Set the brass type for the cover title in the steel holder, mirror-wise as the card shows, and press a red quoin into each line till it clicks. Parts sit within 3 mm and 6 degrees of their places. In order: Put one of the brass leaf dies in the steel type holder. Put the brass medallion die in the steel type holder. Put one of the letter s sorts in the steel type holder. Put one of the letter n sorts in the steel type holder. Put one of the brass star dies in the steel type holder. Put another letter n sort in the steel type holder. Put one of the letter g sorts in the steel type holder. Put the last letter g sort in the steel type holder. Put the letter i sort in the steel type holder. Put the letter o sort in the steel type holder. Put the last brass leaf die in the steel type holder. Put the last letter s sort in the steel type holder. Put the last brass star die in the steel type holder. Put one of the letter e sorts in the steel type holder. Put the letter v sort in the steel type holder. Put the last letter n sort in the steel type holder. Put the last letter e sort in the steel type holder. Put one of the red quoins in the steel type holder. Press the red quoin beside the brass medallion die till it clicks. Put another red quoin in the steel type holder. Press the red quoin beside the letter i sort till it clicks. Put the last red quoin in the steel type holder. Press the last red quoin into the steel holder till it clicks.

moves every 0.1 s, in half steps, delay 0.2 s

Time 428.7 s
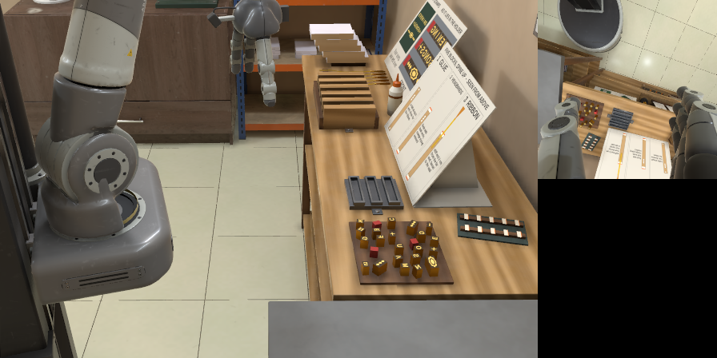C532 R495625557500600500475500597152t500408676i530590678m500590678r470590678e458518473

hold
B499500503
B498500510
B497500519
B495500529
R498500501 B492500538
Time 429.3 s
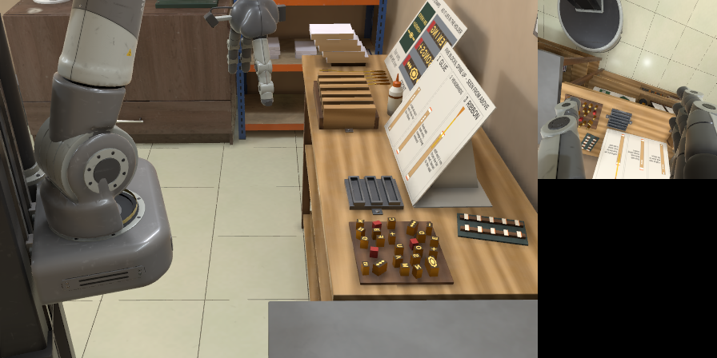C532 R489625559500600500471500596152t500408676i530590678m500590678r470590678e456518474

B491500546
B490499554
B488499561
R498500499 B487499566
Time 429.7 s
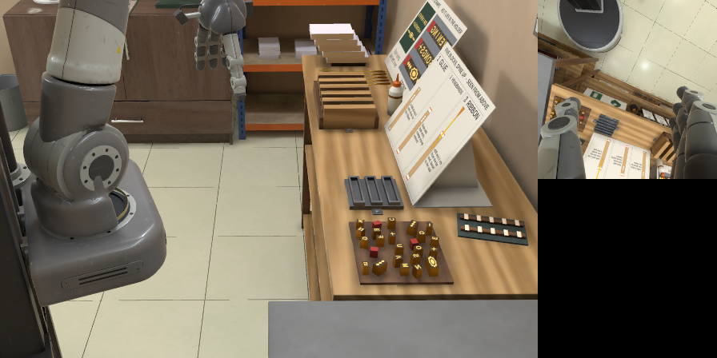C532 R467625568500600500457500590152t500408676i530590678m500590678r470590678e448518478

B486499571
B485499575
R500498500 B485499577
B485499578
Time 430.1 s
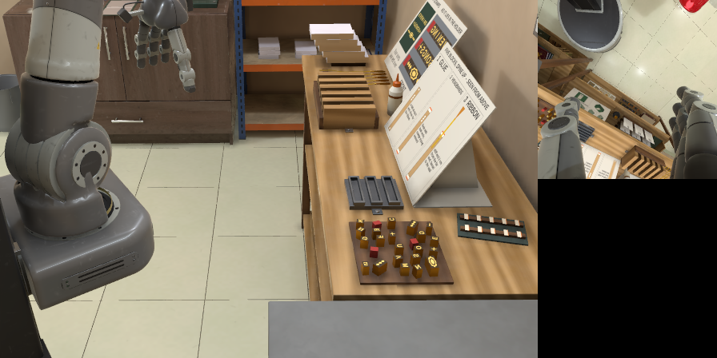C532 R436625573500600500440500580152t500408676i530590678m500590678r470590678e434518481

B485499579
B485499579
B485499577
B486499573
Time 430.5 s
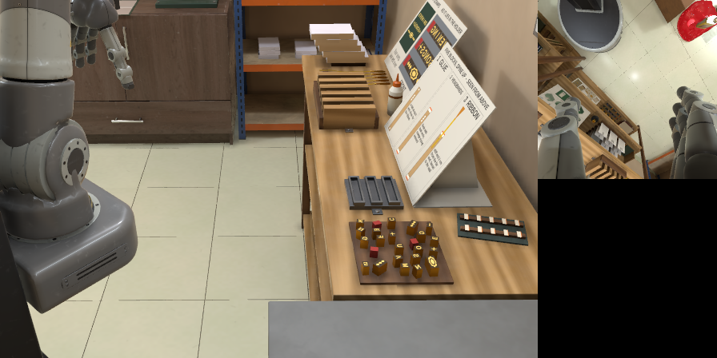C532 R398625571500600500422500563152t500408676i530590678m500590678r470590678e418518482

B487499568
B487499563
B488499557
B491499549
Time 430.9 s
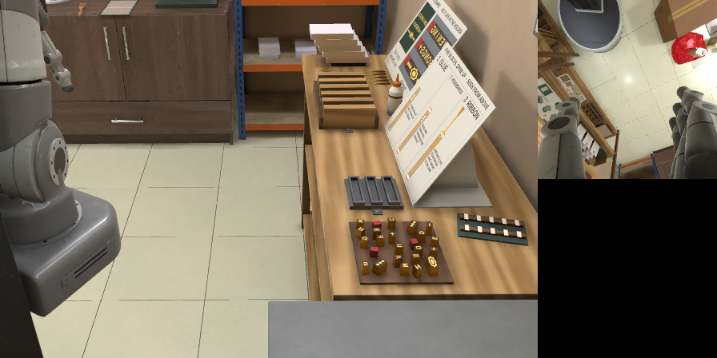C532 R366625561500600500411500545152t500408676i530590678m500590678r470590678e404518478

R504500501 B492499541
B494499533
B495500524
B497500514
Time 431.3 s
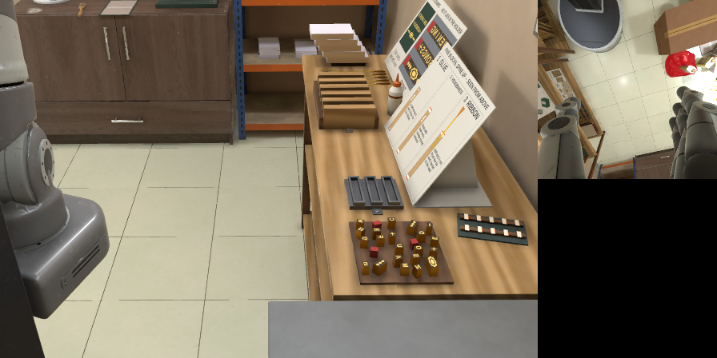C532 R346625551500600500405500532152t500408676i530590678m500590678r470590678e396518475

R504500501 B500500505
B510500503
B524500505
B538500508
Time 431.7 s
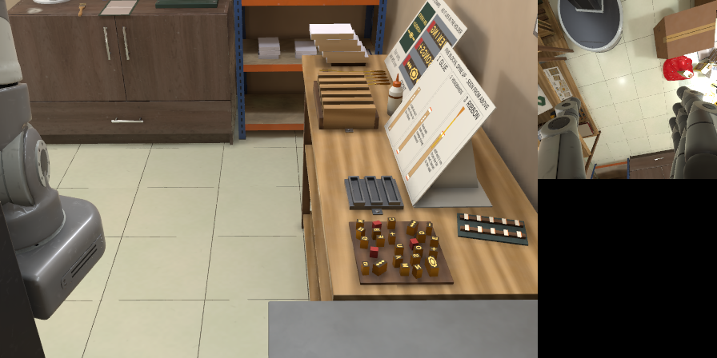C532 R345625551500600500405500530152t500408676i530590678m500590678r470590678e396518476

B549500511
B554500513
B555501513
B551500512
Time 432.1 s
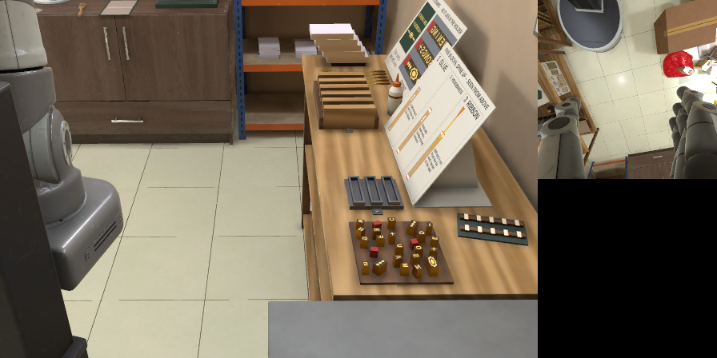C532 R348625570500600500404500528152t500408676i530590678m500590678r470590678e400518495

B543500508
B530500507
B515500504
B504500497
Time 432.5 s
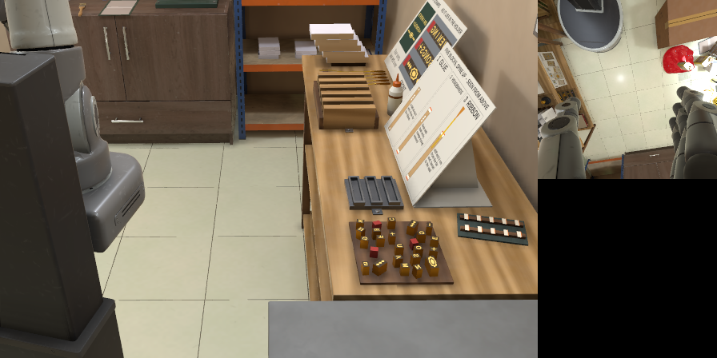C532 R349625587500600500403500525152t500408676i530590678m500590678r470590678e404518513

B500500488
B501500479
R503502503 B503500471
B503500463
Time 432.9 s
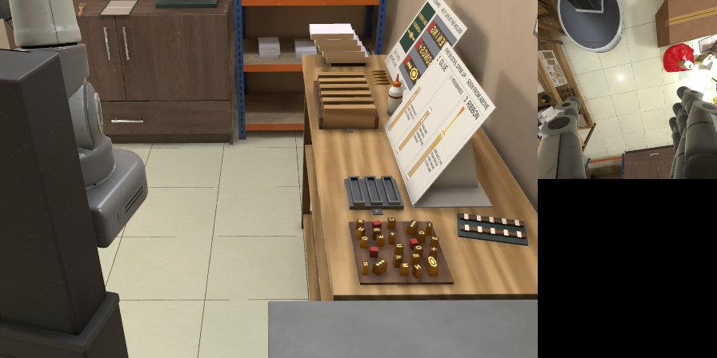C532 R354625589500600500404500529152t500408676i530590678m500590678r470590678e405518514

R502500501 B503500456
B504500449
B505500443
B505500437
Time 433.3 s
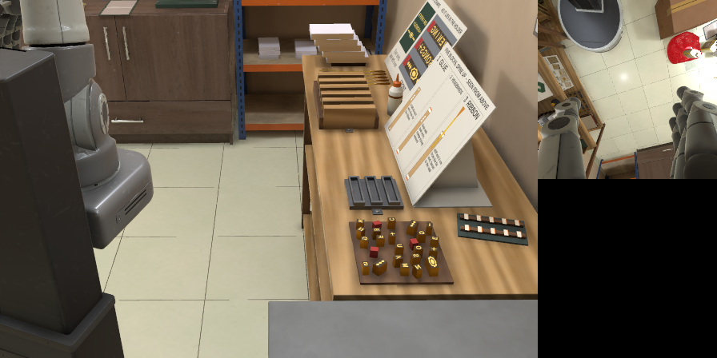C532 R373625598500600500409500542152t500408676i530590678m500590678r470590678e412518516

B506500433
R502498499 B506500428
B506499424
B507499421
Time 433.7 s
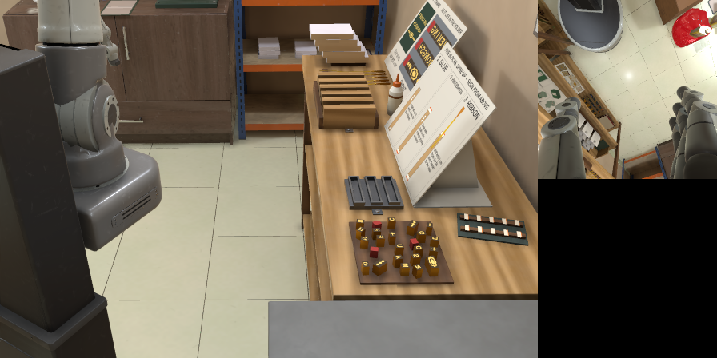C532 R403625606500600500420500560152t500408676i530590678m500590678r470590678e424518517

B507499421
B507499421
B507499420
B507499422
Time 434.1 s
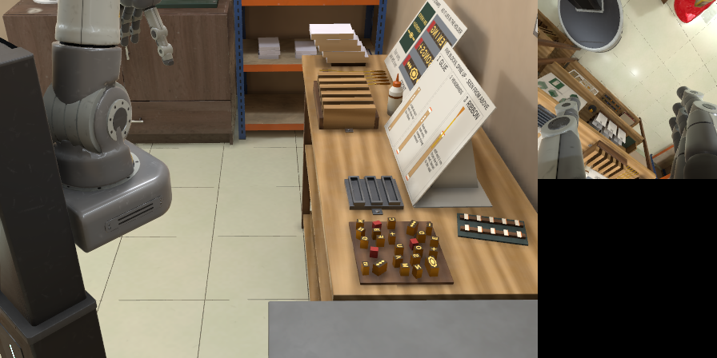C532 R439625606500600500438500578152t500408676i530590678m500590678r470590678e437518515

B506499424
B506499427
B506499431
R500500500 B505499436
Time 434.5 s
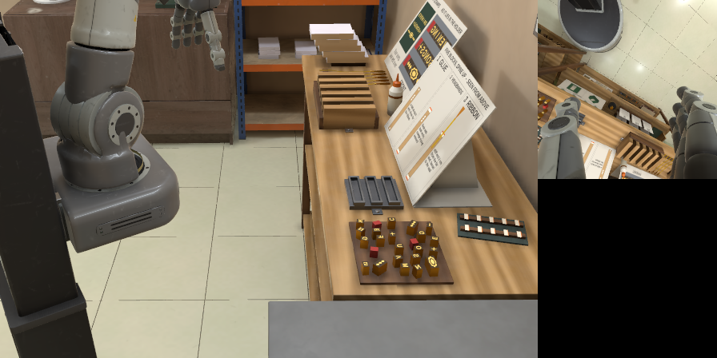C532 R468625599500600500455500589152t500408676i530590678m500590678r470590678e449518510

B505499442
B504499448
B504500456
R498500501 B503500463
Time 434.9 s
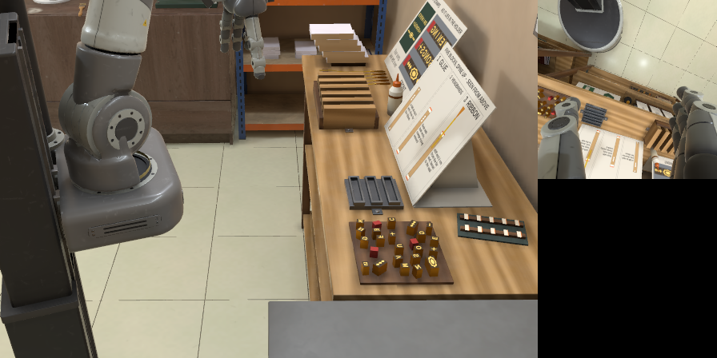C532 R493625589500600500472500596152t500408676i530590678m500590678r470590678e458518505

B502500470
B501500479
B501500488
R498500501
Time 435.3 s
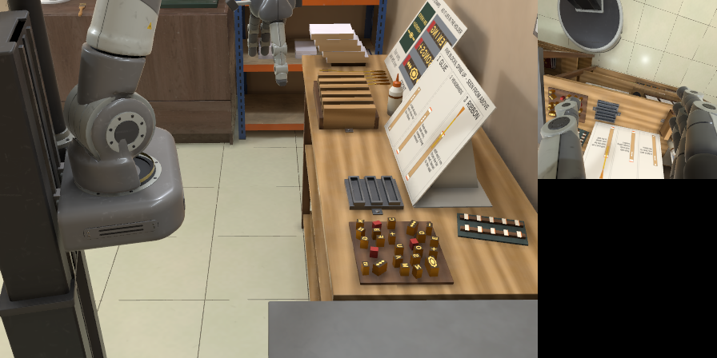C532 R505625582500600500482500598152t500408676i530590678m500590678r470590678e461518501

hold
hold
hold
hold
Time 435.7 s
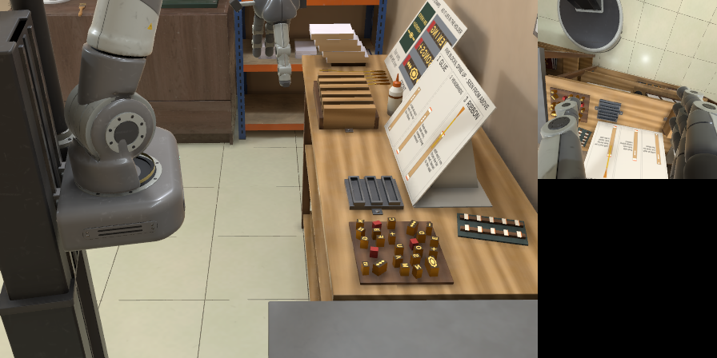C532 R505625582500600500482500598152t500408676i530590678m500590678r470590678e462518501

Ri500501500r500501500
Ri500508497r500508497
Ri500517491r500517491
Ri500528483r500528483
Ri500523485r500523485
Ri500516489r500516489
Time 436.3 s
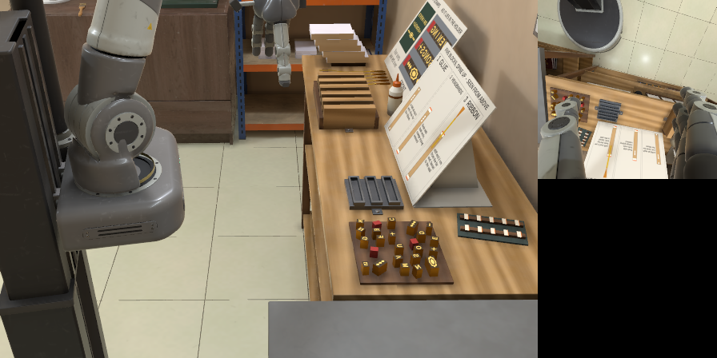C532 R505625582500600500482500598152t500408676i530607670m500590678r470607670e462518501

Ri500508493r500508493
hold
Ri500503497r500503498
R501500498t500506500i500503497m500494500r500503497
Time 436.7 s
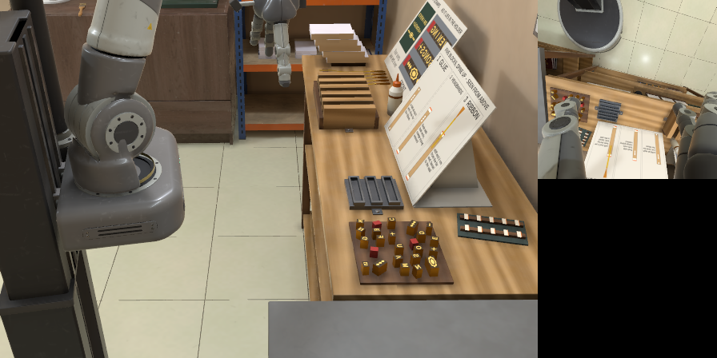C532 R505625582500600500482500598152t500407676i530621660m500590678r470621660e462518501

R506502494t500512500m500488500
R515506486t500511500m500489500
R525512472500502500500t500510499m500490499
R538518459502504501500t500508499m500489499
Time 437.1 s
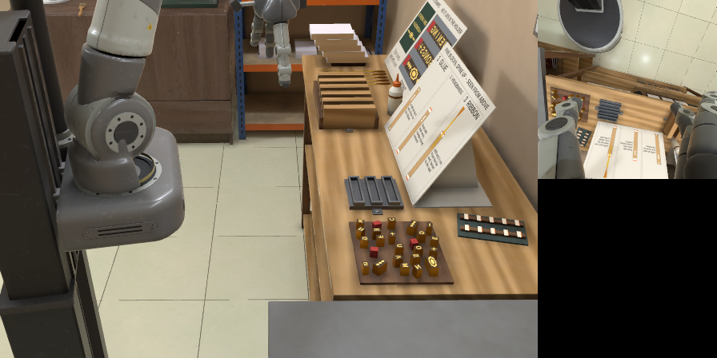C532 R506626581500600500482500598142t500416677i530621661m500581679r470624657e462518501

R550524446502504501500t500507500m500489500
R562528433502504501500t500506500m500488500
R575534420502506501500t500507500m500488500
R583538413502506501500t500507500m500488500
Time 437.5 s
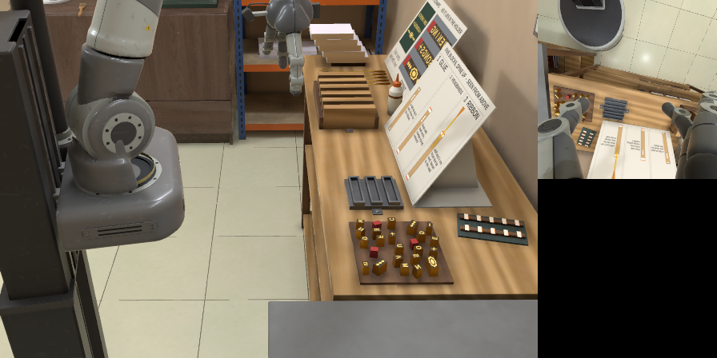C532 R517631569500600501485499599116t500426676i530620661m500566678r470624657e464518497

R588540405502506501500t500508499m500495500
R589540406501506498500t500509499m500495500
R589542406501506498500t500509500
R589542406502506499500t500509500
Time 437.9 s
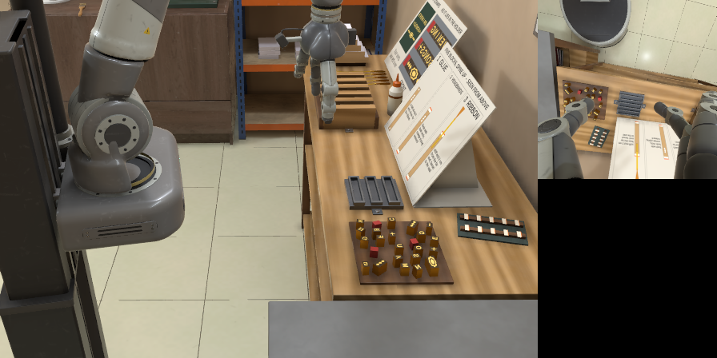C532 R536640548499600503489497599097t500435676i530620661m500556678r470624657e471520493

R590542404502508501500t500500501i500504497m500495500r500499501
R588540404500508500500t500498500i500504496m500499500r500501500
R586540409501506498500t500503500
R583538414502506499500i500502498
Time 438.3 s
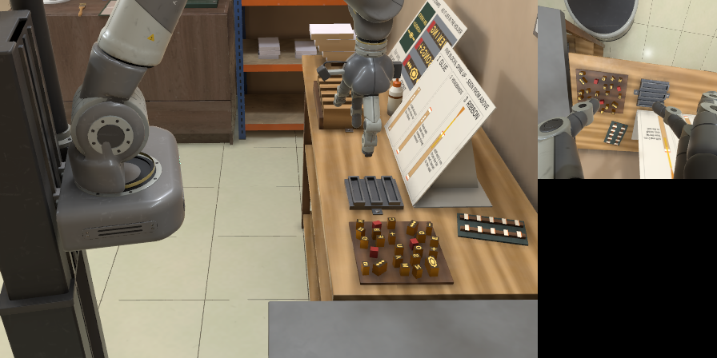C532 R554648530499600504494496600089t500440676i530622660m500552678r470624657e484525488

R572534422502506499500t500501500
R562528433t500502500i500498502m500495500r500498501
R549522450501502498500t500503500i500501500m500501500r500501499
R536516463501504498500t500503500i500499501m500497500r500501499
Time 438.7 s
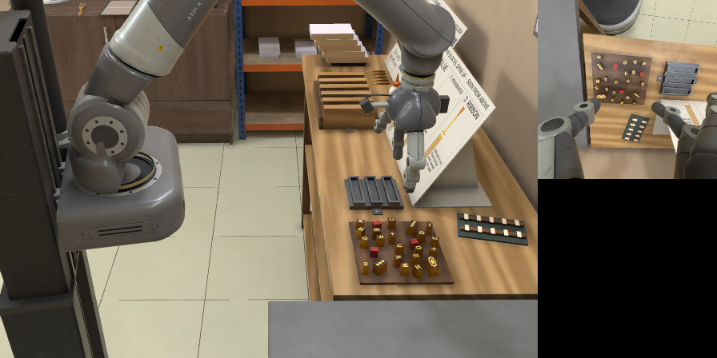C532 R571656512499600505498495600087t500442676i530625657m500552678r470624658e495533482

R523510474i500501499m500503500
R513506485r500504496
Ri500503497
Rr500504496
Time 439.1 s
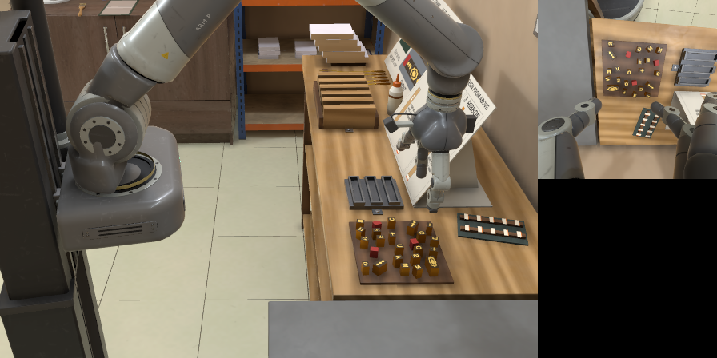C532 R578659504499600506500494600084t500444676i530622659m500551678r470621660e499536480

hold
Rr500503497
Rt500505500i500502498m500494500
R499500498500498500500t500512500m500488500
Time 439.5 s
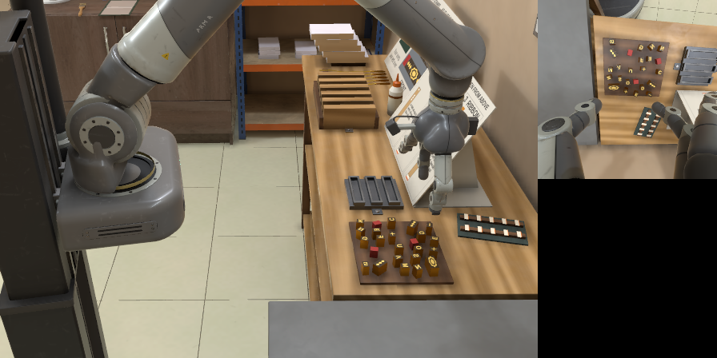C532 R579660504500600506500494600085t500444676i530622659m500553678r470621660e499536480

R495504496501494498500m500488500
R489512495501490498500t500512500i500503497m500488500
R485520493500488500500t500512500m500488500
R480530492500484500500t500512500m500488500
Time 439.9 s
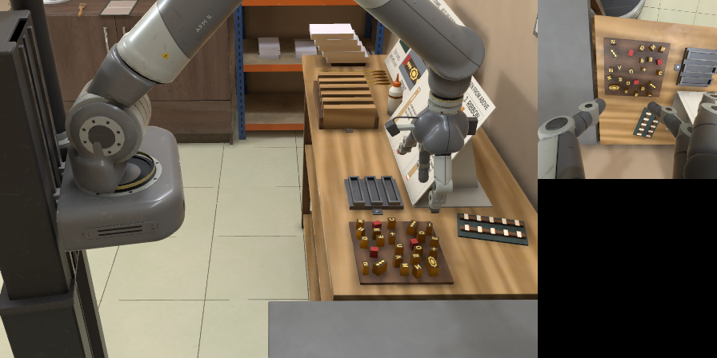C532 R578660503500600506497494600064t500454676i530621660m500542678r470621661e499535479

R476536490500478500500t500513500m500488500
R471542487500474500500t500513500m500488500
R467548486500470500500t500503499m500498499
R461556484500466500500t500505498i500501499m500494498r500501499
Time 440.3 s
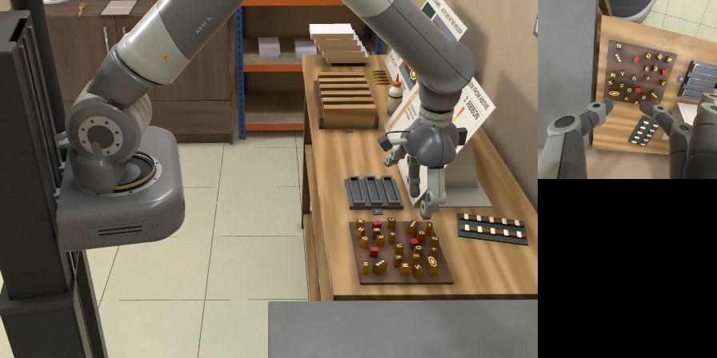C532 R572669501499600506479494598033t500470676i530621661m500526678r470621661e500536477

R460558481500464500500t500505500i500504496m500497500r500504496
R461554484500466500500t500504500i500503497m500496500r500503497
R467548486500470500500t500503500i500501499m500497500r500501499
R470542489500474500500t500499500i500505495m500501500r500505495
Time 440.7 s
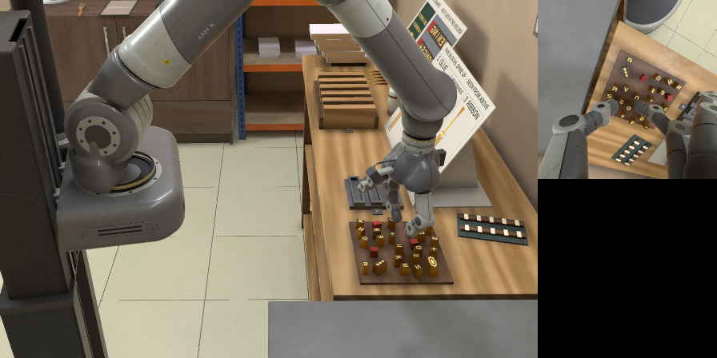C532 R565680497498600505457494590024t500474676i530620661m500521677r470620661e503539473

R476536490500478500500t500503499i500504496m500497499r500504496
R482526490500482500500t500500501i500506494m500501500r500506494
R485520493500488500500t500503499i500504496m500496499r500504496
R490514497500492500500i500501499r500501499
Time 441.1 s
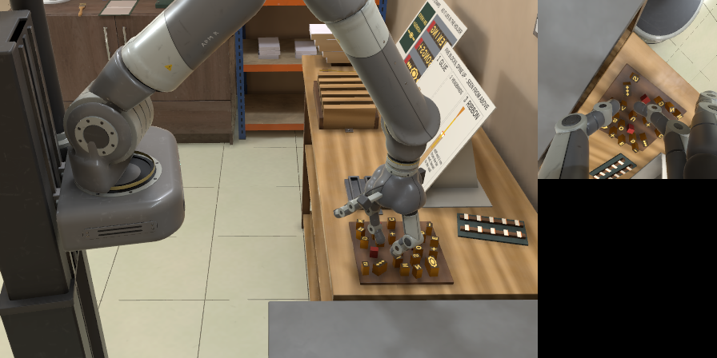C532 R558689495496600505439494579020t500476675i530618663m500520677r470618663e505541470

R494508498i500499500r500499500
Rt500499501i500509492m500503502r500509492
R499500498t500499501m500504502
hold
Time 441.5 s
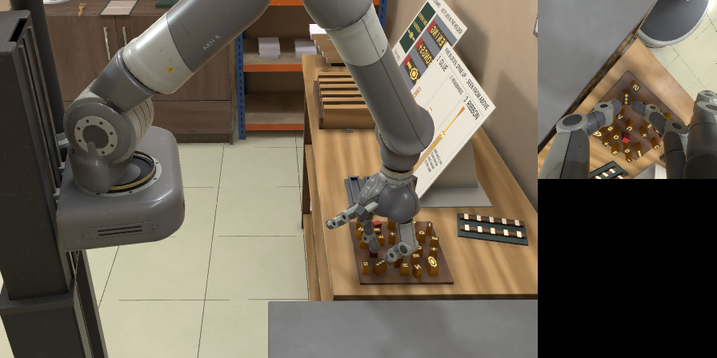C532 R557691494496600505436494577016t500478675i530615665m500517676r470615665e506542470

Ri500505496r500505496
R500502500i500503497r500503497
R500508500i500501499r500501499
R500514500
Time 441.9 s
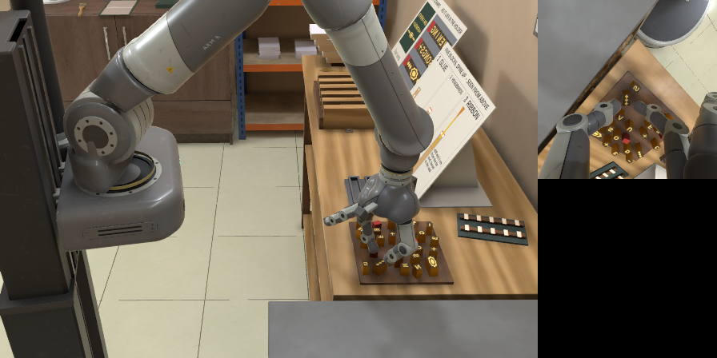C532 R557691494496600505436494577021t500477676i530624658m500521678r470624658e506542470

R500518500
R500520500
R500522500
R502520501
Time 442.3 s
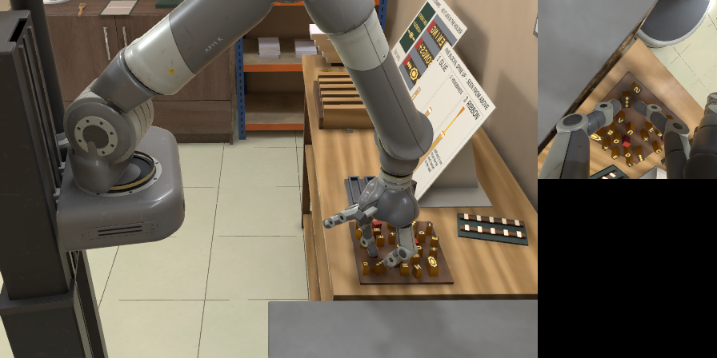C532 R557695494496600504436494577021t500477676i530625657m500521678r470625657e508545470

R501514502
R499508502t500505500m500495500
R500504500
Rt500505500m500494500
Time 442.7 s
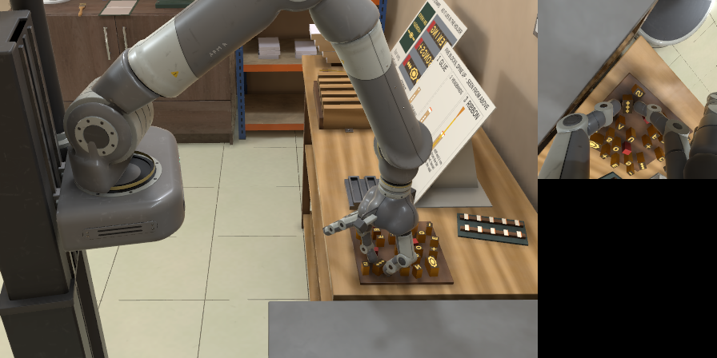C532 R557699494496600505436494577021t500477676i530625657m500521678r470625657e510547470

Rt500501500m500498499
Rt500502499i500497503m500494498r500497503
Ri500494505m500494497r500494505
Rt500504499i500493506m500493498r500493506
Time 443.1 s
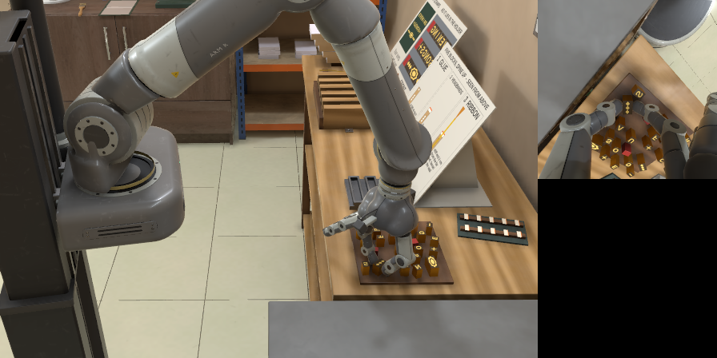C532 R557699494496600505436494577014t500480676i530624657m500517678r470624658e510547470

Ri500494505r500494505
Ri500494505r500494504
hold
R500498500i500498501r500496502
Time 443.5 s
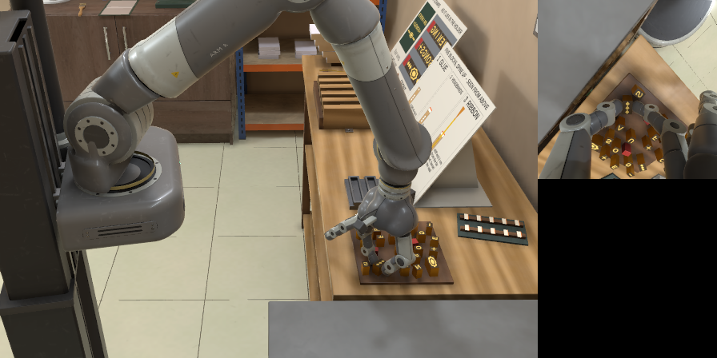C532 R557699494496600505436494577013t500480676i530617664m500517678r470616664e510547470

R500492500r500494504
R500486500
R498474499
R499466502500504500500
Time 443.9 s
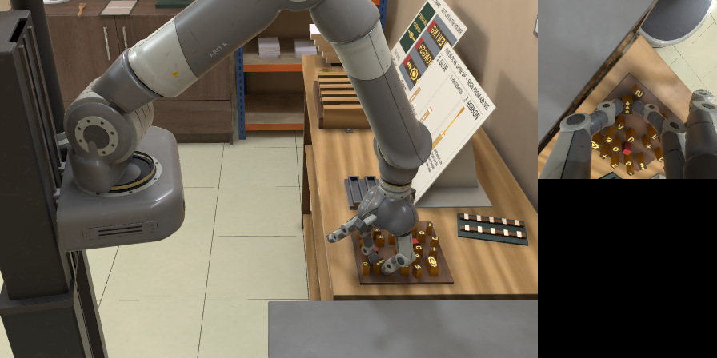C532 R557697494496600504436494577013t500480676i530609669m500517679r470609669e509546470

R499462510500512500500
R499466525500526500500
R499474544500548500500
R500482563500568500500
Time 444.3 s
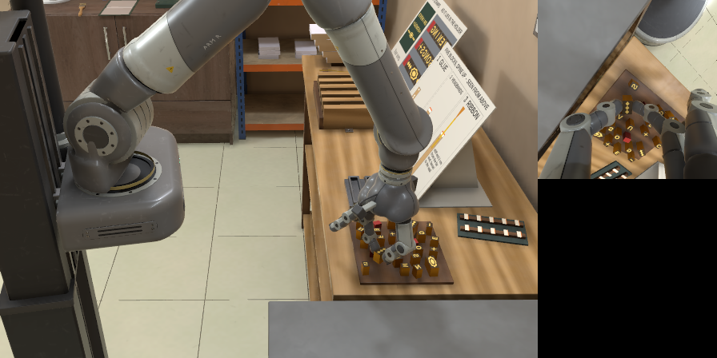C532 R557690497497600505445494583013t500480676i530609670m500517679r470608670e505541472

R499488577500584500500
R499490585499592502500e485494591
R500492590500596500500
R500492590500596500500
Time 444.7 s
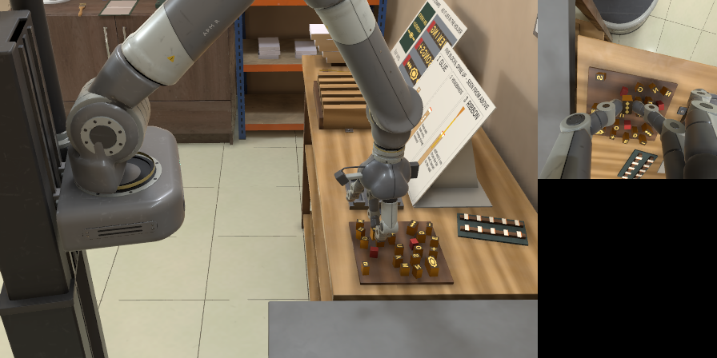C532 R557687515500600506513494599013t500480676i530609670m500517679r470608670e502539488

R499492585500596500500
R500494584500594500500
R498496587500594500500
R498498587500594500500
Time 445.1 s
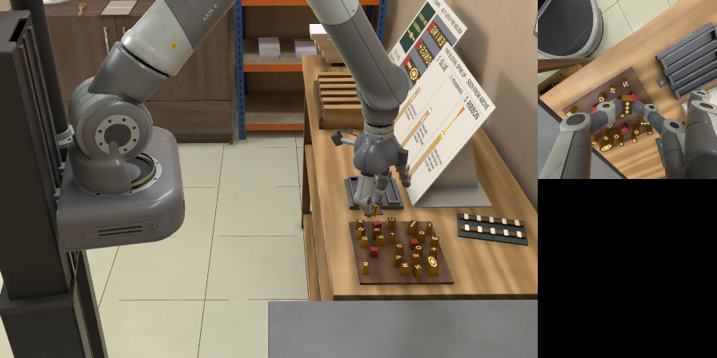C532 R557685532504600504571494571013t500480676i530609670m500517679r470608670e496540508

R499500577500584500500
R499502565500570500500
R501500544501548498500
R501500525501528498500
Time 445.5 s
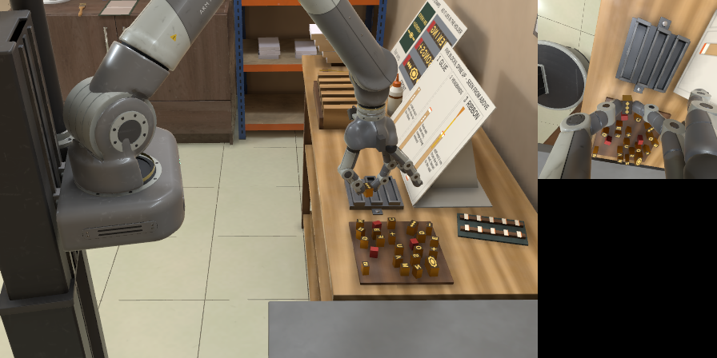C532 R557685549505600501599495514013t500480676i530609670m500517679r470608670e490544526

R500500508
R499500502
R500498500500500500500
hold
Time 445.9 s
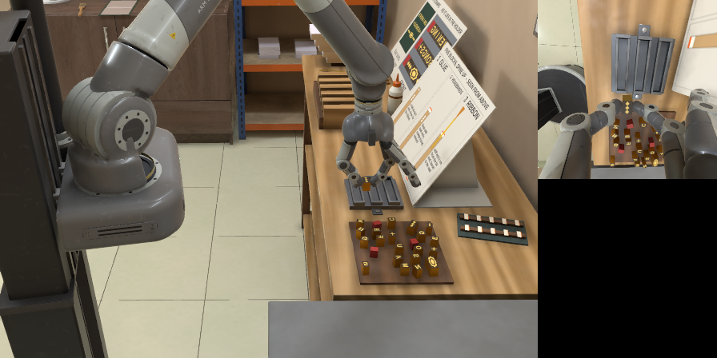C532 R557686553506600500600494501013t500480676i530609670m500517679r470608670e488546529

R501500498
hold
hold
hold
R501500498
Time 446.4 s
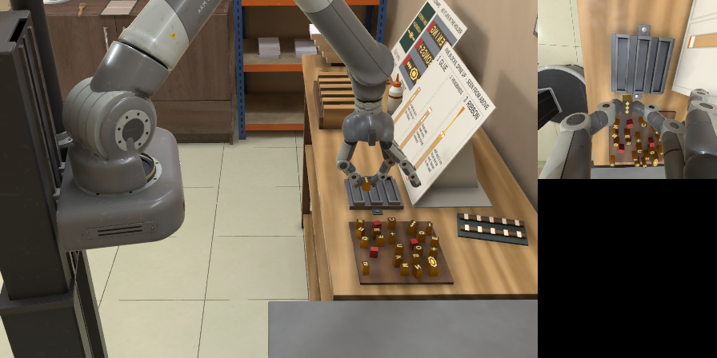C532 R557686553505600500600494501013t500480676i530609670m500517679r470608670e488546529

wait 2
R499500502
R493508510500502500500
R488516519500504500500
R486520525
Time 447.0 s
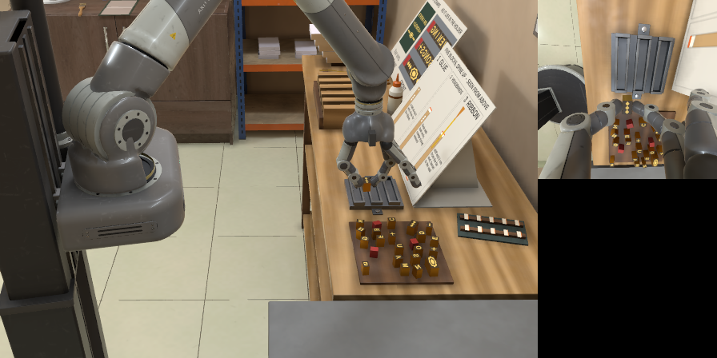C532 R556686554505600500600495500013t500480676i530609670m500517679r470608670e488546530

R489518524500502500500
R491510514500502500500
hold
hold
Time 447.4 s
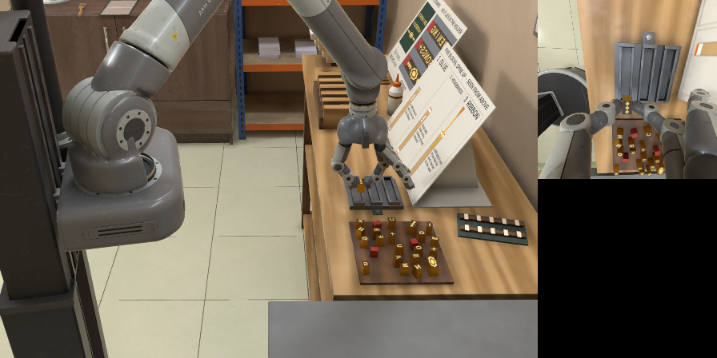C532 R554690558505600500600495498013t500480676i530609670m500517679r470608670e487549533

hold
hold
hold
hold
R500498500
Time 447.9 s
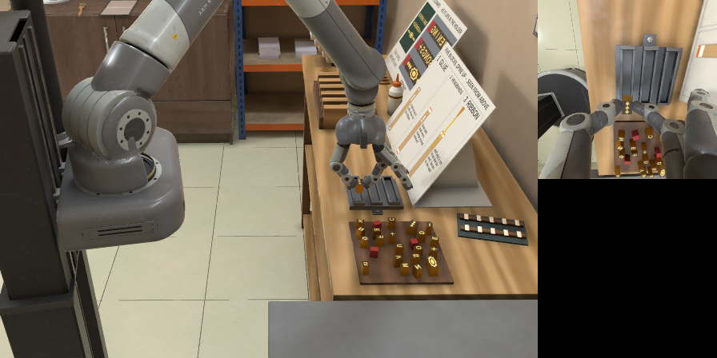C532 R554690558505600500600495498013t500480676i530609670m500517679r470608670e487549533

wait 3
R502506501
R502512501
R502516501
R500518500
R498518499
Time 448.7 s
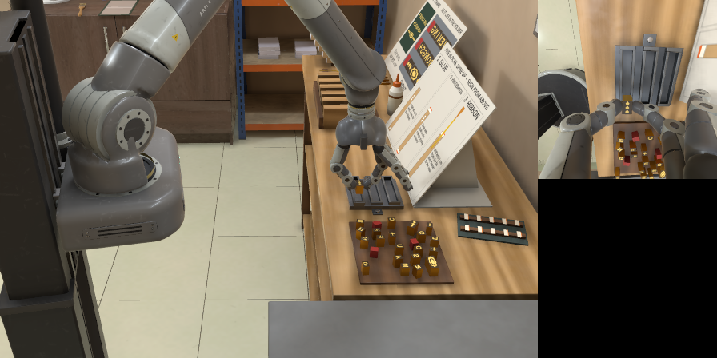C532 R554692558505600500600495498013t500480676i530609670m500517679r470608670e488550534

R498518499
R500516500
R500514500
R500508500
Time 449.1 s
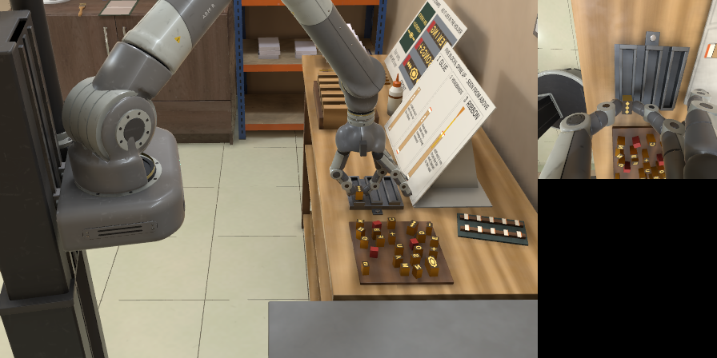C532 R554697558505600500600495498013t500480676i530609670m500517679r470608670e490553535

hold
hold
R500500500t500503499i500505496m500496499
Rt500501500i500502499m500499500
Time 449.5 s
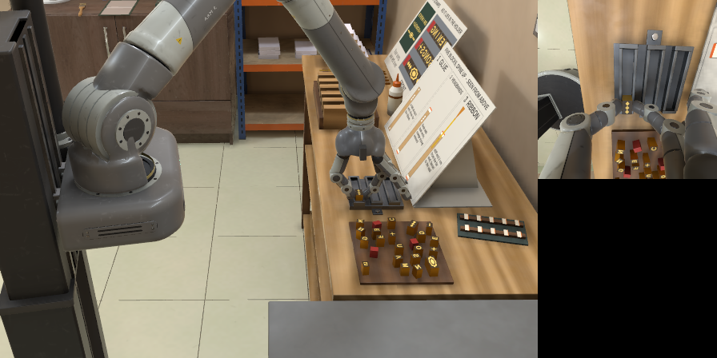C532 R554698558505600500600495498013t500480676i530609670m500517679r470608670e491553535

Rt500499500i500501500m500501500
Rt500498500m500502500
Rt500496500m500503500
hold
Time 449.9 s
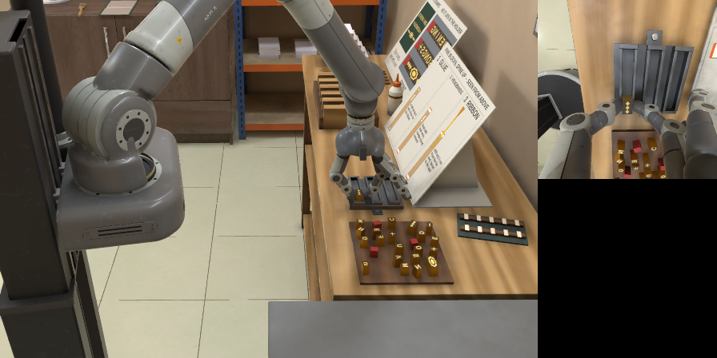C532 R554698558505600500600495498016t500479676i530609670m500518679r470608670e491554535

Rt500497500
Rt500499499i500508494m500502499r500508495
Ri500507495m500501499r500512492
Rt500501500i500513490r500512491
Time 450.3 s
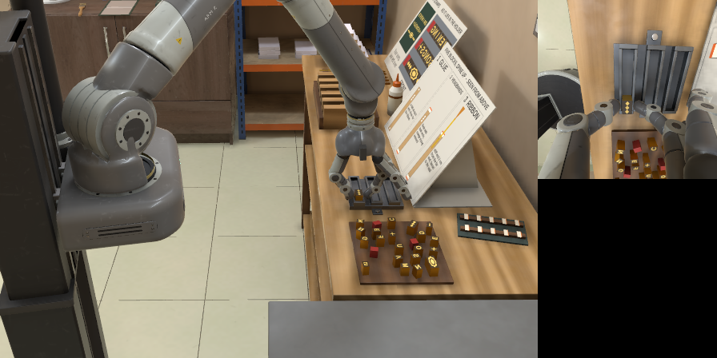C532 R554698558505600500600495498022t500476676i530610669m500521679r470612667e491554535

Ri500510492r500508493
R500498500i500509492r500505496
hold
R500494500
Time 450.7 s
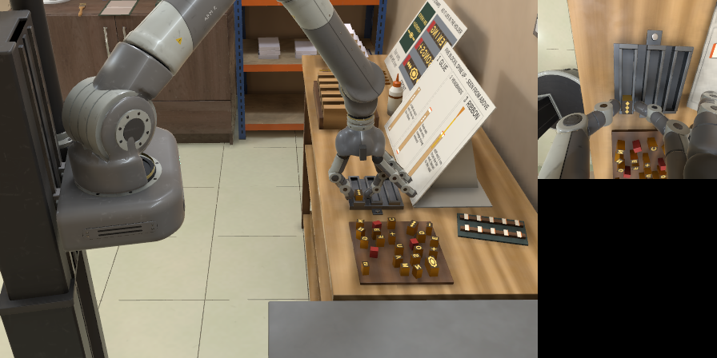C532 R554698558505600500600495498022t500477676i530622660m500521678r470620661e490553535

R500490500i500502498r500505496
R500482500
R501474498500502500500r500502498
R502470494500510500500
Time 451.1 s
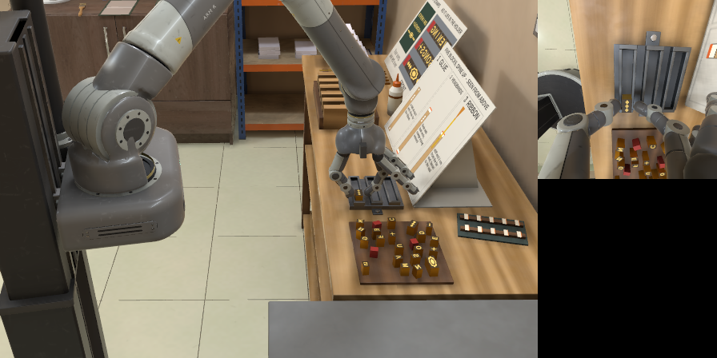C532 R554695558505600500600495498021t500477676i530624657m500521678r470624658e490552534

R506472487500520500500
R512482474500536500500
R517490464500554500500
R524496449500572500500
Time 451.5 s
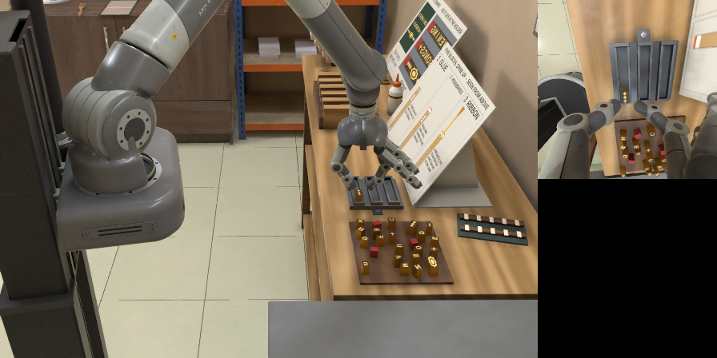C532 R555690555506600499598494482021t500477676i530624657m500521678r470624657e487549534

R529500440500586500500e500518519
R530502436500594500500
R531502434500596500500
R531502432500596500500
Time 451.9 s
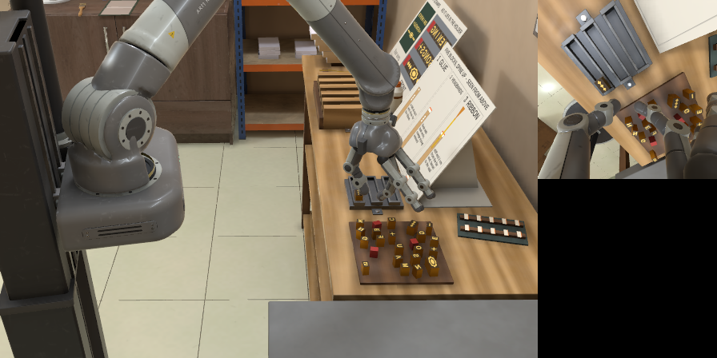C532 R562689541504600496560495421021t500477676i530624657m500521678r470625657e487552537

R533502433500596500500
R533502433500596500500
R531502432498596499500
R531502432498596499500
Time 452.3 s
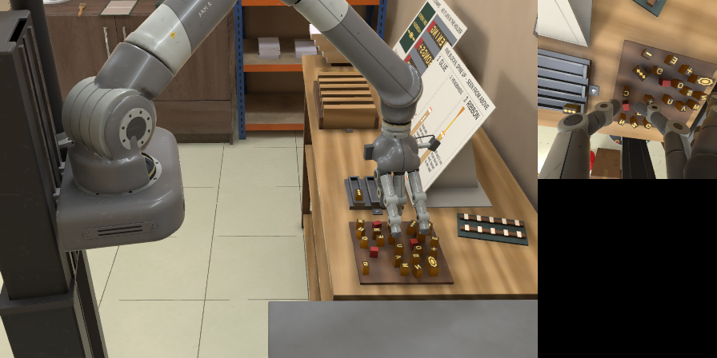C532 R568690528500600495499495400021t500477676i530624657m500521678r470625657e491559539

R533502433500596500500
R531504432500596500500
R532504430500598500500
R531506434500594500500
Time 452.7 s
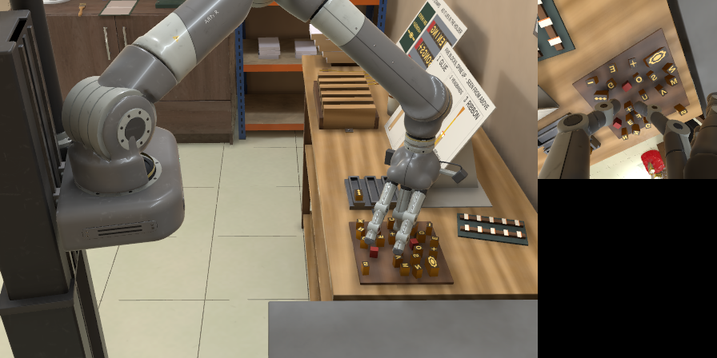C532 R575690513496600496430494428021t500477676i530624657m500521678r470625657e498568539

R530508436500590500500
R525510445500578500500
R517508457500560500500
R513506471501540498500
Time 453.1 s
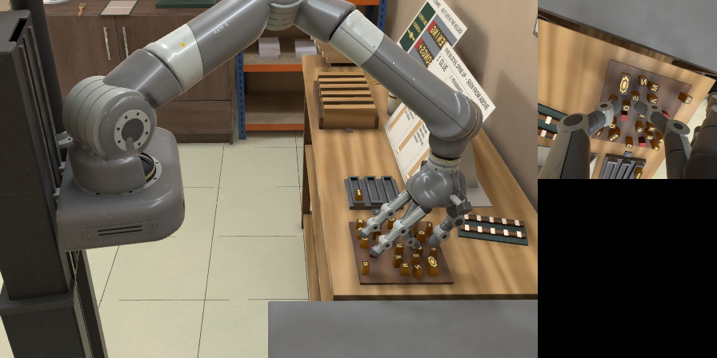C532 R582692498494600500400494495021t500477676i530624657m500521678r470625657e506578536

R507504483501524498500
R503502490498510499500
R501500498498502499500
hold
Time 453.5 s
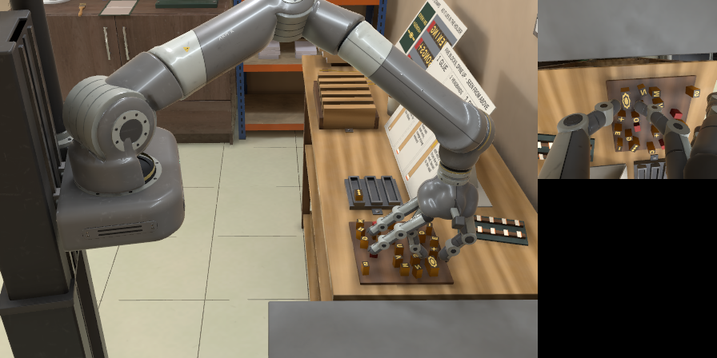C532 R584693494494600501401494511021t500477676i530624657m500521678r470625657e508581535

hold
R500502500500494500500
R501506502500488500500
R501510504500488500500
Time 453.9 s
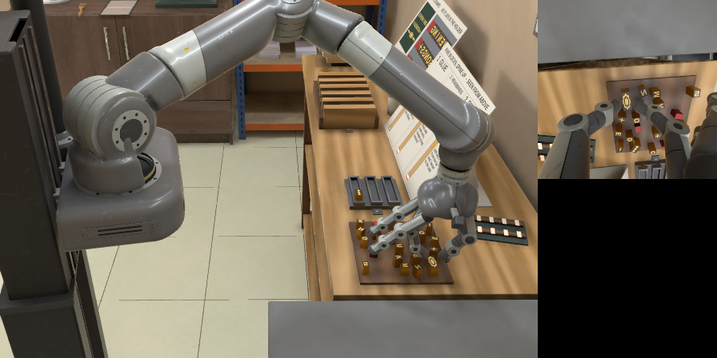C532 R584693495495600500400495508021t500477676i530624657m500521678r470625657e508581535

R499514502500492500500
R500516500e503514503
R500518500e503516503
R500516500e504514501
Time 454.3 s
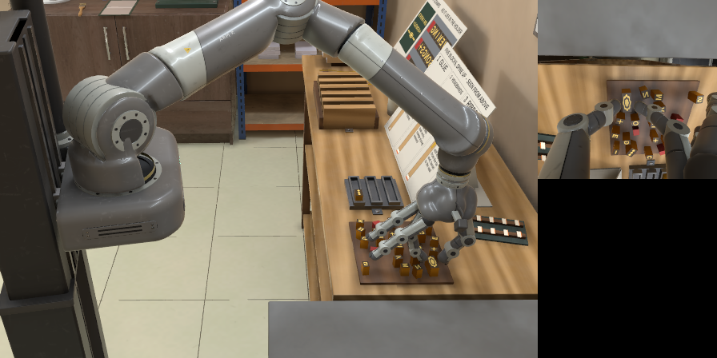C532 R584696495495600500400495503021t500477676i530624657m500521678r470625657e509582535

R500510500t500505500m500496500
R500506500t500506500m500495500
Rm500495500
Rt500501500m500498500
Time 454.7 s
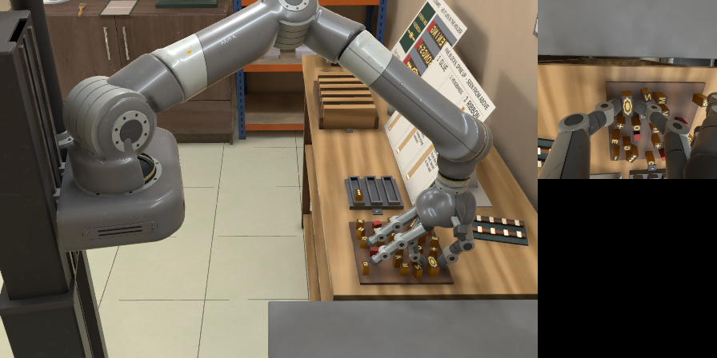C532 R584699495495600500400495503016t500480676i530624657m500519678r470625657e509584535

Rt500503498i500498502m500495498r500498502
Rt500504498i500494505m500494497r500494505
Ri500493506m500494498r500493506
Ri500492506r500494505
Ri500492506m500495499r500494504
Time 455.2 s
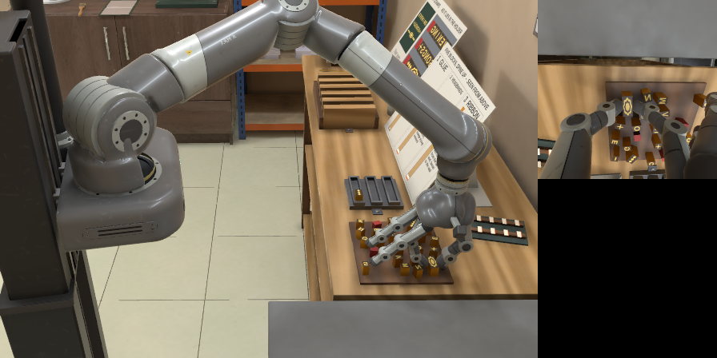C532 R584699495495600500400495503013t500481676i530621660m500517678r470621660e509584535

R501498498i500493505
R501496498r500496503
R500492500r500496502
R500488500
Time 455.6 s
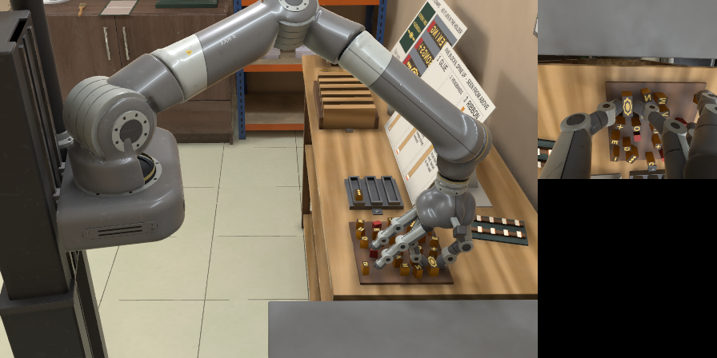C532 R584699495495600500400495503014t500481676i530612667m500518678r470614666e509584535

R500478500
R499468502500498500500
R495462509500488500500
R490464520500476500500
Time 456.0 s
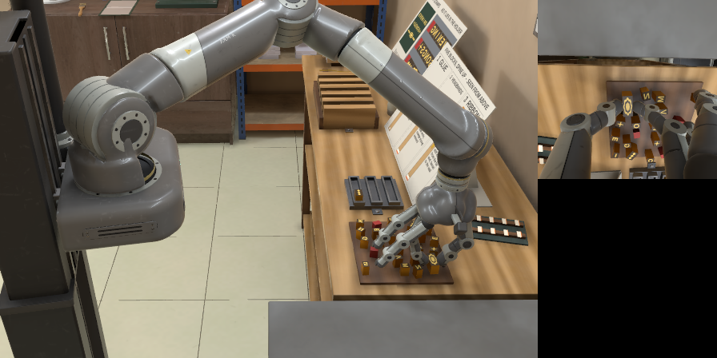C532 R584695495495600500400495503014t500481676i530611667m500518678r470610667e508581535

R484474539500452500500
R476484558499430502500
R470492570499416502500
R468498578500406500500t500504499i500499501m500494498r500499501
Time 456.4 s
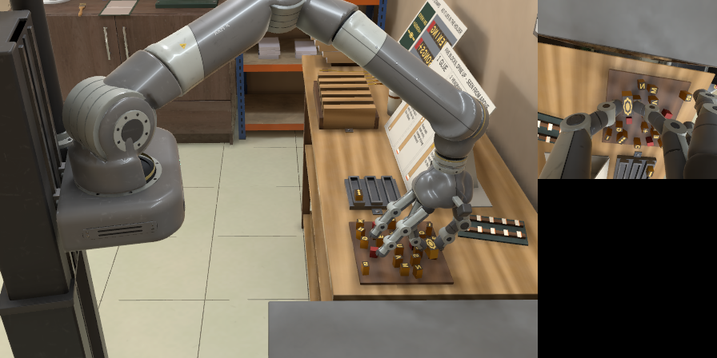C532 R580688503495600498406495468014t500481676i530611667m500518678r470610667e503573537

R468498578500402500500i500498501
R466498577500404500500r500498502
R467498580500404500500i500498501
R465498579499402502500
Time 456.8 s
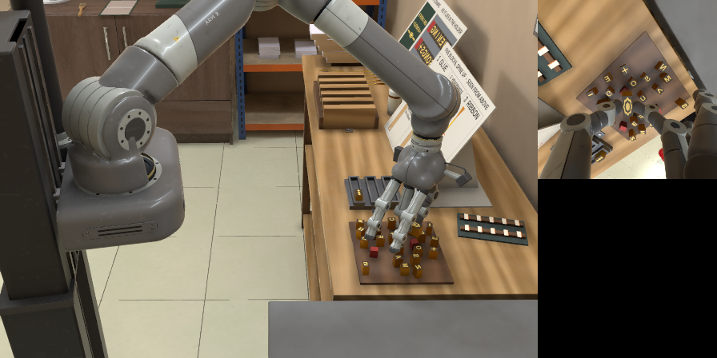C532 R573688521498600495453495412014t500481676i530609669m500518678r470609668e494564540

R465498579500402500500
R468500578500404500500
R466500577500406500500
R466500577502406501500
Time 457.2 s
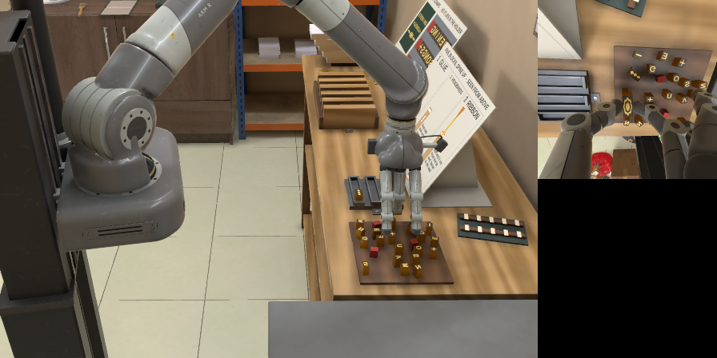C532 R567688536501600495517494402013t500481676i530608669m500518678r470608669e488557540

R468502578502404501500
R468504576500404500500e492490500
R470506570500412500500
R472506563500424500500
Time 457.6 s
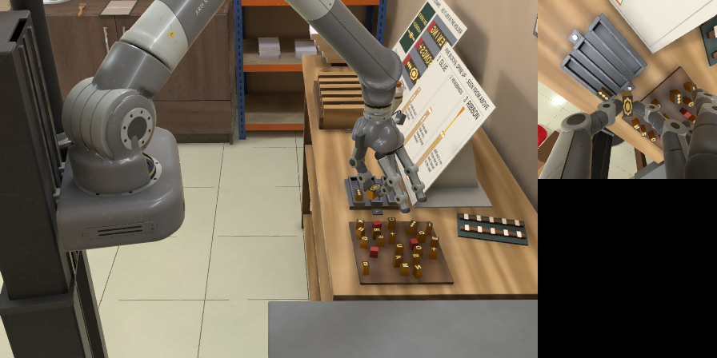C532 R559689554505600497580494440013t500481676i530608669m500518678r470608669e485553539

R483502543500446500500
R489500524502468501500
R495500511502486501500
hold
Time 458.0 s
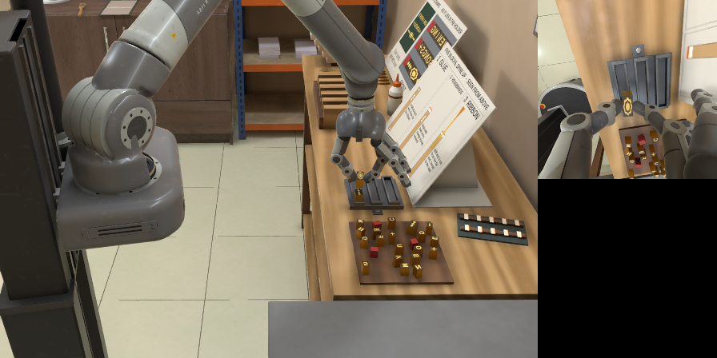C532 R554690566506600499599494490013t500481676i530608669m500518678r470608669e485552538

hold
hold
R498504499
R498510499500500500500
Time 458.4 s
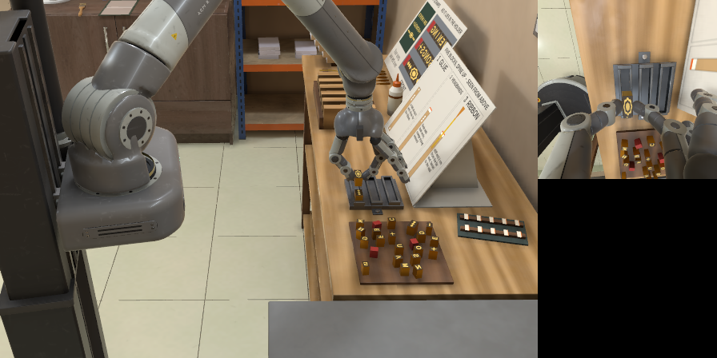C532 R554690567506600500599494491013t500481676i530608669m500518678r470608669e485552538

R500516500
R501518498
R501518498
R500516500
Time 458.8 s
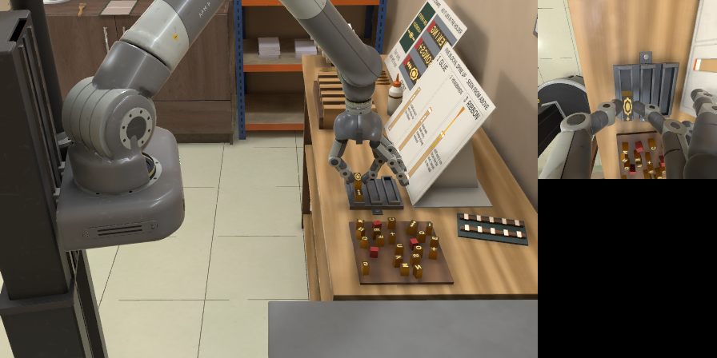C532 R554694566506600500599494491013t500481676i530608669m500518678r470608669e486554539

R500516500
R500514500
R500508500
R500502500500498500500
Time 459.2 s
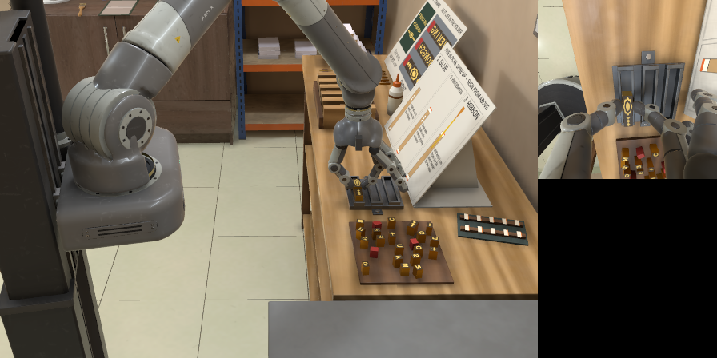C532 R554697567506600500599494491013t500481676i530608669m500518678r470608669e488556540

hold
R500498500500500500500
Rt500503499m500495498
Rt500501500m500498500
Rt500499500m500501500
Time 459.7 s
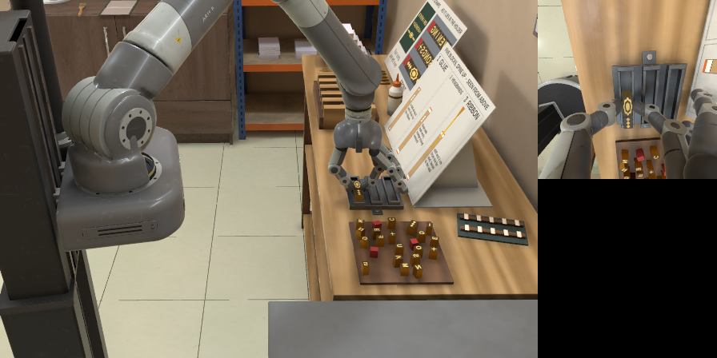C532 R554697567506600500599494491014t500481676i530608669m500518678r470608669e488556540

Rt500498500m500502500
Rt500496500m500503500
Rm500503500
Ri500503498r500503498
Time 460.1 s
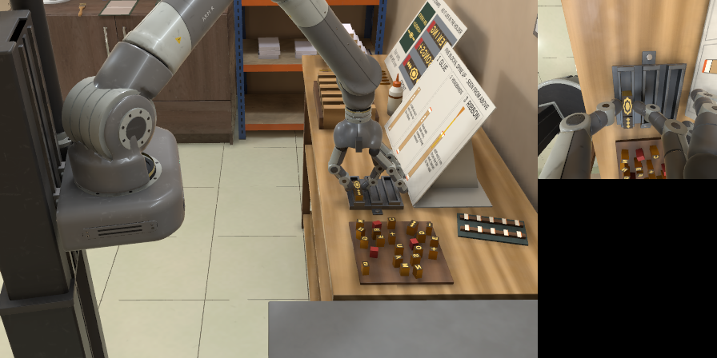C532 R554697567506600500599494491019t500478676i530608669m500520679r470608669e488556540

Ri500509494m500501499r500509493
Ri500512492m500500499r500512491
Ri500511492r500511492
R500498500i500507494r500507495
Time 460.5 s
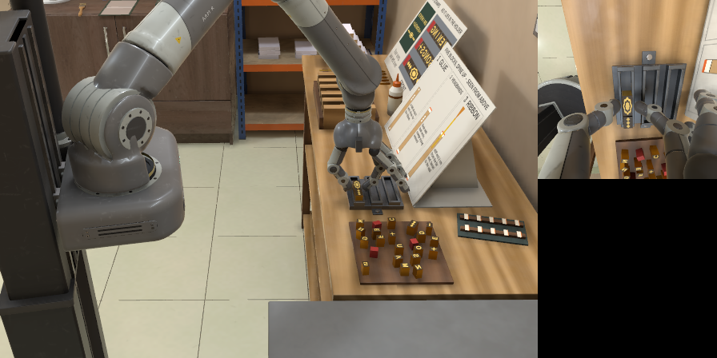C532 R554697567506600500599494491022t500477676i530617664m500521678r470615664e488556540

R500496500r500505496
R499492498i500505496
R499488496500498500500i500503497
R500482492500494500500i500504496
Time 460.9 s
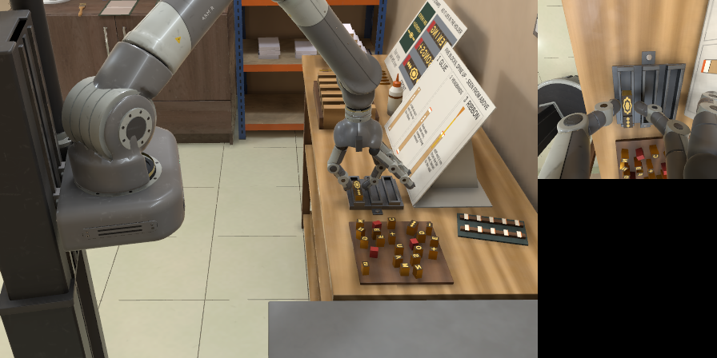C532 R554696567506600500599494491022t500477676i530621661m500521678r470623658e487556540

R501480475502478501500
R501480454504460501500
R508484431506442502500
R513488418508428502500
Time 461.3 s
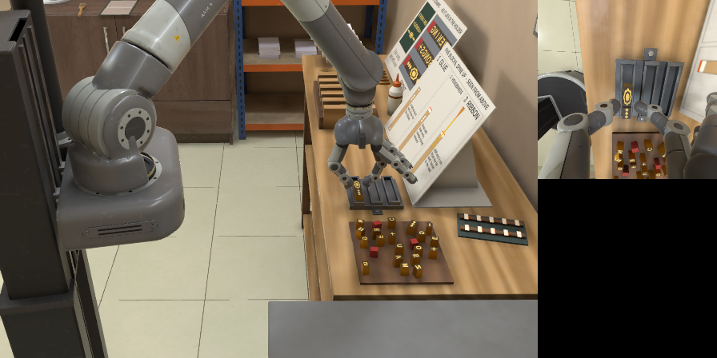C532 R554692559505600503599494515022t500477676i530625657m500521678r470624657e489550533

R516490413507424504500
R519488412506422506500
R523490413506422506500
R529492413506422506500
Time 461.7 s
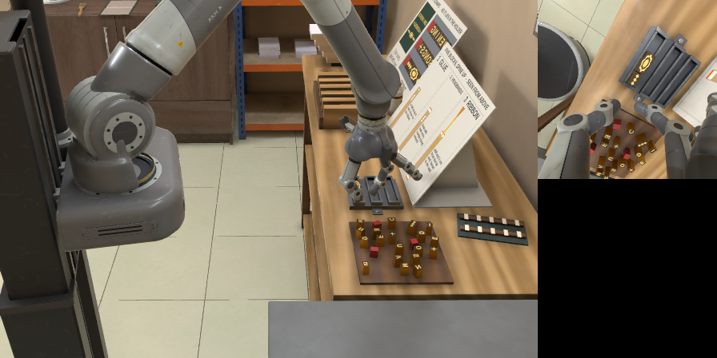C532 R557690543500600509579495562022t500477676i530625657m500521678r470624657e500545511

R533494412504420507500
R538498409503418509500e540528431
R543502407501414511500
R547508408501414511500
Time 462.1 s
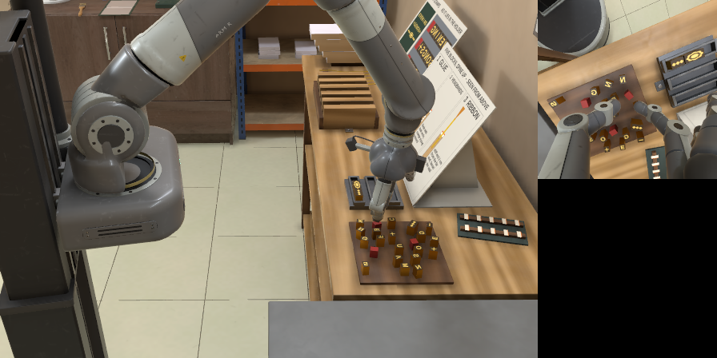C532 R565689520487599508519495598022t500477676i530625657m500521678r470624657e509547492

R550516413500420508500
R546520424498430506500
R532516449496450505500
R519512472497470503500
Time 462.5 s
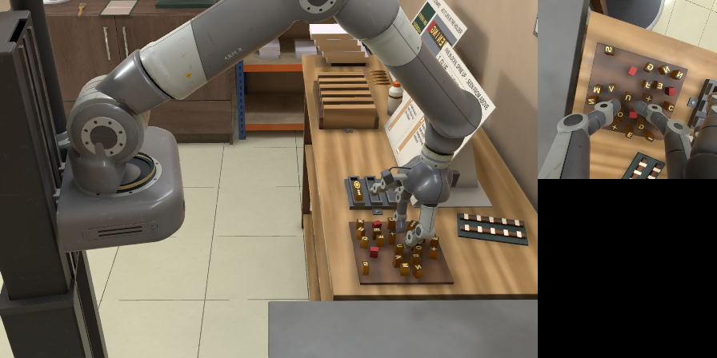C532 R575692502479598498463494593022t500476676i530625657m500521678r470624657e518558482

R508506488
hold
hold
hold
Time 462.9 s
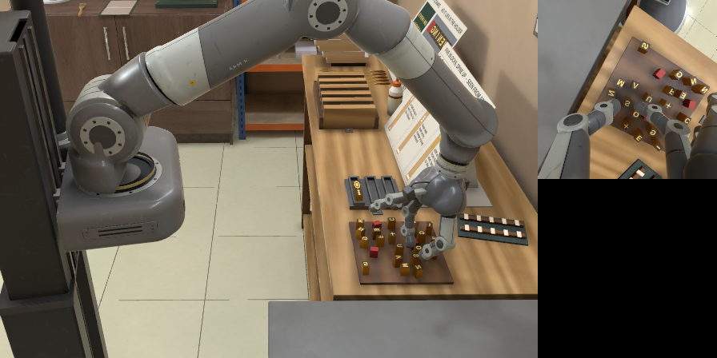C532 R577693499479598496455494589022t500476676i530625657m500521678r470624657e520561481

hold
R503506503493498515500
R505510506485496529500
R506516506485496527500
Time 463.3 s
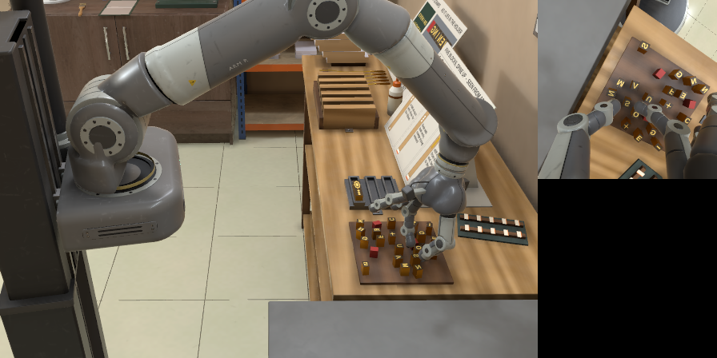C532 R577693500475597493455494589022t500476676i530625657m500521678r470624657e521564483

R503516503491498516500
R498516499496500507500
R498518499
R500518500
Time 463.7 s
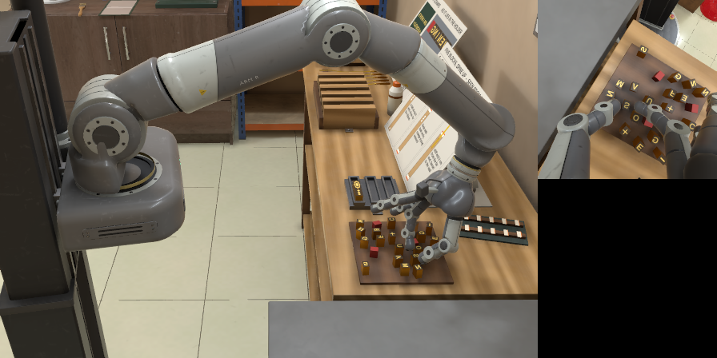C532 R577696500462591486454494589022t500476676i530625657m500521678r470624657e526576488

R500510500t500505499m500496500
R500506500t500506499m500496500
Rm500496500
Rt500505500m500495500
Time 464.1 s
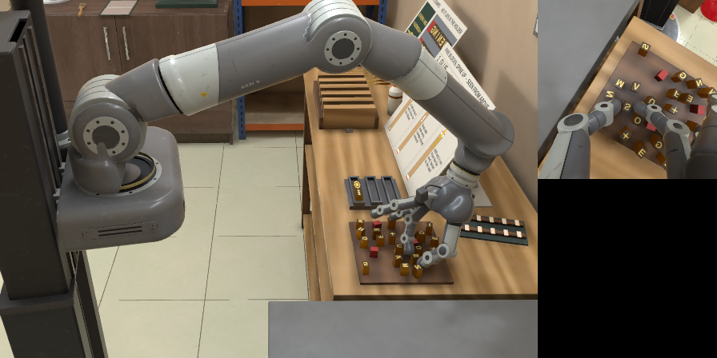C532 R577699500462591486454494589016t500479676i530625657m500519678r470624657e527578489

Rt500504500
Rt500501499i500499501m500498499
Rt500502499i500495505m500496498r500494505
Ri500493506r500493506
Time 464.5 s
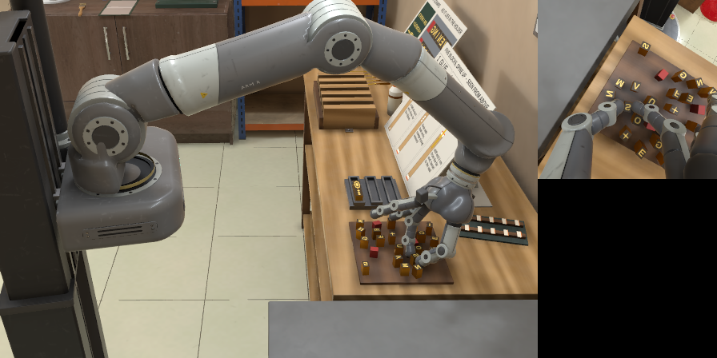C532 R577699500462591486454494589011t500482676i530625657m500517678r470625657e527578489

Rt500504499i500493506m500494498r500493506
Ri500494505r500492506
R501498498i500494505r500492506
R499494498i500496503
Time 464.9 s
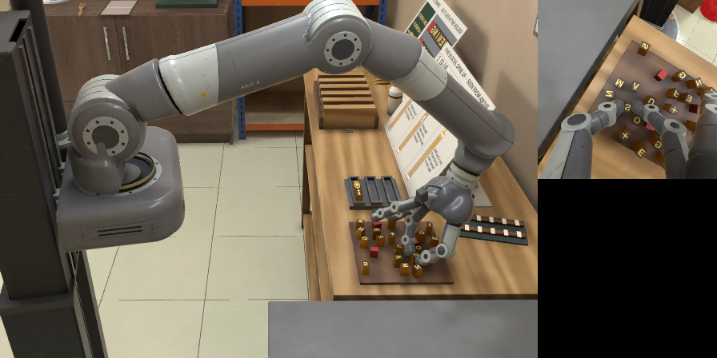C532 R577699501462591487454493589010t500483676i530617664m500516678r470621660e527578488

R499490498i500499500r500492506
R500480500
R501468502r500493505
R498464514498502499500r500494504
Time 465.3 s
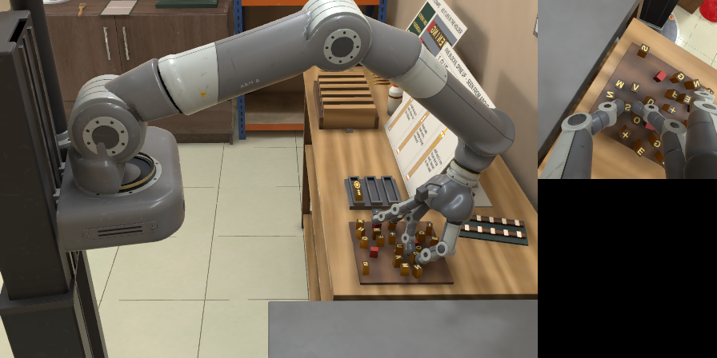C532 R577695500462591486454494589010t500483676i530610669m500516678r470613666e526576488

R494466527500504500500t500503499i500506495m500496499r500496502
R490474553499510502500r500499501
R485484577499514502500i500507495
R484494593500516500500r500501499
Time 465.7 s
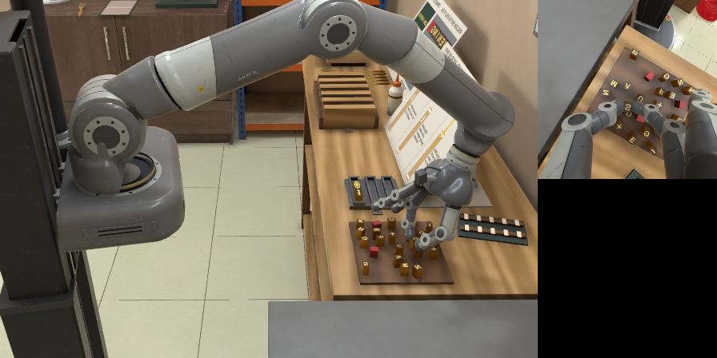C532 R575689509461591488459494591010t500483676i530610669m500516678r470609668e524572491

R482498601500516500500
R479500602500518500500
R479502602500518500500
R482504601500518500500
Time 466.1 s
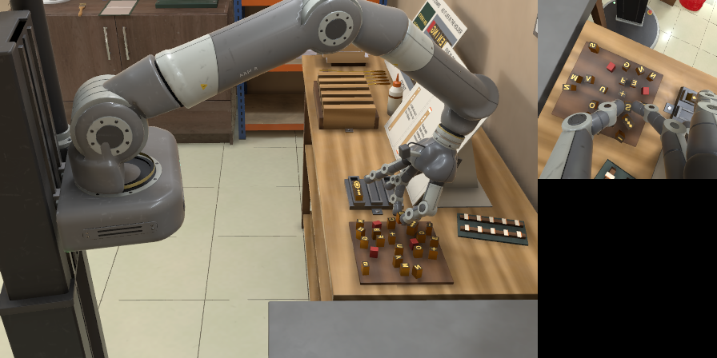C532 R572688529460591492470495595010t500483676i530616665m500516678r470609668e523573500

R480506599502516501500m500494498r500500501
R481506595502516501500r500499501
R482504585502514501500i500499500
R488504561502510499500
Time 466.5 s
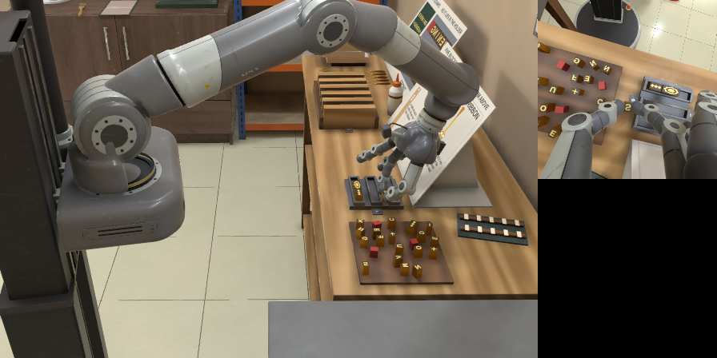C532 R567690551459591497482495598010t500483676i530616664m500516678r470610668e521578510

R493504536501508498500
R497500516
hold
R501498498502500501500
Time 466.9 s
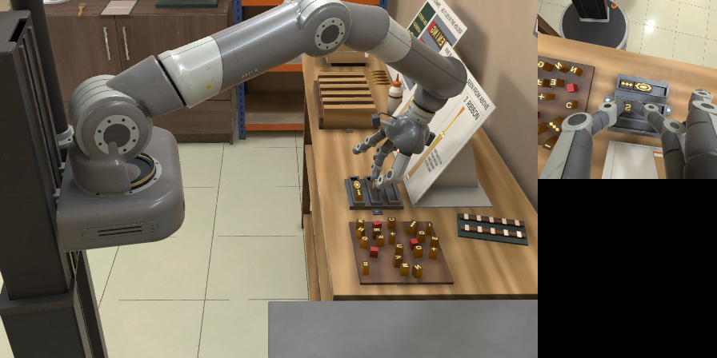C532 R565690561459591500488495599010t500483676i530610669m500516678r470608669e520580514

R501500498
Ri500507495m500495498r500502499
R501506498500504500500
R499512498500508500500
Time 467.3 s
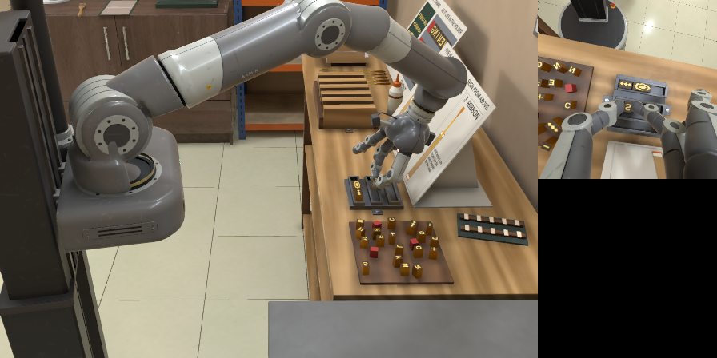C532 R565690561459591500488494599010t500483676i530610669m500516678r470609669e521580513

R499518498500506500500
R501518498
R500518500
R500516500
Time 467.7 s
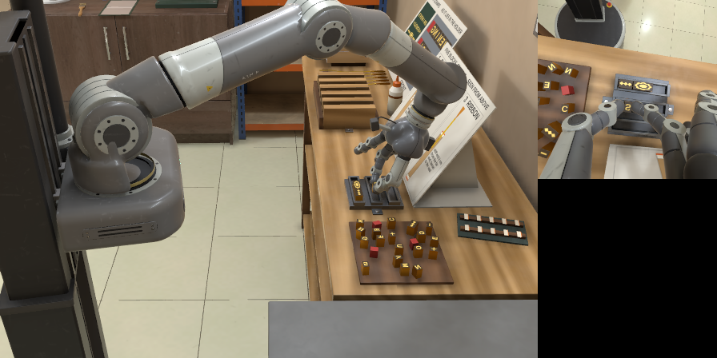C532 R565694560459591502492494600010t500483676i530616664m500516678r470610668e521582513

R500514500
R500514500
hold
R500502500
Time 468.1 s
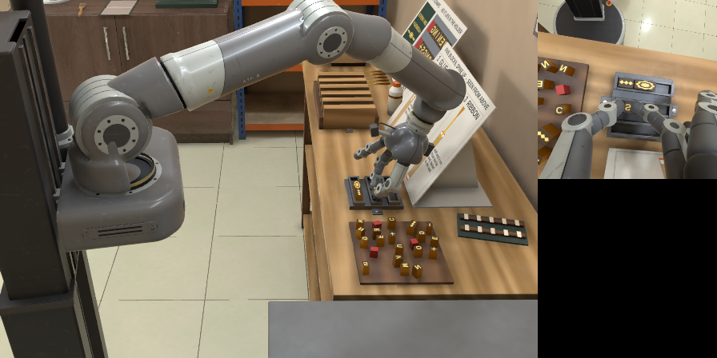C532 R565698560459591502492494600010t500483676i530616664m500516678r470610668e522584513

R500500500
hold
Rt500502500m500496499
Rt500501500m500499500
Rt500499500m500501500
Rt500498500m500502500
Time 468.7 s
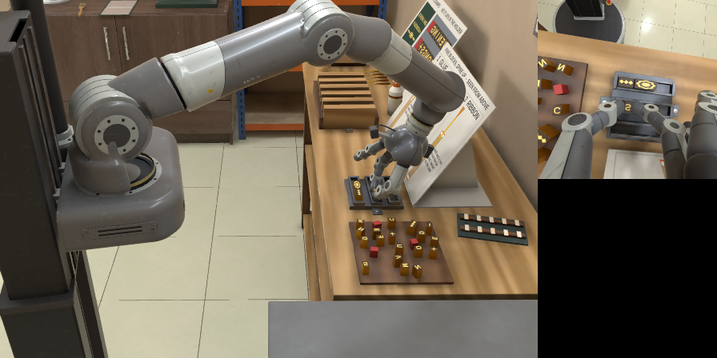C532 R565698560459591502492494600010t500483676i530616664m500517678r470610668e522584513

Rt500497500
hold
hold
Rt500497500
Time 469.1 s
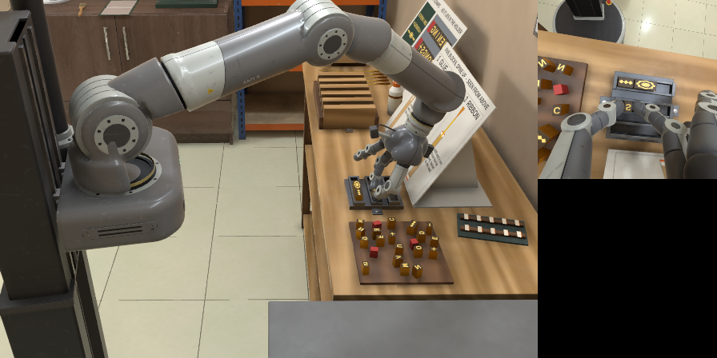C532 R565698560459591502492494600014t500482675i530616664m500518678r470610668e522584513

hold
Rt500497501
R501498498t500497501
R501494498t500496501
R500490500
R498482499
R499474498500502500500t500498500m500502499
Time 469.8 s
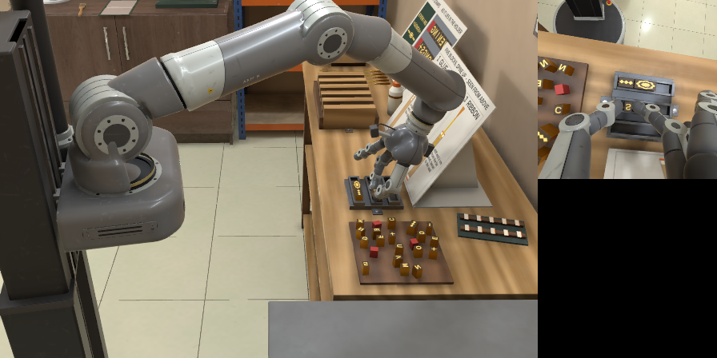C532 R565696560459591502492494600017t500479676i530616664m500518678r470610668e522583513

R495470488501508496500i500504497m500502500r500506496
R489474474500516492500i500506495m500502500r500510493
R482482455498530487500r500511492
R478490441499540483500i500505495r500508494
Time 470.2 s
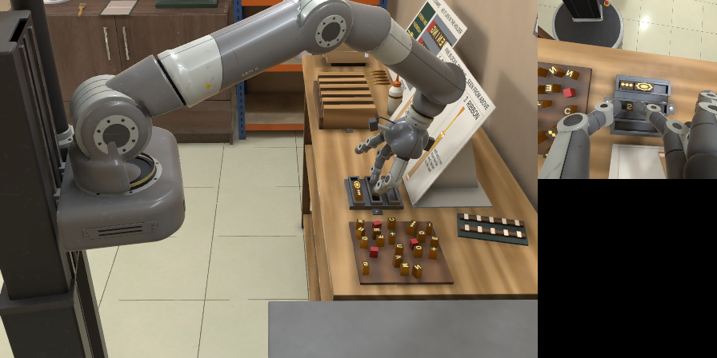C532 R564691556464593506502495600020t500477676i530620661m500520678r470618663e520574510

R472496433498546479500i500504497r500504496e459404462
R467502423492552477500i500504497r500502498
R464506418491556476500r500504497
R465508416489556476500r500503497
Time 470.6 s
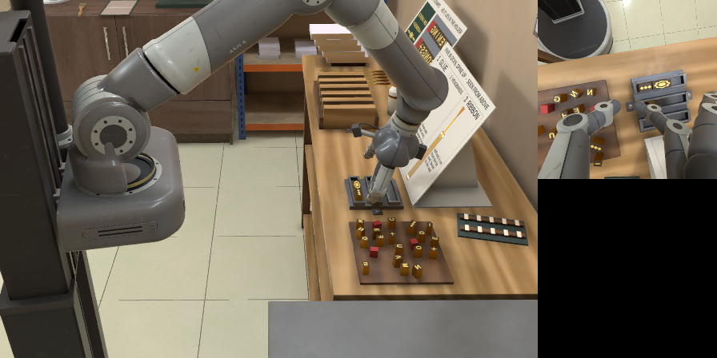C532 R559690543480597512533495594020t500477676i530623658m500521678r470621661e511553501

R466508419486556477500r500503497
R472508435486546483500
R482506457489530488500
R491504476494516494500
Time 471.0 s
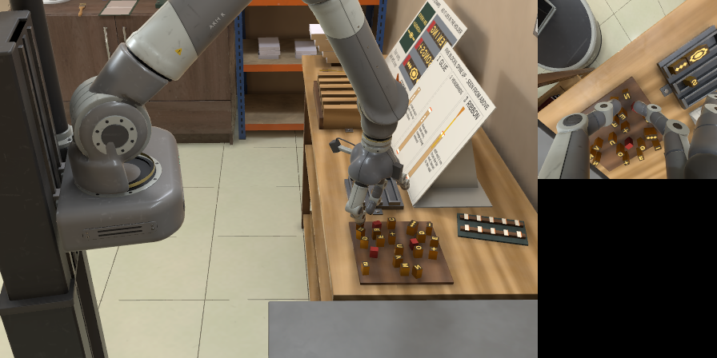C532 R552692526501600507568494573020t500477676i530624658m500521678r470624657e500541502

R496502493496506499500
hold
hold
R500500500
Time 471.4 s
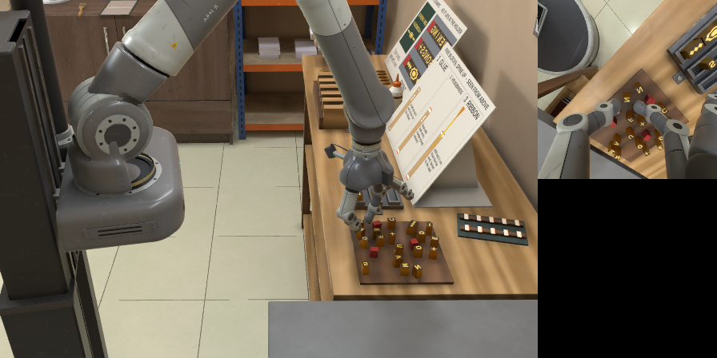C532 R551693523504600504573494568020t500477676i530624658m500521678r470625657e498540504

R500504500
R499514502500498500500
R501522504
R501522502
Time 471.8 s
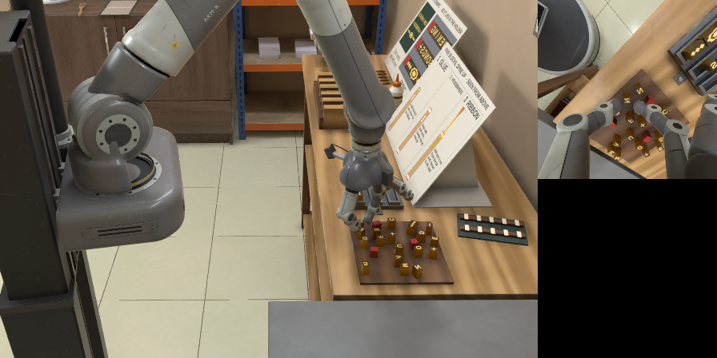C532 R551695523504600504572495569020t500477676i530624658m500521678r470625657e499541505

R500518500
R500512500
R500508500t500504500m500495500
hold
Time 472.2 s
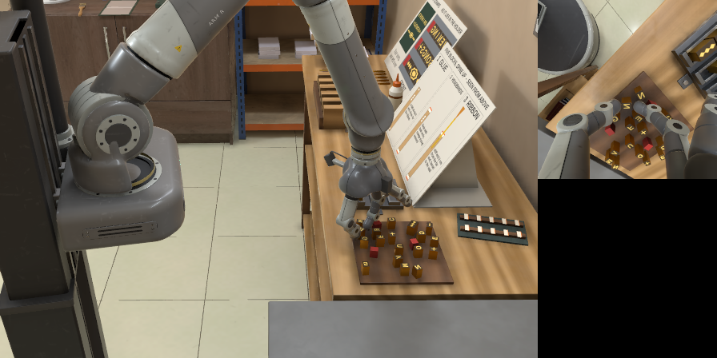C532 R551698523504600504572495569020t500477676i530624658m500521678r470625657e501544505

Rt500504500m500495500
Rt500501500m500498499
Rt500502499i500498501m500494498r500496503
Ri500496504r500493506
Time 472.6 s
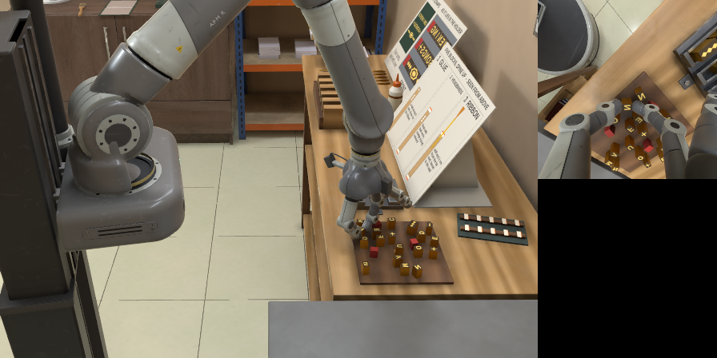C532 R551699523504600504572494569015t500479676i530624658m500517678r470624657e502544505

Rt500504499i500495504r500492506
Ri500497502r500493506
Ri500497502r500492505
Ri500494504r500493505
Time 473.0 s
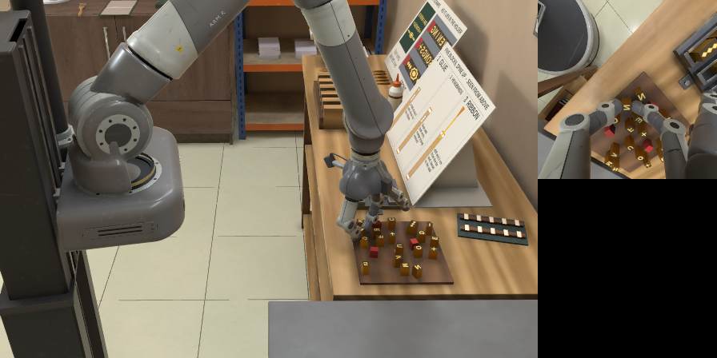C532 R551699523504600504572494569014t500480676i530618663m500516678r470616663e502544505

R500496500i500493505r500494504
R500490500
R498482499i500495503
R498472499
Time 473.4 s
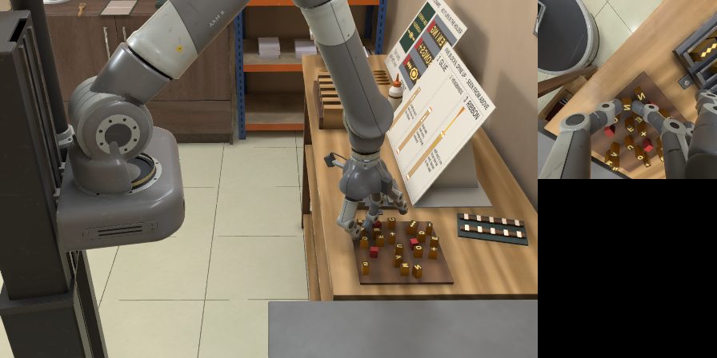C532 R551697523504600504572494569013t500480676i530610668m500516678r470609669e501543505

R501464502500494500500
R505464510500484500500
R509470524500466500500
R513480540500444500500
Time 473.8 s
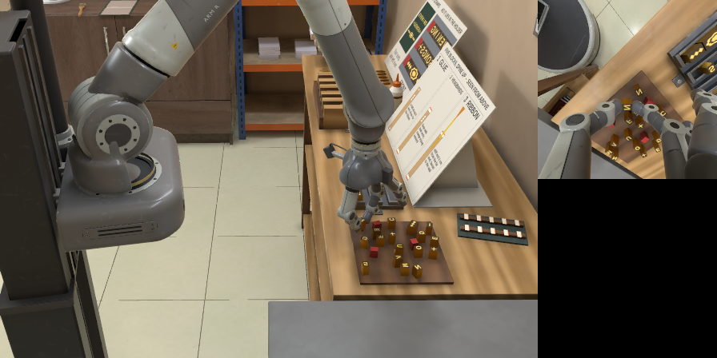C532 R551690525504600505565494575013t500480676i530608669m500516678r470608669e497539504

R517490553500424500500
R519496560500410500500
R520500565500404500500e529528502
R521500567500404500500
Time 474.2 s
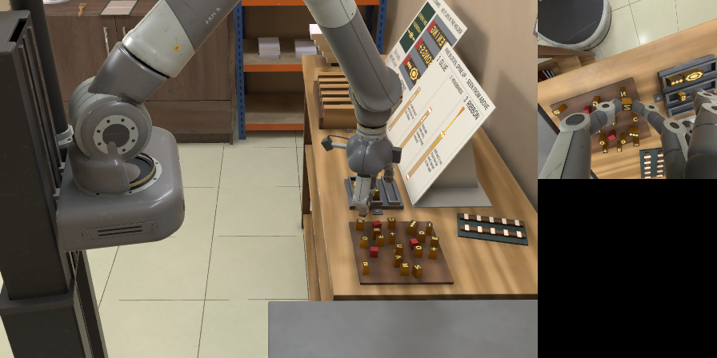C532 R554688535501600506519494598013t500480676i530608669m500516678r470608669e501541502

R521500569500404500500
R521502567501404498500
R521504567502404499500
R521504567502404501500
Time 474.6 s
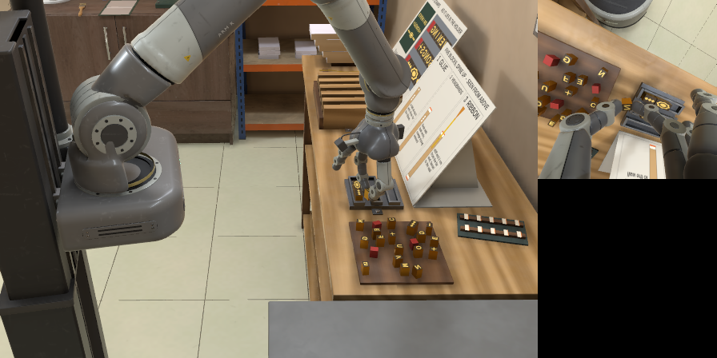C532 R559688550497600504446495584013t500480676i530608669m500516678r470608669e507549503

R520506565500410500500
R518508558501418498500
R513506546501436498500
R508502530501458498500
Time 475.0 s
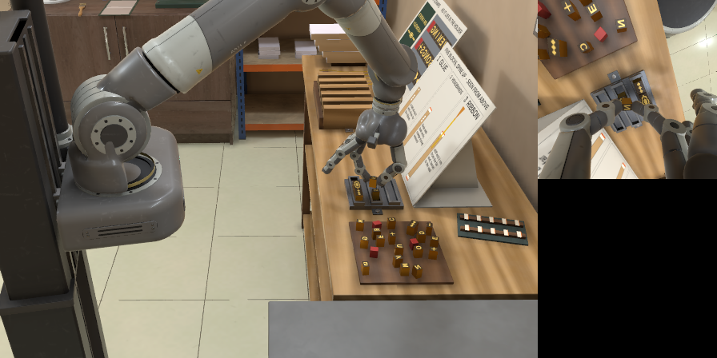C532 R563690564494600502405494530013t500480676i530608669m500516678r470608669e514560506

R504502516502478501500
R501500504502492501500
hold
hold
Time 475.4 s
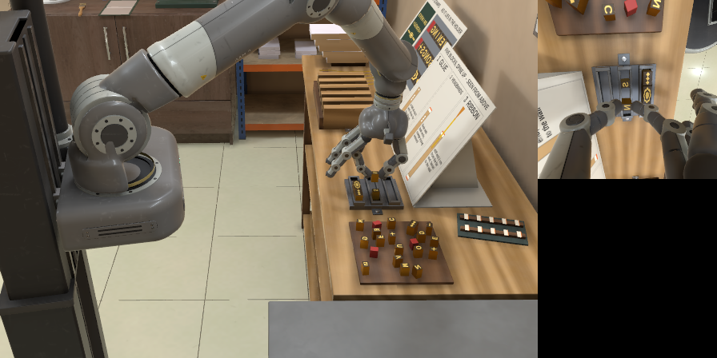C532 R565690568494600501401494509013t500480676i530608669m500516678r470608669e515563508

hold
R501506498500498500500
R499512498500496500500
R499518498
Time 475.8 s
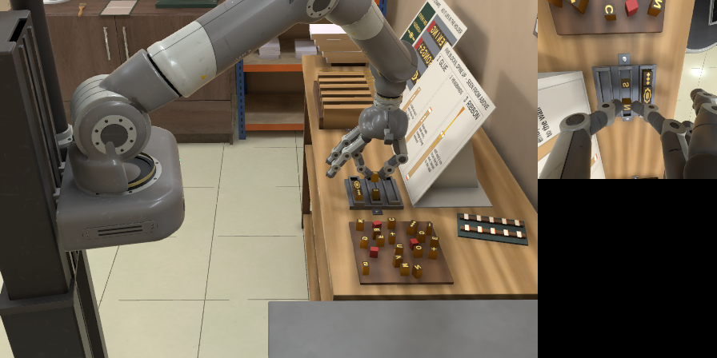C532 R565691568494600501401494508013t500480676i530608669m500516678r470608669e516563508

R500518500
R500518500
R500516500
R500514500
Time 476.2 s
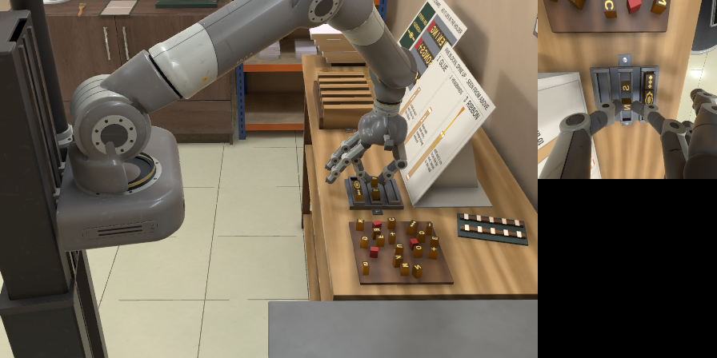C532 R564695568494600501400494507013t500480676i530608669m500516678r470608669e517566508

R500512500
hold
hold
hold
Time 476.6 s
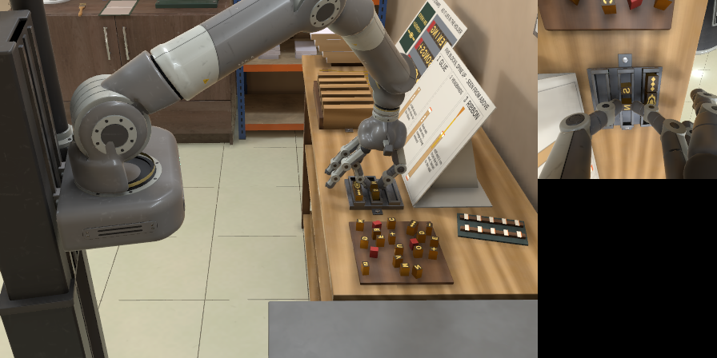C532 R564697568494600501400494507013t500480676i530608669m500516678r470608669e517567509

Rt500502499m500498499
Rt500499500m500499500
Rt500498500m500501500
Rt500497500m500503500
Rt500497500m500504500
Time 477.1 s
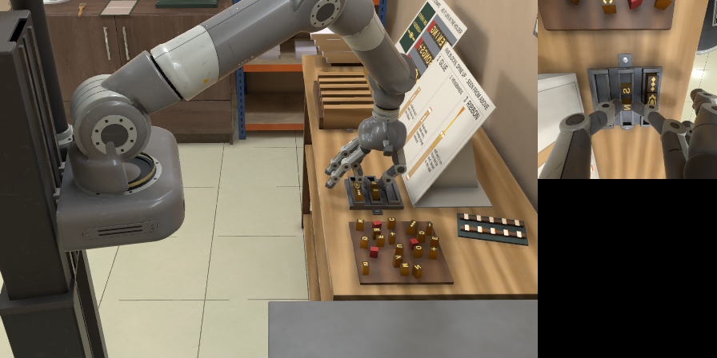C532 R564697568494600501400494507015t500478676i530608669m500517678r470608669e517567509

hold
Rt500499500
Rt500501500m500503501
Rt500501500m500504501
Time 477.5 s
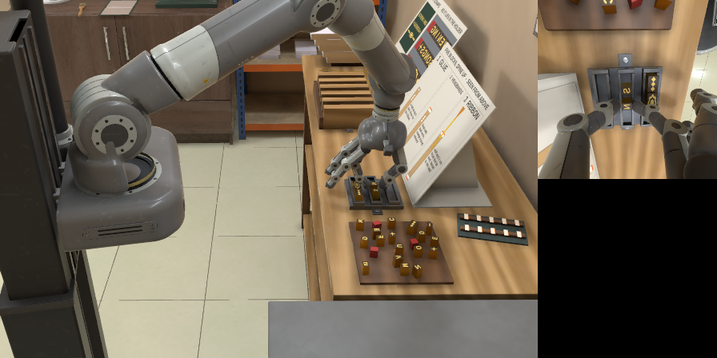C532 R564697568494600501400494507019t500476676i530608669m500518678r470608669e517567509

hold
R500498500
R498494499m500504501
R499490498m500504501
R501484496
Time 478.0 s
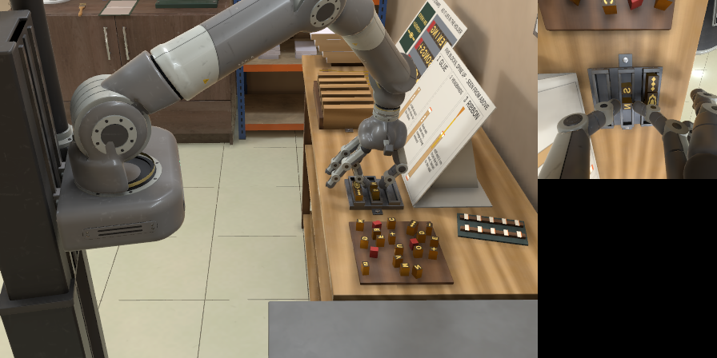C532 R564696568494600501400494507021t500477676i530608669m500521678r470608669e517567509

R505482489498510499500i500503498r500503498
R512482474498524499500i500510493m500499500r500509494
R516486455500540500500i500512491m500499499r500512491
R521492433502560501500i500511492m500498499r500511492
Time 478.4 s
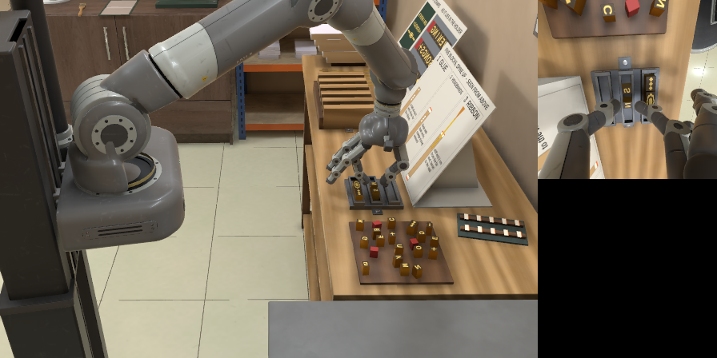C532 R566693565495600501401495516023t500477676i530611667m500523679r470612667e516564507

R523498417500576500500i500508494r500508494
R522500406500588500500i500505496
R518500399500594500500r500501498e488468469
R516500398499596502500r500501499e487470475
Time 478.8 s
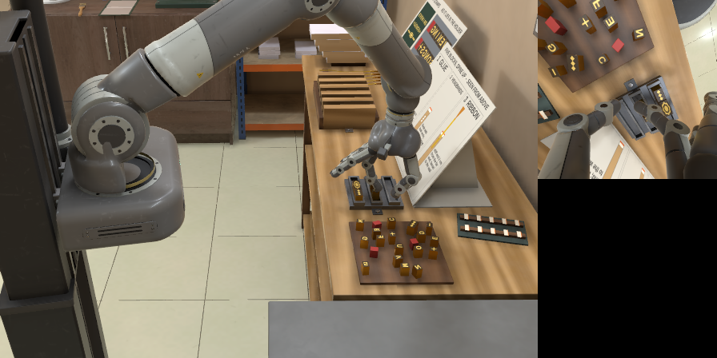C532 R571692545497600504432495573021t500477676i530623658m500521678r470623658e515558499

R517498403500598500500i500501499r500503497
R520500406500598500500r500503497
R526500410500594500500r500504496
R533500412500592500500
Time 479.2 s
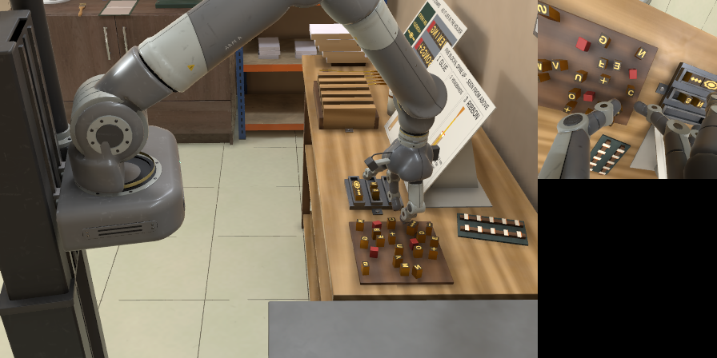C532 R575692524500600506501494600021t500477676i530624657m500521678r470621660e512552494

R538502424499584502500
R540504439499570502500
R534504458498550499500
R525502474498530499500
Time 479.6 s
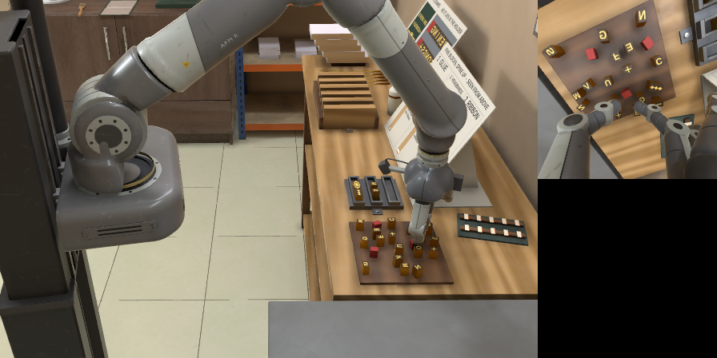C532 R584693508503600505558495581021t500477676i530625657m500521678r470621660e513553492

R514502488500516500500
hold
R501500498
hold
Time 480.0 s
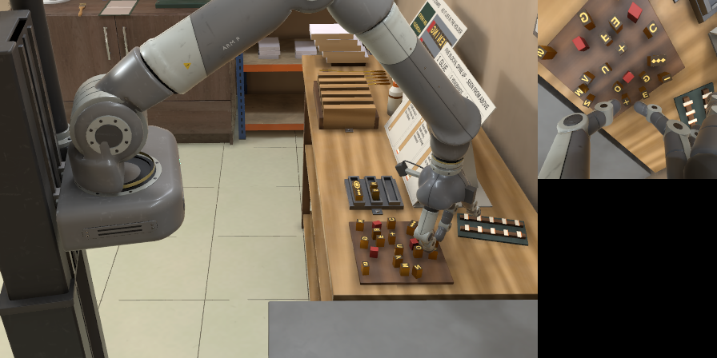C532 R587693505503600504567495574021t500477676i530625657m500521678r470621660e515555492

hold
R500500500499492498500
R500498500497482495500
R498498501496466493500
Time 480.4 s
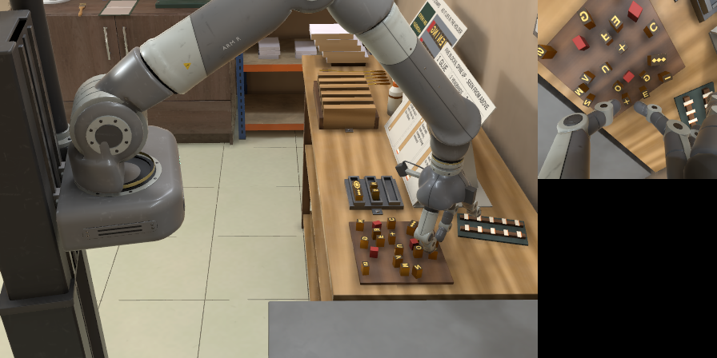C532 R587693505504600504565494576021t500477676i530625657m500521678r470621660e515554492

R498500501493450489500
R498500499492436485500
R498500499495426484500
R497500495496432484500
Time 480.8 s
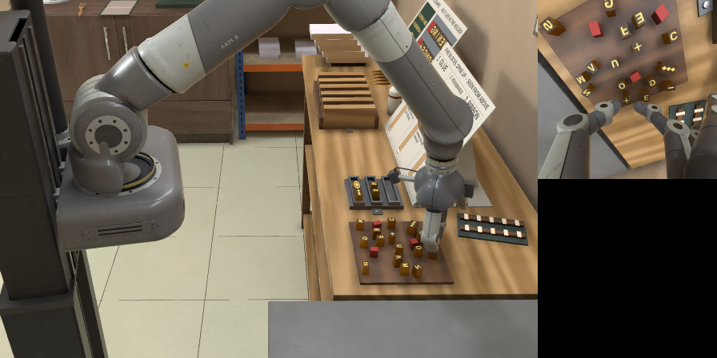C532 R586693506511599502532494594021t500477676i530625657m500521678r470621660e513552490

R497500497500444487500
R498500499501462490500
R501500498502478494500
R500500500501490498500
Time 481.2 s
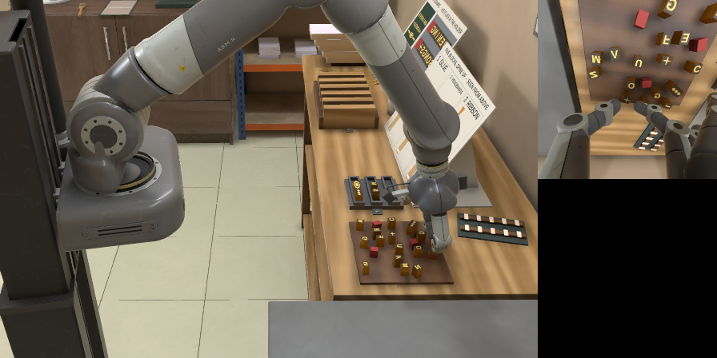C532 R586693505519598508487495599021t500477676i530625657m500521678r470621660e512550481

hold
hold
hold
R500510500
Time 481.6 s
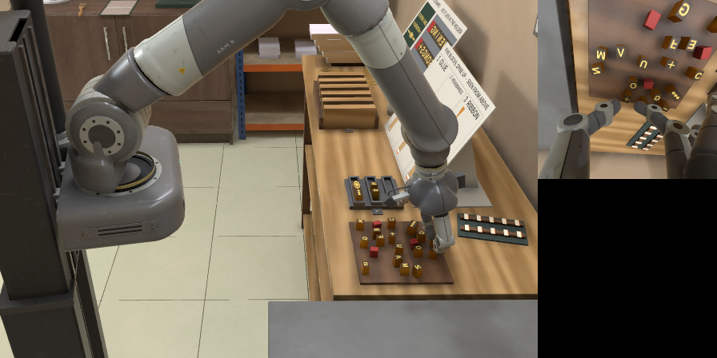C532 R586693505519598508484495599021t500477676i530625657m500521678r470621660e512550480

R500520500500498500500
R500522500
R498520499
R498516499
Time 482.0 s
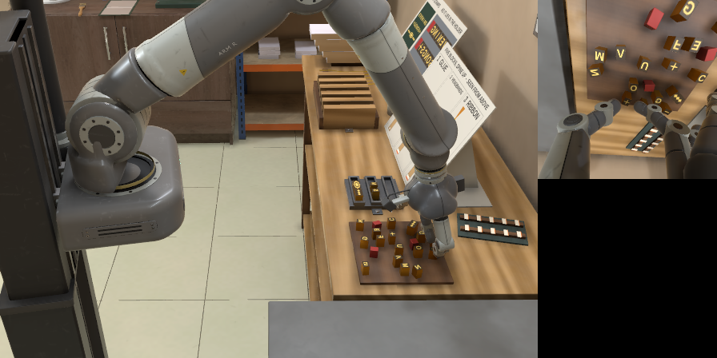C532 R586696505519598509483495598021t500477676i530625657m500521678r470621660e514552480

R500510500t500505500m500496500r500503497
R500506500t500506500m500495500
hold
Rt500505500m500495500r500504496
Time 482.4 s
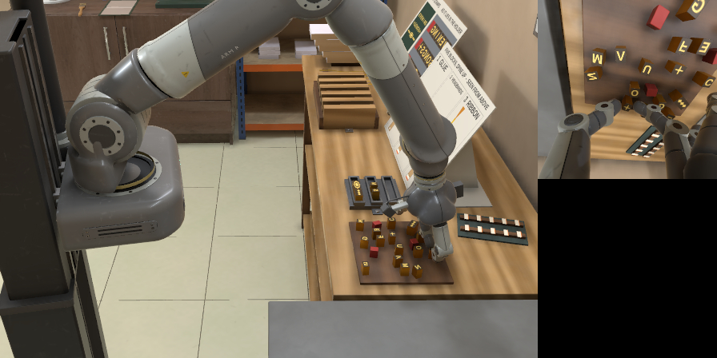C532 R586699505519598509483495598015t500480676i530625657m500518678r470621661e515553480

Rt500502499i500499501m500497499r500504497
Rt500503498i500494505m500495498r500501499
Rt500505498i500493506m500493497r500498502
Ri500492506m500494498r500495504
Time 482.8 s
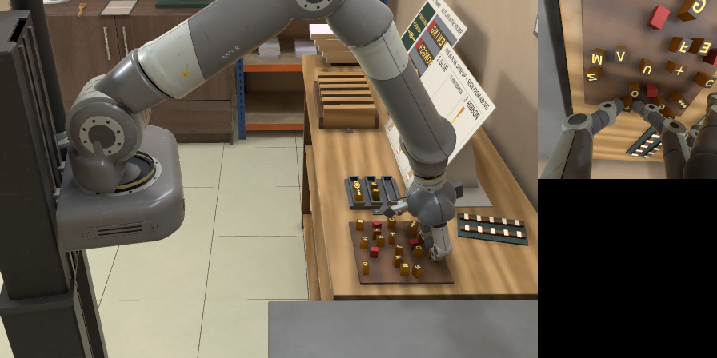C532 R586699505519598509483495598010t500482676i530621660m500516678r470621660e515553480

Ri500492506r500494505
Ri500492505
R500496500i500494504r500496503
R500492500i500495503r500499500
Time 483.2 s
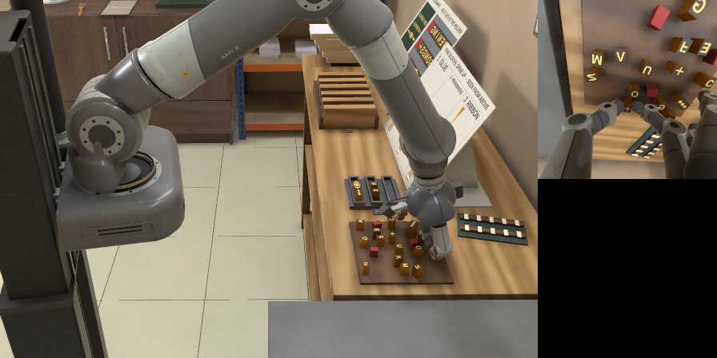C532 R586699505519598509483495598010t500483676i530612667m500516678r470616665e515553480

R500488500
R500478500r500498501
R499468502i500499501r500494504
R496462513
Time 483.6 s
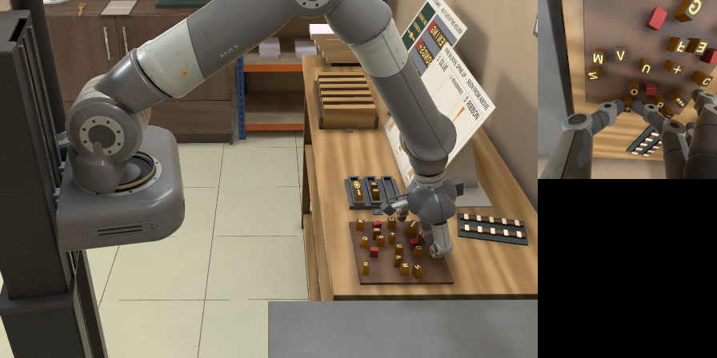C532 R586695505519598509483495598010t500483676i530608669m500516678r470613666e514552480

R491466531
R484474560
R474486584500502500500e481488563
R470494598e482492574
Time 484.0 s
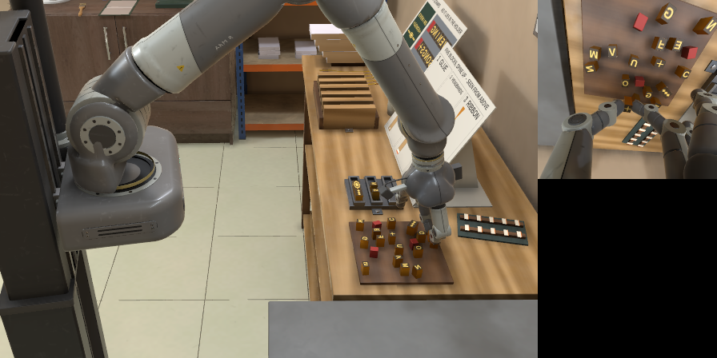C532 R583689515520598509483494598010t500483676i530608669m500516678r470608669e510547484

R468498603500502500500
R471498602500502500500
R471500602500502500500
R469500601500502500500
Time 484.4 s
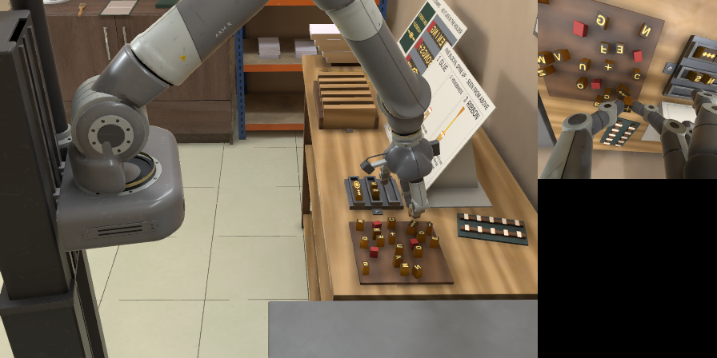C532 R577688537520598509485494599010t500483676i530608669m500516678r470608669e506546500

R466502603500502500500
R469504601
R469506601500502500500
R472506598
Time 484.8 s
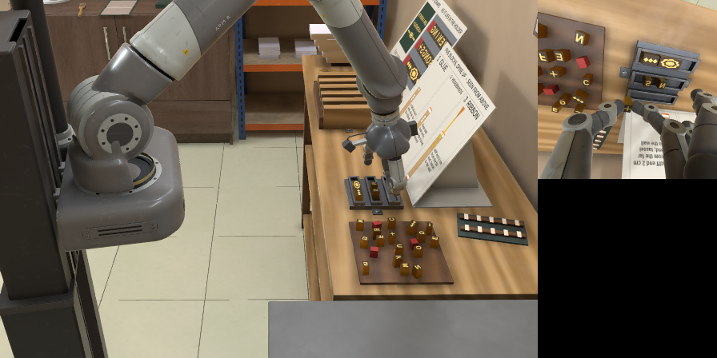C532 R570689557520598508486494599010t500483676i530608669m500516678r470608669e501548515

R474504590
R479502567
R485502541501502498500
R494500519
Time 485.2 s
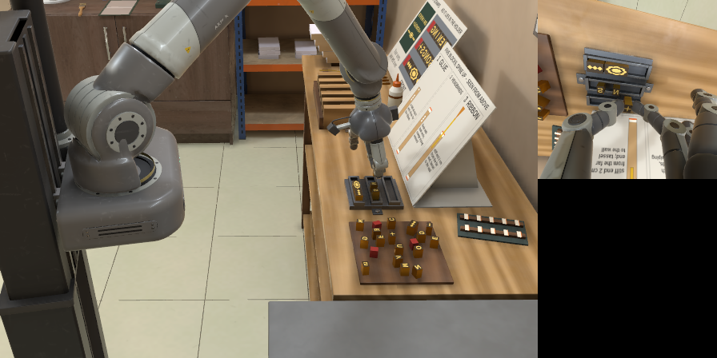C532 R564690578520598508488495599010t500483676i530608669m500516678r470608669e497552526

hold
R501500498
hold
hold
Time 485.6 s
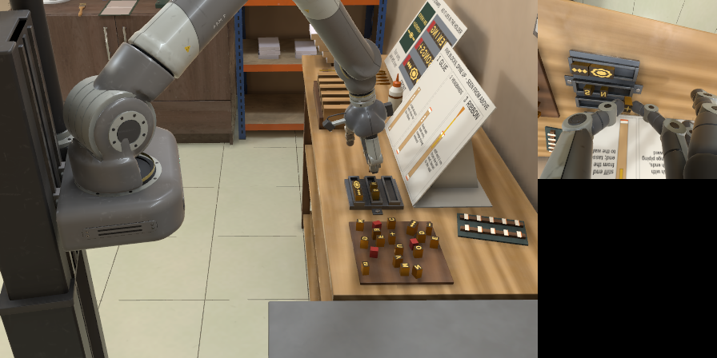C532 R564690579521598508488495599010t500483676i530608669m500516678r470608669e496553528

R499502498
R497504497499498502500
R497506497
R499510498
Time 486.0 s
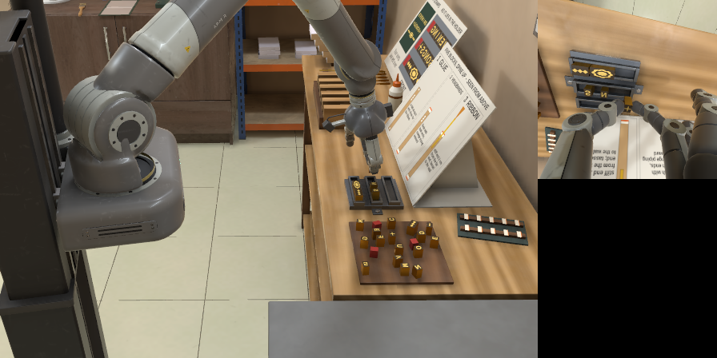C532 R564691579520598508488495599010t500483676i530608669m500516678r470608669e497553528

R498514499
R500518500
R500518500
R500516500
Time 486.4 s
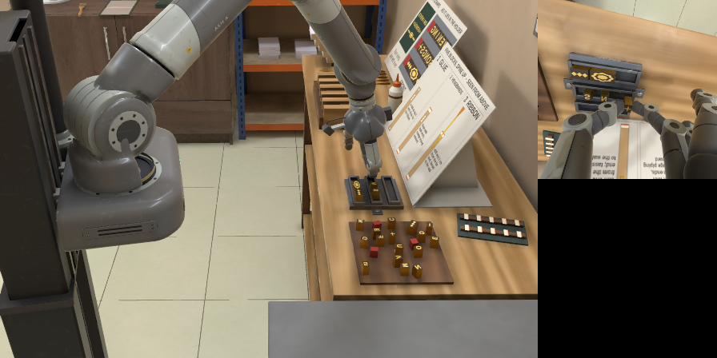C532 R563694578520598508488495599010t500483676i530608669m500516678r470608669e498555529

R500512500
R500512500
hold
hold
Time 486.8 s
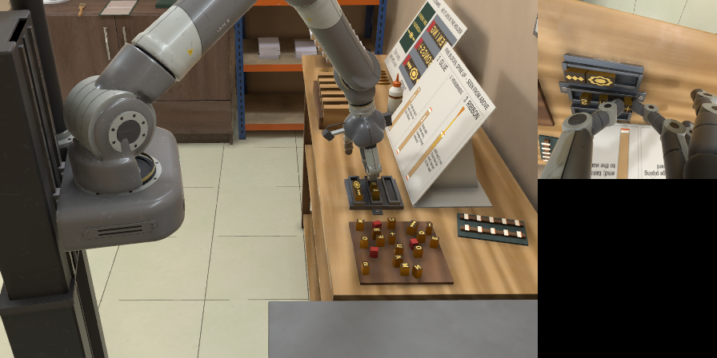C532 R564697579520598508488495599009t500483676i530608669m500515678r470608669e499557529

Rt500502500m500496499
Rt500501500m500498500
Rt500499500m500501500
Rt500498500m500502500
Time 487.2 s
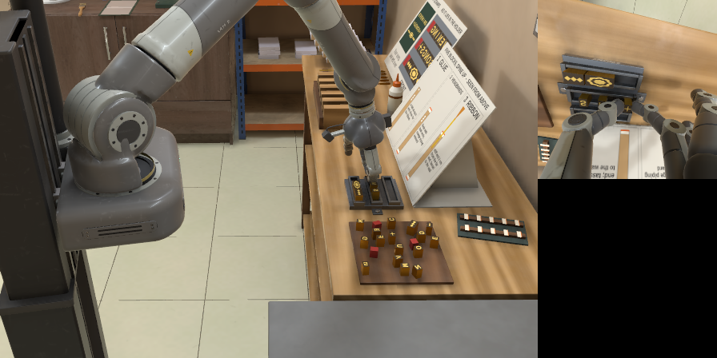C532 R563697579520598508488495599010t500483676i530608669m500516678r470608669e499557529

Rt500497500m500503500
Rm500502500
Rt500498500
Rt500498500m500499500
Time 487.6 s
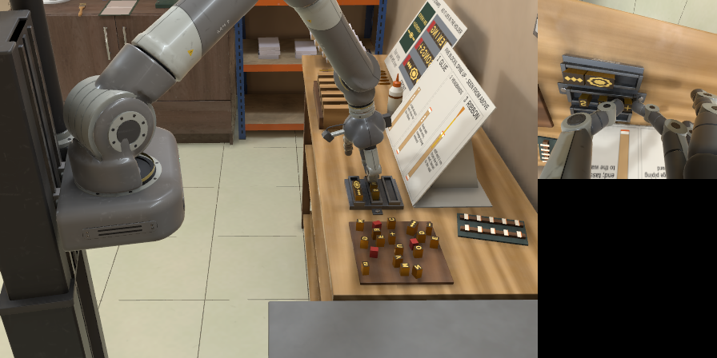C532 R563697579520598508487495599014t500481676i530608669m500518678r470608669e499557529

Rm500499500
Rt500498500
R500498500
R500494500t500498501
R500490500i500503498r500503498
R500482500t500499500i500510494m500501500r500509494
R499474496i500512491r500512491
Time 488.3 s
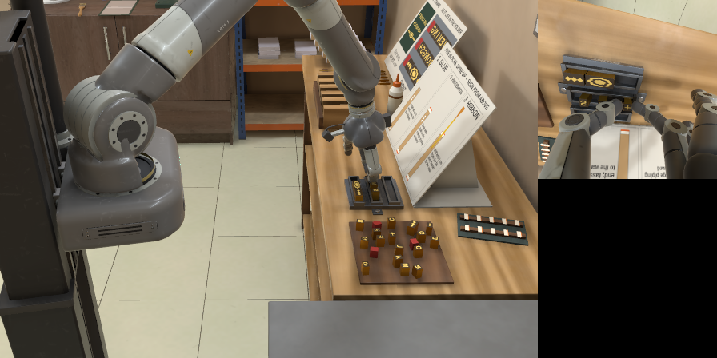C532 R563696579520598508487495599016t500479676i530608669m500518678r470609669e498556529

R496472484499504502500i500511492r500511491
R492474466501508504500r500508494
R484484435500514508500i500506494r500505496
R477494403500520513500e501468456
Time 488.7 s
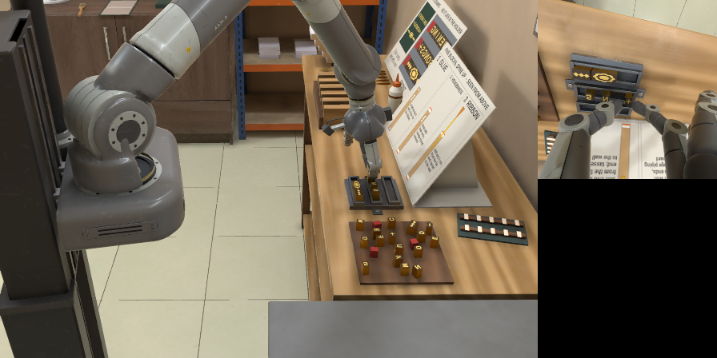C532 R563691576519598507489495599017t500479676i530618662m500519678r470621660e497551526

R470504378499526516500i500505496e507468444
R468510365501528517500i500503497e515472431
R470514372501526517500e517480430
R473512391502522515500i500505496
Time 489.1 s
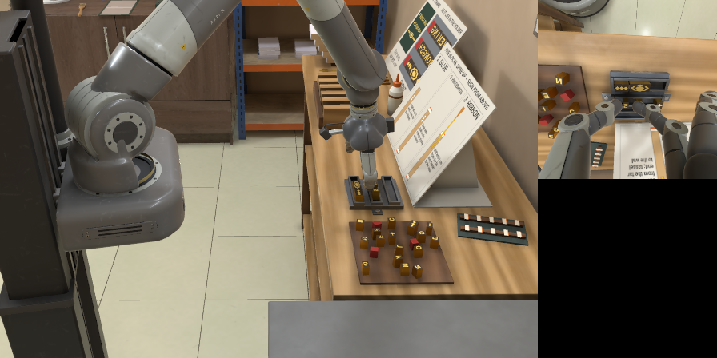C532 R557690553511599505507494600017t500479676i530620661m500519678r470624658e498544513

R479510425501516511500i500503497
R489506455500510508500
R496502480i500505496
R499500496499502502500i500503497
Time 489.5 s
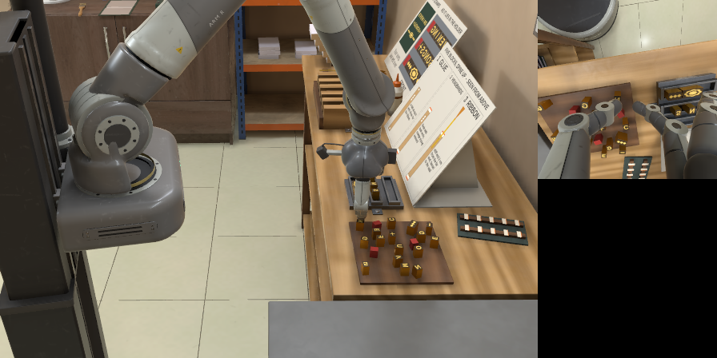C532 R551693532503600506522494597017t500479676i530620662m500519678r470624658e501542502

R498500499
Ri500505496
R501502498500498500500
R502510499500490500500
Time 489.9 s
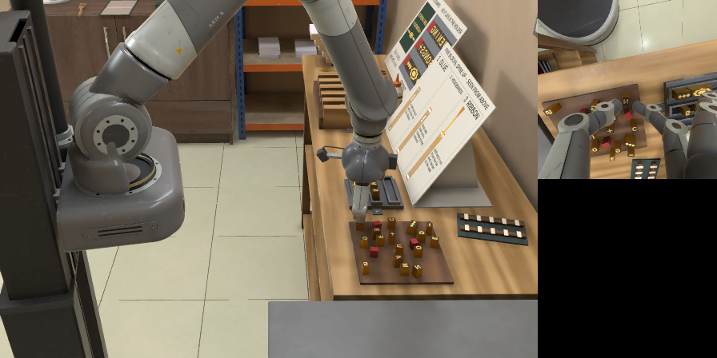C532 R551693531501600506524494597017t500479676i530618663m500519678r470624658e501542502

R501518498500484500500i500505496
R500522500
R500520500i500502498
R500516500
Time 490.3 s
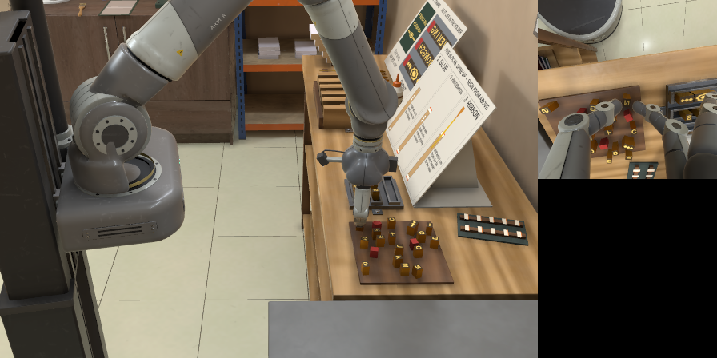C532 R551696531501600506516494599017t500479676i530624658m500519678r470624658e503544502

R500510500t500504500m500496500
R500504500
R500502500t500504500m500495500
Rt500502500m500499500
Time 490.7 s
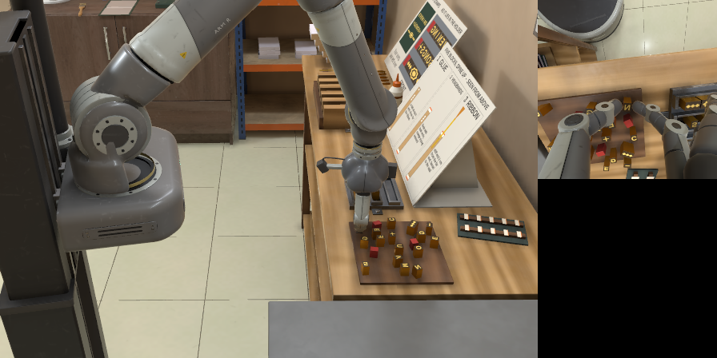C532 R551699531501600506516494599014t500480676i530625657m500517678r470624658e505546502

Rt500502499i500497502m500496498r500498502
Ri500493506m500495498r500494505
Rt500503499i500493506m500494498r500493506
Ri500492506r500494505
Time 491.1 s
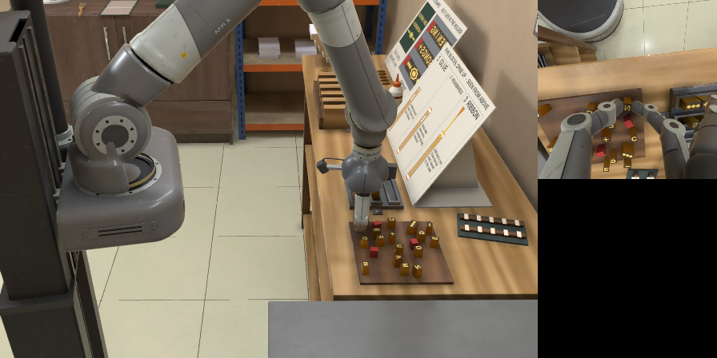C532 R551699531501600506516494599010t500482676i530622659m500515678r470622659e505546502

Ri500492506r500494504
Ri500493505
R500498500i500494504r500496503
R500492500r500495504
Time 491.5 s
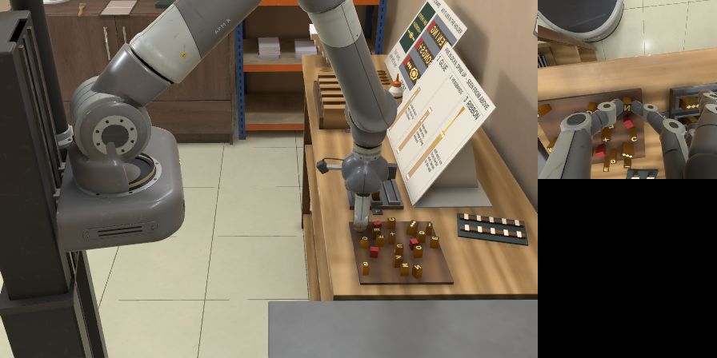C532 R551699531501600506516494599010t500482676i530613666m500515678r470614665e505546502

R500486500
R501478498m500496499r500498501
R502468501500498500500
R509464513500496500500
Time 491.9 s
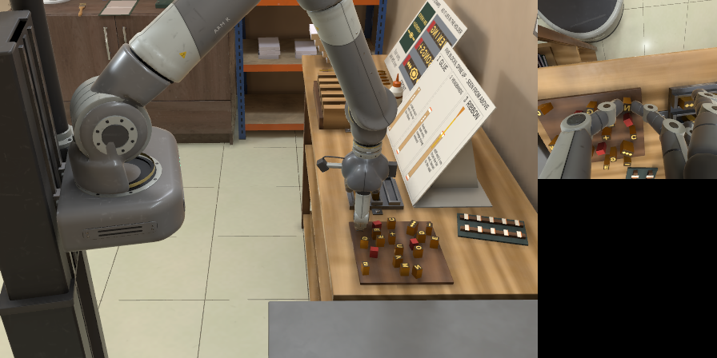C532 R551696531501600506516494599010t500482676i530609669m500515678r470609669e503544501

R518466531500494500500i500499501m500495498r500498501
R535476557500490500500
R549488578499486502500
R558498591499484502500
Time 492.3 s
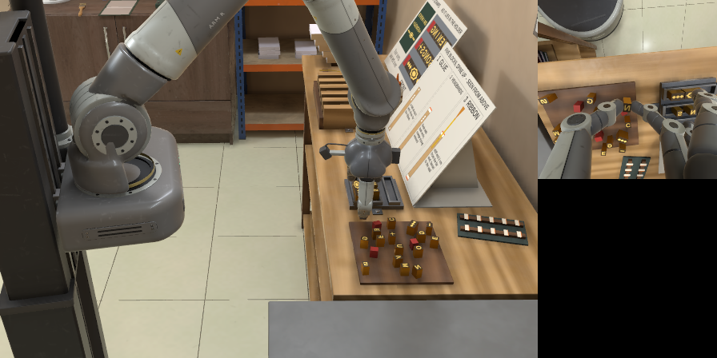C532 R554689535501600506512494599010t500482676i530609669m500515678r470609669e501543503

R561504594500482500500
R560506592501482498500
R553506585501484498500
R539506562501488498500
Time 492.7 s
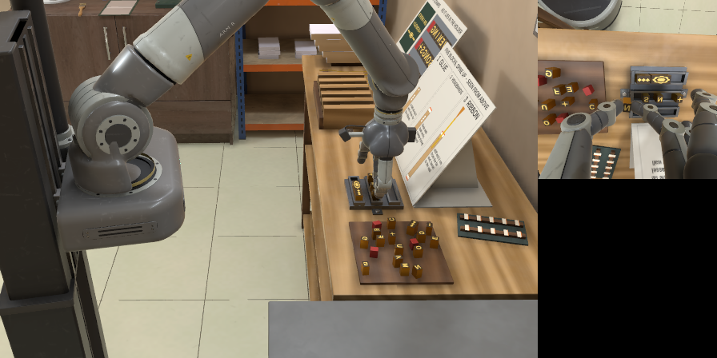C532 R569689558499600505498495600010t500482676i530608670m500515678r470608670e508555512

R526504539501494498500
R511500518
R503498505502498499500
hold
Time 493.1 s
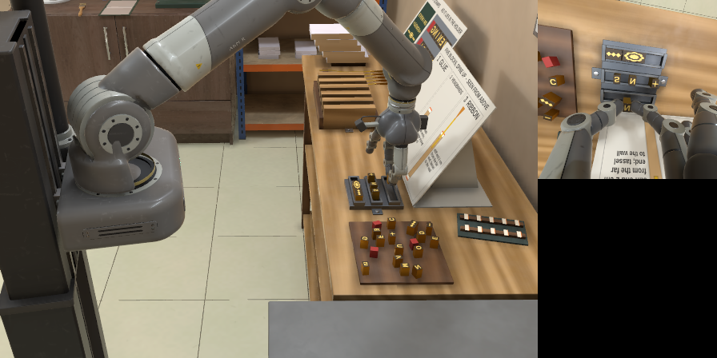C532 R575690568499600505492495600010t500482676i530608670m500515678r470608670e511563518

hold
R500506500501506498500
R500512500501512498500
R498516499500508500500
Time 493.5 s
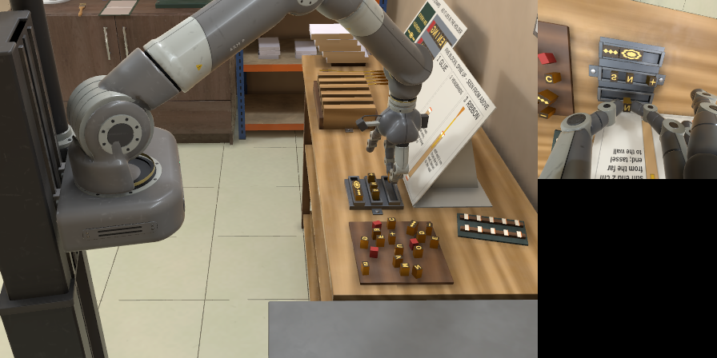C532 R575690568499600506492494599010t500482676i530608670m500515678r470608670e511563517

R501518498
R501520498
R501518498
R500516500
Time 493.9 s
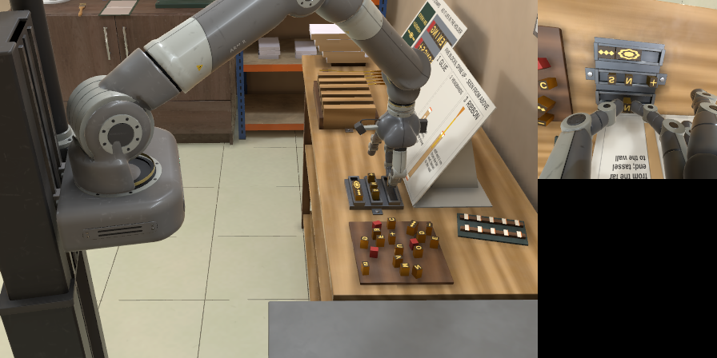C532 R575694568500600506497494600010t500482676i530608670m500515678r470608670e512565518

R500514500
hold
hold
hold
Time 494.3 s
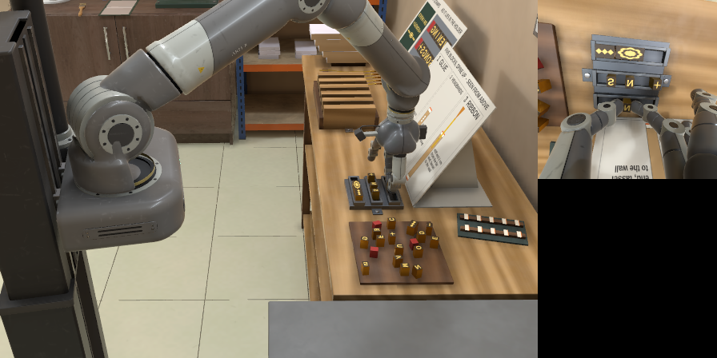C532 R575698568500600506496494600010t500482676i530608670m500515678r470608670e512567519

R500500500t500502499m500498499
Rt500499500m500499500
Rt500498500m500501500
Rt500497500m500503500
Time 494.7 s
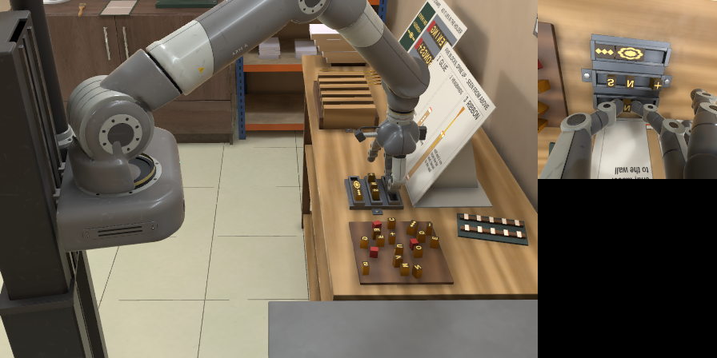C532 R575698568500600506496494600010t500482676i530608670m500515678r470608670e512567519

hold
Ri500501499r500501499
Ri500509494m500502500r500509494
Ri500512491m500501500r500513491
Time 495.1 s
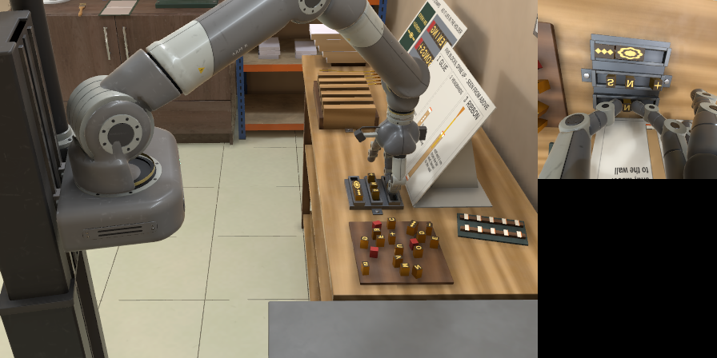C532 R575698568500600506496494600015t500479676i530608670m500518678r470608670e512567519

R500496500i500512491r500512491
R500494500i500508493r500508493
R499488498i500505496r500505496
R499482498500502500500
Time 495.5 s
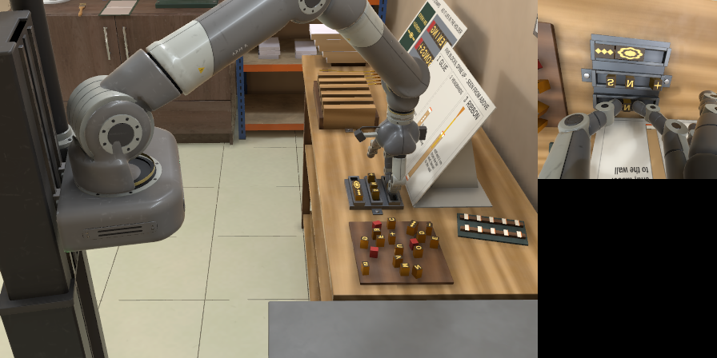C532 R575697568500600506496494600017t500479676i530620661m500519678r470620661e512567518

R493472488500510500500t500498500i500502499m500502500r500501499
R484462470500524500500
R469458443499544502500m500502500r500501499
R452458416499562502500i500501499r500504496e452420479
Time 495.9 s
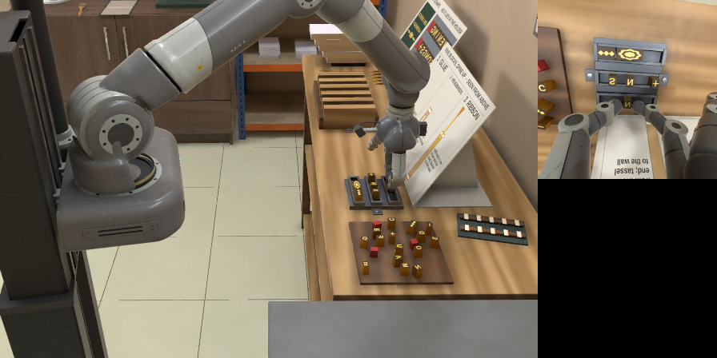C532 R573691565501600506506494600019t500478676i530624658m500520678r470622660e509560516

R451466395500578500500
R457480380500588500500
R489502379499594502500i500502498r500504496
R533522391499598504500
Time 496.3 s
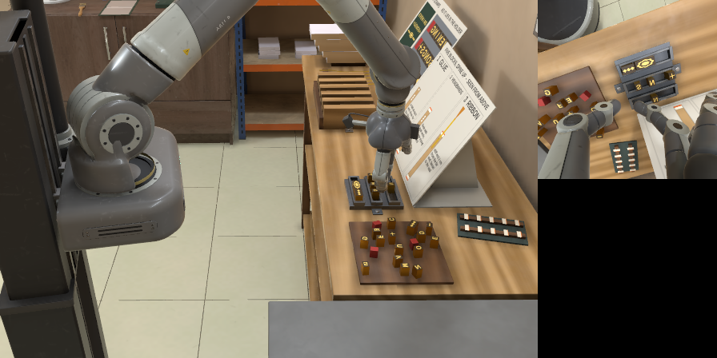C532 R564684546504600505552493585021t500477676i530623658m500521678r470622660e499543510

R566532414499590504500
R582536437498574501500
R575530460498554499500
R555520479501532498500
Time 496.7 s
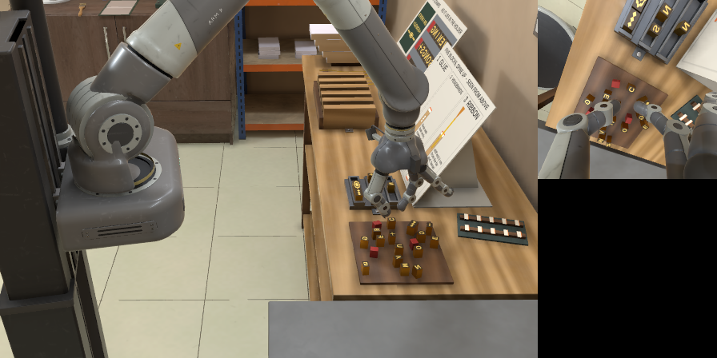C532 R573689524505600502595495530021t500477676i530623659m500521678r470622660e505550510

R530508490501516498500
R509502497
Ri500503497
hold
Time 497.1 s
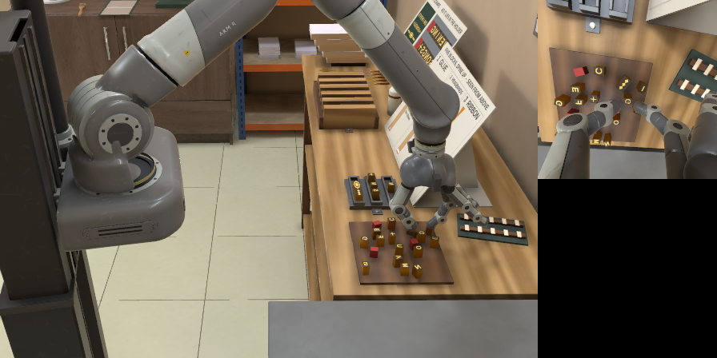C532 R583693519505600501600495508021t500477676i530623659m500521678r470622660e509555511

hold
R499510502
R499520502
R500522500500498500500
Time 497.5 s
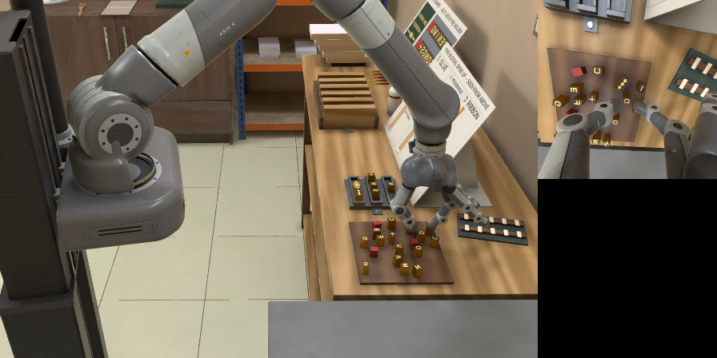C532 R583693519505600501600494508021t500477676i530622659m500521678r470622660e509556511

R500520500
R500516500
R500510500t500504500i500502498m500496500r500503497
R500506500t500505500m500495500
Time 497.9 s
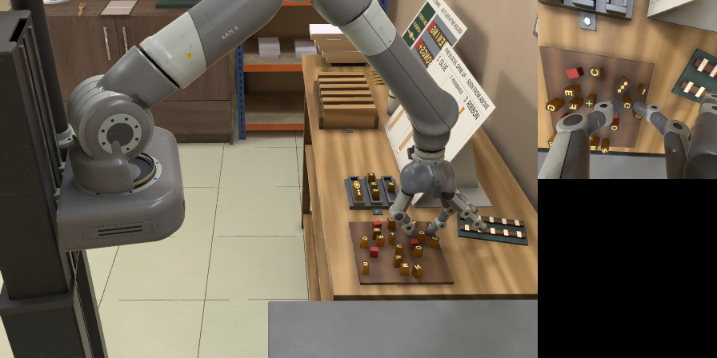C532 R583698520505600501599495509021t500477676i530622659m500521678r470622660e511558511

Rm500495500
Rt500500501m500495500
Rt500502499i500502498m500495498r500503498
Rt500503498i500499501r500499500
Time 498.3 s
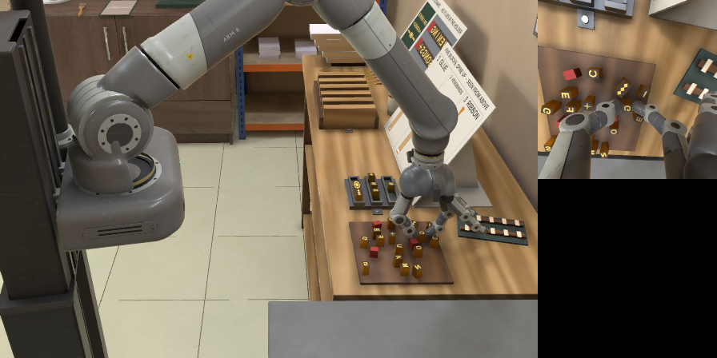C532 R583699520505600501599494509015t500480676i530621660m500517679r470621660e511559511

Rt500506498i500497502m500494497r500497502
Ri500497503m500494498r500493506
Rt500505499i500497502r500492506
R500498500i500495504
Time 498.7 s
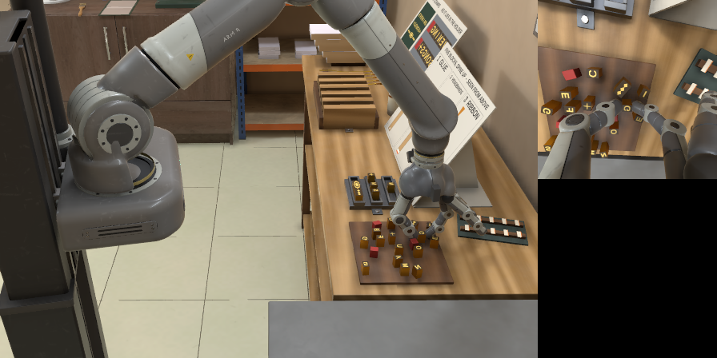C532 R583699520505600501599494509013t500480676i530618663m500517678r470619662e511559511

R500496500i500495504r500497502
R500494500i500495503r500496502
R500492500i500499501
R498484499500498500500i500499500r500496502
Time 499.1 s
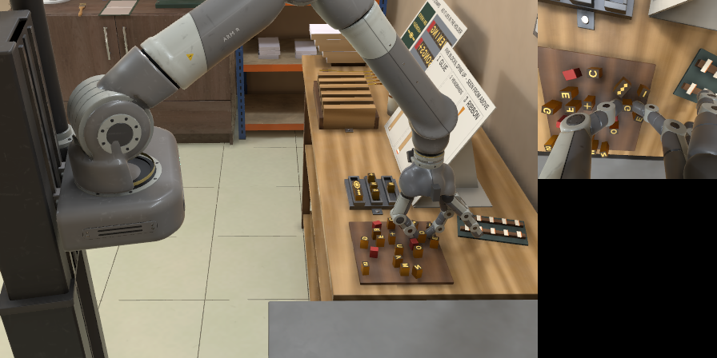C532 R583698520505600501599494509013t500481676i530614666m500517678r470612667e511558511

R494478500500492500500i500498501
R481472507500472500500i500499500
R467472513500448500500i500497502
R454478519500426500500
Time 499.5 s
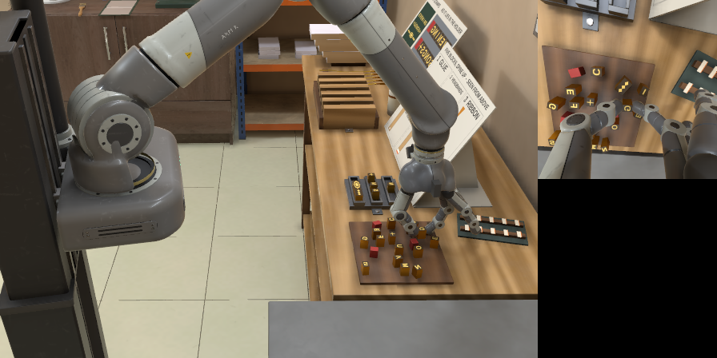C532 R582695520505600501599494515013t500481676i530611668m500517678r470608669e509554510

R449484528500410500500
R453490536500402500500e489478480
R462494543498400501500e496490484
R470496549498400501500e505498483
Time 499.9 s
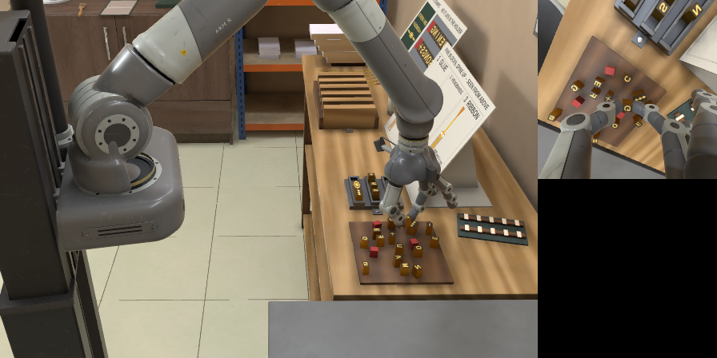C532 R571690526504600505565494575013t500481676i530608669m500517678r470608669e505547504

R478496552500402500500e509504486
R482498557502402501500e513512491
R488498561499402502500
R496498568499400502500
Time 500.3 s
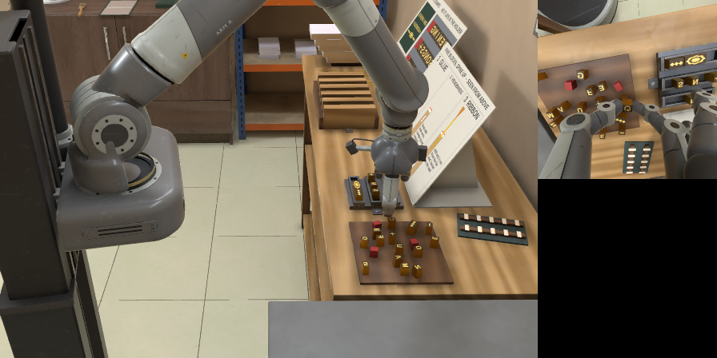C532 R565689538500600506494494600013t500481676i530608670m500517678r470608669e507548501

R499500571500400500500
R504502575502402501500
R503502578502404501500
R503502580500406500500
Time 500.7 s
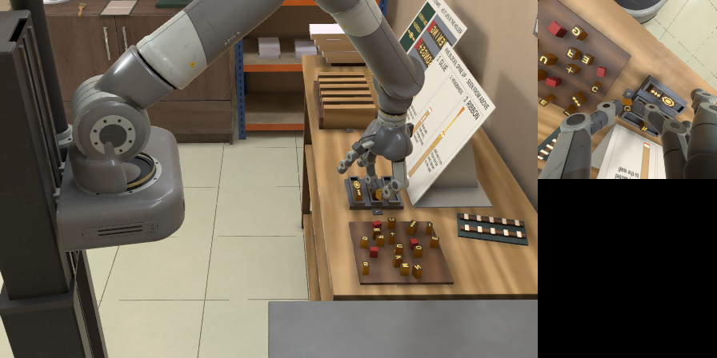C532 R565689552496600504432495573013t500481676i530608670m500517678r470608669e512555503

R499502577501412498500
R497502558501436498500
R498502535500460500500
R499502516502482501500
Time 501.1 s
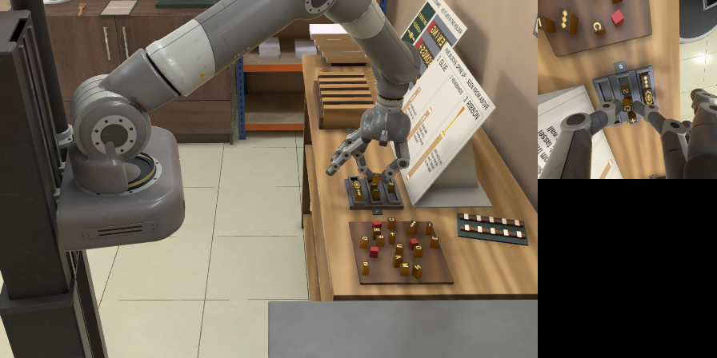C532 R565690569494600500401494513013t500481676i530608670m500517678r470608669e515564509

R500500506502496499500
hold
hold
R499506498500500500500
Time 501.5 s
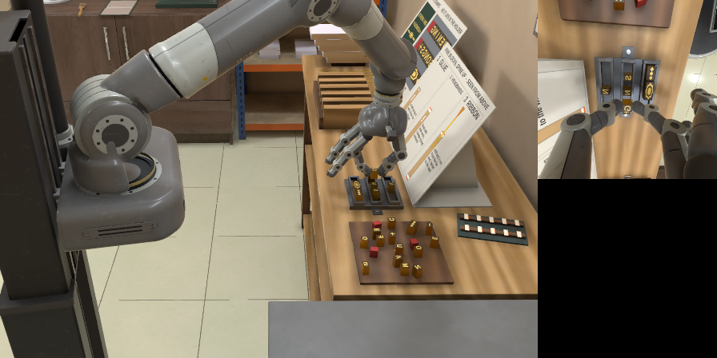C532 R565690572495600500400495500013t500481676i530608670m500517678r470608669e516565510

R499514496
R499518496500498500500
R501518498
R500518500
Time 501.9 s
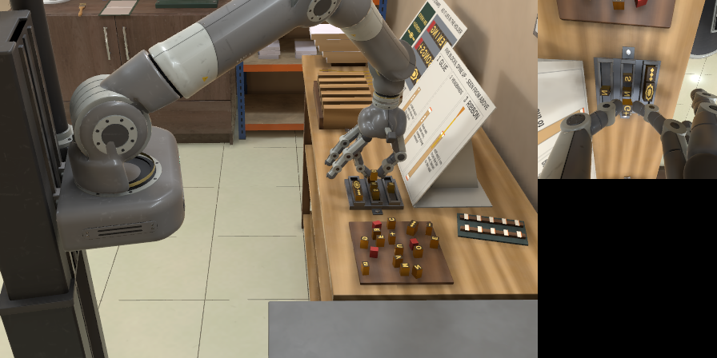C532 R565692571495600500400495500013t500481676i530608670m500517678r470608669e516566510

R500516500
R500514500
R500514500
hold
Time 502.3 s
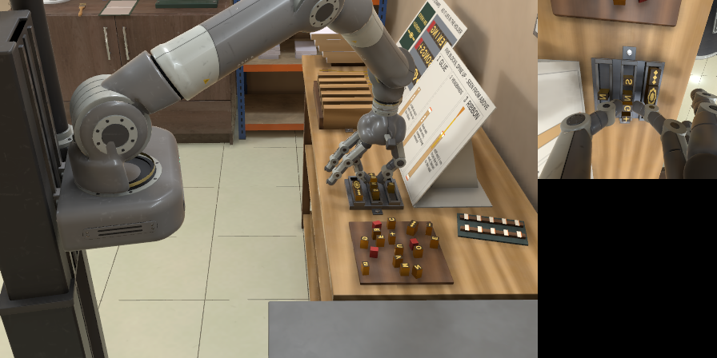C532 R565696571495600500400495499013t500481676i530608670m500517678r470608669e517568511

hold
hold
Rt500503499m500495499
Rt500501500m500498500
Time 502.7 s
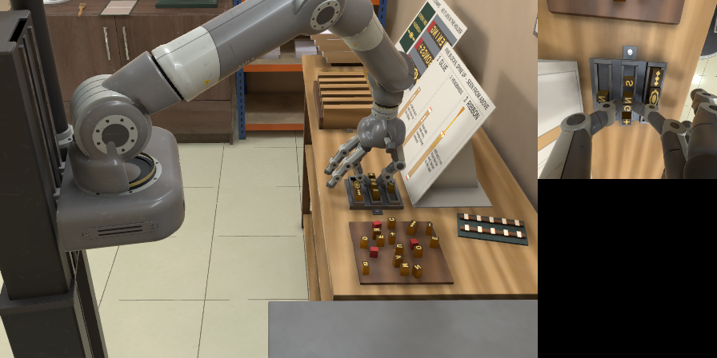C532 R565697571495600500400495499013t500481676i530608670m500517678r470608669e517569511

Rt500499500m500501500
Rt500498500m500502500
Rt500497500m500504500
Rt500497500m500504500
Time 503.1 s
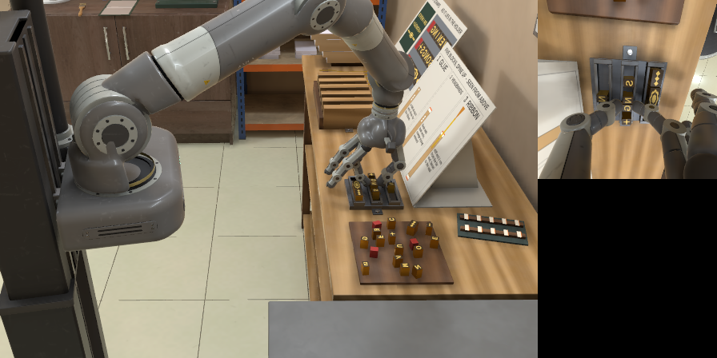C532 R565697571495600500400495499015t500479676i530608670m500517678r470608669e517569511

hold
Rt500497500m500504501
Rt500498500m500505501
hold
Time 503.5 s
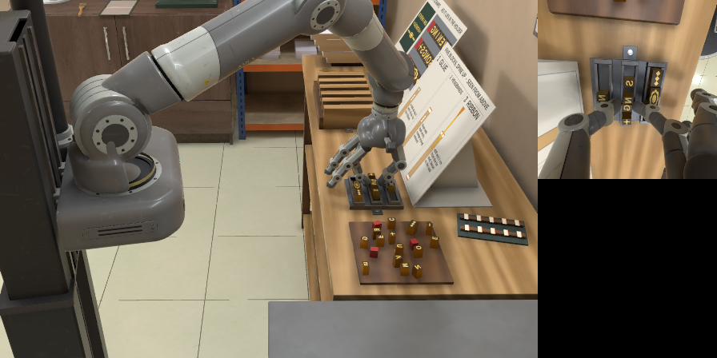C532 R565697571495600500400495499018t500477676i530608670m500518678r470608669e517569511

R500498500m500506501
R500496500
R498492499m500506501
R498482499
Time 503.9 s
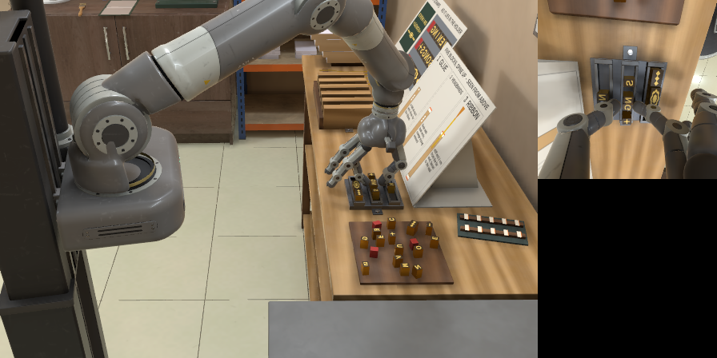C532 R565697571495600500400495499021t500476676i530608670m500521678r470608669e517569511

R499474498500502500500t500501500i500517487m500502500r500517488
R499470489500510500500t500504499i500514490m500494498r500514490
R497472476500522500500i500505496m500492498r500505497
R489482455499542502500t500501500i500505496m500499500r500505496
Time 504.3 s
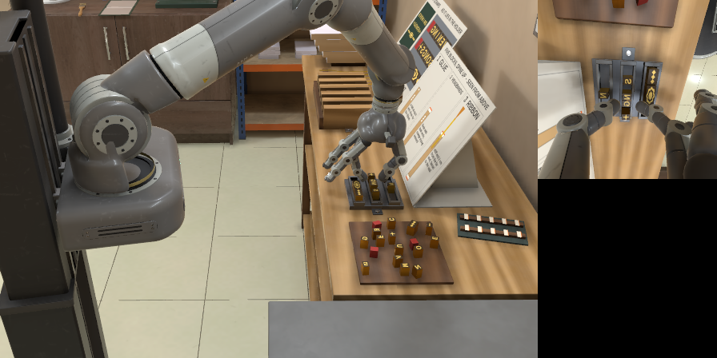C532 R564691570495600501400495505020t500478676i530621660m500521677r470620661e516565509

R485490433500562500500t500503499i500501499m500497499r500501499
R481496413500580500500t500500501i500505496m500500501r500504496
R476500401499592502500t500502500i500501499m500497500r500501499e473446467
R475504396499596502500t500502499i500499501m500497499r500495504e470450470
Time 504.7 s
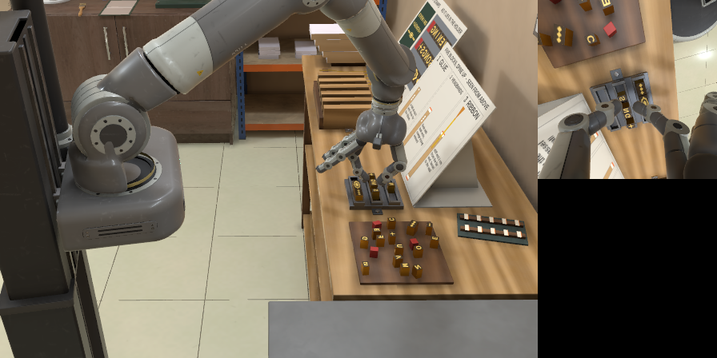C532 R561689553496600503416495554016t500479676i530622660m500519677r470623659e512555502

R476506394500598500500t500499500i500503497m500501500r500502499e471454472
R476508394500596500500m500502501e474460475
R477508399499594502500e477468480
R479510410499584502500i500504496
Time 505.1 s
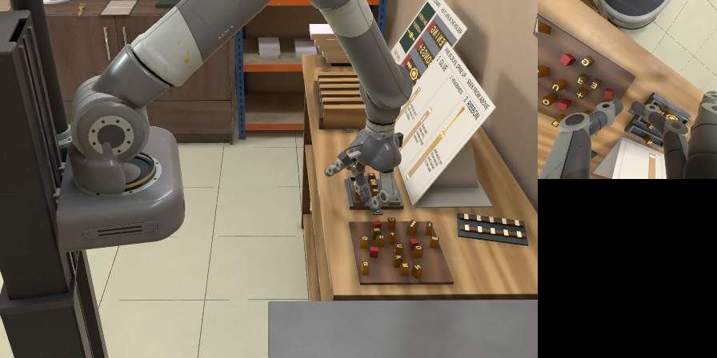C532 R555691530499600506476494597016t500479675i530622660m500518678r470624658e505544496

R481510425500570500500
R487506448500548500500
R493502469499528502500i500503497
R498502487498512501500
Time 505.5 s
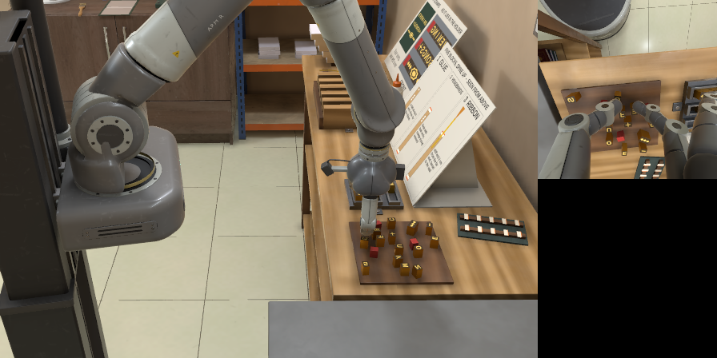C532 R552693516502600506521494597017t500479676i530622660m500519678r470624657e502540493

hold
R498500501500500500500
Ri500503497
R500500500
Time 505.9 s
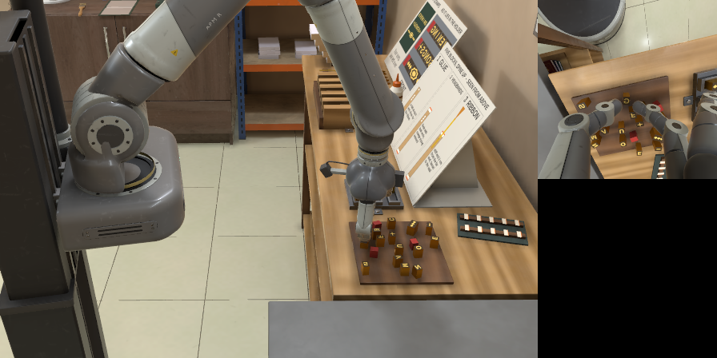C532 R552693515502600505527494596017t500479676i530621661m500519678r470624657e502540493

R500502500
R500510500500496500500i500503497
R500518500500494500500
R501522498500496500500i500503497
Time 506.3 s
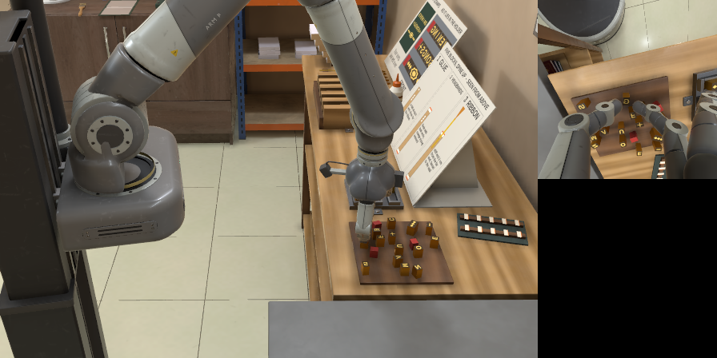C532 R551694515501600506525494597017t500479676i530619662m500519678r470624657e503540493

R500520500i500506495
R498516499
R500510500t500504500m500496500
Ri500503497m500495500
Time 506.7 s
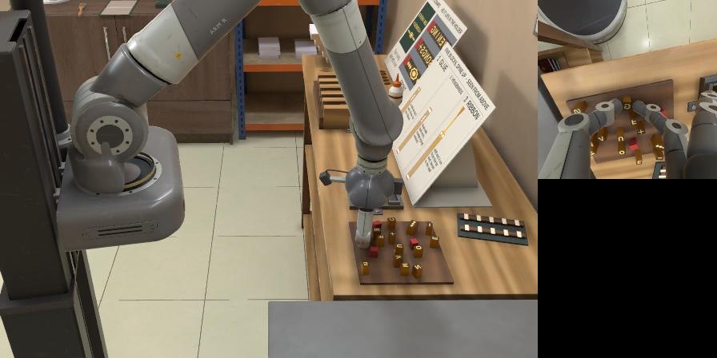C532 R551698515501600506524494597017t500479676i530623659m500519678r470624657e505543493

R500502500t500504500m500495500
Rt500499500m500499500
Rt500502499i500500499m500495498r500497503
Ri500498502r500493505
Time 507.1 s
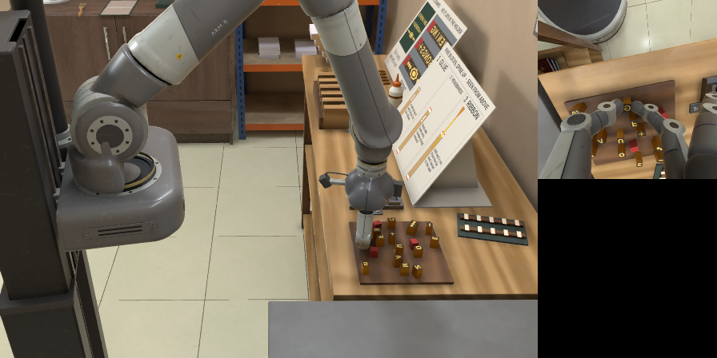C532 R551699515501600506524494597011t500482676i530622660m500516678r470624657e506544493

Rt500504499i500497502m500495498r500493506
Ri500498502r500493505
Ri500498501r500492506
R500498500
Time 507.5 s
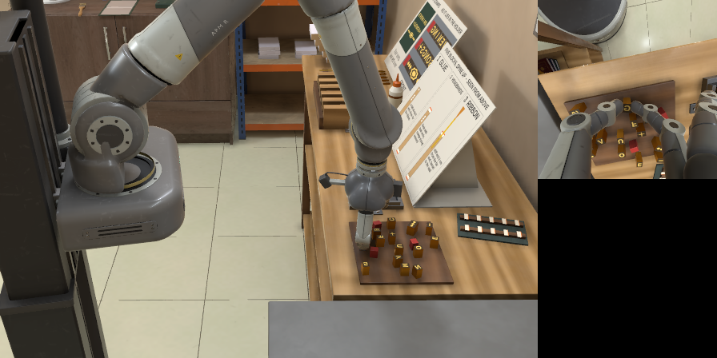C532 R551699515501600506524494597010t500482676i530615665m500515678r470617663e506544493

R500496500i500501499r500494504
R500494500
R500492500
R502484501500502500500
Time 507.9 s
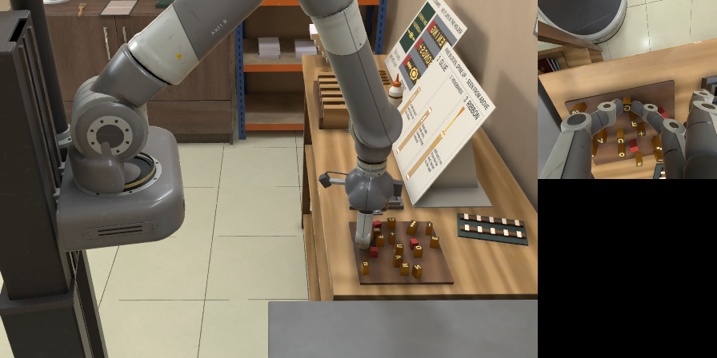C532 R551698515501600506524494597010t500482676i530611668m500515678r470609669e505543493

R501474504500506500500
R504470516500524500500
R505470531500544500500
R512474550500566500500
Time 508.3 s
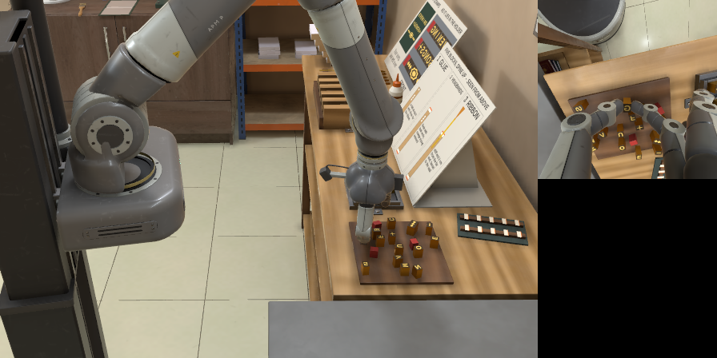C532 R552693517502600506537494593010t500482676i530611668m500515678r470609669e502540494

R514480563499586502500
R516488570499594502500
R517494574498596499500
R519496575498598499500
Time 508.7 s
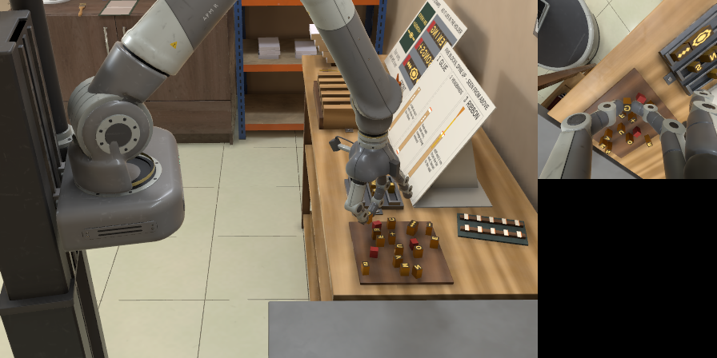C532 R555689531504600503586495550010t500482676i530611668m500515678r470609669e496540509

R521496575500598500500
R523500576501596498500
R527502577499596498500e470552591
R528502580500598500500e474562586
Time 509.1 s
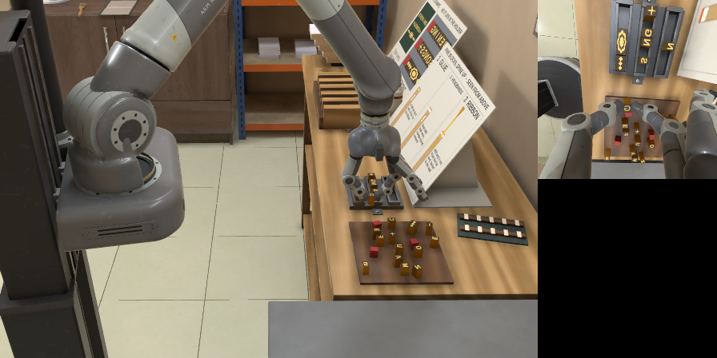C532 R560688548505600499597495477010t500482676i530611668m500515678r470609669e490548529

R532504581500596500500
R537504578501596498500
R539504577501596498500
R536506574501590498500
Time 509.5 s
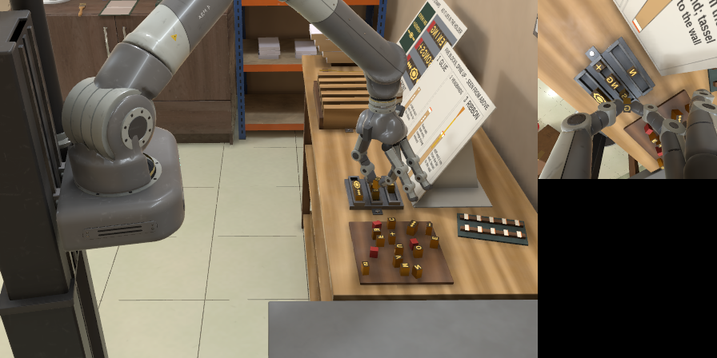C532 R567689564503600496562495422010t500482676i530611668m500515678r470609669e486563546

R534506565501580498500
R528504546501558498500
R517502526500534500500
R507500511502516501500
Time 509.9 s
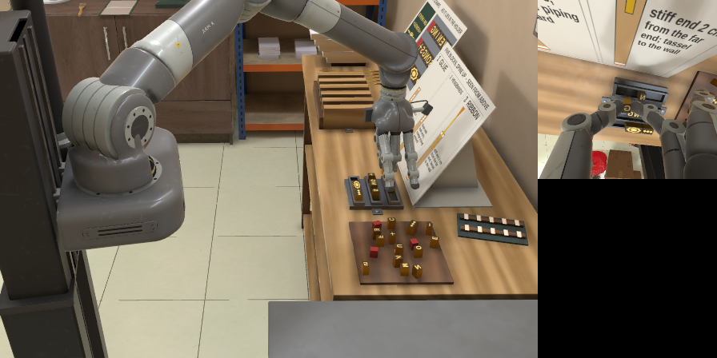C532 R574690578500600494507494400010t500482676i530611668m500515678r470609669e488580553

R503498503502504499500
hold
hold
R502508499
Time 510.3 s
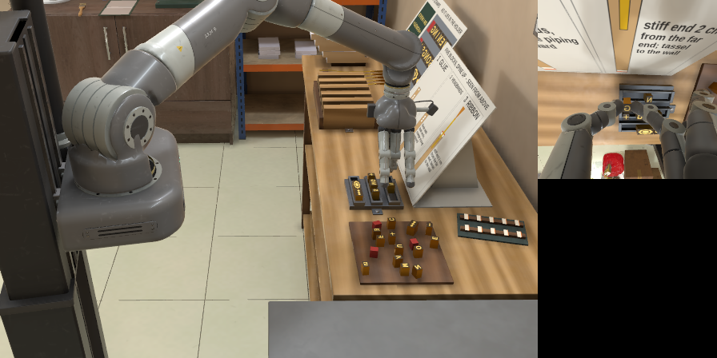C532 R575690579500600495500495400010t500482676i530611668m500515678r470609669e489582553

R502514499500502500500
R502518499
R502518501
R501518498
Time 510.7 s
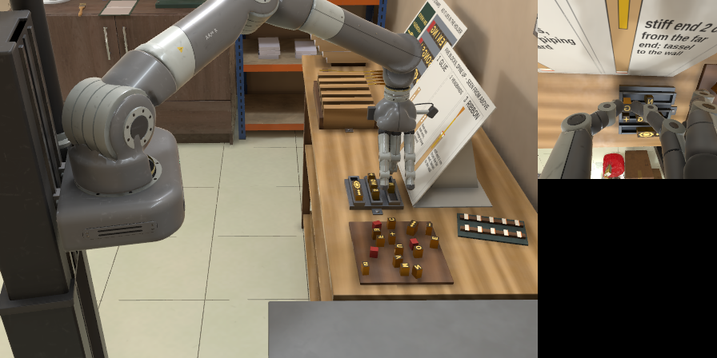C532 R575693579500600495499494400010t500482676i530611668m500515678r470609669e490584553

R501516498
R500514500
R500512500
R500508500
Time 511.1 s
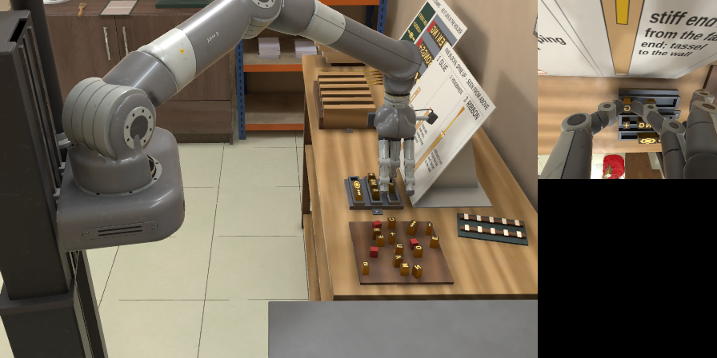C532 R575696579500600494499494400010t500482676i530611668m500515678r470609669e491586554

hold
hold
Rt500502499i500503498m500497499
Rt500501500i500501499m500499500
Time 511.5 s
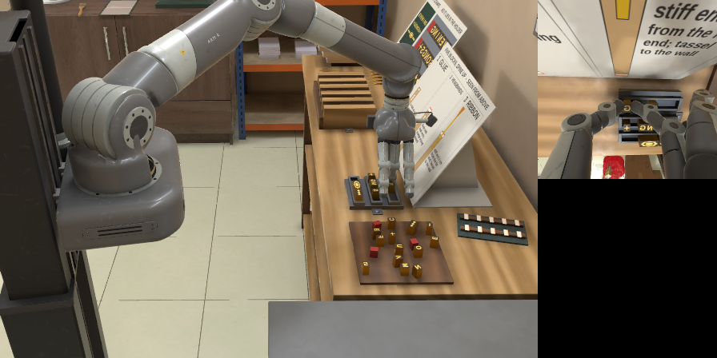C532 R575697579500600495499495400010t500482676i530611668m500515678r470609669e491587554

Rt500499500i500501500m500501500
Rt500497500m500502500
hold
Ri500499501m500501500
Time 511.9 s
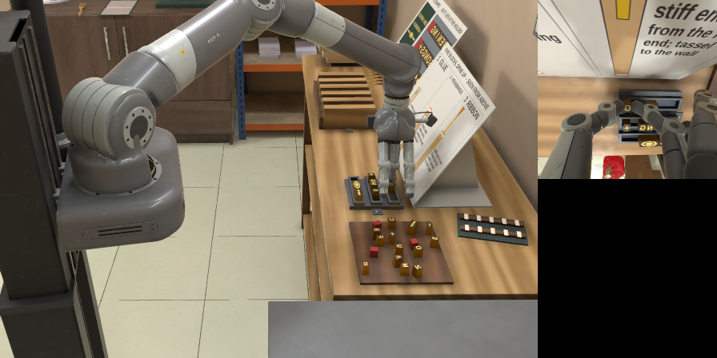C532 R575697579500600495499495400012t500481676i530613667m500517678r470609669e491587554

hold
R500498500i500506496m500501500r500506496
Ri500509493r500511492
R500494500i500510492m500501500r500512491
R498492499i500508493m500501500r500509493
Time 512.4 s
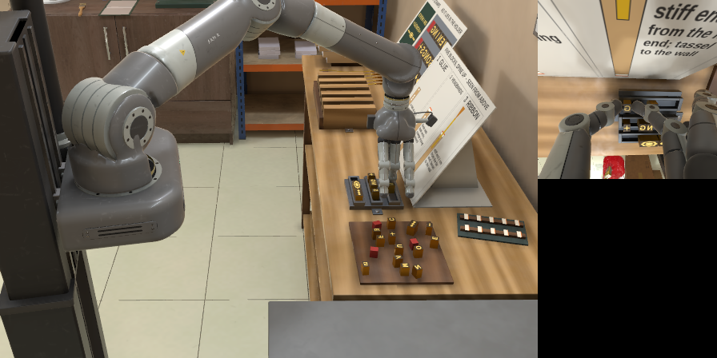C532 R575697579500600495499495400015t500479676i530617664m500518678r470616664e491587554

R499486498r500506495
R500480494t500497500i500504496m500503500
R496474478499502502500i500505496
R492472458499504504500t500498500m500502500r500501499
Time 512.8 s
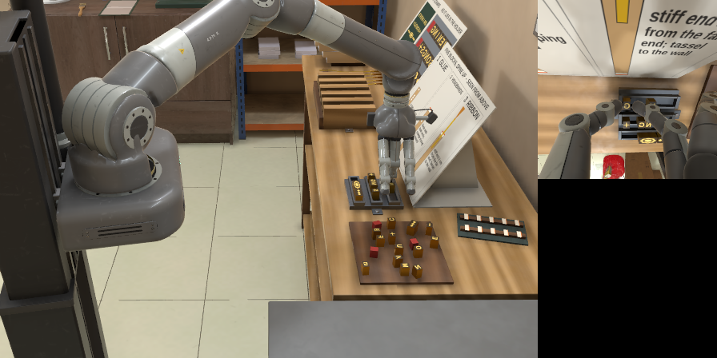C532 R575694579500600495499495400017t500479676i530620661m500519678r470623658e490584553

R493472433501506504500
R497478409501510509500
R510486386500514513500
R524496374500516515500
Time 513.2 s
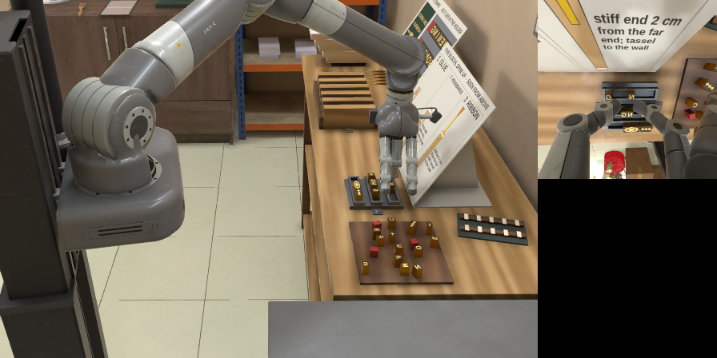C532 R574689565496600495494495400021t500477676i530625657m500521678r470624657e491575549

R542508377501518517500e567518445
R555516387502516515500
R555520408502514513500
R548518431503512511500
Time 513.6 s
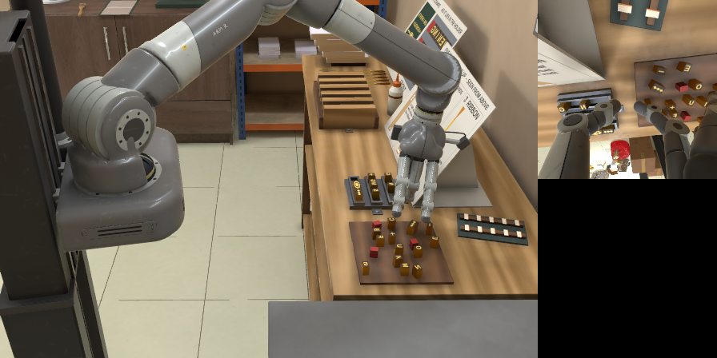C532 R582690538484599497482495402021t500477676i530625657m500521678r470624657e505577537

R533514454500508506500
R519510472501504502500
R508504488
hold
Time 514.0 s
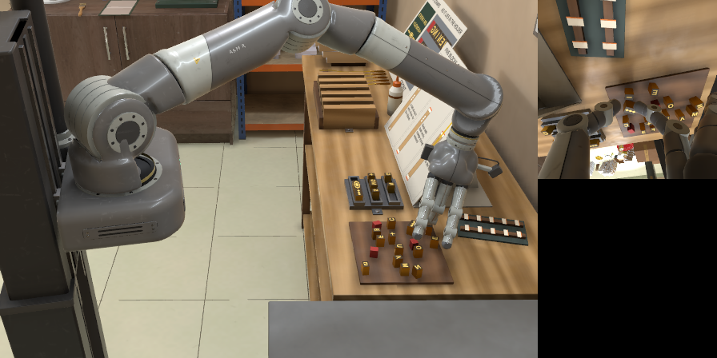C532 R590693527478598500476495403021t500477676i530625657m500521678r470624657e515585528

hold
hold
R500508500498502499500
R500518500498504499500
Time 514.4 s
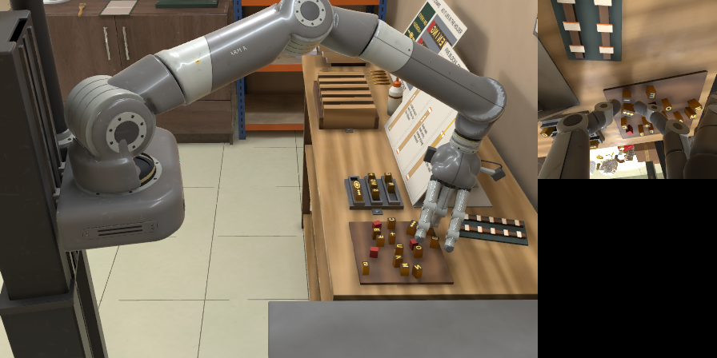C532 R590693526479598500476495403021t500477676i530625657m500521678r470624657e515585527

R500524500
R500520500
R498516499
R500510500t500504500m500495500
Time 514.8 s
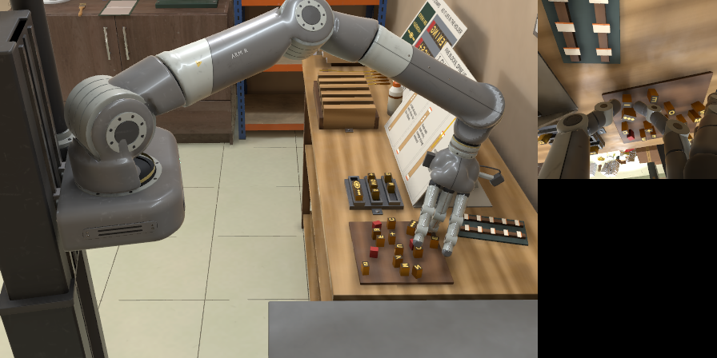C532 R590697526479598500474494404021t500477676i530625657m500521678r470624657e516588528

R500506500t500505500
Rm500494500
Rt500501500m500498499
Rt500502499i500497503m500494498r500497503
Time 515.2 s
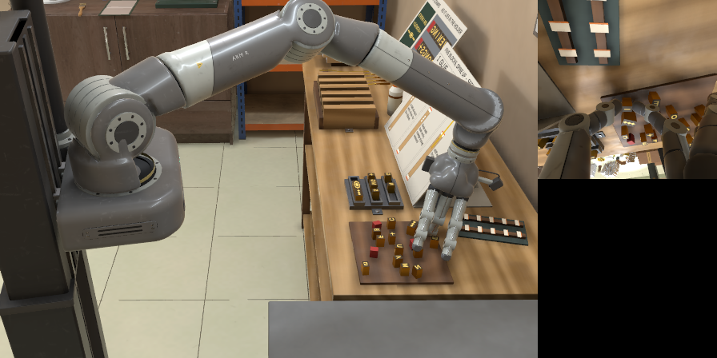C532 R590699526479598500474494404014t500480676i530625657m500517679r470624657e516589528

Ri500494505r500493506
Rt500504499i500493506m500494498r500493506
Ri500494505r500493506
Ri500493505r500493505
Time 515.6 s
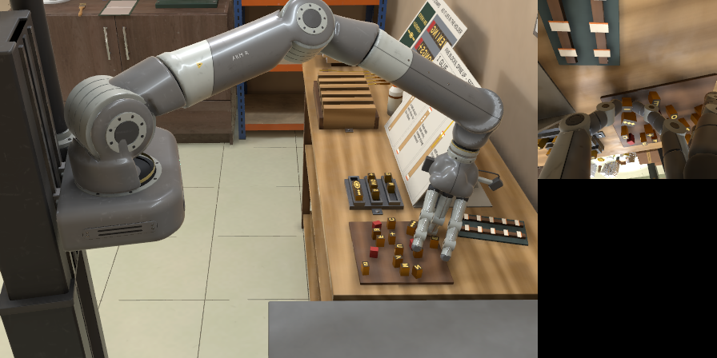C532 R590699526479598500474494404014t500480676i530620661m500516678r470619662e516589528

R500498500r500496503
R500496500
R500494500i500495503r500497502
R500488500
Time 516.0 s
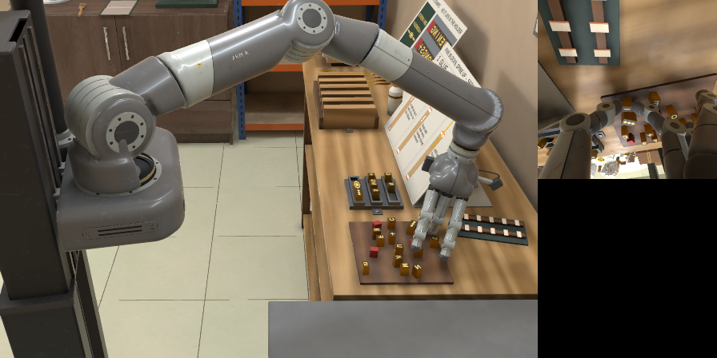C532 R590699526479598500474494404013t500480676i530613666m500517678r470613666e516589528

R499478502500502500500
R495468503500504500500
R486464512500512500500i500499501r500498501
R475460528500524500500
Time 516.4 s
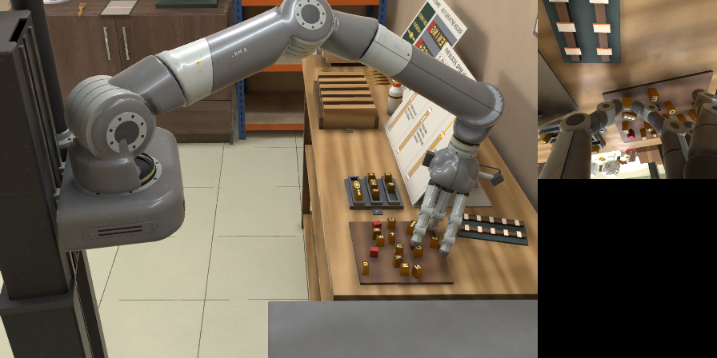C532 R590694527479598500473494404013t500480676i530609669m500517678r470610668e515585528

R462466549499544502500
R455474566499560502500
R455486580500574500500e445480556
R459494592500586500500e439492563
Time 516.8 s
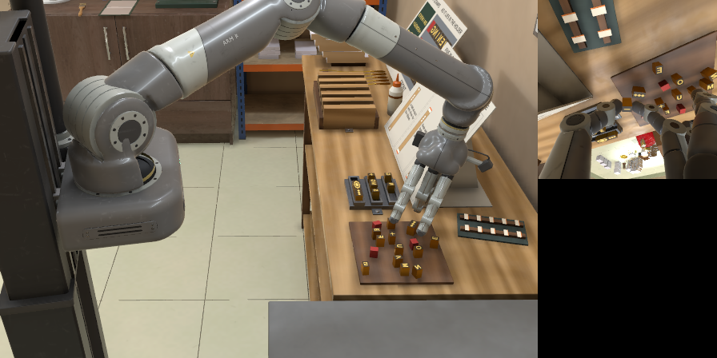C532 R581687539481598509438495422013t500480676i530608669m500517678r470609669e507577535

R470502598499588502500e441510562
R481510597500584500500e447520557
R490514587500570500500e454522547
R495514572500554500500e465526538
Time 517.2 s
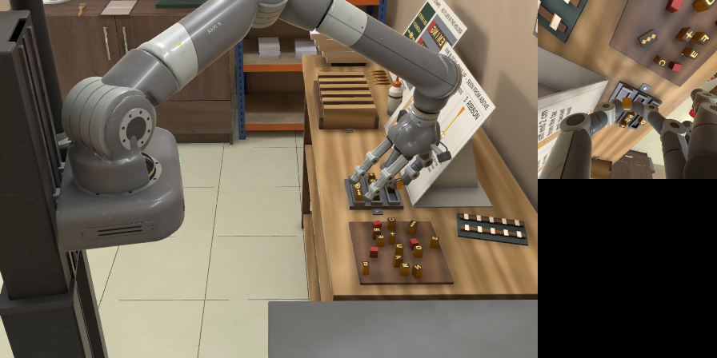C532 R576687558489598518405494470013t500480676i530608669m500517678r470609669e494578549

R500512548500534500500
R500510527502518501500
R501504511502508499500
hold
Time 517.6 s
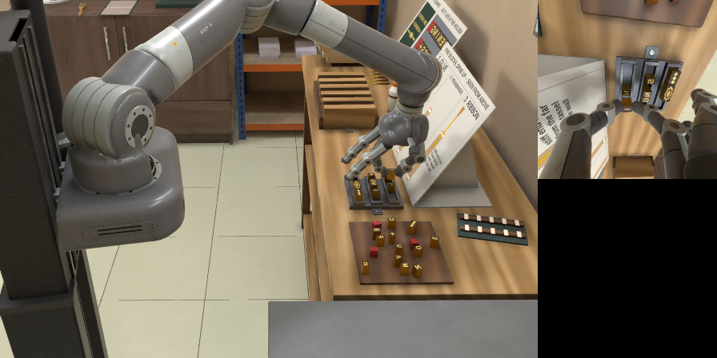C532 R575690571494598521400494500013t500480676i530608669m500517678r470609669e489583554

hold
hold
R499508498500500500500
R497514497
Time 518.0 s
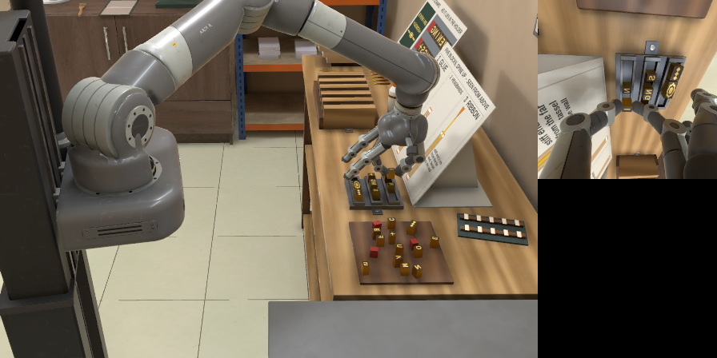C532 R575690571495598521400495500013t500480676i530608669m500517678r470609669e488583555

R499518498
R501518498
R501518498
R500516500
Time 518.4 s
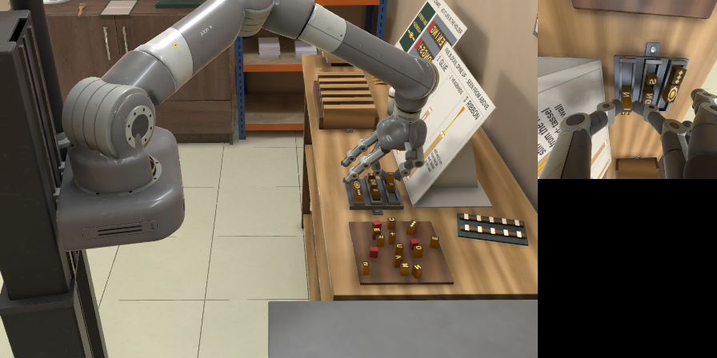C532 R575694570495598521400494500013t500480676i530608669m500517678r470609669e489585555

R500514500
R500512500
hold
hold
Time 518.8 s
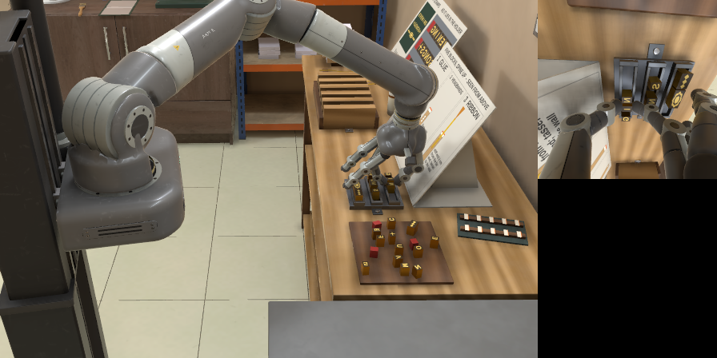C532 R575697570495598521400494500013t500480676i530608669m500516678r470609669e490587555

hold
Rt500502499m500498499
Rt500501500m500500501
Rt500498500m500502500
Rt500497500m500503500
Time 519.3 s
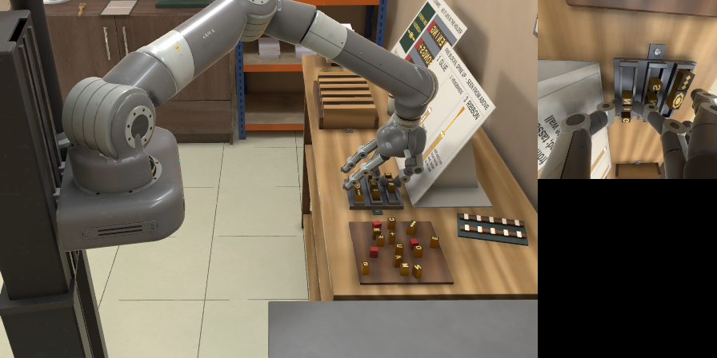C532 R575697570495598521400494500014t500480676i530608669m500517678r470609669e490587555

Rt500497500m500504500
hold
hold
Rm500504501
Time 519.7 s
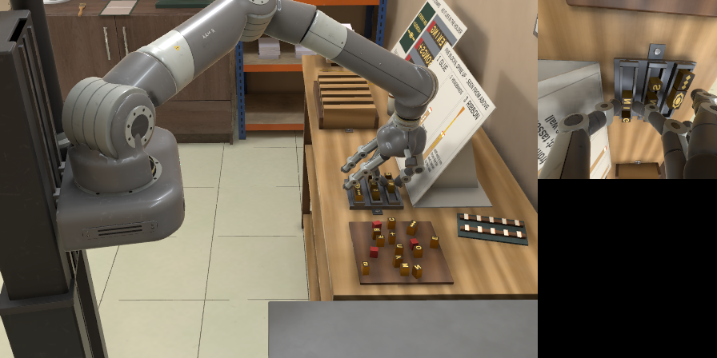C532 R575697570495598521400494500018t500477676i530608669m500518678r470609669e490587555

Rm500505501
R498500499
R498498499m500505501
R498494499m500506501
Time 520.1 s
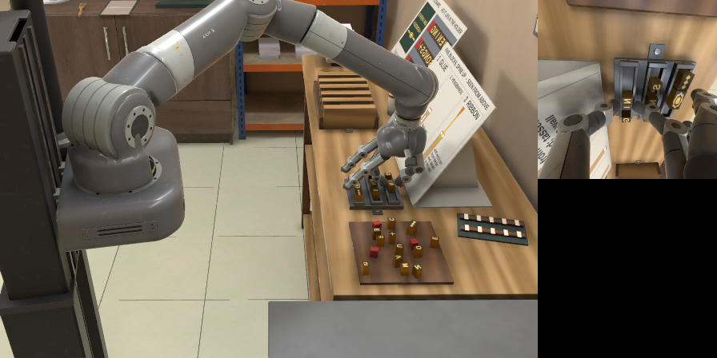C532 R575697570494598521400494500019t500476676i530608669m500519678r470609669e490587555

R500486500
R500478500
R501472490i500502499m500501500r500502499
R501472475502498501500i500509494m500498500r500509494
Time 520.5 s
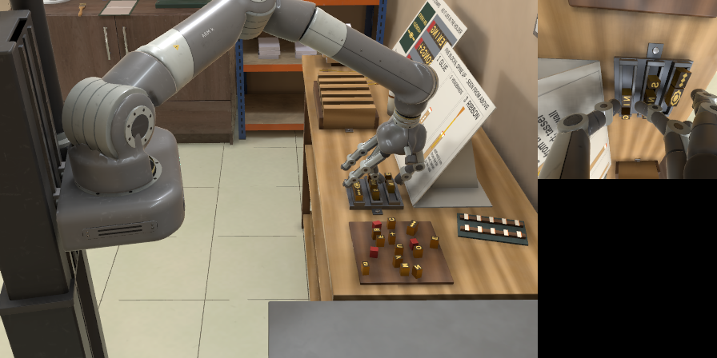C532 R575693570495598521400494500024t500476676i530608669m500524679r470609669e489585555

R505478449504496499500i500512491r500512492
R507486414508492500500i500511491r500511492
R510496386510490501500i500508494r500507494e544470453
R510504365512488502500i500505496m500499499e556476440
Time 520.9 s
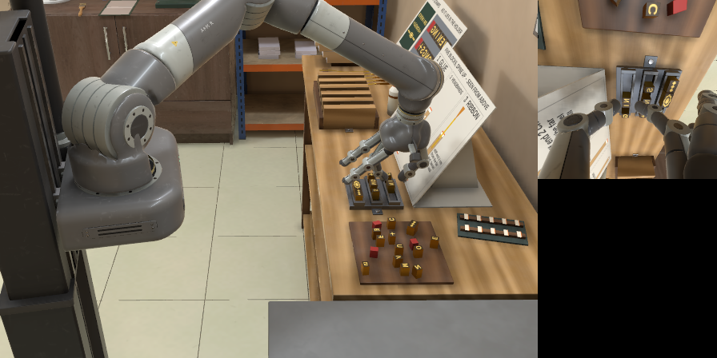C532 R576689559494597524400495496023t500476676i530619661m500522679r470620661e492578550

R511508355514486502500t500501499r500503497e569484425
R512510353514486502500i500501499
R511512361511486504500
R508512377510488503500
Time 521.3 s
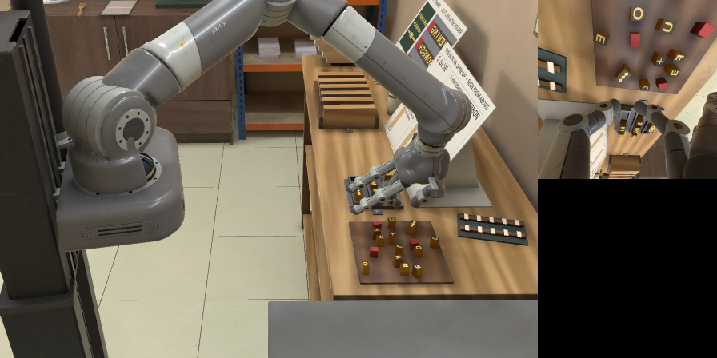C532 R578691524490594534401495484020t500477676i530624658m500521678r470624657e506574534

R507510404508490502500i500503497
R504506439506494502500
R504502468
hold
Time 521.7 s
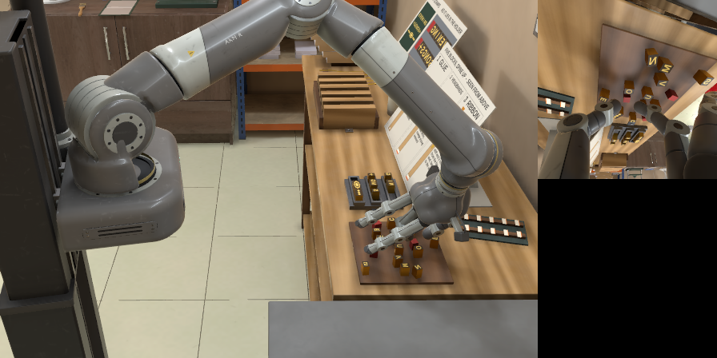C532 R580693507486591539403495478020t500477675i530622659m500521678r470625657e516575519

R499500498500500500500
R500500500
hold
R499502502490500499500
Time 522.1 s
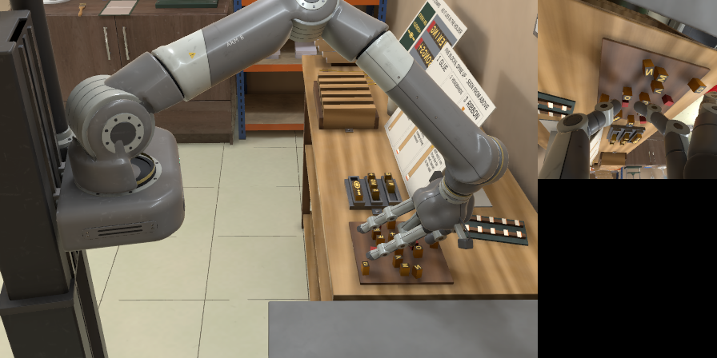C532 R580693505486591539403495478020t500477675i530622659m500521678r470625657e517575518

R497506503475500494500
R496508507469500493500
R498508506476500495500
R500514500486500498500
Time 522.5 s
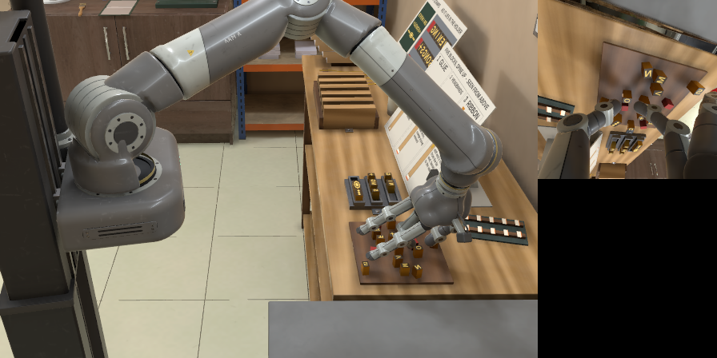C532 R579694506489596525403495478020t500477675i530622659m500521678r470625657e512576526

R501518498
R499518502
R500514500
R500508500t500504500i500502498m500496500
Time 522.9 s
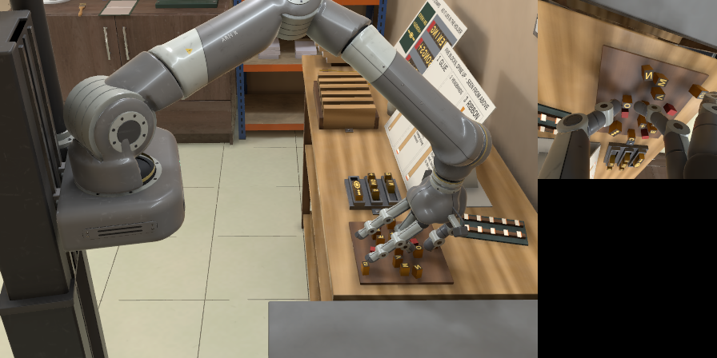C532 R579698506490598519402494479020t500477675i530622659m500521678r470625657e511578530

hold
Rm500496500
R500500500t500499500i500503497m500501500
Rt500502499i500502498m500496498r500497502
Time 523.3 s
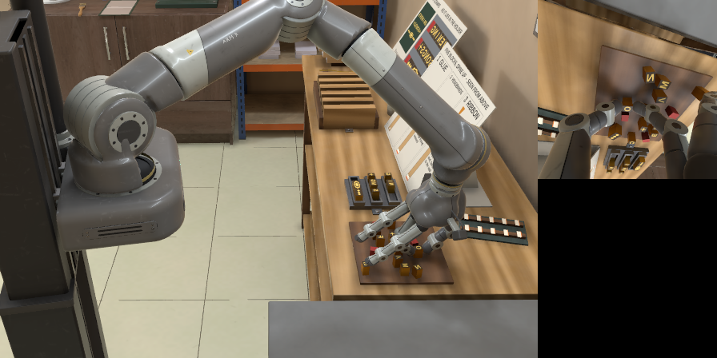C532 R579699506490598519402494479015t500480676i530621660m500518678r470625657e511579530

Ri500499501r500493506
Ri500497502r500493506
Ri500497502r500493505
Ri500497502r500492506
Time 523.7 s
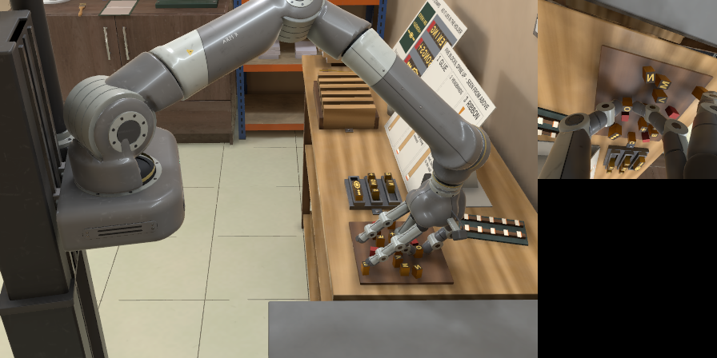C532 R579699506490598519402494479014t500480675i530618663m500517677r470618662e511579530

R500498500i500494504r500492505
R500494500i500493505
R500490500i500494504r500496503
R500482500i500495503
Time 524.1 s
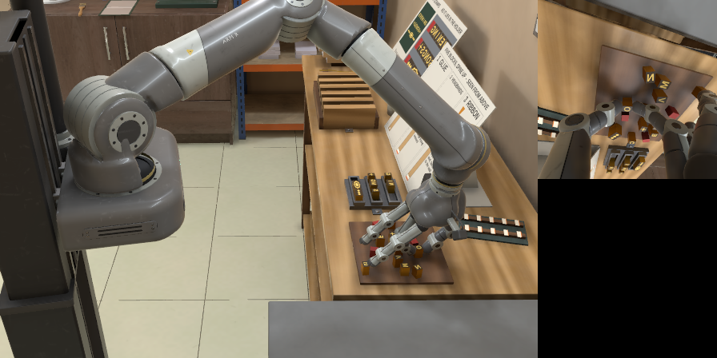C532 R579698506490598519402494479014t500480675i530612667m500517677r470609668e511579530

R500472500
R498466506
R495464515500502500500
R491470537500504500500e473486525
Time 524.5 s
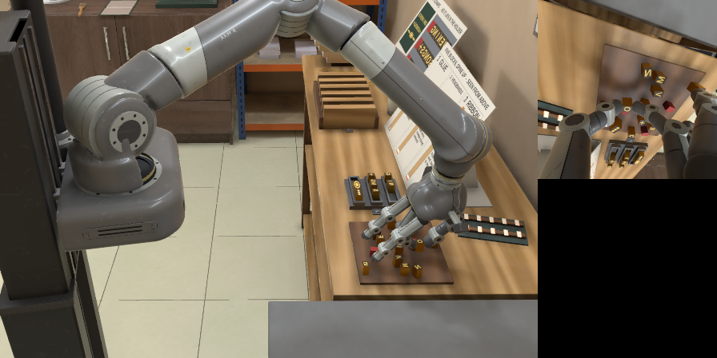C532 R579693506490598519402494479014t500480675i530608669m500517677r470608669e509575530

R483480562500506500500
R479490583500508500500
R477494595500510500500
R473500601499510502500
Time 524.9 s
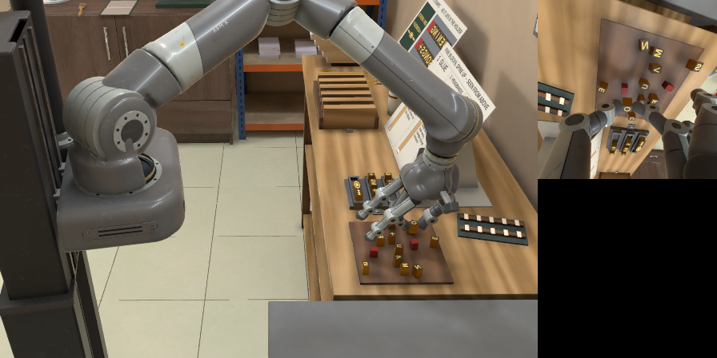C532 R575688522492598520401495484014t500480675i530608669m500517677r470608669e502572537

R473502603499510502500
R473504601500510500500
R475504601500512500500
R475506597500510500500
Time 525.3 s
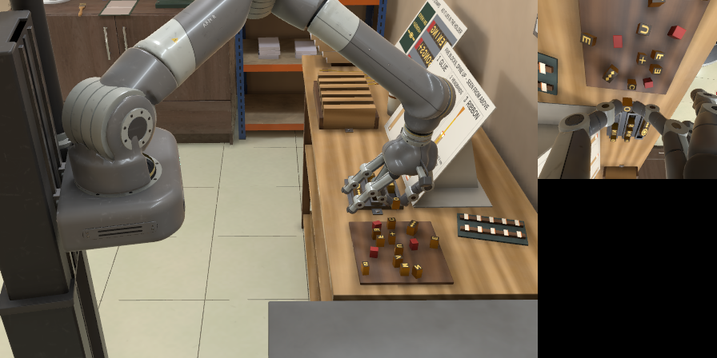C532 R570689542493598520401494492014t500480675i530608669m500517677r470608669e491573548

R477506587501508498500e457516537
R483506568502506499500e466518529
R488502546502506501500e480512517
R493502523e489504507
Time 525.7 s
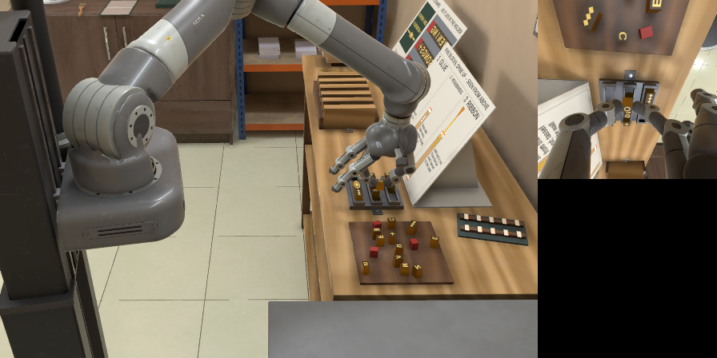C532 R565690561495598521400495499014t500480675i530608669m500517677r470608669e482577556

Re498500501
R500500500
hold
hold
R501506498500494500500
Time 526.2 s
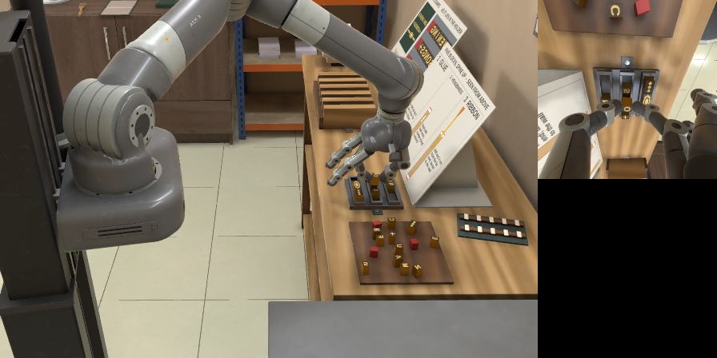C532 R564690564494598521400494500014t500480675i530608669m500517677r470608669e481577557

R501514498500490500500
R501518498
R501518498500498500500
R498516499
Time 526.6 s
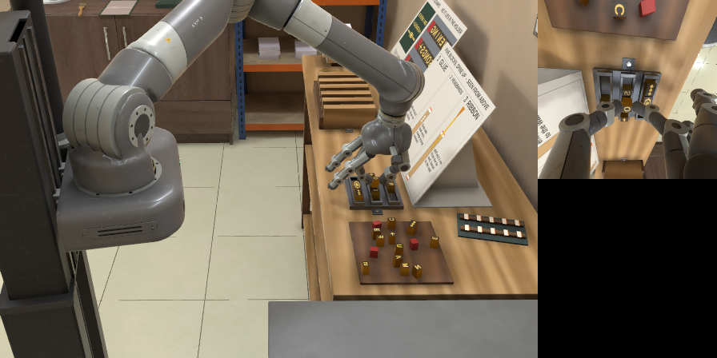C532 R565693564493598521400494495014t500480675i530608669m500517677r470608669e482579557

R498516499
R500514500
R500512500
Rt500503499m500498500
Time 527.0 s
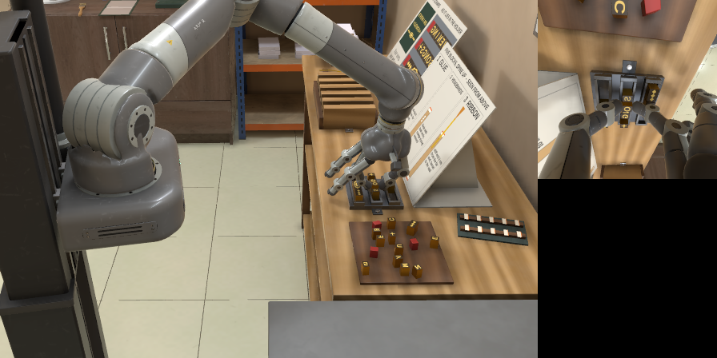C532 R565697564493598521400494495014t500480675i530608669m500517677r470608669e483581557

hold
hold
hold
Rt500501500m500499500
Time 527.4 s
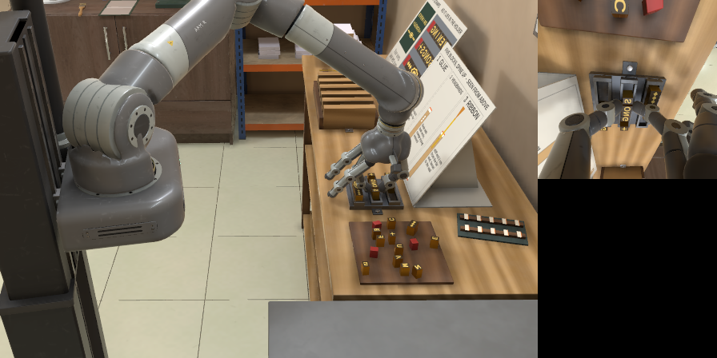C532 R564697564493598521400494495014t500480675i530608669m500517678r470608669e483581557

Rt500499500m500500499
Rt500498500m500502500
hold
hold
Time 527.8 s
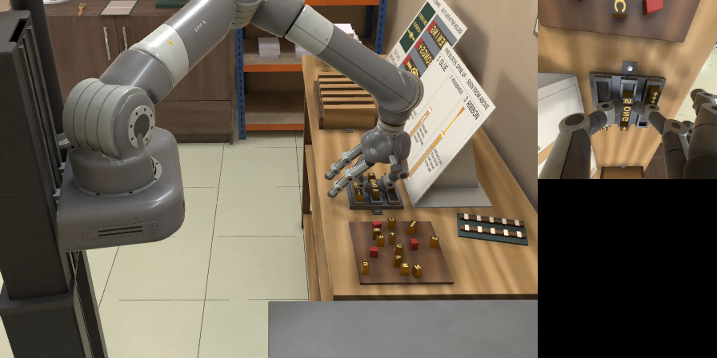C532 R564697564493598521400494495016t500479676i530608669m500518677r470608669e483581557

R500498500
R500496500
R500492500
R501486498i500506496m500501500r500506496
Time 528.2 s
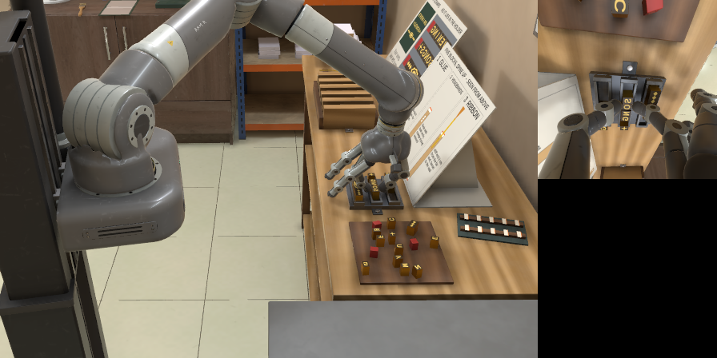C532 R565697564493598521400494495018t500478675i530608669m500519677r470608669e483581557

R501478498t500499500i500511492m500501500r500511492
R501474498500496500500i500512491r500512491
R502472494498488499500i500510493m500501500r500510492
R509476486498472499500i500506495
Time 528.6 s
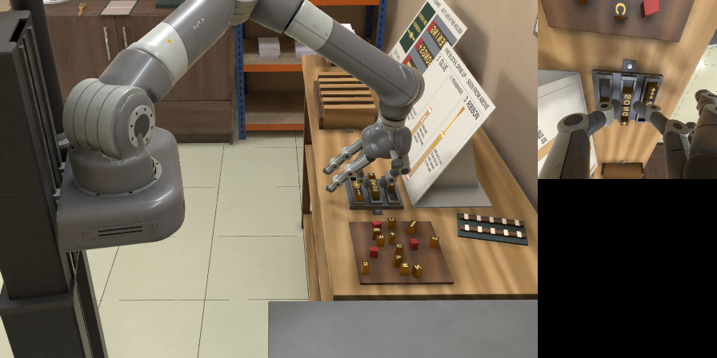C532 R565693563493598521400494494019t500478675i530617663m500520677r470617663e483578556

R513484477496456499500i500504497r500504497
R516494467494438498500
R518498462494422498500i500504496r500501499
R522502456495410496500i500502498
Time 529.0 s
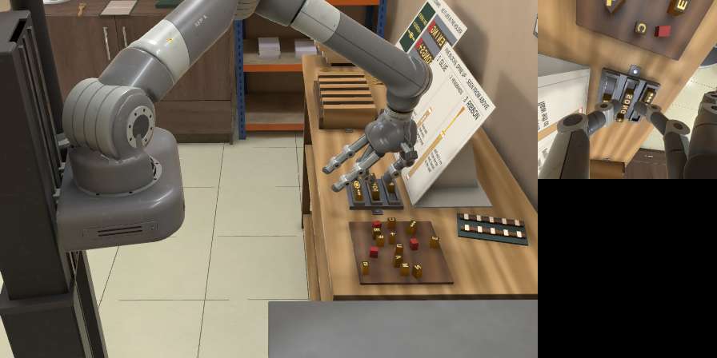C532 R567689557488598513411495455020t500477675i530623658m500520678r470625657e487575552

R525504453494404494500
R523502453494404494500i500503497r500503497
R521502452496404493500e514488483
R521502452499404491500
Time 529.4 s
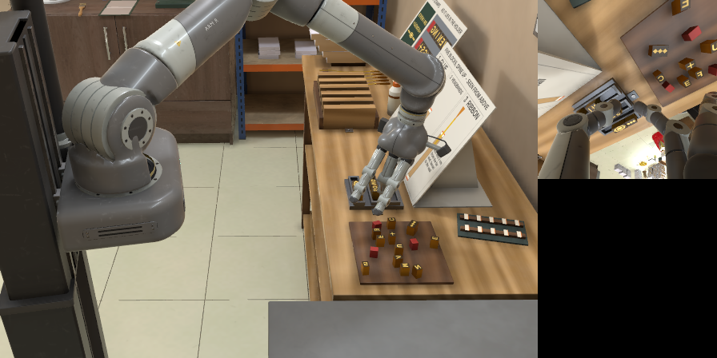C532 R572690548487599500456495410020t500477675i530622659m500520678r470621660e494574546

R519504451499402491500
R520506450500404492500
R520508450502408492500
R518508455502418492500
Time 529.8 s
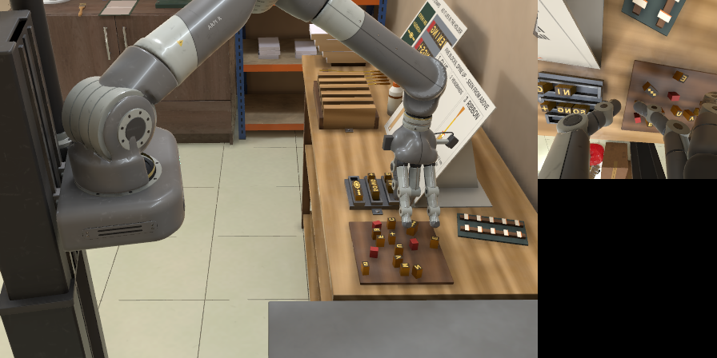C532 R577691537496600493530495405020t500477675i530623659m500520678r470622659e497568540

R513508464504432495500
R508506473503450497500
R508504481503468497500
R503502490501484498500
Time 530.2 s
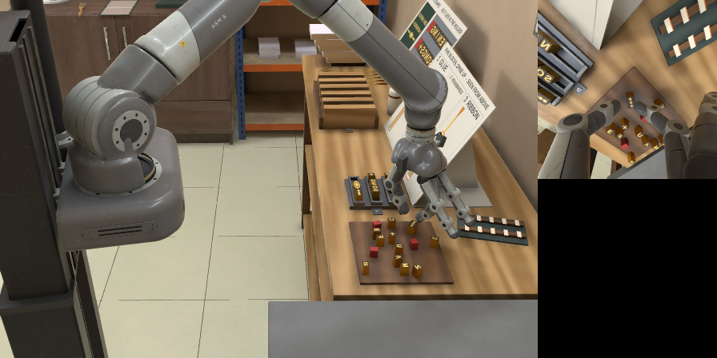C532 R580693529503600496574495433020t500477675i530623659m500520678r470622659e501561530

hold
R499500502500500500500
hold
hold
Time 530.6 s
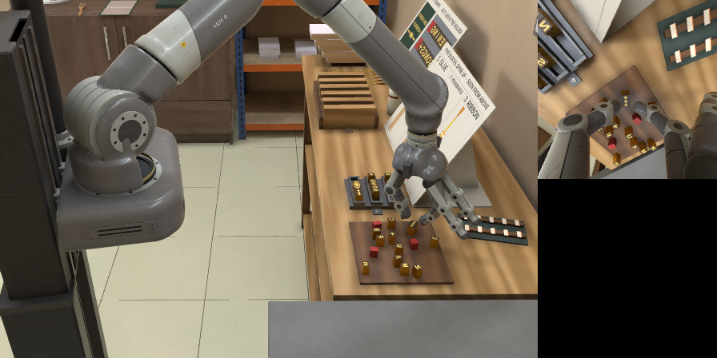C532 R581693528504600496579494439020t500477675i530623659m500520678r470622659e502560529

R500510500500500500500
R498520501500498500500
R498522501
R500518500
R500514500
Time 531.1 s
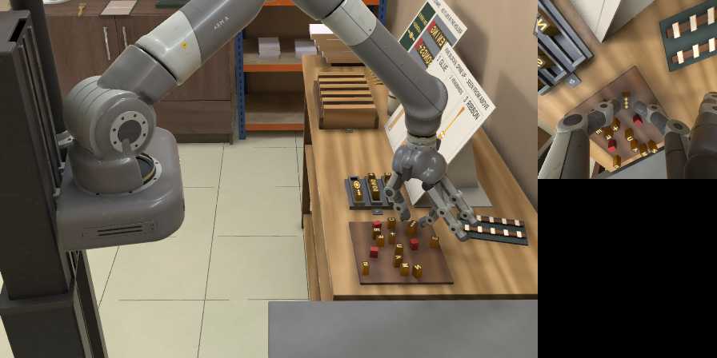C532 R580696528504600496579495440020t500477675i530623659m500520678r470622659e503562529

R500512500t500503500i500502498m500497500r500503497
Rt500504500
R500502500m500496500
Rt500499500m500496500r500503497
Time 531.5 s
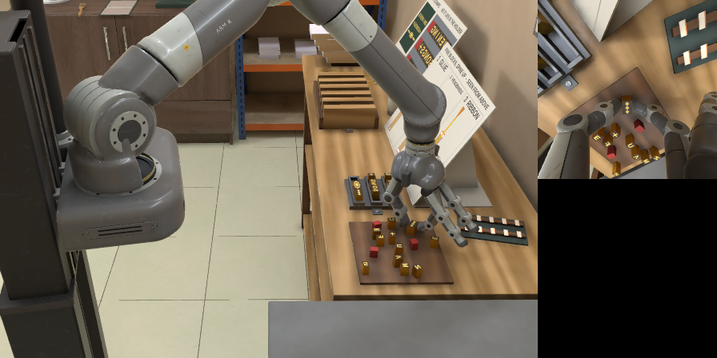C532 R580699528504600496579495439018t500478675i530622659m500519678r470622660e504564529

Rt500501500m500499500
Rt500503499i500501499m500496498r500501499
Ri500498502r500499501
Rt500504499i500497503m500496499r500497502
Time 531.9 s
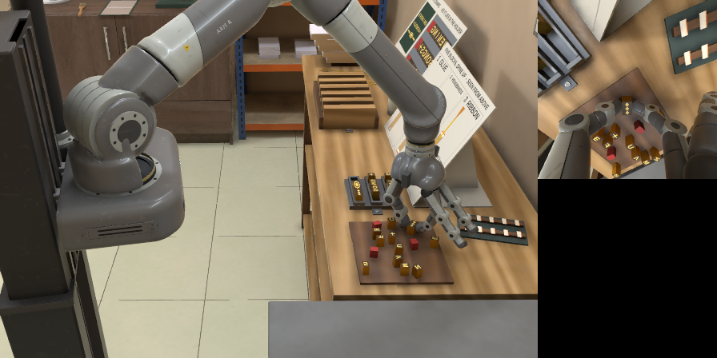C532 R581699528504600497579494439015t500479676i530621660m500517678r470621661e504564529

Ri500497503r500497502
Ri500497502r500497502
R500496500r500494504
R501494498i500497502r500494504
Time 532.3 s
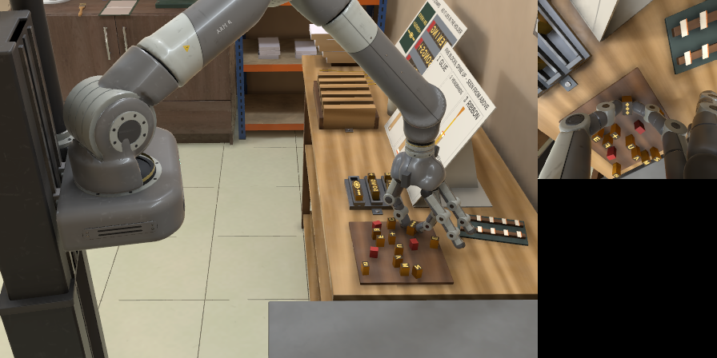C532 R580699528504600497579494439014t500480676i530616664m500517678r470616664e504564529

R500488500i500495503m500495498r500494504
R498480501i500495504r500496503
R494472506500498500500i500495503r500497502
R483466522500494500500
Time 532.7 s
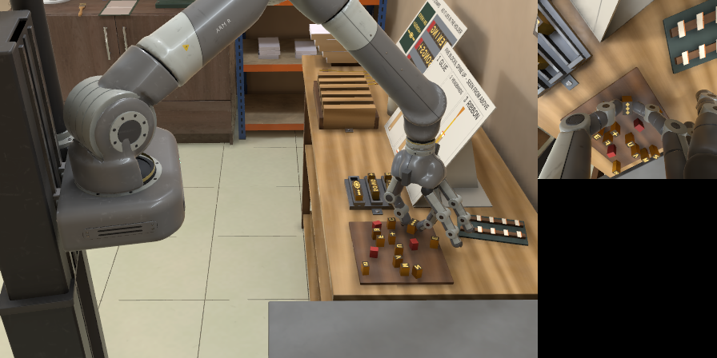C532 R580696528504600497579494439014t500480676i530612667m500517678r470610668e503562529

R470466543500488500500i500499500
R450474560500482500500i500499500
R437480575500478500500
R434486580499476502500
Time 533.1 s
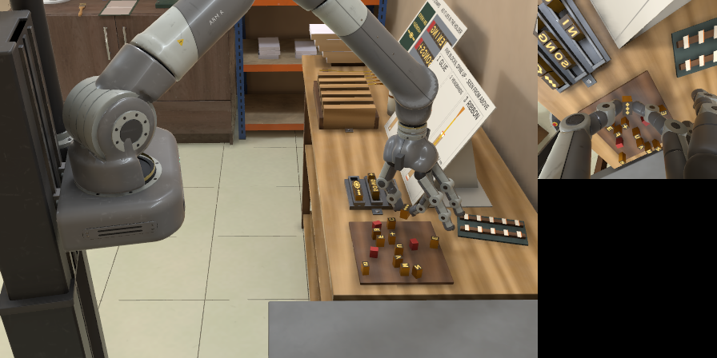C532 R572689539505600498586494449014t500480676i530608669m500517678r470608669e496556531

R433490582499472502500
R441496584500470500500
R450500589500468500500e465502531
R465506594499466502500e477516533
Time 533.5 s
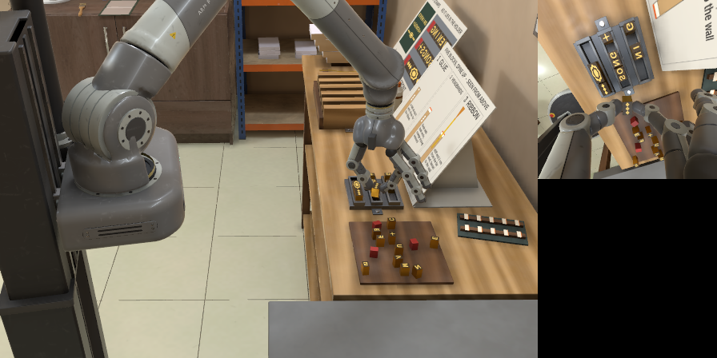C532 R559687555506600498594494465014t500480676i530608669m500517678r470608669e486551537

R479512588499468502500e491524529
R491512564500476500500
R497508539502486501500
R499502518502494501500
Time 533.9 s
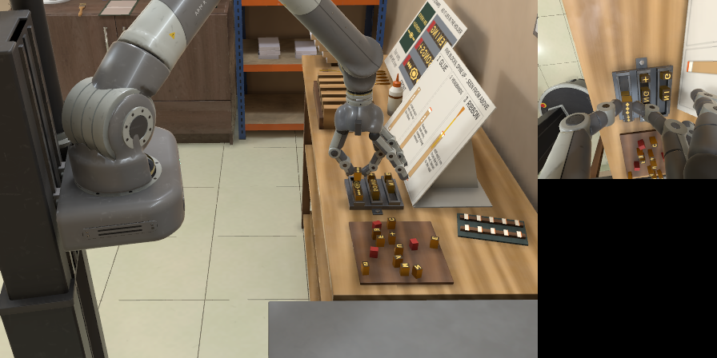C532 R554690573505600499599494488014t500480676i530608669m500517678r470608669e482555543

hold
hold
hold
R502506501500498500500
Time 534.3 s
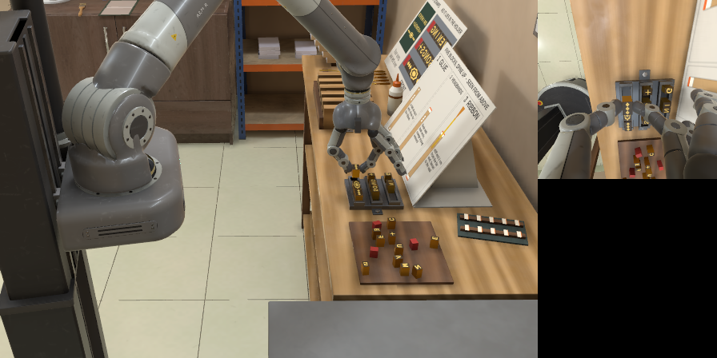C532 R554690576505600499599495491014t500480676i530608669m500517678r470608669e483556544

R502514501500496500500
R502518501
R500518500
R498518499
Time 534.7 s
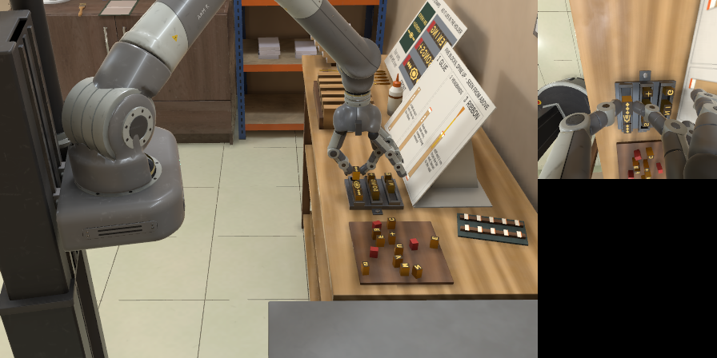C532 R554693576505600499600495493014t500480676i530608669m500517678r470608669e484558544

R500518500
R500516500
R500512500
R501508498
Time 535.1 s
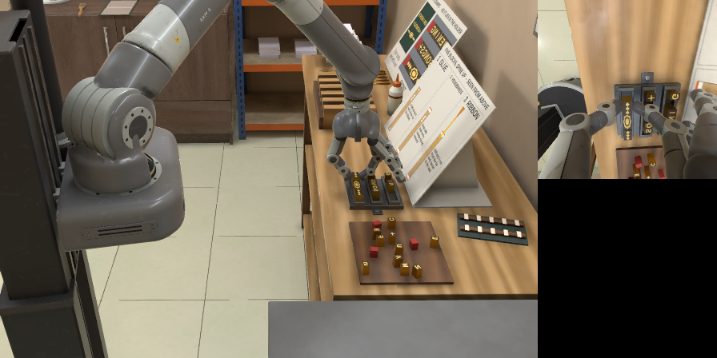C532 R554697576505600499600495493014t500480676i530608669m500517678r470608669e485560545

R501502498
hold
hold
Rt500502499m500497499
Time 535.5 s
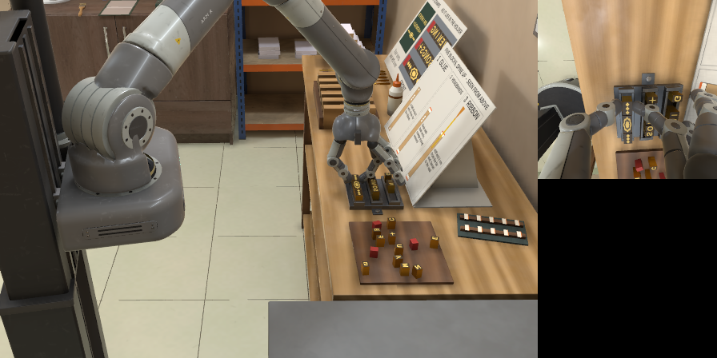C532 R554698576505600500600495493014t500480676i530608669m500517678r470608669e485561545

Rt500501500m500499500
Rt500499500m500501500
Rt500498500m500502500
Rt500498500
hold
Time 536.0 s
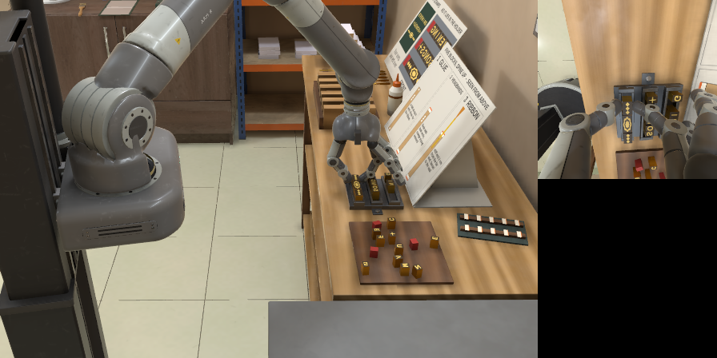C532 R554698576505600500600495493016t500479676i530608669m500519678r470608669e485561545

Rt500499500i500502499m500501500r500502499
Rt500499500i500509494m500501500r500509494
R500498500i500511492m500501500r500512491
R500494500t500499500i500511492m500501500r500511491
R500490500i500508494r500508493
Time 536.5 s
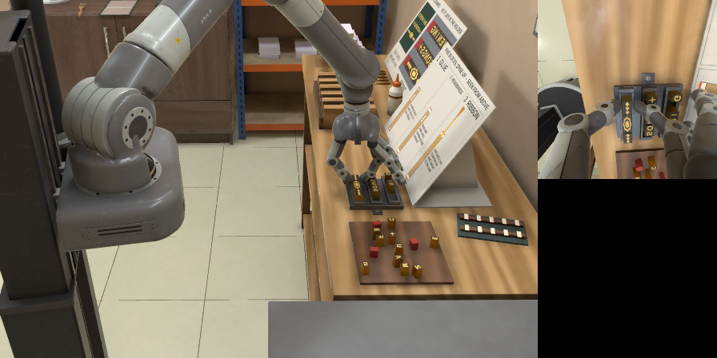C532 R554698576505600500600495493019t500478676i530615664m500520678r470615665e485561545

R500482500i500506496r500505496
R501474498500498500500i500504497
R499470489500492500500r500502499
R497472474500486500500
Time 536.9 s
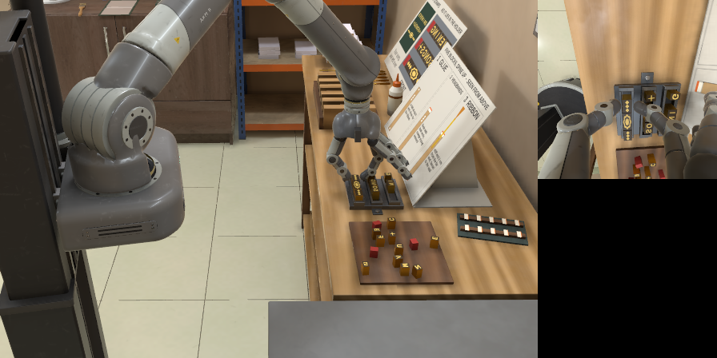C532 R554695576505600500600495493020t500477676i530624658m500521678r470624658e484558544

R497482449500472500500
R496490425500456500500
R493496400500440500500
R493500381500428500500
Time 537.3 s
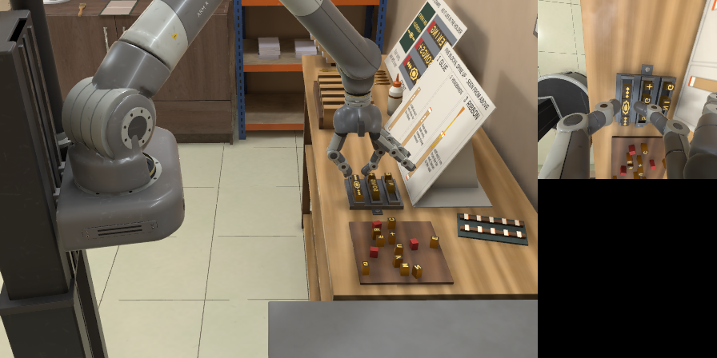C532 R553690565506600501599494515021t500477676i530625657m500521678r470625657e486550536

R492502374499426502500
R492502374499426502500
R492504376499426502500
R493504379499428502500
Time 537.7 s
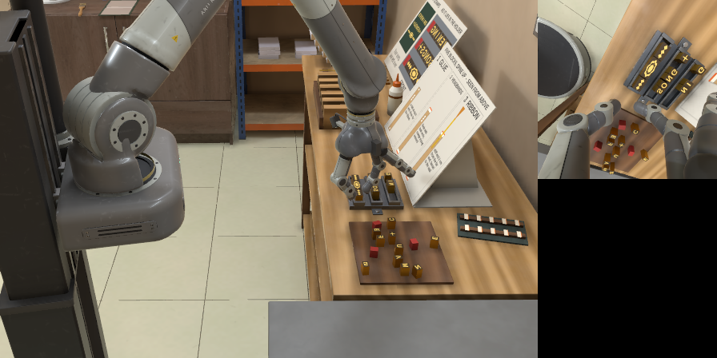C532 R552690542505600503579494560021t500477676i530625657m500521678r470625657e494541514

R493506381499428502500
R493508381499428502500
R495508388500434500500
R494508402500442500500e510500426
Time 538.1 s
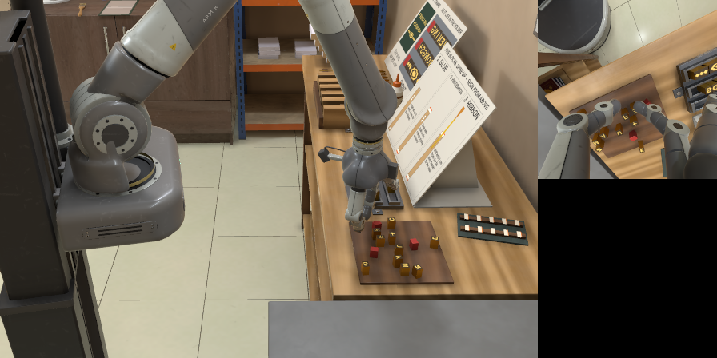C532 R550691511502600505527494596021t500477676i530625657m500521678r470625657e500538491

R495508427499456502500
R497506455499472502500
R499504475498486499500
R499500489
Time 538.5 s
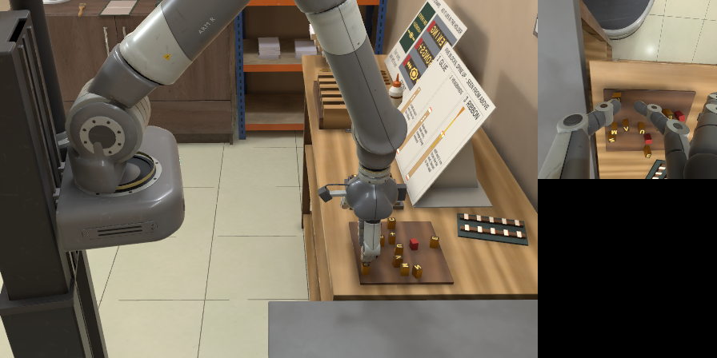C532 R549693495499600506492494600021t500477676i530625657m500521678r470625657e502538477

R499500498500500500500
R500500500
hold
R501504502
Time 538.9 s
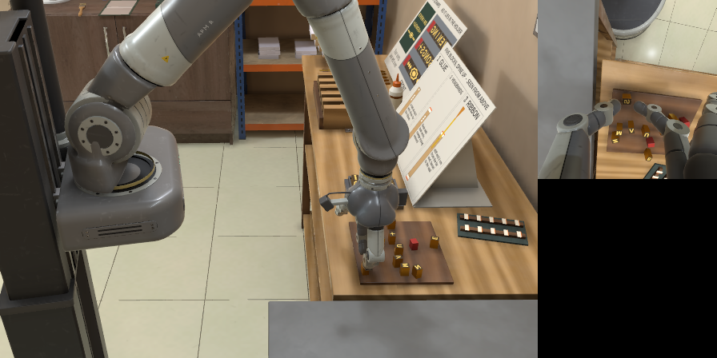C532 R549693493500600506490494599021t500477676i530625657m500521678r470625657e502538476

R499512502500504500500
R500520500
R501522498
R500520500
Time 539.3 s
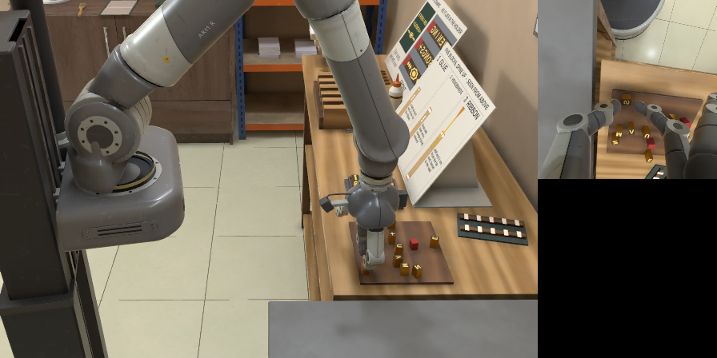C532 R549695493500600506492494599021t500477676i530625657m500521678r470625657e504540477

R500514500
R500508500t500505500m500495500
hold
Rt500505500m500495500
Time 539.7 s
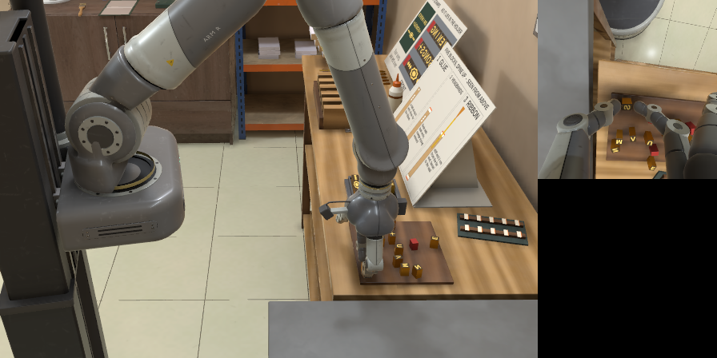C532 R549699493499600506492494600019t500478676i530625657m500520678r470625657e506542477

Rt500501500m500499500
Rt500503499i500498502m500494498r500498502
Ri500495504r500495504
Rt500504498i500493506m500493497r500494506
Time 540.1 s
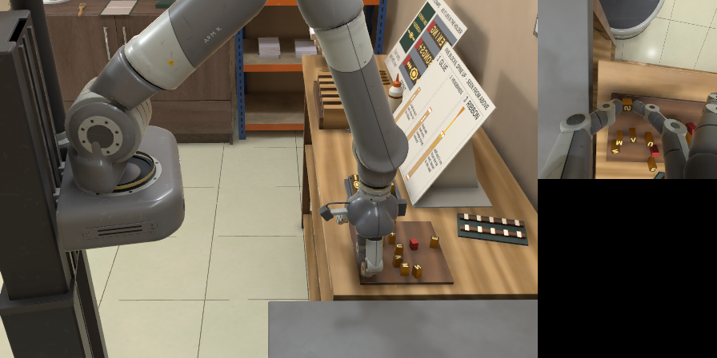C532 R549699493500600506492494600015t500480676i530625657m500518679r470625657e506542477

Ri500494505m500494498r500494505
Ri500493505r500494505
Rt500504499i500495503r500496503
R500496500i500496503
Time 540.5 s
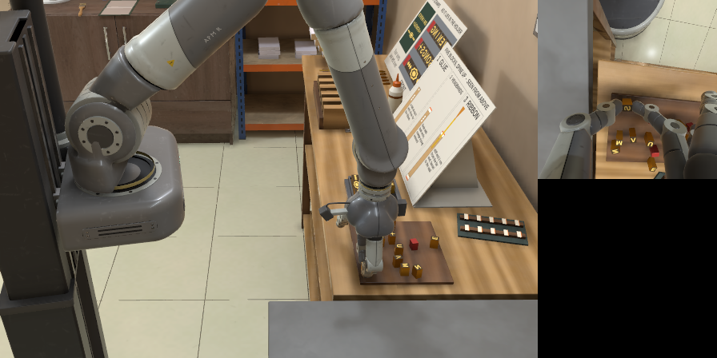C532 R549699493500600506492494600013t500480676i530616664m500517678r470616664e506542477

R500490500i500494504
R500484500
R498474499i500497502
R501466504500498500500
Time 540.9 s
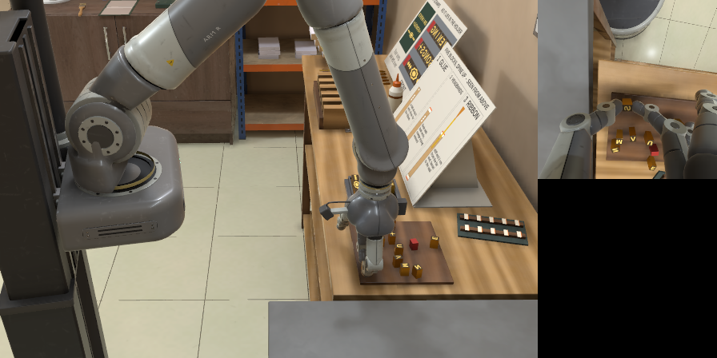C532 R549697493500600506492494600013t500480676i530609669m500517678r470612668e505541477

R504464516500492500500i500499500
R506470535499482502500
R511480560499468502500
R517488581500458500500
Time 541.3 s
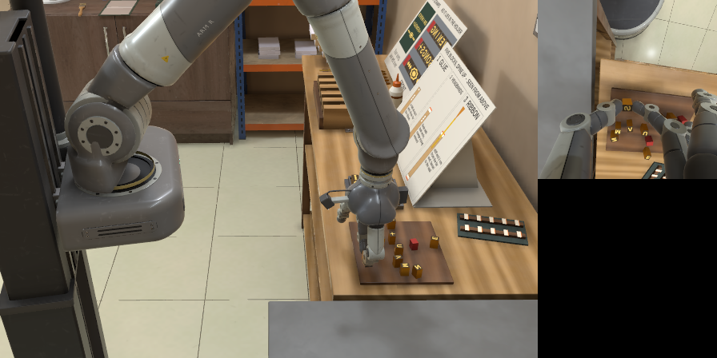C532 R550690497499600506485494599013t500480676i530608669m500517678r470612668e501537478

R519494596500452500500
R521498603500448500500
R520500605501446498500
R520502605501446498500
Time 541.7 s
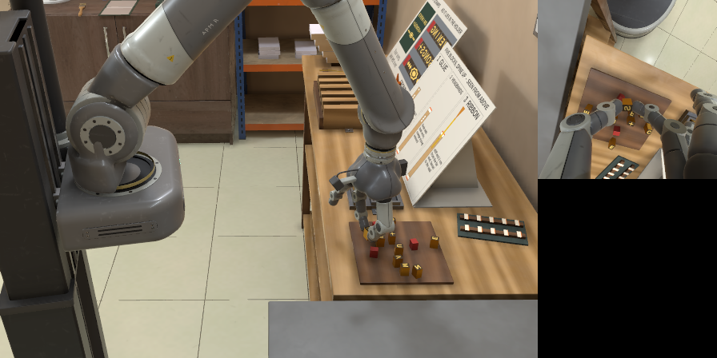C532 R553688515497600505455494589013t500480676i530608669m500517678r470612668e504540485

R521500603500446500500
R521500603500446500500
R518500604502448499500
R518502604502448499500
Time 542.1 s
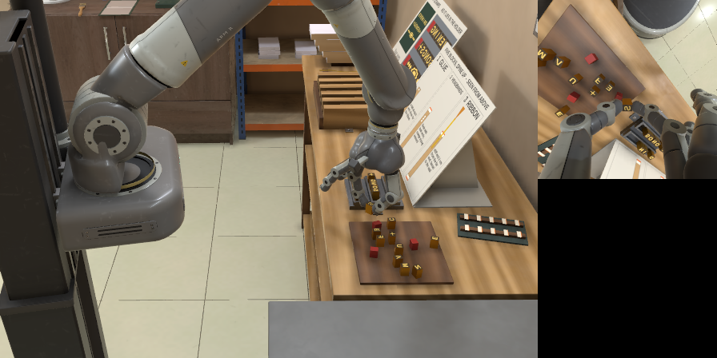C532 R558688541495600503419494559013t500480676i530608669m500517678r470612668e509548494

R521504603501448498500
R520506600501448498500
R516508591501454498500
R514506571501464498500
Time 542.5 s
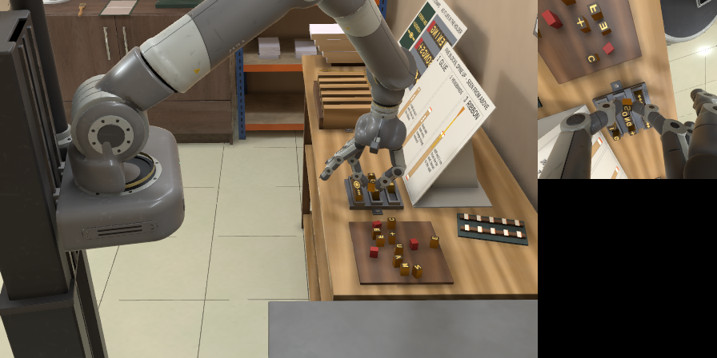C532 R562689563494600501402494521013t500480676i530608669m500517678r470612668e514559505

R509504547501476498500
R504500526502486501500
hold
hold
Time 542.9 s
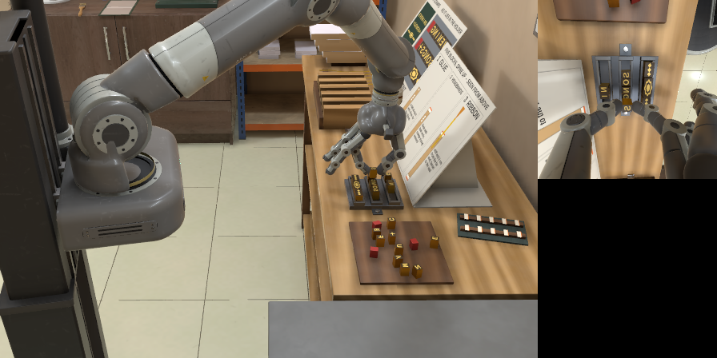C532 R564690575494600500400494502013t500480676i530608669m500517678r470612668e516567512

R501500498
hold
R500504500500500500500
R499508498499498502500
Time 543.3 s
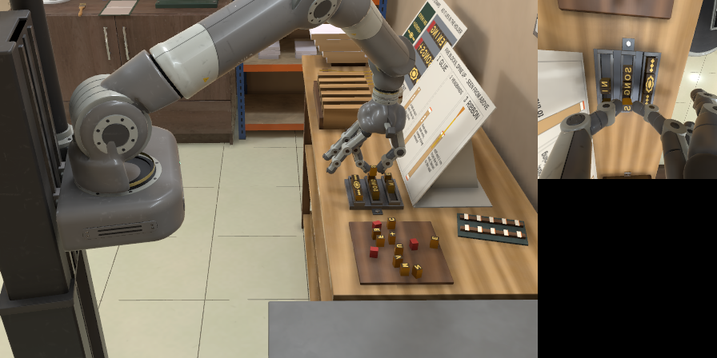C532 R565690575494600500400494500013t500480676i530608669m500517678r470612668e516567512

R499514498499498504500
R501518498
R500520500
R500516500
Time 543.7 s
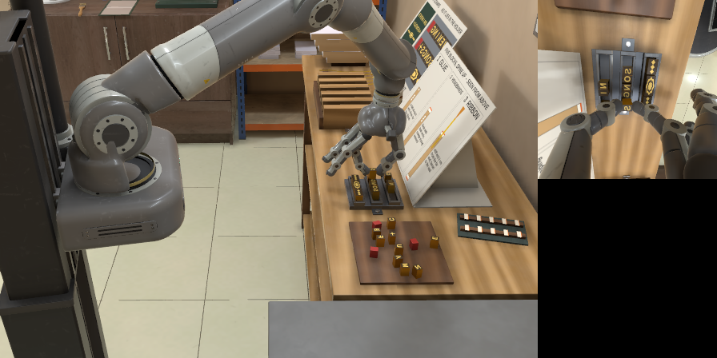C532 R565694575492600500400492499013t500480676i530608669m500517678r470612668e517569512

R500514500
R500514500
R498512499
R498506499
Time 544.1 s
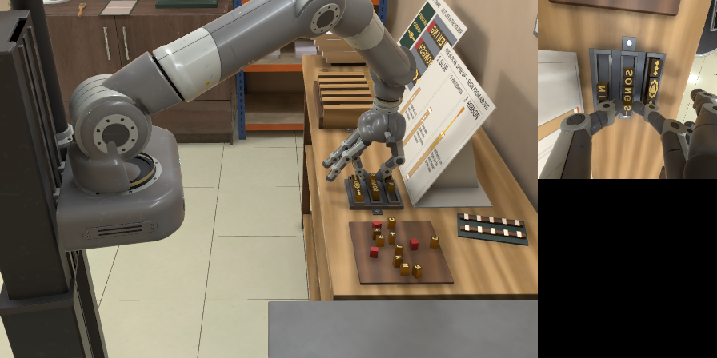C532 R565697575492600500400492500013t500480676i530608669m500517678r470612668e518572513

hold
hold
R500500500t500502499m500497499r500502499
Rt500501500m500499500r500501500
Rt500499500m500501500
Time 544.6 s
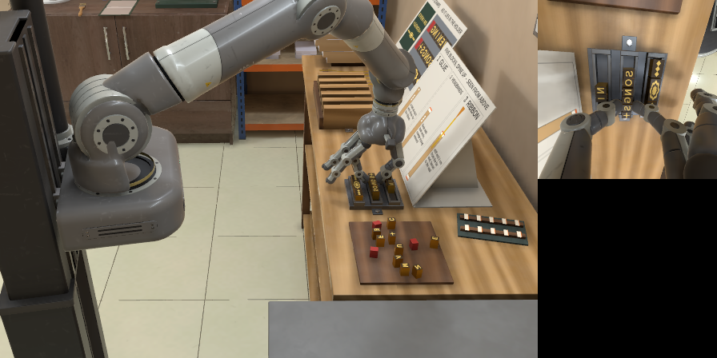C532 R564697575492600500400492500013t500480676i530608669m500517678r470612668e518572513

Rt500497500m500503500
Rt500497500m500504500
hold
Rt500498500
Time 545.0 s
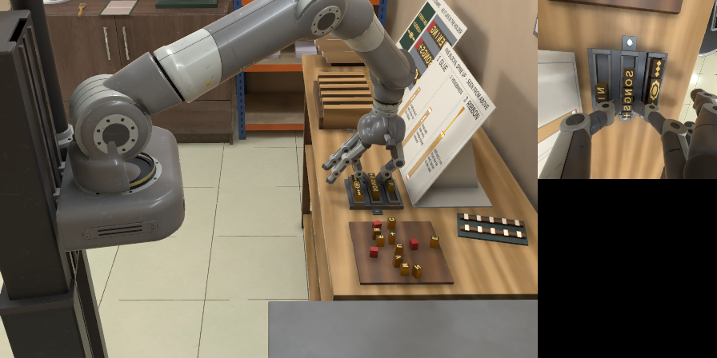C532 R565697575492600500400492500016t500478676i530608669m500517678r470611668e518572513

Rm500504501
Rt500498500m500505501
hold
R500498500m500505501
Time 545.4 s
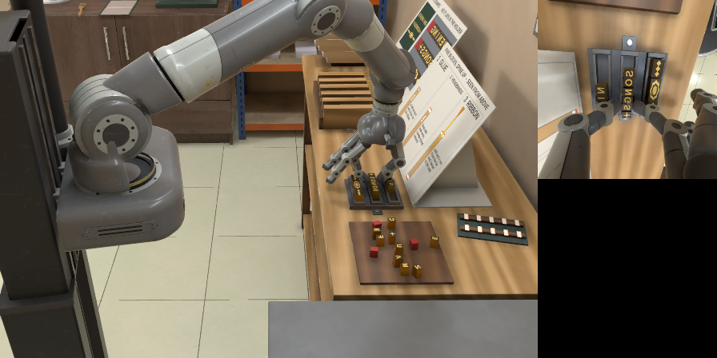C532 R565697575492600500400492499018t500477676i530608669m500518678r470611668e518572513

R498494499t500498500m500506501
R498486499t500499500
R500478500t500501500
R502474494500504500500t500501500i500501499
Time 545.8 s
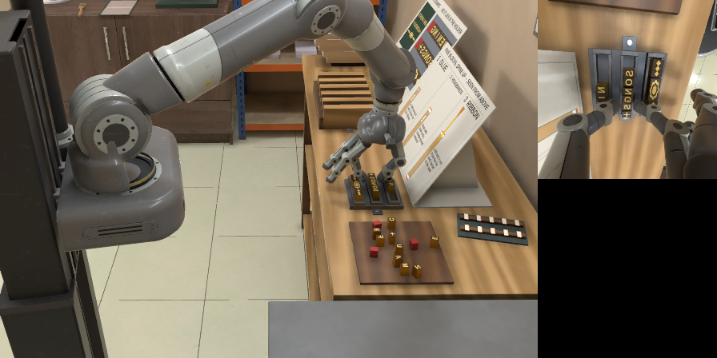C532 R564696575492600500400492499023t500475676i530608669m500522678r470611668e517571512

R501472484500514500500i500509494m500499500r500507494
R502474465500532500500i500511493m500498500r500507495
R503484442500554500500i500510493r500505496e487458473
R504494424500574500500i500509493r500505496
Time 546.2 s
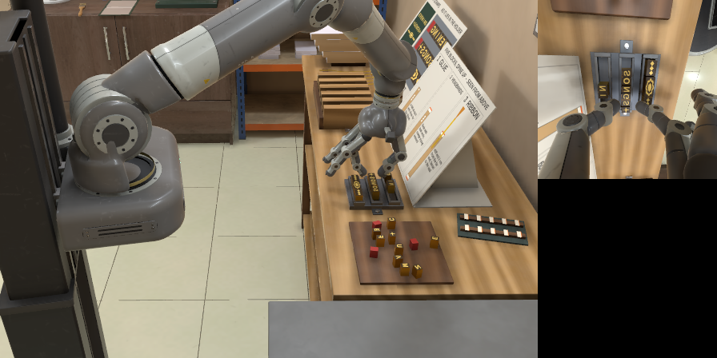C532 R565690571493600501401493512024t500476676i530615665m500523678r470613667e516565509

R505500409500588500500r500505496
R505502401500596500500
R504504397498598499500i500502498r500505496
R504506399498598499500r500505496
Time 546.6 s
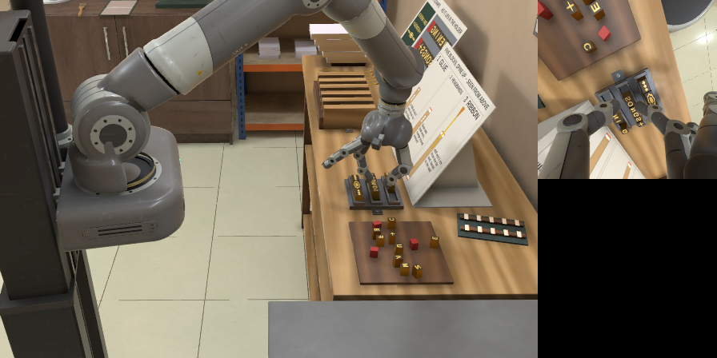C532 R566690555495600505422493563023t500476676i530623658m500522678r470616665e513555501

R504508399500598500500r500505496
R505510403499594502500r500505495
R505510414498584501500r500504496
R503508434498566501500r500505496
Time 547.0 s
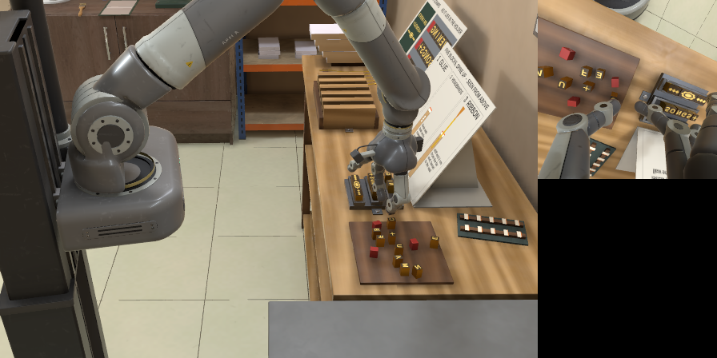C532 R567691532499600507488493599023t500476676i530624657m500522678r470621661e509548495

R501504456498542499500r500505496
R499502475498522499500
R500502492500508500500
hold
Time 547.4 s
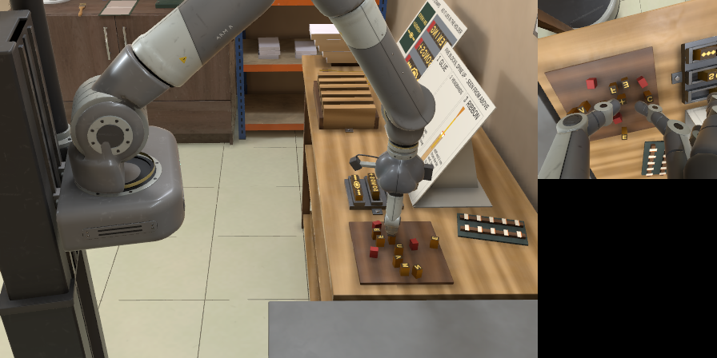C532 R567693519502600505531494595023t500476676i530624657m500522678r470624657e508547494

R500500500
hold
R500504500
R498514499500498500500
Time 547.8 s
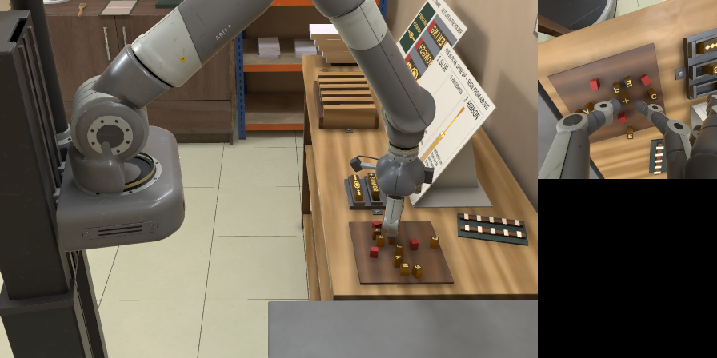C532 R567693519502600506533494594023t500476676i530624657m500522678r470623658e508547494

R499520498500496500500
R499522498
R500518500
R500514500
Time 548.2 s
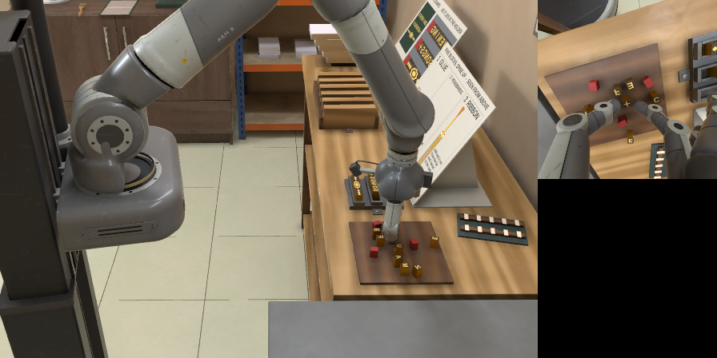C532 R567697518502600506531494595023t500476676i530624657m500522678r470623658e510549494

R500508500t500505500m500494500
hold
Rt500505500m500494500
R500500500t500501499m500498499
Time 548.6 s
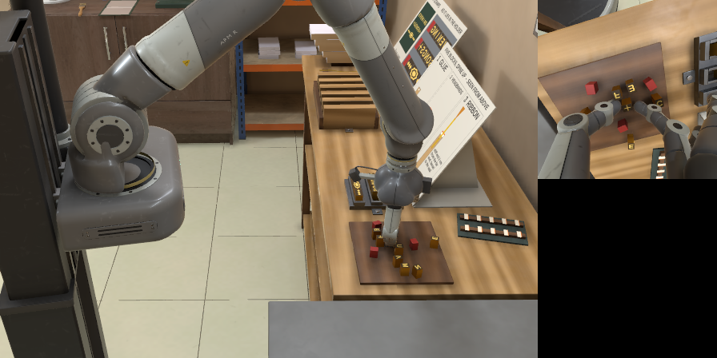C532 R567699518502600506531494595017t500479676i530624657m500519679r470623658e511550494

Rt500503498i500496503m500494497r500499501
Ri500494505r500496503
Rt500504499i500494505m500494498r500495504
Ri500495504r500495504
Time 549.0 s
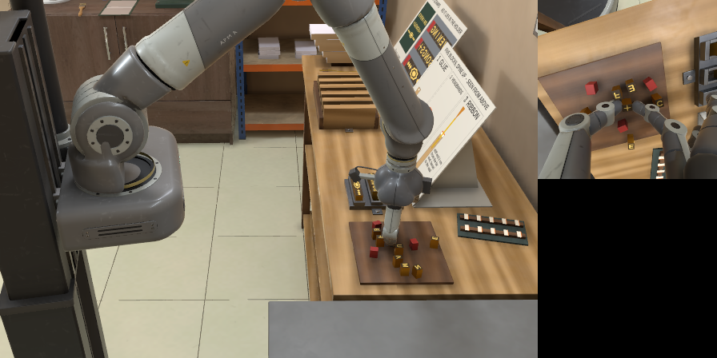C532 R567699518502600506531494595014t500480676i530621659m500517678r470622660e511550494

Ri500494505r500493505
R500498500i500494505r500493505
R500496500i500494505r500494504
R500492500i500494504r500495503
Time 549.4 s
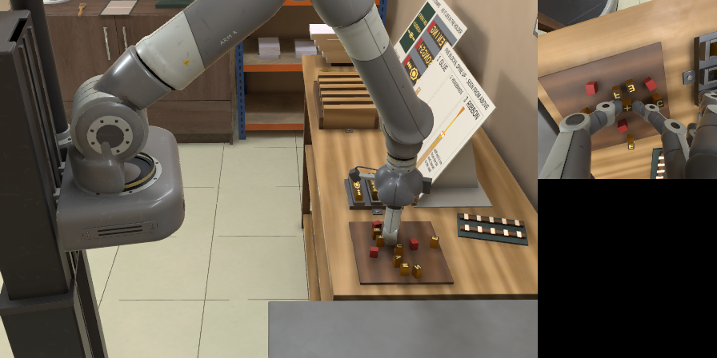C532 R567699519502600506531494595014t500480676i530614666m500517678r470613666e511550494

R500484500
R500472500
R499464504500494500500
R498464514500480500500
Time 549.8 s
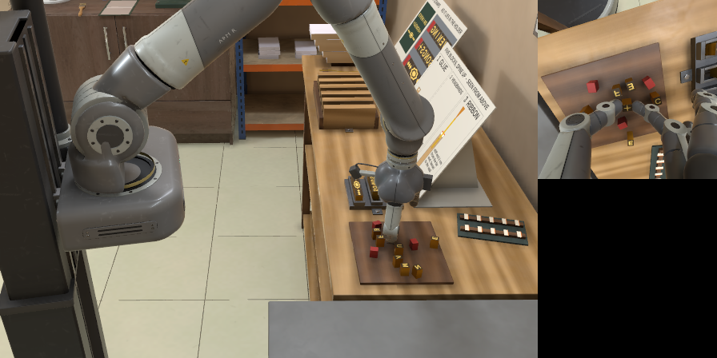C532 R567695519502600506531494595014t500480676i530608669m500517678r470609669e509548494

R498470533500458500500e490490505
R498480554500432500500
R496490568498412501500
R497498572498402499500
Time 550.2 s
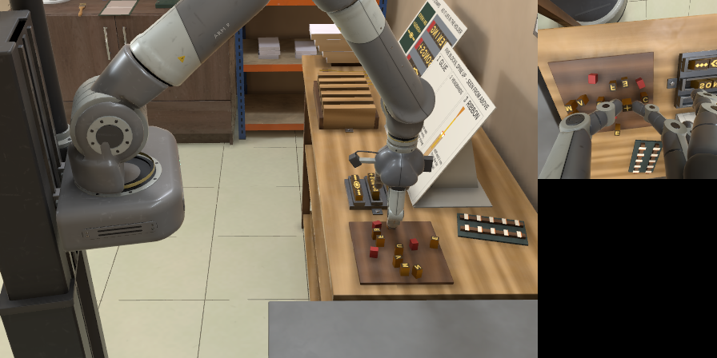C532 R567689526500600506499494600014t500480676i530608669m500517678r470609669e507546494

R496502576500400500500
R496504576502400501500
R496506576502402501500
R497506572500406500500
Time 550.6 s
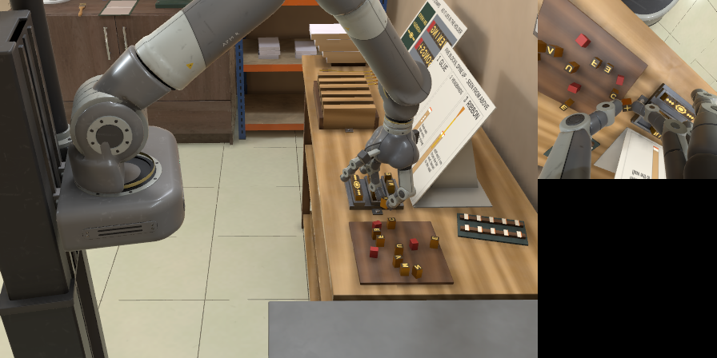C532 R565689542496600504430494571014t500480676i530608669m500517678r470609669e512552496

R496506561501420498500
R495504543501444498500
R497502522500468500500
R500500508502488501500
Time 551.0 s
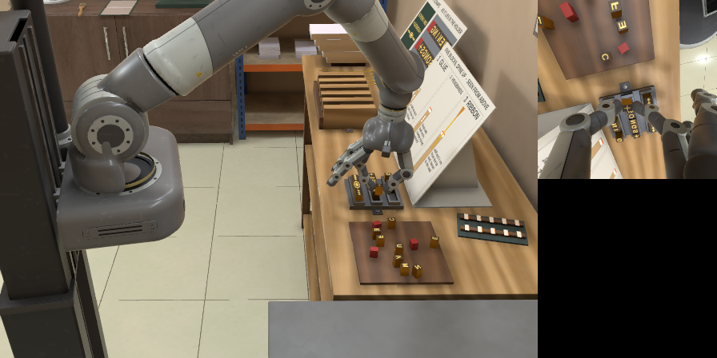C532 R565690555495600501402495518014t500480676i530608669m500517678r470609669e515558500

hold
R500498500
R500498500500500500500
R500500500
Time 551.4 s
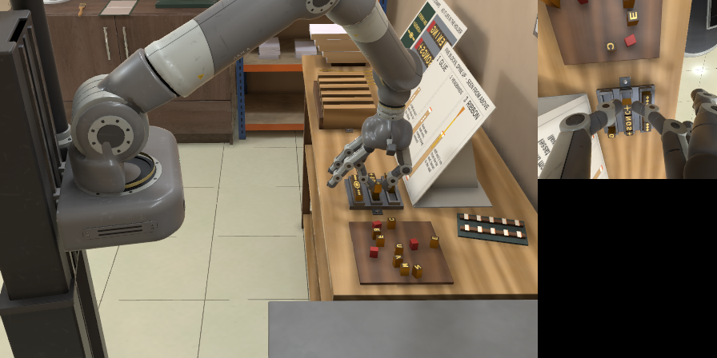C532 R565690557494600501401494513014t500480676i530608669m500517678r470609669e515559500

R500504500
R499508498500504500500
R499514498500506500500
R499518498
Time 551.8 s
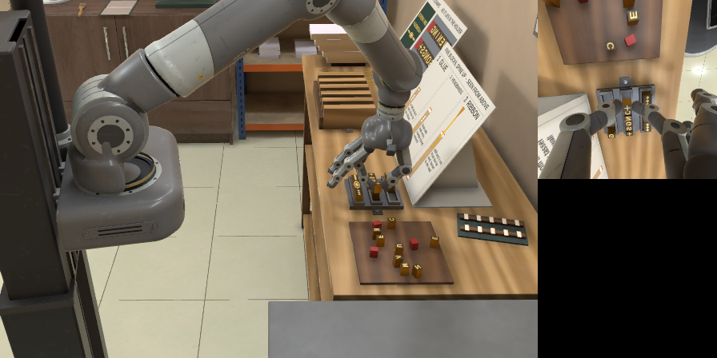C532 R565691557494600501401494514014t500480676i530608669m500517678r470609669e516559500

R500518500
R500518500
R500516500
R500514500
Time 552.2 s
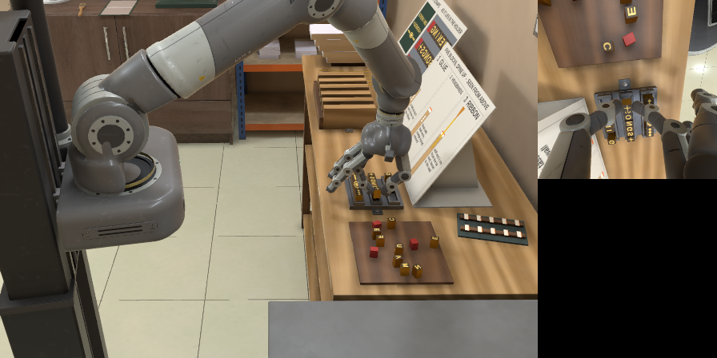C532 R564695556494600501401494515014t500480676i530608669m500517678r470609669e517562501

R500510500
hold
hold
Rm500496499r500499501
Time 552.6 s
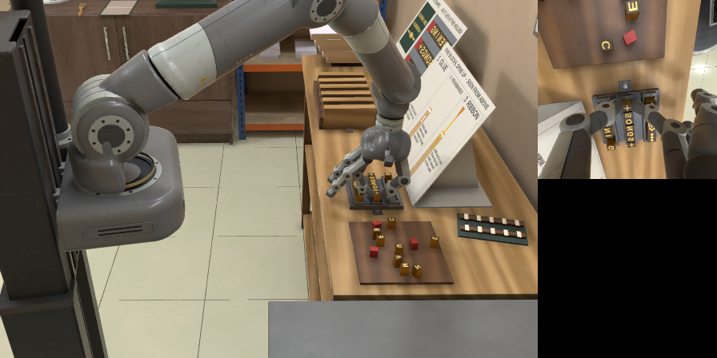C532 R565697556494600501401494515014t500480676i530608669m500517678r470609669e517563502

Rt500501500m500499500
Rt500499500m500501500r500500499
Rt500498500m500502500r500500499
Rt500497500m500503500
Rr500501500
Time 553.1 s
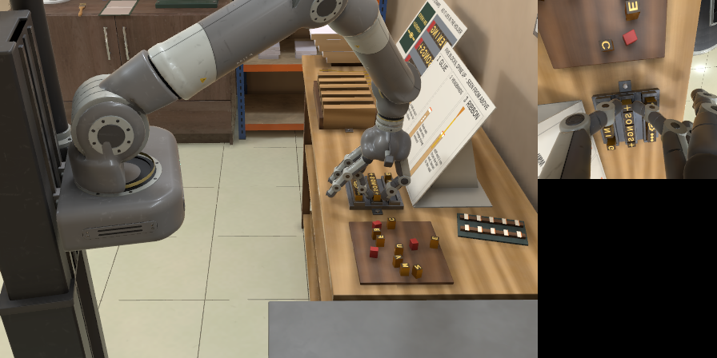C532 R565697556494600501401494515016t500479676i530608669m500518678r470608669e517563502

Rt500499500
hold
Rm500503500
hold
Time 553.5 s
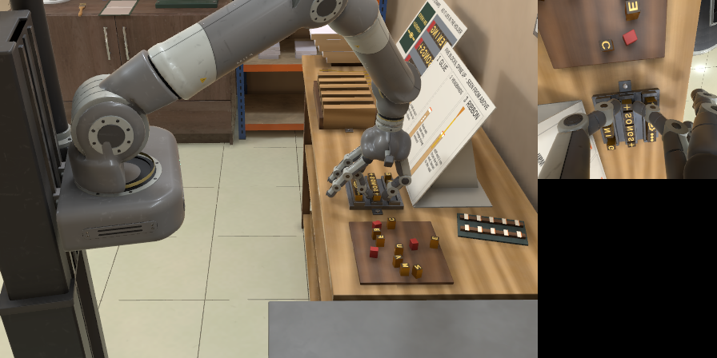C532 R565697556494600501401494515018t500477676i530608669m500518678r470609669e517563502

R498498499m500504501
R500496500m500504501
R500494500
R501488498500502500500
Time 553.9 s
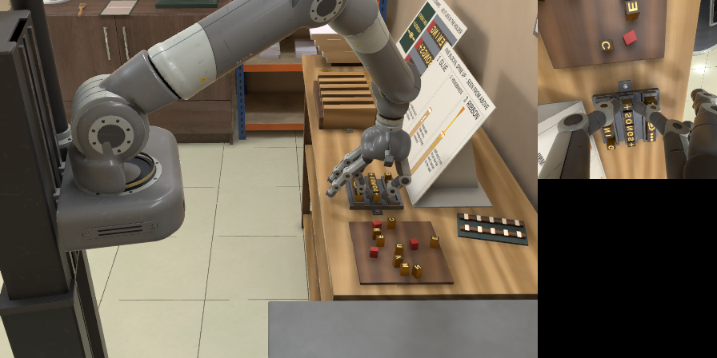C532 R565697556494600501401494515020t500477676i530608669m500521678r470609669e517563501

R502482494500504500500t500502500i500516488m500499501r500516488
R507482483500518500500t500504499i500514490m500496499r500514490
R512486468500536500500i500505496m500494498r500504497
R516490442500558500500t500501500i500505496m500498500r500504496
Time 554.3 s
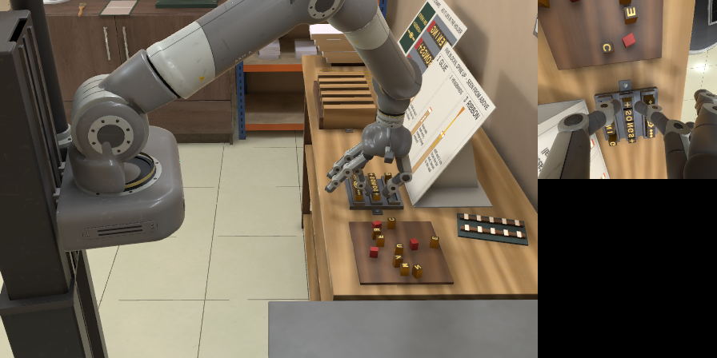C532 R565694555495600502402494521019t500479676i530620661m500521678r470620661e516560500

R519494418500578500500t500499500
R521496398500588500500
R526496389500594500500e487472467
R536498396499598502500
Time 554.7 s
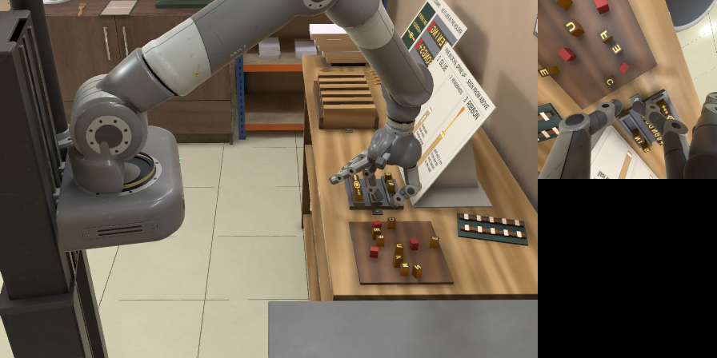C532 R569692538497600504429495570016t500479676i530624658m500519678r470624657e514555493

R549500408499596502500
R563502429500584500500
R571504453500572500500
R558504476498550499500
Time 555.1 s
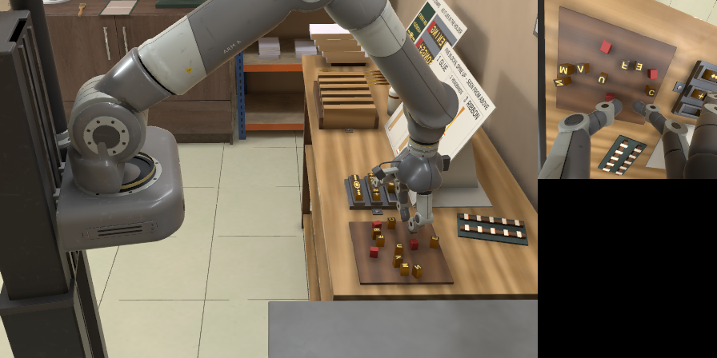C532 R580692518499600506493494600017t500479676i530624658m500519678r470624657e515554489

R540504491498530499500
R520502498500514500500
hold
hold
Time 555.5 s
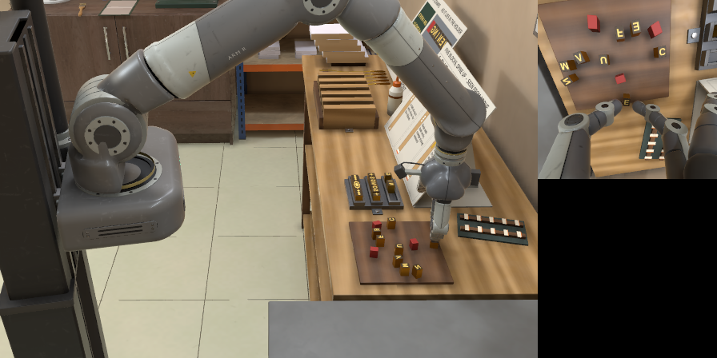C532 R590693514500600506521494598017t500479676i530624658m500519678r470624657e518559490

hold
R499510502499500498500
R500520500499504498500
R498522499
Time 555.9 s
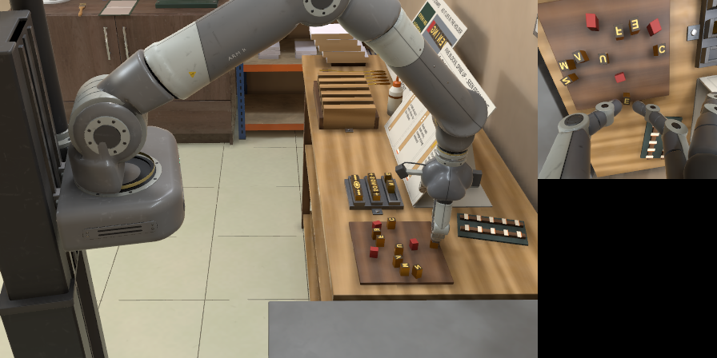C532 R590694514501600505521495598017t500479676i530624658m500519678r470624657e518559490

R500518500
R500514500
R500512500t500504500m500495500
Rm500494500
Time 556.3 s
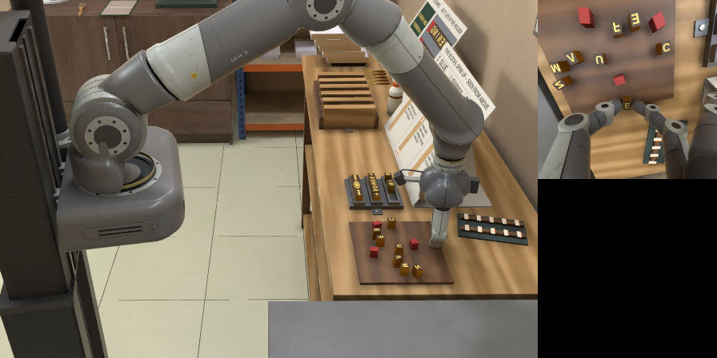C532 R590698514502600505522495597017t500479676i530624658m500519678r470624657e519562491

R500502500t500504500
Rt500501500m500498499
Rt500503499i500499501m500494497r500498503
Ri500496503r500495504
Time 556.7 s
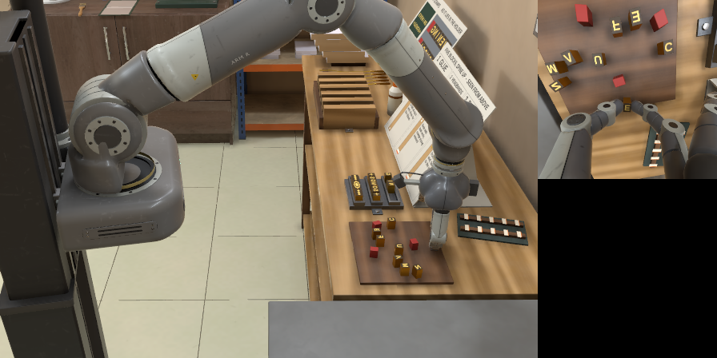C532 R590699514502600505522495597011t500481676i530624658m500515679r470624657e519562491

Ri500494505m500494498r500493506
Rt500504499i500495504r500492506
Ri500493505r500493505
R500498500r500493505
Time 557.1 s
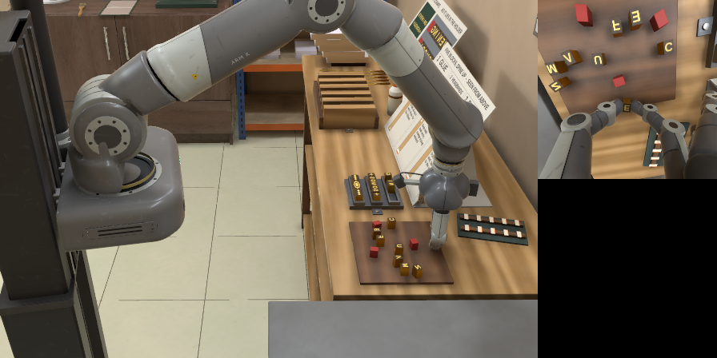C532 R590699514502600505522495597010t500482676i530618662m500514678r470618662e519562491

Rt500503499i500494504r500495504
R500494500i500494504r500495503
R500490500
R498480499
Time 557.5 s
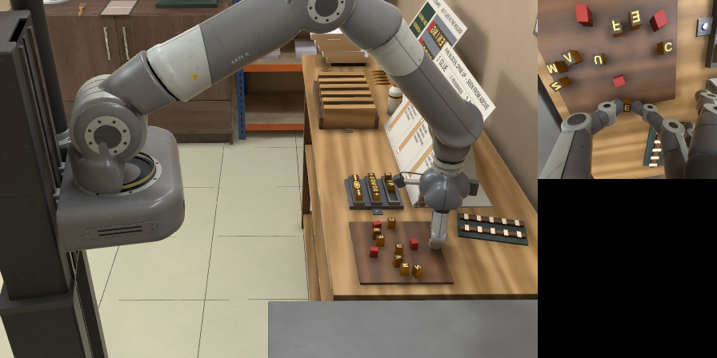C532 R590698515502600505522495597009t500482676i530610668m500514678r470609668e519562491

R494472500
R481466507502496501500
R466464517499494502500
R450468535499492502500
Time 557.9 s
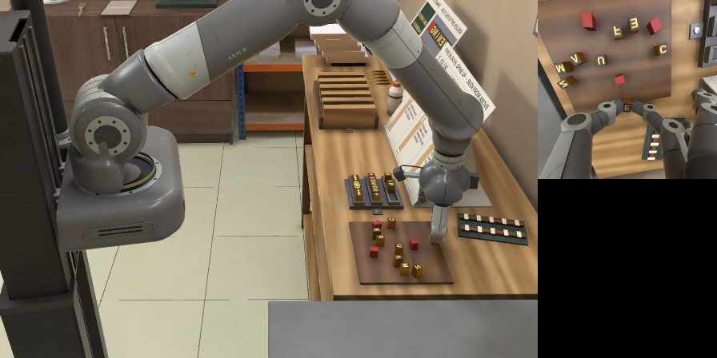C532 R587692515502600506520494598009t500482676i530608669m500514678r470608668e516557490

R443476556500488500500
R456490576500486500500
R475500595499486502500
R491508604499488502500
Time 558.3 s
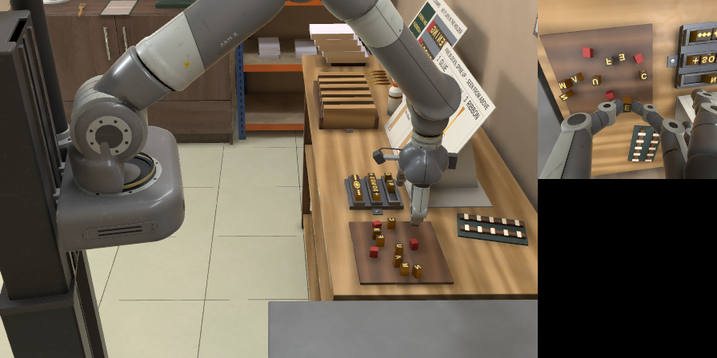C532 R577688527501600506513494599009t500482676i530608669m500514678r470608668e511550495

R497510604500488500500
R498508589500488500500
R497506572500490500500
R497504551
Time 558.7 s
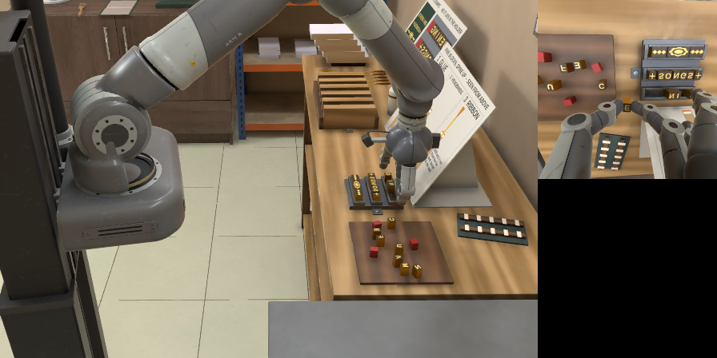C532 R576689549500600505503495600009t500482676i530608669m500514678r470608668e511556507

R497502530502496501500
R498500512
R499500502501500498500
hold
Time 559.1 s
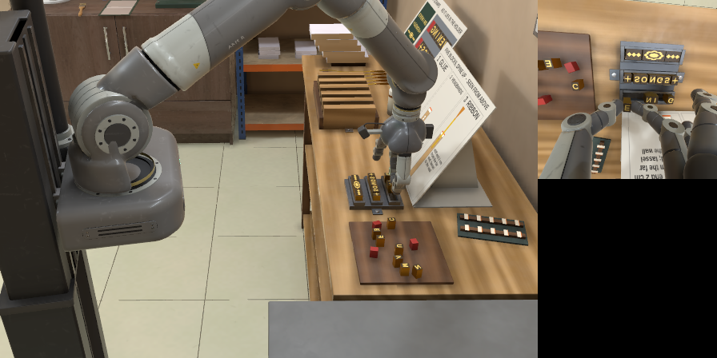C532 R575690557499600505500495600009t500482676i530608669m500514678r470608668e512559510

hold
R501506498
R501512498500502500500
R500516500
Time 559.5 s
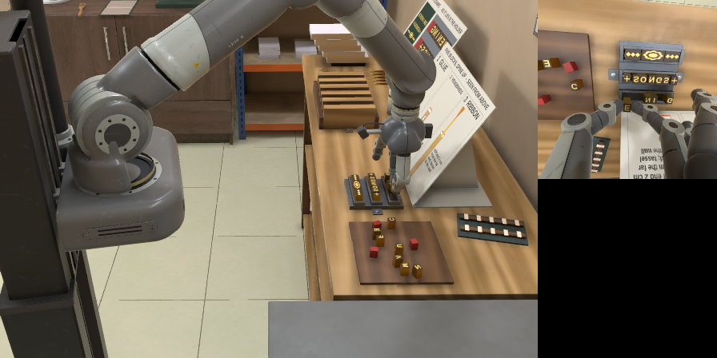C532 R575691557500600505500495600009t500482676i530608669m500514678r470608668e511559511

R500518500
R500518500
R500516500
R498516499
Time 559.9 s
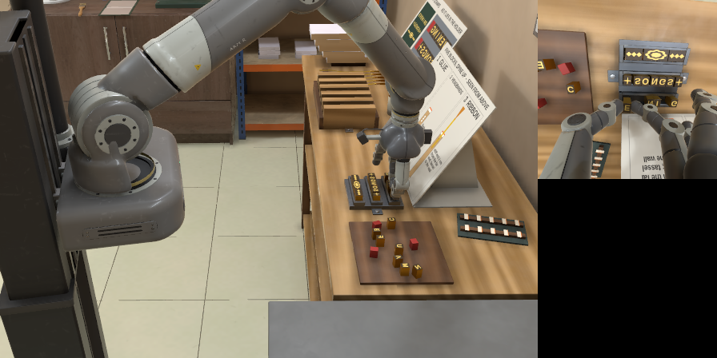C532 R575695557500600505501495600009t500482676i530608669m500514678r470608668e513561511

R500514500
R500508500
hold
hold
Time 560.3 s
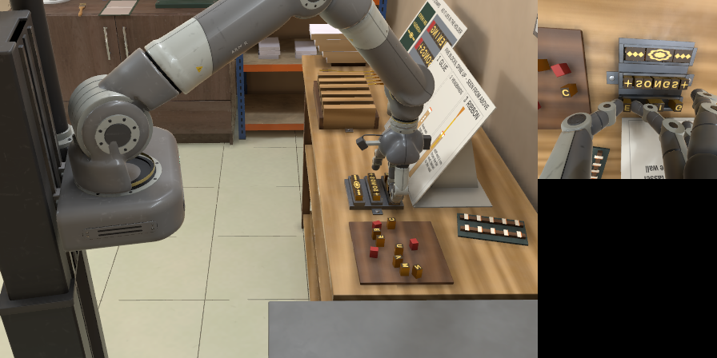C532 R575697557500600505501495600009t500482676i530608669m500515678r470608668e513563512

Rt500502499m500497499
Rt500501500m500499500
Rt500498500m500502500
Rt500497500m500503500
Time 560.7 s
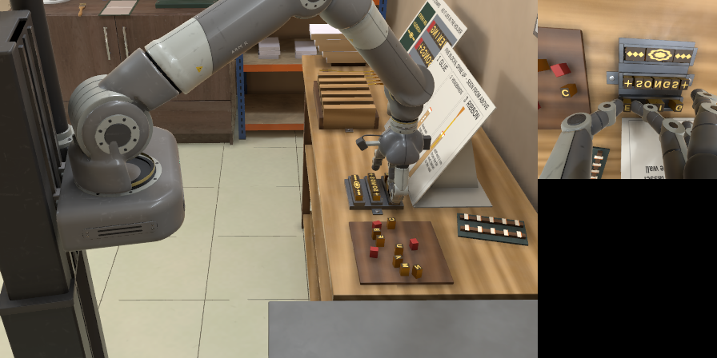C532 R575697557500600505501495600010t500482676i530608669m500515679r470608668e513563512

Rt500496500
Rt500497500
hold
hold
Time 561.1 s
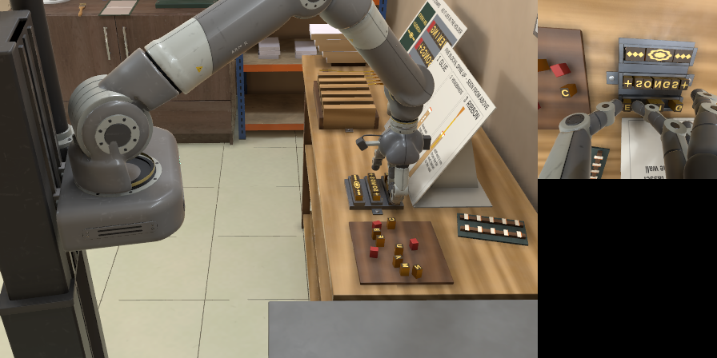C532 R575698557500600505501495600016t500478676i530608669m500518679r470608668e513563512

Rt500501500i500507496m500501500r500507496
R500498500t500501500i500511492r500510494
R500496500i500512491r500511493
R500494500i500505496r500509493
R501488498500502500500i500505496
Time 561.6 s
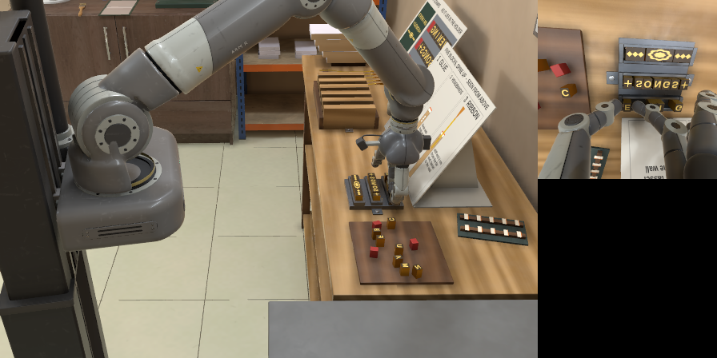C532 R575697557500600505501495600017t500479676i530617664m500519679r470618662e513562512

R499482498i500505496r500504497
R490476486501510502500t500498500i500504496m500502499
R478474470501522504500e481466492
R466476448500538506500i500504496m500502500r500501499
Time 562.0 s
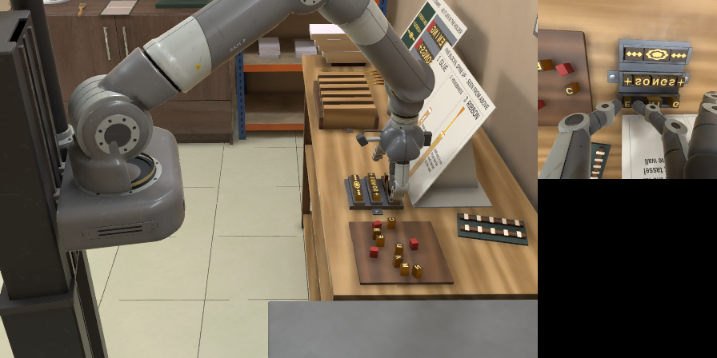C532 R574694555500600506505494600017t500479676i530622660m500519678r470624658e512559511

R450482424501554509500i500503497r500502498
R450490397503570509500
R460498377505582512500
R480508368509588513500i500503497
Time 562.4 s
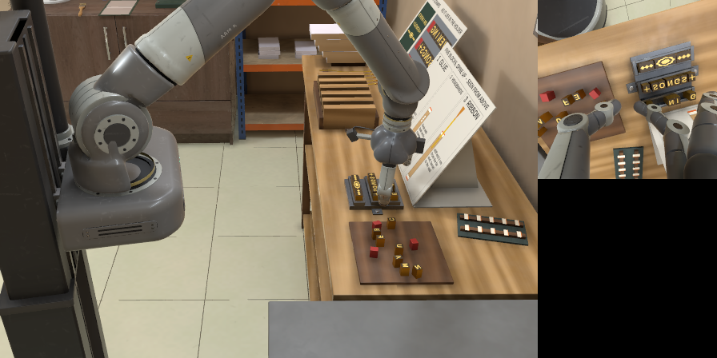C532 R563689535497600509551494586021t500477676i530620661m500521678r470623659e506548504

R502514365511592512500r500503497
R515514375512586508500i500503497
R520510395509572505500i500503497
R517508424507554504500i500506495
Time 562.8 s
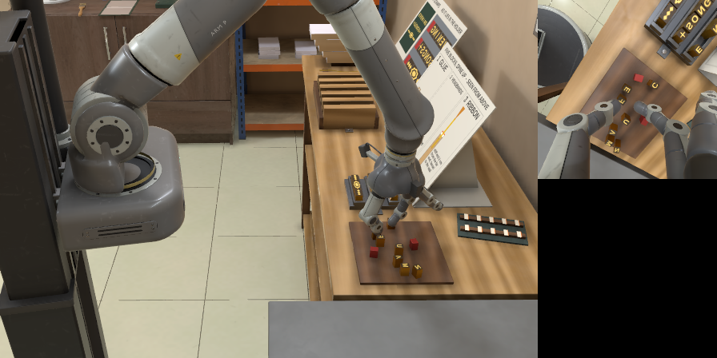C532 R564692510499598518591494540021t500477676i530619662m500521678r470623659e507544488

R512504454506534502500
R508502475502518501500i500505496
R503500490500506500500i500503497
hold
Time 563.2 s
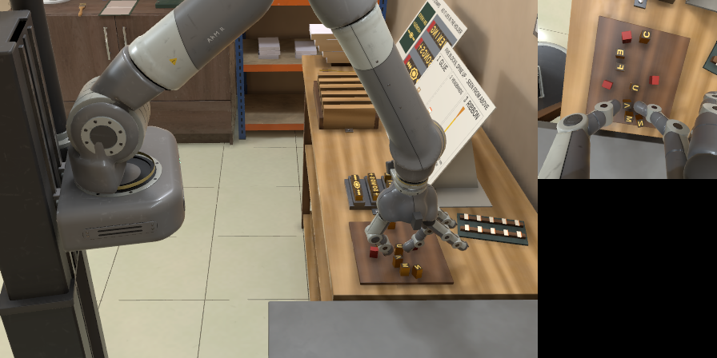C532 R567693498503598522599495511021t500477676i530623658m500521678r470622659e508545481

hold
R500510500
R502518501500498500500
R502522501
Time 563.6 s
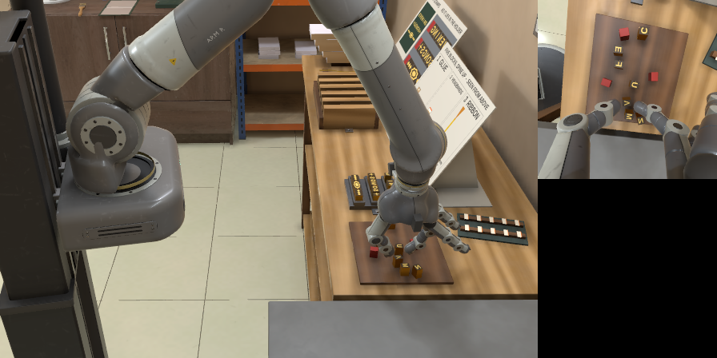C532 R567694498503598521599495511021t500477676i530625657m500521678r470622659e509545480

R500520500
R500516500
R500510500t500504500m500495500r500502498
R500506500t500505500
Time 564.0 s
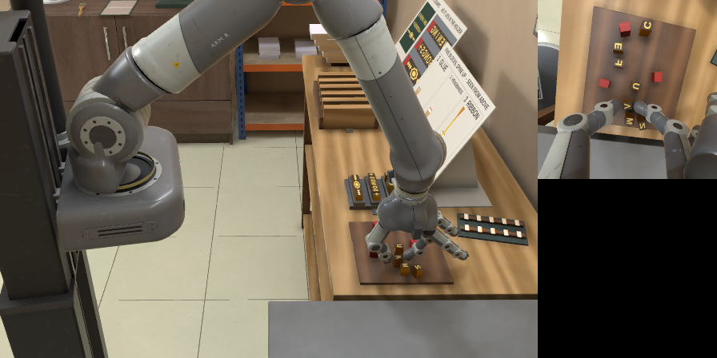C532 R567698498502598522599495512021t500477676i530625657m500521678r470622659e511548480

Rt500505500m500494500
Rt500501499m500498499
Rt500503499i500496503m500494498r500501499
Ri500493506r500498502
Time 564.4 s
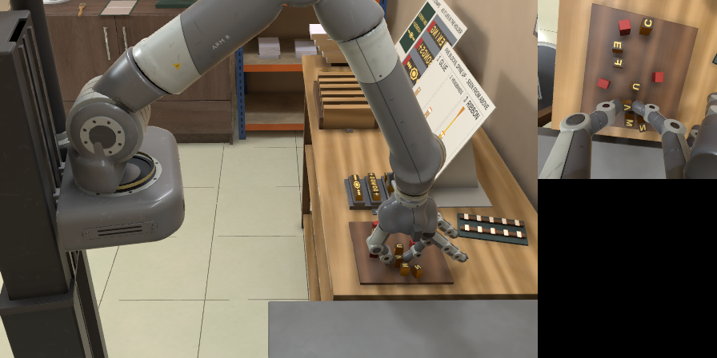C532 R567699498503598521599495512015t500480676i530624657m500517679r470621660e511549480

Rt500504499i500492506m500494498r500497503
Ri500493506r500497503
Ri500492506r500497502
Ri500493505
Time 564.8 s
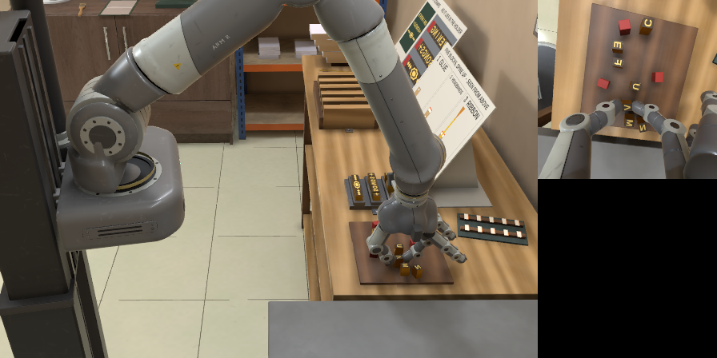C532 R567699498503598521599495512013t500480676i530616664m500517678r470617664e511549480

R500498500r500497502
R500492500i500496502r500495503
R498488499
R498478499r500495503
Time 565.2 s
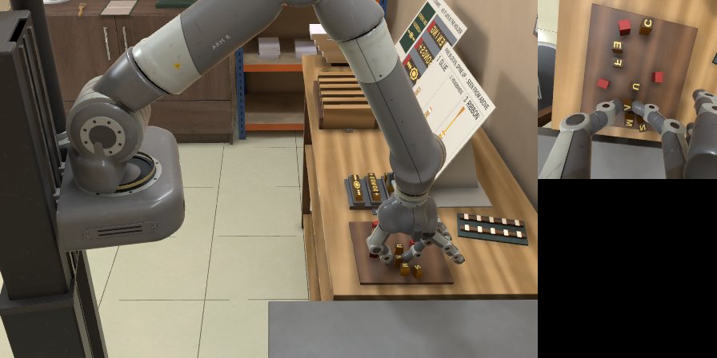C532 R567698498503598521599495512013t500480676i530608669m500517678r470612667e511548480

R501468502500496500500
R503462509500486500500
R504466522500470500500
R507476544500442500500
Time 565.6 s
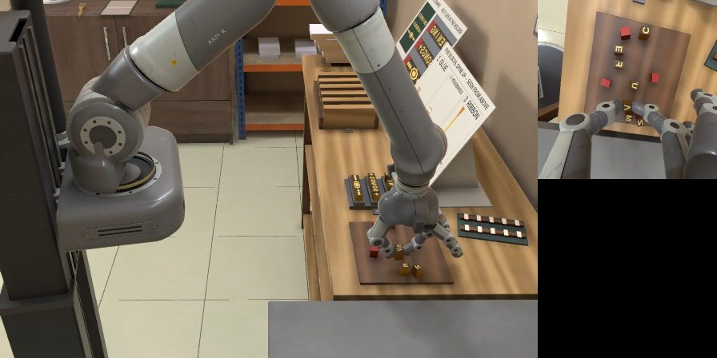C532 R567692499502598522598495517013t500480676i530608669m500517678r470609668e508544480

R510486562500418500500
R514494571500406500500e525532528
R514498576500402500500
R512500577500400500500
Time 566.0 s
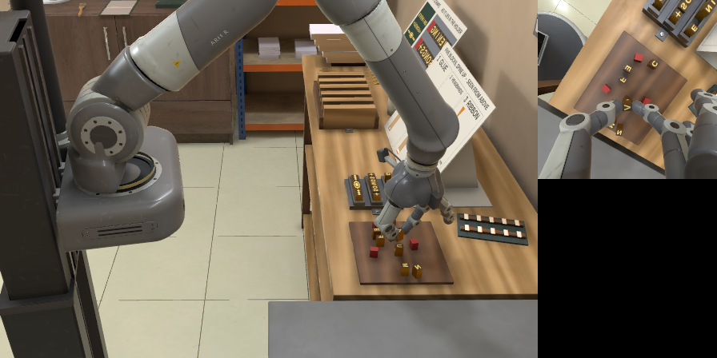C532 R569688511490598519573494568013t500480676i530608669m500517678r470609669e511548484

R512500577500398500500
R512500577498400499500
R510500578498402499500
R507500580500400500500
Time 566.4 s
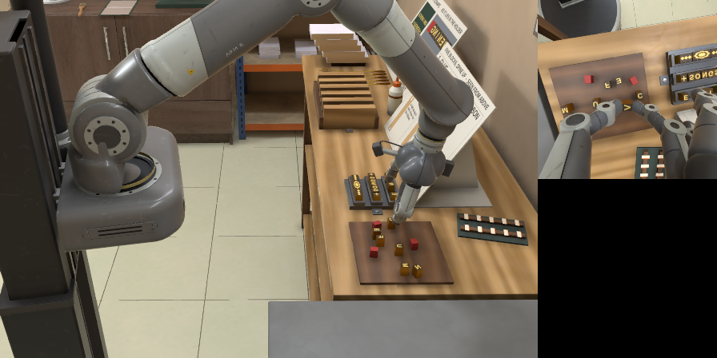C532 R572688530479598504494495600013t500480676i530608669m500517678r470609669e516557493

R508502576500400500500
R510506576500400500500
R508508578500400500500
R506506575501404498500
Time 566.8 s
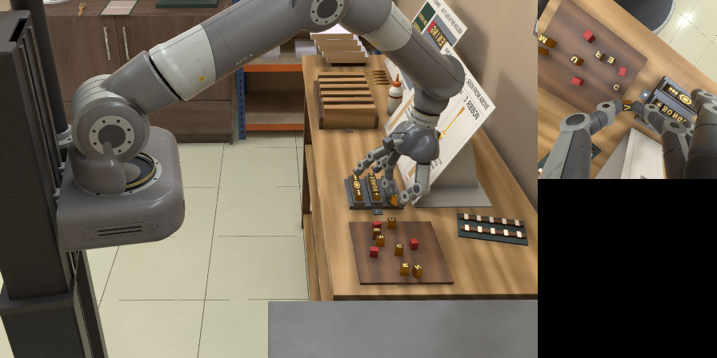C532 R574689545481598490433494574013t500480676i530608669m500517678r470609669e519567505

R505506566501412498500
R504504549501434498500
R501504532500458500500
R502500513501480498500
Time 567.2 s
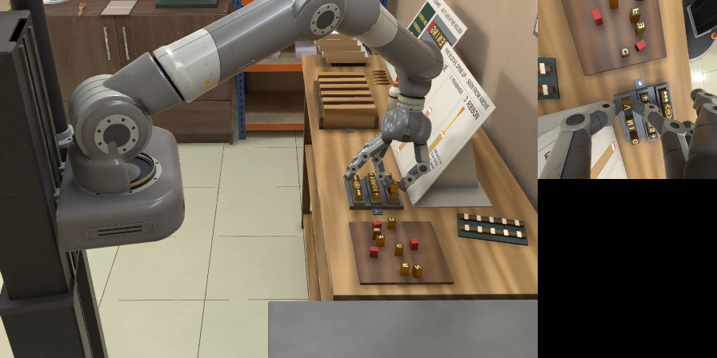C532 R575690559491598480402494518013t500480676i530608669m500517678r470609669e517574515

R501500502501496498500
R501498498
hold
R500500500
R501506498500498500500
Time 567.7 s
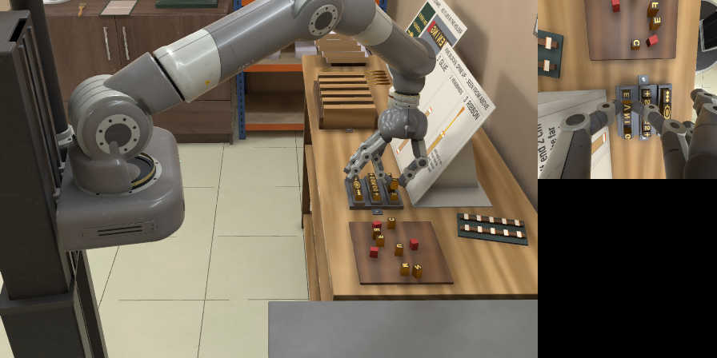C532 R575690561493598480401495509013t500480676i530608669m500517678r470609669e517574516

R499512498500496500500
R499516498
R500518500
R500518500
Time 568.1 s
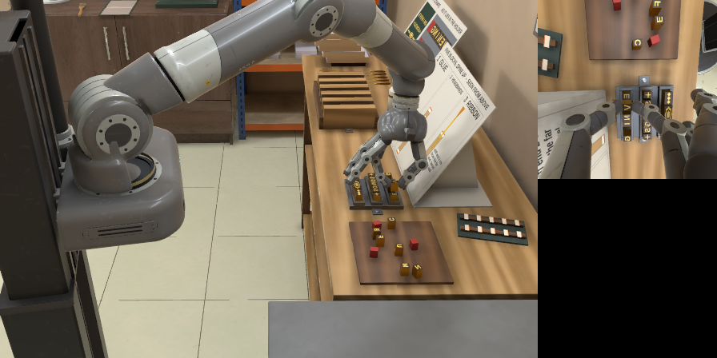C532 R575693561493598480400495507013t500480676i530608669m500517678r470609669e517575516

R500518500
R501514498
R501512498
R500508500
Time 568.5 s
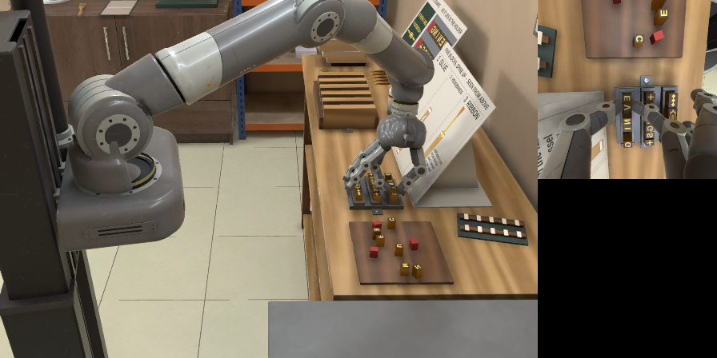C532 R575697560493598480400495507013t500480676i530608669m500517678r470609669e518577517

hold
hold
Rt500503499m500496499r500499501
Rt500501500m500499500r500499500
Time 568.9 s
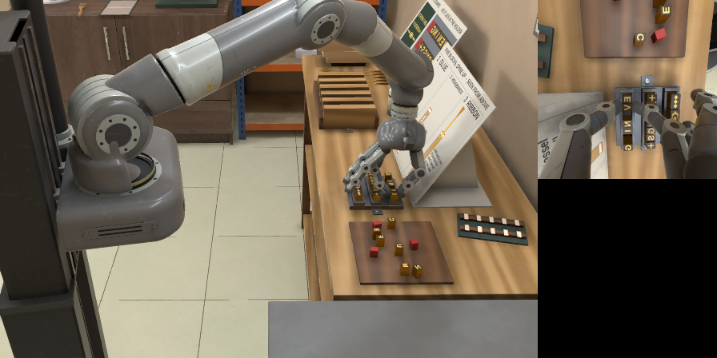C532 R575697561493598480400495507013t500480676i530608669m500517678r470609669e518578517

Rt500499500m500501500r500500499
Rt500498500m500502500r500501499
Rt500497500m500504500
hold
hold
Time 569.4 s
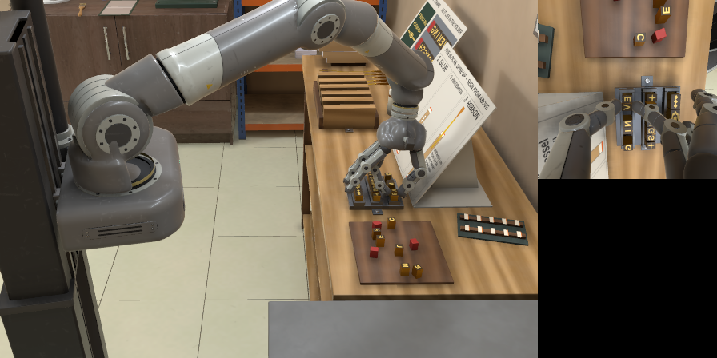C532 R575697561493598480400495507017t500477676i530608669m500518678r470609668e518578517

Rm500504501
hold
Rm500505501
R500498500
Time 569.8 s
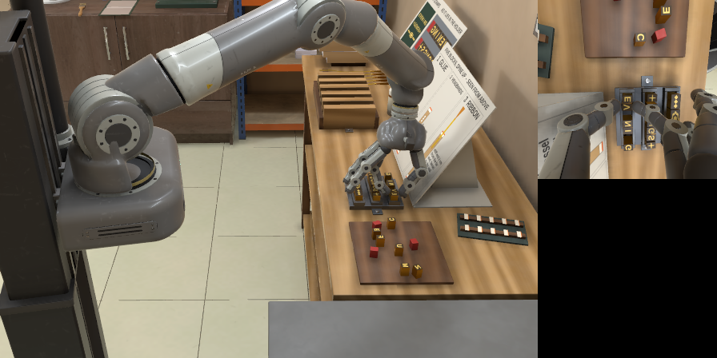C532 R575697561493598480400495507018t500477676i530608669m500518678r470609668e518578517

R500494500m500506501
R498490499
R498482499
R501476498
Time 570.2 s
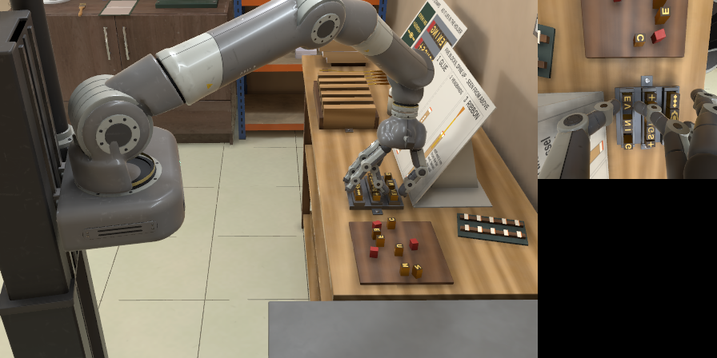C532 R575696561493598480400495507023t500477676i530608669m500523678r470609668e518577517

R502472488502506501500i500505497m500499500r500504498
R501472471502514501500i500510493m500498500r500509494
R502480444504526499500i500511492r500510493
R501490421506540500500i500510493m500498500r500509493
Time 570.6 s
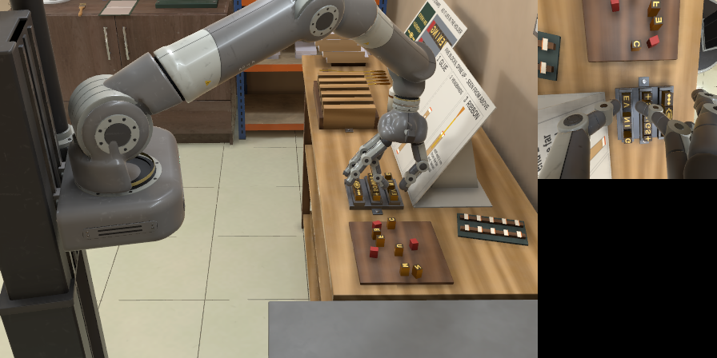C532 R575691558492598481401495512023t500477676i530612666m500523679r470614666e517572514

R501496394509554499500i500507495r500507494
R501502373509564497500i500504496
R500504362510568495500i500502498r500503498
R499506360511570493500
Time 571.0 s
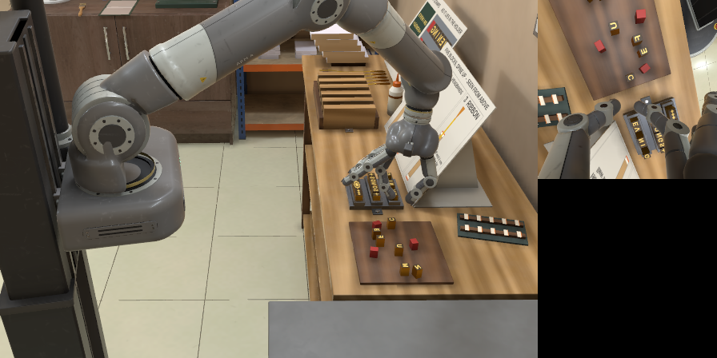C532 R575690532489599492416495555021t500477676i530623659m500521678r470623658e518562497

R498506363509568492500
R499508368507566492500
R499510387506556494500
R498510411504544495500
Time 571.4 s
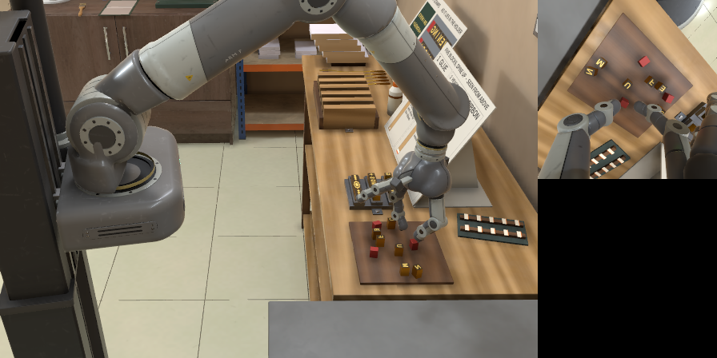C532 R575692502495600503455495589021t500477676i530624657m500521678r470625657e515553478

R500506439501530496500e490488478
R500502465501518496500e494492492
R498502485501508498500e497496497
hold
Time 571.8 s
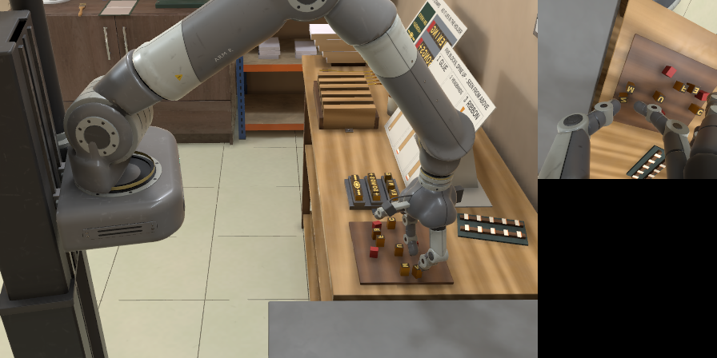C532 R575693490499600506474494596021t500477676i530624657m500521678r470625657e512550471

hold
hold
R502508501500496500500
R499518502500492500500
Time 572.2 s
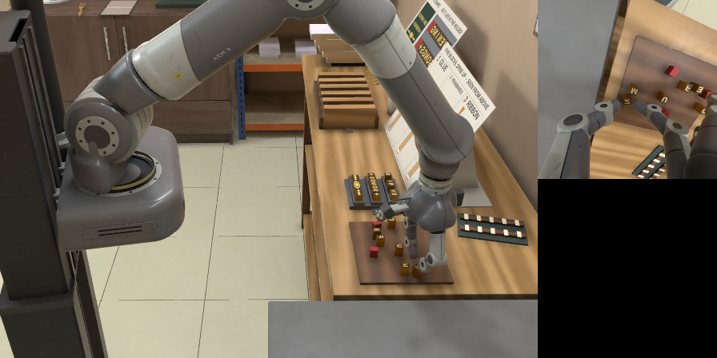C532 R575693490499600506474494596021t500477676i530624657m500521678r470625657e512550471

R499524502
R500522500
R500514500
R500510500t500505500m500495500
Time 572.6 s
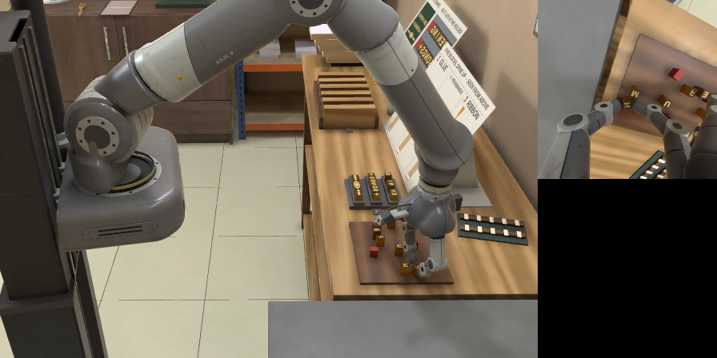C532 R575697491498600506471494595021t500477676i530624657m500521678r470625657e515553471

R500506500t500506500m500494500
Rt500506500m500494500
Rt500502499m500497499
Rt500503498i500496503m500493497r500498502
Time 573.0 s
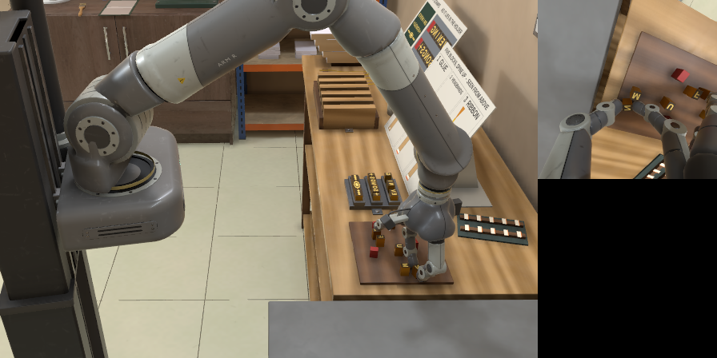C532 R575699491498600506471494595014t500481677i530624657m500518679r470625657e515554471

Ri500493506r500495504
Rt500505498i500492506m500493497r500493506
Ri500493506r500494505
R500500500500498500500i500492506r500493505
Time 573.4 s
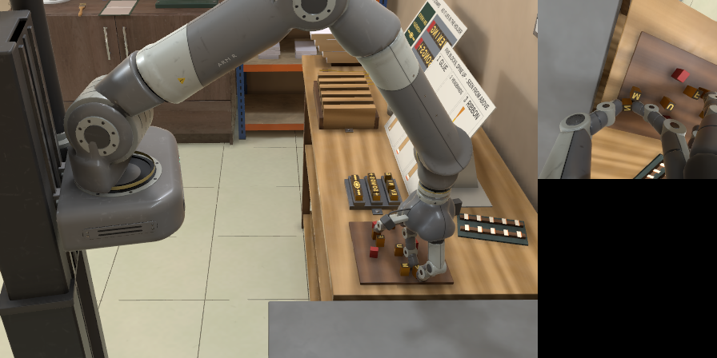C532 R575699491498600506471494595013t500480676i530617663m500516678r470619662e515554471

Ri500493505m500494498
R500498500r500496503
R500494500i500497502r500495503
R500490500
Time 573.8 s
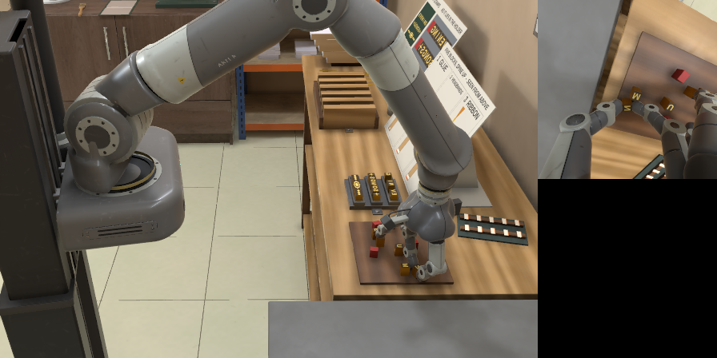C532 R575699491498600506470494595013t500480676i530610668m500517678r470613666e515554471

R499484502
R500478508500498500500
R499474531500490500500
R499474558500482500500
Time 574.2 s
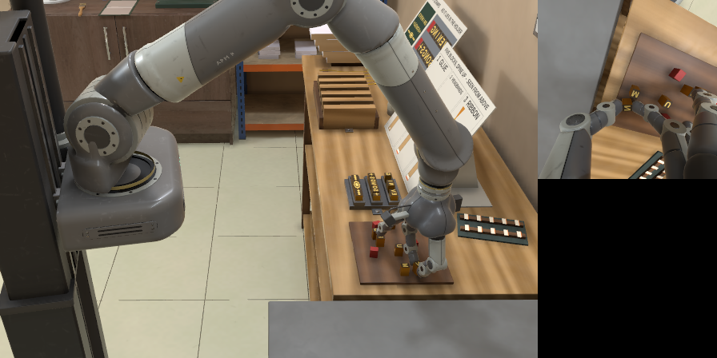C532 R575695492498600506468494595013t500480676i530609669m500517678r470609669e514552471

R501482584498474499500
R500488602498466501500
R498492610499460502500
R498494610500458500500
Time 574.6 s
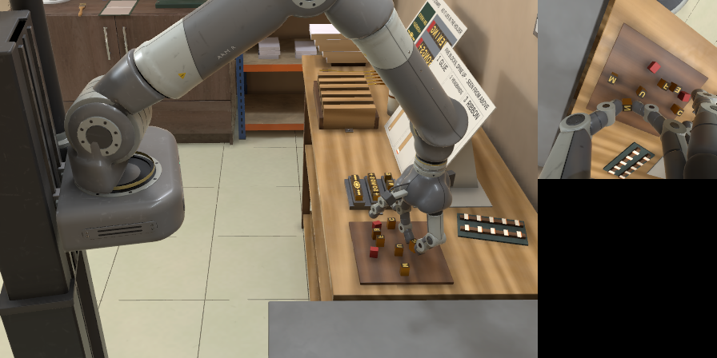C532 R575691512497600504447495585013t500480676i530609669m500517678r470609669e514551479

R496496608501456498500
R496496608502454501500
R498496610502454501500
R500496611501454498500
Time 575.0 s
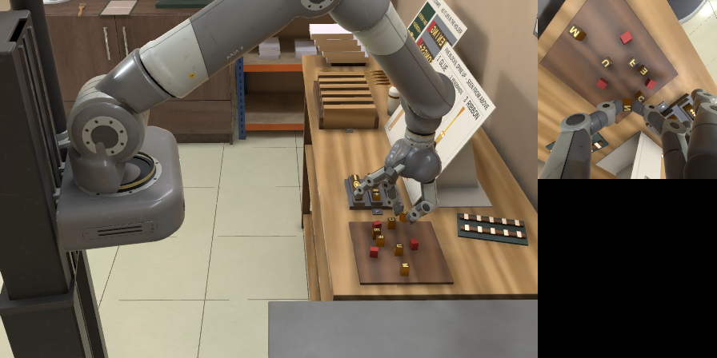C532 R574690533495600503424494565013t500480676i530609669m500517678r470609669e516556489

R500496611501452498500
R500498609500452500500
R504502604500456500500
R504504597501460498500
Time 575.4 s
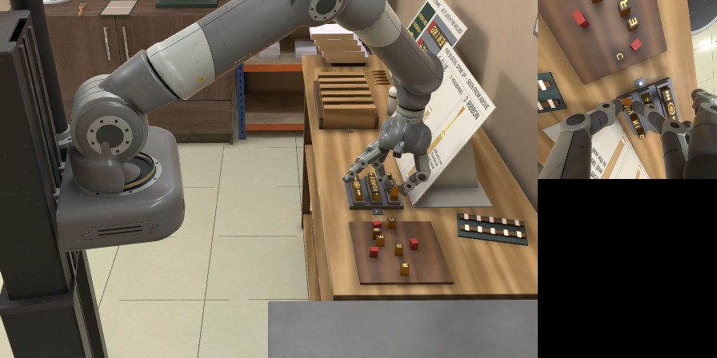C532 R574690560494600501405494529013t500480676i530609669m500517678r470609669e518564502

R503502572501470498500
R501500544502480499500
R502500520
R501500504500498500500
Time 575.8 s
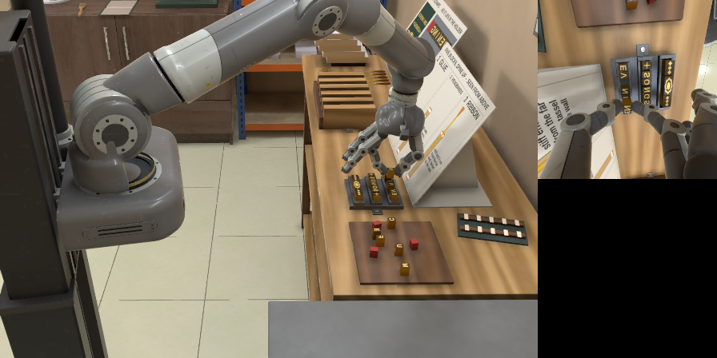C532 R575690574494600500401494510013t500480676i530609669m500517678r470609669e519573512

R500500500500500500500
hold
R501500498
R499504498500494500500
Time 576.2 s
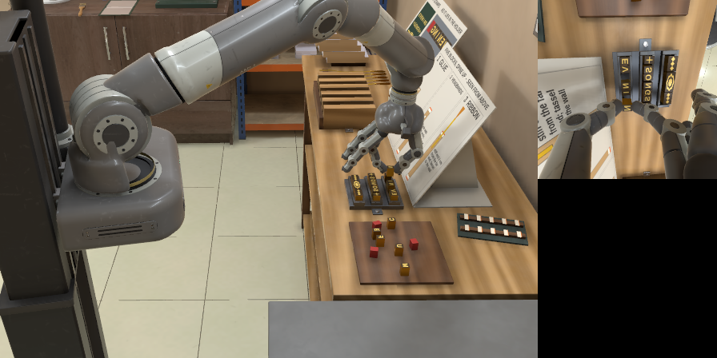C532 R575690575495600501401495509013t500480676i530609669m500517678r470609669e519573512

R499512498500488500500
R499518498
R501520498
R501518498
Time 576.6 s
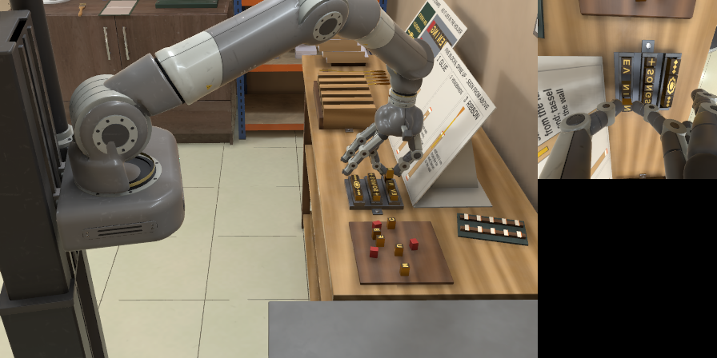C532 R575693574494600500400494504013t500480676i530609669m500517678r470609669e519575512

R500514500
R500512500
R500512500
R500508500
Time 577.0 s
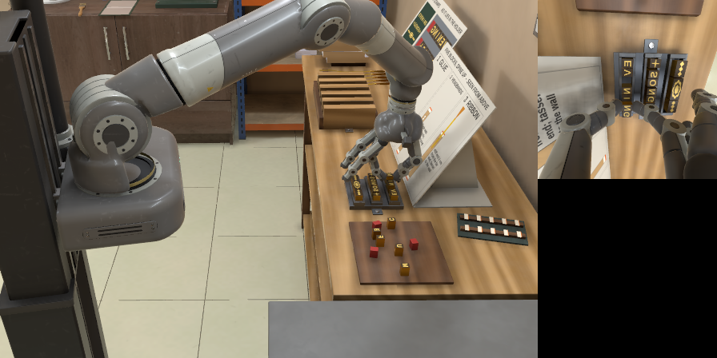C532 R575697574494600500400494504013t500480676i530609669m500517678r470609669e520577513

hold
hold
Rt500504499i500499500m500495498r500499500
Rt500501500i500499500m500498500r500499500
Rt500499500i500501500m500501500r500501500
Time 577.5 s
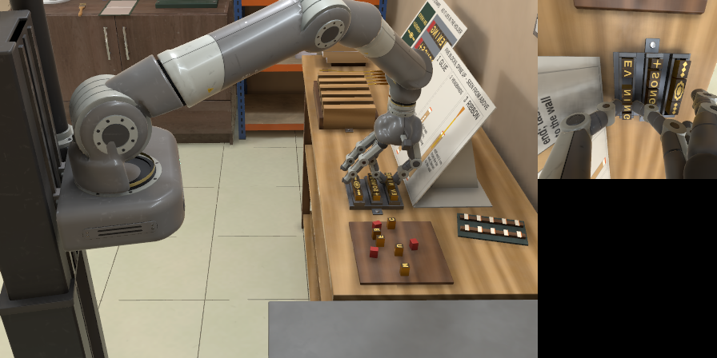C532 R575697574494600500400494504013t500480676i530608669m500517678r470608669e520578513

Rt500498500i500501500m500502500r500501500
Rt500497500m500504500
hold
hold
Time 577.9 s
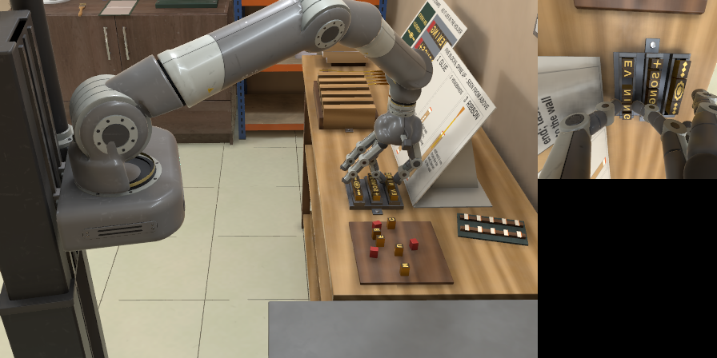C532 R575697574495600500400494504017t500478676i530609669m500518678r470609669e520578513

Rm500504500
hold
Rm500505501
R498498499
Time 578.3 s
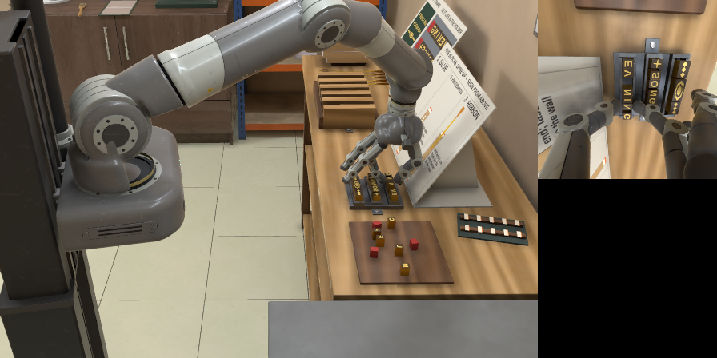C532 R575697574494600500400494504019t500477676i530609669m500519677r470609669e520578513

R498496499
R500494500m500505502
R500488500
R497482497500504500500
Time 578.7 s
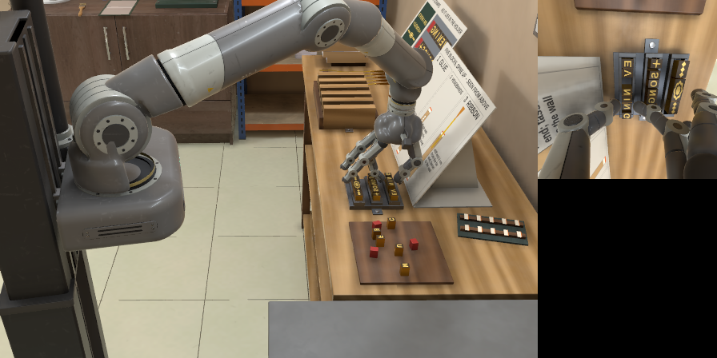C532 R575696574494600500400494504022t500477676i530609669m500522679r470609669e520577513

R493476488500520500500m500500499
R491476476500538500500i500508494m500498499r500507495
R484482464500558500500i500512491r500511492
R477488453500576500500i500512491r500512491
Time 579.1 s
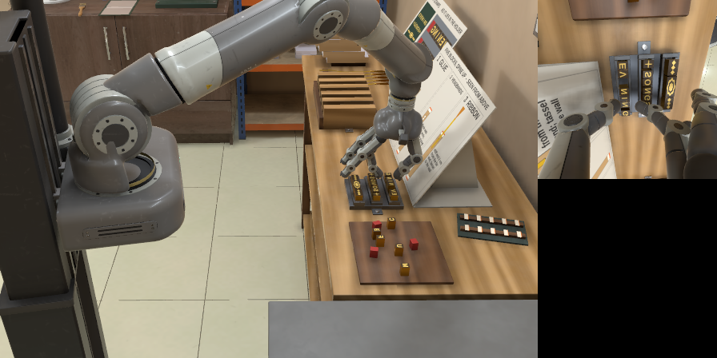C532 R574692572495600501402495519023t500477676i530610668m500523678r470610668e518571510

R472494448500588500500i500509493m500499500r500509493
R471498443499596502500r500506495
R471500443499598502500i500502498
R473502444499598502500i500501499
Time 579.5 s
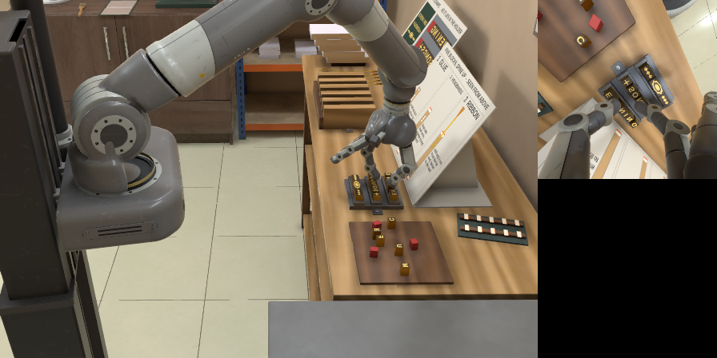C532 R567691559497600505442495581022t500477676i530624658m500521678r470623658e514559506

R475502444500596500500e467458505
R477502445500596500500e467462511
R479504445499596502500
R482504444499598502500
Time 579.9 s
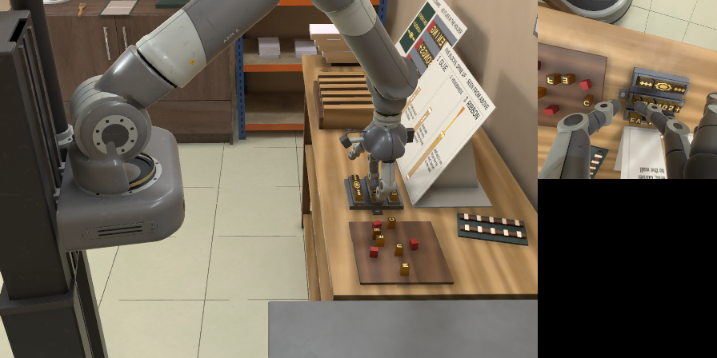C532 R562691547501600506514494599021t500477676i530624657m500521678r470624657e507550506

R485504445500596500500
R488504444500596500500
R492506443499596502500
R498504445498594501500
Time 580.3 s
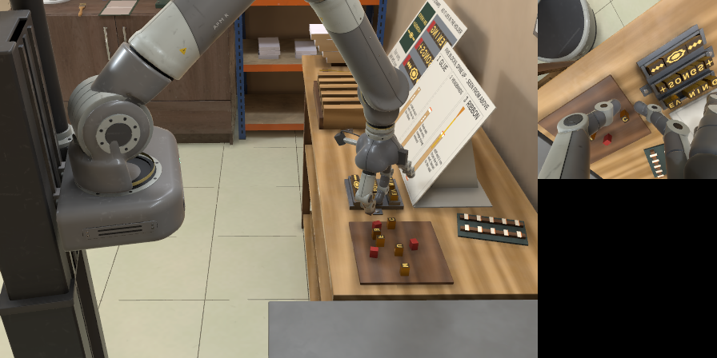C532 R559692534504600504578494562021t500477676i530624657m500521678r470624657e501545508

R500502452498582499500
R502502461500568500500
R502502471500548500500
R501502482498528499500
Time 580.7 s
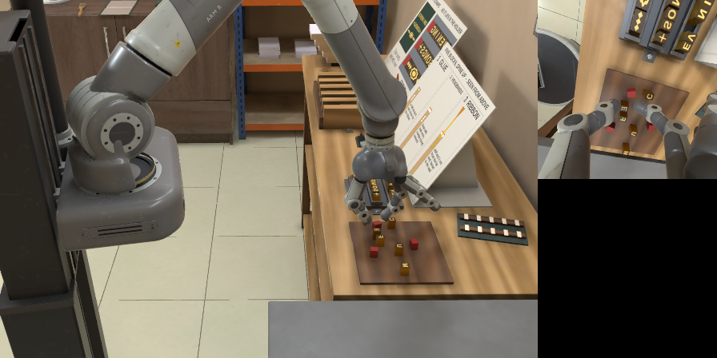C532 R559693525506600501599494512021t500477676i530624657m500521678r470624657e499544512

R500500492498512499500
hold
hold
hold
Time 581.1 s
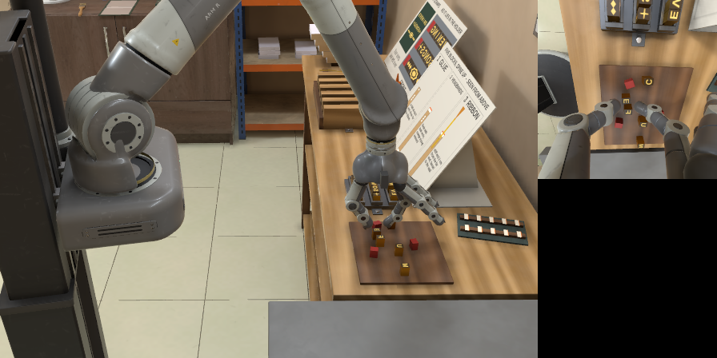C532 R559693522506600500600494498021t500477676i530624657m500521678r470624657e498544513

R499510502
R499520502
R500522500
R500520500
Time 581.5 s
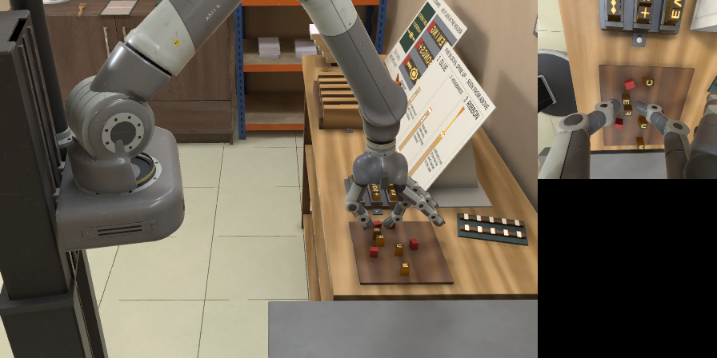C532 R560696523506600500600494499021t500477676i530624657m500521678r470624657e499545514

R498516499
R500510500t500505500m500495500
R500504500t500506500
Rt500506500m500494500
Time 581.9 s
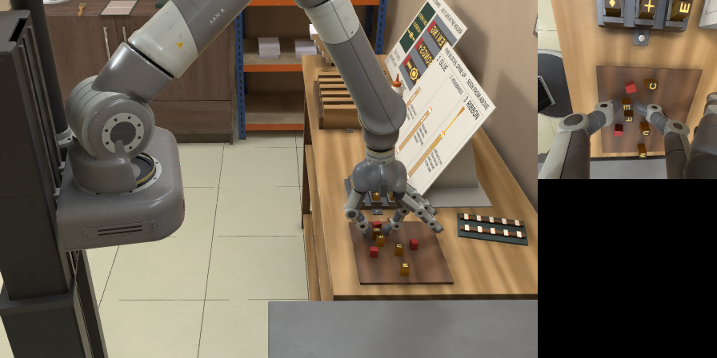C532 R559699523506600500600494499017t500479676i530624657m500519678r470624657e501547514

Rt500502499m500498499
Rt500504498i500497502m500494497r500497502
Ri500494505r500493506
Ri500493506m500493498r500493506
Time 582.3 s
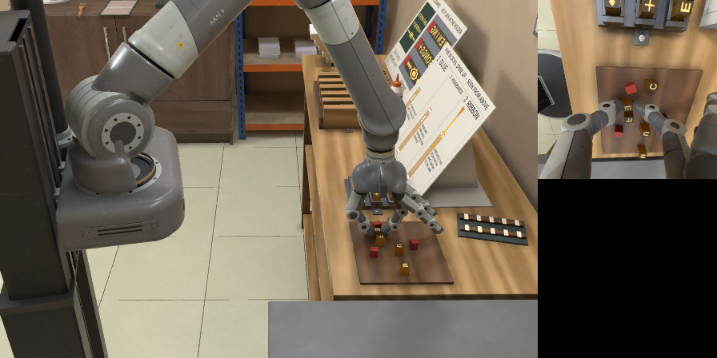C532 R559699523506600500600494499014t500481676i530624658m500518678r470623658e501548514

Rt500504499i500492506r500494505
Ri500492506r500492506
hold
R500498500i500494504m500494498r500494504
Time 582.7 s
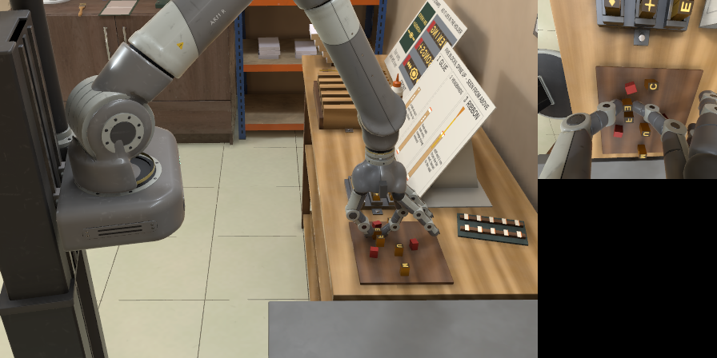C532 R559699523506600500600494499013t500481676i530614665m500517678r470615665e501548514

R500494500
R501488498
R501476498r500498501
R500468500
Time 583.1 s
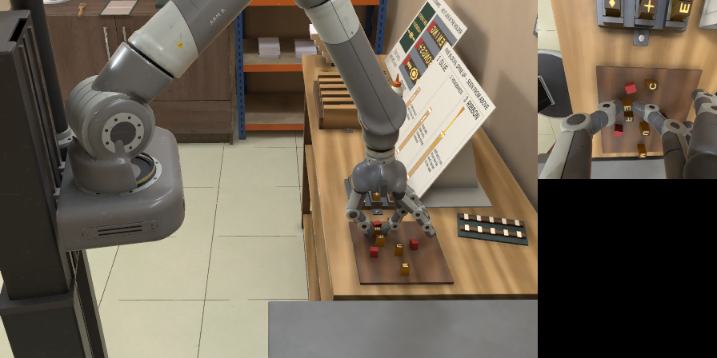C532 R559698522506600500600494499013t500481676i530609669m500517678r470610668e501547514

R501464504499490502500
R505466512499476502500
R510474522500454500500
R512484531500432500500
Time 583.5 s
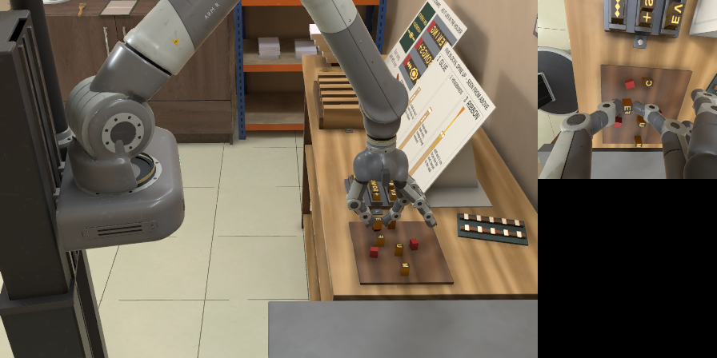C532 R560690524505600500600495508013t500481676i530609669m500517678r470608669e497542512

R515494538500416500500
R518500543500406500500
R518500545500404500500e525518480
R518498545502404501500e526520483
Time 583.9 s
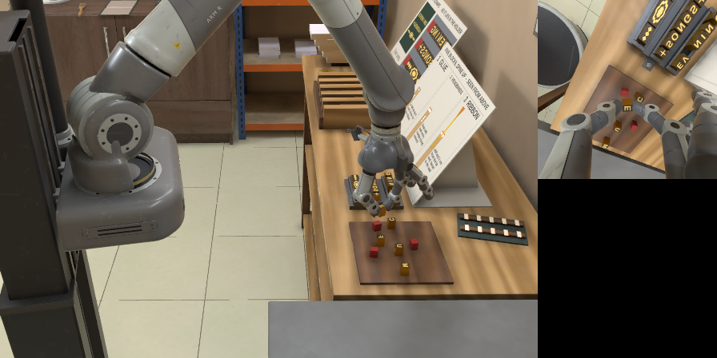C532 R563688532504600503576495564013t500481676i530609669m500517678r470608669e501543507

R518500545502402501500e529524482
R519500546500402500500e531528482
R518500545500404500500e530530484
R518498545500404500500e528532490
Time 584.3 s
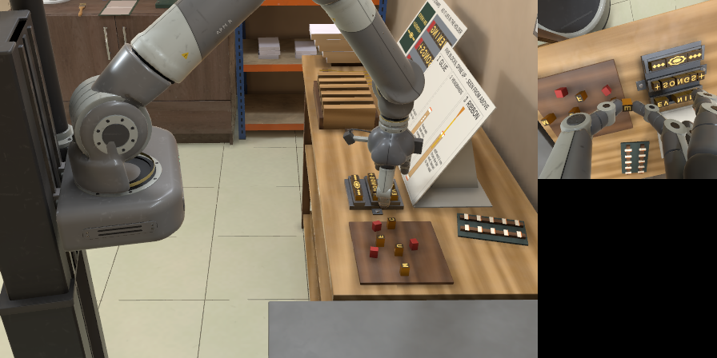C532 R567688544500600505501495600013t500481676i530609669m500517678r470608669e507549503

R518500545500404500500e529536494
R518504545502404501500e528538498
R518506545502404501500
R518506545501404498500
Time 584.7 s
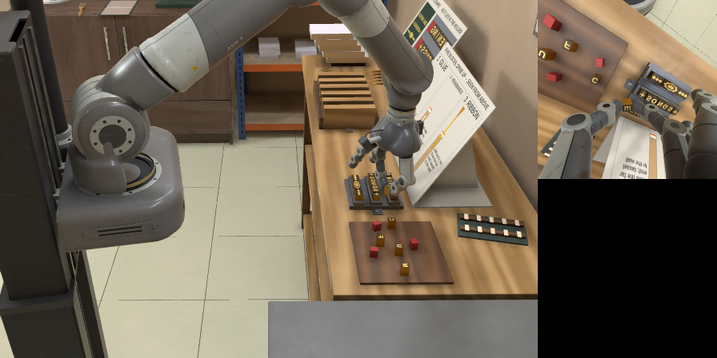C532 R571689554496600504432494573013t500481676i530609669m500517678r470608669e513557502

R516506543501412498500
R514506538500424500500
R509504526500446500500
R505502516502468499500
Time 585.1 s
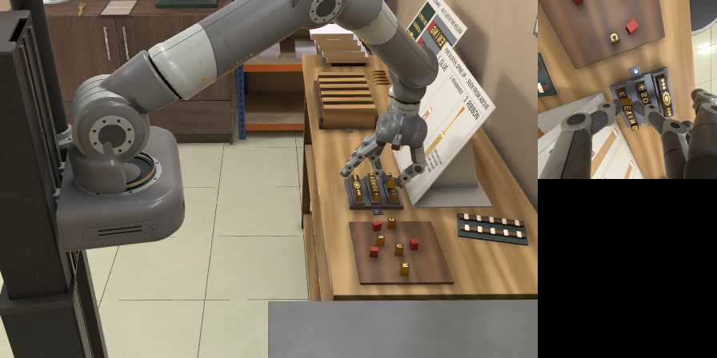C532 R574690562494600501403494524013t500481676i530609669m500517678r470608669e518566504

R502500507502486499500
hold
hold
R501506498501494504500
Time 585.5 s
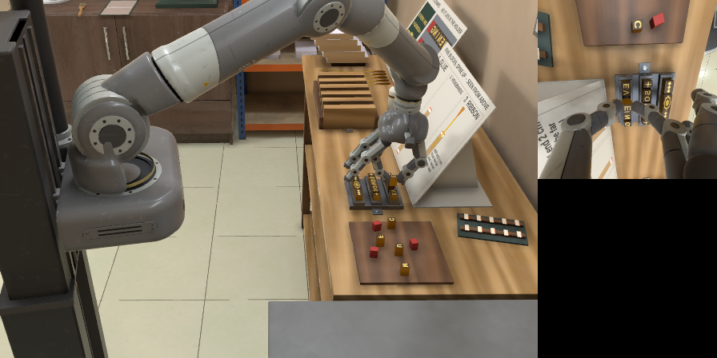C532 R575690564495600501401494509013t500481676i530609669m500517678r470608669e519568505

R501514496500488508500
R501520498500492506500
R500518500
R500516500
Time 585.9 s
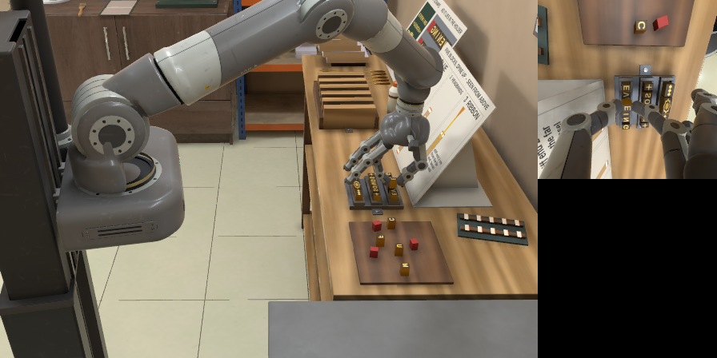C532 R575693564490600501401490503013t500481676i530609669m500517678r470608669e521572505

R501516498
R500516500
R498514499
R498508499
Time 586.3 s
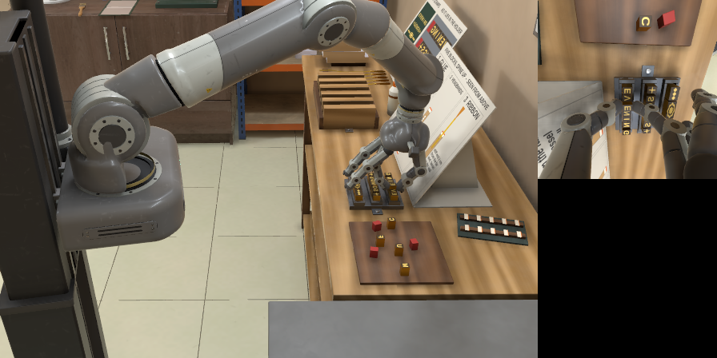C532 R575697563490600501401490503013t500481676i530609669m500517678r470608669e522574505

R500502500
hold
hold
R500500500499500502500t500502499m500497499
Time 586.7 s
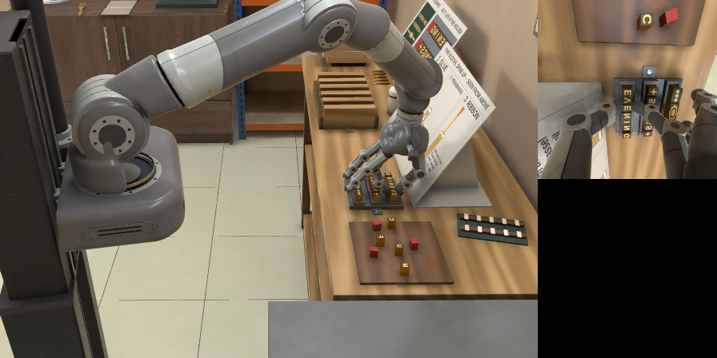C532 R575698563491600501401490503013t500481676i530609669m500517678r470608669e522575506

Rt500501500m500499500
Rt500498500m500502500
Rt500497500m500503500
Rt500496500m500504500
hold
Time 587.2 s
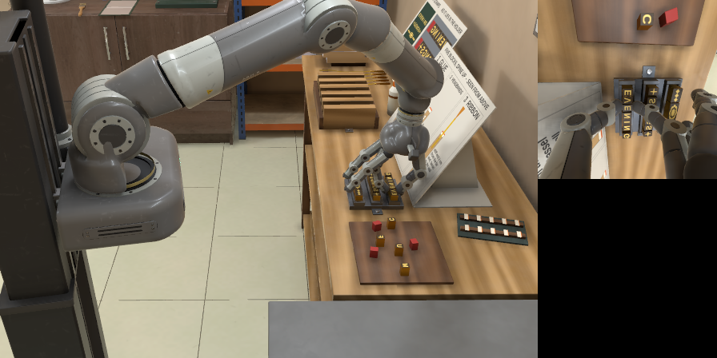C532 R575697563490599500401490503016t500479677i530609669m500518678r470608669e522575506

hold
Rm500504501
hold
R498500499m500505501
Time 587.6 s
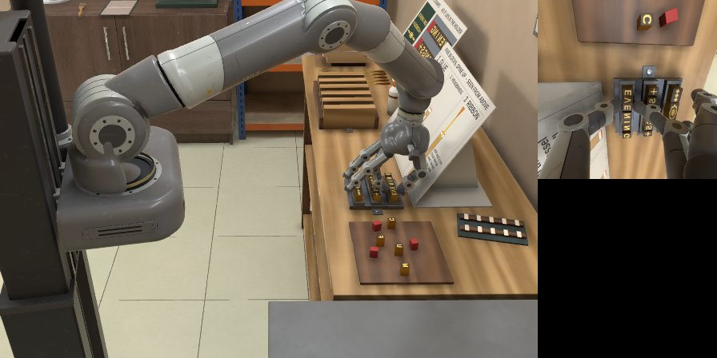C532 R575697563490599501401490503020t500476677i530609669m500519678r470608669e522575506

R498496499
R500494500m500505501
R500488500m500505501
R500478500
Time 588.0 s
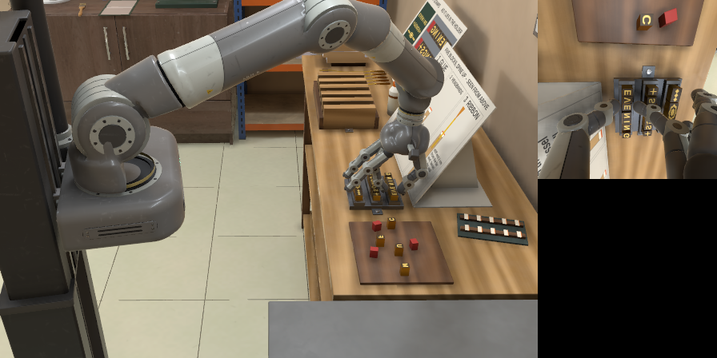C532 R575697563490599501401490503022t500476677i530609669m500522678r470608669e522575506

R498472493501506498500m500501500
R493472483501516498500i500507495m500497500r500508495
R486478464498534499500t500500499i500511492m500497499r500512492
R476488442498558499500t500501499i500512491r500512491
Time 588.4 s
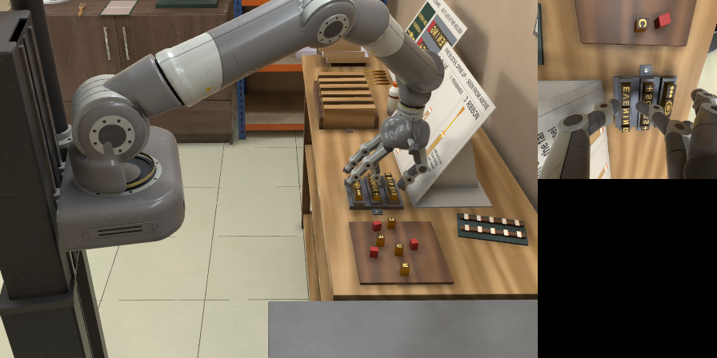C532 R575692563490600501401490507025t500476677i530609669m500524679r470608669e520570504

R467498423499576498500i500509493r500509493
R462506411499588498500i500506495m500499500
R460512410499588498500r500503497
R464512418498582499500i500502498r500501499
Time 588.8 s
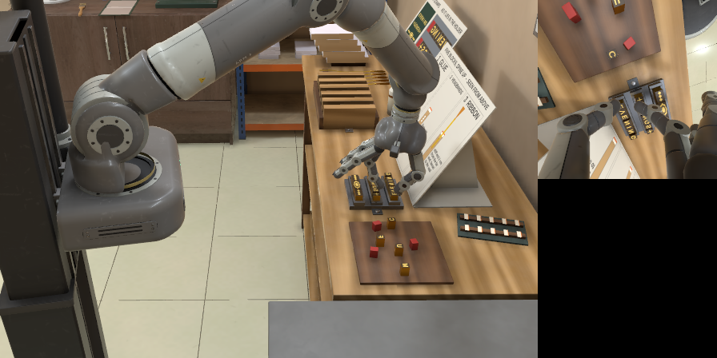C532 R569690549494600504415492553022t500477676i530622659m500522678r470623659e515556495

R472510435498568499500r500502498
R482506457498544499500
R489504476498524501500
hold
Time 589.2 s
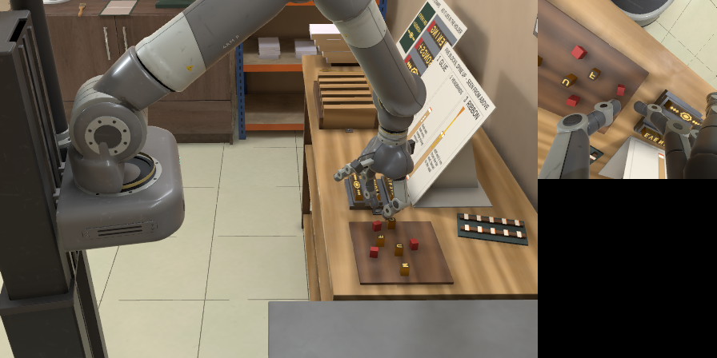C532 R562693532498600506458494590021t500477676i530624657m500521678r470622659e510548492

hold
hold
R500500500500500500500
hold
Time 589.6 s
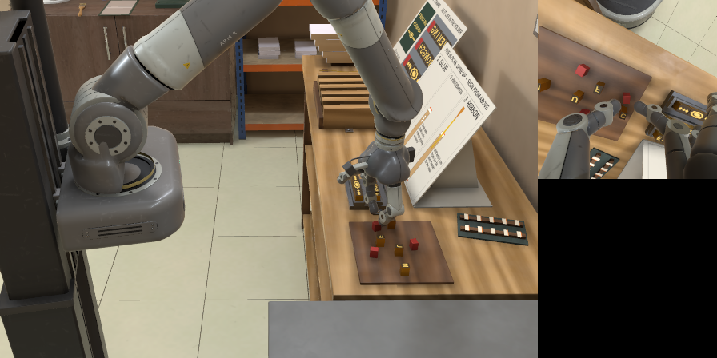C532 R561693530498600505464495593021t500477676i530624657m500521678r470623659e510548492

R498508499500506500500
R496518499500512500500
R498522499500510500500
R500522500
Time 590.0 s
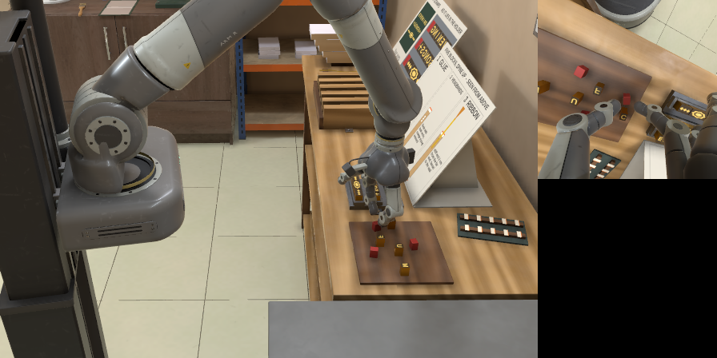C532 R561696530498600505469494595021t500477676i530624657m500521678r470623659e510549493

R500516500
R500510500t500503500m500497500r500502498
R500506500t500505500m500495500
Rm500495500
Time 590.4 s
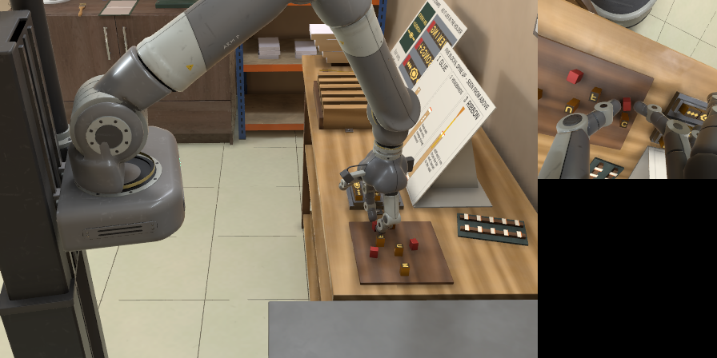C532 R561699530498600505470495595018t500478676i530624657m500520678r470623659e512551494

Rt500504500m500495500r500502498
Rt500502500m500499500
Rt500502499i500498502m500496498r500501499
Rt500502499i500495504m500495498r500498501
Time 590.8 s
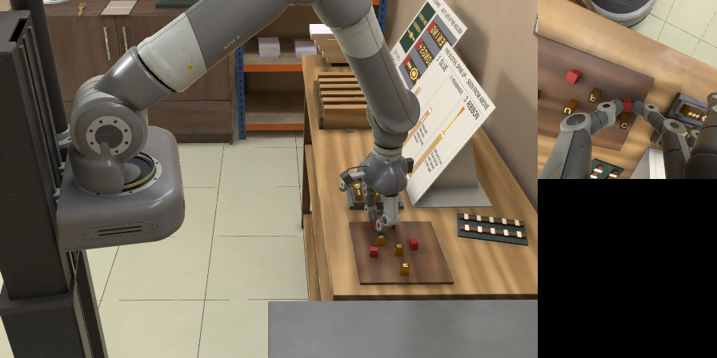C532 R561699530498600505470495595012t500481676i530624657m500516678r470622660e512552494

Rt500503499i500493506m500494498r500497503
Ri500493506r500497502
Ri500493505r500499501
R500498500t500504499i500492506m500496499r500498501
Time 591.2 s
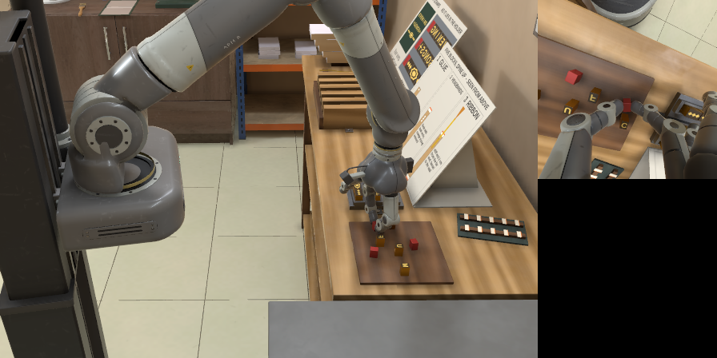C532 R561699530498600505470495595010t500481676i530617663m500515678r470617664e512552494

R500492500i500493505r500496503
R500488500
R500480500t500503499i500497502m500495498r500496503
R498472499
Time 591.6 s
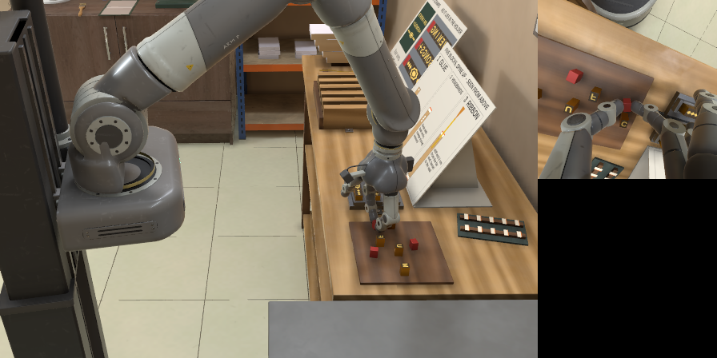C532 R561698530498600505470495595010t500482676i530610668m500515678r470614666e511551494

R490470497
R480472498
R467484498
R455496497
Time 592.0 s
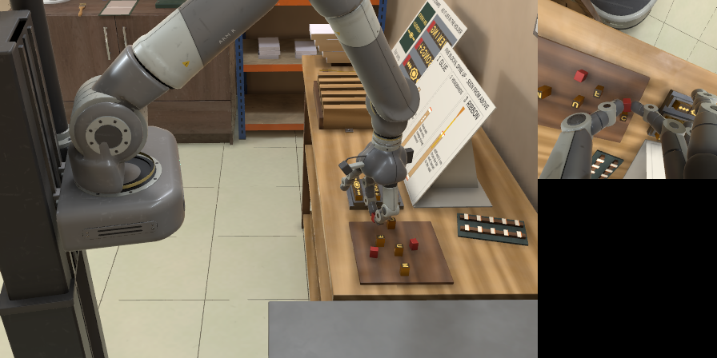C532 R558692530499600505470494595010t500482676i530609669m500515678r470611668e508546492

R459500498
R471502498
R486502498
hold
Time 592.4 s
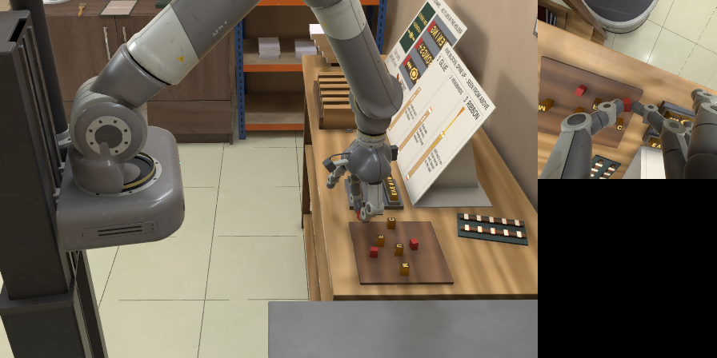C532 R550691529499600505470495595010t500482676i530609669m500515678r470611668e504542493

hold
R500508500502500501500
R498516499
R498522499502500501500
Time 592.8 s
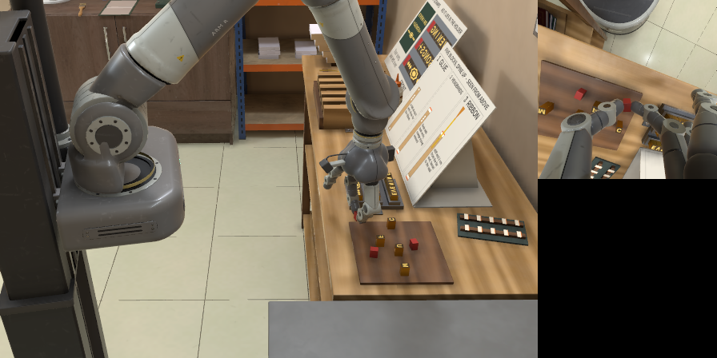C532 R550692529498600506470494595010t500482676i530609669m500515678r470611668e504542492

R499524502
R500524500
R500520500
R500512500
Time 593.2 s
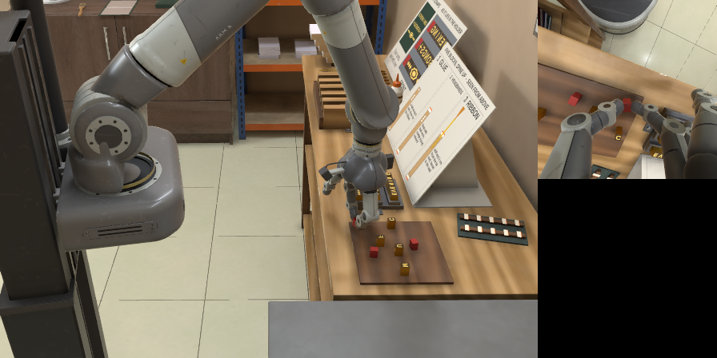C532 R549697529498600506470493595010t500482676i530609669m500515678r470611668e507546493

R500508500
hold
hold
hold
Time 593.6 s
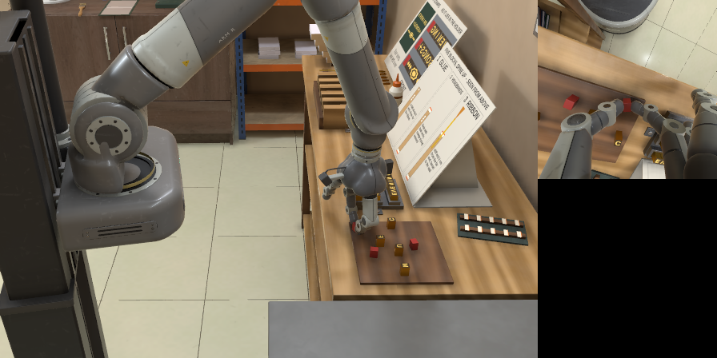C532 R549699529498600507470493595010t500482676i530609669m500515678r470611668e508547493

Rt500502499m500496499
Rt500501500m500499500
Rt500499500m500501500
Rt500498500m500502500
Rt500497500m500503500
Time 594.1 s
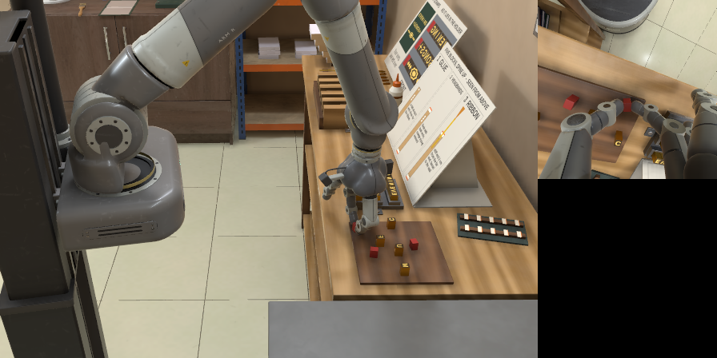C532 R549699529498600507470493595012t500482676i530609669m500516678r470611668e508547493

hold
Ri500504497r500504497
Ri500510493r500509493
Ri500512491r500510492
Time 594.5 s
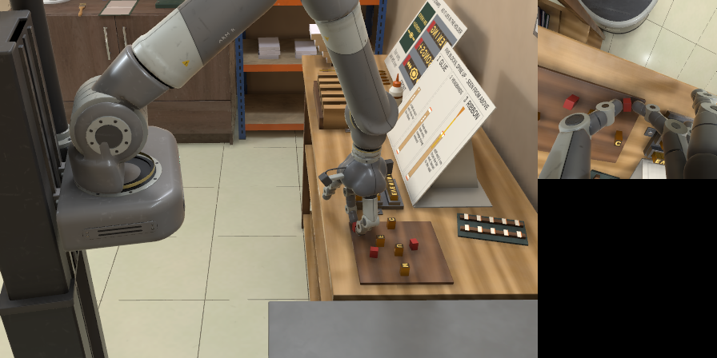C532 R549699529498600507470493595017t500479676i530609669m500519678r470612668e508547493

Ri500510492r500509493
R500498500i500507494r500506495
R500496500
R500492500
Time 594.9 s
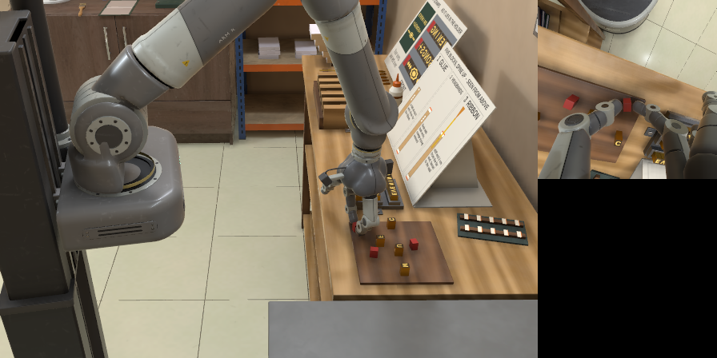C532 R549699529498600507470493595017t500479676i530622659m500519678r470623659e508547493

R500486500r500501499
R500482500500502500500t500498500i500501499m500502500
R498480499500510500500
R500480500500522500500
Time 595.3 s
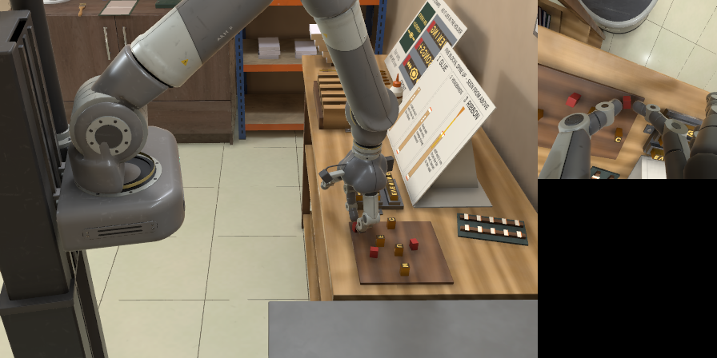C532 R550696529498600507471493595018t500478676i530624657m500519678r470624658e507545493

R500486500500544500500
R498494499499566502500e479488533
R500496500499582502500
R500498500498592499500
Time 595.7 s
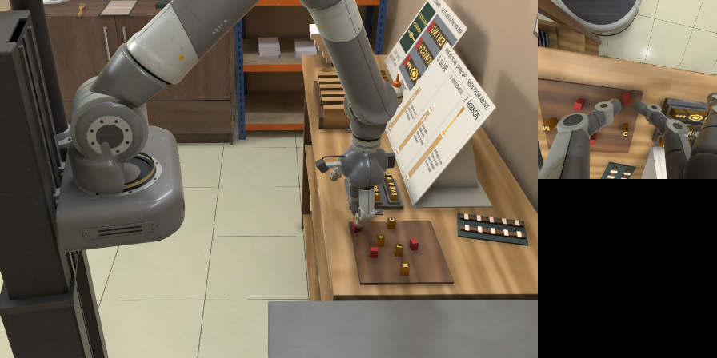C532 R549693529500600507512493599021t500477676i530624657m500521678r470624657e503542496

R500500500498596499500
R499500502500594500500
R499500502500586500500
R498500499498574501500
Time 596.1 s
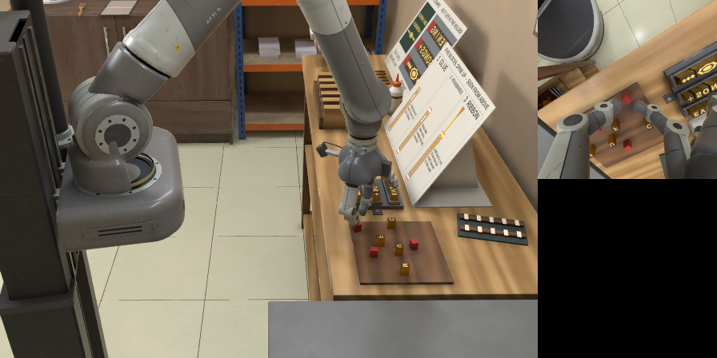C532 R550693530504600505569494572021t500477676i530624657m500521678r470624657e498541507

R498500499498552501500
R502500501500530500500
R500500500500512500500
hold
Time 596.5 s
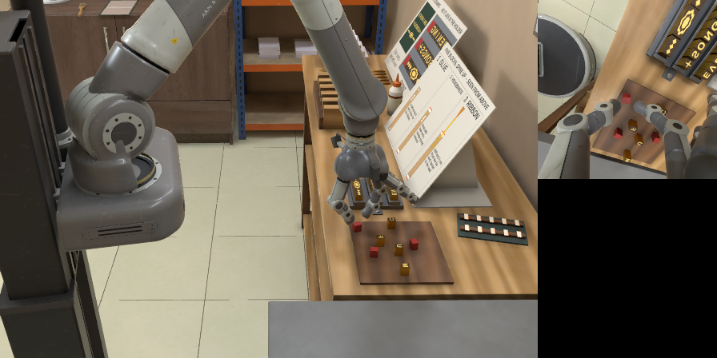C532 R550693530505600502593495537021t500477676i530624657m500521678r470624657e495541513

hold
hold
R500510500
R498520499
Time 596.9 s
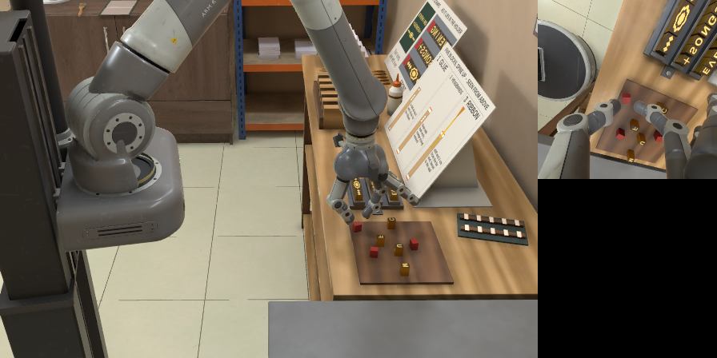C532 R550693530505600502593495536021t500477676i530624657m500521678r470624657e495541514

R500522500
R500520500
R500516500
R500510500t500504500m500495500
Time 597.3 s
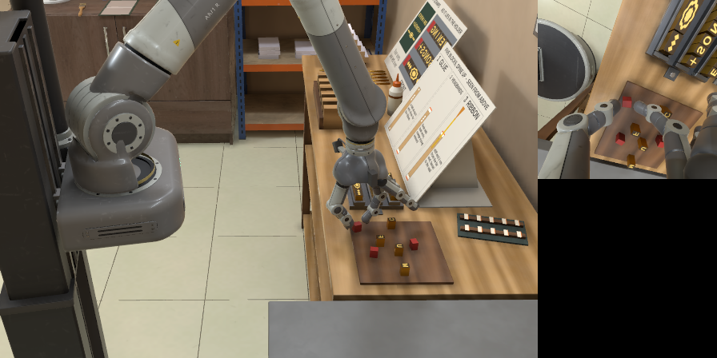C532 R549698530505600502593495536021t500477676i530624657m500521678r470624657e497544515

R500504500t500505500m500494500
R500502500t500505500m500494500
Rt500501500m500498499
Rt500503499i500498502m500494498r500498502
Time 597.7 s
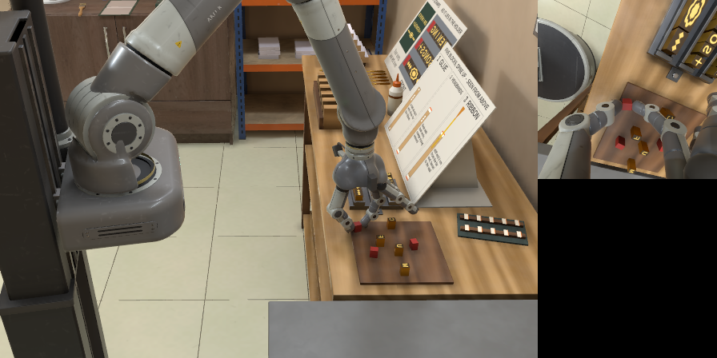C532 R549699530505600502593495536014t500480676i530624657m500517679r470624657e498545515

Ri500495505m500493497r500494505
Rt500504499i500493506r500493506
Ri500492506r500494505
Ri500494505r500494505
Ri500493505
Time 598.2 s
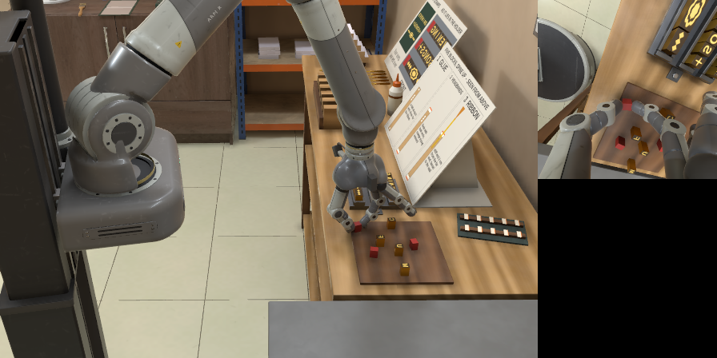C532 R549699530505600502593495536013t500480676i530617663m500517678r470618663e498545515

R500498500r500498502
R500492500i500498501
R500488500i500498501r500501499
R500478500t500504498i500497502
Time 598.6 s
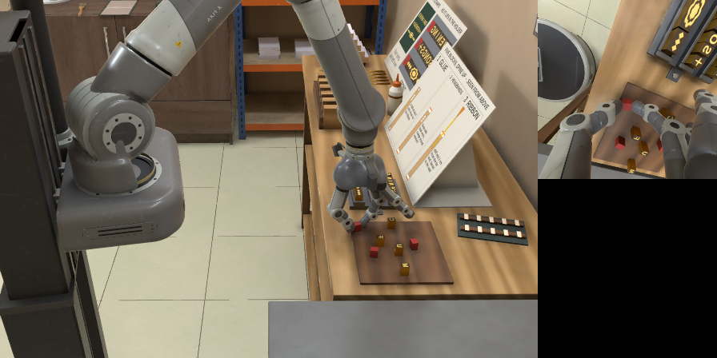C532 R549698530505600502593495536013t500480676i530611667m500516678r470613667e498544515

R499468502
R500464513500502500500
R501466530500506500500
R505476558500512500500
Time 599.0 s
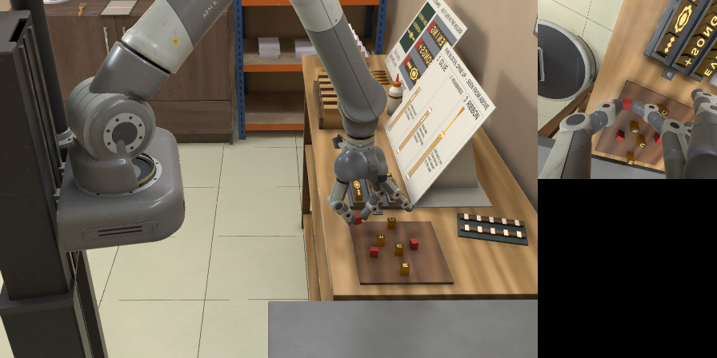C532 R549692531505600502593494536013t500480676i530608669m500517678r470612668e494541514

R508486584500518500500
R509496599500520500500
R510500604500520500500
R510504604498522499500
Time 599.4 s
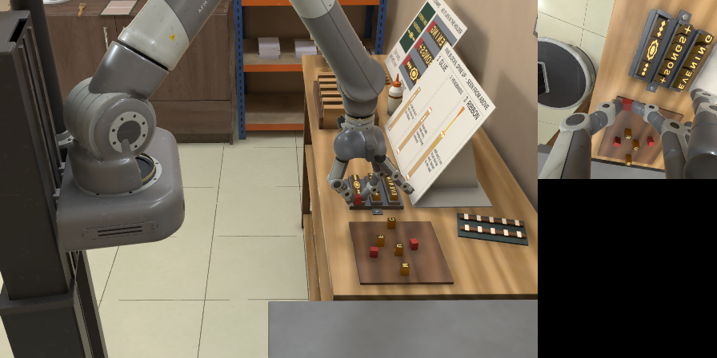C532 R551689548505600502597495524013t500480676i530608670m500517678r470612668e489543524

R508506605500522500500
R507506600501520498500
R508506588501518498500
R505504566501514498500
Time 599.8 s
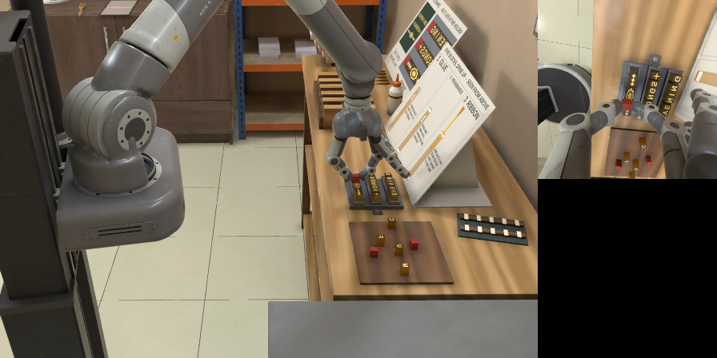C532 R553690571505600500600495507013t500480676i530608670m500517678r470612668e486552538

R504504541502508501500
R503502518
hold
R499498498501500498500
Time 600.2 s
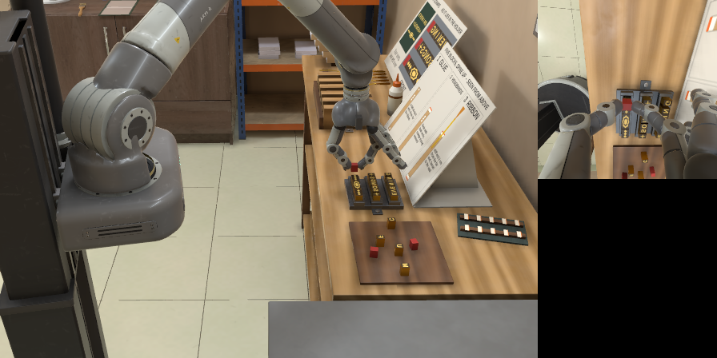C532 R554691581505600500600495500013t500480676i530608670m500517678r470612668e485558543

hold
R500500500
hold
R500510500
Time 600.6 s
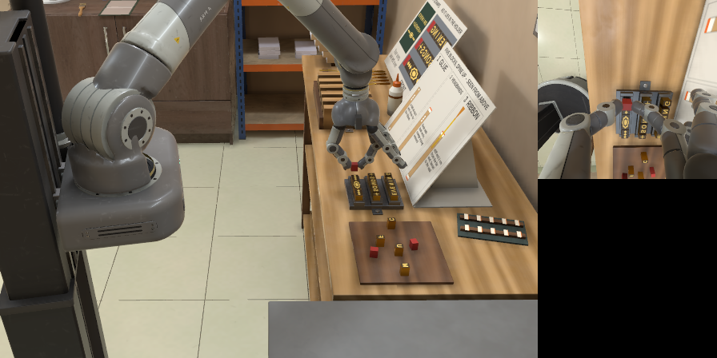C532 R554691581506600500600494500013t500480676i530608670m500517678r470612668e485557543

R501518498e501512511
R502520499500502500500e501514511
R502518501
R501510498
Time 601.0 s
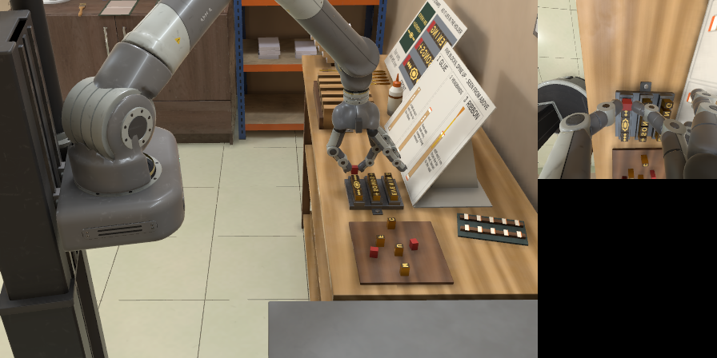C532 R554694581505600500600495499013t500480676i530608670m500517678r470612668e485560545

R499504496
R500502494
R500500494
R500500494
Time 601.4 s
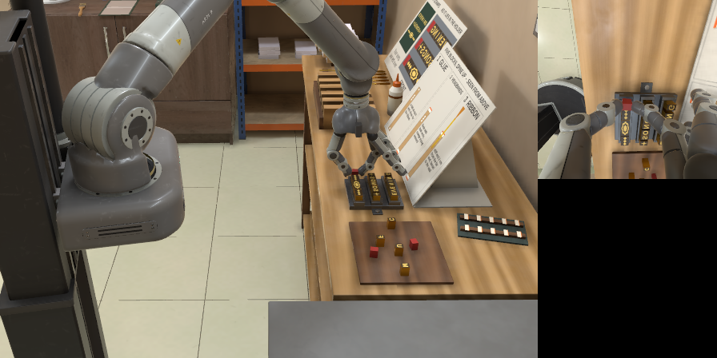C532 R554695580506600500600494499013t500480676i530608670m500517678r470612668e486560544

R499500496
hold
hold
R500504500
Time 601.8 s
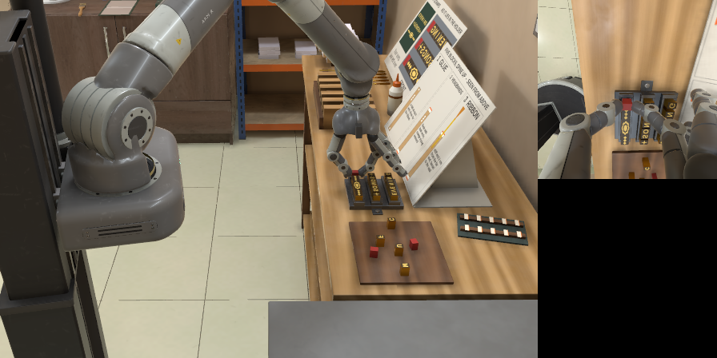C532 R554695579506600500600494499013t500480676i530608670m500517678r470612668e486560544

R500508500
R500508500
R500506500
R501504498
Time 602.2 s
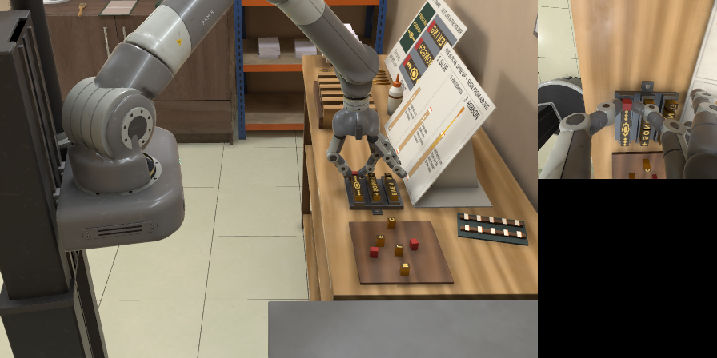C532 R554697580505600500600495499013t500480676i530608670m500517678r470612668e486561544

hold
hold
Rt500502499m500497499r500502499
R500500500t500501500m500500501r500501500
Rt500499500m500502500
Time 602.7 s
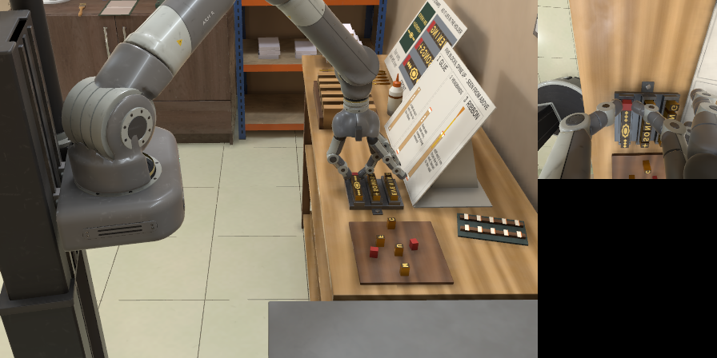C532 R554697579506600500600494499013t500480676i530608670m500516678r470612668e487561545

Rt500497500m500503500
Rt500497500
Rm500503500
hold
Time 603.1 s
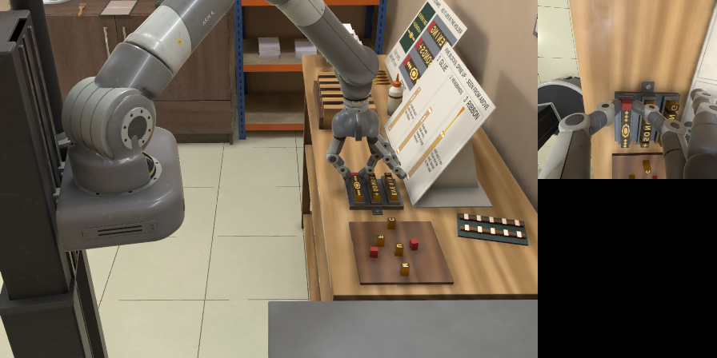C532 R554697579506600500600494499016t500478676i530608670m500517678r470612668e486561545

Rt500501500m500504501
Rt500501500m500504501
Rm500505501
R501496498
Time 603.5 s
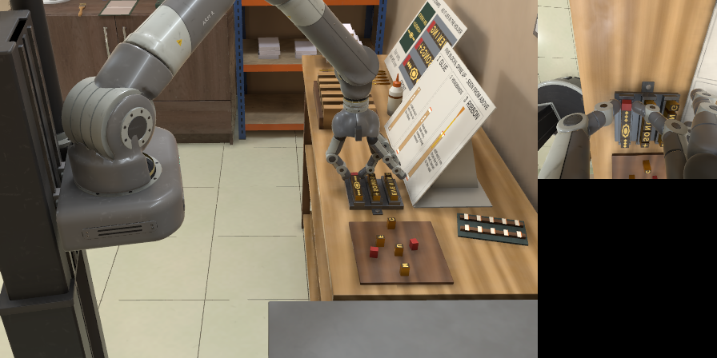C532 R554697580506600500600494499018t500477676i530608670m500518678r470611668e486561545

R501490498m500505501
R500484500t500505500i500517487m500497501r500513489
R499482502m500495500
R499486502502500501500t500505500m500494500
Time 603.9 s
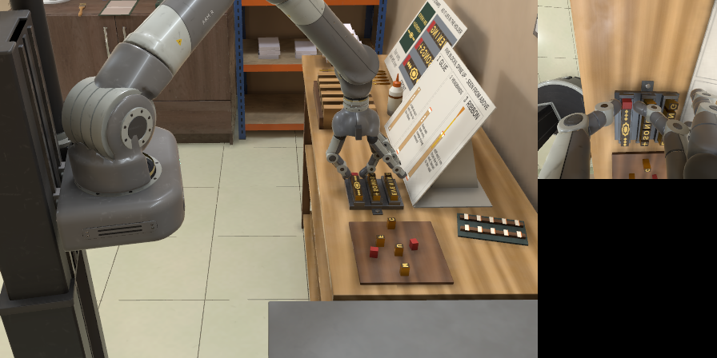C532 R554695579506600500600494499020t500478676i530612667m500521679r470613667e486560544

R498494499504498499500t500503499i500504497m500495498
R498498499504498499500t500506498i500496503m500491497r500503498
Rt500505500i500500499m500495500r500505495
hold
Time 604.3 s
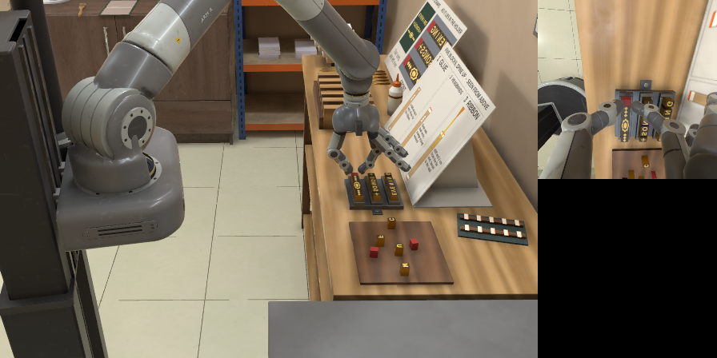C532 R554693580506600502600494500006t500484675i530623658m500513677r470620661e486558542

Rt500503501i500506495m500498501
Rt500504500m500496500
Rt500501500m500497499r500501500
R500502500t500506498i500499500m500490496r500497503
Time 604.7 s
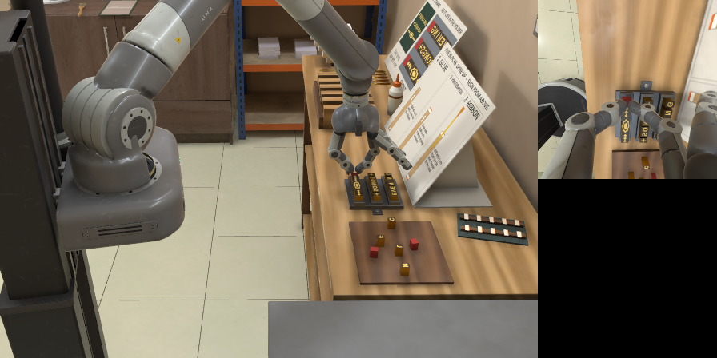C532 R554693580506600503600494500000t500488676i530622659m500510678r470624657e486557542

R500508500i500492507r500493506
R500512500t500503499i500491507m500496499r500493506
R501514498i500496503r500492506
R499516498t500504498i500500499m500494498r500492506
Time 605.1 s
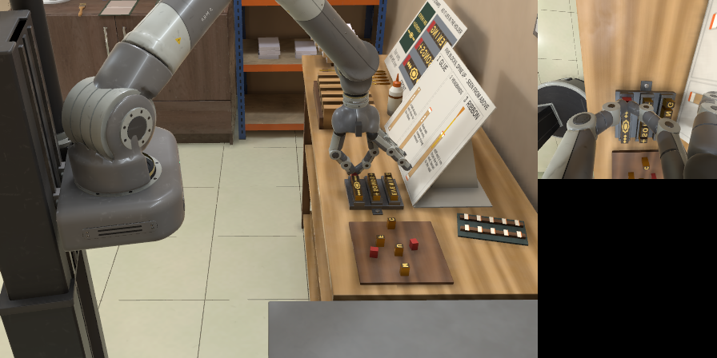C532 R554694580506600502600494500000t500489676i530616664m500508677r470619661e486558543

R498522499t500508496i500497502m500488494r500492506
R498526499t500511495i500493505m500484493r500492505
R497528497i500492505r500492505
R497530497i500492505r500492505
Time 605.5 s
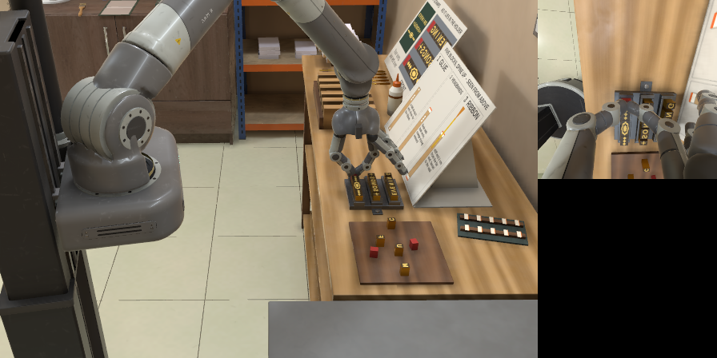C532 R554695580507600503600493500000t500489675i530613666m500507676r470611668e487559543

Ri500492504r500492505
R496524499i500492504r500493504
R496514499i500493504
R496506499i500493503
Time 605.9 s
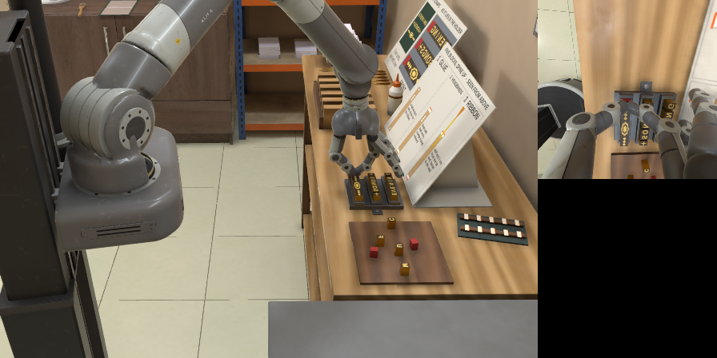C532 R554695580507600503600493500000t500489675i530603672m500507676r470601674e487559543

R498498499r500498501
R498494499t500509496i500500499m500487494r500501499
Rt500500499i500513493m500497498r500512493
Rt500491500i500519489m500510500r500521487
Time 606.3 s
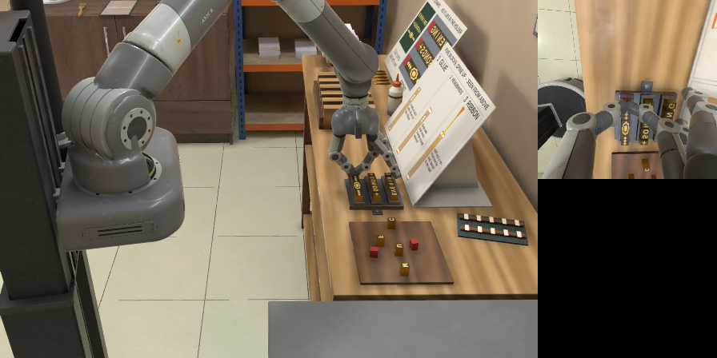C532 R554694580506600502600494500000t500489675i530595676m500507677r470598675e486558543

Rt500488501i500523485m500514501r500521486
Ri500518487r500513490
Rr500507494
Rr500504496
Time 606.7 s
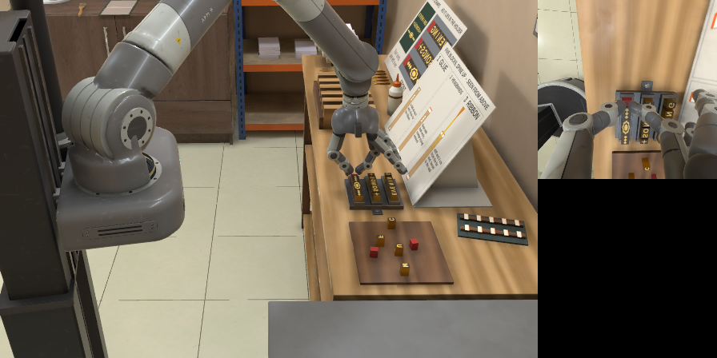C532 R554694580506600502600494500013t500481676i530617663m500517677r470619662e486558543

Rr500505496
R501504498
R501510498r500503497
R500516500r500501499
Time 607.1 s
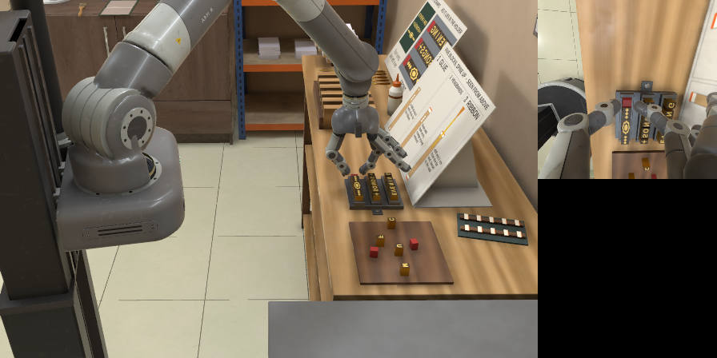C532 R554694579506600502600494500021t500477676i530624657m500521678r470624658e486558543

R500516500
R500510500
R500506500
Rt500506500m500497501
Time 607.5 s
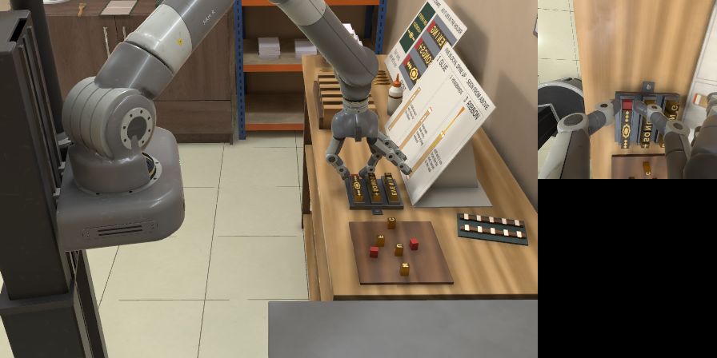C532 R554697579506600502600494500019t500477676i530624657m500519677r470625657e487560543

hold
Rt500506500m500503501
Rt500502499m500499500
Rt500506497i500497503m500491497r500496504
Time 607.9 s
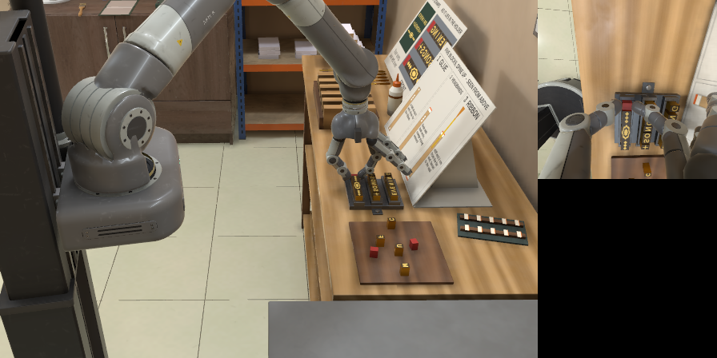C532 R554697579506600503600494500014t500481677i530624657m500518678r470625657e487560543

Rt500510496i500494505m500484494r500493506
Rt500511495i500492506m500483493r500493506
R500500500t500512495i500492506r500492506
R500496500i500492506r500492506
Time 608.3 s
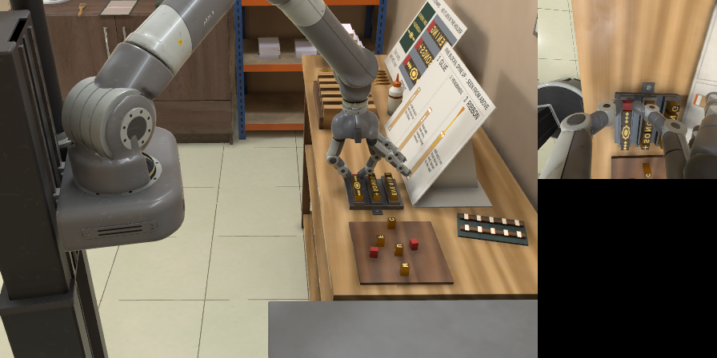C532 R554698579506600503600494500012t500481676i530619662m500516677r470619662e487560543

R500494500i500492505r500492506
R500492500i500492505r500492505
Ri500492505r500492505
R500494500i500492504r500493504
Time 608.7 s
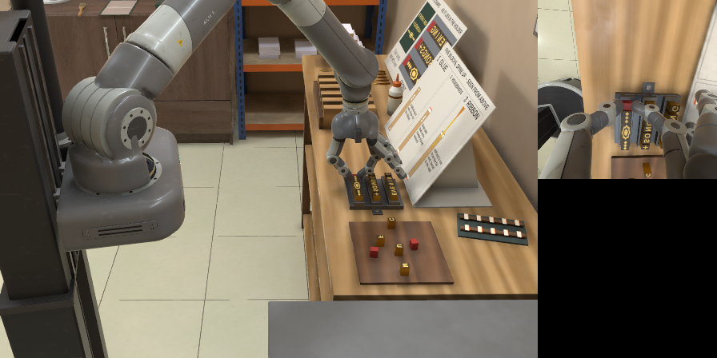C532 R554697579506600502600494500012t500482676i530610668m500516677r470611668e487560543

Ri500492504r500493504
Ri500493504r500494503
Rt500506498i500499501m500491497r500499501
R500494500t500501500i500504498m500499500r500504498
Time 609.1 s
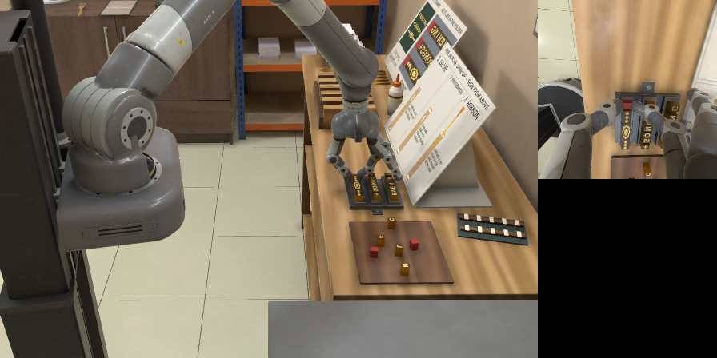C532 R554697580506600502600494500012t500482676i530600673m500516677r470602673e487560543

Rt500498500m500501500
Rt500497500m500503500
hold
Rt500497500i500502499m500502500r500502499
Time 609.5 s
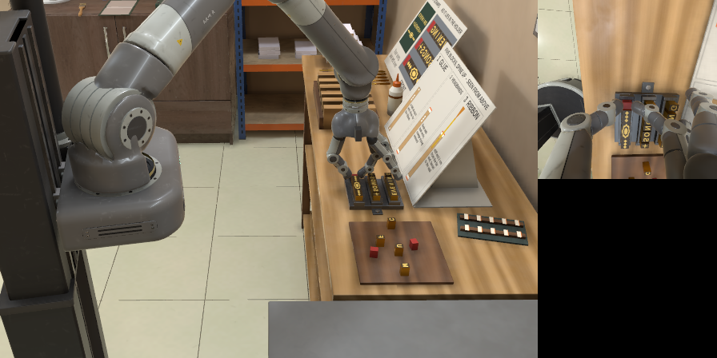C532 R554696580506600503600494500014t500480676i530602672m500517678r470604672e487559543

Ri500511493m500501500r500511493
Ri500516490m500501500r500513491
Ri500516489r500510492
Rr500505496
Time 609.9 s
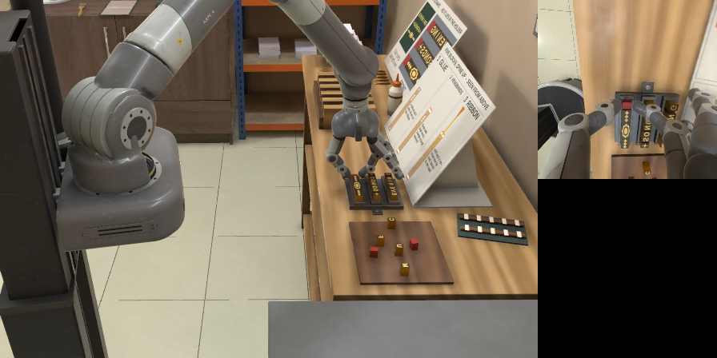C532 R554696580506600503600494500019t500477676i530609668m500519678r470611668e487559543

R500496500i500506495r500506495
R500494500
R501490498i500503498
R499484496500498500500r500505496
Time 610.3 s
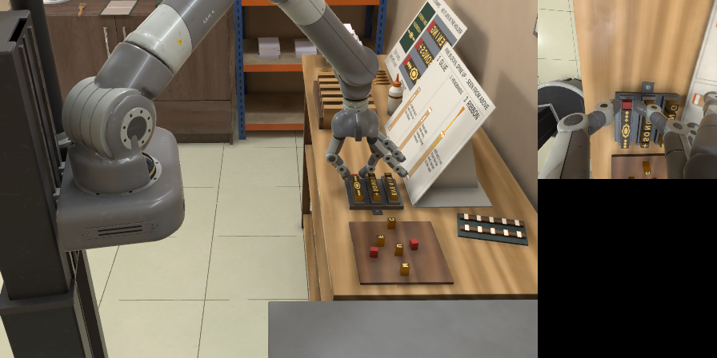C532 R554696580506600503600494500020t500477676i530623658m500520678r470618663e487559543

R498478485500490500500r500505496
R499478468500478500500r500505496
R502482446500462500500r500504496
R508488421498446501500
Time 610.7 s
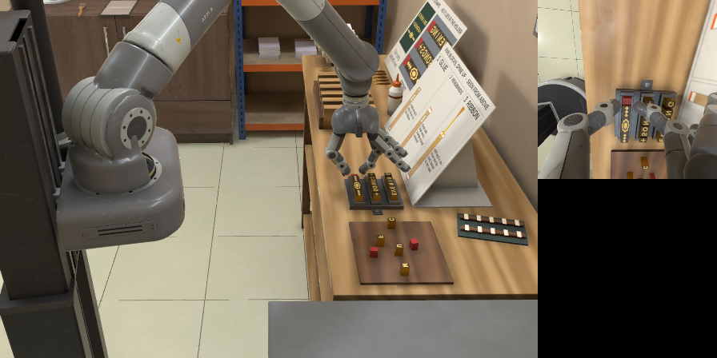C532 R554692576506600503599494509020t500477676i530625657m500520678r470622659e487555539

R516494398498432501500r500503497
R530498382500420500500r500503497
R542500375500416500500
R550502377498416501500
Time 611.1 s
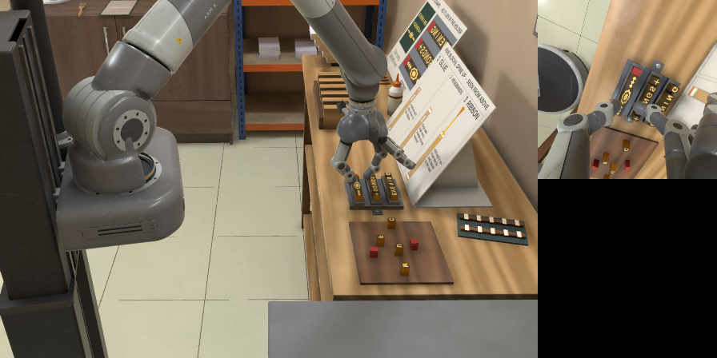C532 R556690558505600504587494549020t500477676i530625657m500520678r470621660e496547522

R555506383498418501500
R557508388500420500500r500503497
R558508399500426500500
R549510417500438500500
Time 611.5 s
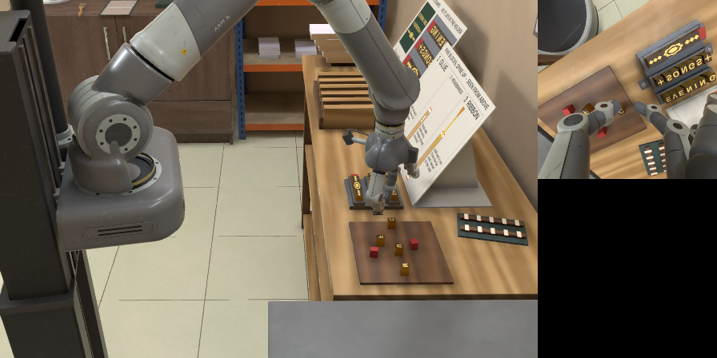C532 R567691532501600505539495592020t500477676i530625657m500520678r470620661e508548499

R535510442501454498500r500503497e522518456
R524506463499470498500e511512478
R512502481498484499500r500503497e508508488
R504502493500494500500r500503497e504504495
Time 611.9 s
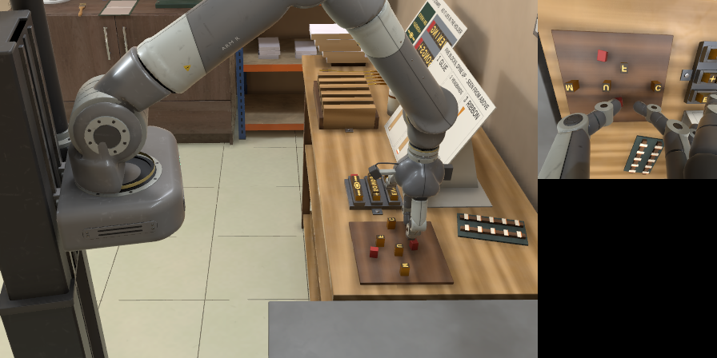C532 R577693515500600506497494600020t500477676i530625657m500520678r470618662e514552488

R501502498r500503497
hold
Rr500505496
R500504500r500506495
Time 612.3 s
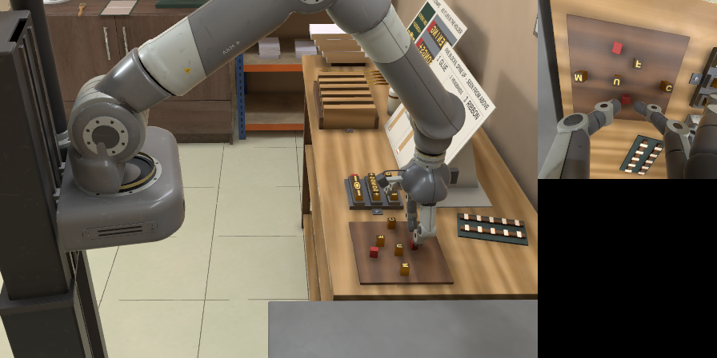C532 R578693514499600506492494599020t500477676i530625657m500520678r470615665e514553487

R501512498500504500500
R501520498r500505496
R498522499500502500500r500505496
R500518500r500505496
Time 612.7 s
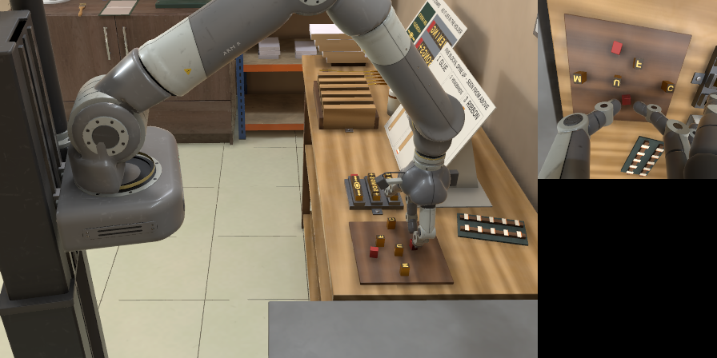C532 R578696513499600506493494600020t500477676i530625657m500520678r470619662e515554487

R500512500r500503497
R500508500t500506500m500496501
R500504500
R500502500m500495500
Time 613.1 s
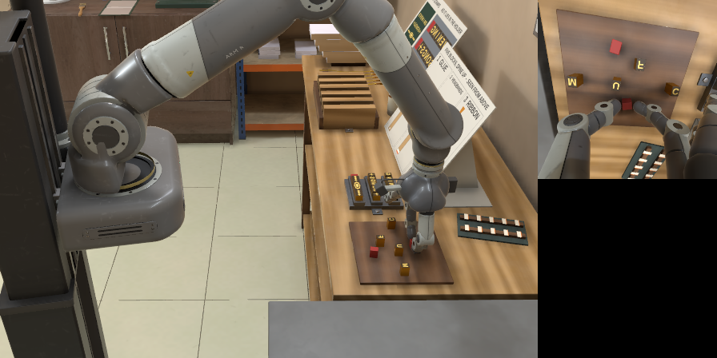C532 R578699513500600506494494600019t500478676i530625657m500520678r470624658e516556488

Rt500501499m500497499
Rt500503498i500497502m500494497r500496504
Ri500495505r500493506
Rt500505499i500493506m500494498r500493506
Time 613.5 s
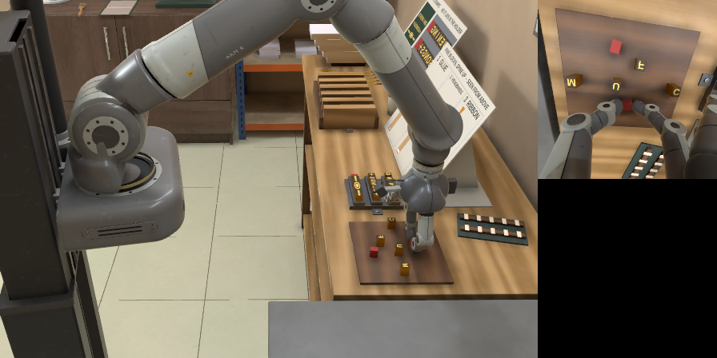C532 R578699513500600506494494600014t500480676i530623659m500517678r470623659e516556488

Ri500492506r500495504
Ri500493505r500495504
R500498500i500494504r500495503
R500496500i500494504
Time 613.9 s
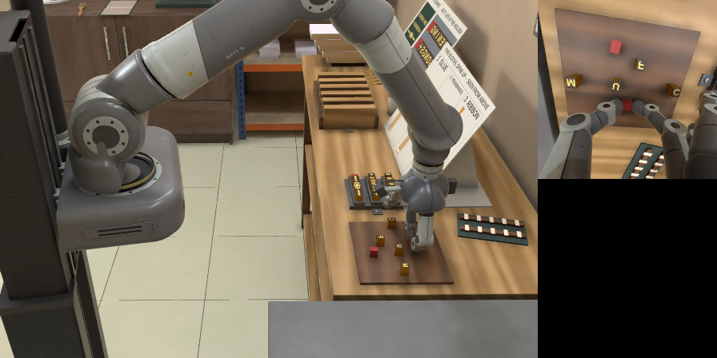C532 R578699513500600506494494600013t500481676i530614665m500517678r470616664e516556488

R500494500r500497502
R500488500r500496503
R499482502500498500500
R499476516500488500500
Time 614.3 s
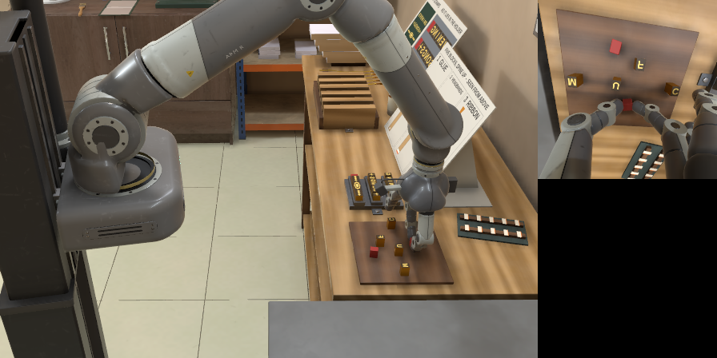C532 R578698513500600506494494600013t500481676i530609669m500518678r470611667e516555488

R498474539500472500500
R497476566500458500500
R495482591500446500500
R492490602500438500500
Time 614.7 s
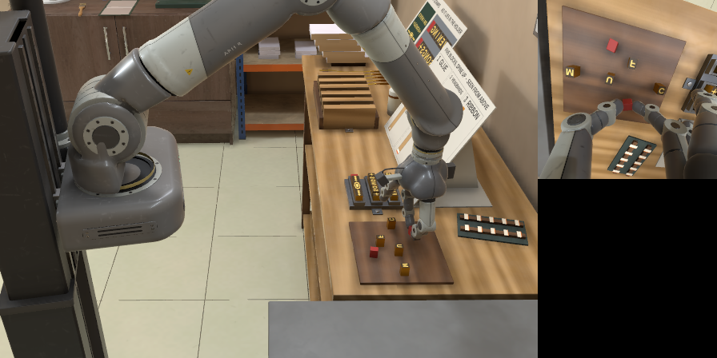C532 R578692524498600506469494595013t500481676i530609669m500518678r470609669e514554489

R492494606498438499500
R492496606498442499500
R492498608500444500500
R492498606502444501500
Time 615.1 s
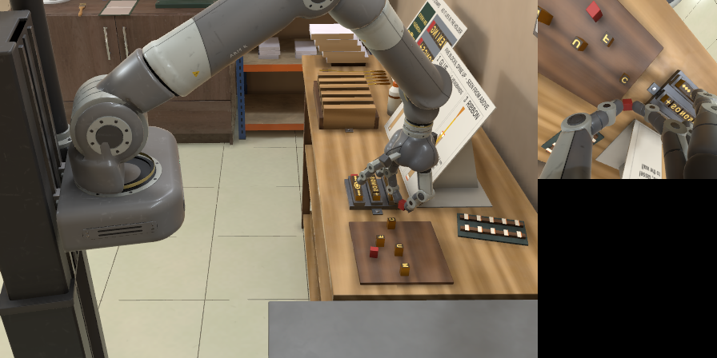C532 R576691548496600503429495570013t500481676i530609669m500518678r470609669e516559499

R495498605502442501500
R497500604501442498500
R499500600501444498500
R501500584501452498500
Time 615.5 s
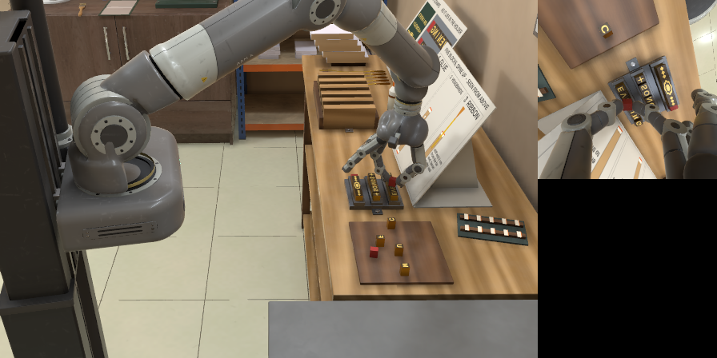C532 R575690571495600502405494532013t500481676i530609669m500518678r470609669e517569510

R503500557501466498500
R503500532500480500500
R500500513502492501500
hold
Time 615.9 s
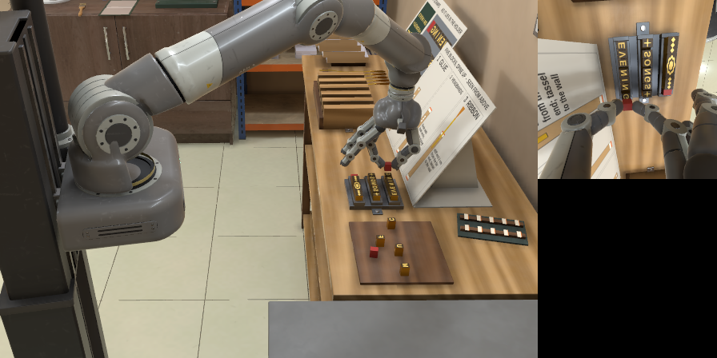C532 R575690582494600500401494510013t500481676i530609669m500518678r470609669e517577519

R501500498
hold
R500504500
R500512500500498500500
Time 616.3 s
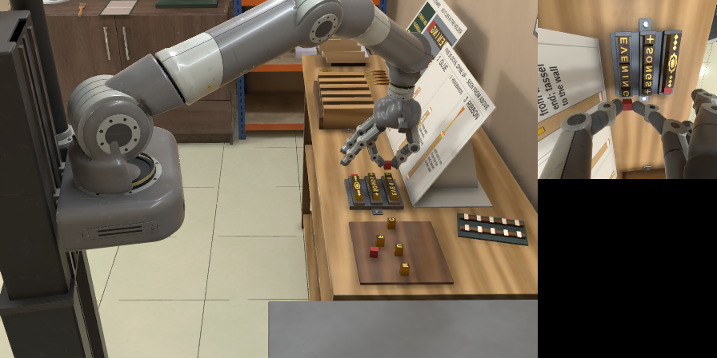C532 R575691583494600501401494509013t500481676i530609669m500518678r470609669e517578519

R500520500
R500520500
R501514498
R499508496
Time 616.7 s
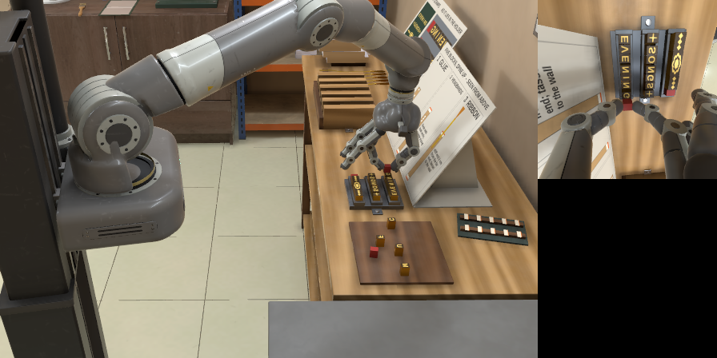C532 R575694583494600501401494508013t500481676i530609669m500518678r470609669e518580519

R500504494
R499500489
R500498487
R500498487
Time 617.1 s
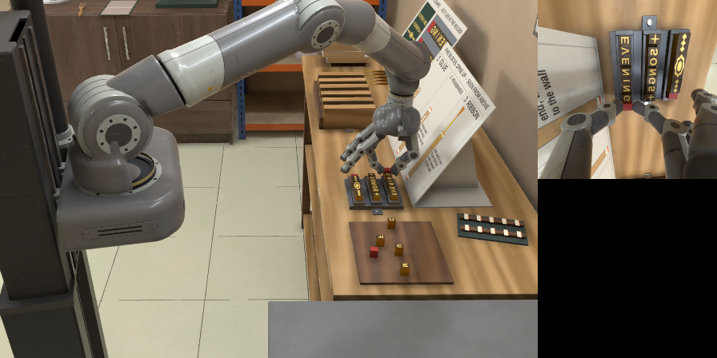C532 R575695581494600501401494508013t500481676i530609669m500518678r470609669e518580518

R499500489
R500500492
hold
hold
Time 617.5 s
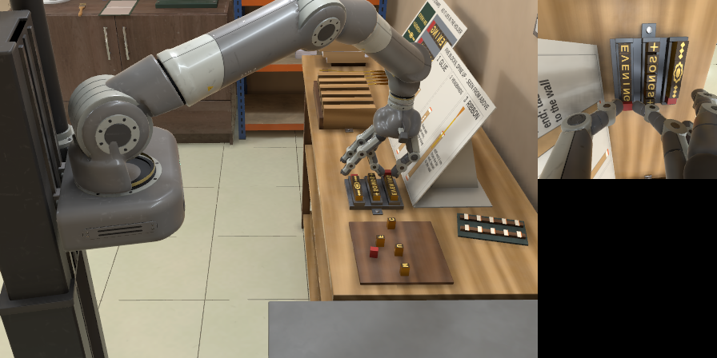C532 R575695579494600501401494508013t500481676i530609669m500518678r470609669e519578517

R500502500
R500506500
R500508500
R500508500
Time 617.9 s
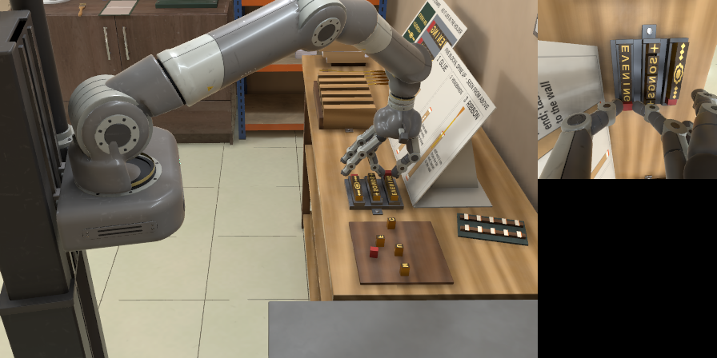C532 R575696579494600501401494508013t500481676i530609669m500518678r470609669e519579517

R500508500
hold
hold
hold
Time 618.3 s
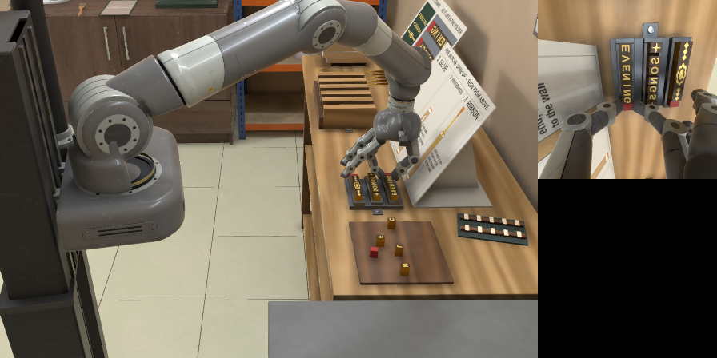C532 R575697579494600501401494508013t500481676i530609669m500518678r470609669e519580517

Rt500502499m500497499
Rt500501500m500499500
Rt500499500m500501500
Rt500497500m500503500
Rt500496500m500504500
hold
Rm500505501
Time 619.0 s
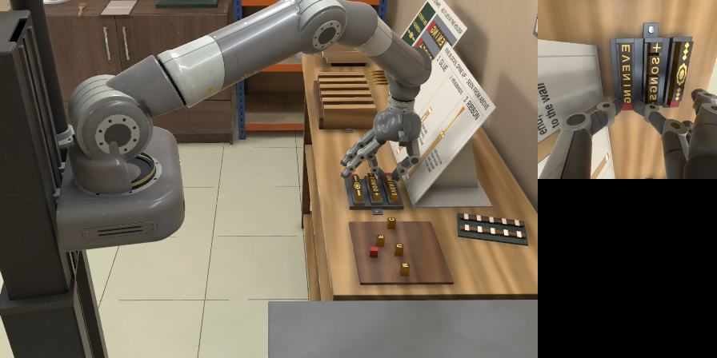C532 R575697579494600501401494509017t500478677i530609669m500518678r470609669e519580517

Rm500505501
R498500499m500505501
R498498499m500506501
R498496499m500506501
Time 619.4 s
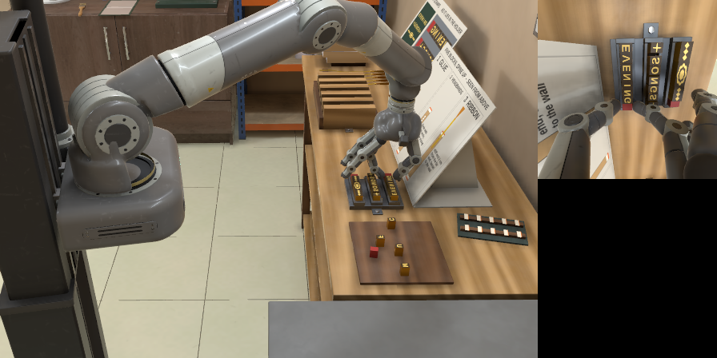C532 R575697579494600501401494509019t500477677i530609669m500519678r470609669e519580517

R498492499m500506501
R500486500t500507499i500516488m500497500r500516487
R500482500m500496500
R499484502m500495500r500513490
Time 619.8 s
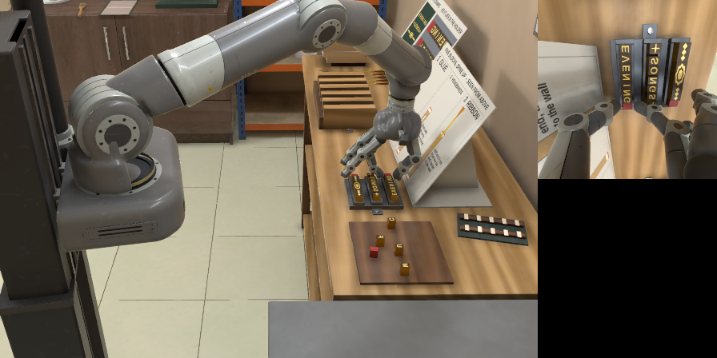C532 R575696579494600501401494509023t500477677i530609669m500523678r470609669e519578517

R499492504504502501500m500495500
R499498504504504499500t500505500m500495500
Rm500495500
Rt500505500m500495500
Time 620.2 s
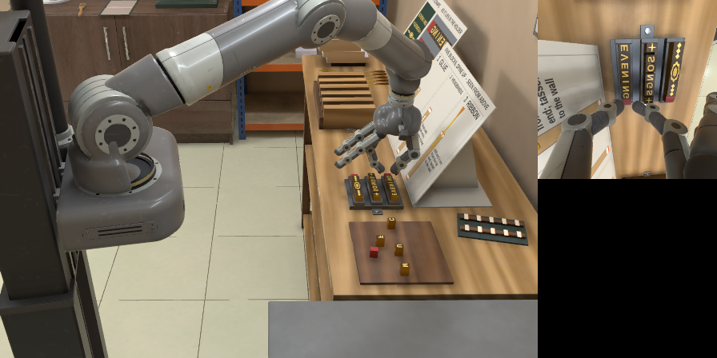C532 R575693580494600502401494509010t500483676i530624657m500517678r470625656e518577516

Rt500505500m500495500
Rt500504500m500495500
Rt500501500m500499500
R500502500t500504498i500498501m500494497r500499501
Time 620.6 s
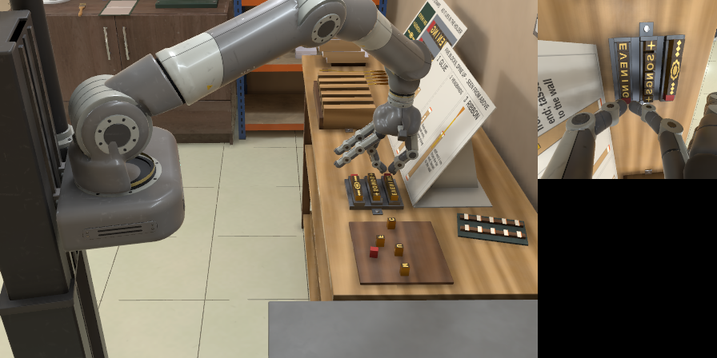C532 R575693580495600503401494510000t500489676i530624657m500511678r470625657e518576516

R500506500t500508497i500495504m500488495r500495504
R500510500t500509496i500493506m500486494r500491508
R500512500t500502499i500492506m500496498
R501516498i500492506m500496499r500492506
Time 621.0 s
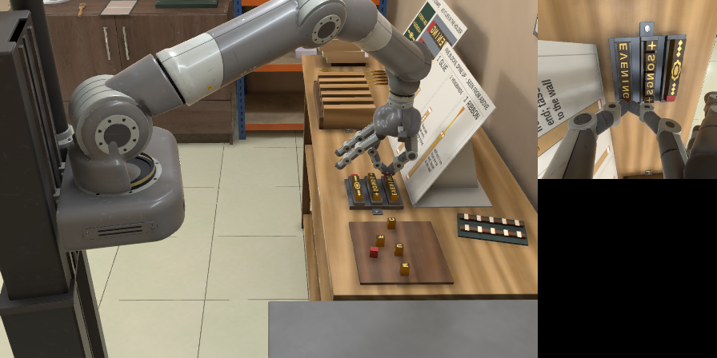C532 R575694580495600503401494510000t500491675i530619662m500509677r470619662e519577516

R501522498t500505498i500492506m500491497r500496503
R501526498t500509496i500492505m500484494r500496502
R501528498t500511496i500492505m500483493r500494504
R501530498i500492505m500483493r500492505
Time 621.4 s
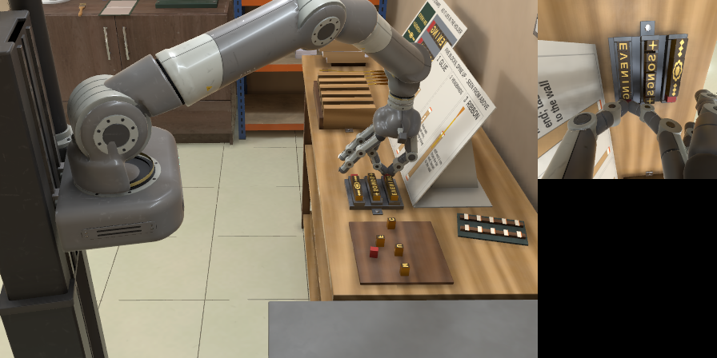C532 R575695580495600503401495510000t500491675i530608669m500509677r470612667e519578516

Ri500492505r500492505
R499526498i500492504r500493504
R499518498r500494503
R498508499i500496502r500495503
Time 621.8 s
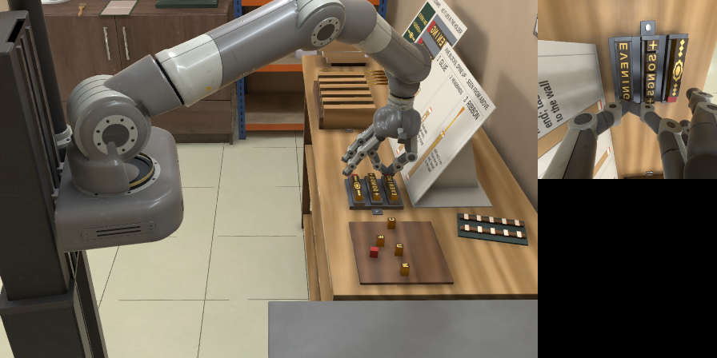C532 R575695580495600503401495510000t500491675i530599675m500509677r470603673e519578516

R498500499i500497501r500495502
R500494500t500508496i500499500m500485494r500498501
Rt500500498i500511494m500495497r500510494
Rt500490500i500523486m500507500r500519489
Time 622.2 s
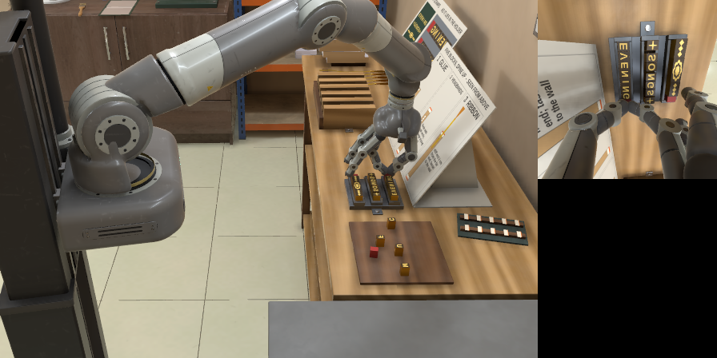C532 R575694580495600503401494510000t500491675i530595676m500509677r470598675e519577516

Rt500487501i500521487m500512501r500519488
Ri500515489r500514489
Ri500510492
Rr500505496
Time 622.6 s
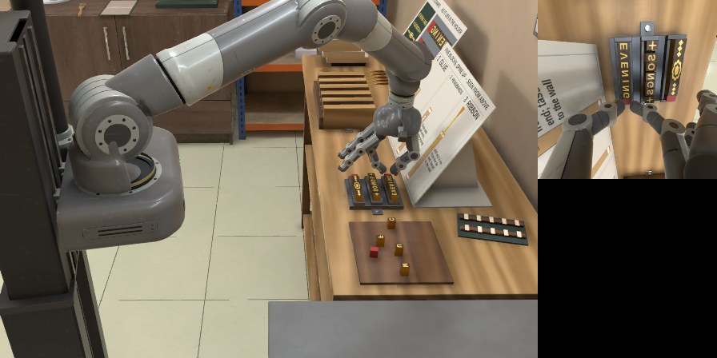C532 R575694580495600503401494510017t500479676i530620661m500519678r470618663e519577516

Rt500498500r500509492
R499504498
R499510498r500505496
R500514500
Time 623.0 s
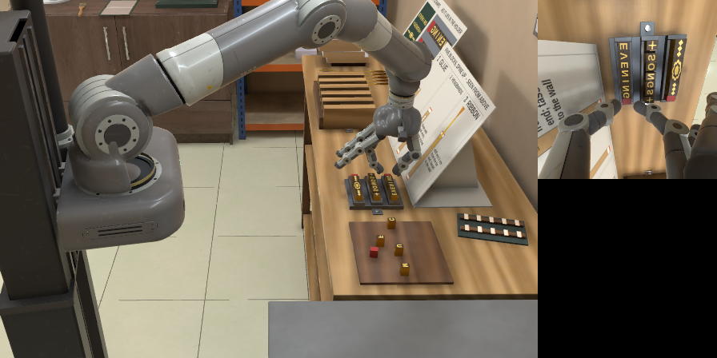C532 R575694580495600503401494510020t500477676i530624657m500521678r470623658e519577516

R502516501
R500512500
R498508499
Rt500506500m500496501
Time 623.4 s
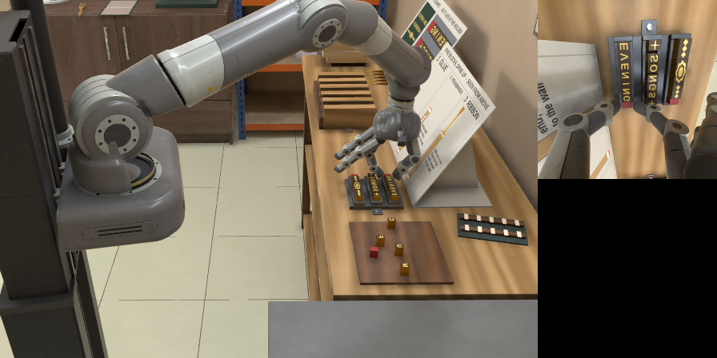C532 R575697580495600503401494510019t500477676i530624657m500519678r470625657e519579516

Rm500497501
Rt500506500m500502501
R500504500500500500500t500503499m500497499r500499501
Rt500506497i500496504m500490496r500495504
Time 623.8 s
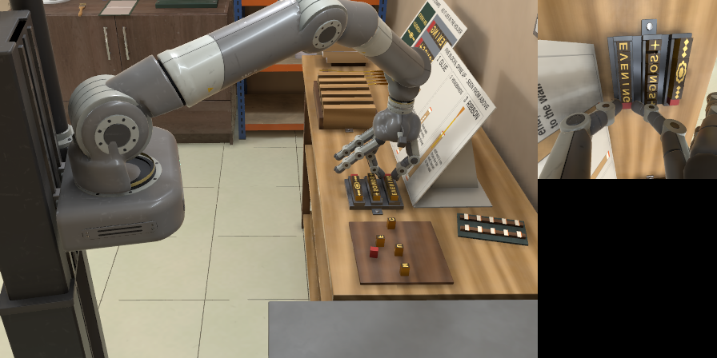C532 R575697580495600503401494510014t500480677i530624657m500517678r470625657e519579516

Rt500510495i500493506m500483493r500493506
Rt500511495i500493506m500482492r500493506
R500500500i500492506m500482493r500492506
R500496500i500492506m500483494r500492506
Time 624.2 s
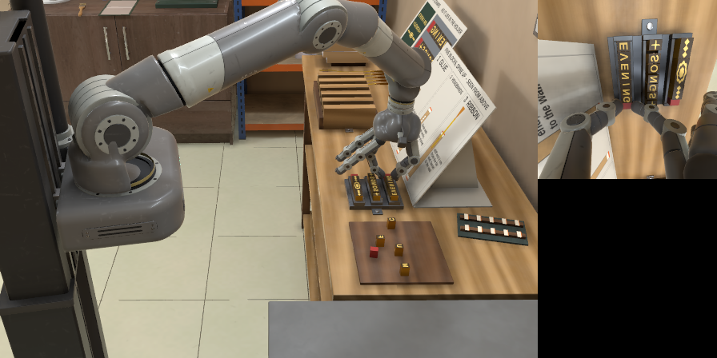C532 R575698580494600503401494510012t500481676i530618663m500516677r470618663e519579516

R500494500i500492506r500492506
R500492500i500492505m500483493r500492505
Ri500492505r500492505
R500494500i500493504r500493504
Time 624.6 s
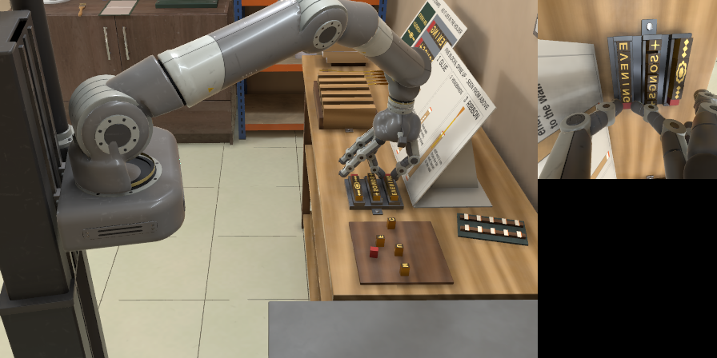C532 R575697580494600503401494510012t500481676i530608670m500515678r470608670e519579516

Ri500493504r500493504
hold
Rt500506498i500499501m500490497r500499501
Rt500501500i500503498m500499500r500503498
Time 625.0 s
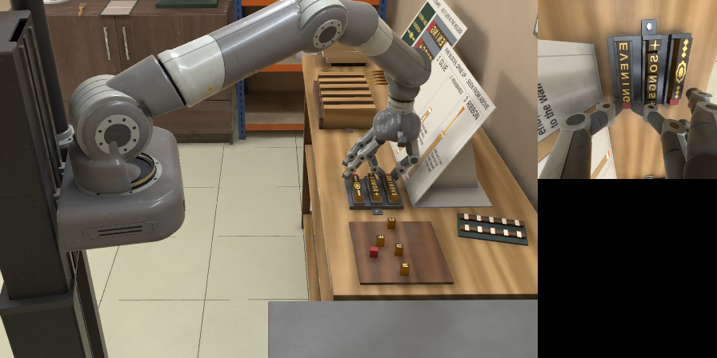C532 R575697580494600503401494510012t500481676i530601674m500516678r470600674e519579516

Rt500499500m500501500r500504498
Rt500497500m500502499
Rt500496500m500503499
Rt500497500
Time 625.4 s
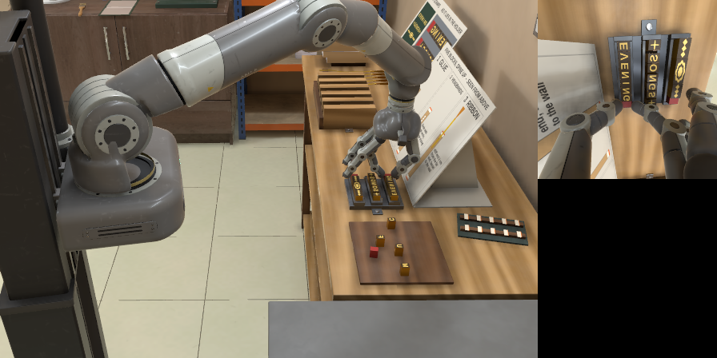C532 R575696580495600503401494510015t500479676i530603672m500517678r470604672e519578516

Rt500499500i500510494m500503500r500509494
Ri500515490r500512492
Ri500515489r500515489
R500498500i500511492
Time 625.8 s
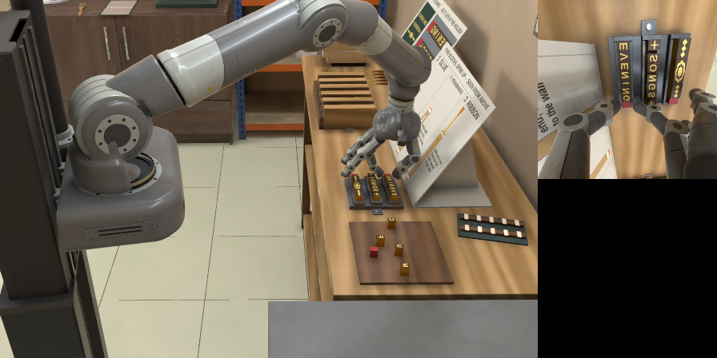C532 R575697580495600503401494510020t500477676i530612667m500520678r470612667e519579516

R500496500r500505495
R500492500r500505496
R500488500i500502498
R500480500
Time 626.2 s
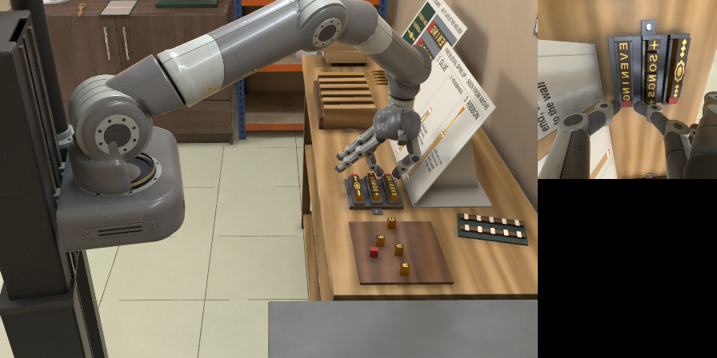C532 R575696580495600503401494510021t500477676i530623659m500521678r470619662e519578516

R498474493r500505496
R494472479i500501499
R488476457496502501500
R482486430493502502500
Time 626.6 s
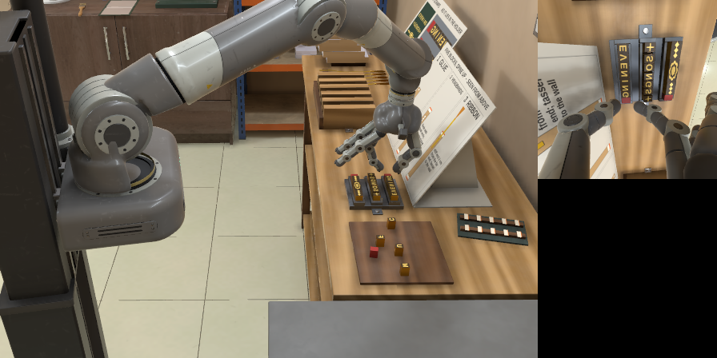C532 R574690577495600503401494510021t500477676i530624657m500521678r470624658e518573514

R475494404491502501500
R469500382489504503500
R466504372487506502500
R466508370487506502500
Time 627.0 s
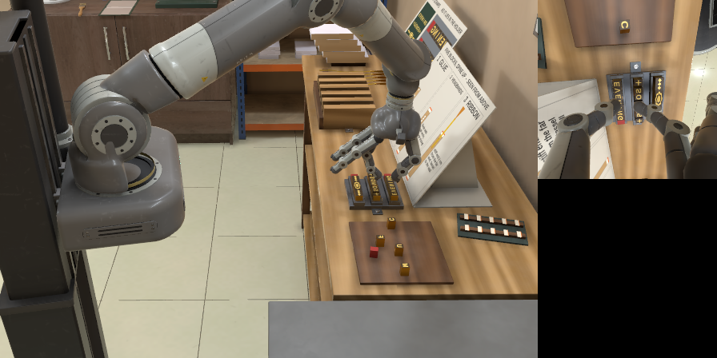C532 R568689554494600496401495513021t500477676i530624657m500521678r470625657e516562504

R465510370487504502500
R465512370486504504500
R469512377486504504500
R472512393489504503500
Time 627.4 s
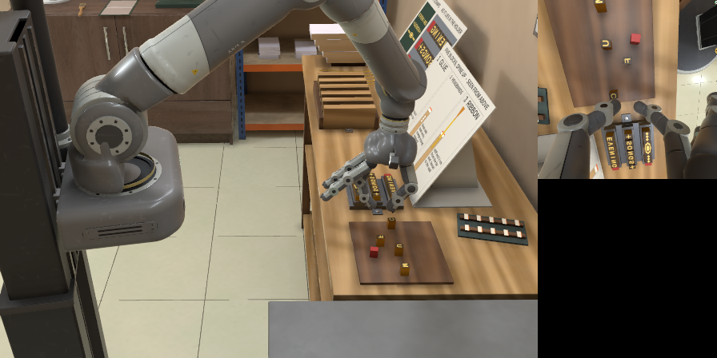C532 R561691528493599488402495517021t500477676i530624657m500521678r470625657e512552494

R478510414491504501500
R484506443493502502500
R490502470e498496501
R497502489
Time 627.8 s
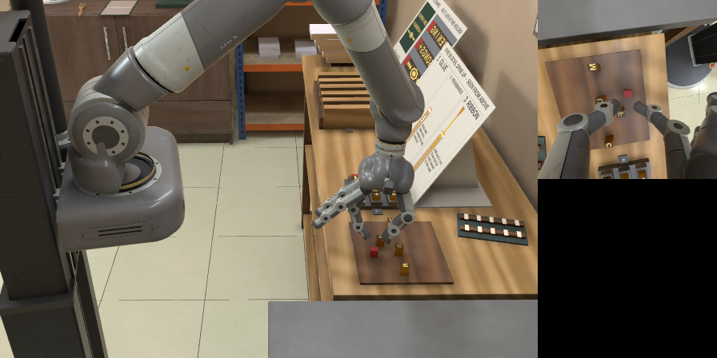C532 R556693509491598482402495520021t500477676i530624657m500521678r470625657e511548488

hold
hold
hold
R500510500
R502518499500498500500
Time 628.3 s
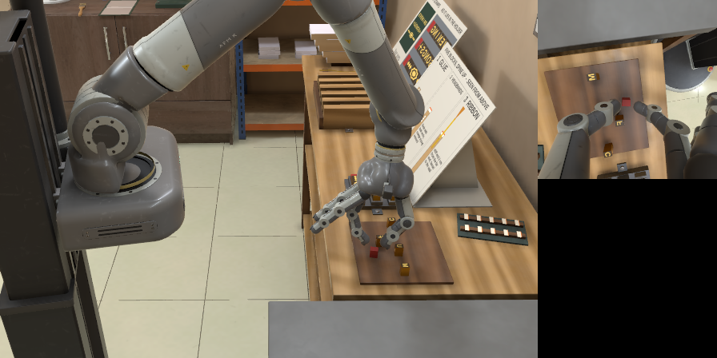C532 R556693507491598481402494520021t500477676i530624657m500521678r470625657e510548488

R502522499
R500520500
R499516502
R499510502t500505500m500497501
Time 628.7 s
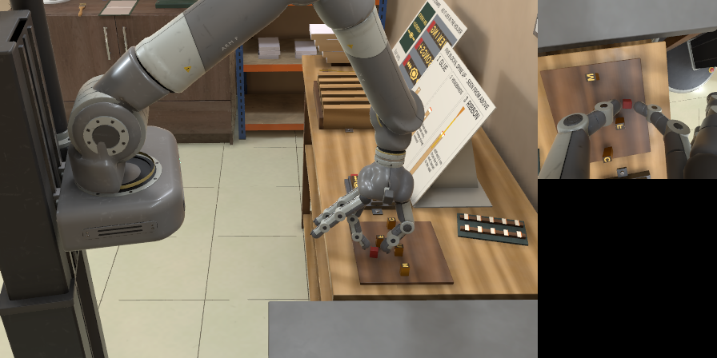C532 R556697507491598481402494519021t500477676i530624657m500521678r470625657e512551489

R500504500t500506500m500496501
Rm500496500
R500500500t500502500
Rt500503499i500498502m500494498r500498502
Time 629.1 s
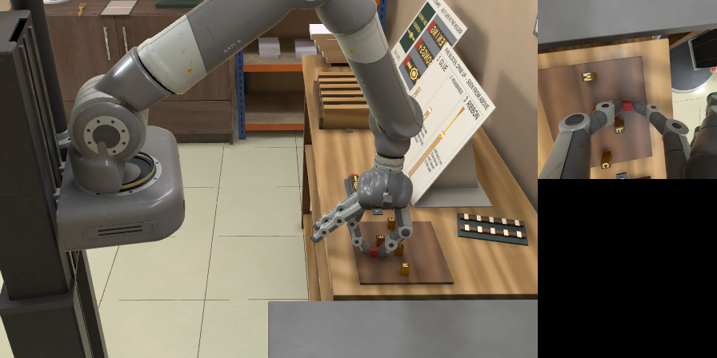C532 R556699507491598481402494519015t500481676i530624657m500519679r470625657e513552489

Rt500503498i500494505r500494505
Rt500504498i500493506m500493498r500493506
Ri500492506r500494505
Rt500504499i500492506r500493505
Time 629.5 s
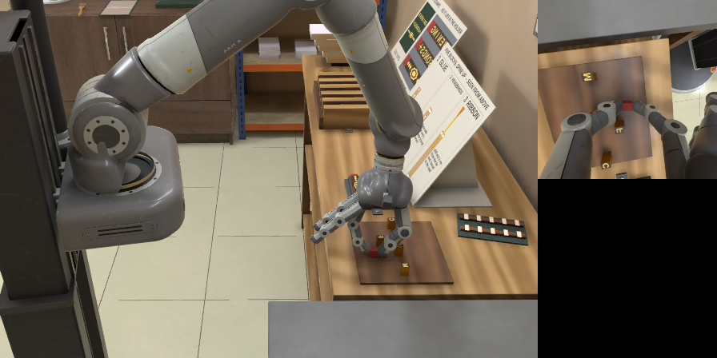C532 R556699507491598481402494519014t500481676i530621660m500518678r470621660e513552489

Ri500492505
R500498500i500494504r500495504
R500492500i500496503r500495504
R500486500
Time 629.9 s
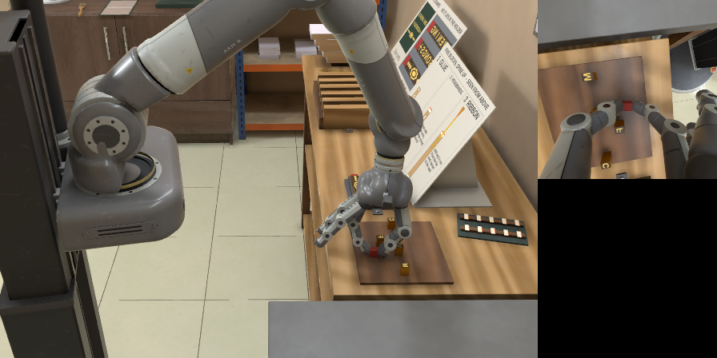C532 R556699507491598481402494519013t500481676i530611667m500518678r470613666e513552489

R500478500r500500499
R499470502
R502466513i500499500r500501499
R503466530500498500500r500497502
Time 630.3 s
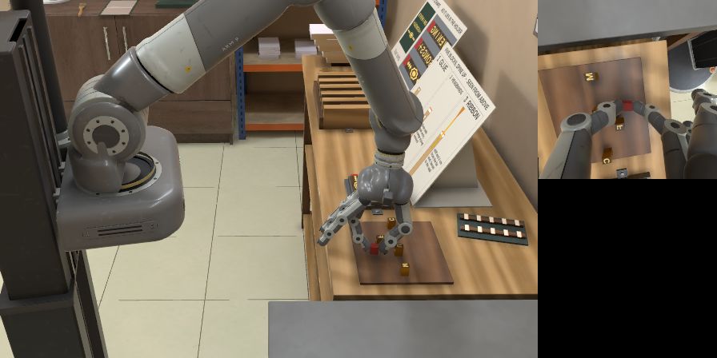C532 R556695507491598481402495519013t500481676i530609669m500518678r470610668e511549488

R507476561499496502500
R511484587499494502500
R511494602498492499500
R510500604498492499500
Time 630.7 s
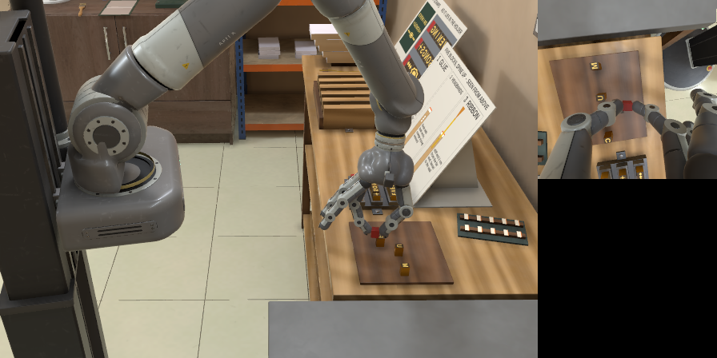C532 R557689517491598481402494517013t500481676i530608669m500518678r470608669e510549494

R512500604500492500500
R514500605500492500500
R511502606501492498500
R511502606502492499500
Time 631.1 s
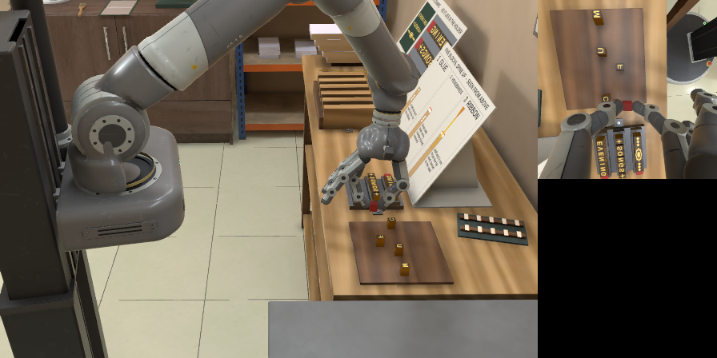C532 R560688540492598479401494511013t500481676i530608669m500518678r470608670e512556506

R512504604502492499500
R512506604501494498500
R511508602500494500500
R509508593500492500500
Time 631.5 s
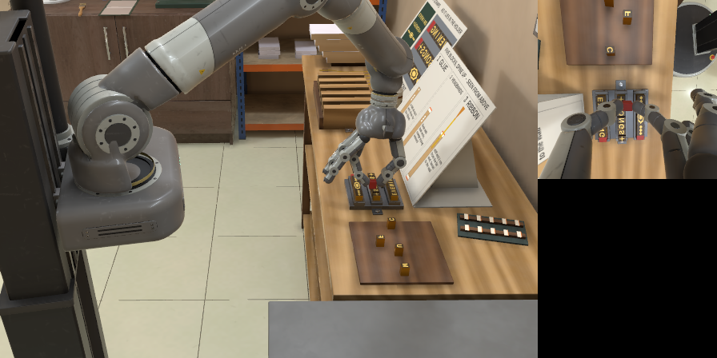C532 R563689567493598479400494505013t500481676i530608669m500518678r470608670e512568520

R509506567
R506502542
R503500518502498499500
hold
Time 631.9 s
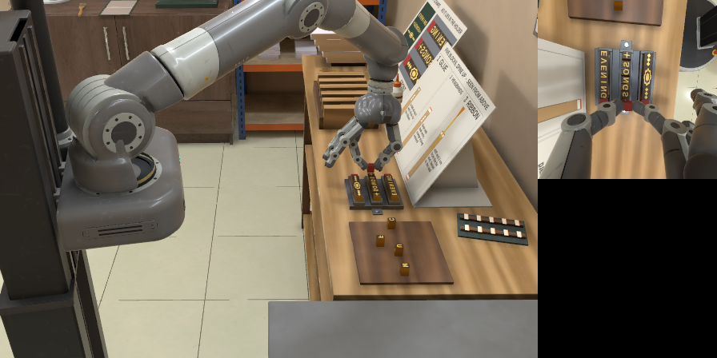C532 R564691583494597479400494501013t500481676i530608669m500518678r470608670e511579530

hold
R502508499500498506500
R502518499500498515500
R502524499
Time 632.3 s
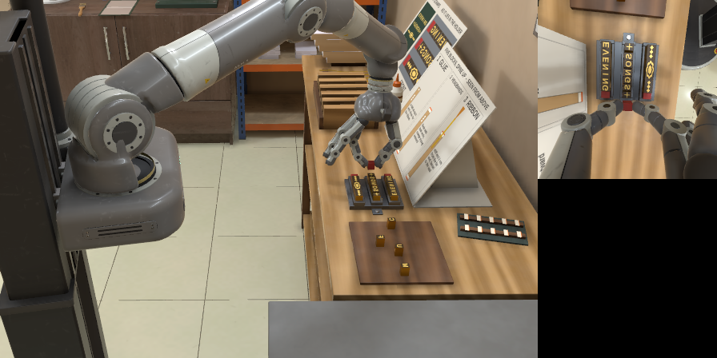C532 R565691583494598479400493500013t500481676i530608669m500518678r470608670e512581531

R501518498
R499510498
R499504496
R500502492
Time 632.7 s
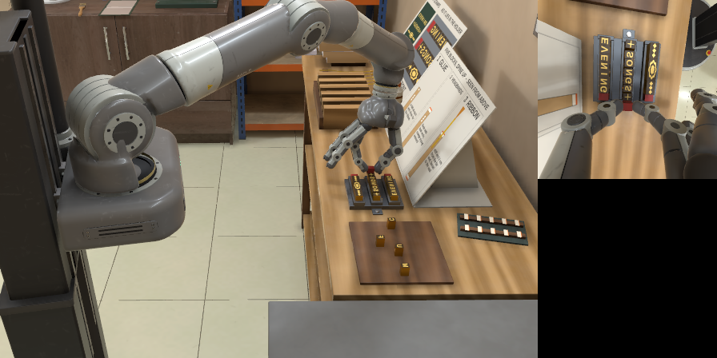C532 R565695583488597479401488499013t500481676i530608669m500518678r470608670e513586531

R501500490
R500500487
R500498487
R501498490
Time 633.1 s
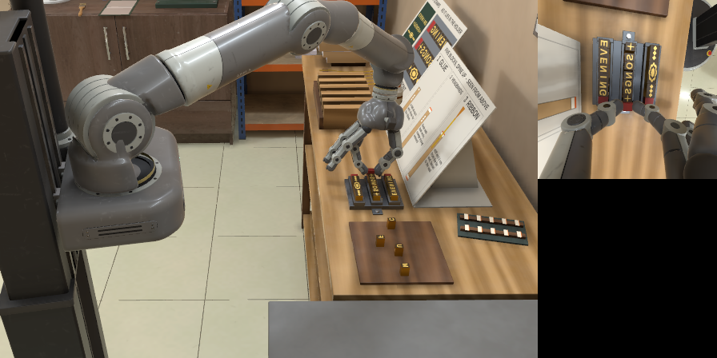C532 R565695581488597479401488499013t500481676i530608669m500518678r470608670e513585530

R500500494
R501502498499500502500
hold
R500504500
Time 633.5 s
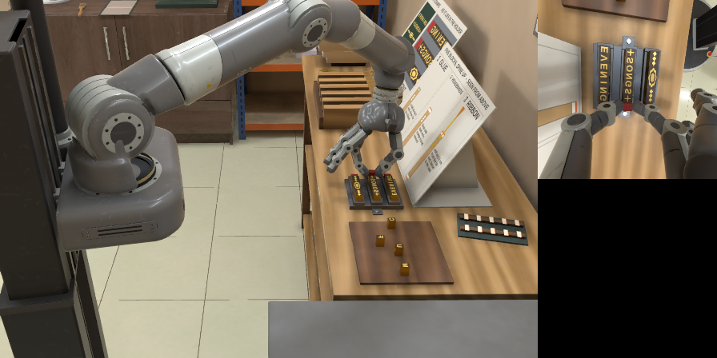C532 R565695580488597479401488499013t500481676i530608669m500518678r470608670e514584529

R498506499
R500508500
R500508500
hold
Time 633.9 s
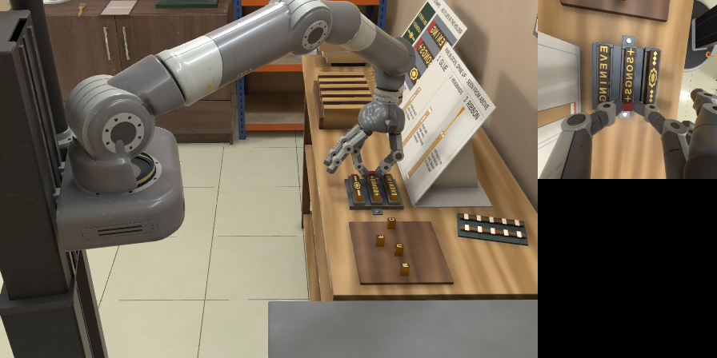C532 R565696580487597479401487499013t500481676i530608669m500518678r470608670e514585529

hold
hold
Rt500502499m500497499
Rt500499500m500499500
Rt500498500m500502500
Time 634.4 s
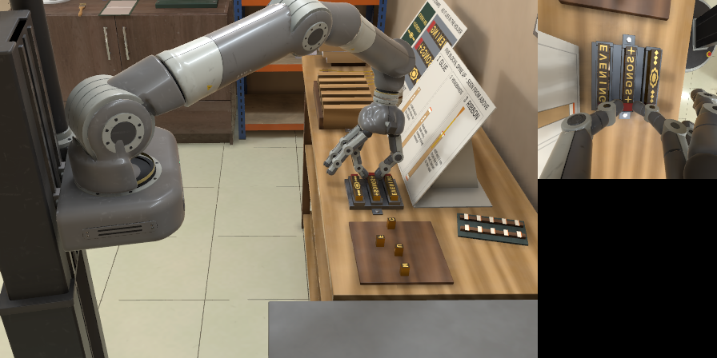C532 R565697580488597479401487499013t500482676i530608669m500518679r470608670e514585529

Rt500497500m500503500
Rt500496500m500503499
hold
Rt500495501m500501500
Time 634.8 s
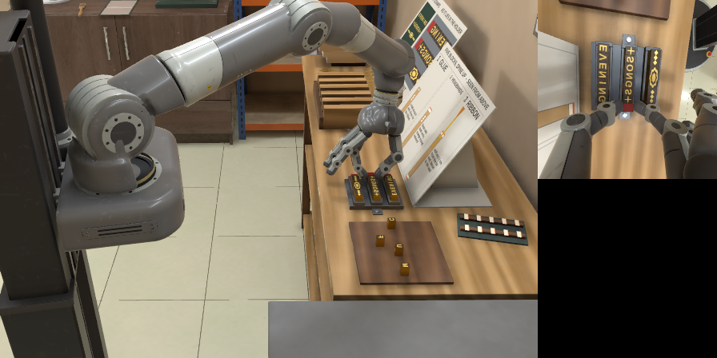C532 R565697580487597479401487499016t500481675i530608669m500520679r470608670e514585529

Rt500495501
Rt500494501
hold
R502496501t500494502
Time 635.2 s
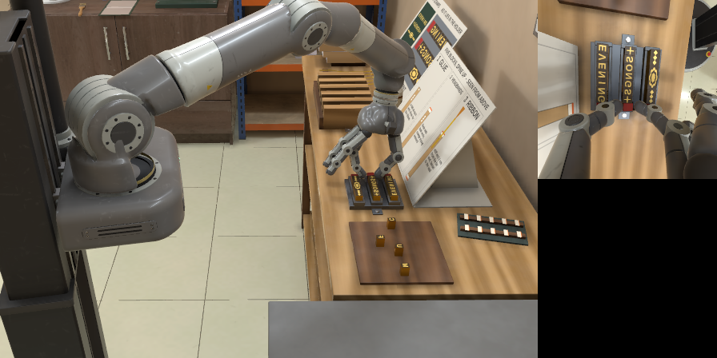C532 R564697580487597479401487499019t500480675i530608669m500522678r470608670e514585529

R504488501t500493502
R504484499
R502482499
R501484498507500498500t500504500i500517488m500494500r500517487
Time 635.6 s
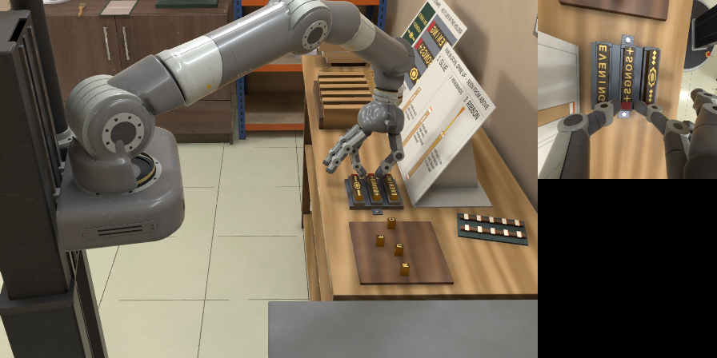C532 R565695580487597479401487499022t500476676i530608669m500522678r470608670e514584529

R498490499521502494500
R497494497528504492500t500507499m500494499
R497496497531504493500t500502499m500498499
R498498499525504493500t500504499i500500499m500494498r500500501
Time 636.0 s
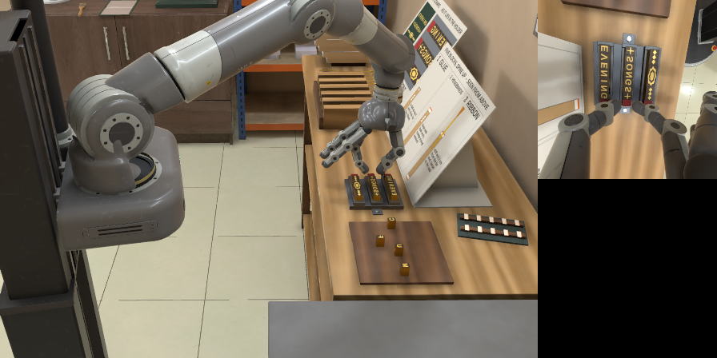C532 R565693580492599494400492500013t500480676i530624658m500516678r470624658e515575521

R498500499t500503500i500501499m500499500r500501500
R498502501t500504500i500501499m500496500
R499502502502500501500t500504500m500497501
Rt500504500
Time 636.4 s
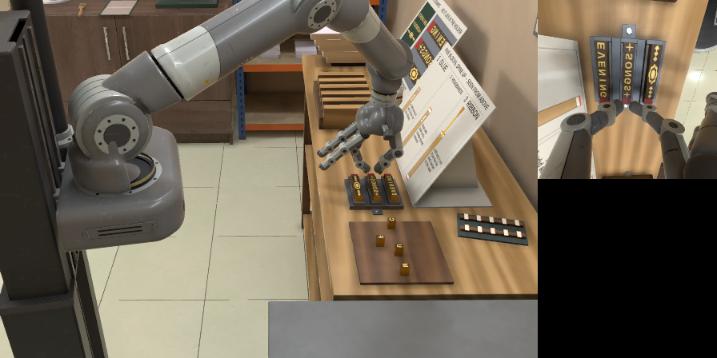C532 R564693580494600502400494500007t500483676i530625657m500513677r470624657e516570515

Rt500504500m500496500
Rt500504500m500496500
Rt500504500
R501502498t500502500m500499500
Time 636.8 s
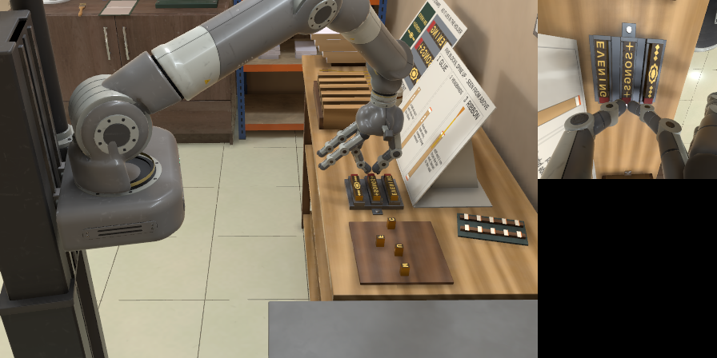C532 R564693580494600503400494500000t500487676i530625657m500509678r470625657e516570514

R501506498t500503498i500498502m500494497r500498501
R500510500t500503499i500494505m500494498r500495505
R500514500i500494505r500493506
R500516500i500494505r500493506
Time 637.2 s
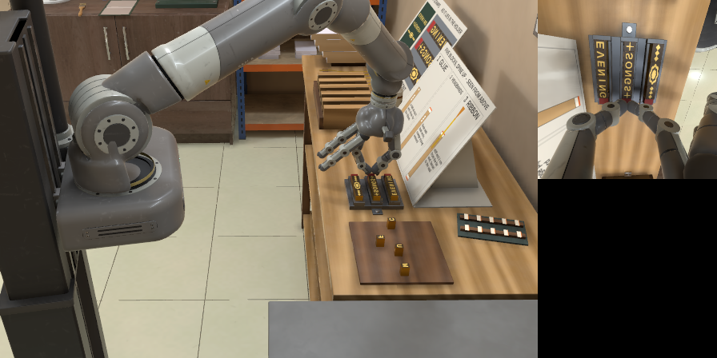C532 R564694580494600503400494500000t500488675i530623659m500508678r470622659e516570514

R502522499i500494505r500494505
R502526499t500506498i500494504m500489496r500496503
R502530499t500510496i500495504m500483493r500495503
R502532499t500511495i500493505m500482492r500494504
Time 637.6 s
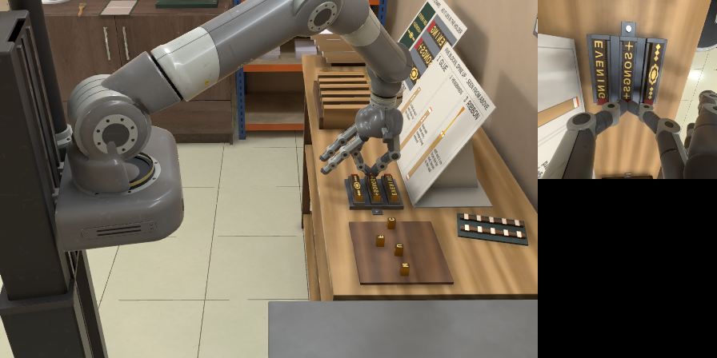C532 R564695580494600503400494500000t500488676i530615665m500508677r470615665e517571515

Ri500492505r500492505
R502526499i500494504r500492505
R502516499i500495503r500492505
R502506499i500495503r500492504
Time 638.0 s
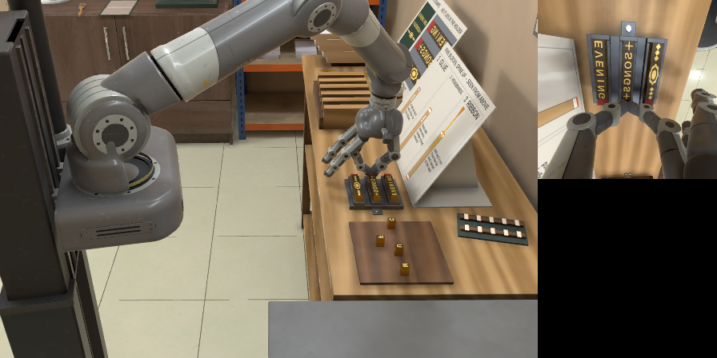C532 R564695580494600503400494501000t500490675i530607671m500507676r470606670e517571515

R502498501i500496502r500494503
R502494501t500508496i500500499m500485494r500499500
Rt500500499i500510493m500497498r500511493
Rt500491500i500519487m500509500r500516490
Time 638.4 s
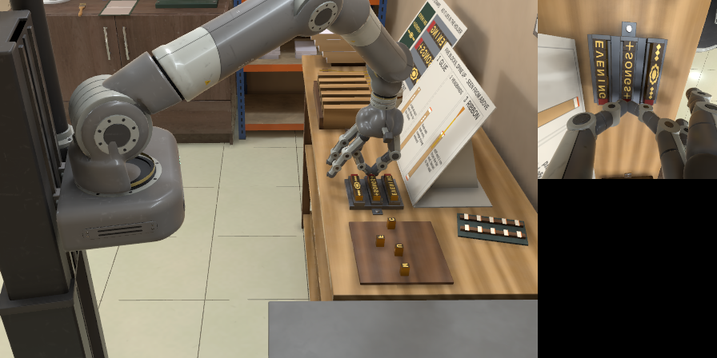C532 R565694580494600503400494500000t500489675i530603672m500507677r470600674e516571514

Rt500488501i500518487m500514501r500516489
Ri500513490r500513490
Rr500510493
Rr500506496
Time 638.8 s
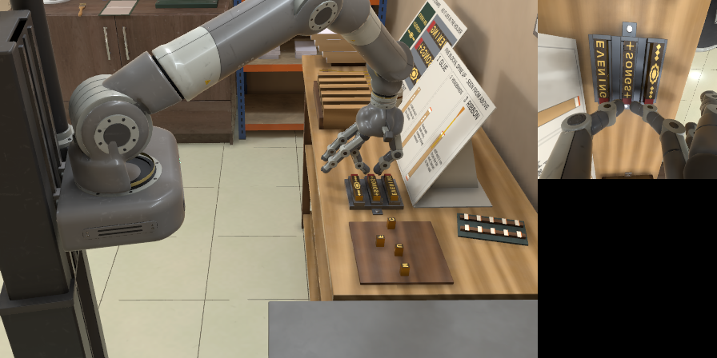C532 R565694580494600503400494500016t500479676i530622659m500518678r470617662e516570514

Rr500504497
R500504500
R500510500
R500516500
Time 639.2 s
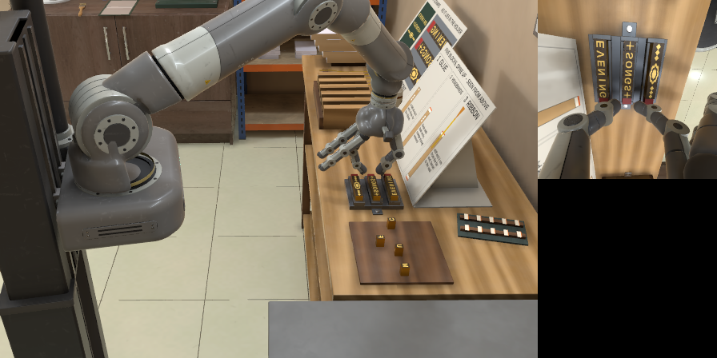C532 R564694580494600503400494500021t500477676i530625657m500521678r470624657e516571514

R500516500
R501512498
R501508498t500499500
Rt500504500m500495500
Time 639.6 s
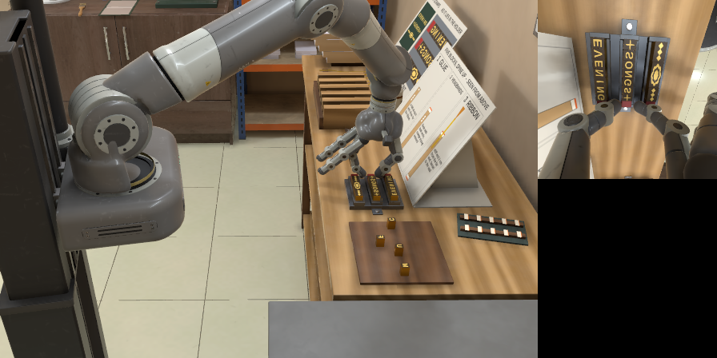C532 R564697580494600503400494500019t500478676i530625657m500521678r470625657e517572515

Rt500501500
Rt500499500m500496500
Rt500499501m500499500
Rt500504499i500498502m500493497r500498502
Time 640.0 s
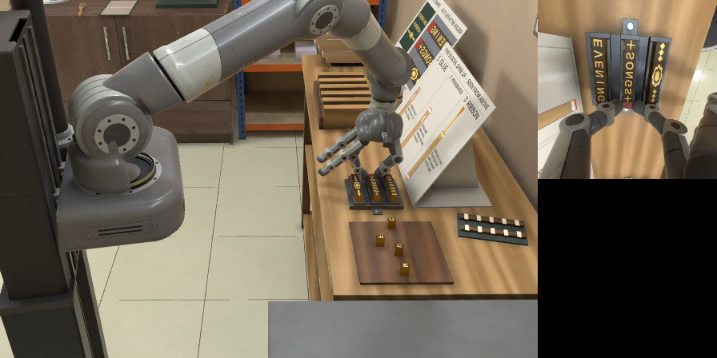C532 R564698580494600503400494500014t500480675i530625657m500517678r470625657e517572515

Rt500509498i500494505m500487495r500494505
Rt500511496i500492507m500483493r500493506
Ri500493506r500493506
R500500500i500492506r500492506
R500498500t500510496i500491506r500492506
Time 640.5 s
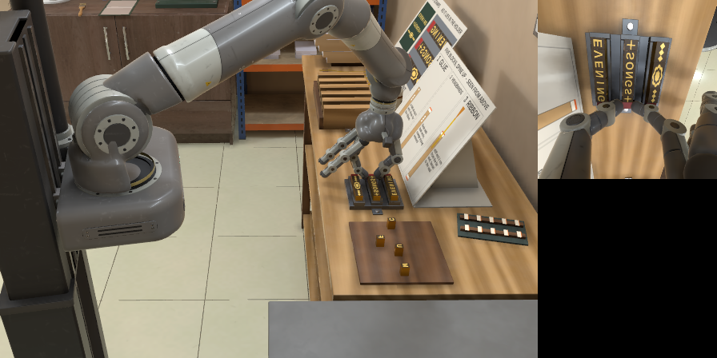C532 R564698580494600503400494500012t500481675i530617664m500516678r470618663e517573515

R500496500i500493505r500492506
R500494500i500492505r500492505
R500492500i500492505r500495503
hold
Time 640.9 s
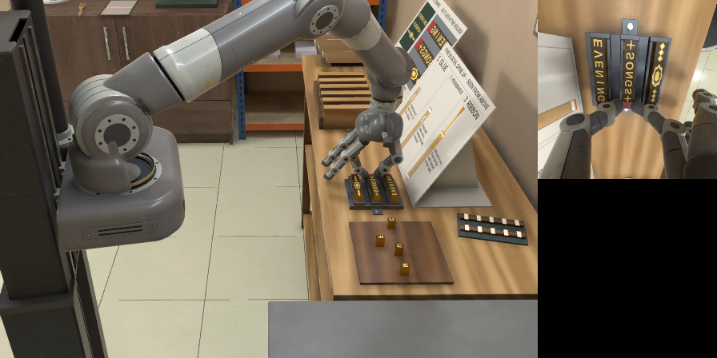C532 R564697580494600503400494500012t500481675i530609670m500516678r470609670e517572515

Rt500511496i500496502r500496502
hold
Ri500497501r500495503
Rt500505498i500499500m500492497r500499500
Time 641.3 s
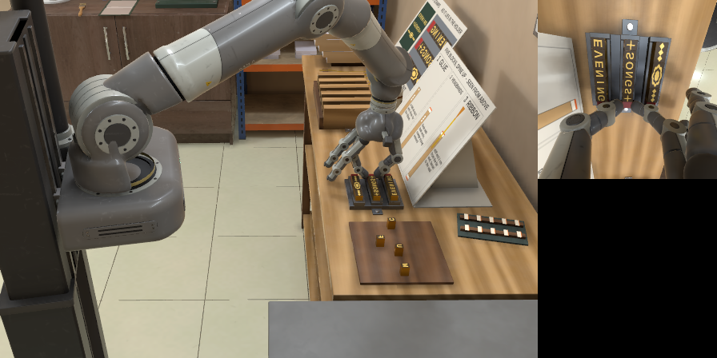C532 R564697580494600503400494500011t500481675i530601674m500516678r470603673e517572515

Rt500499500i500502499m500500501r500503498
Rt500498500m500502500r500504498
Rt500496500m500503500
hold
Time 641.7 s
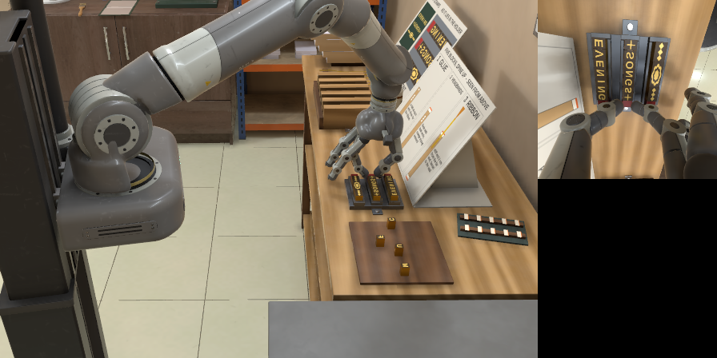C532 R565696580494600503400494500013t500481675i530602673m500517678r470604672e517572515

Rt500498500i500504498m500503500r500503498
Ri500512492r500511492
Ri500515490r500512491
Rt500499500i500514490m500501500r500513490
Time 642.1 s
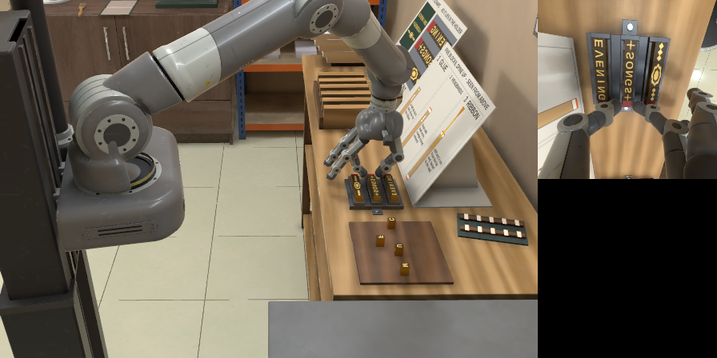C532 R564696580494600503400494500019t500478675i530607670m500520678r470609669e517572515

Ri500509493r500509493
R501494498
R501486498t500499501i500502498
R500472500i500503497r500501499
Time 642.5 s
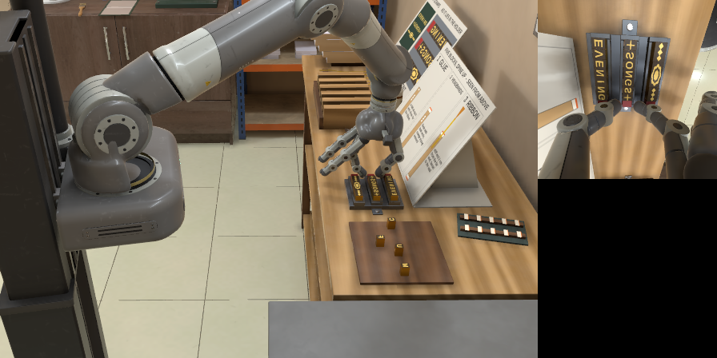C532 R565696580494600503400494500020t500477675i530621661m500521678r470623659e517572515

R498456499i500504496r500501499
R502446501500504500500t500491500m500509500
R505444504500510500500t500488500m500512500r500501499
R511452505500522500500r500501499
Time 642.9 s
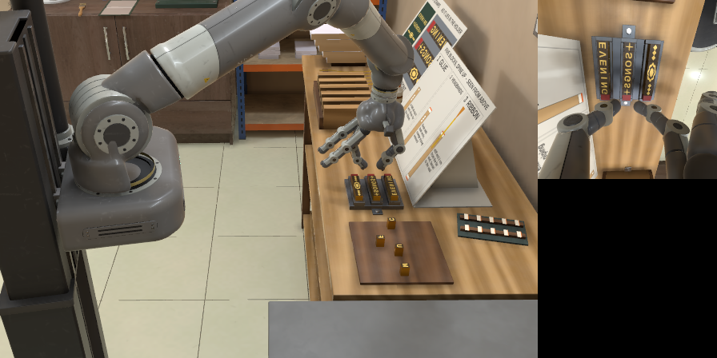C532 R565687580494600503400494502024t500475676i530620661m500522678r470623658e515566513

R516468509500534500500i500505496
R518484510500534500500
R515494507500526500500m500501500
R508500502498514499500
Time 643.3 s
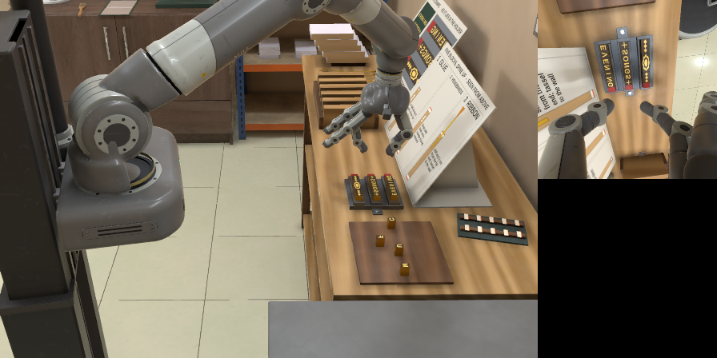C532 R568680582495600504403495523044t500465676i530623658m500532678r470624657e513564514

R503500503500506500500
R499500502
hold
hold
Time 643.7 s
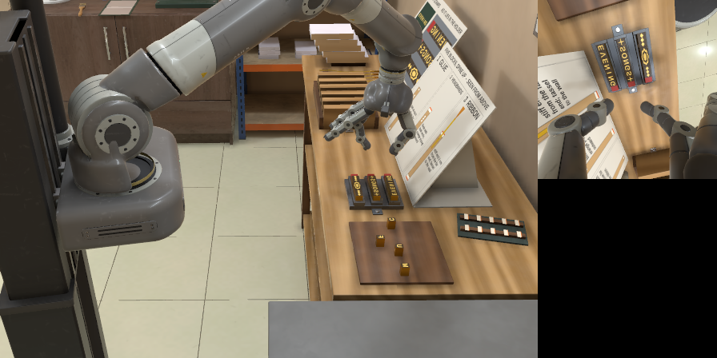C532 R569680582496600504405494530045t500465676i530625657m500533678r470624657e513564515

hold
hold
hold
hold
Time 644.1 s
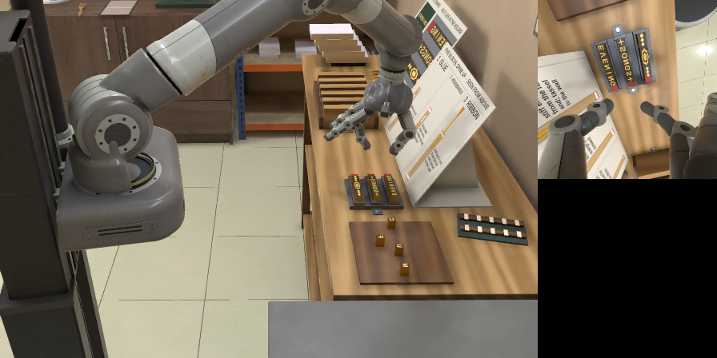C532 R569680582496600504405495530045t500465676i530625657m500533678r470624657e513564515

hold
hold
hold
hold
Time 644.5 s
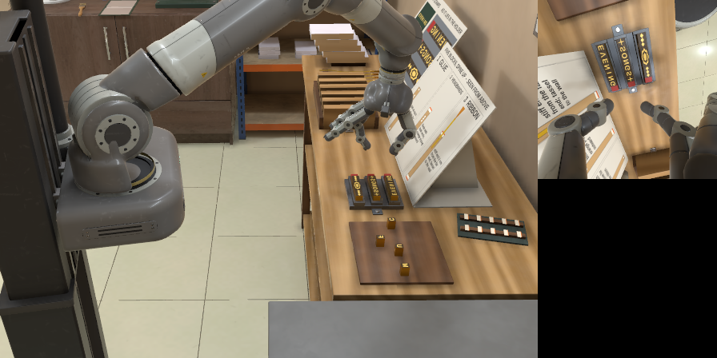C532 R569680582496600504405495530045t500465676i530625657m500533678r470624657e513564515

done
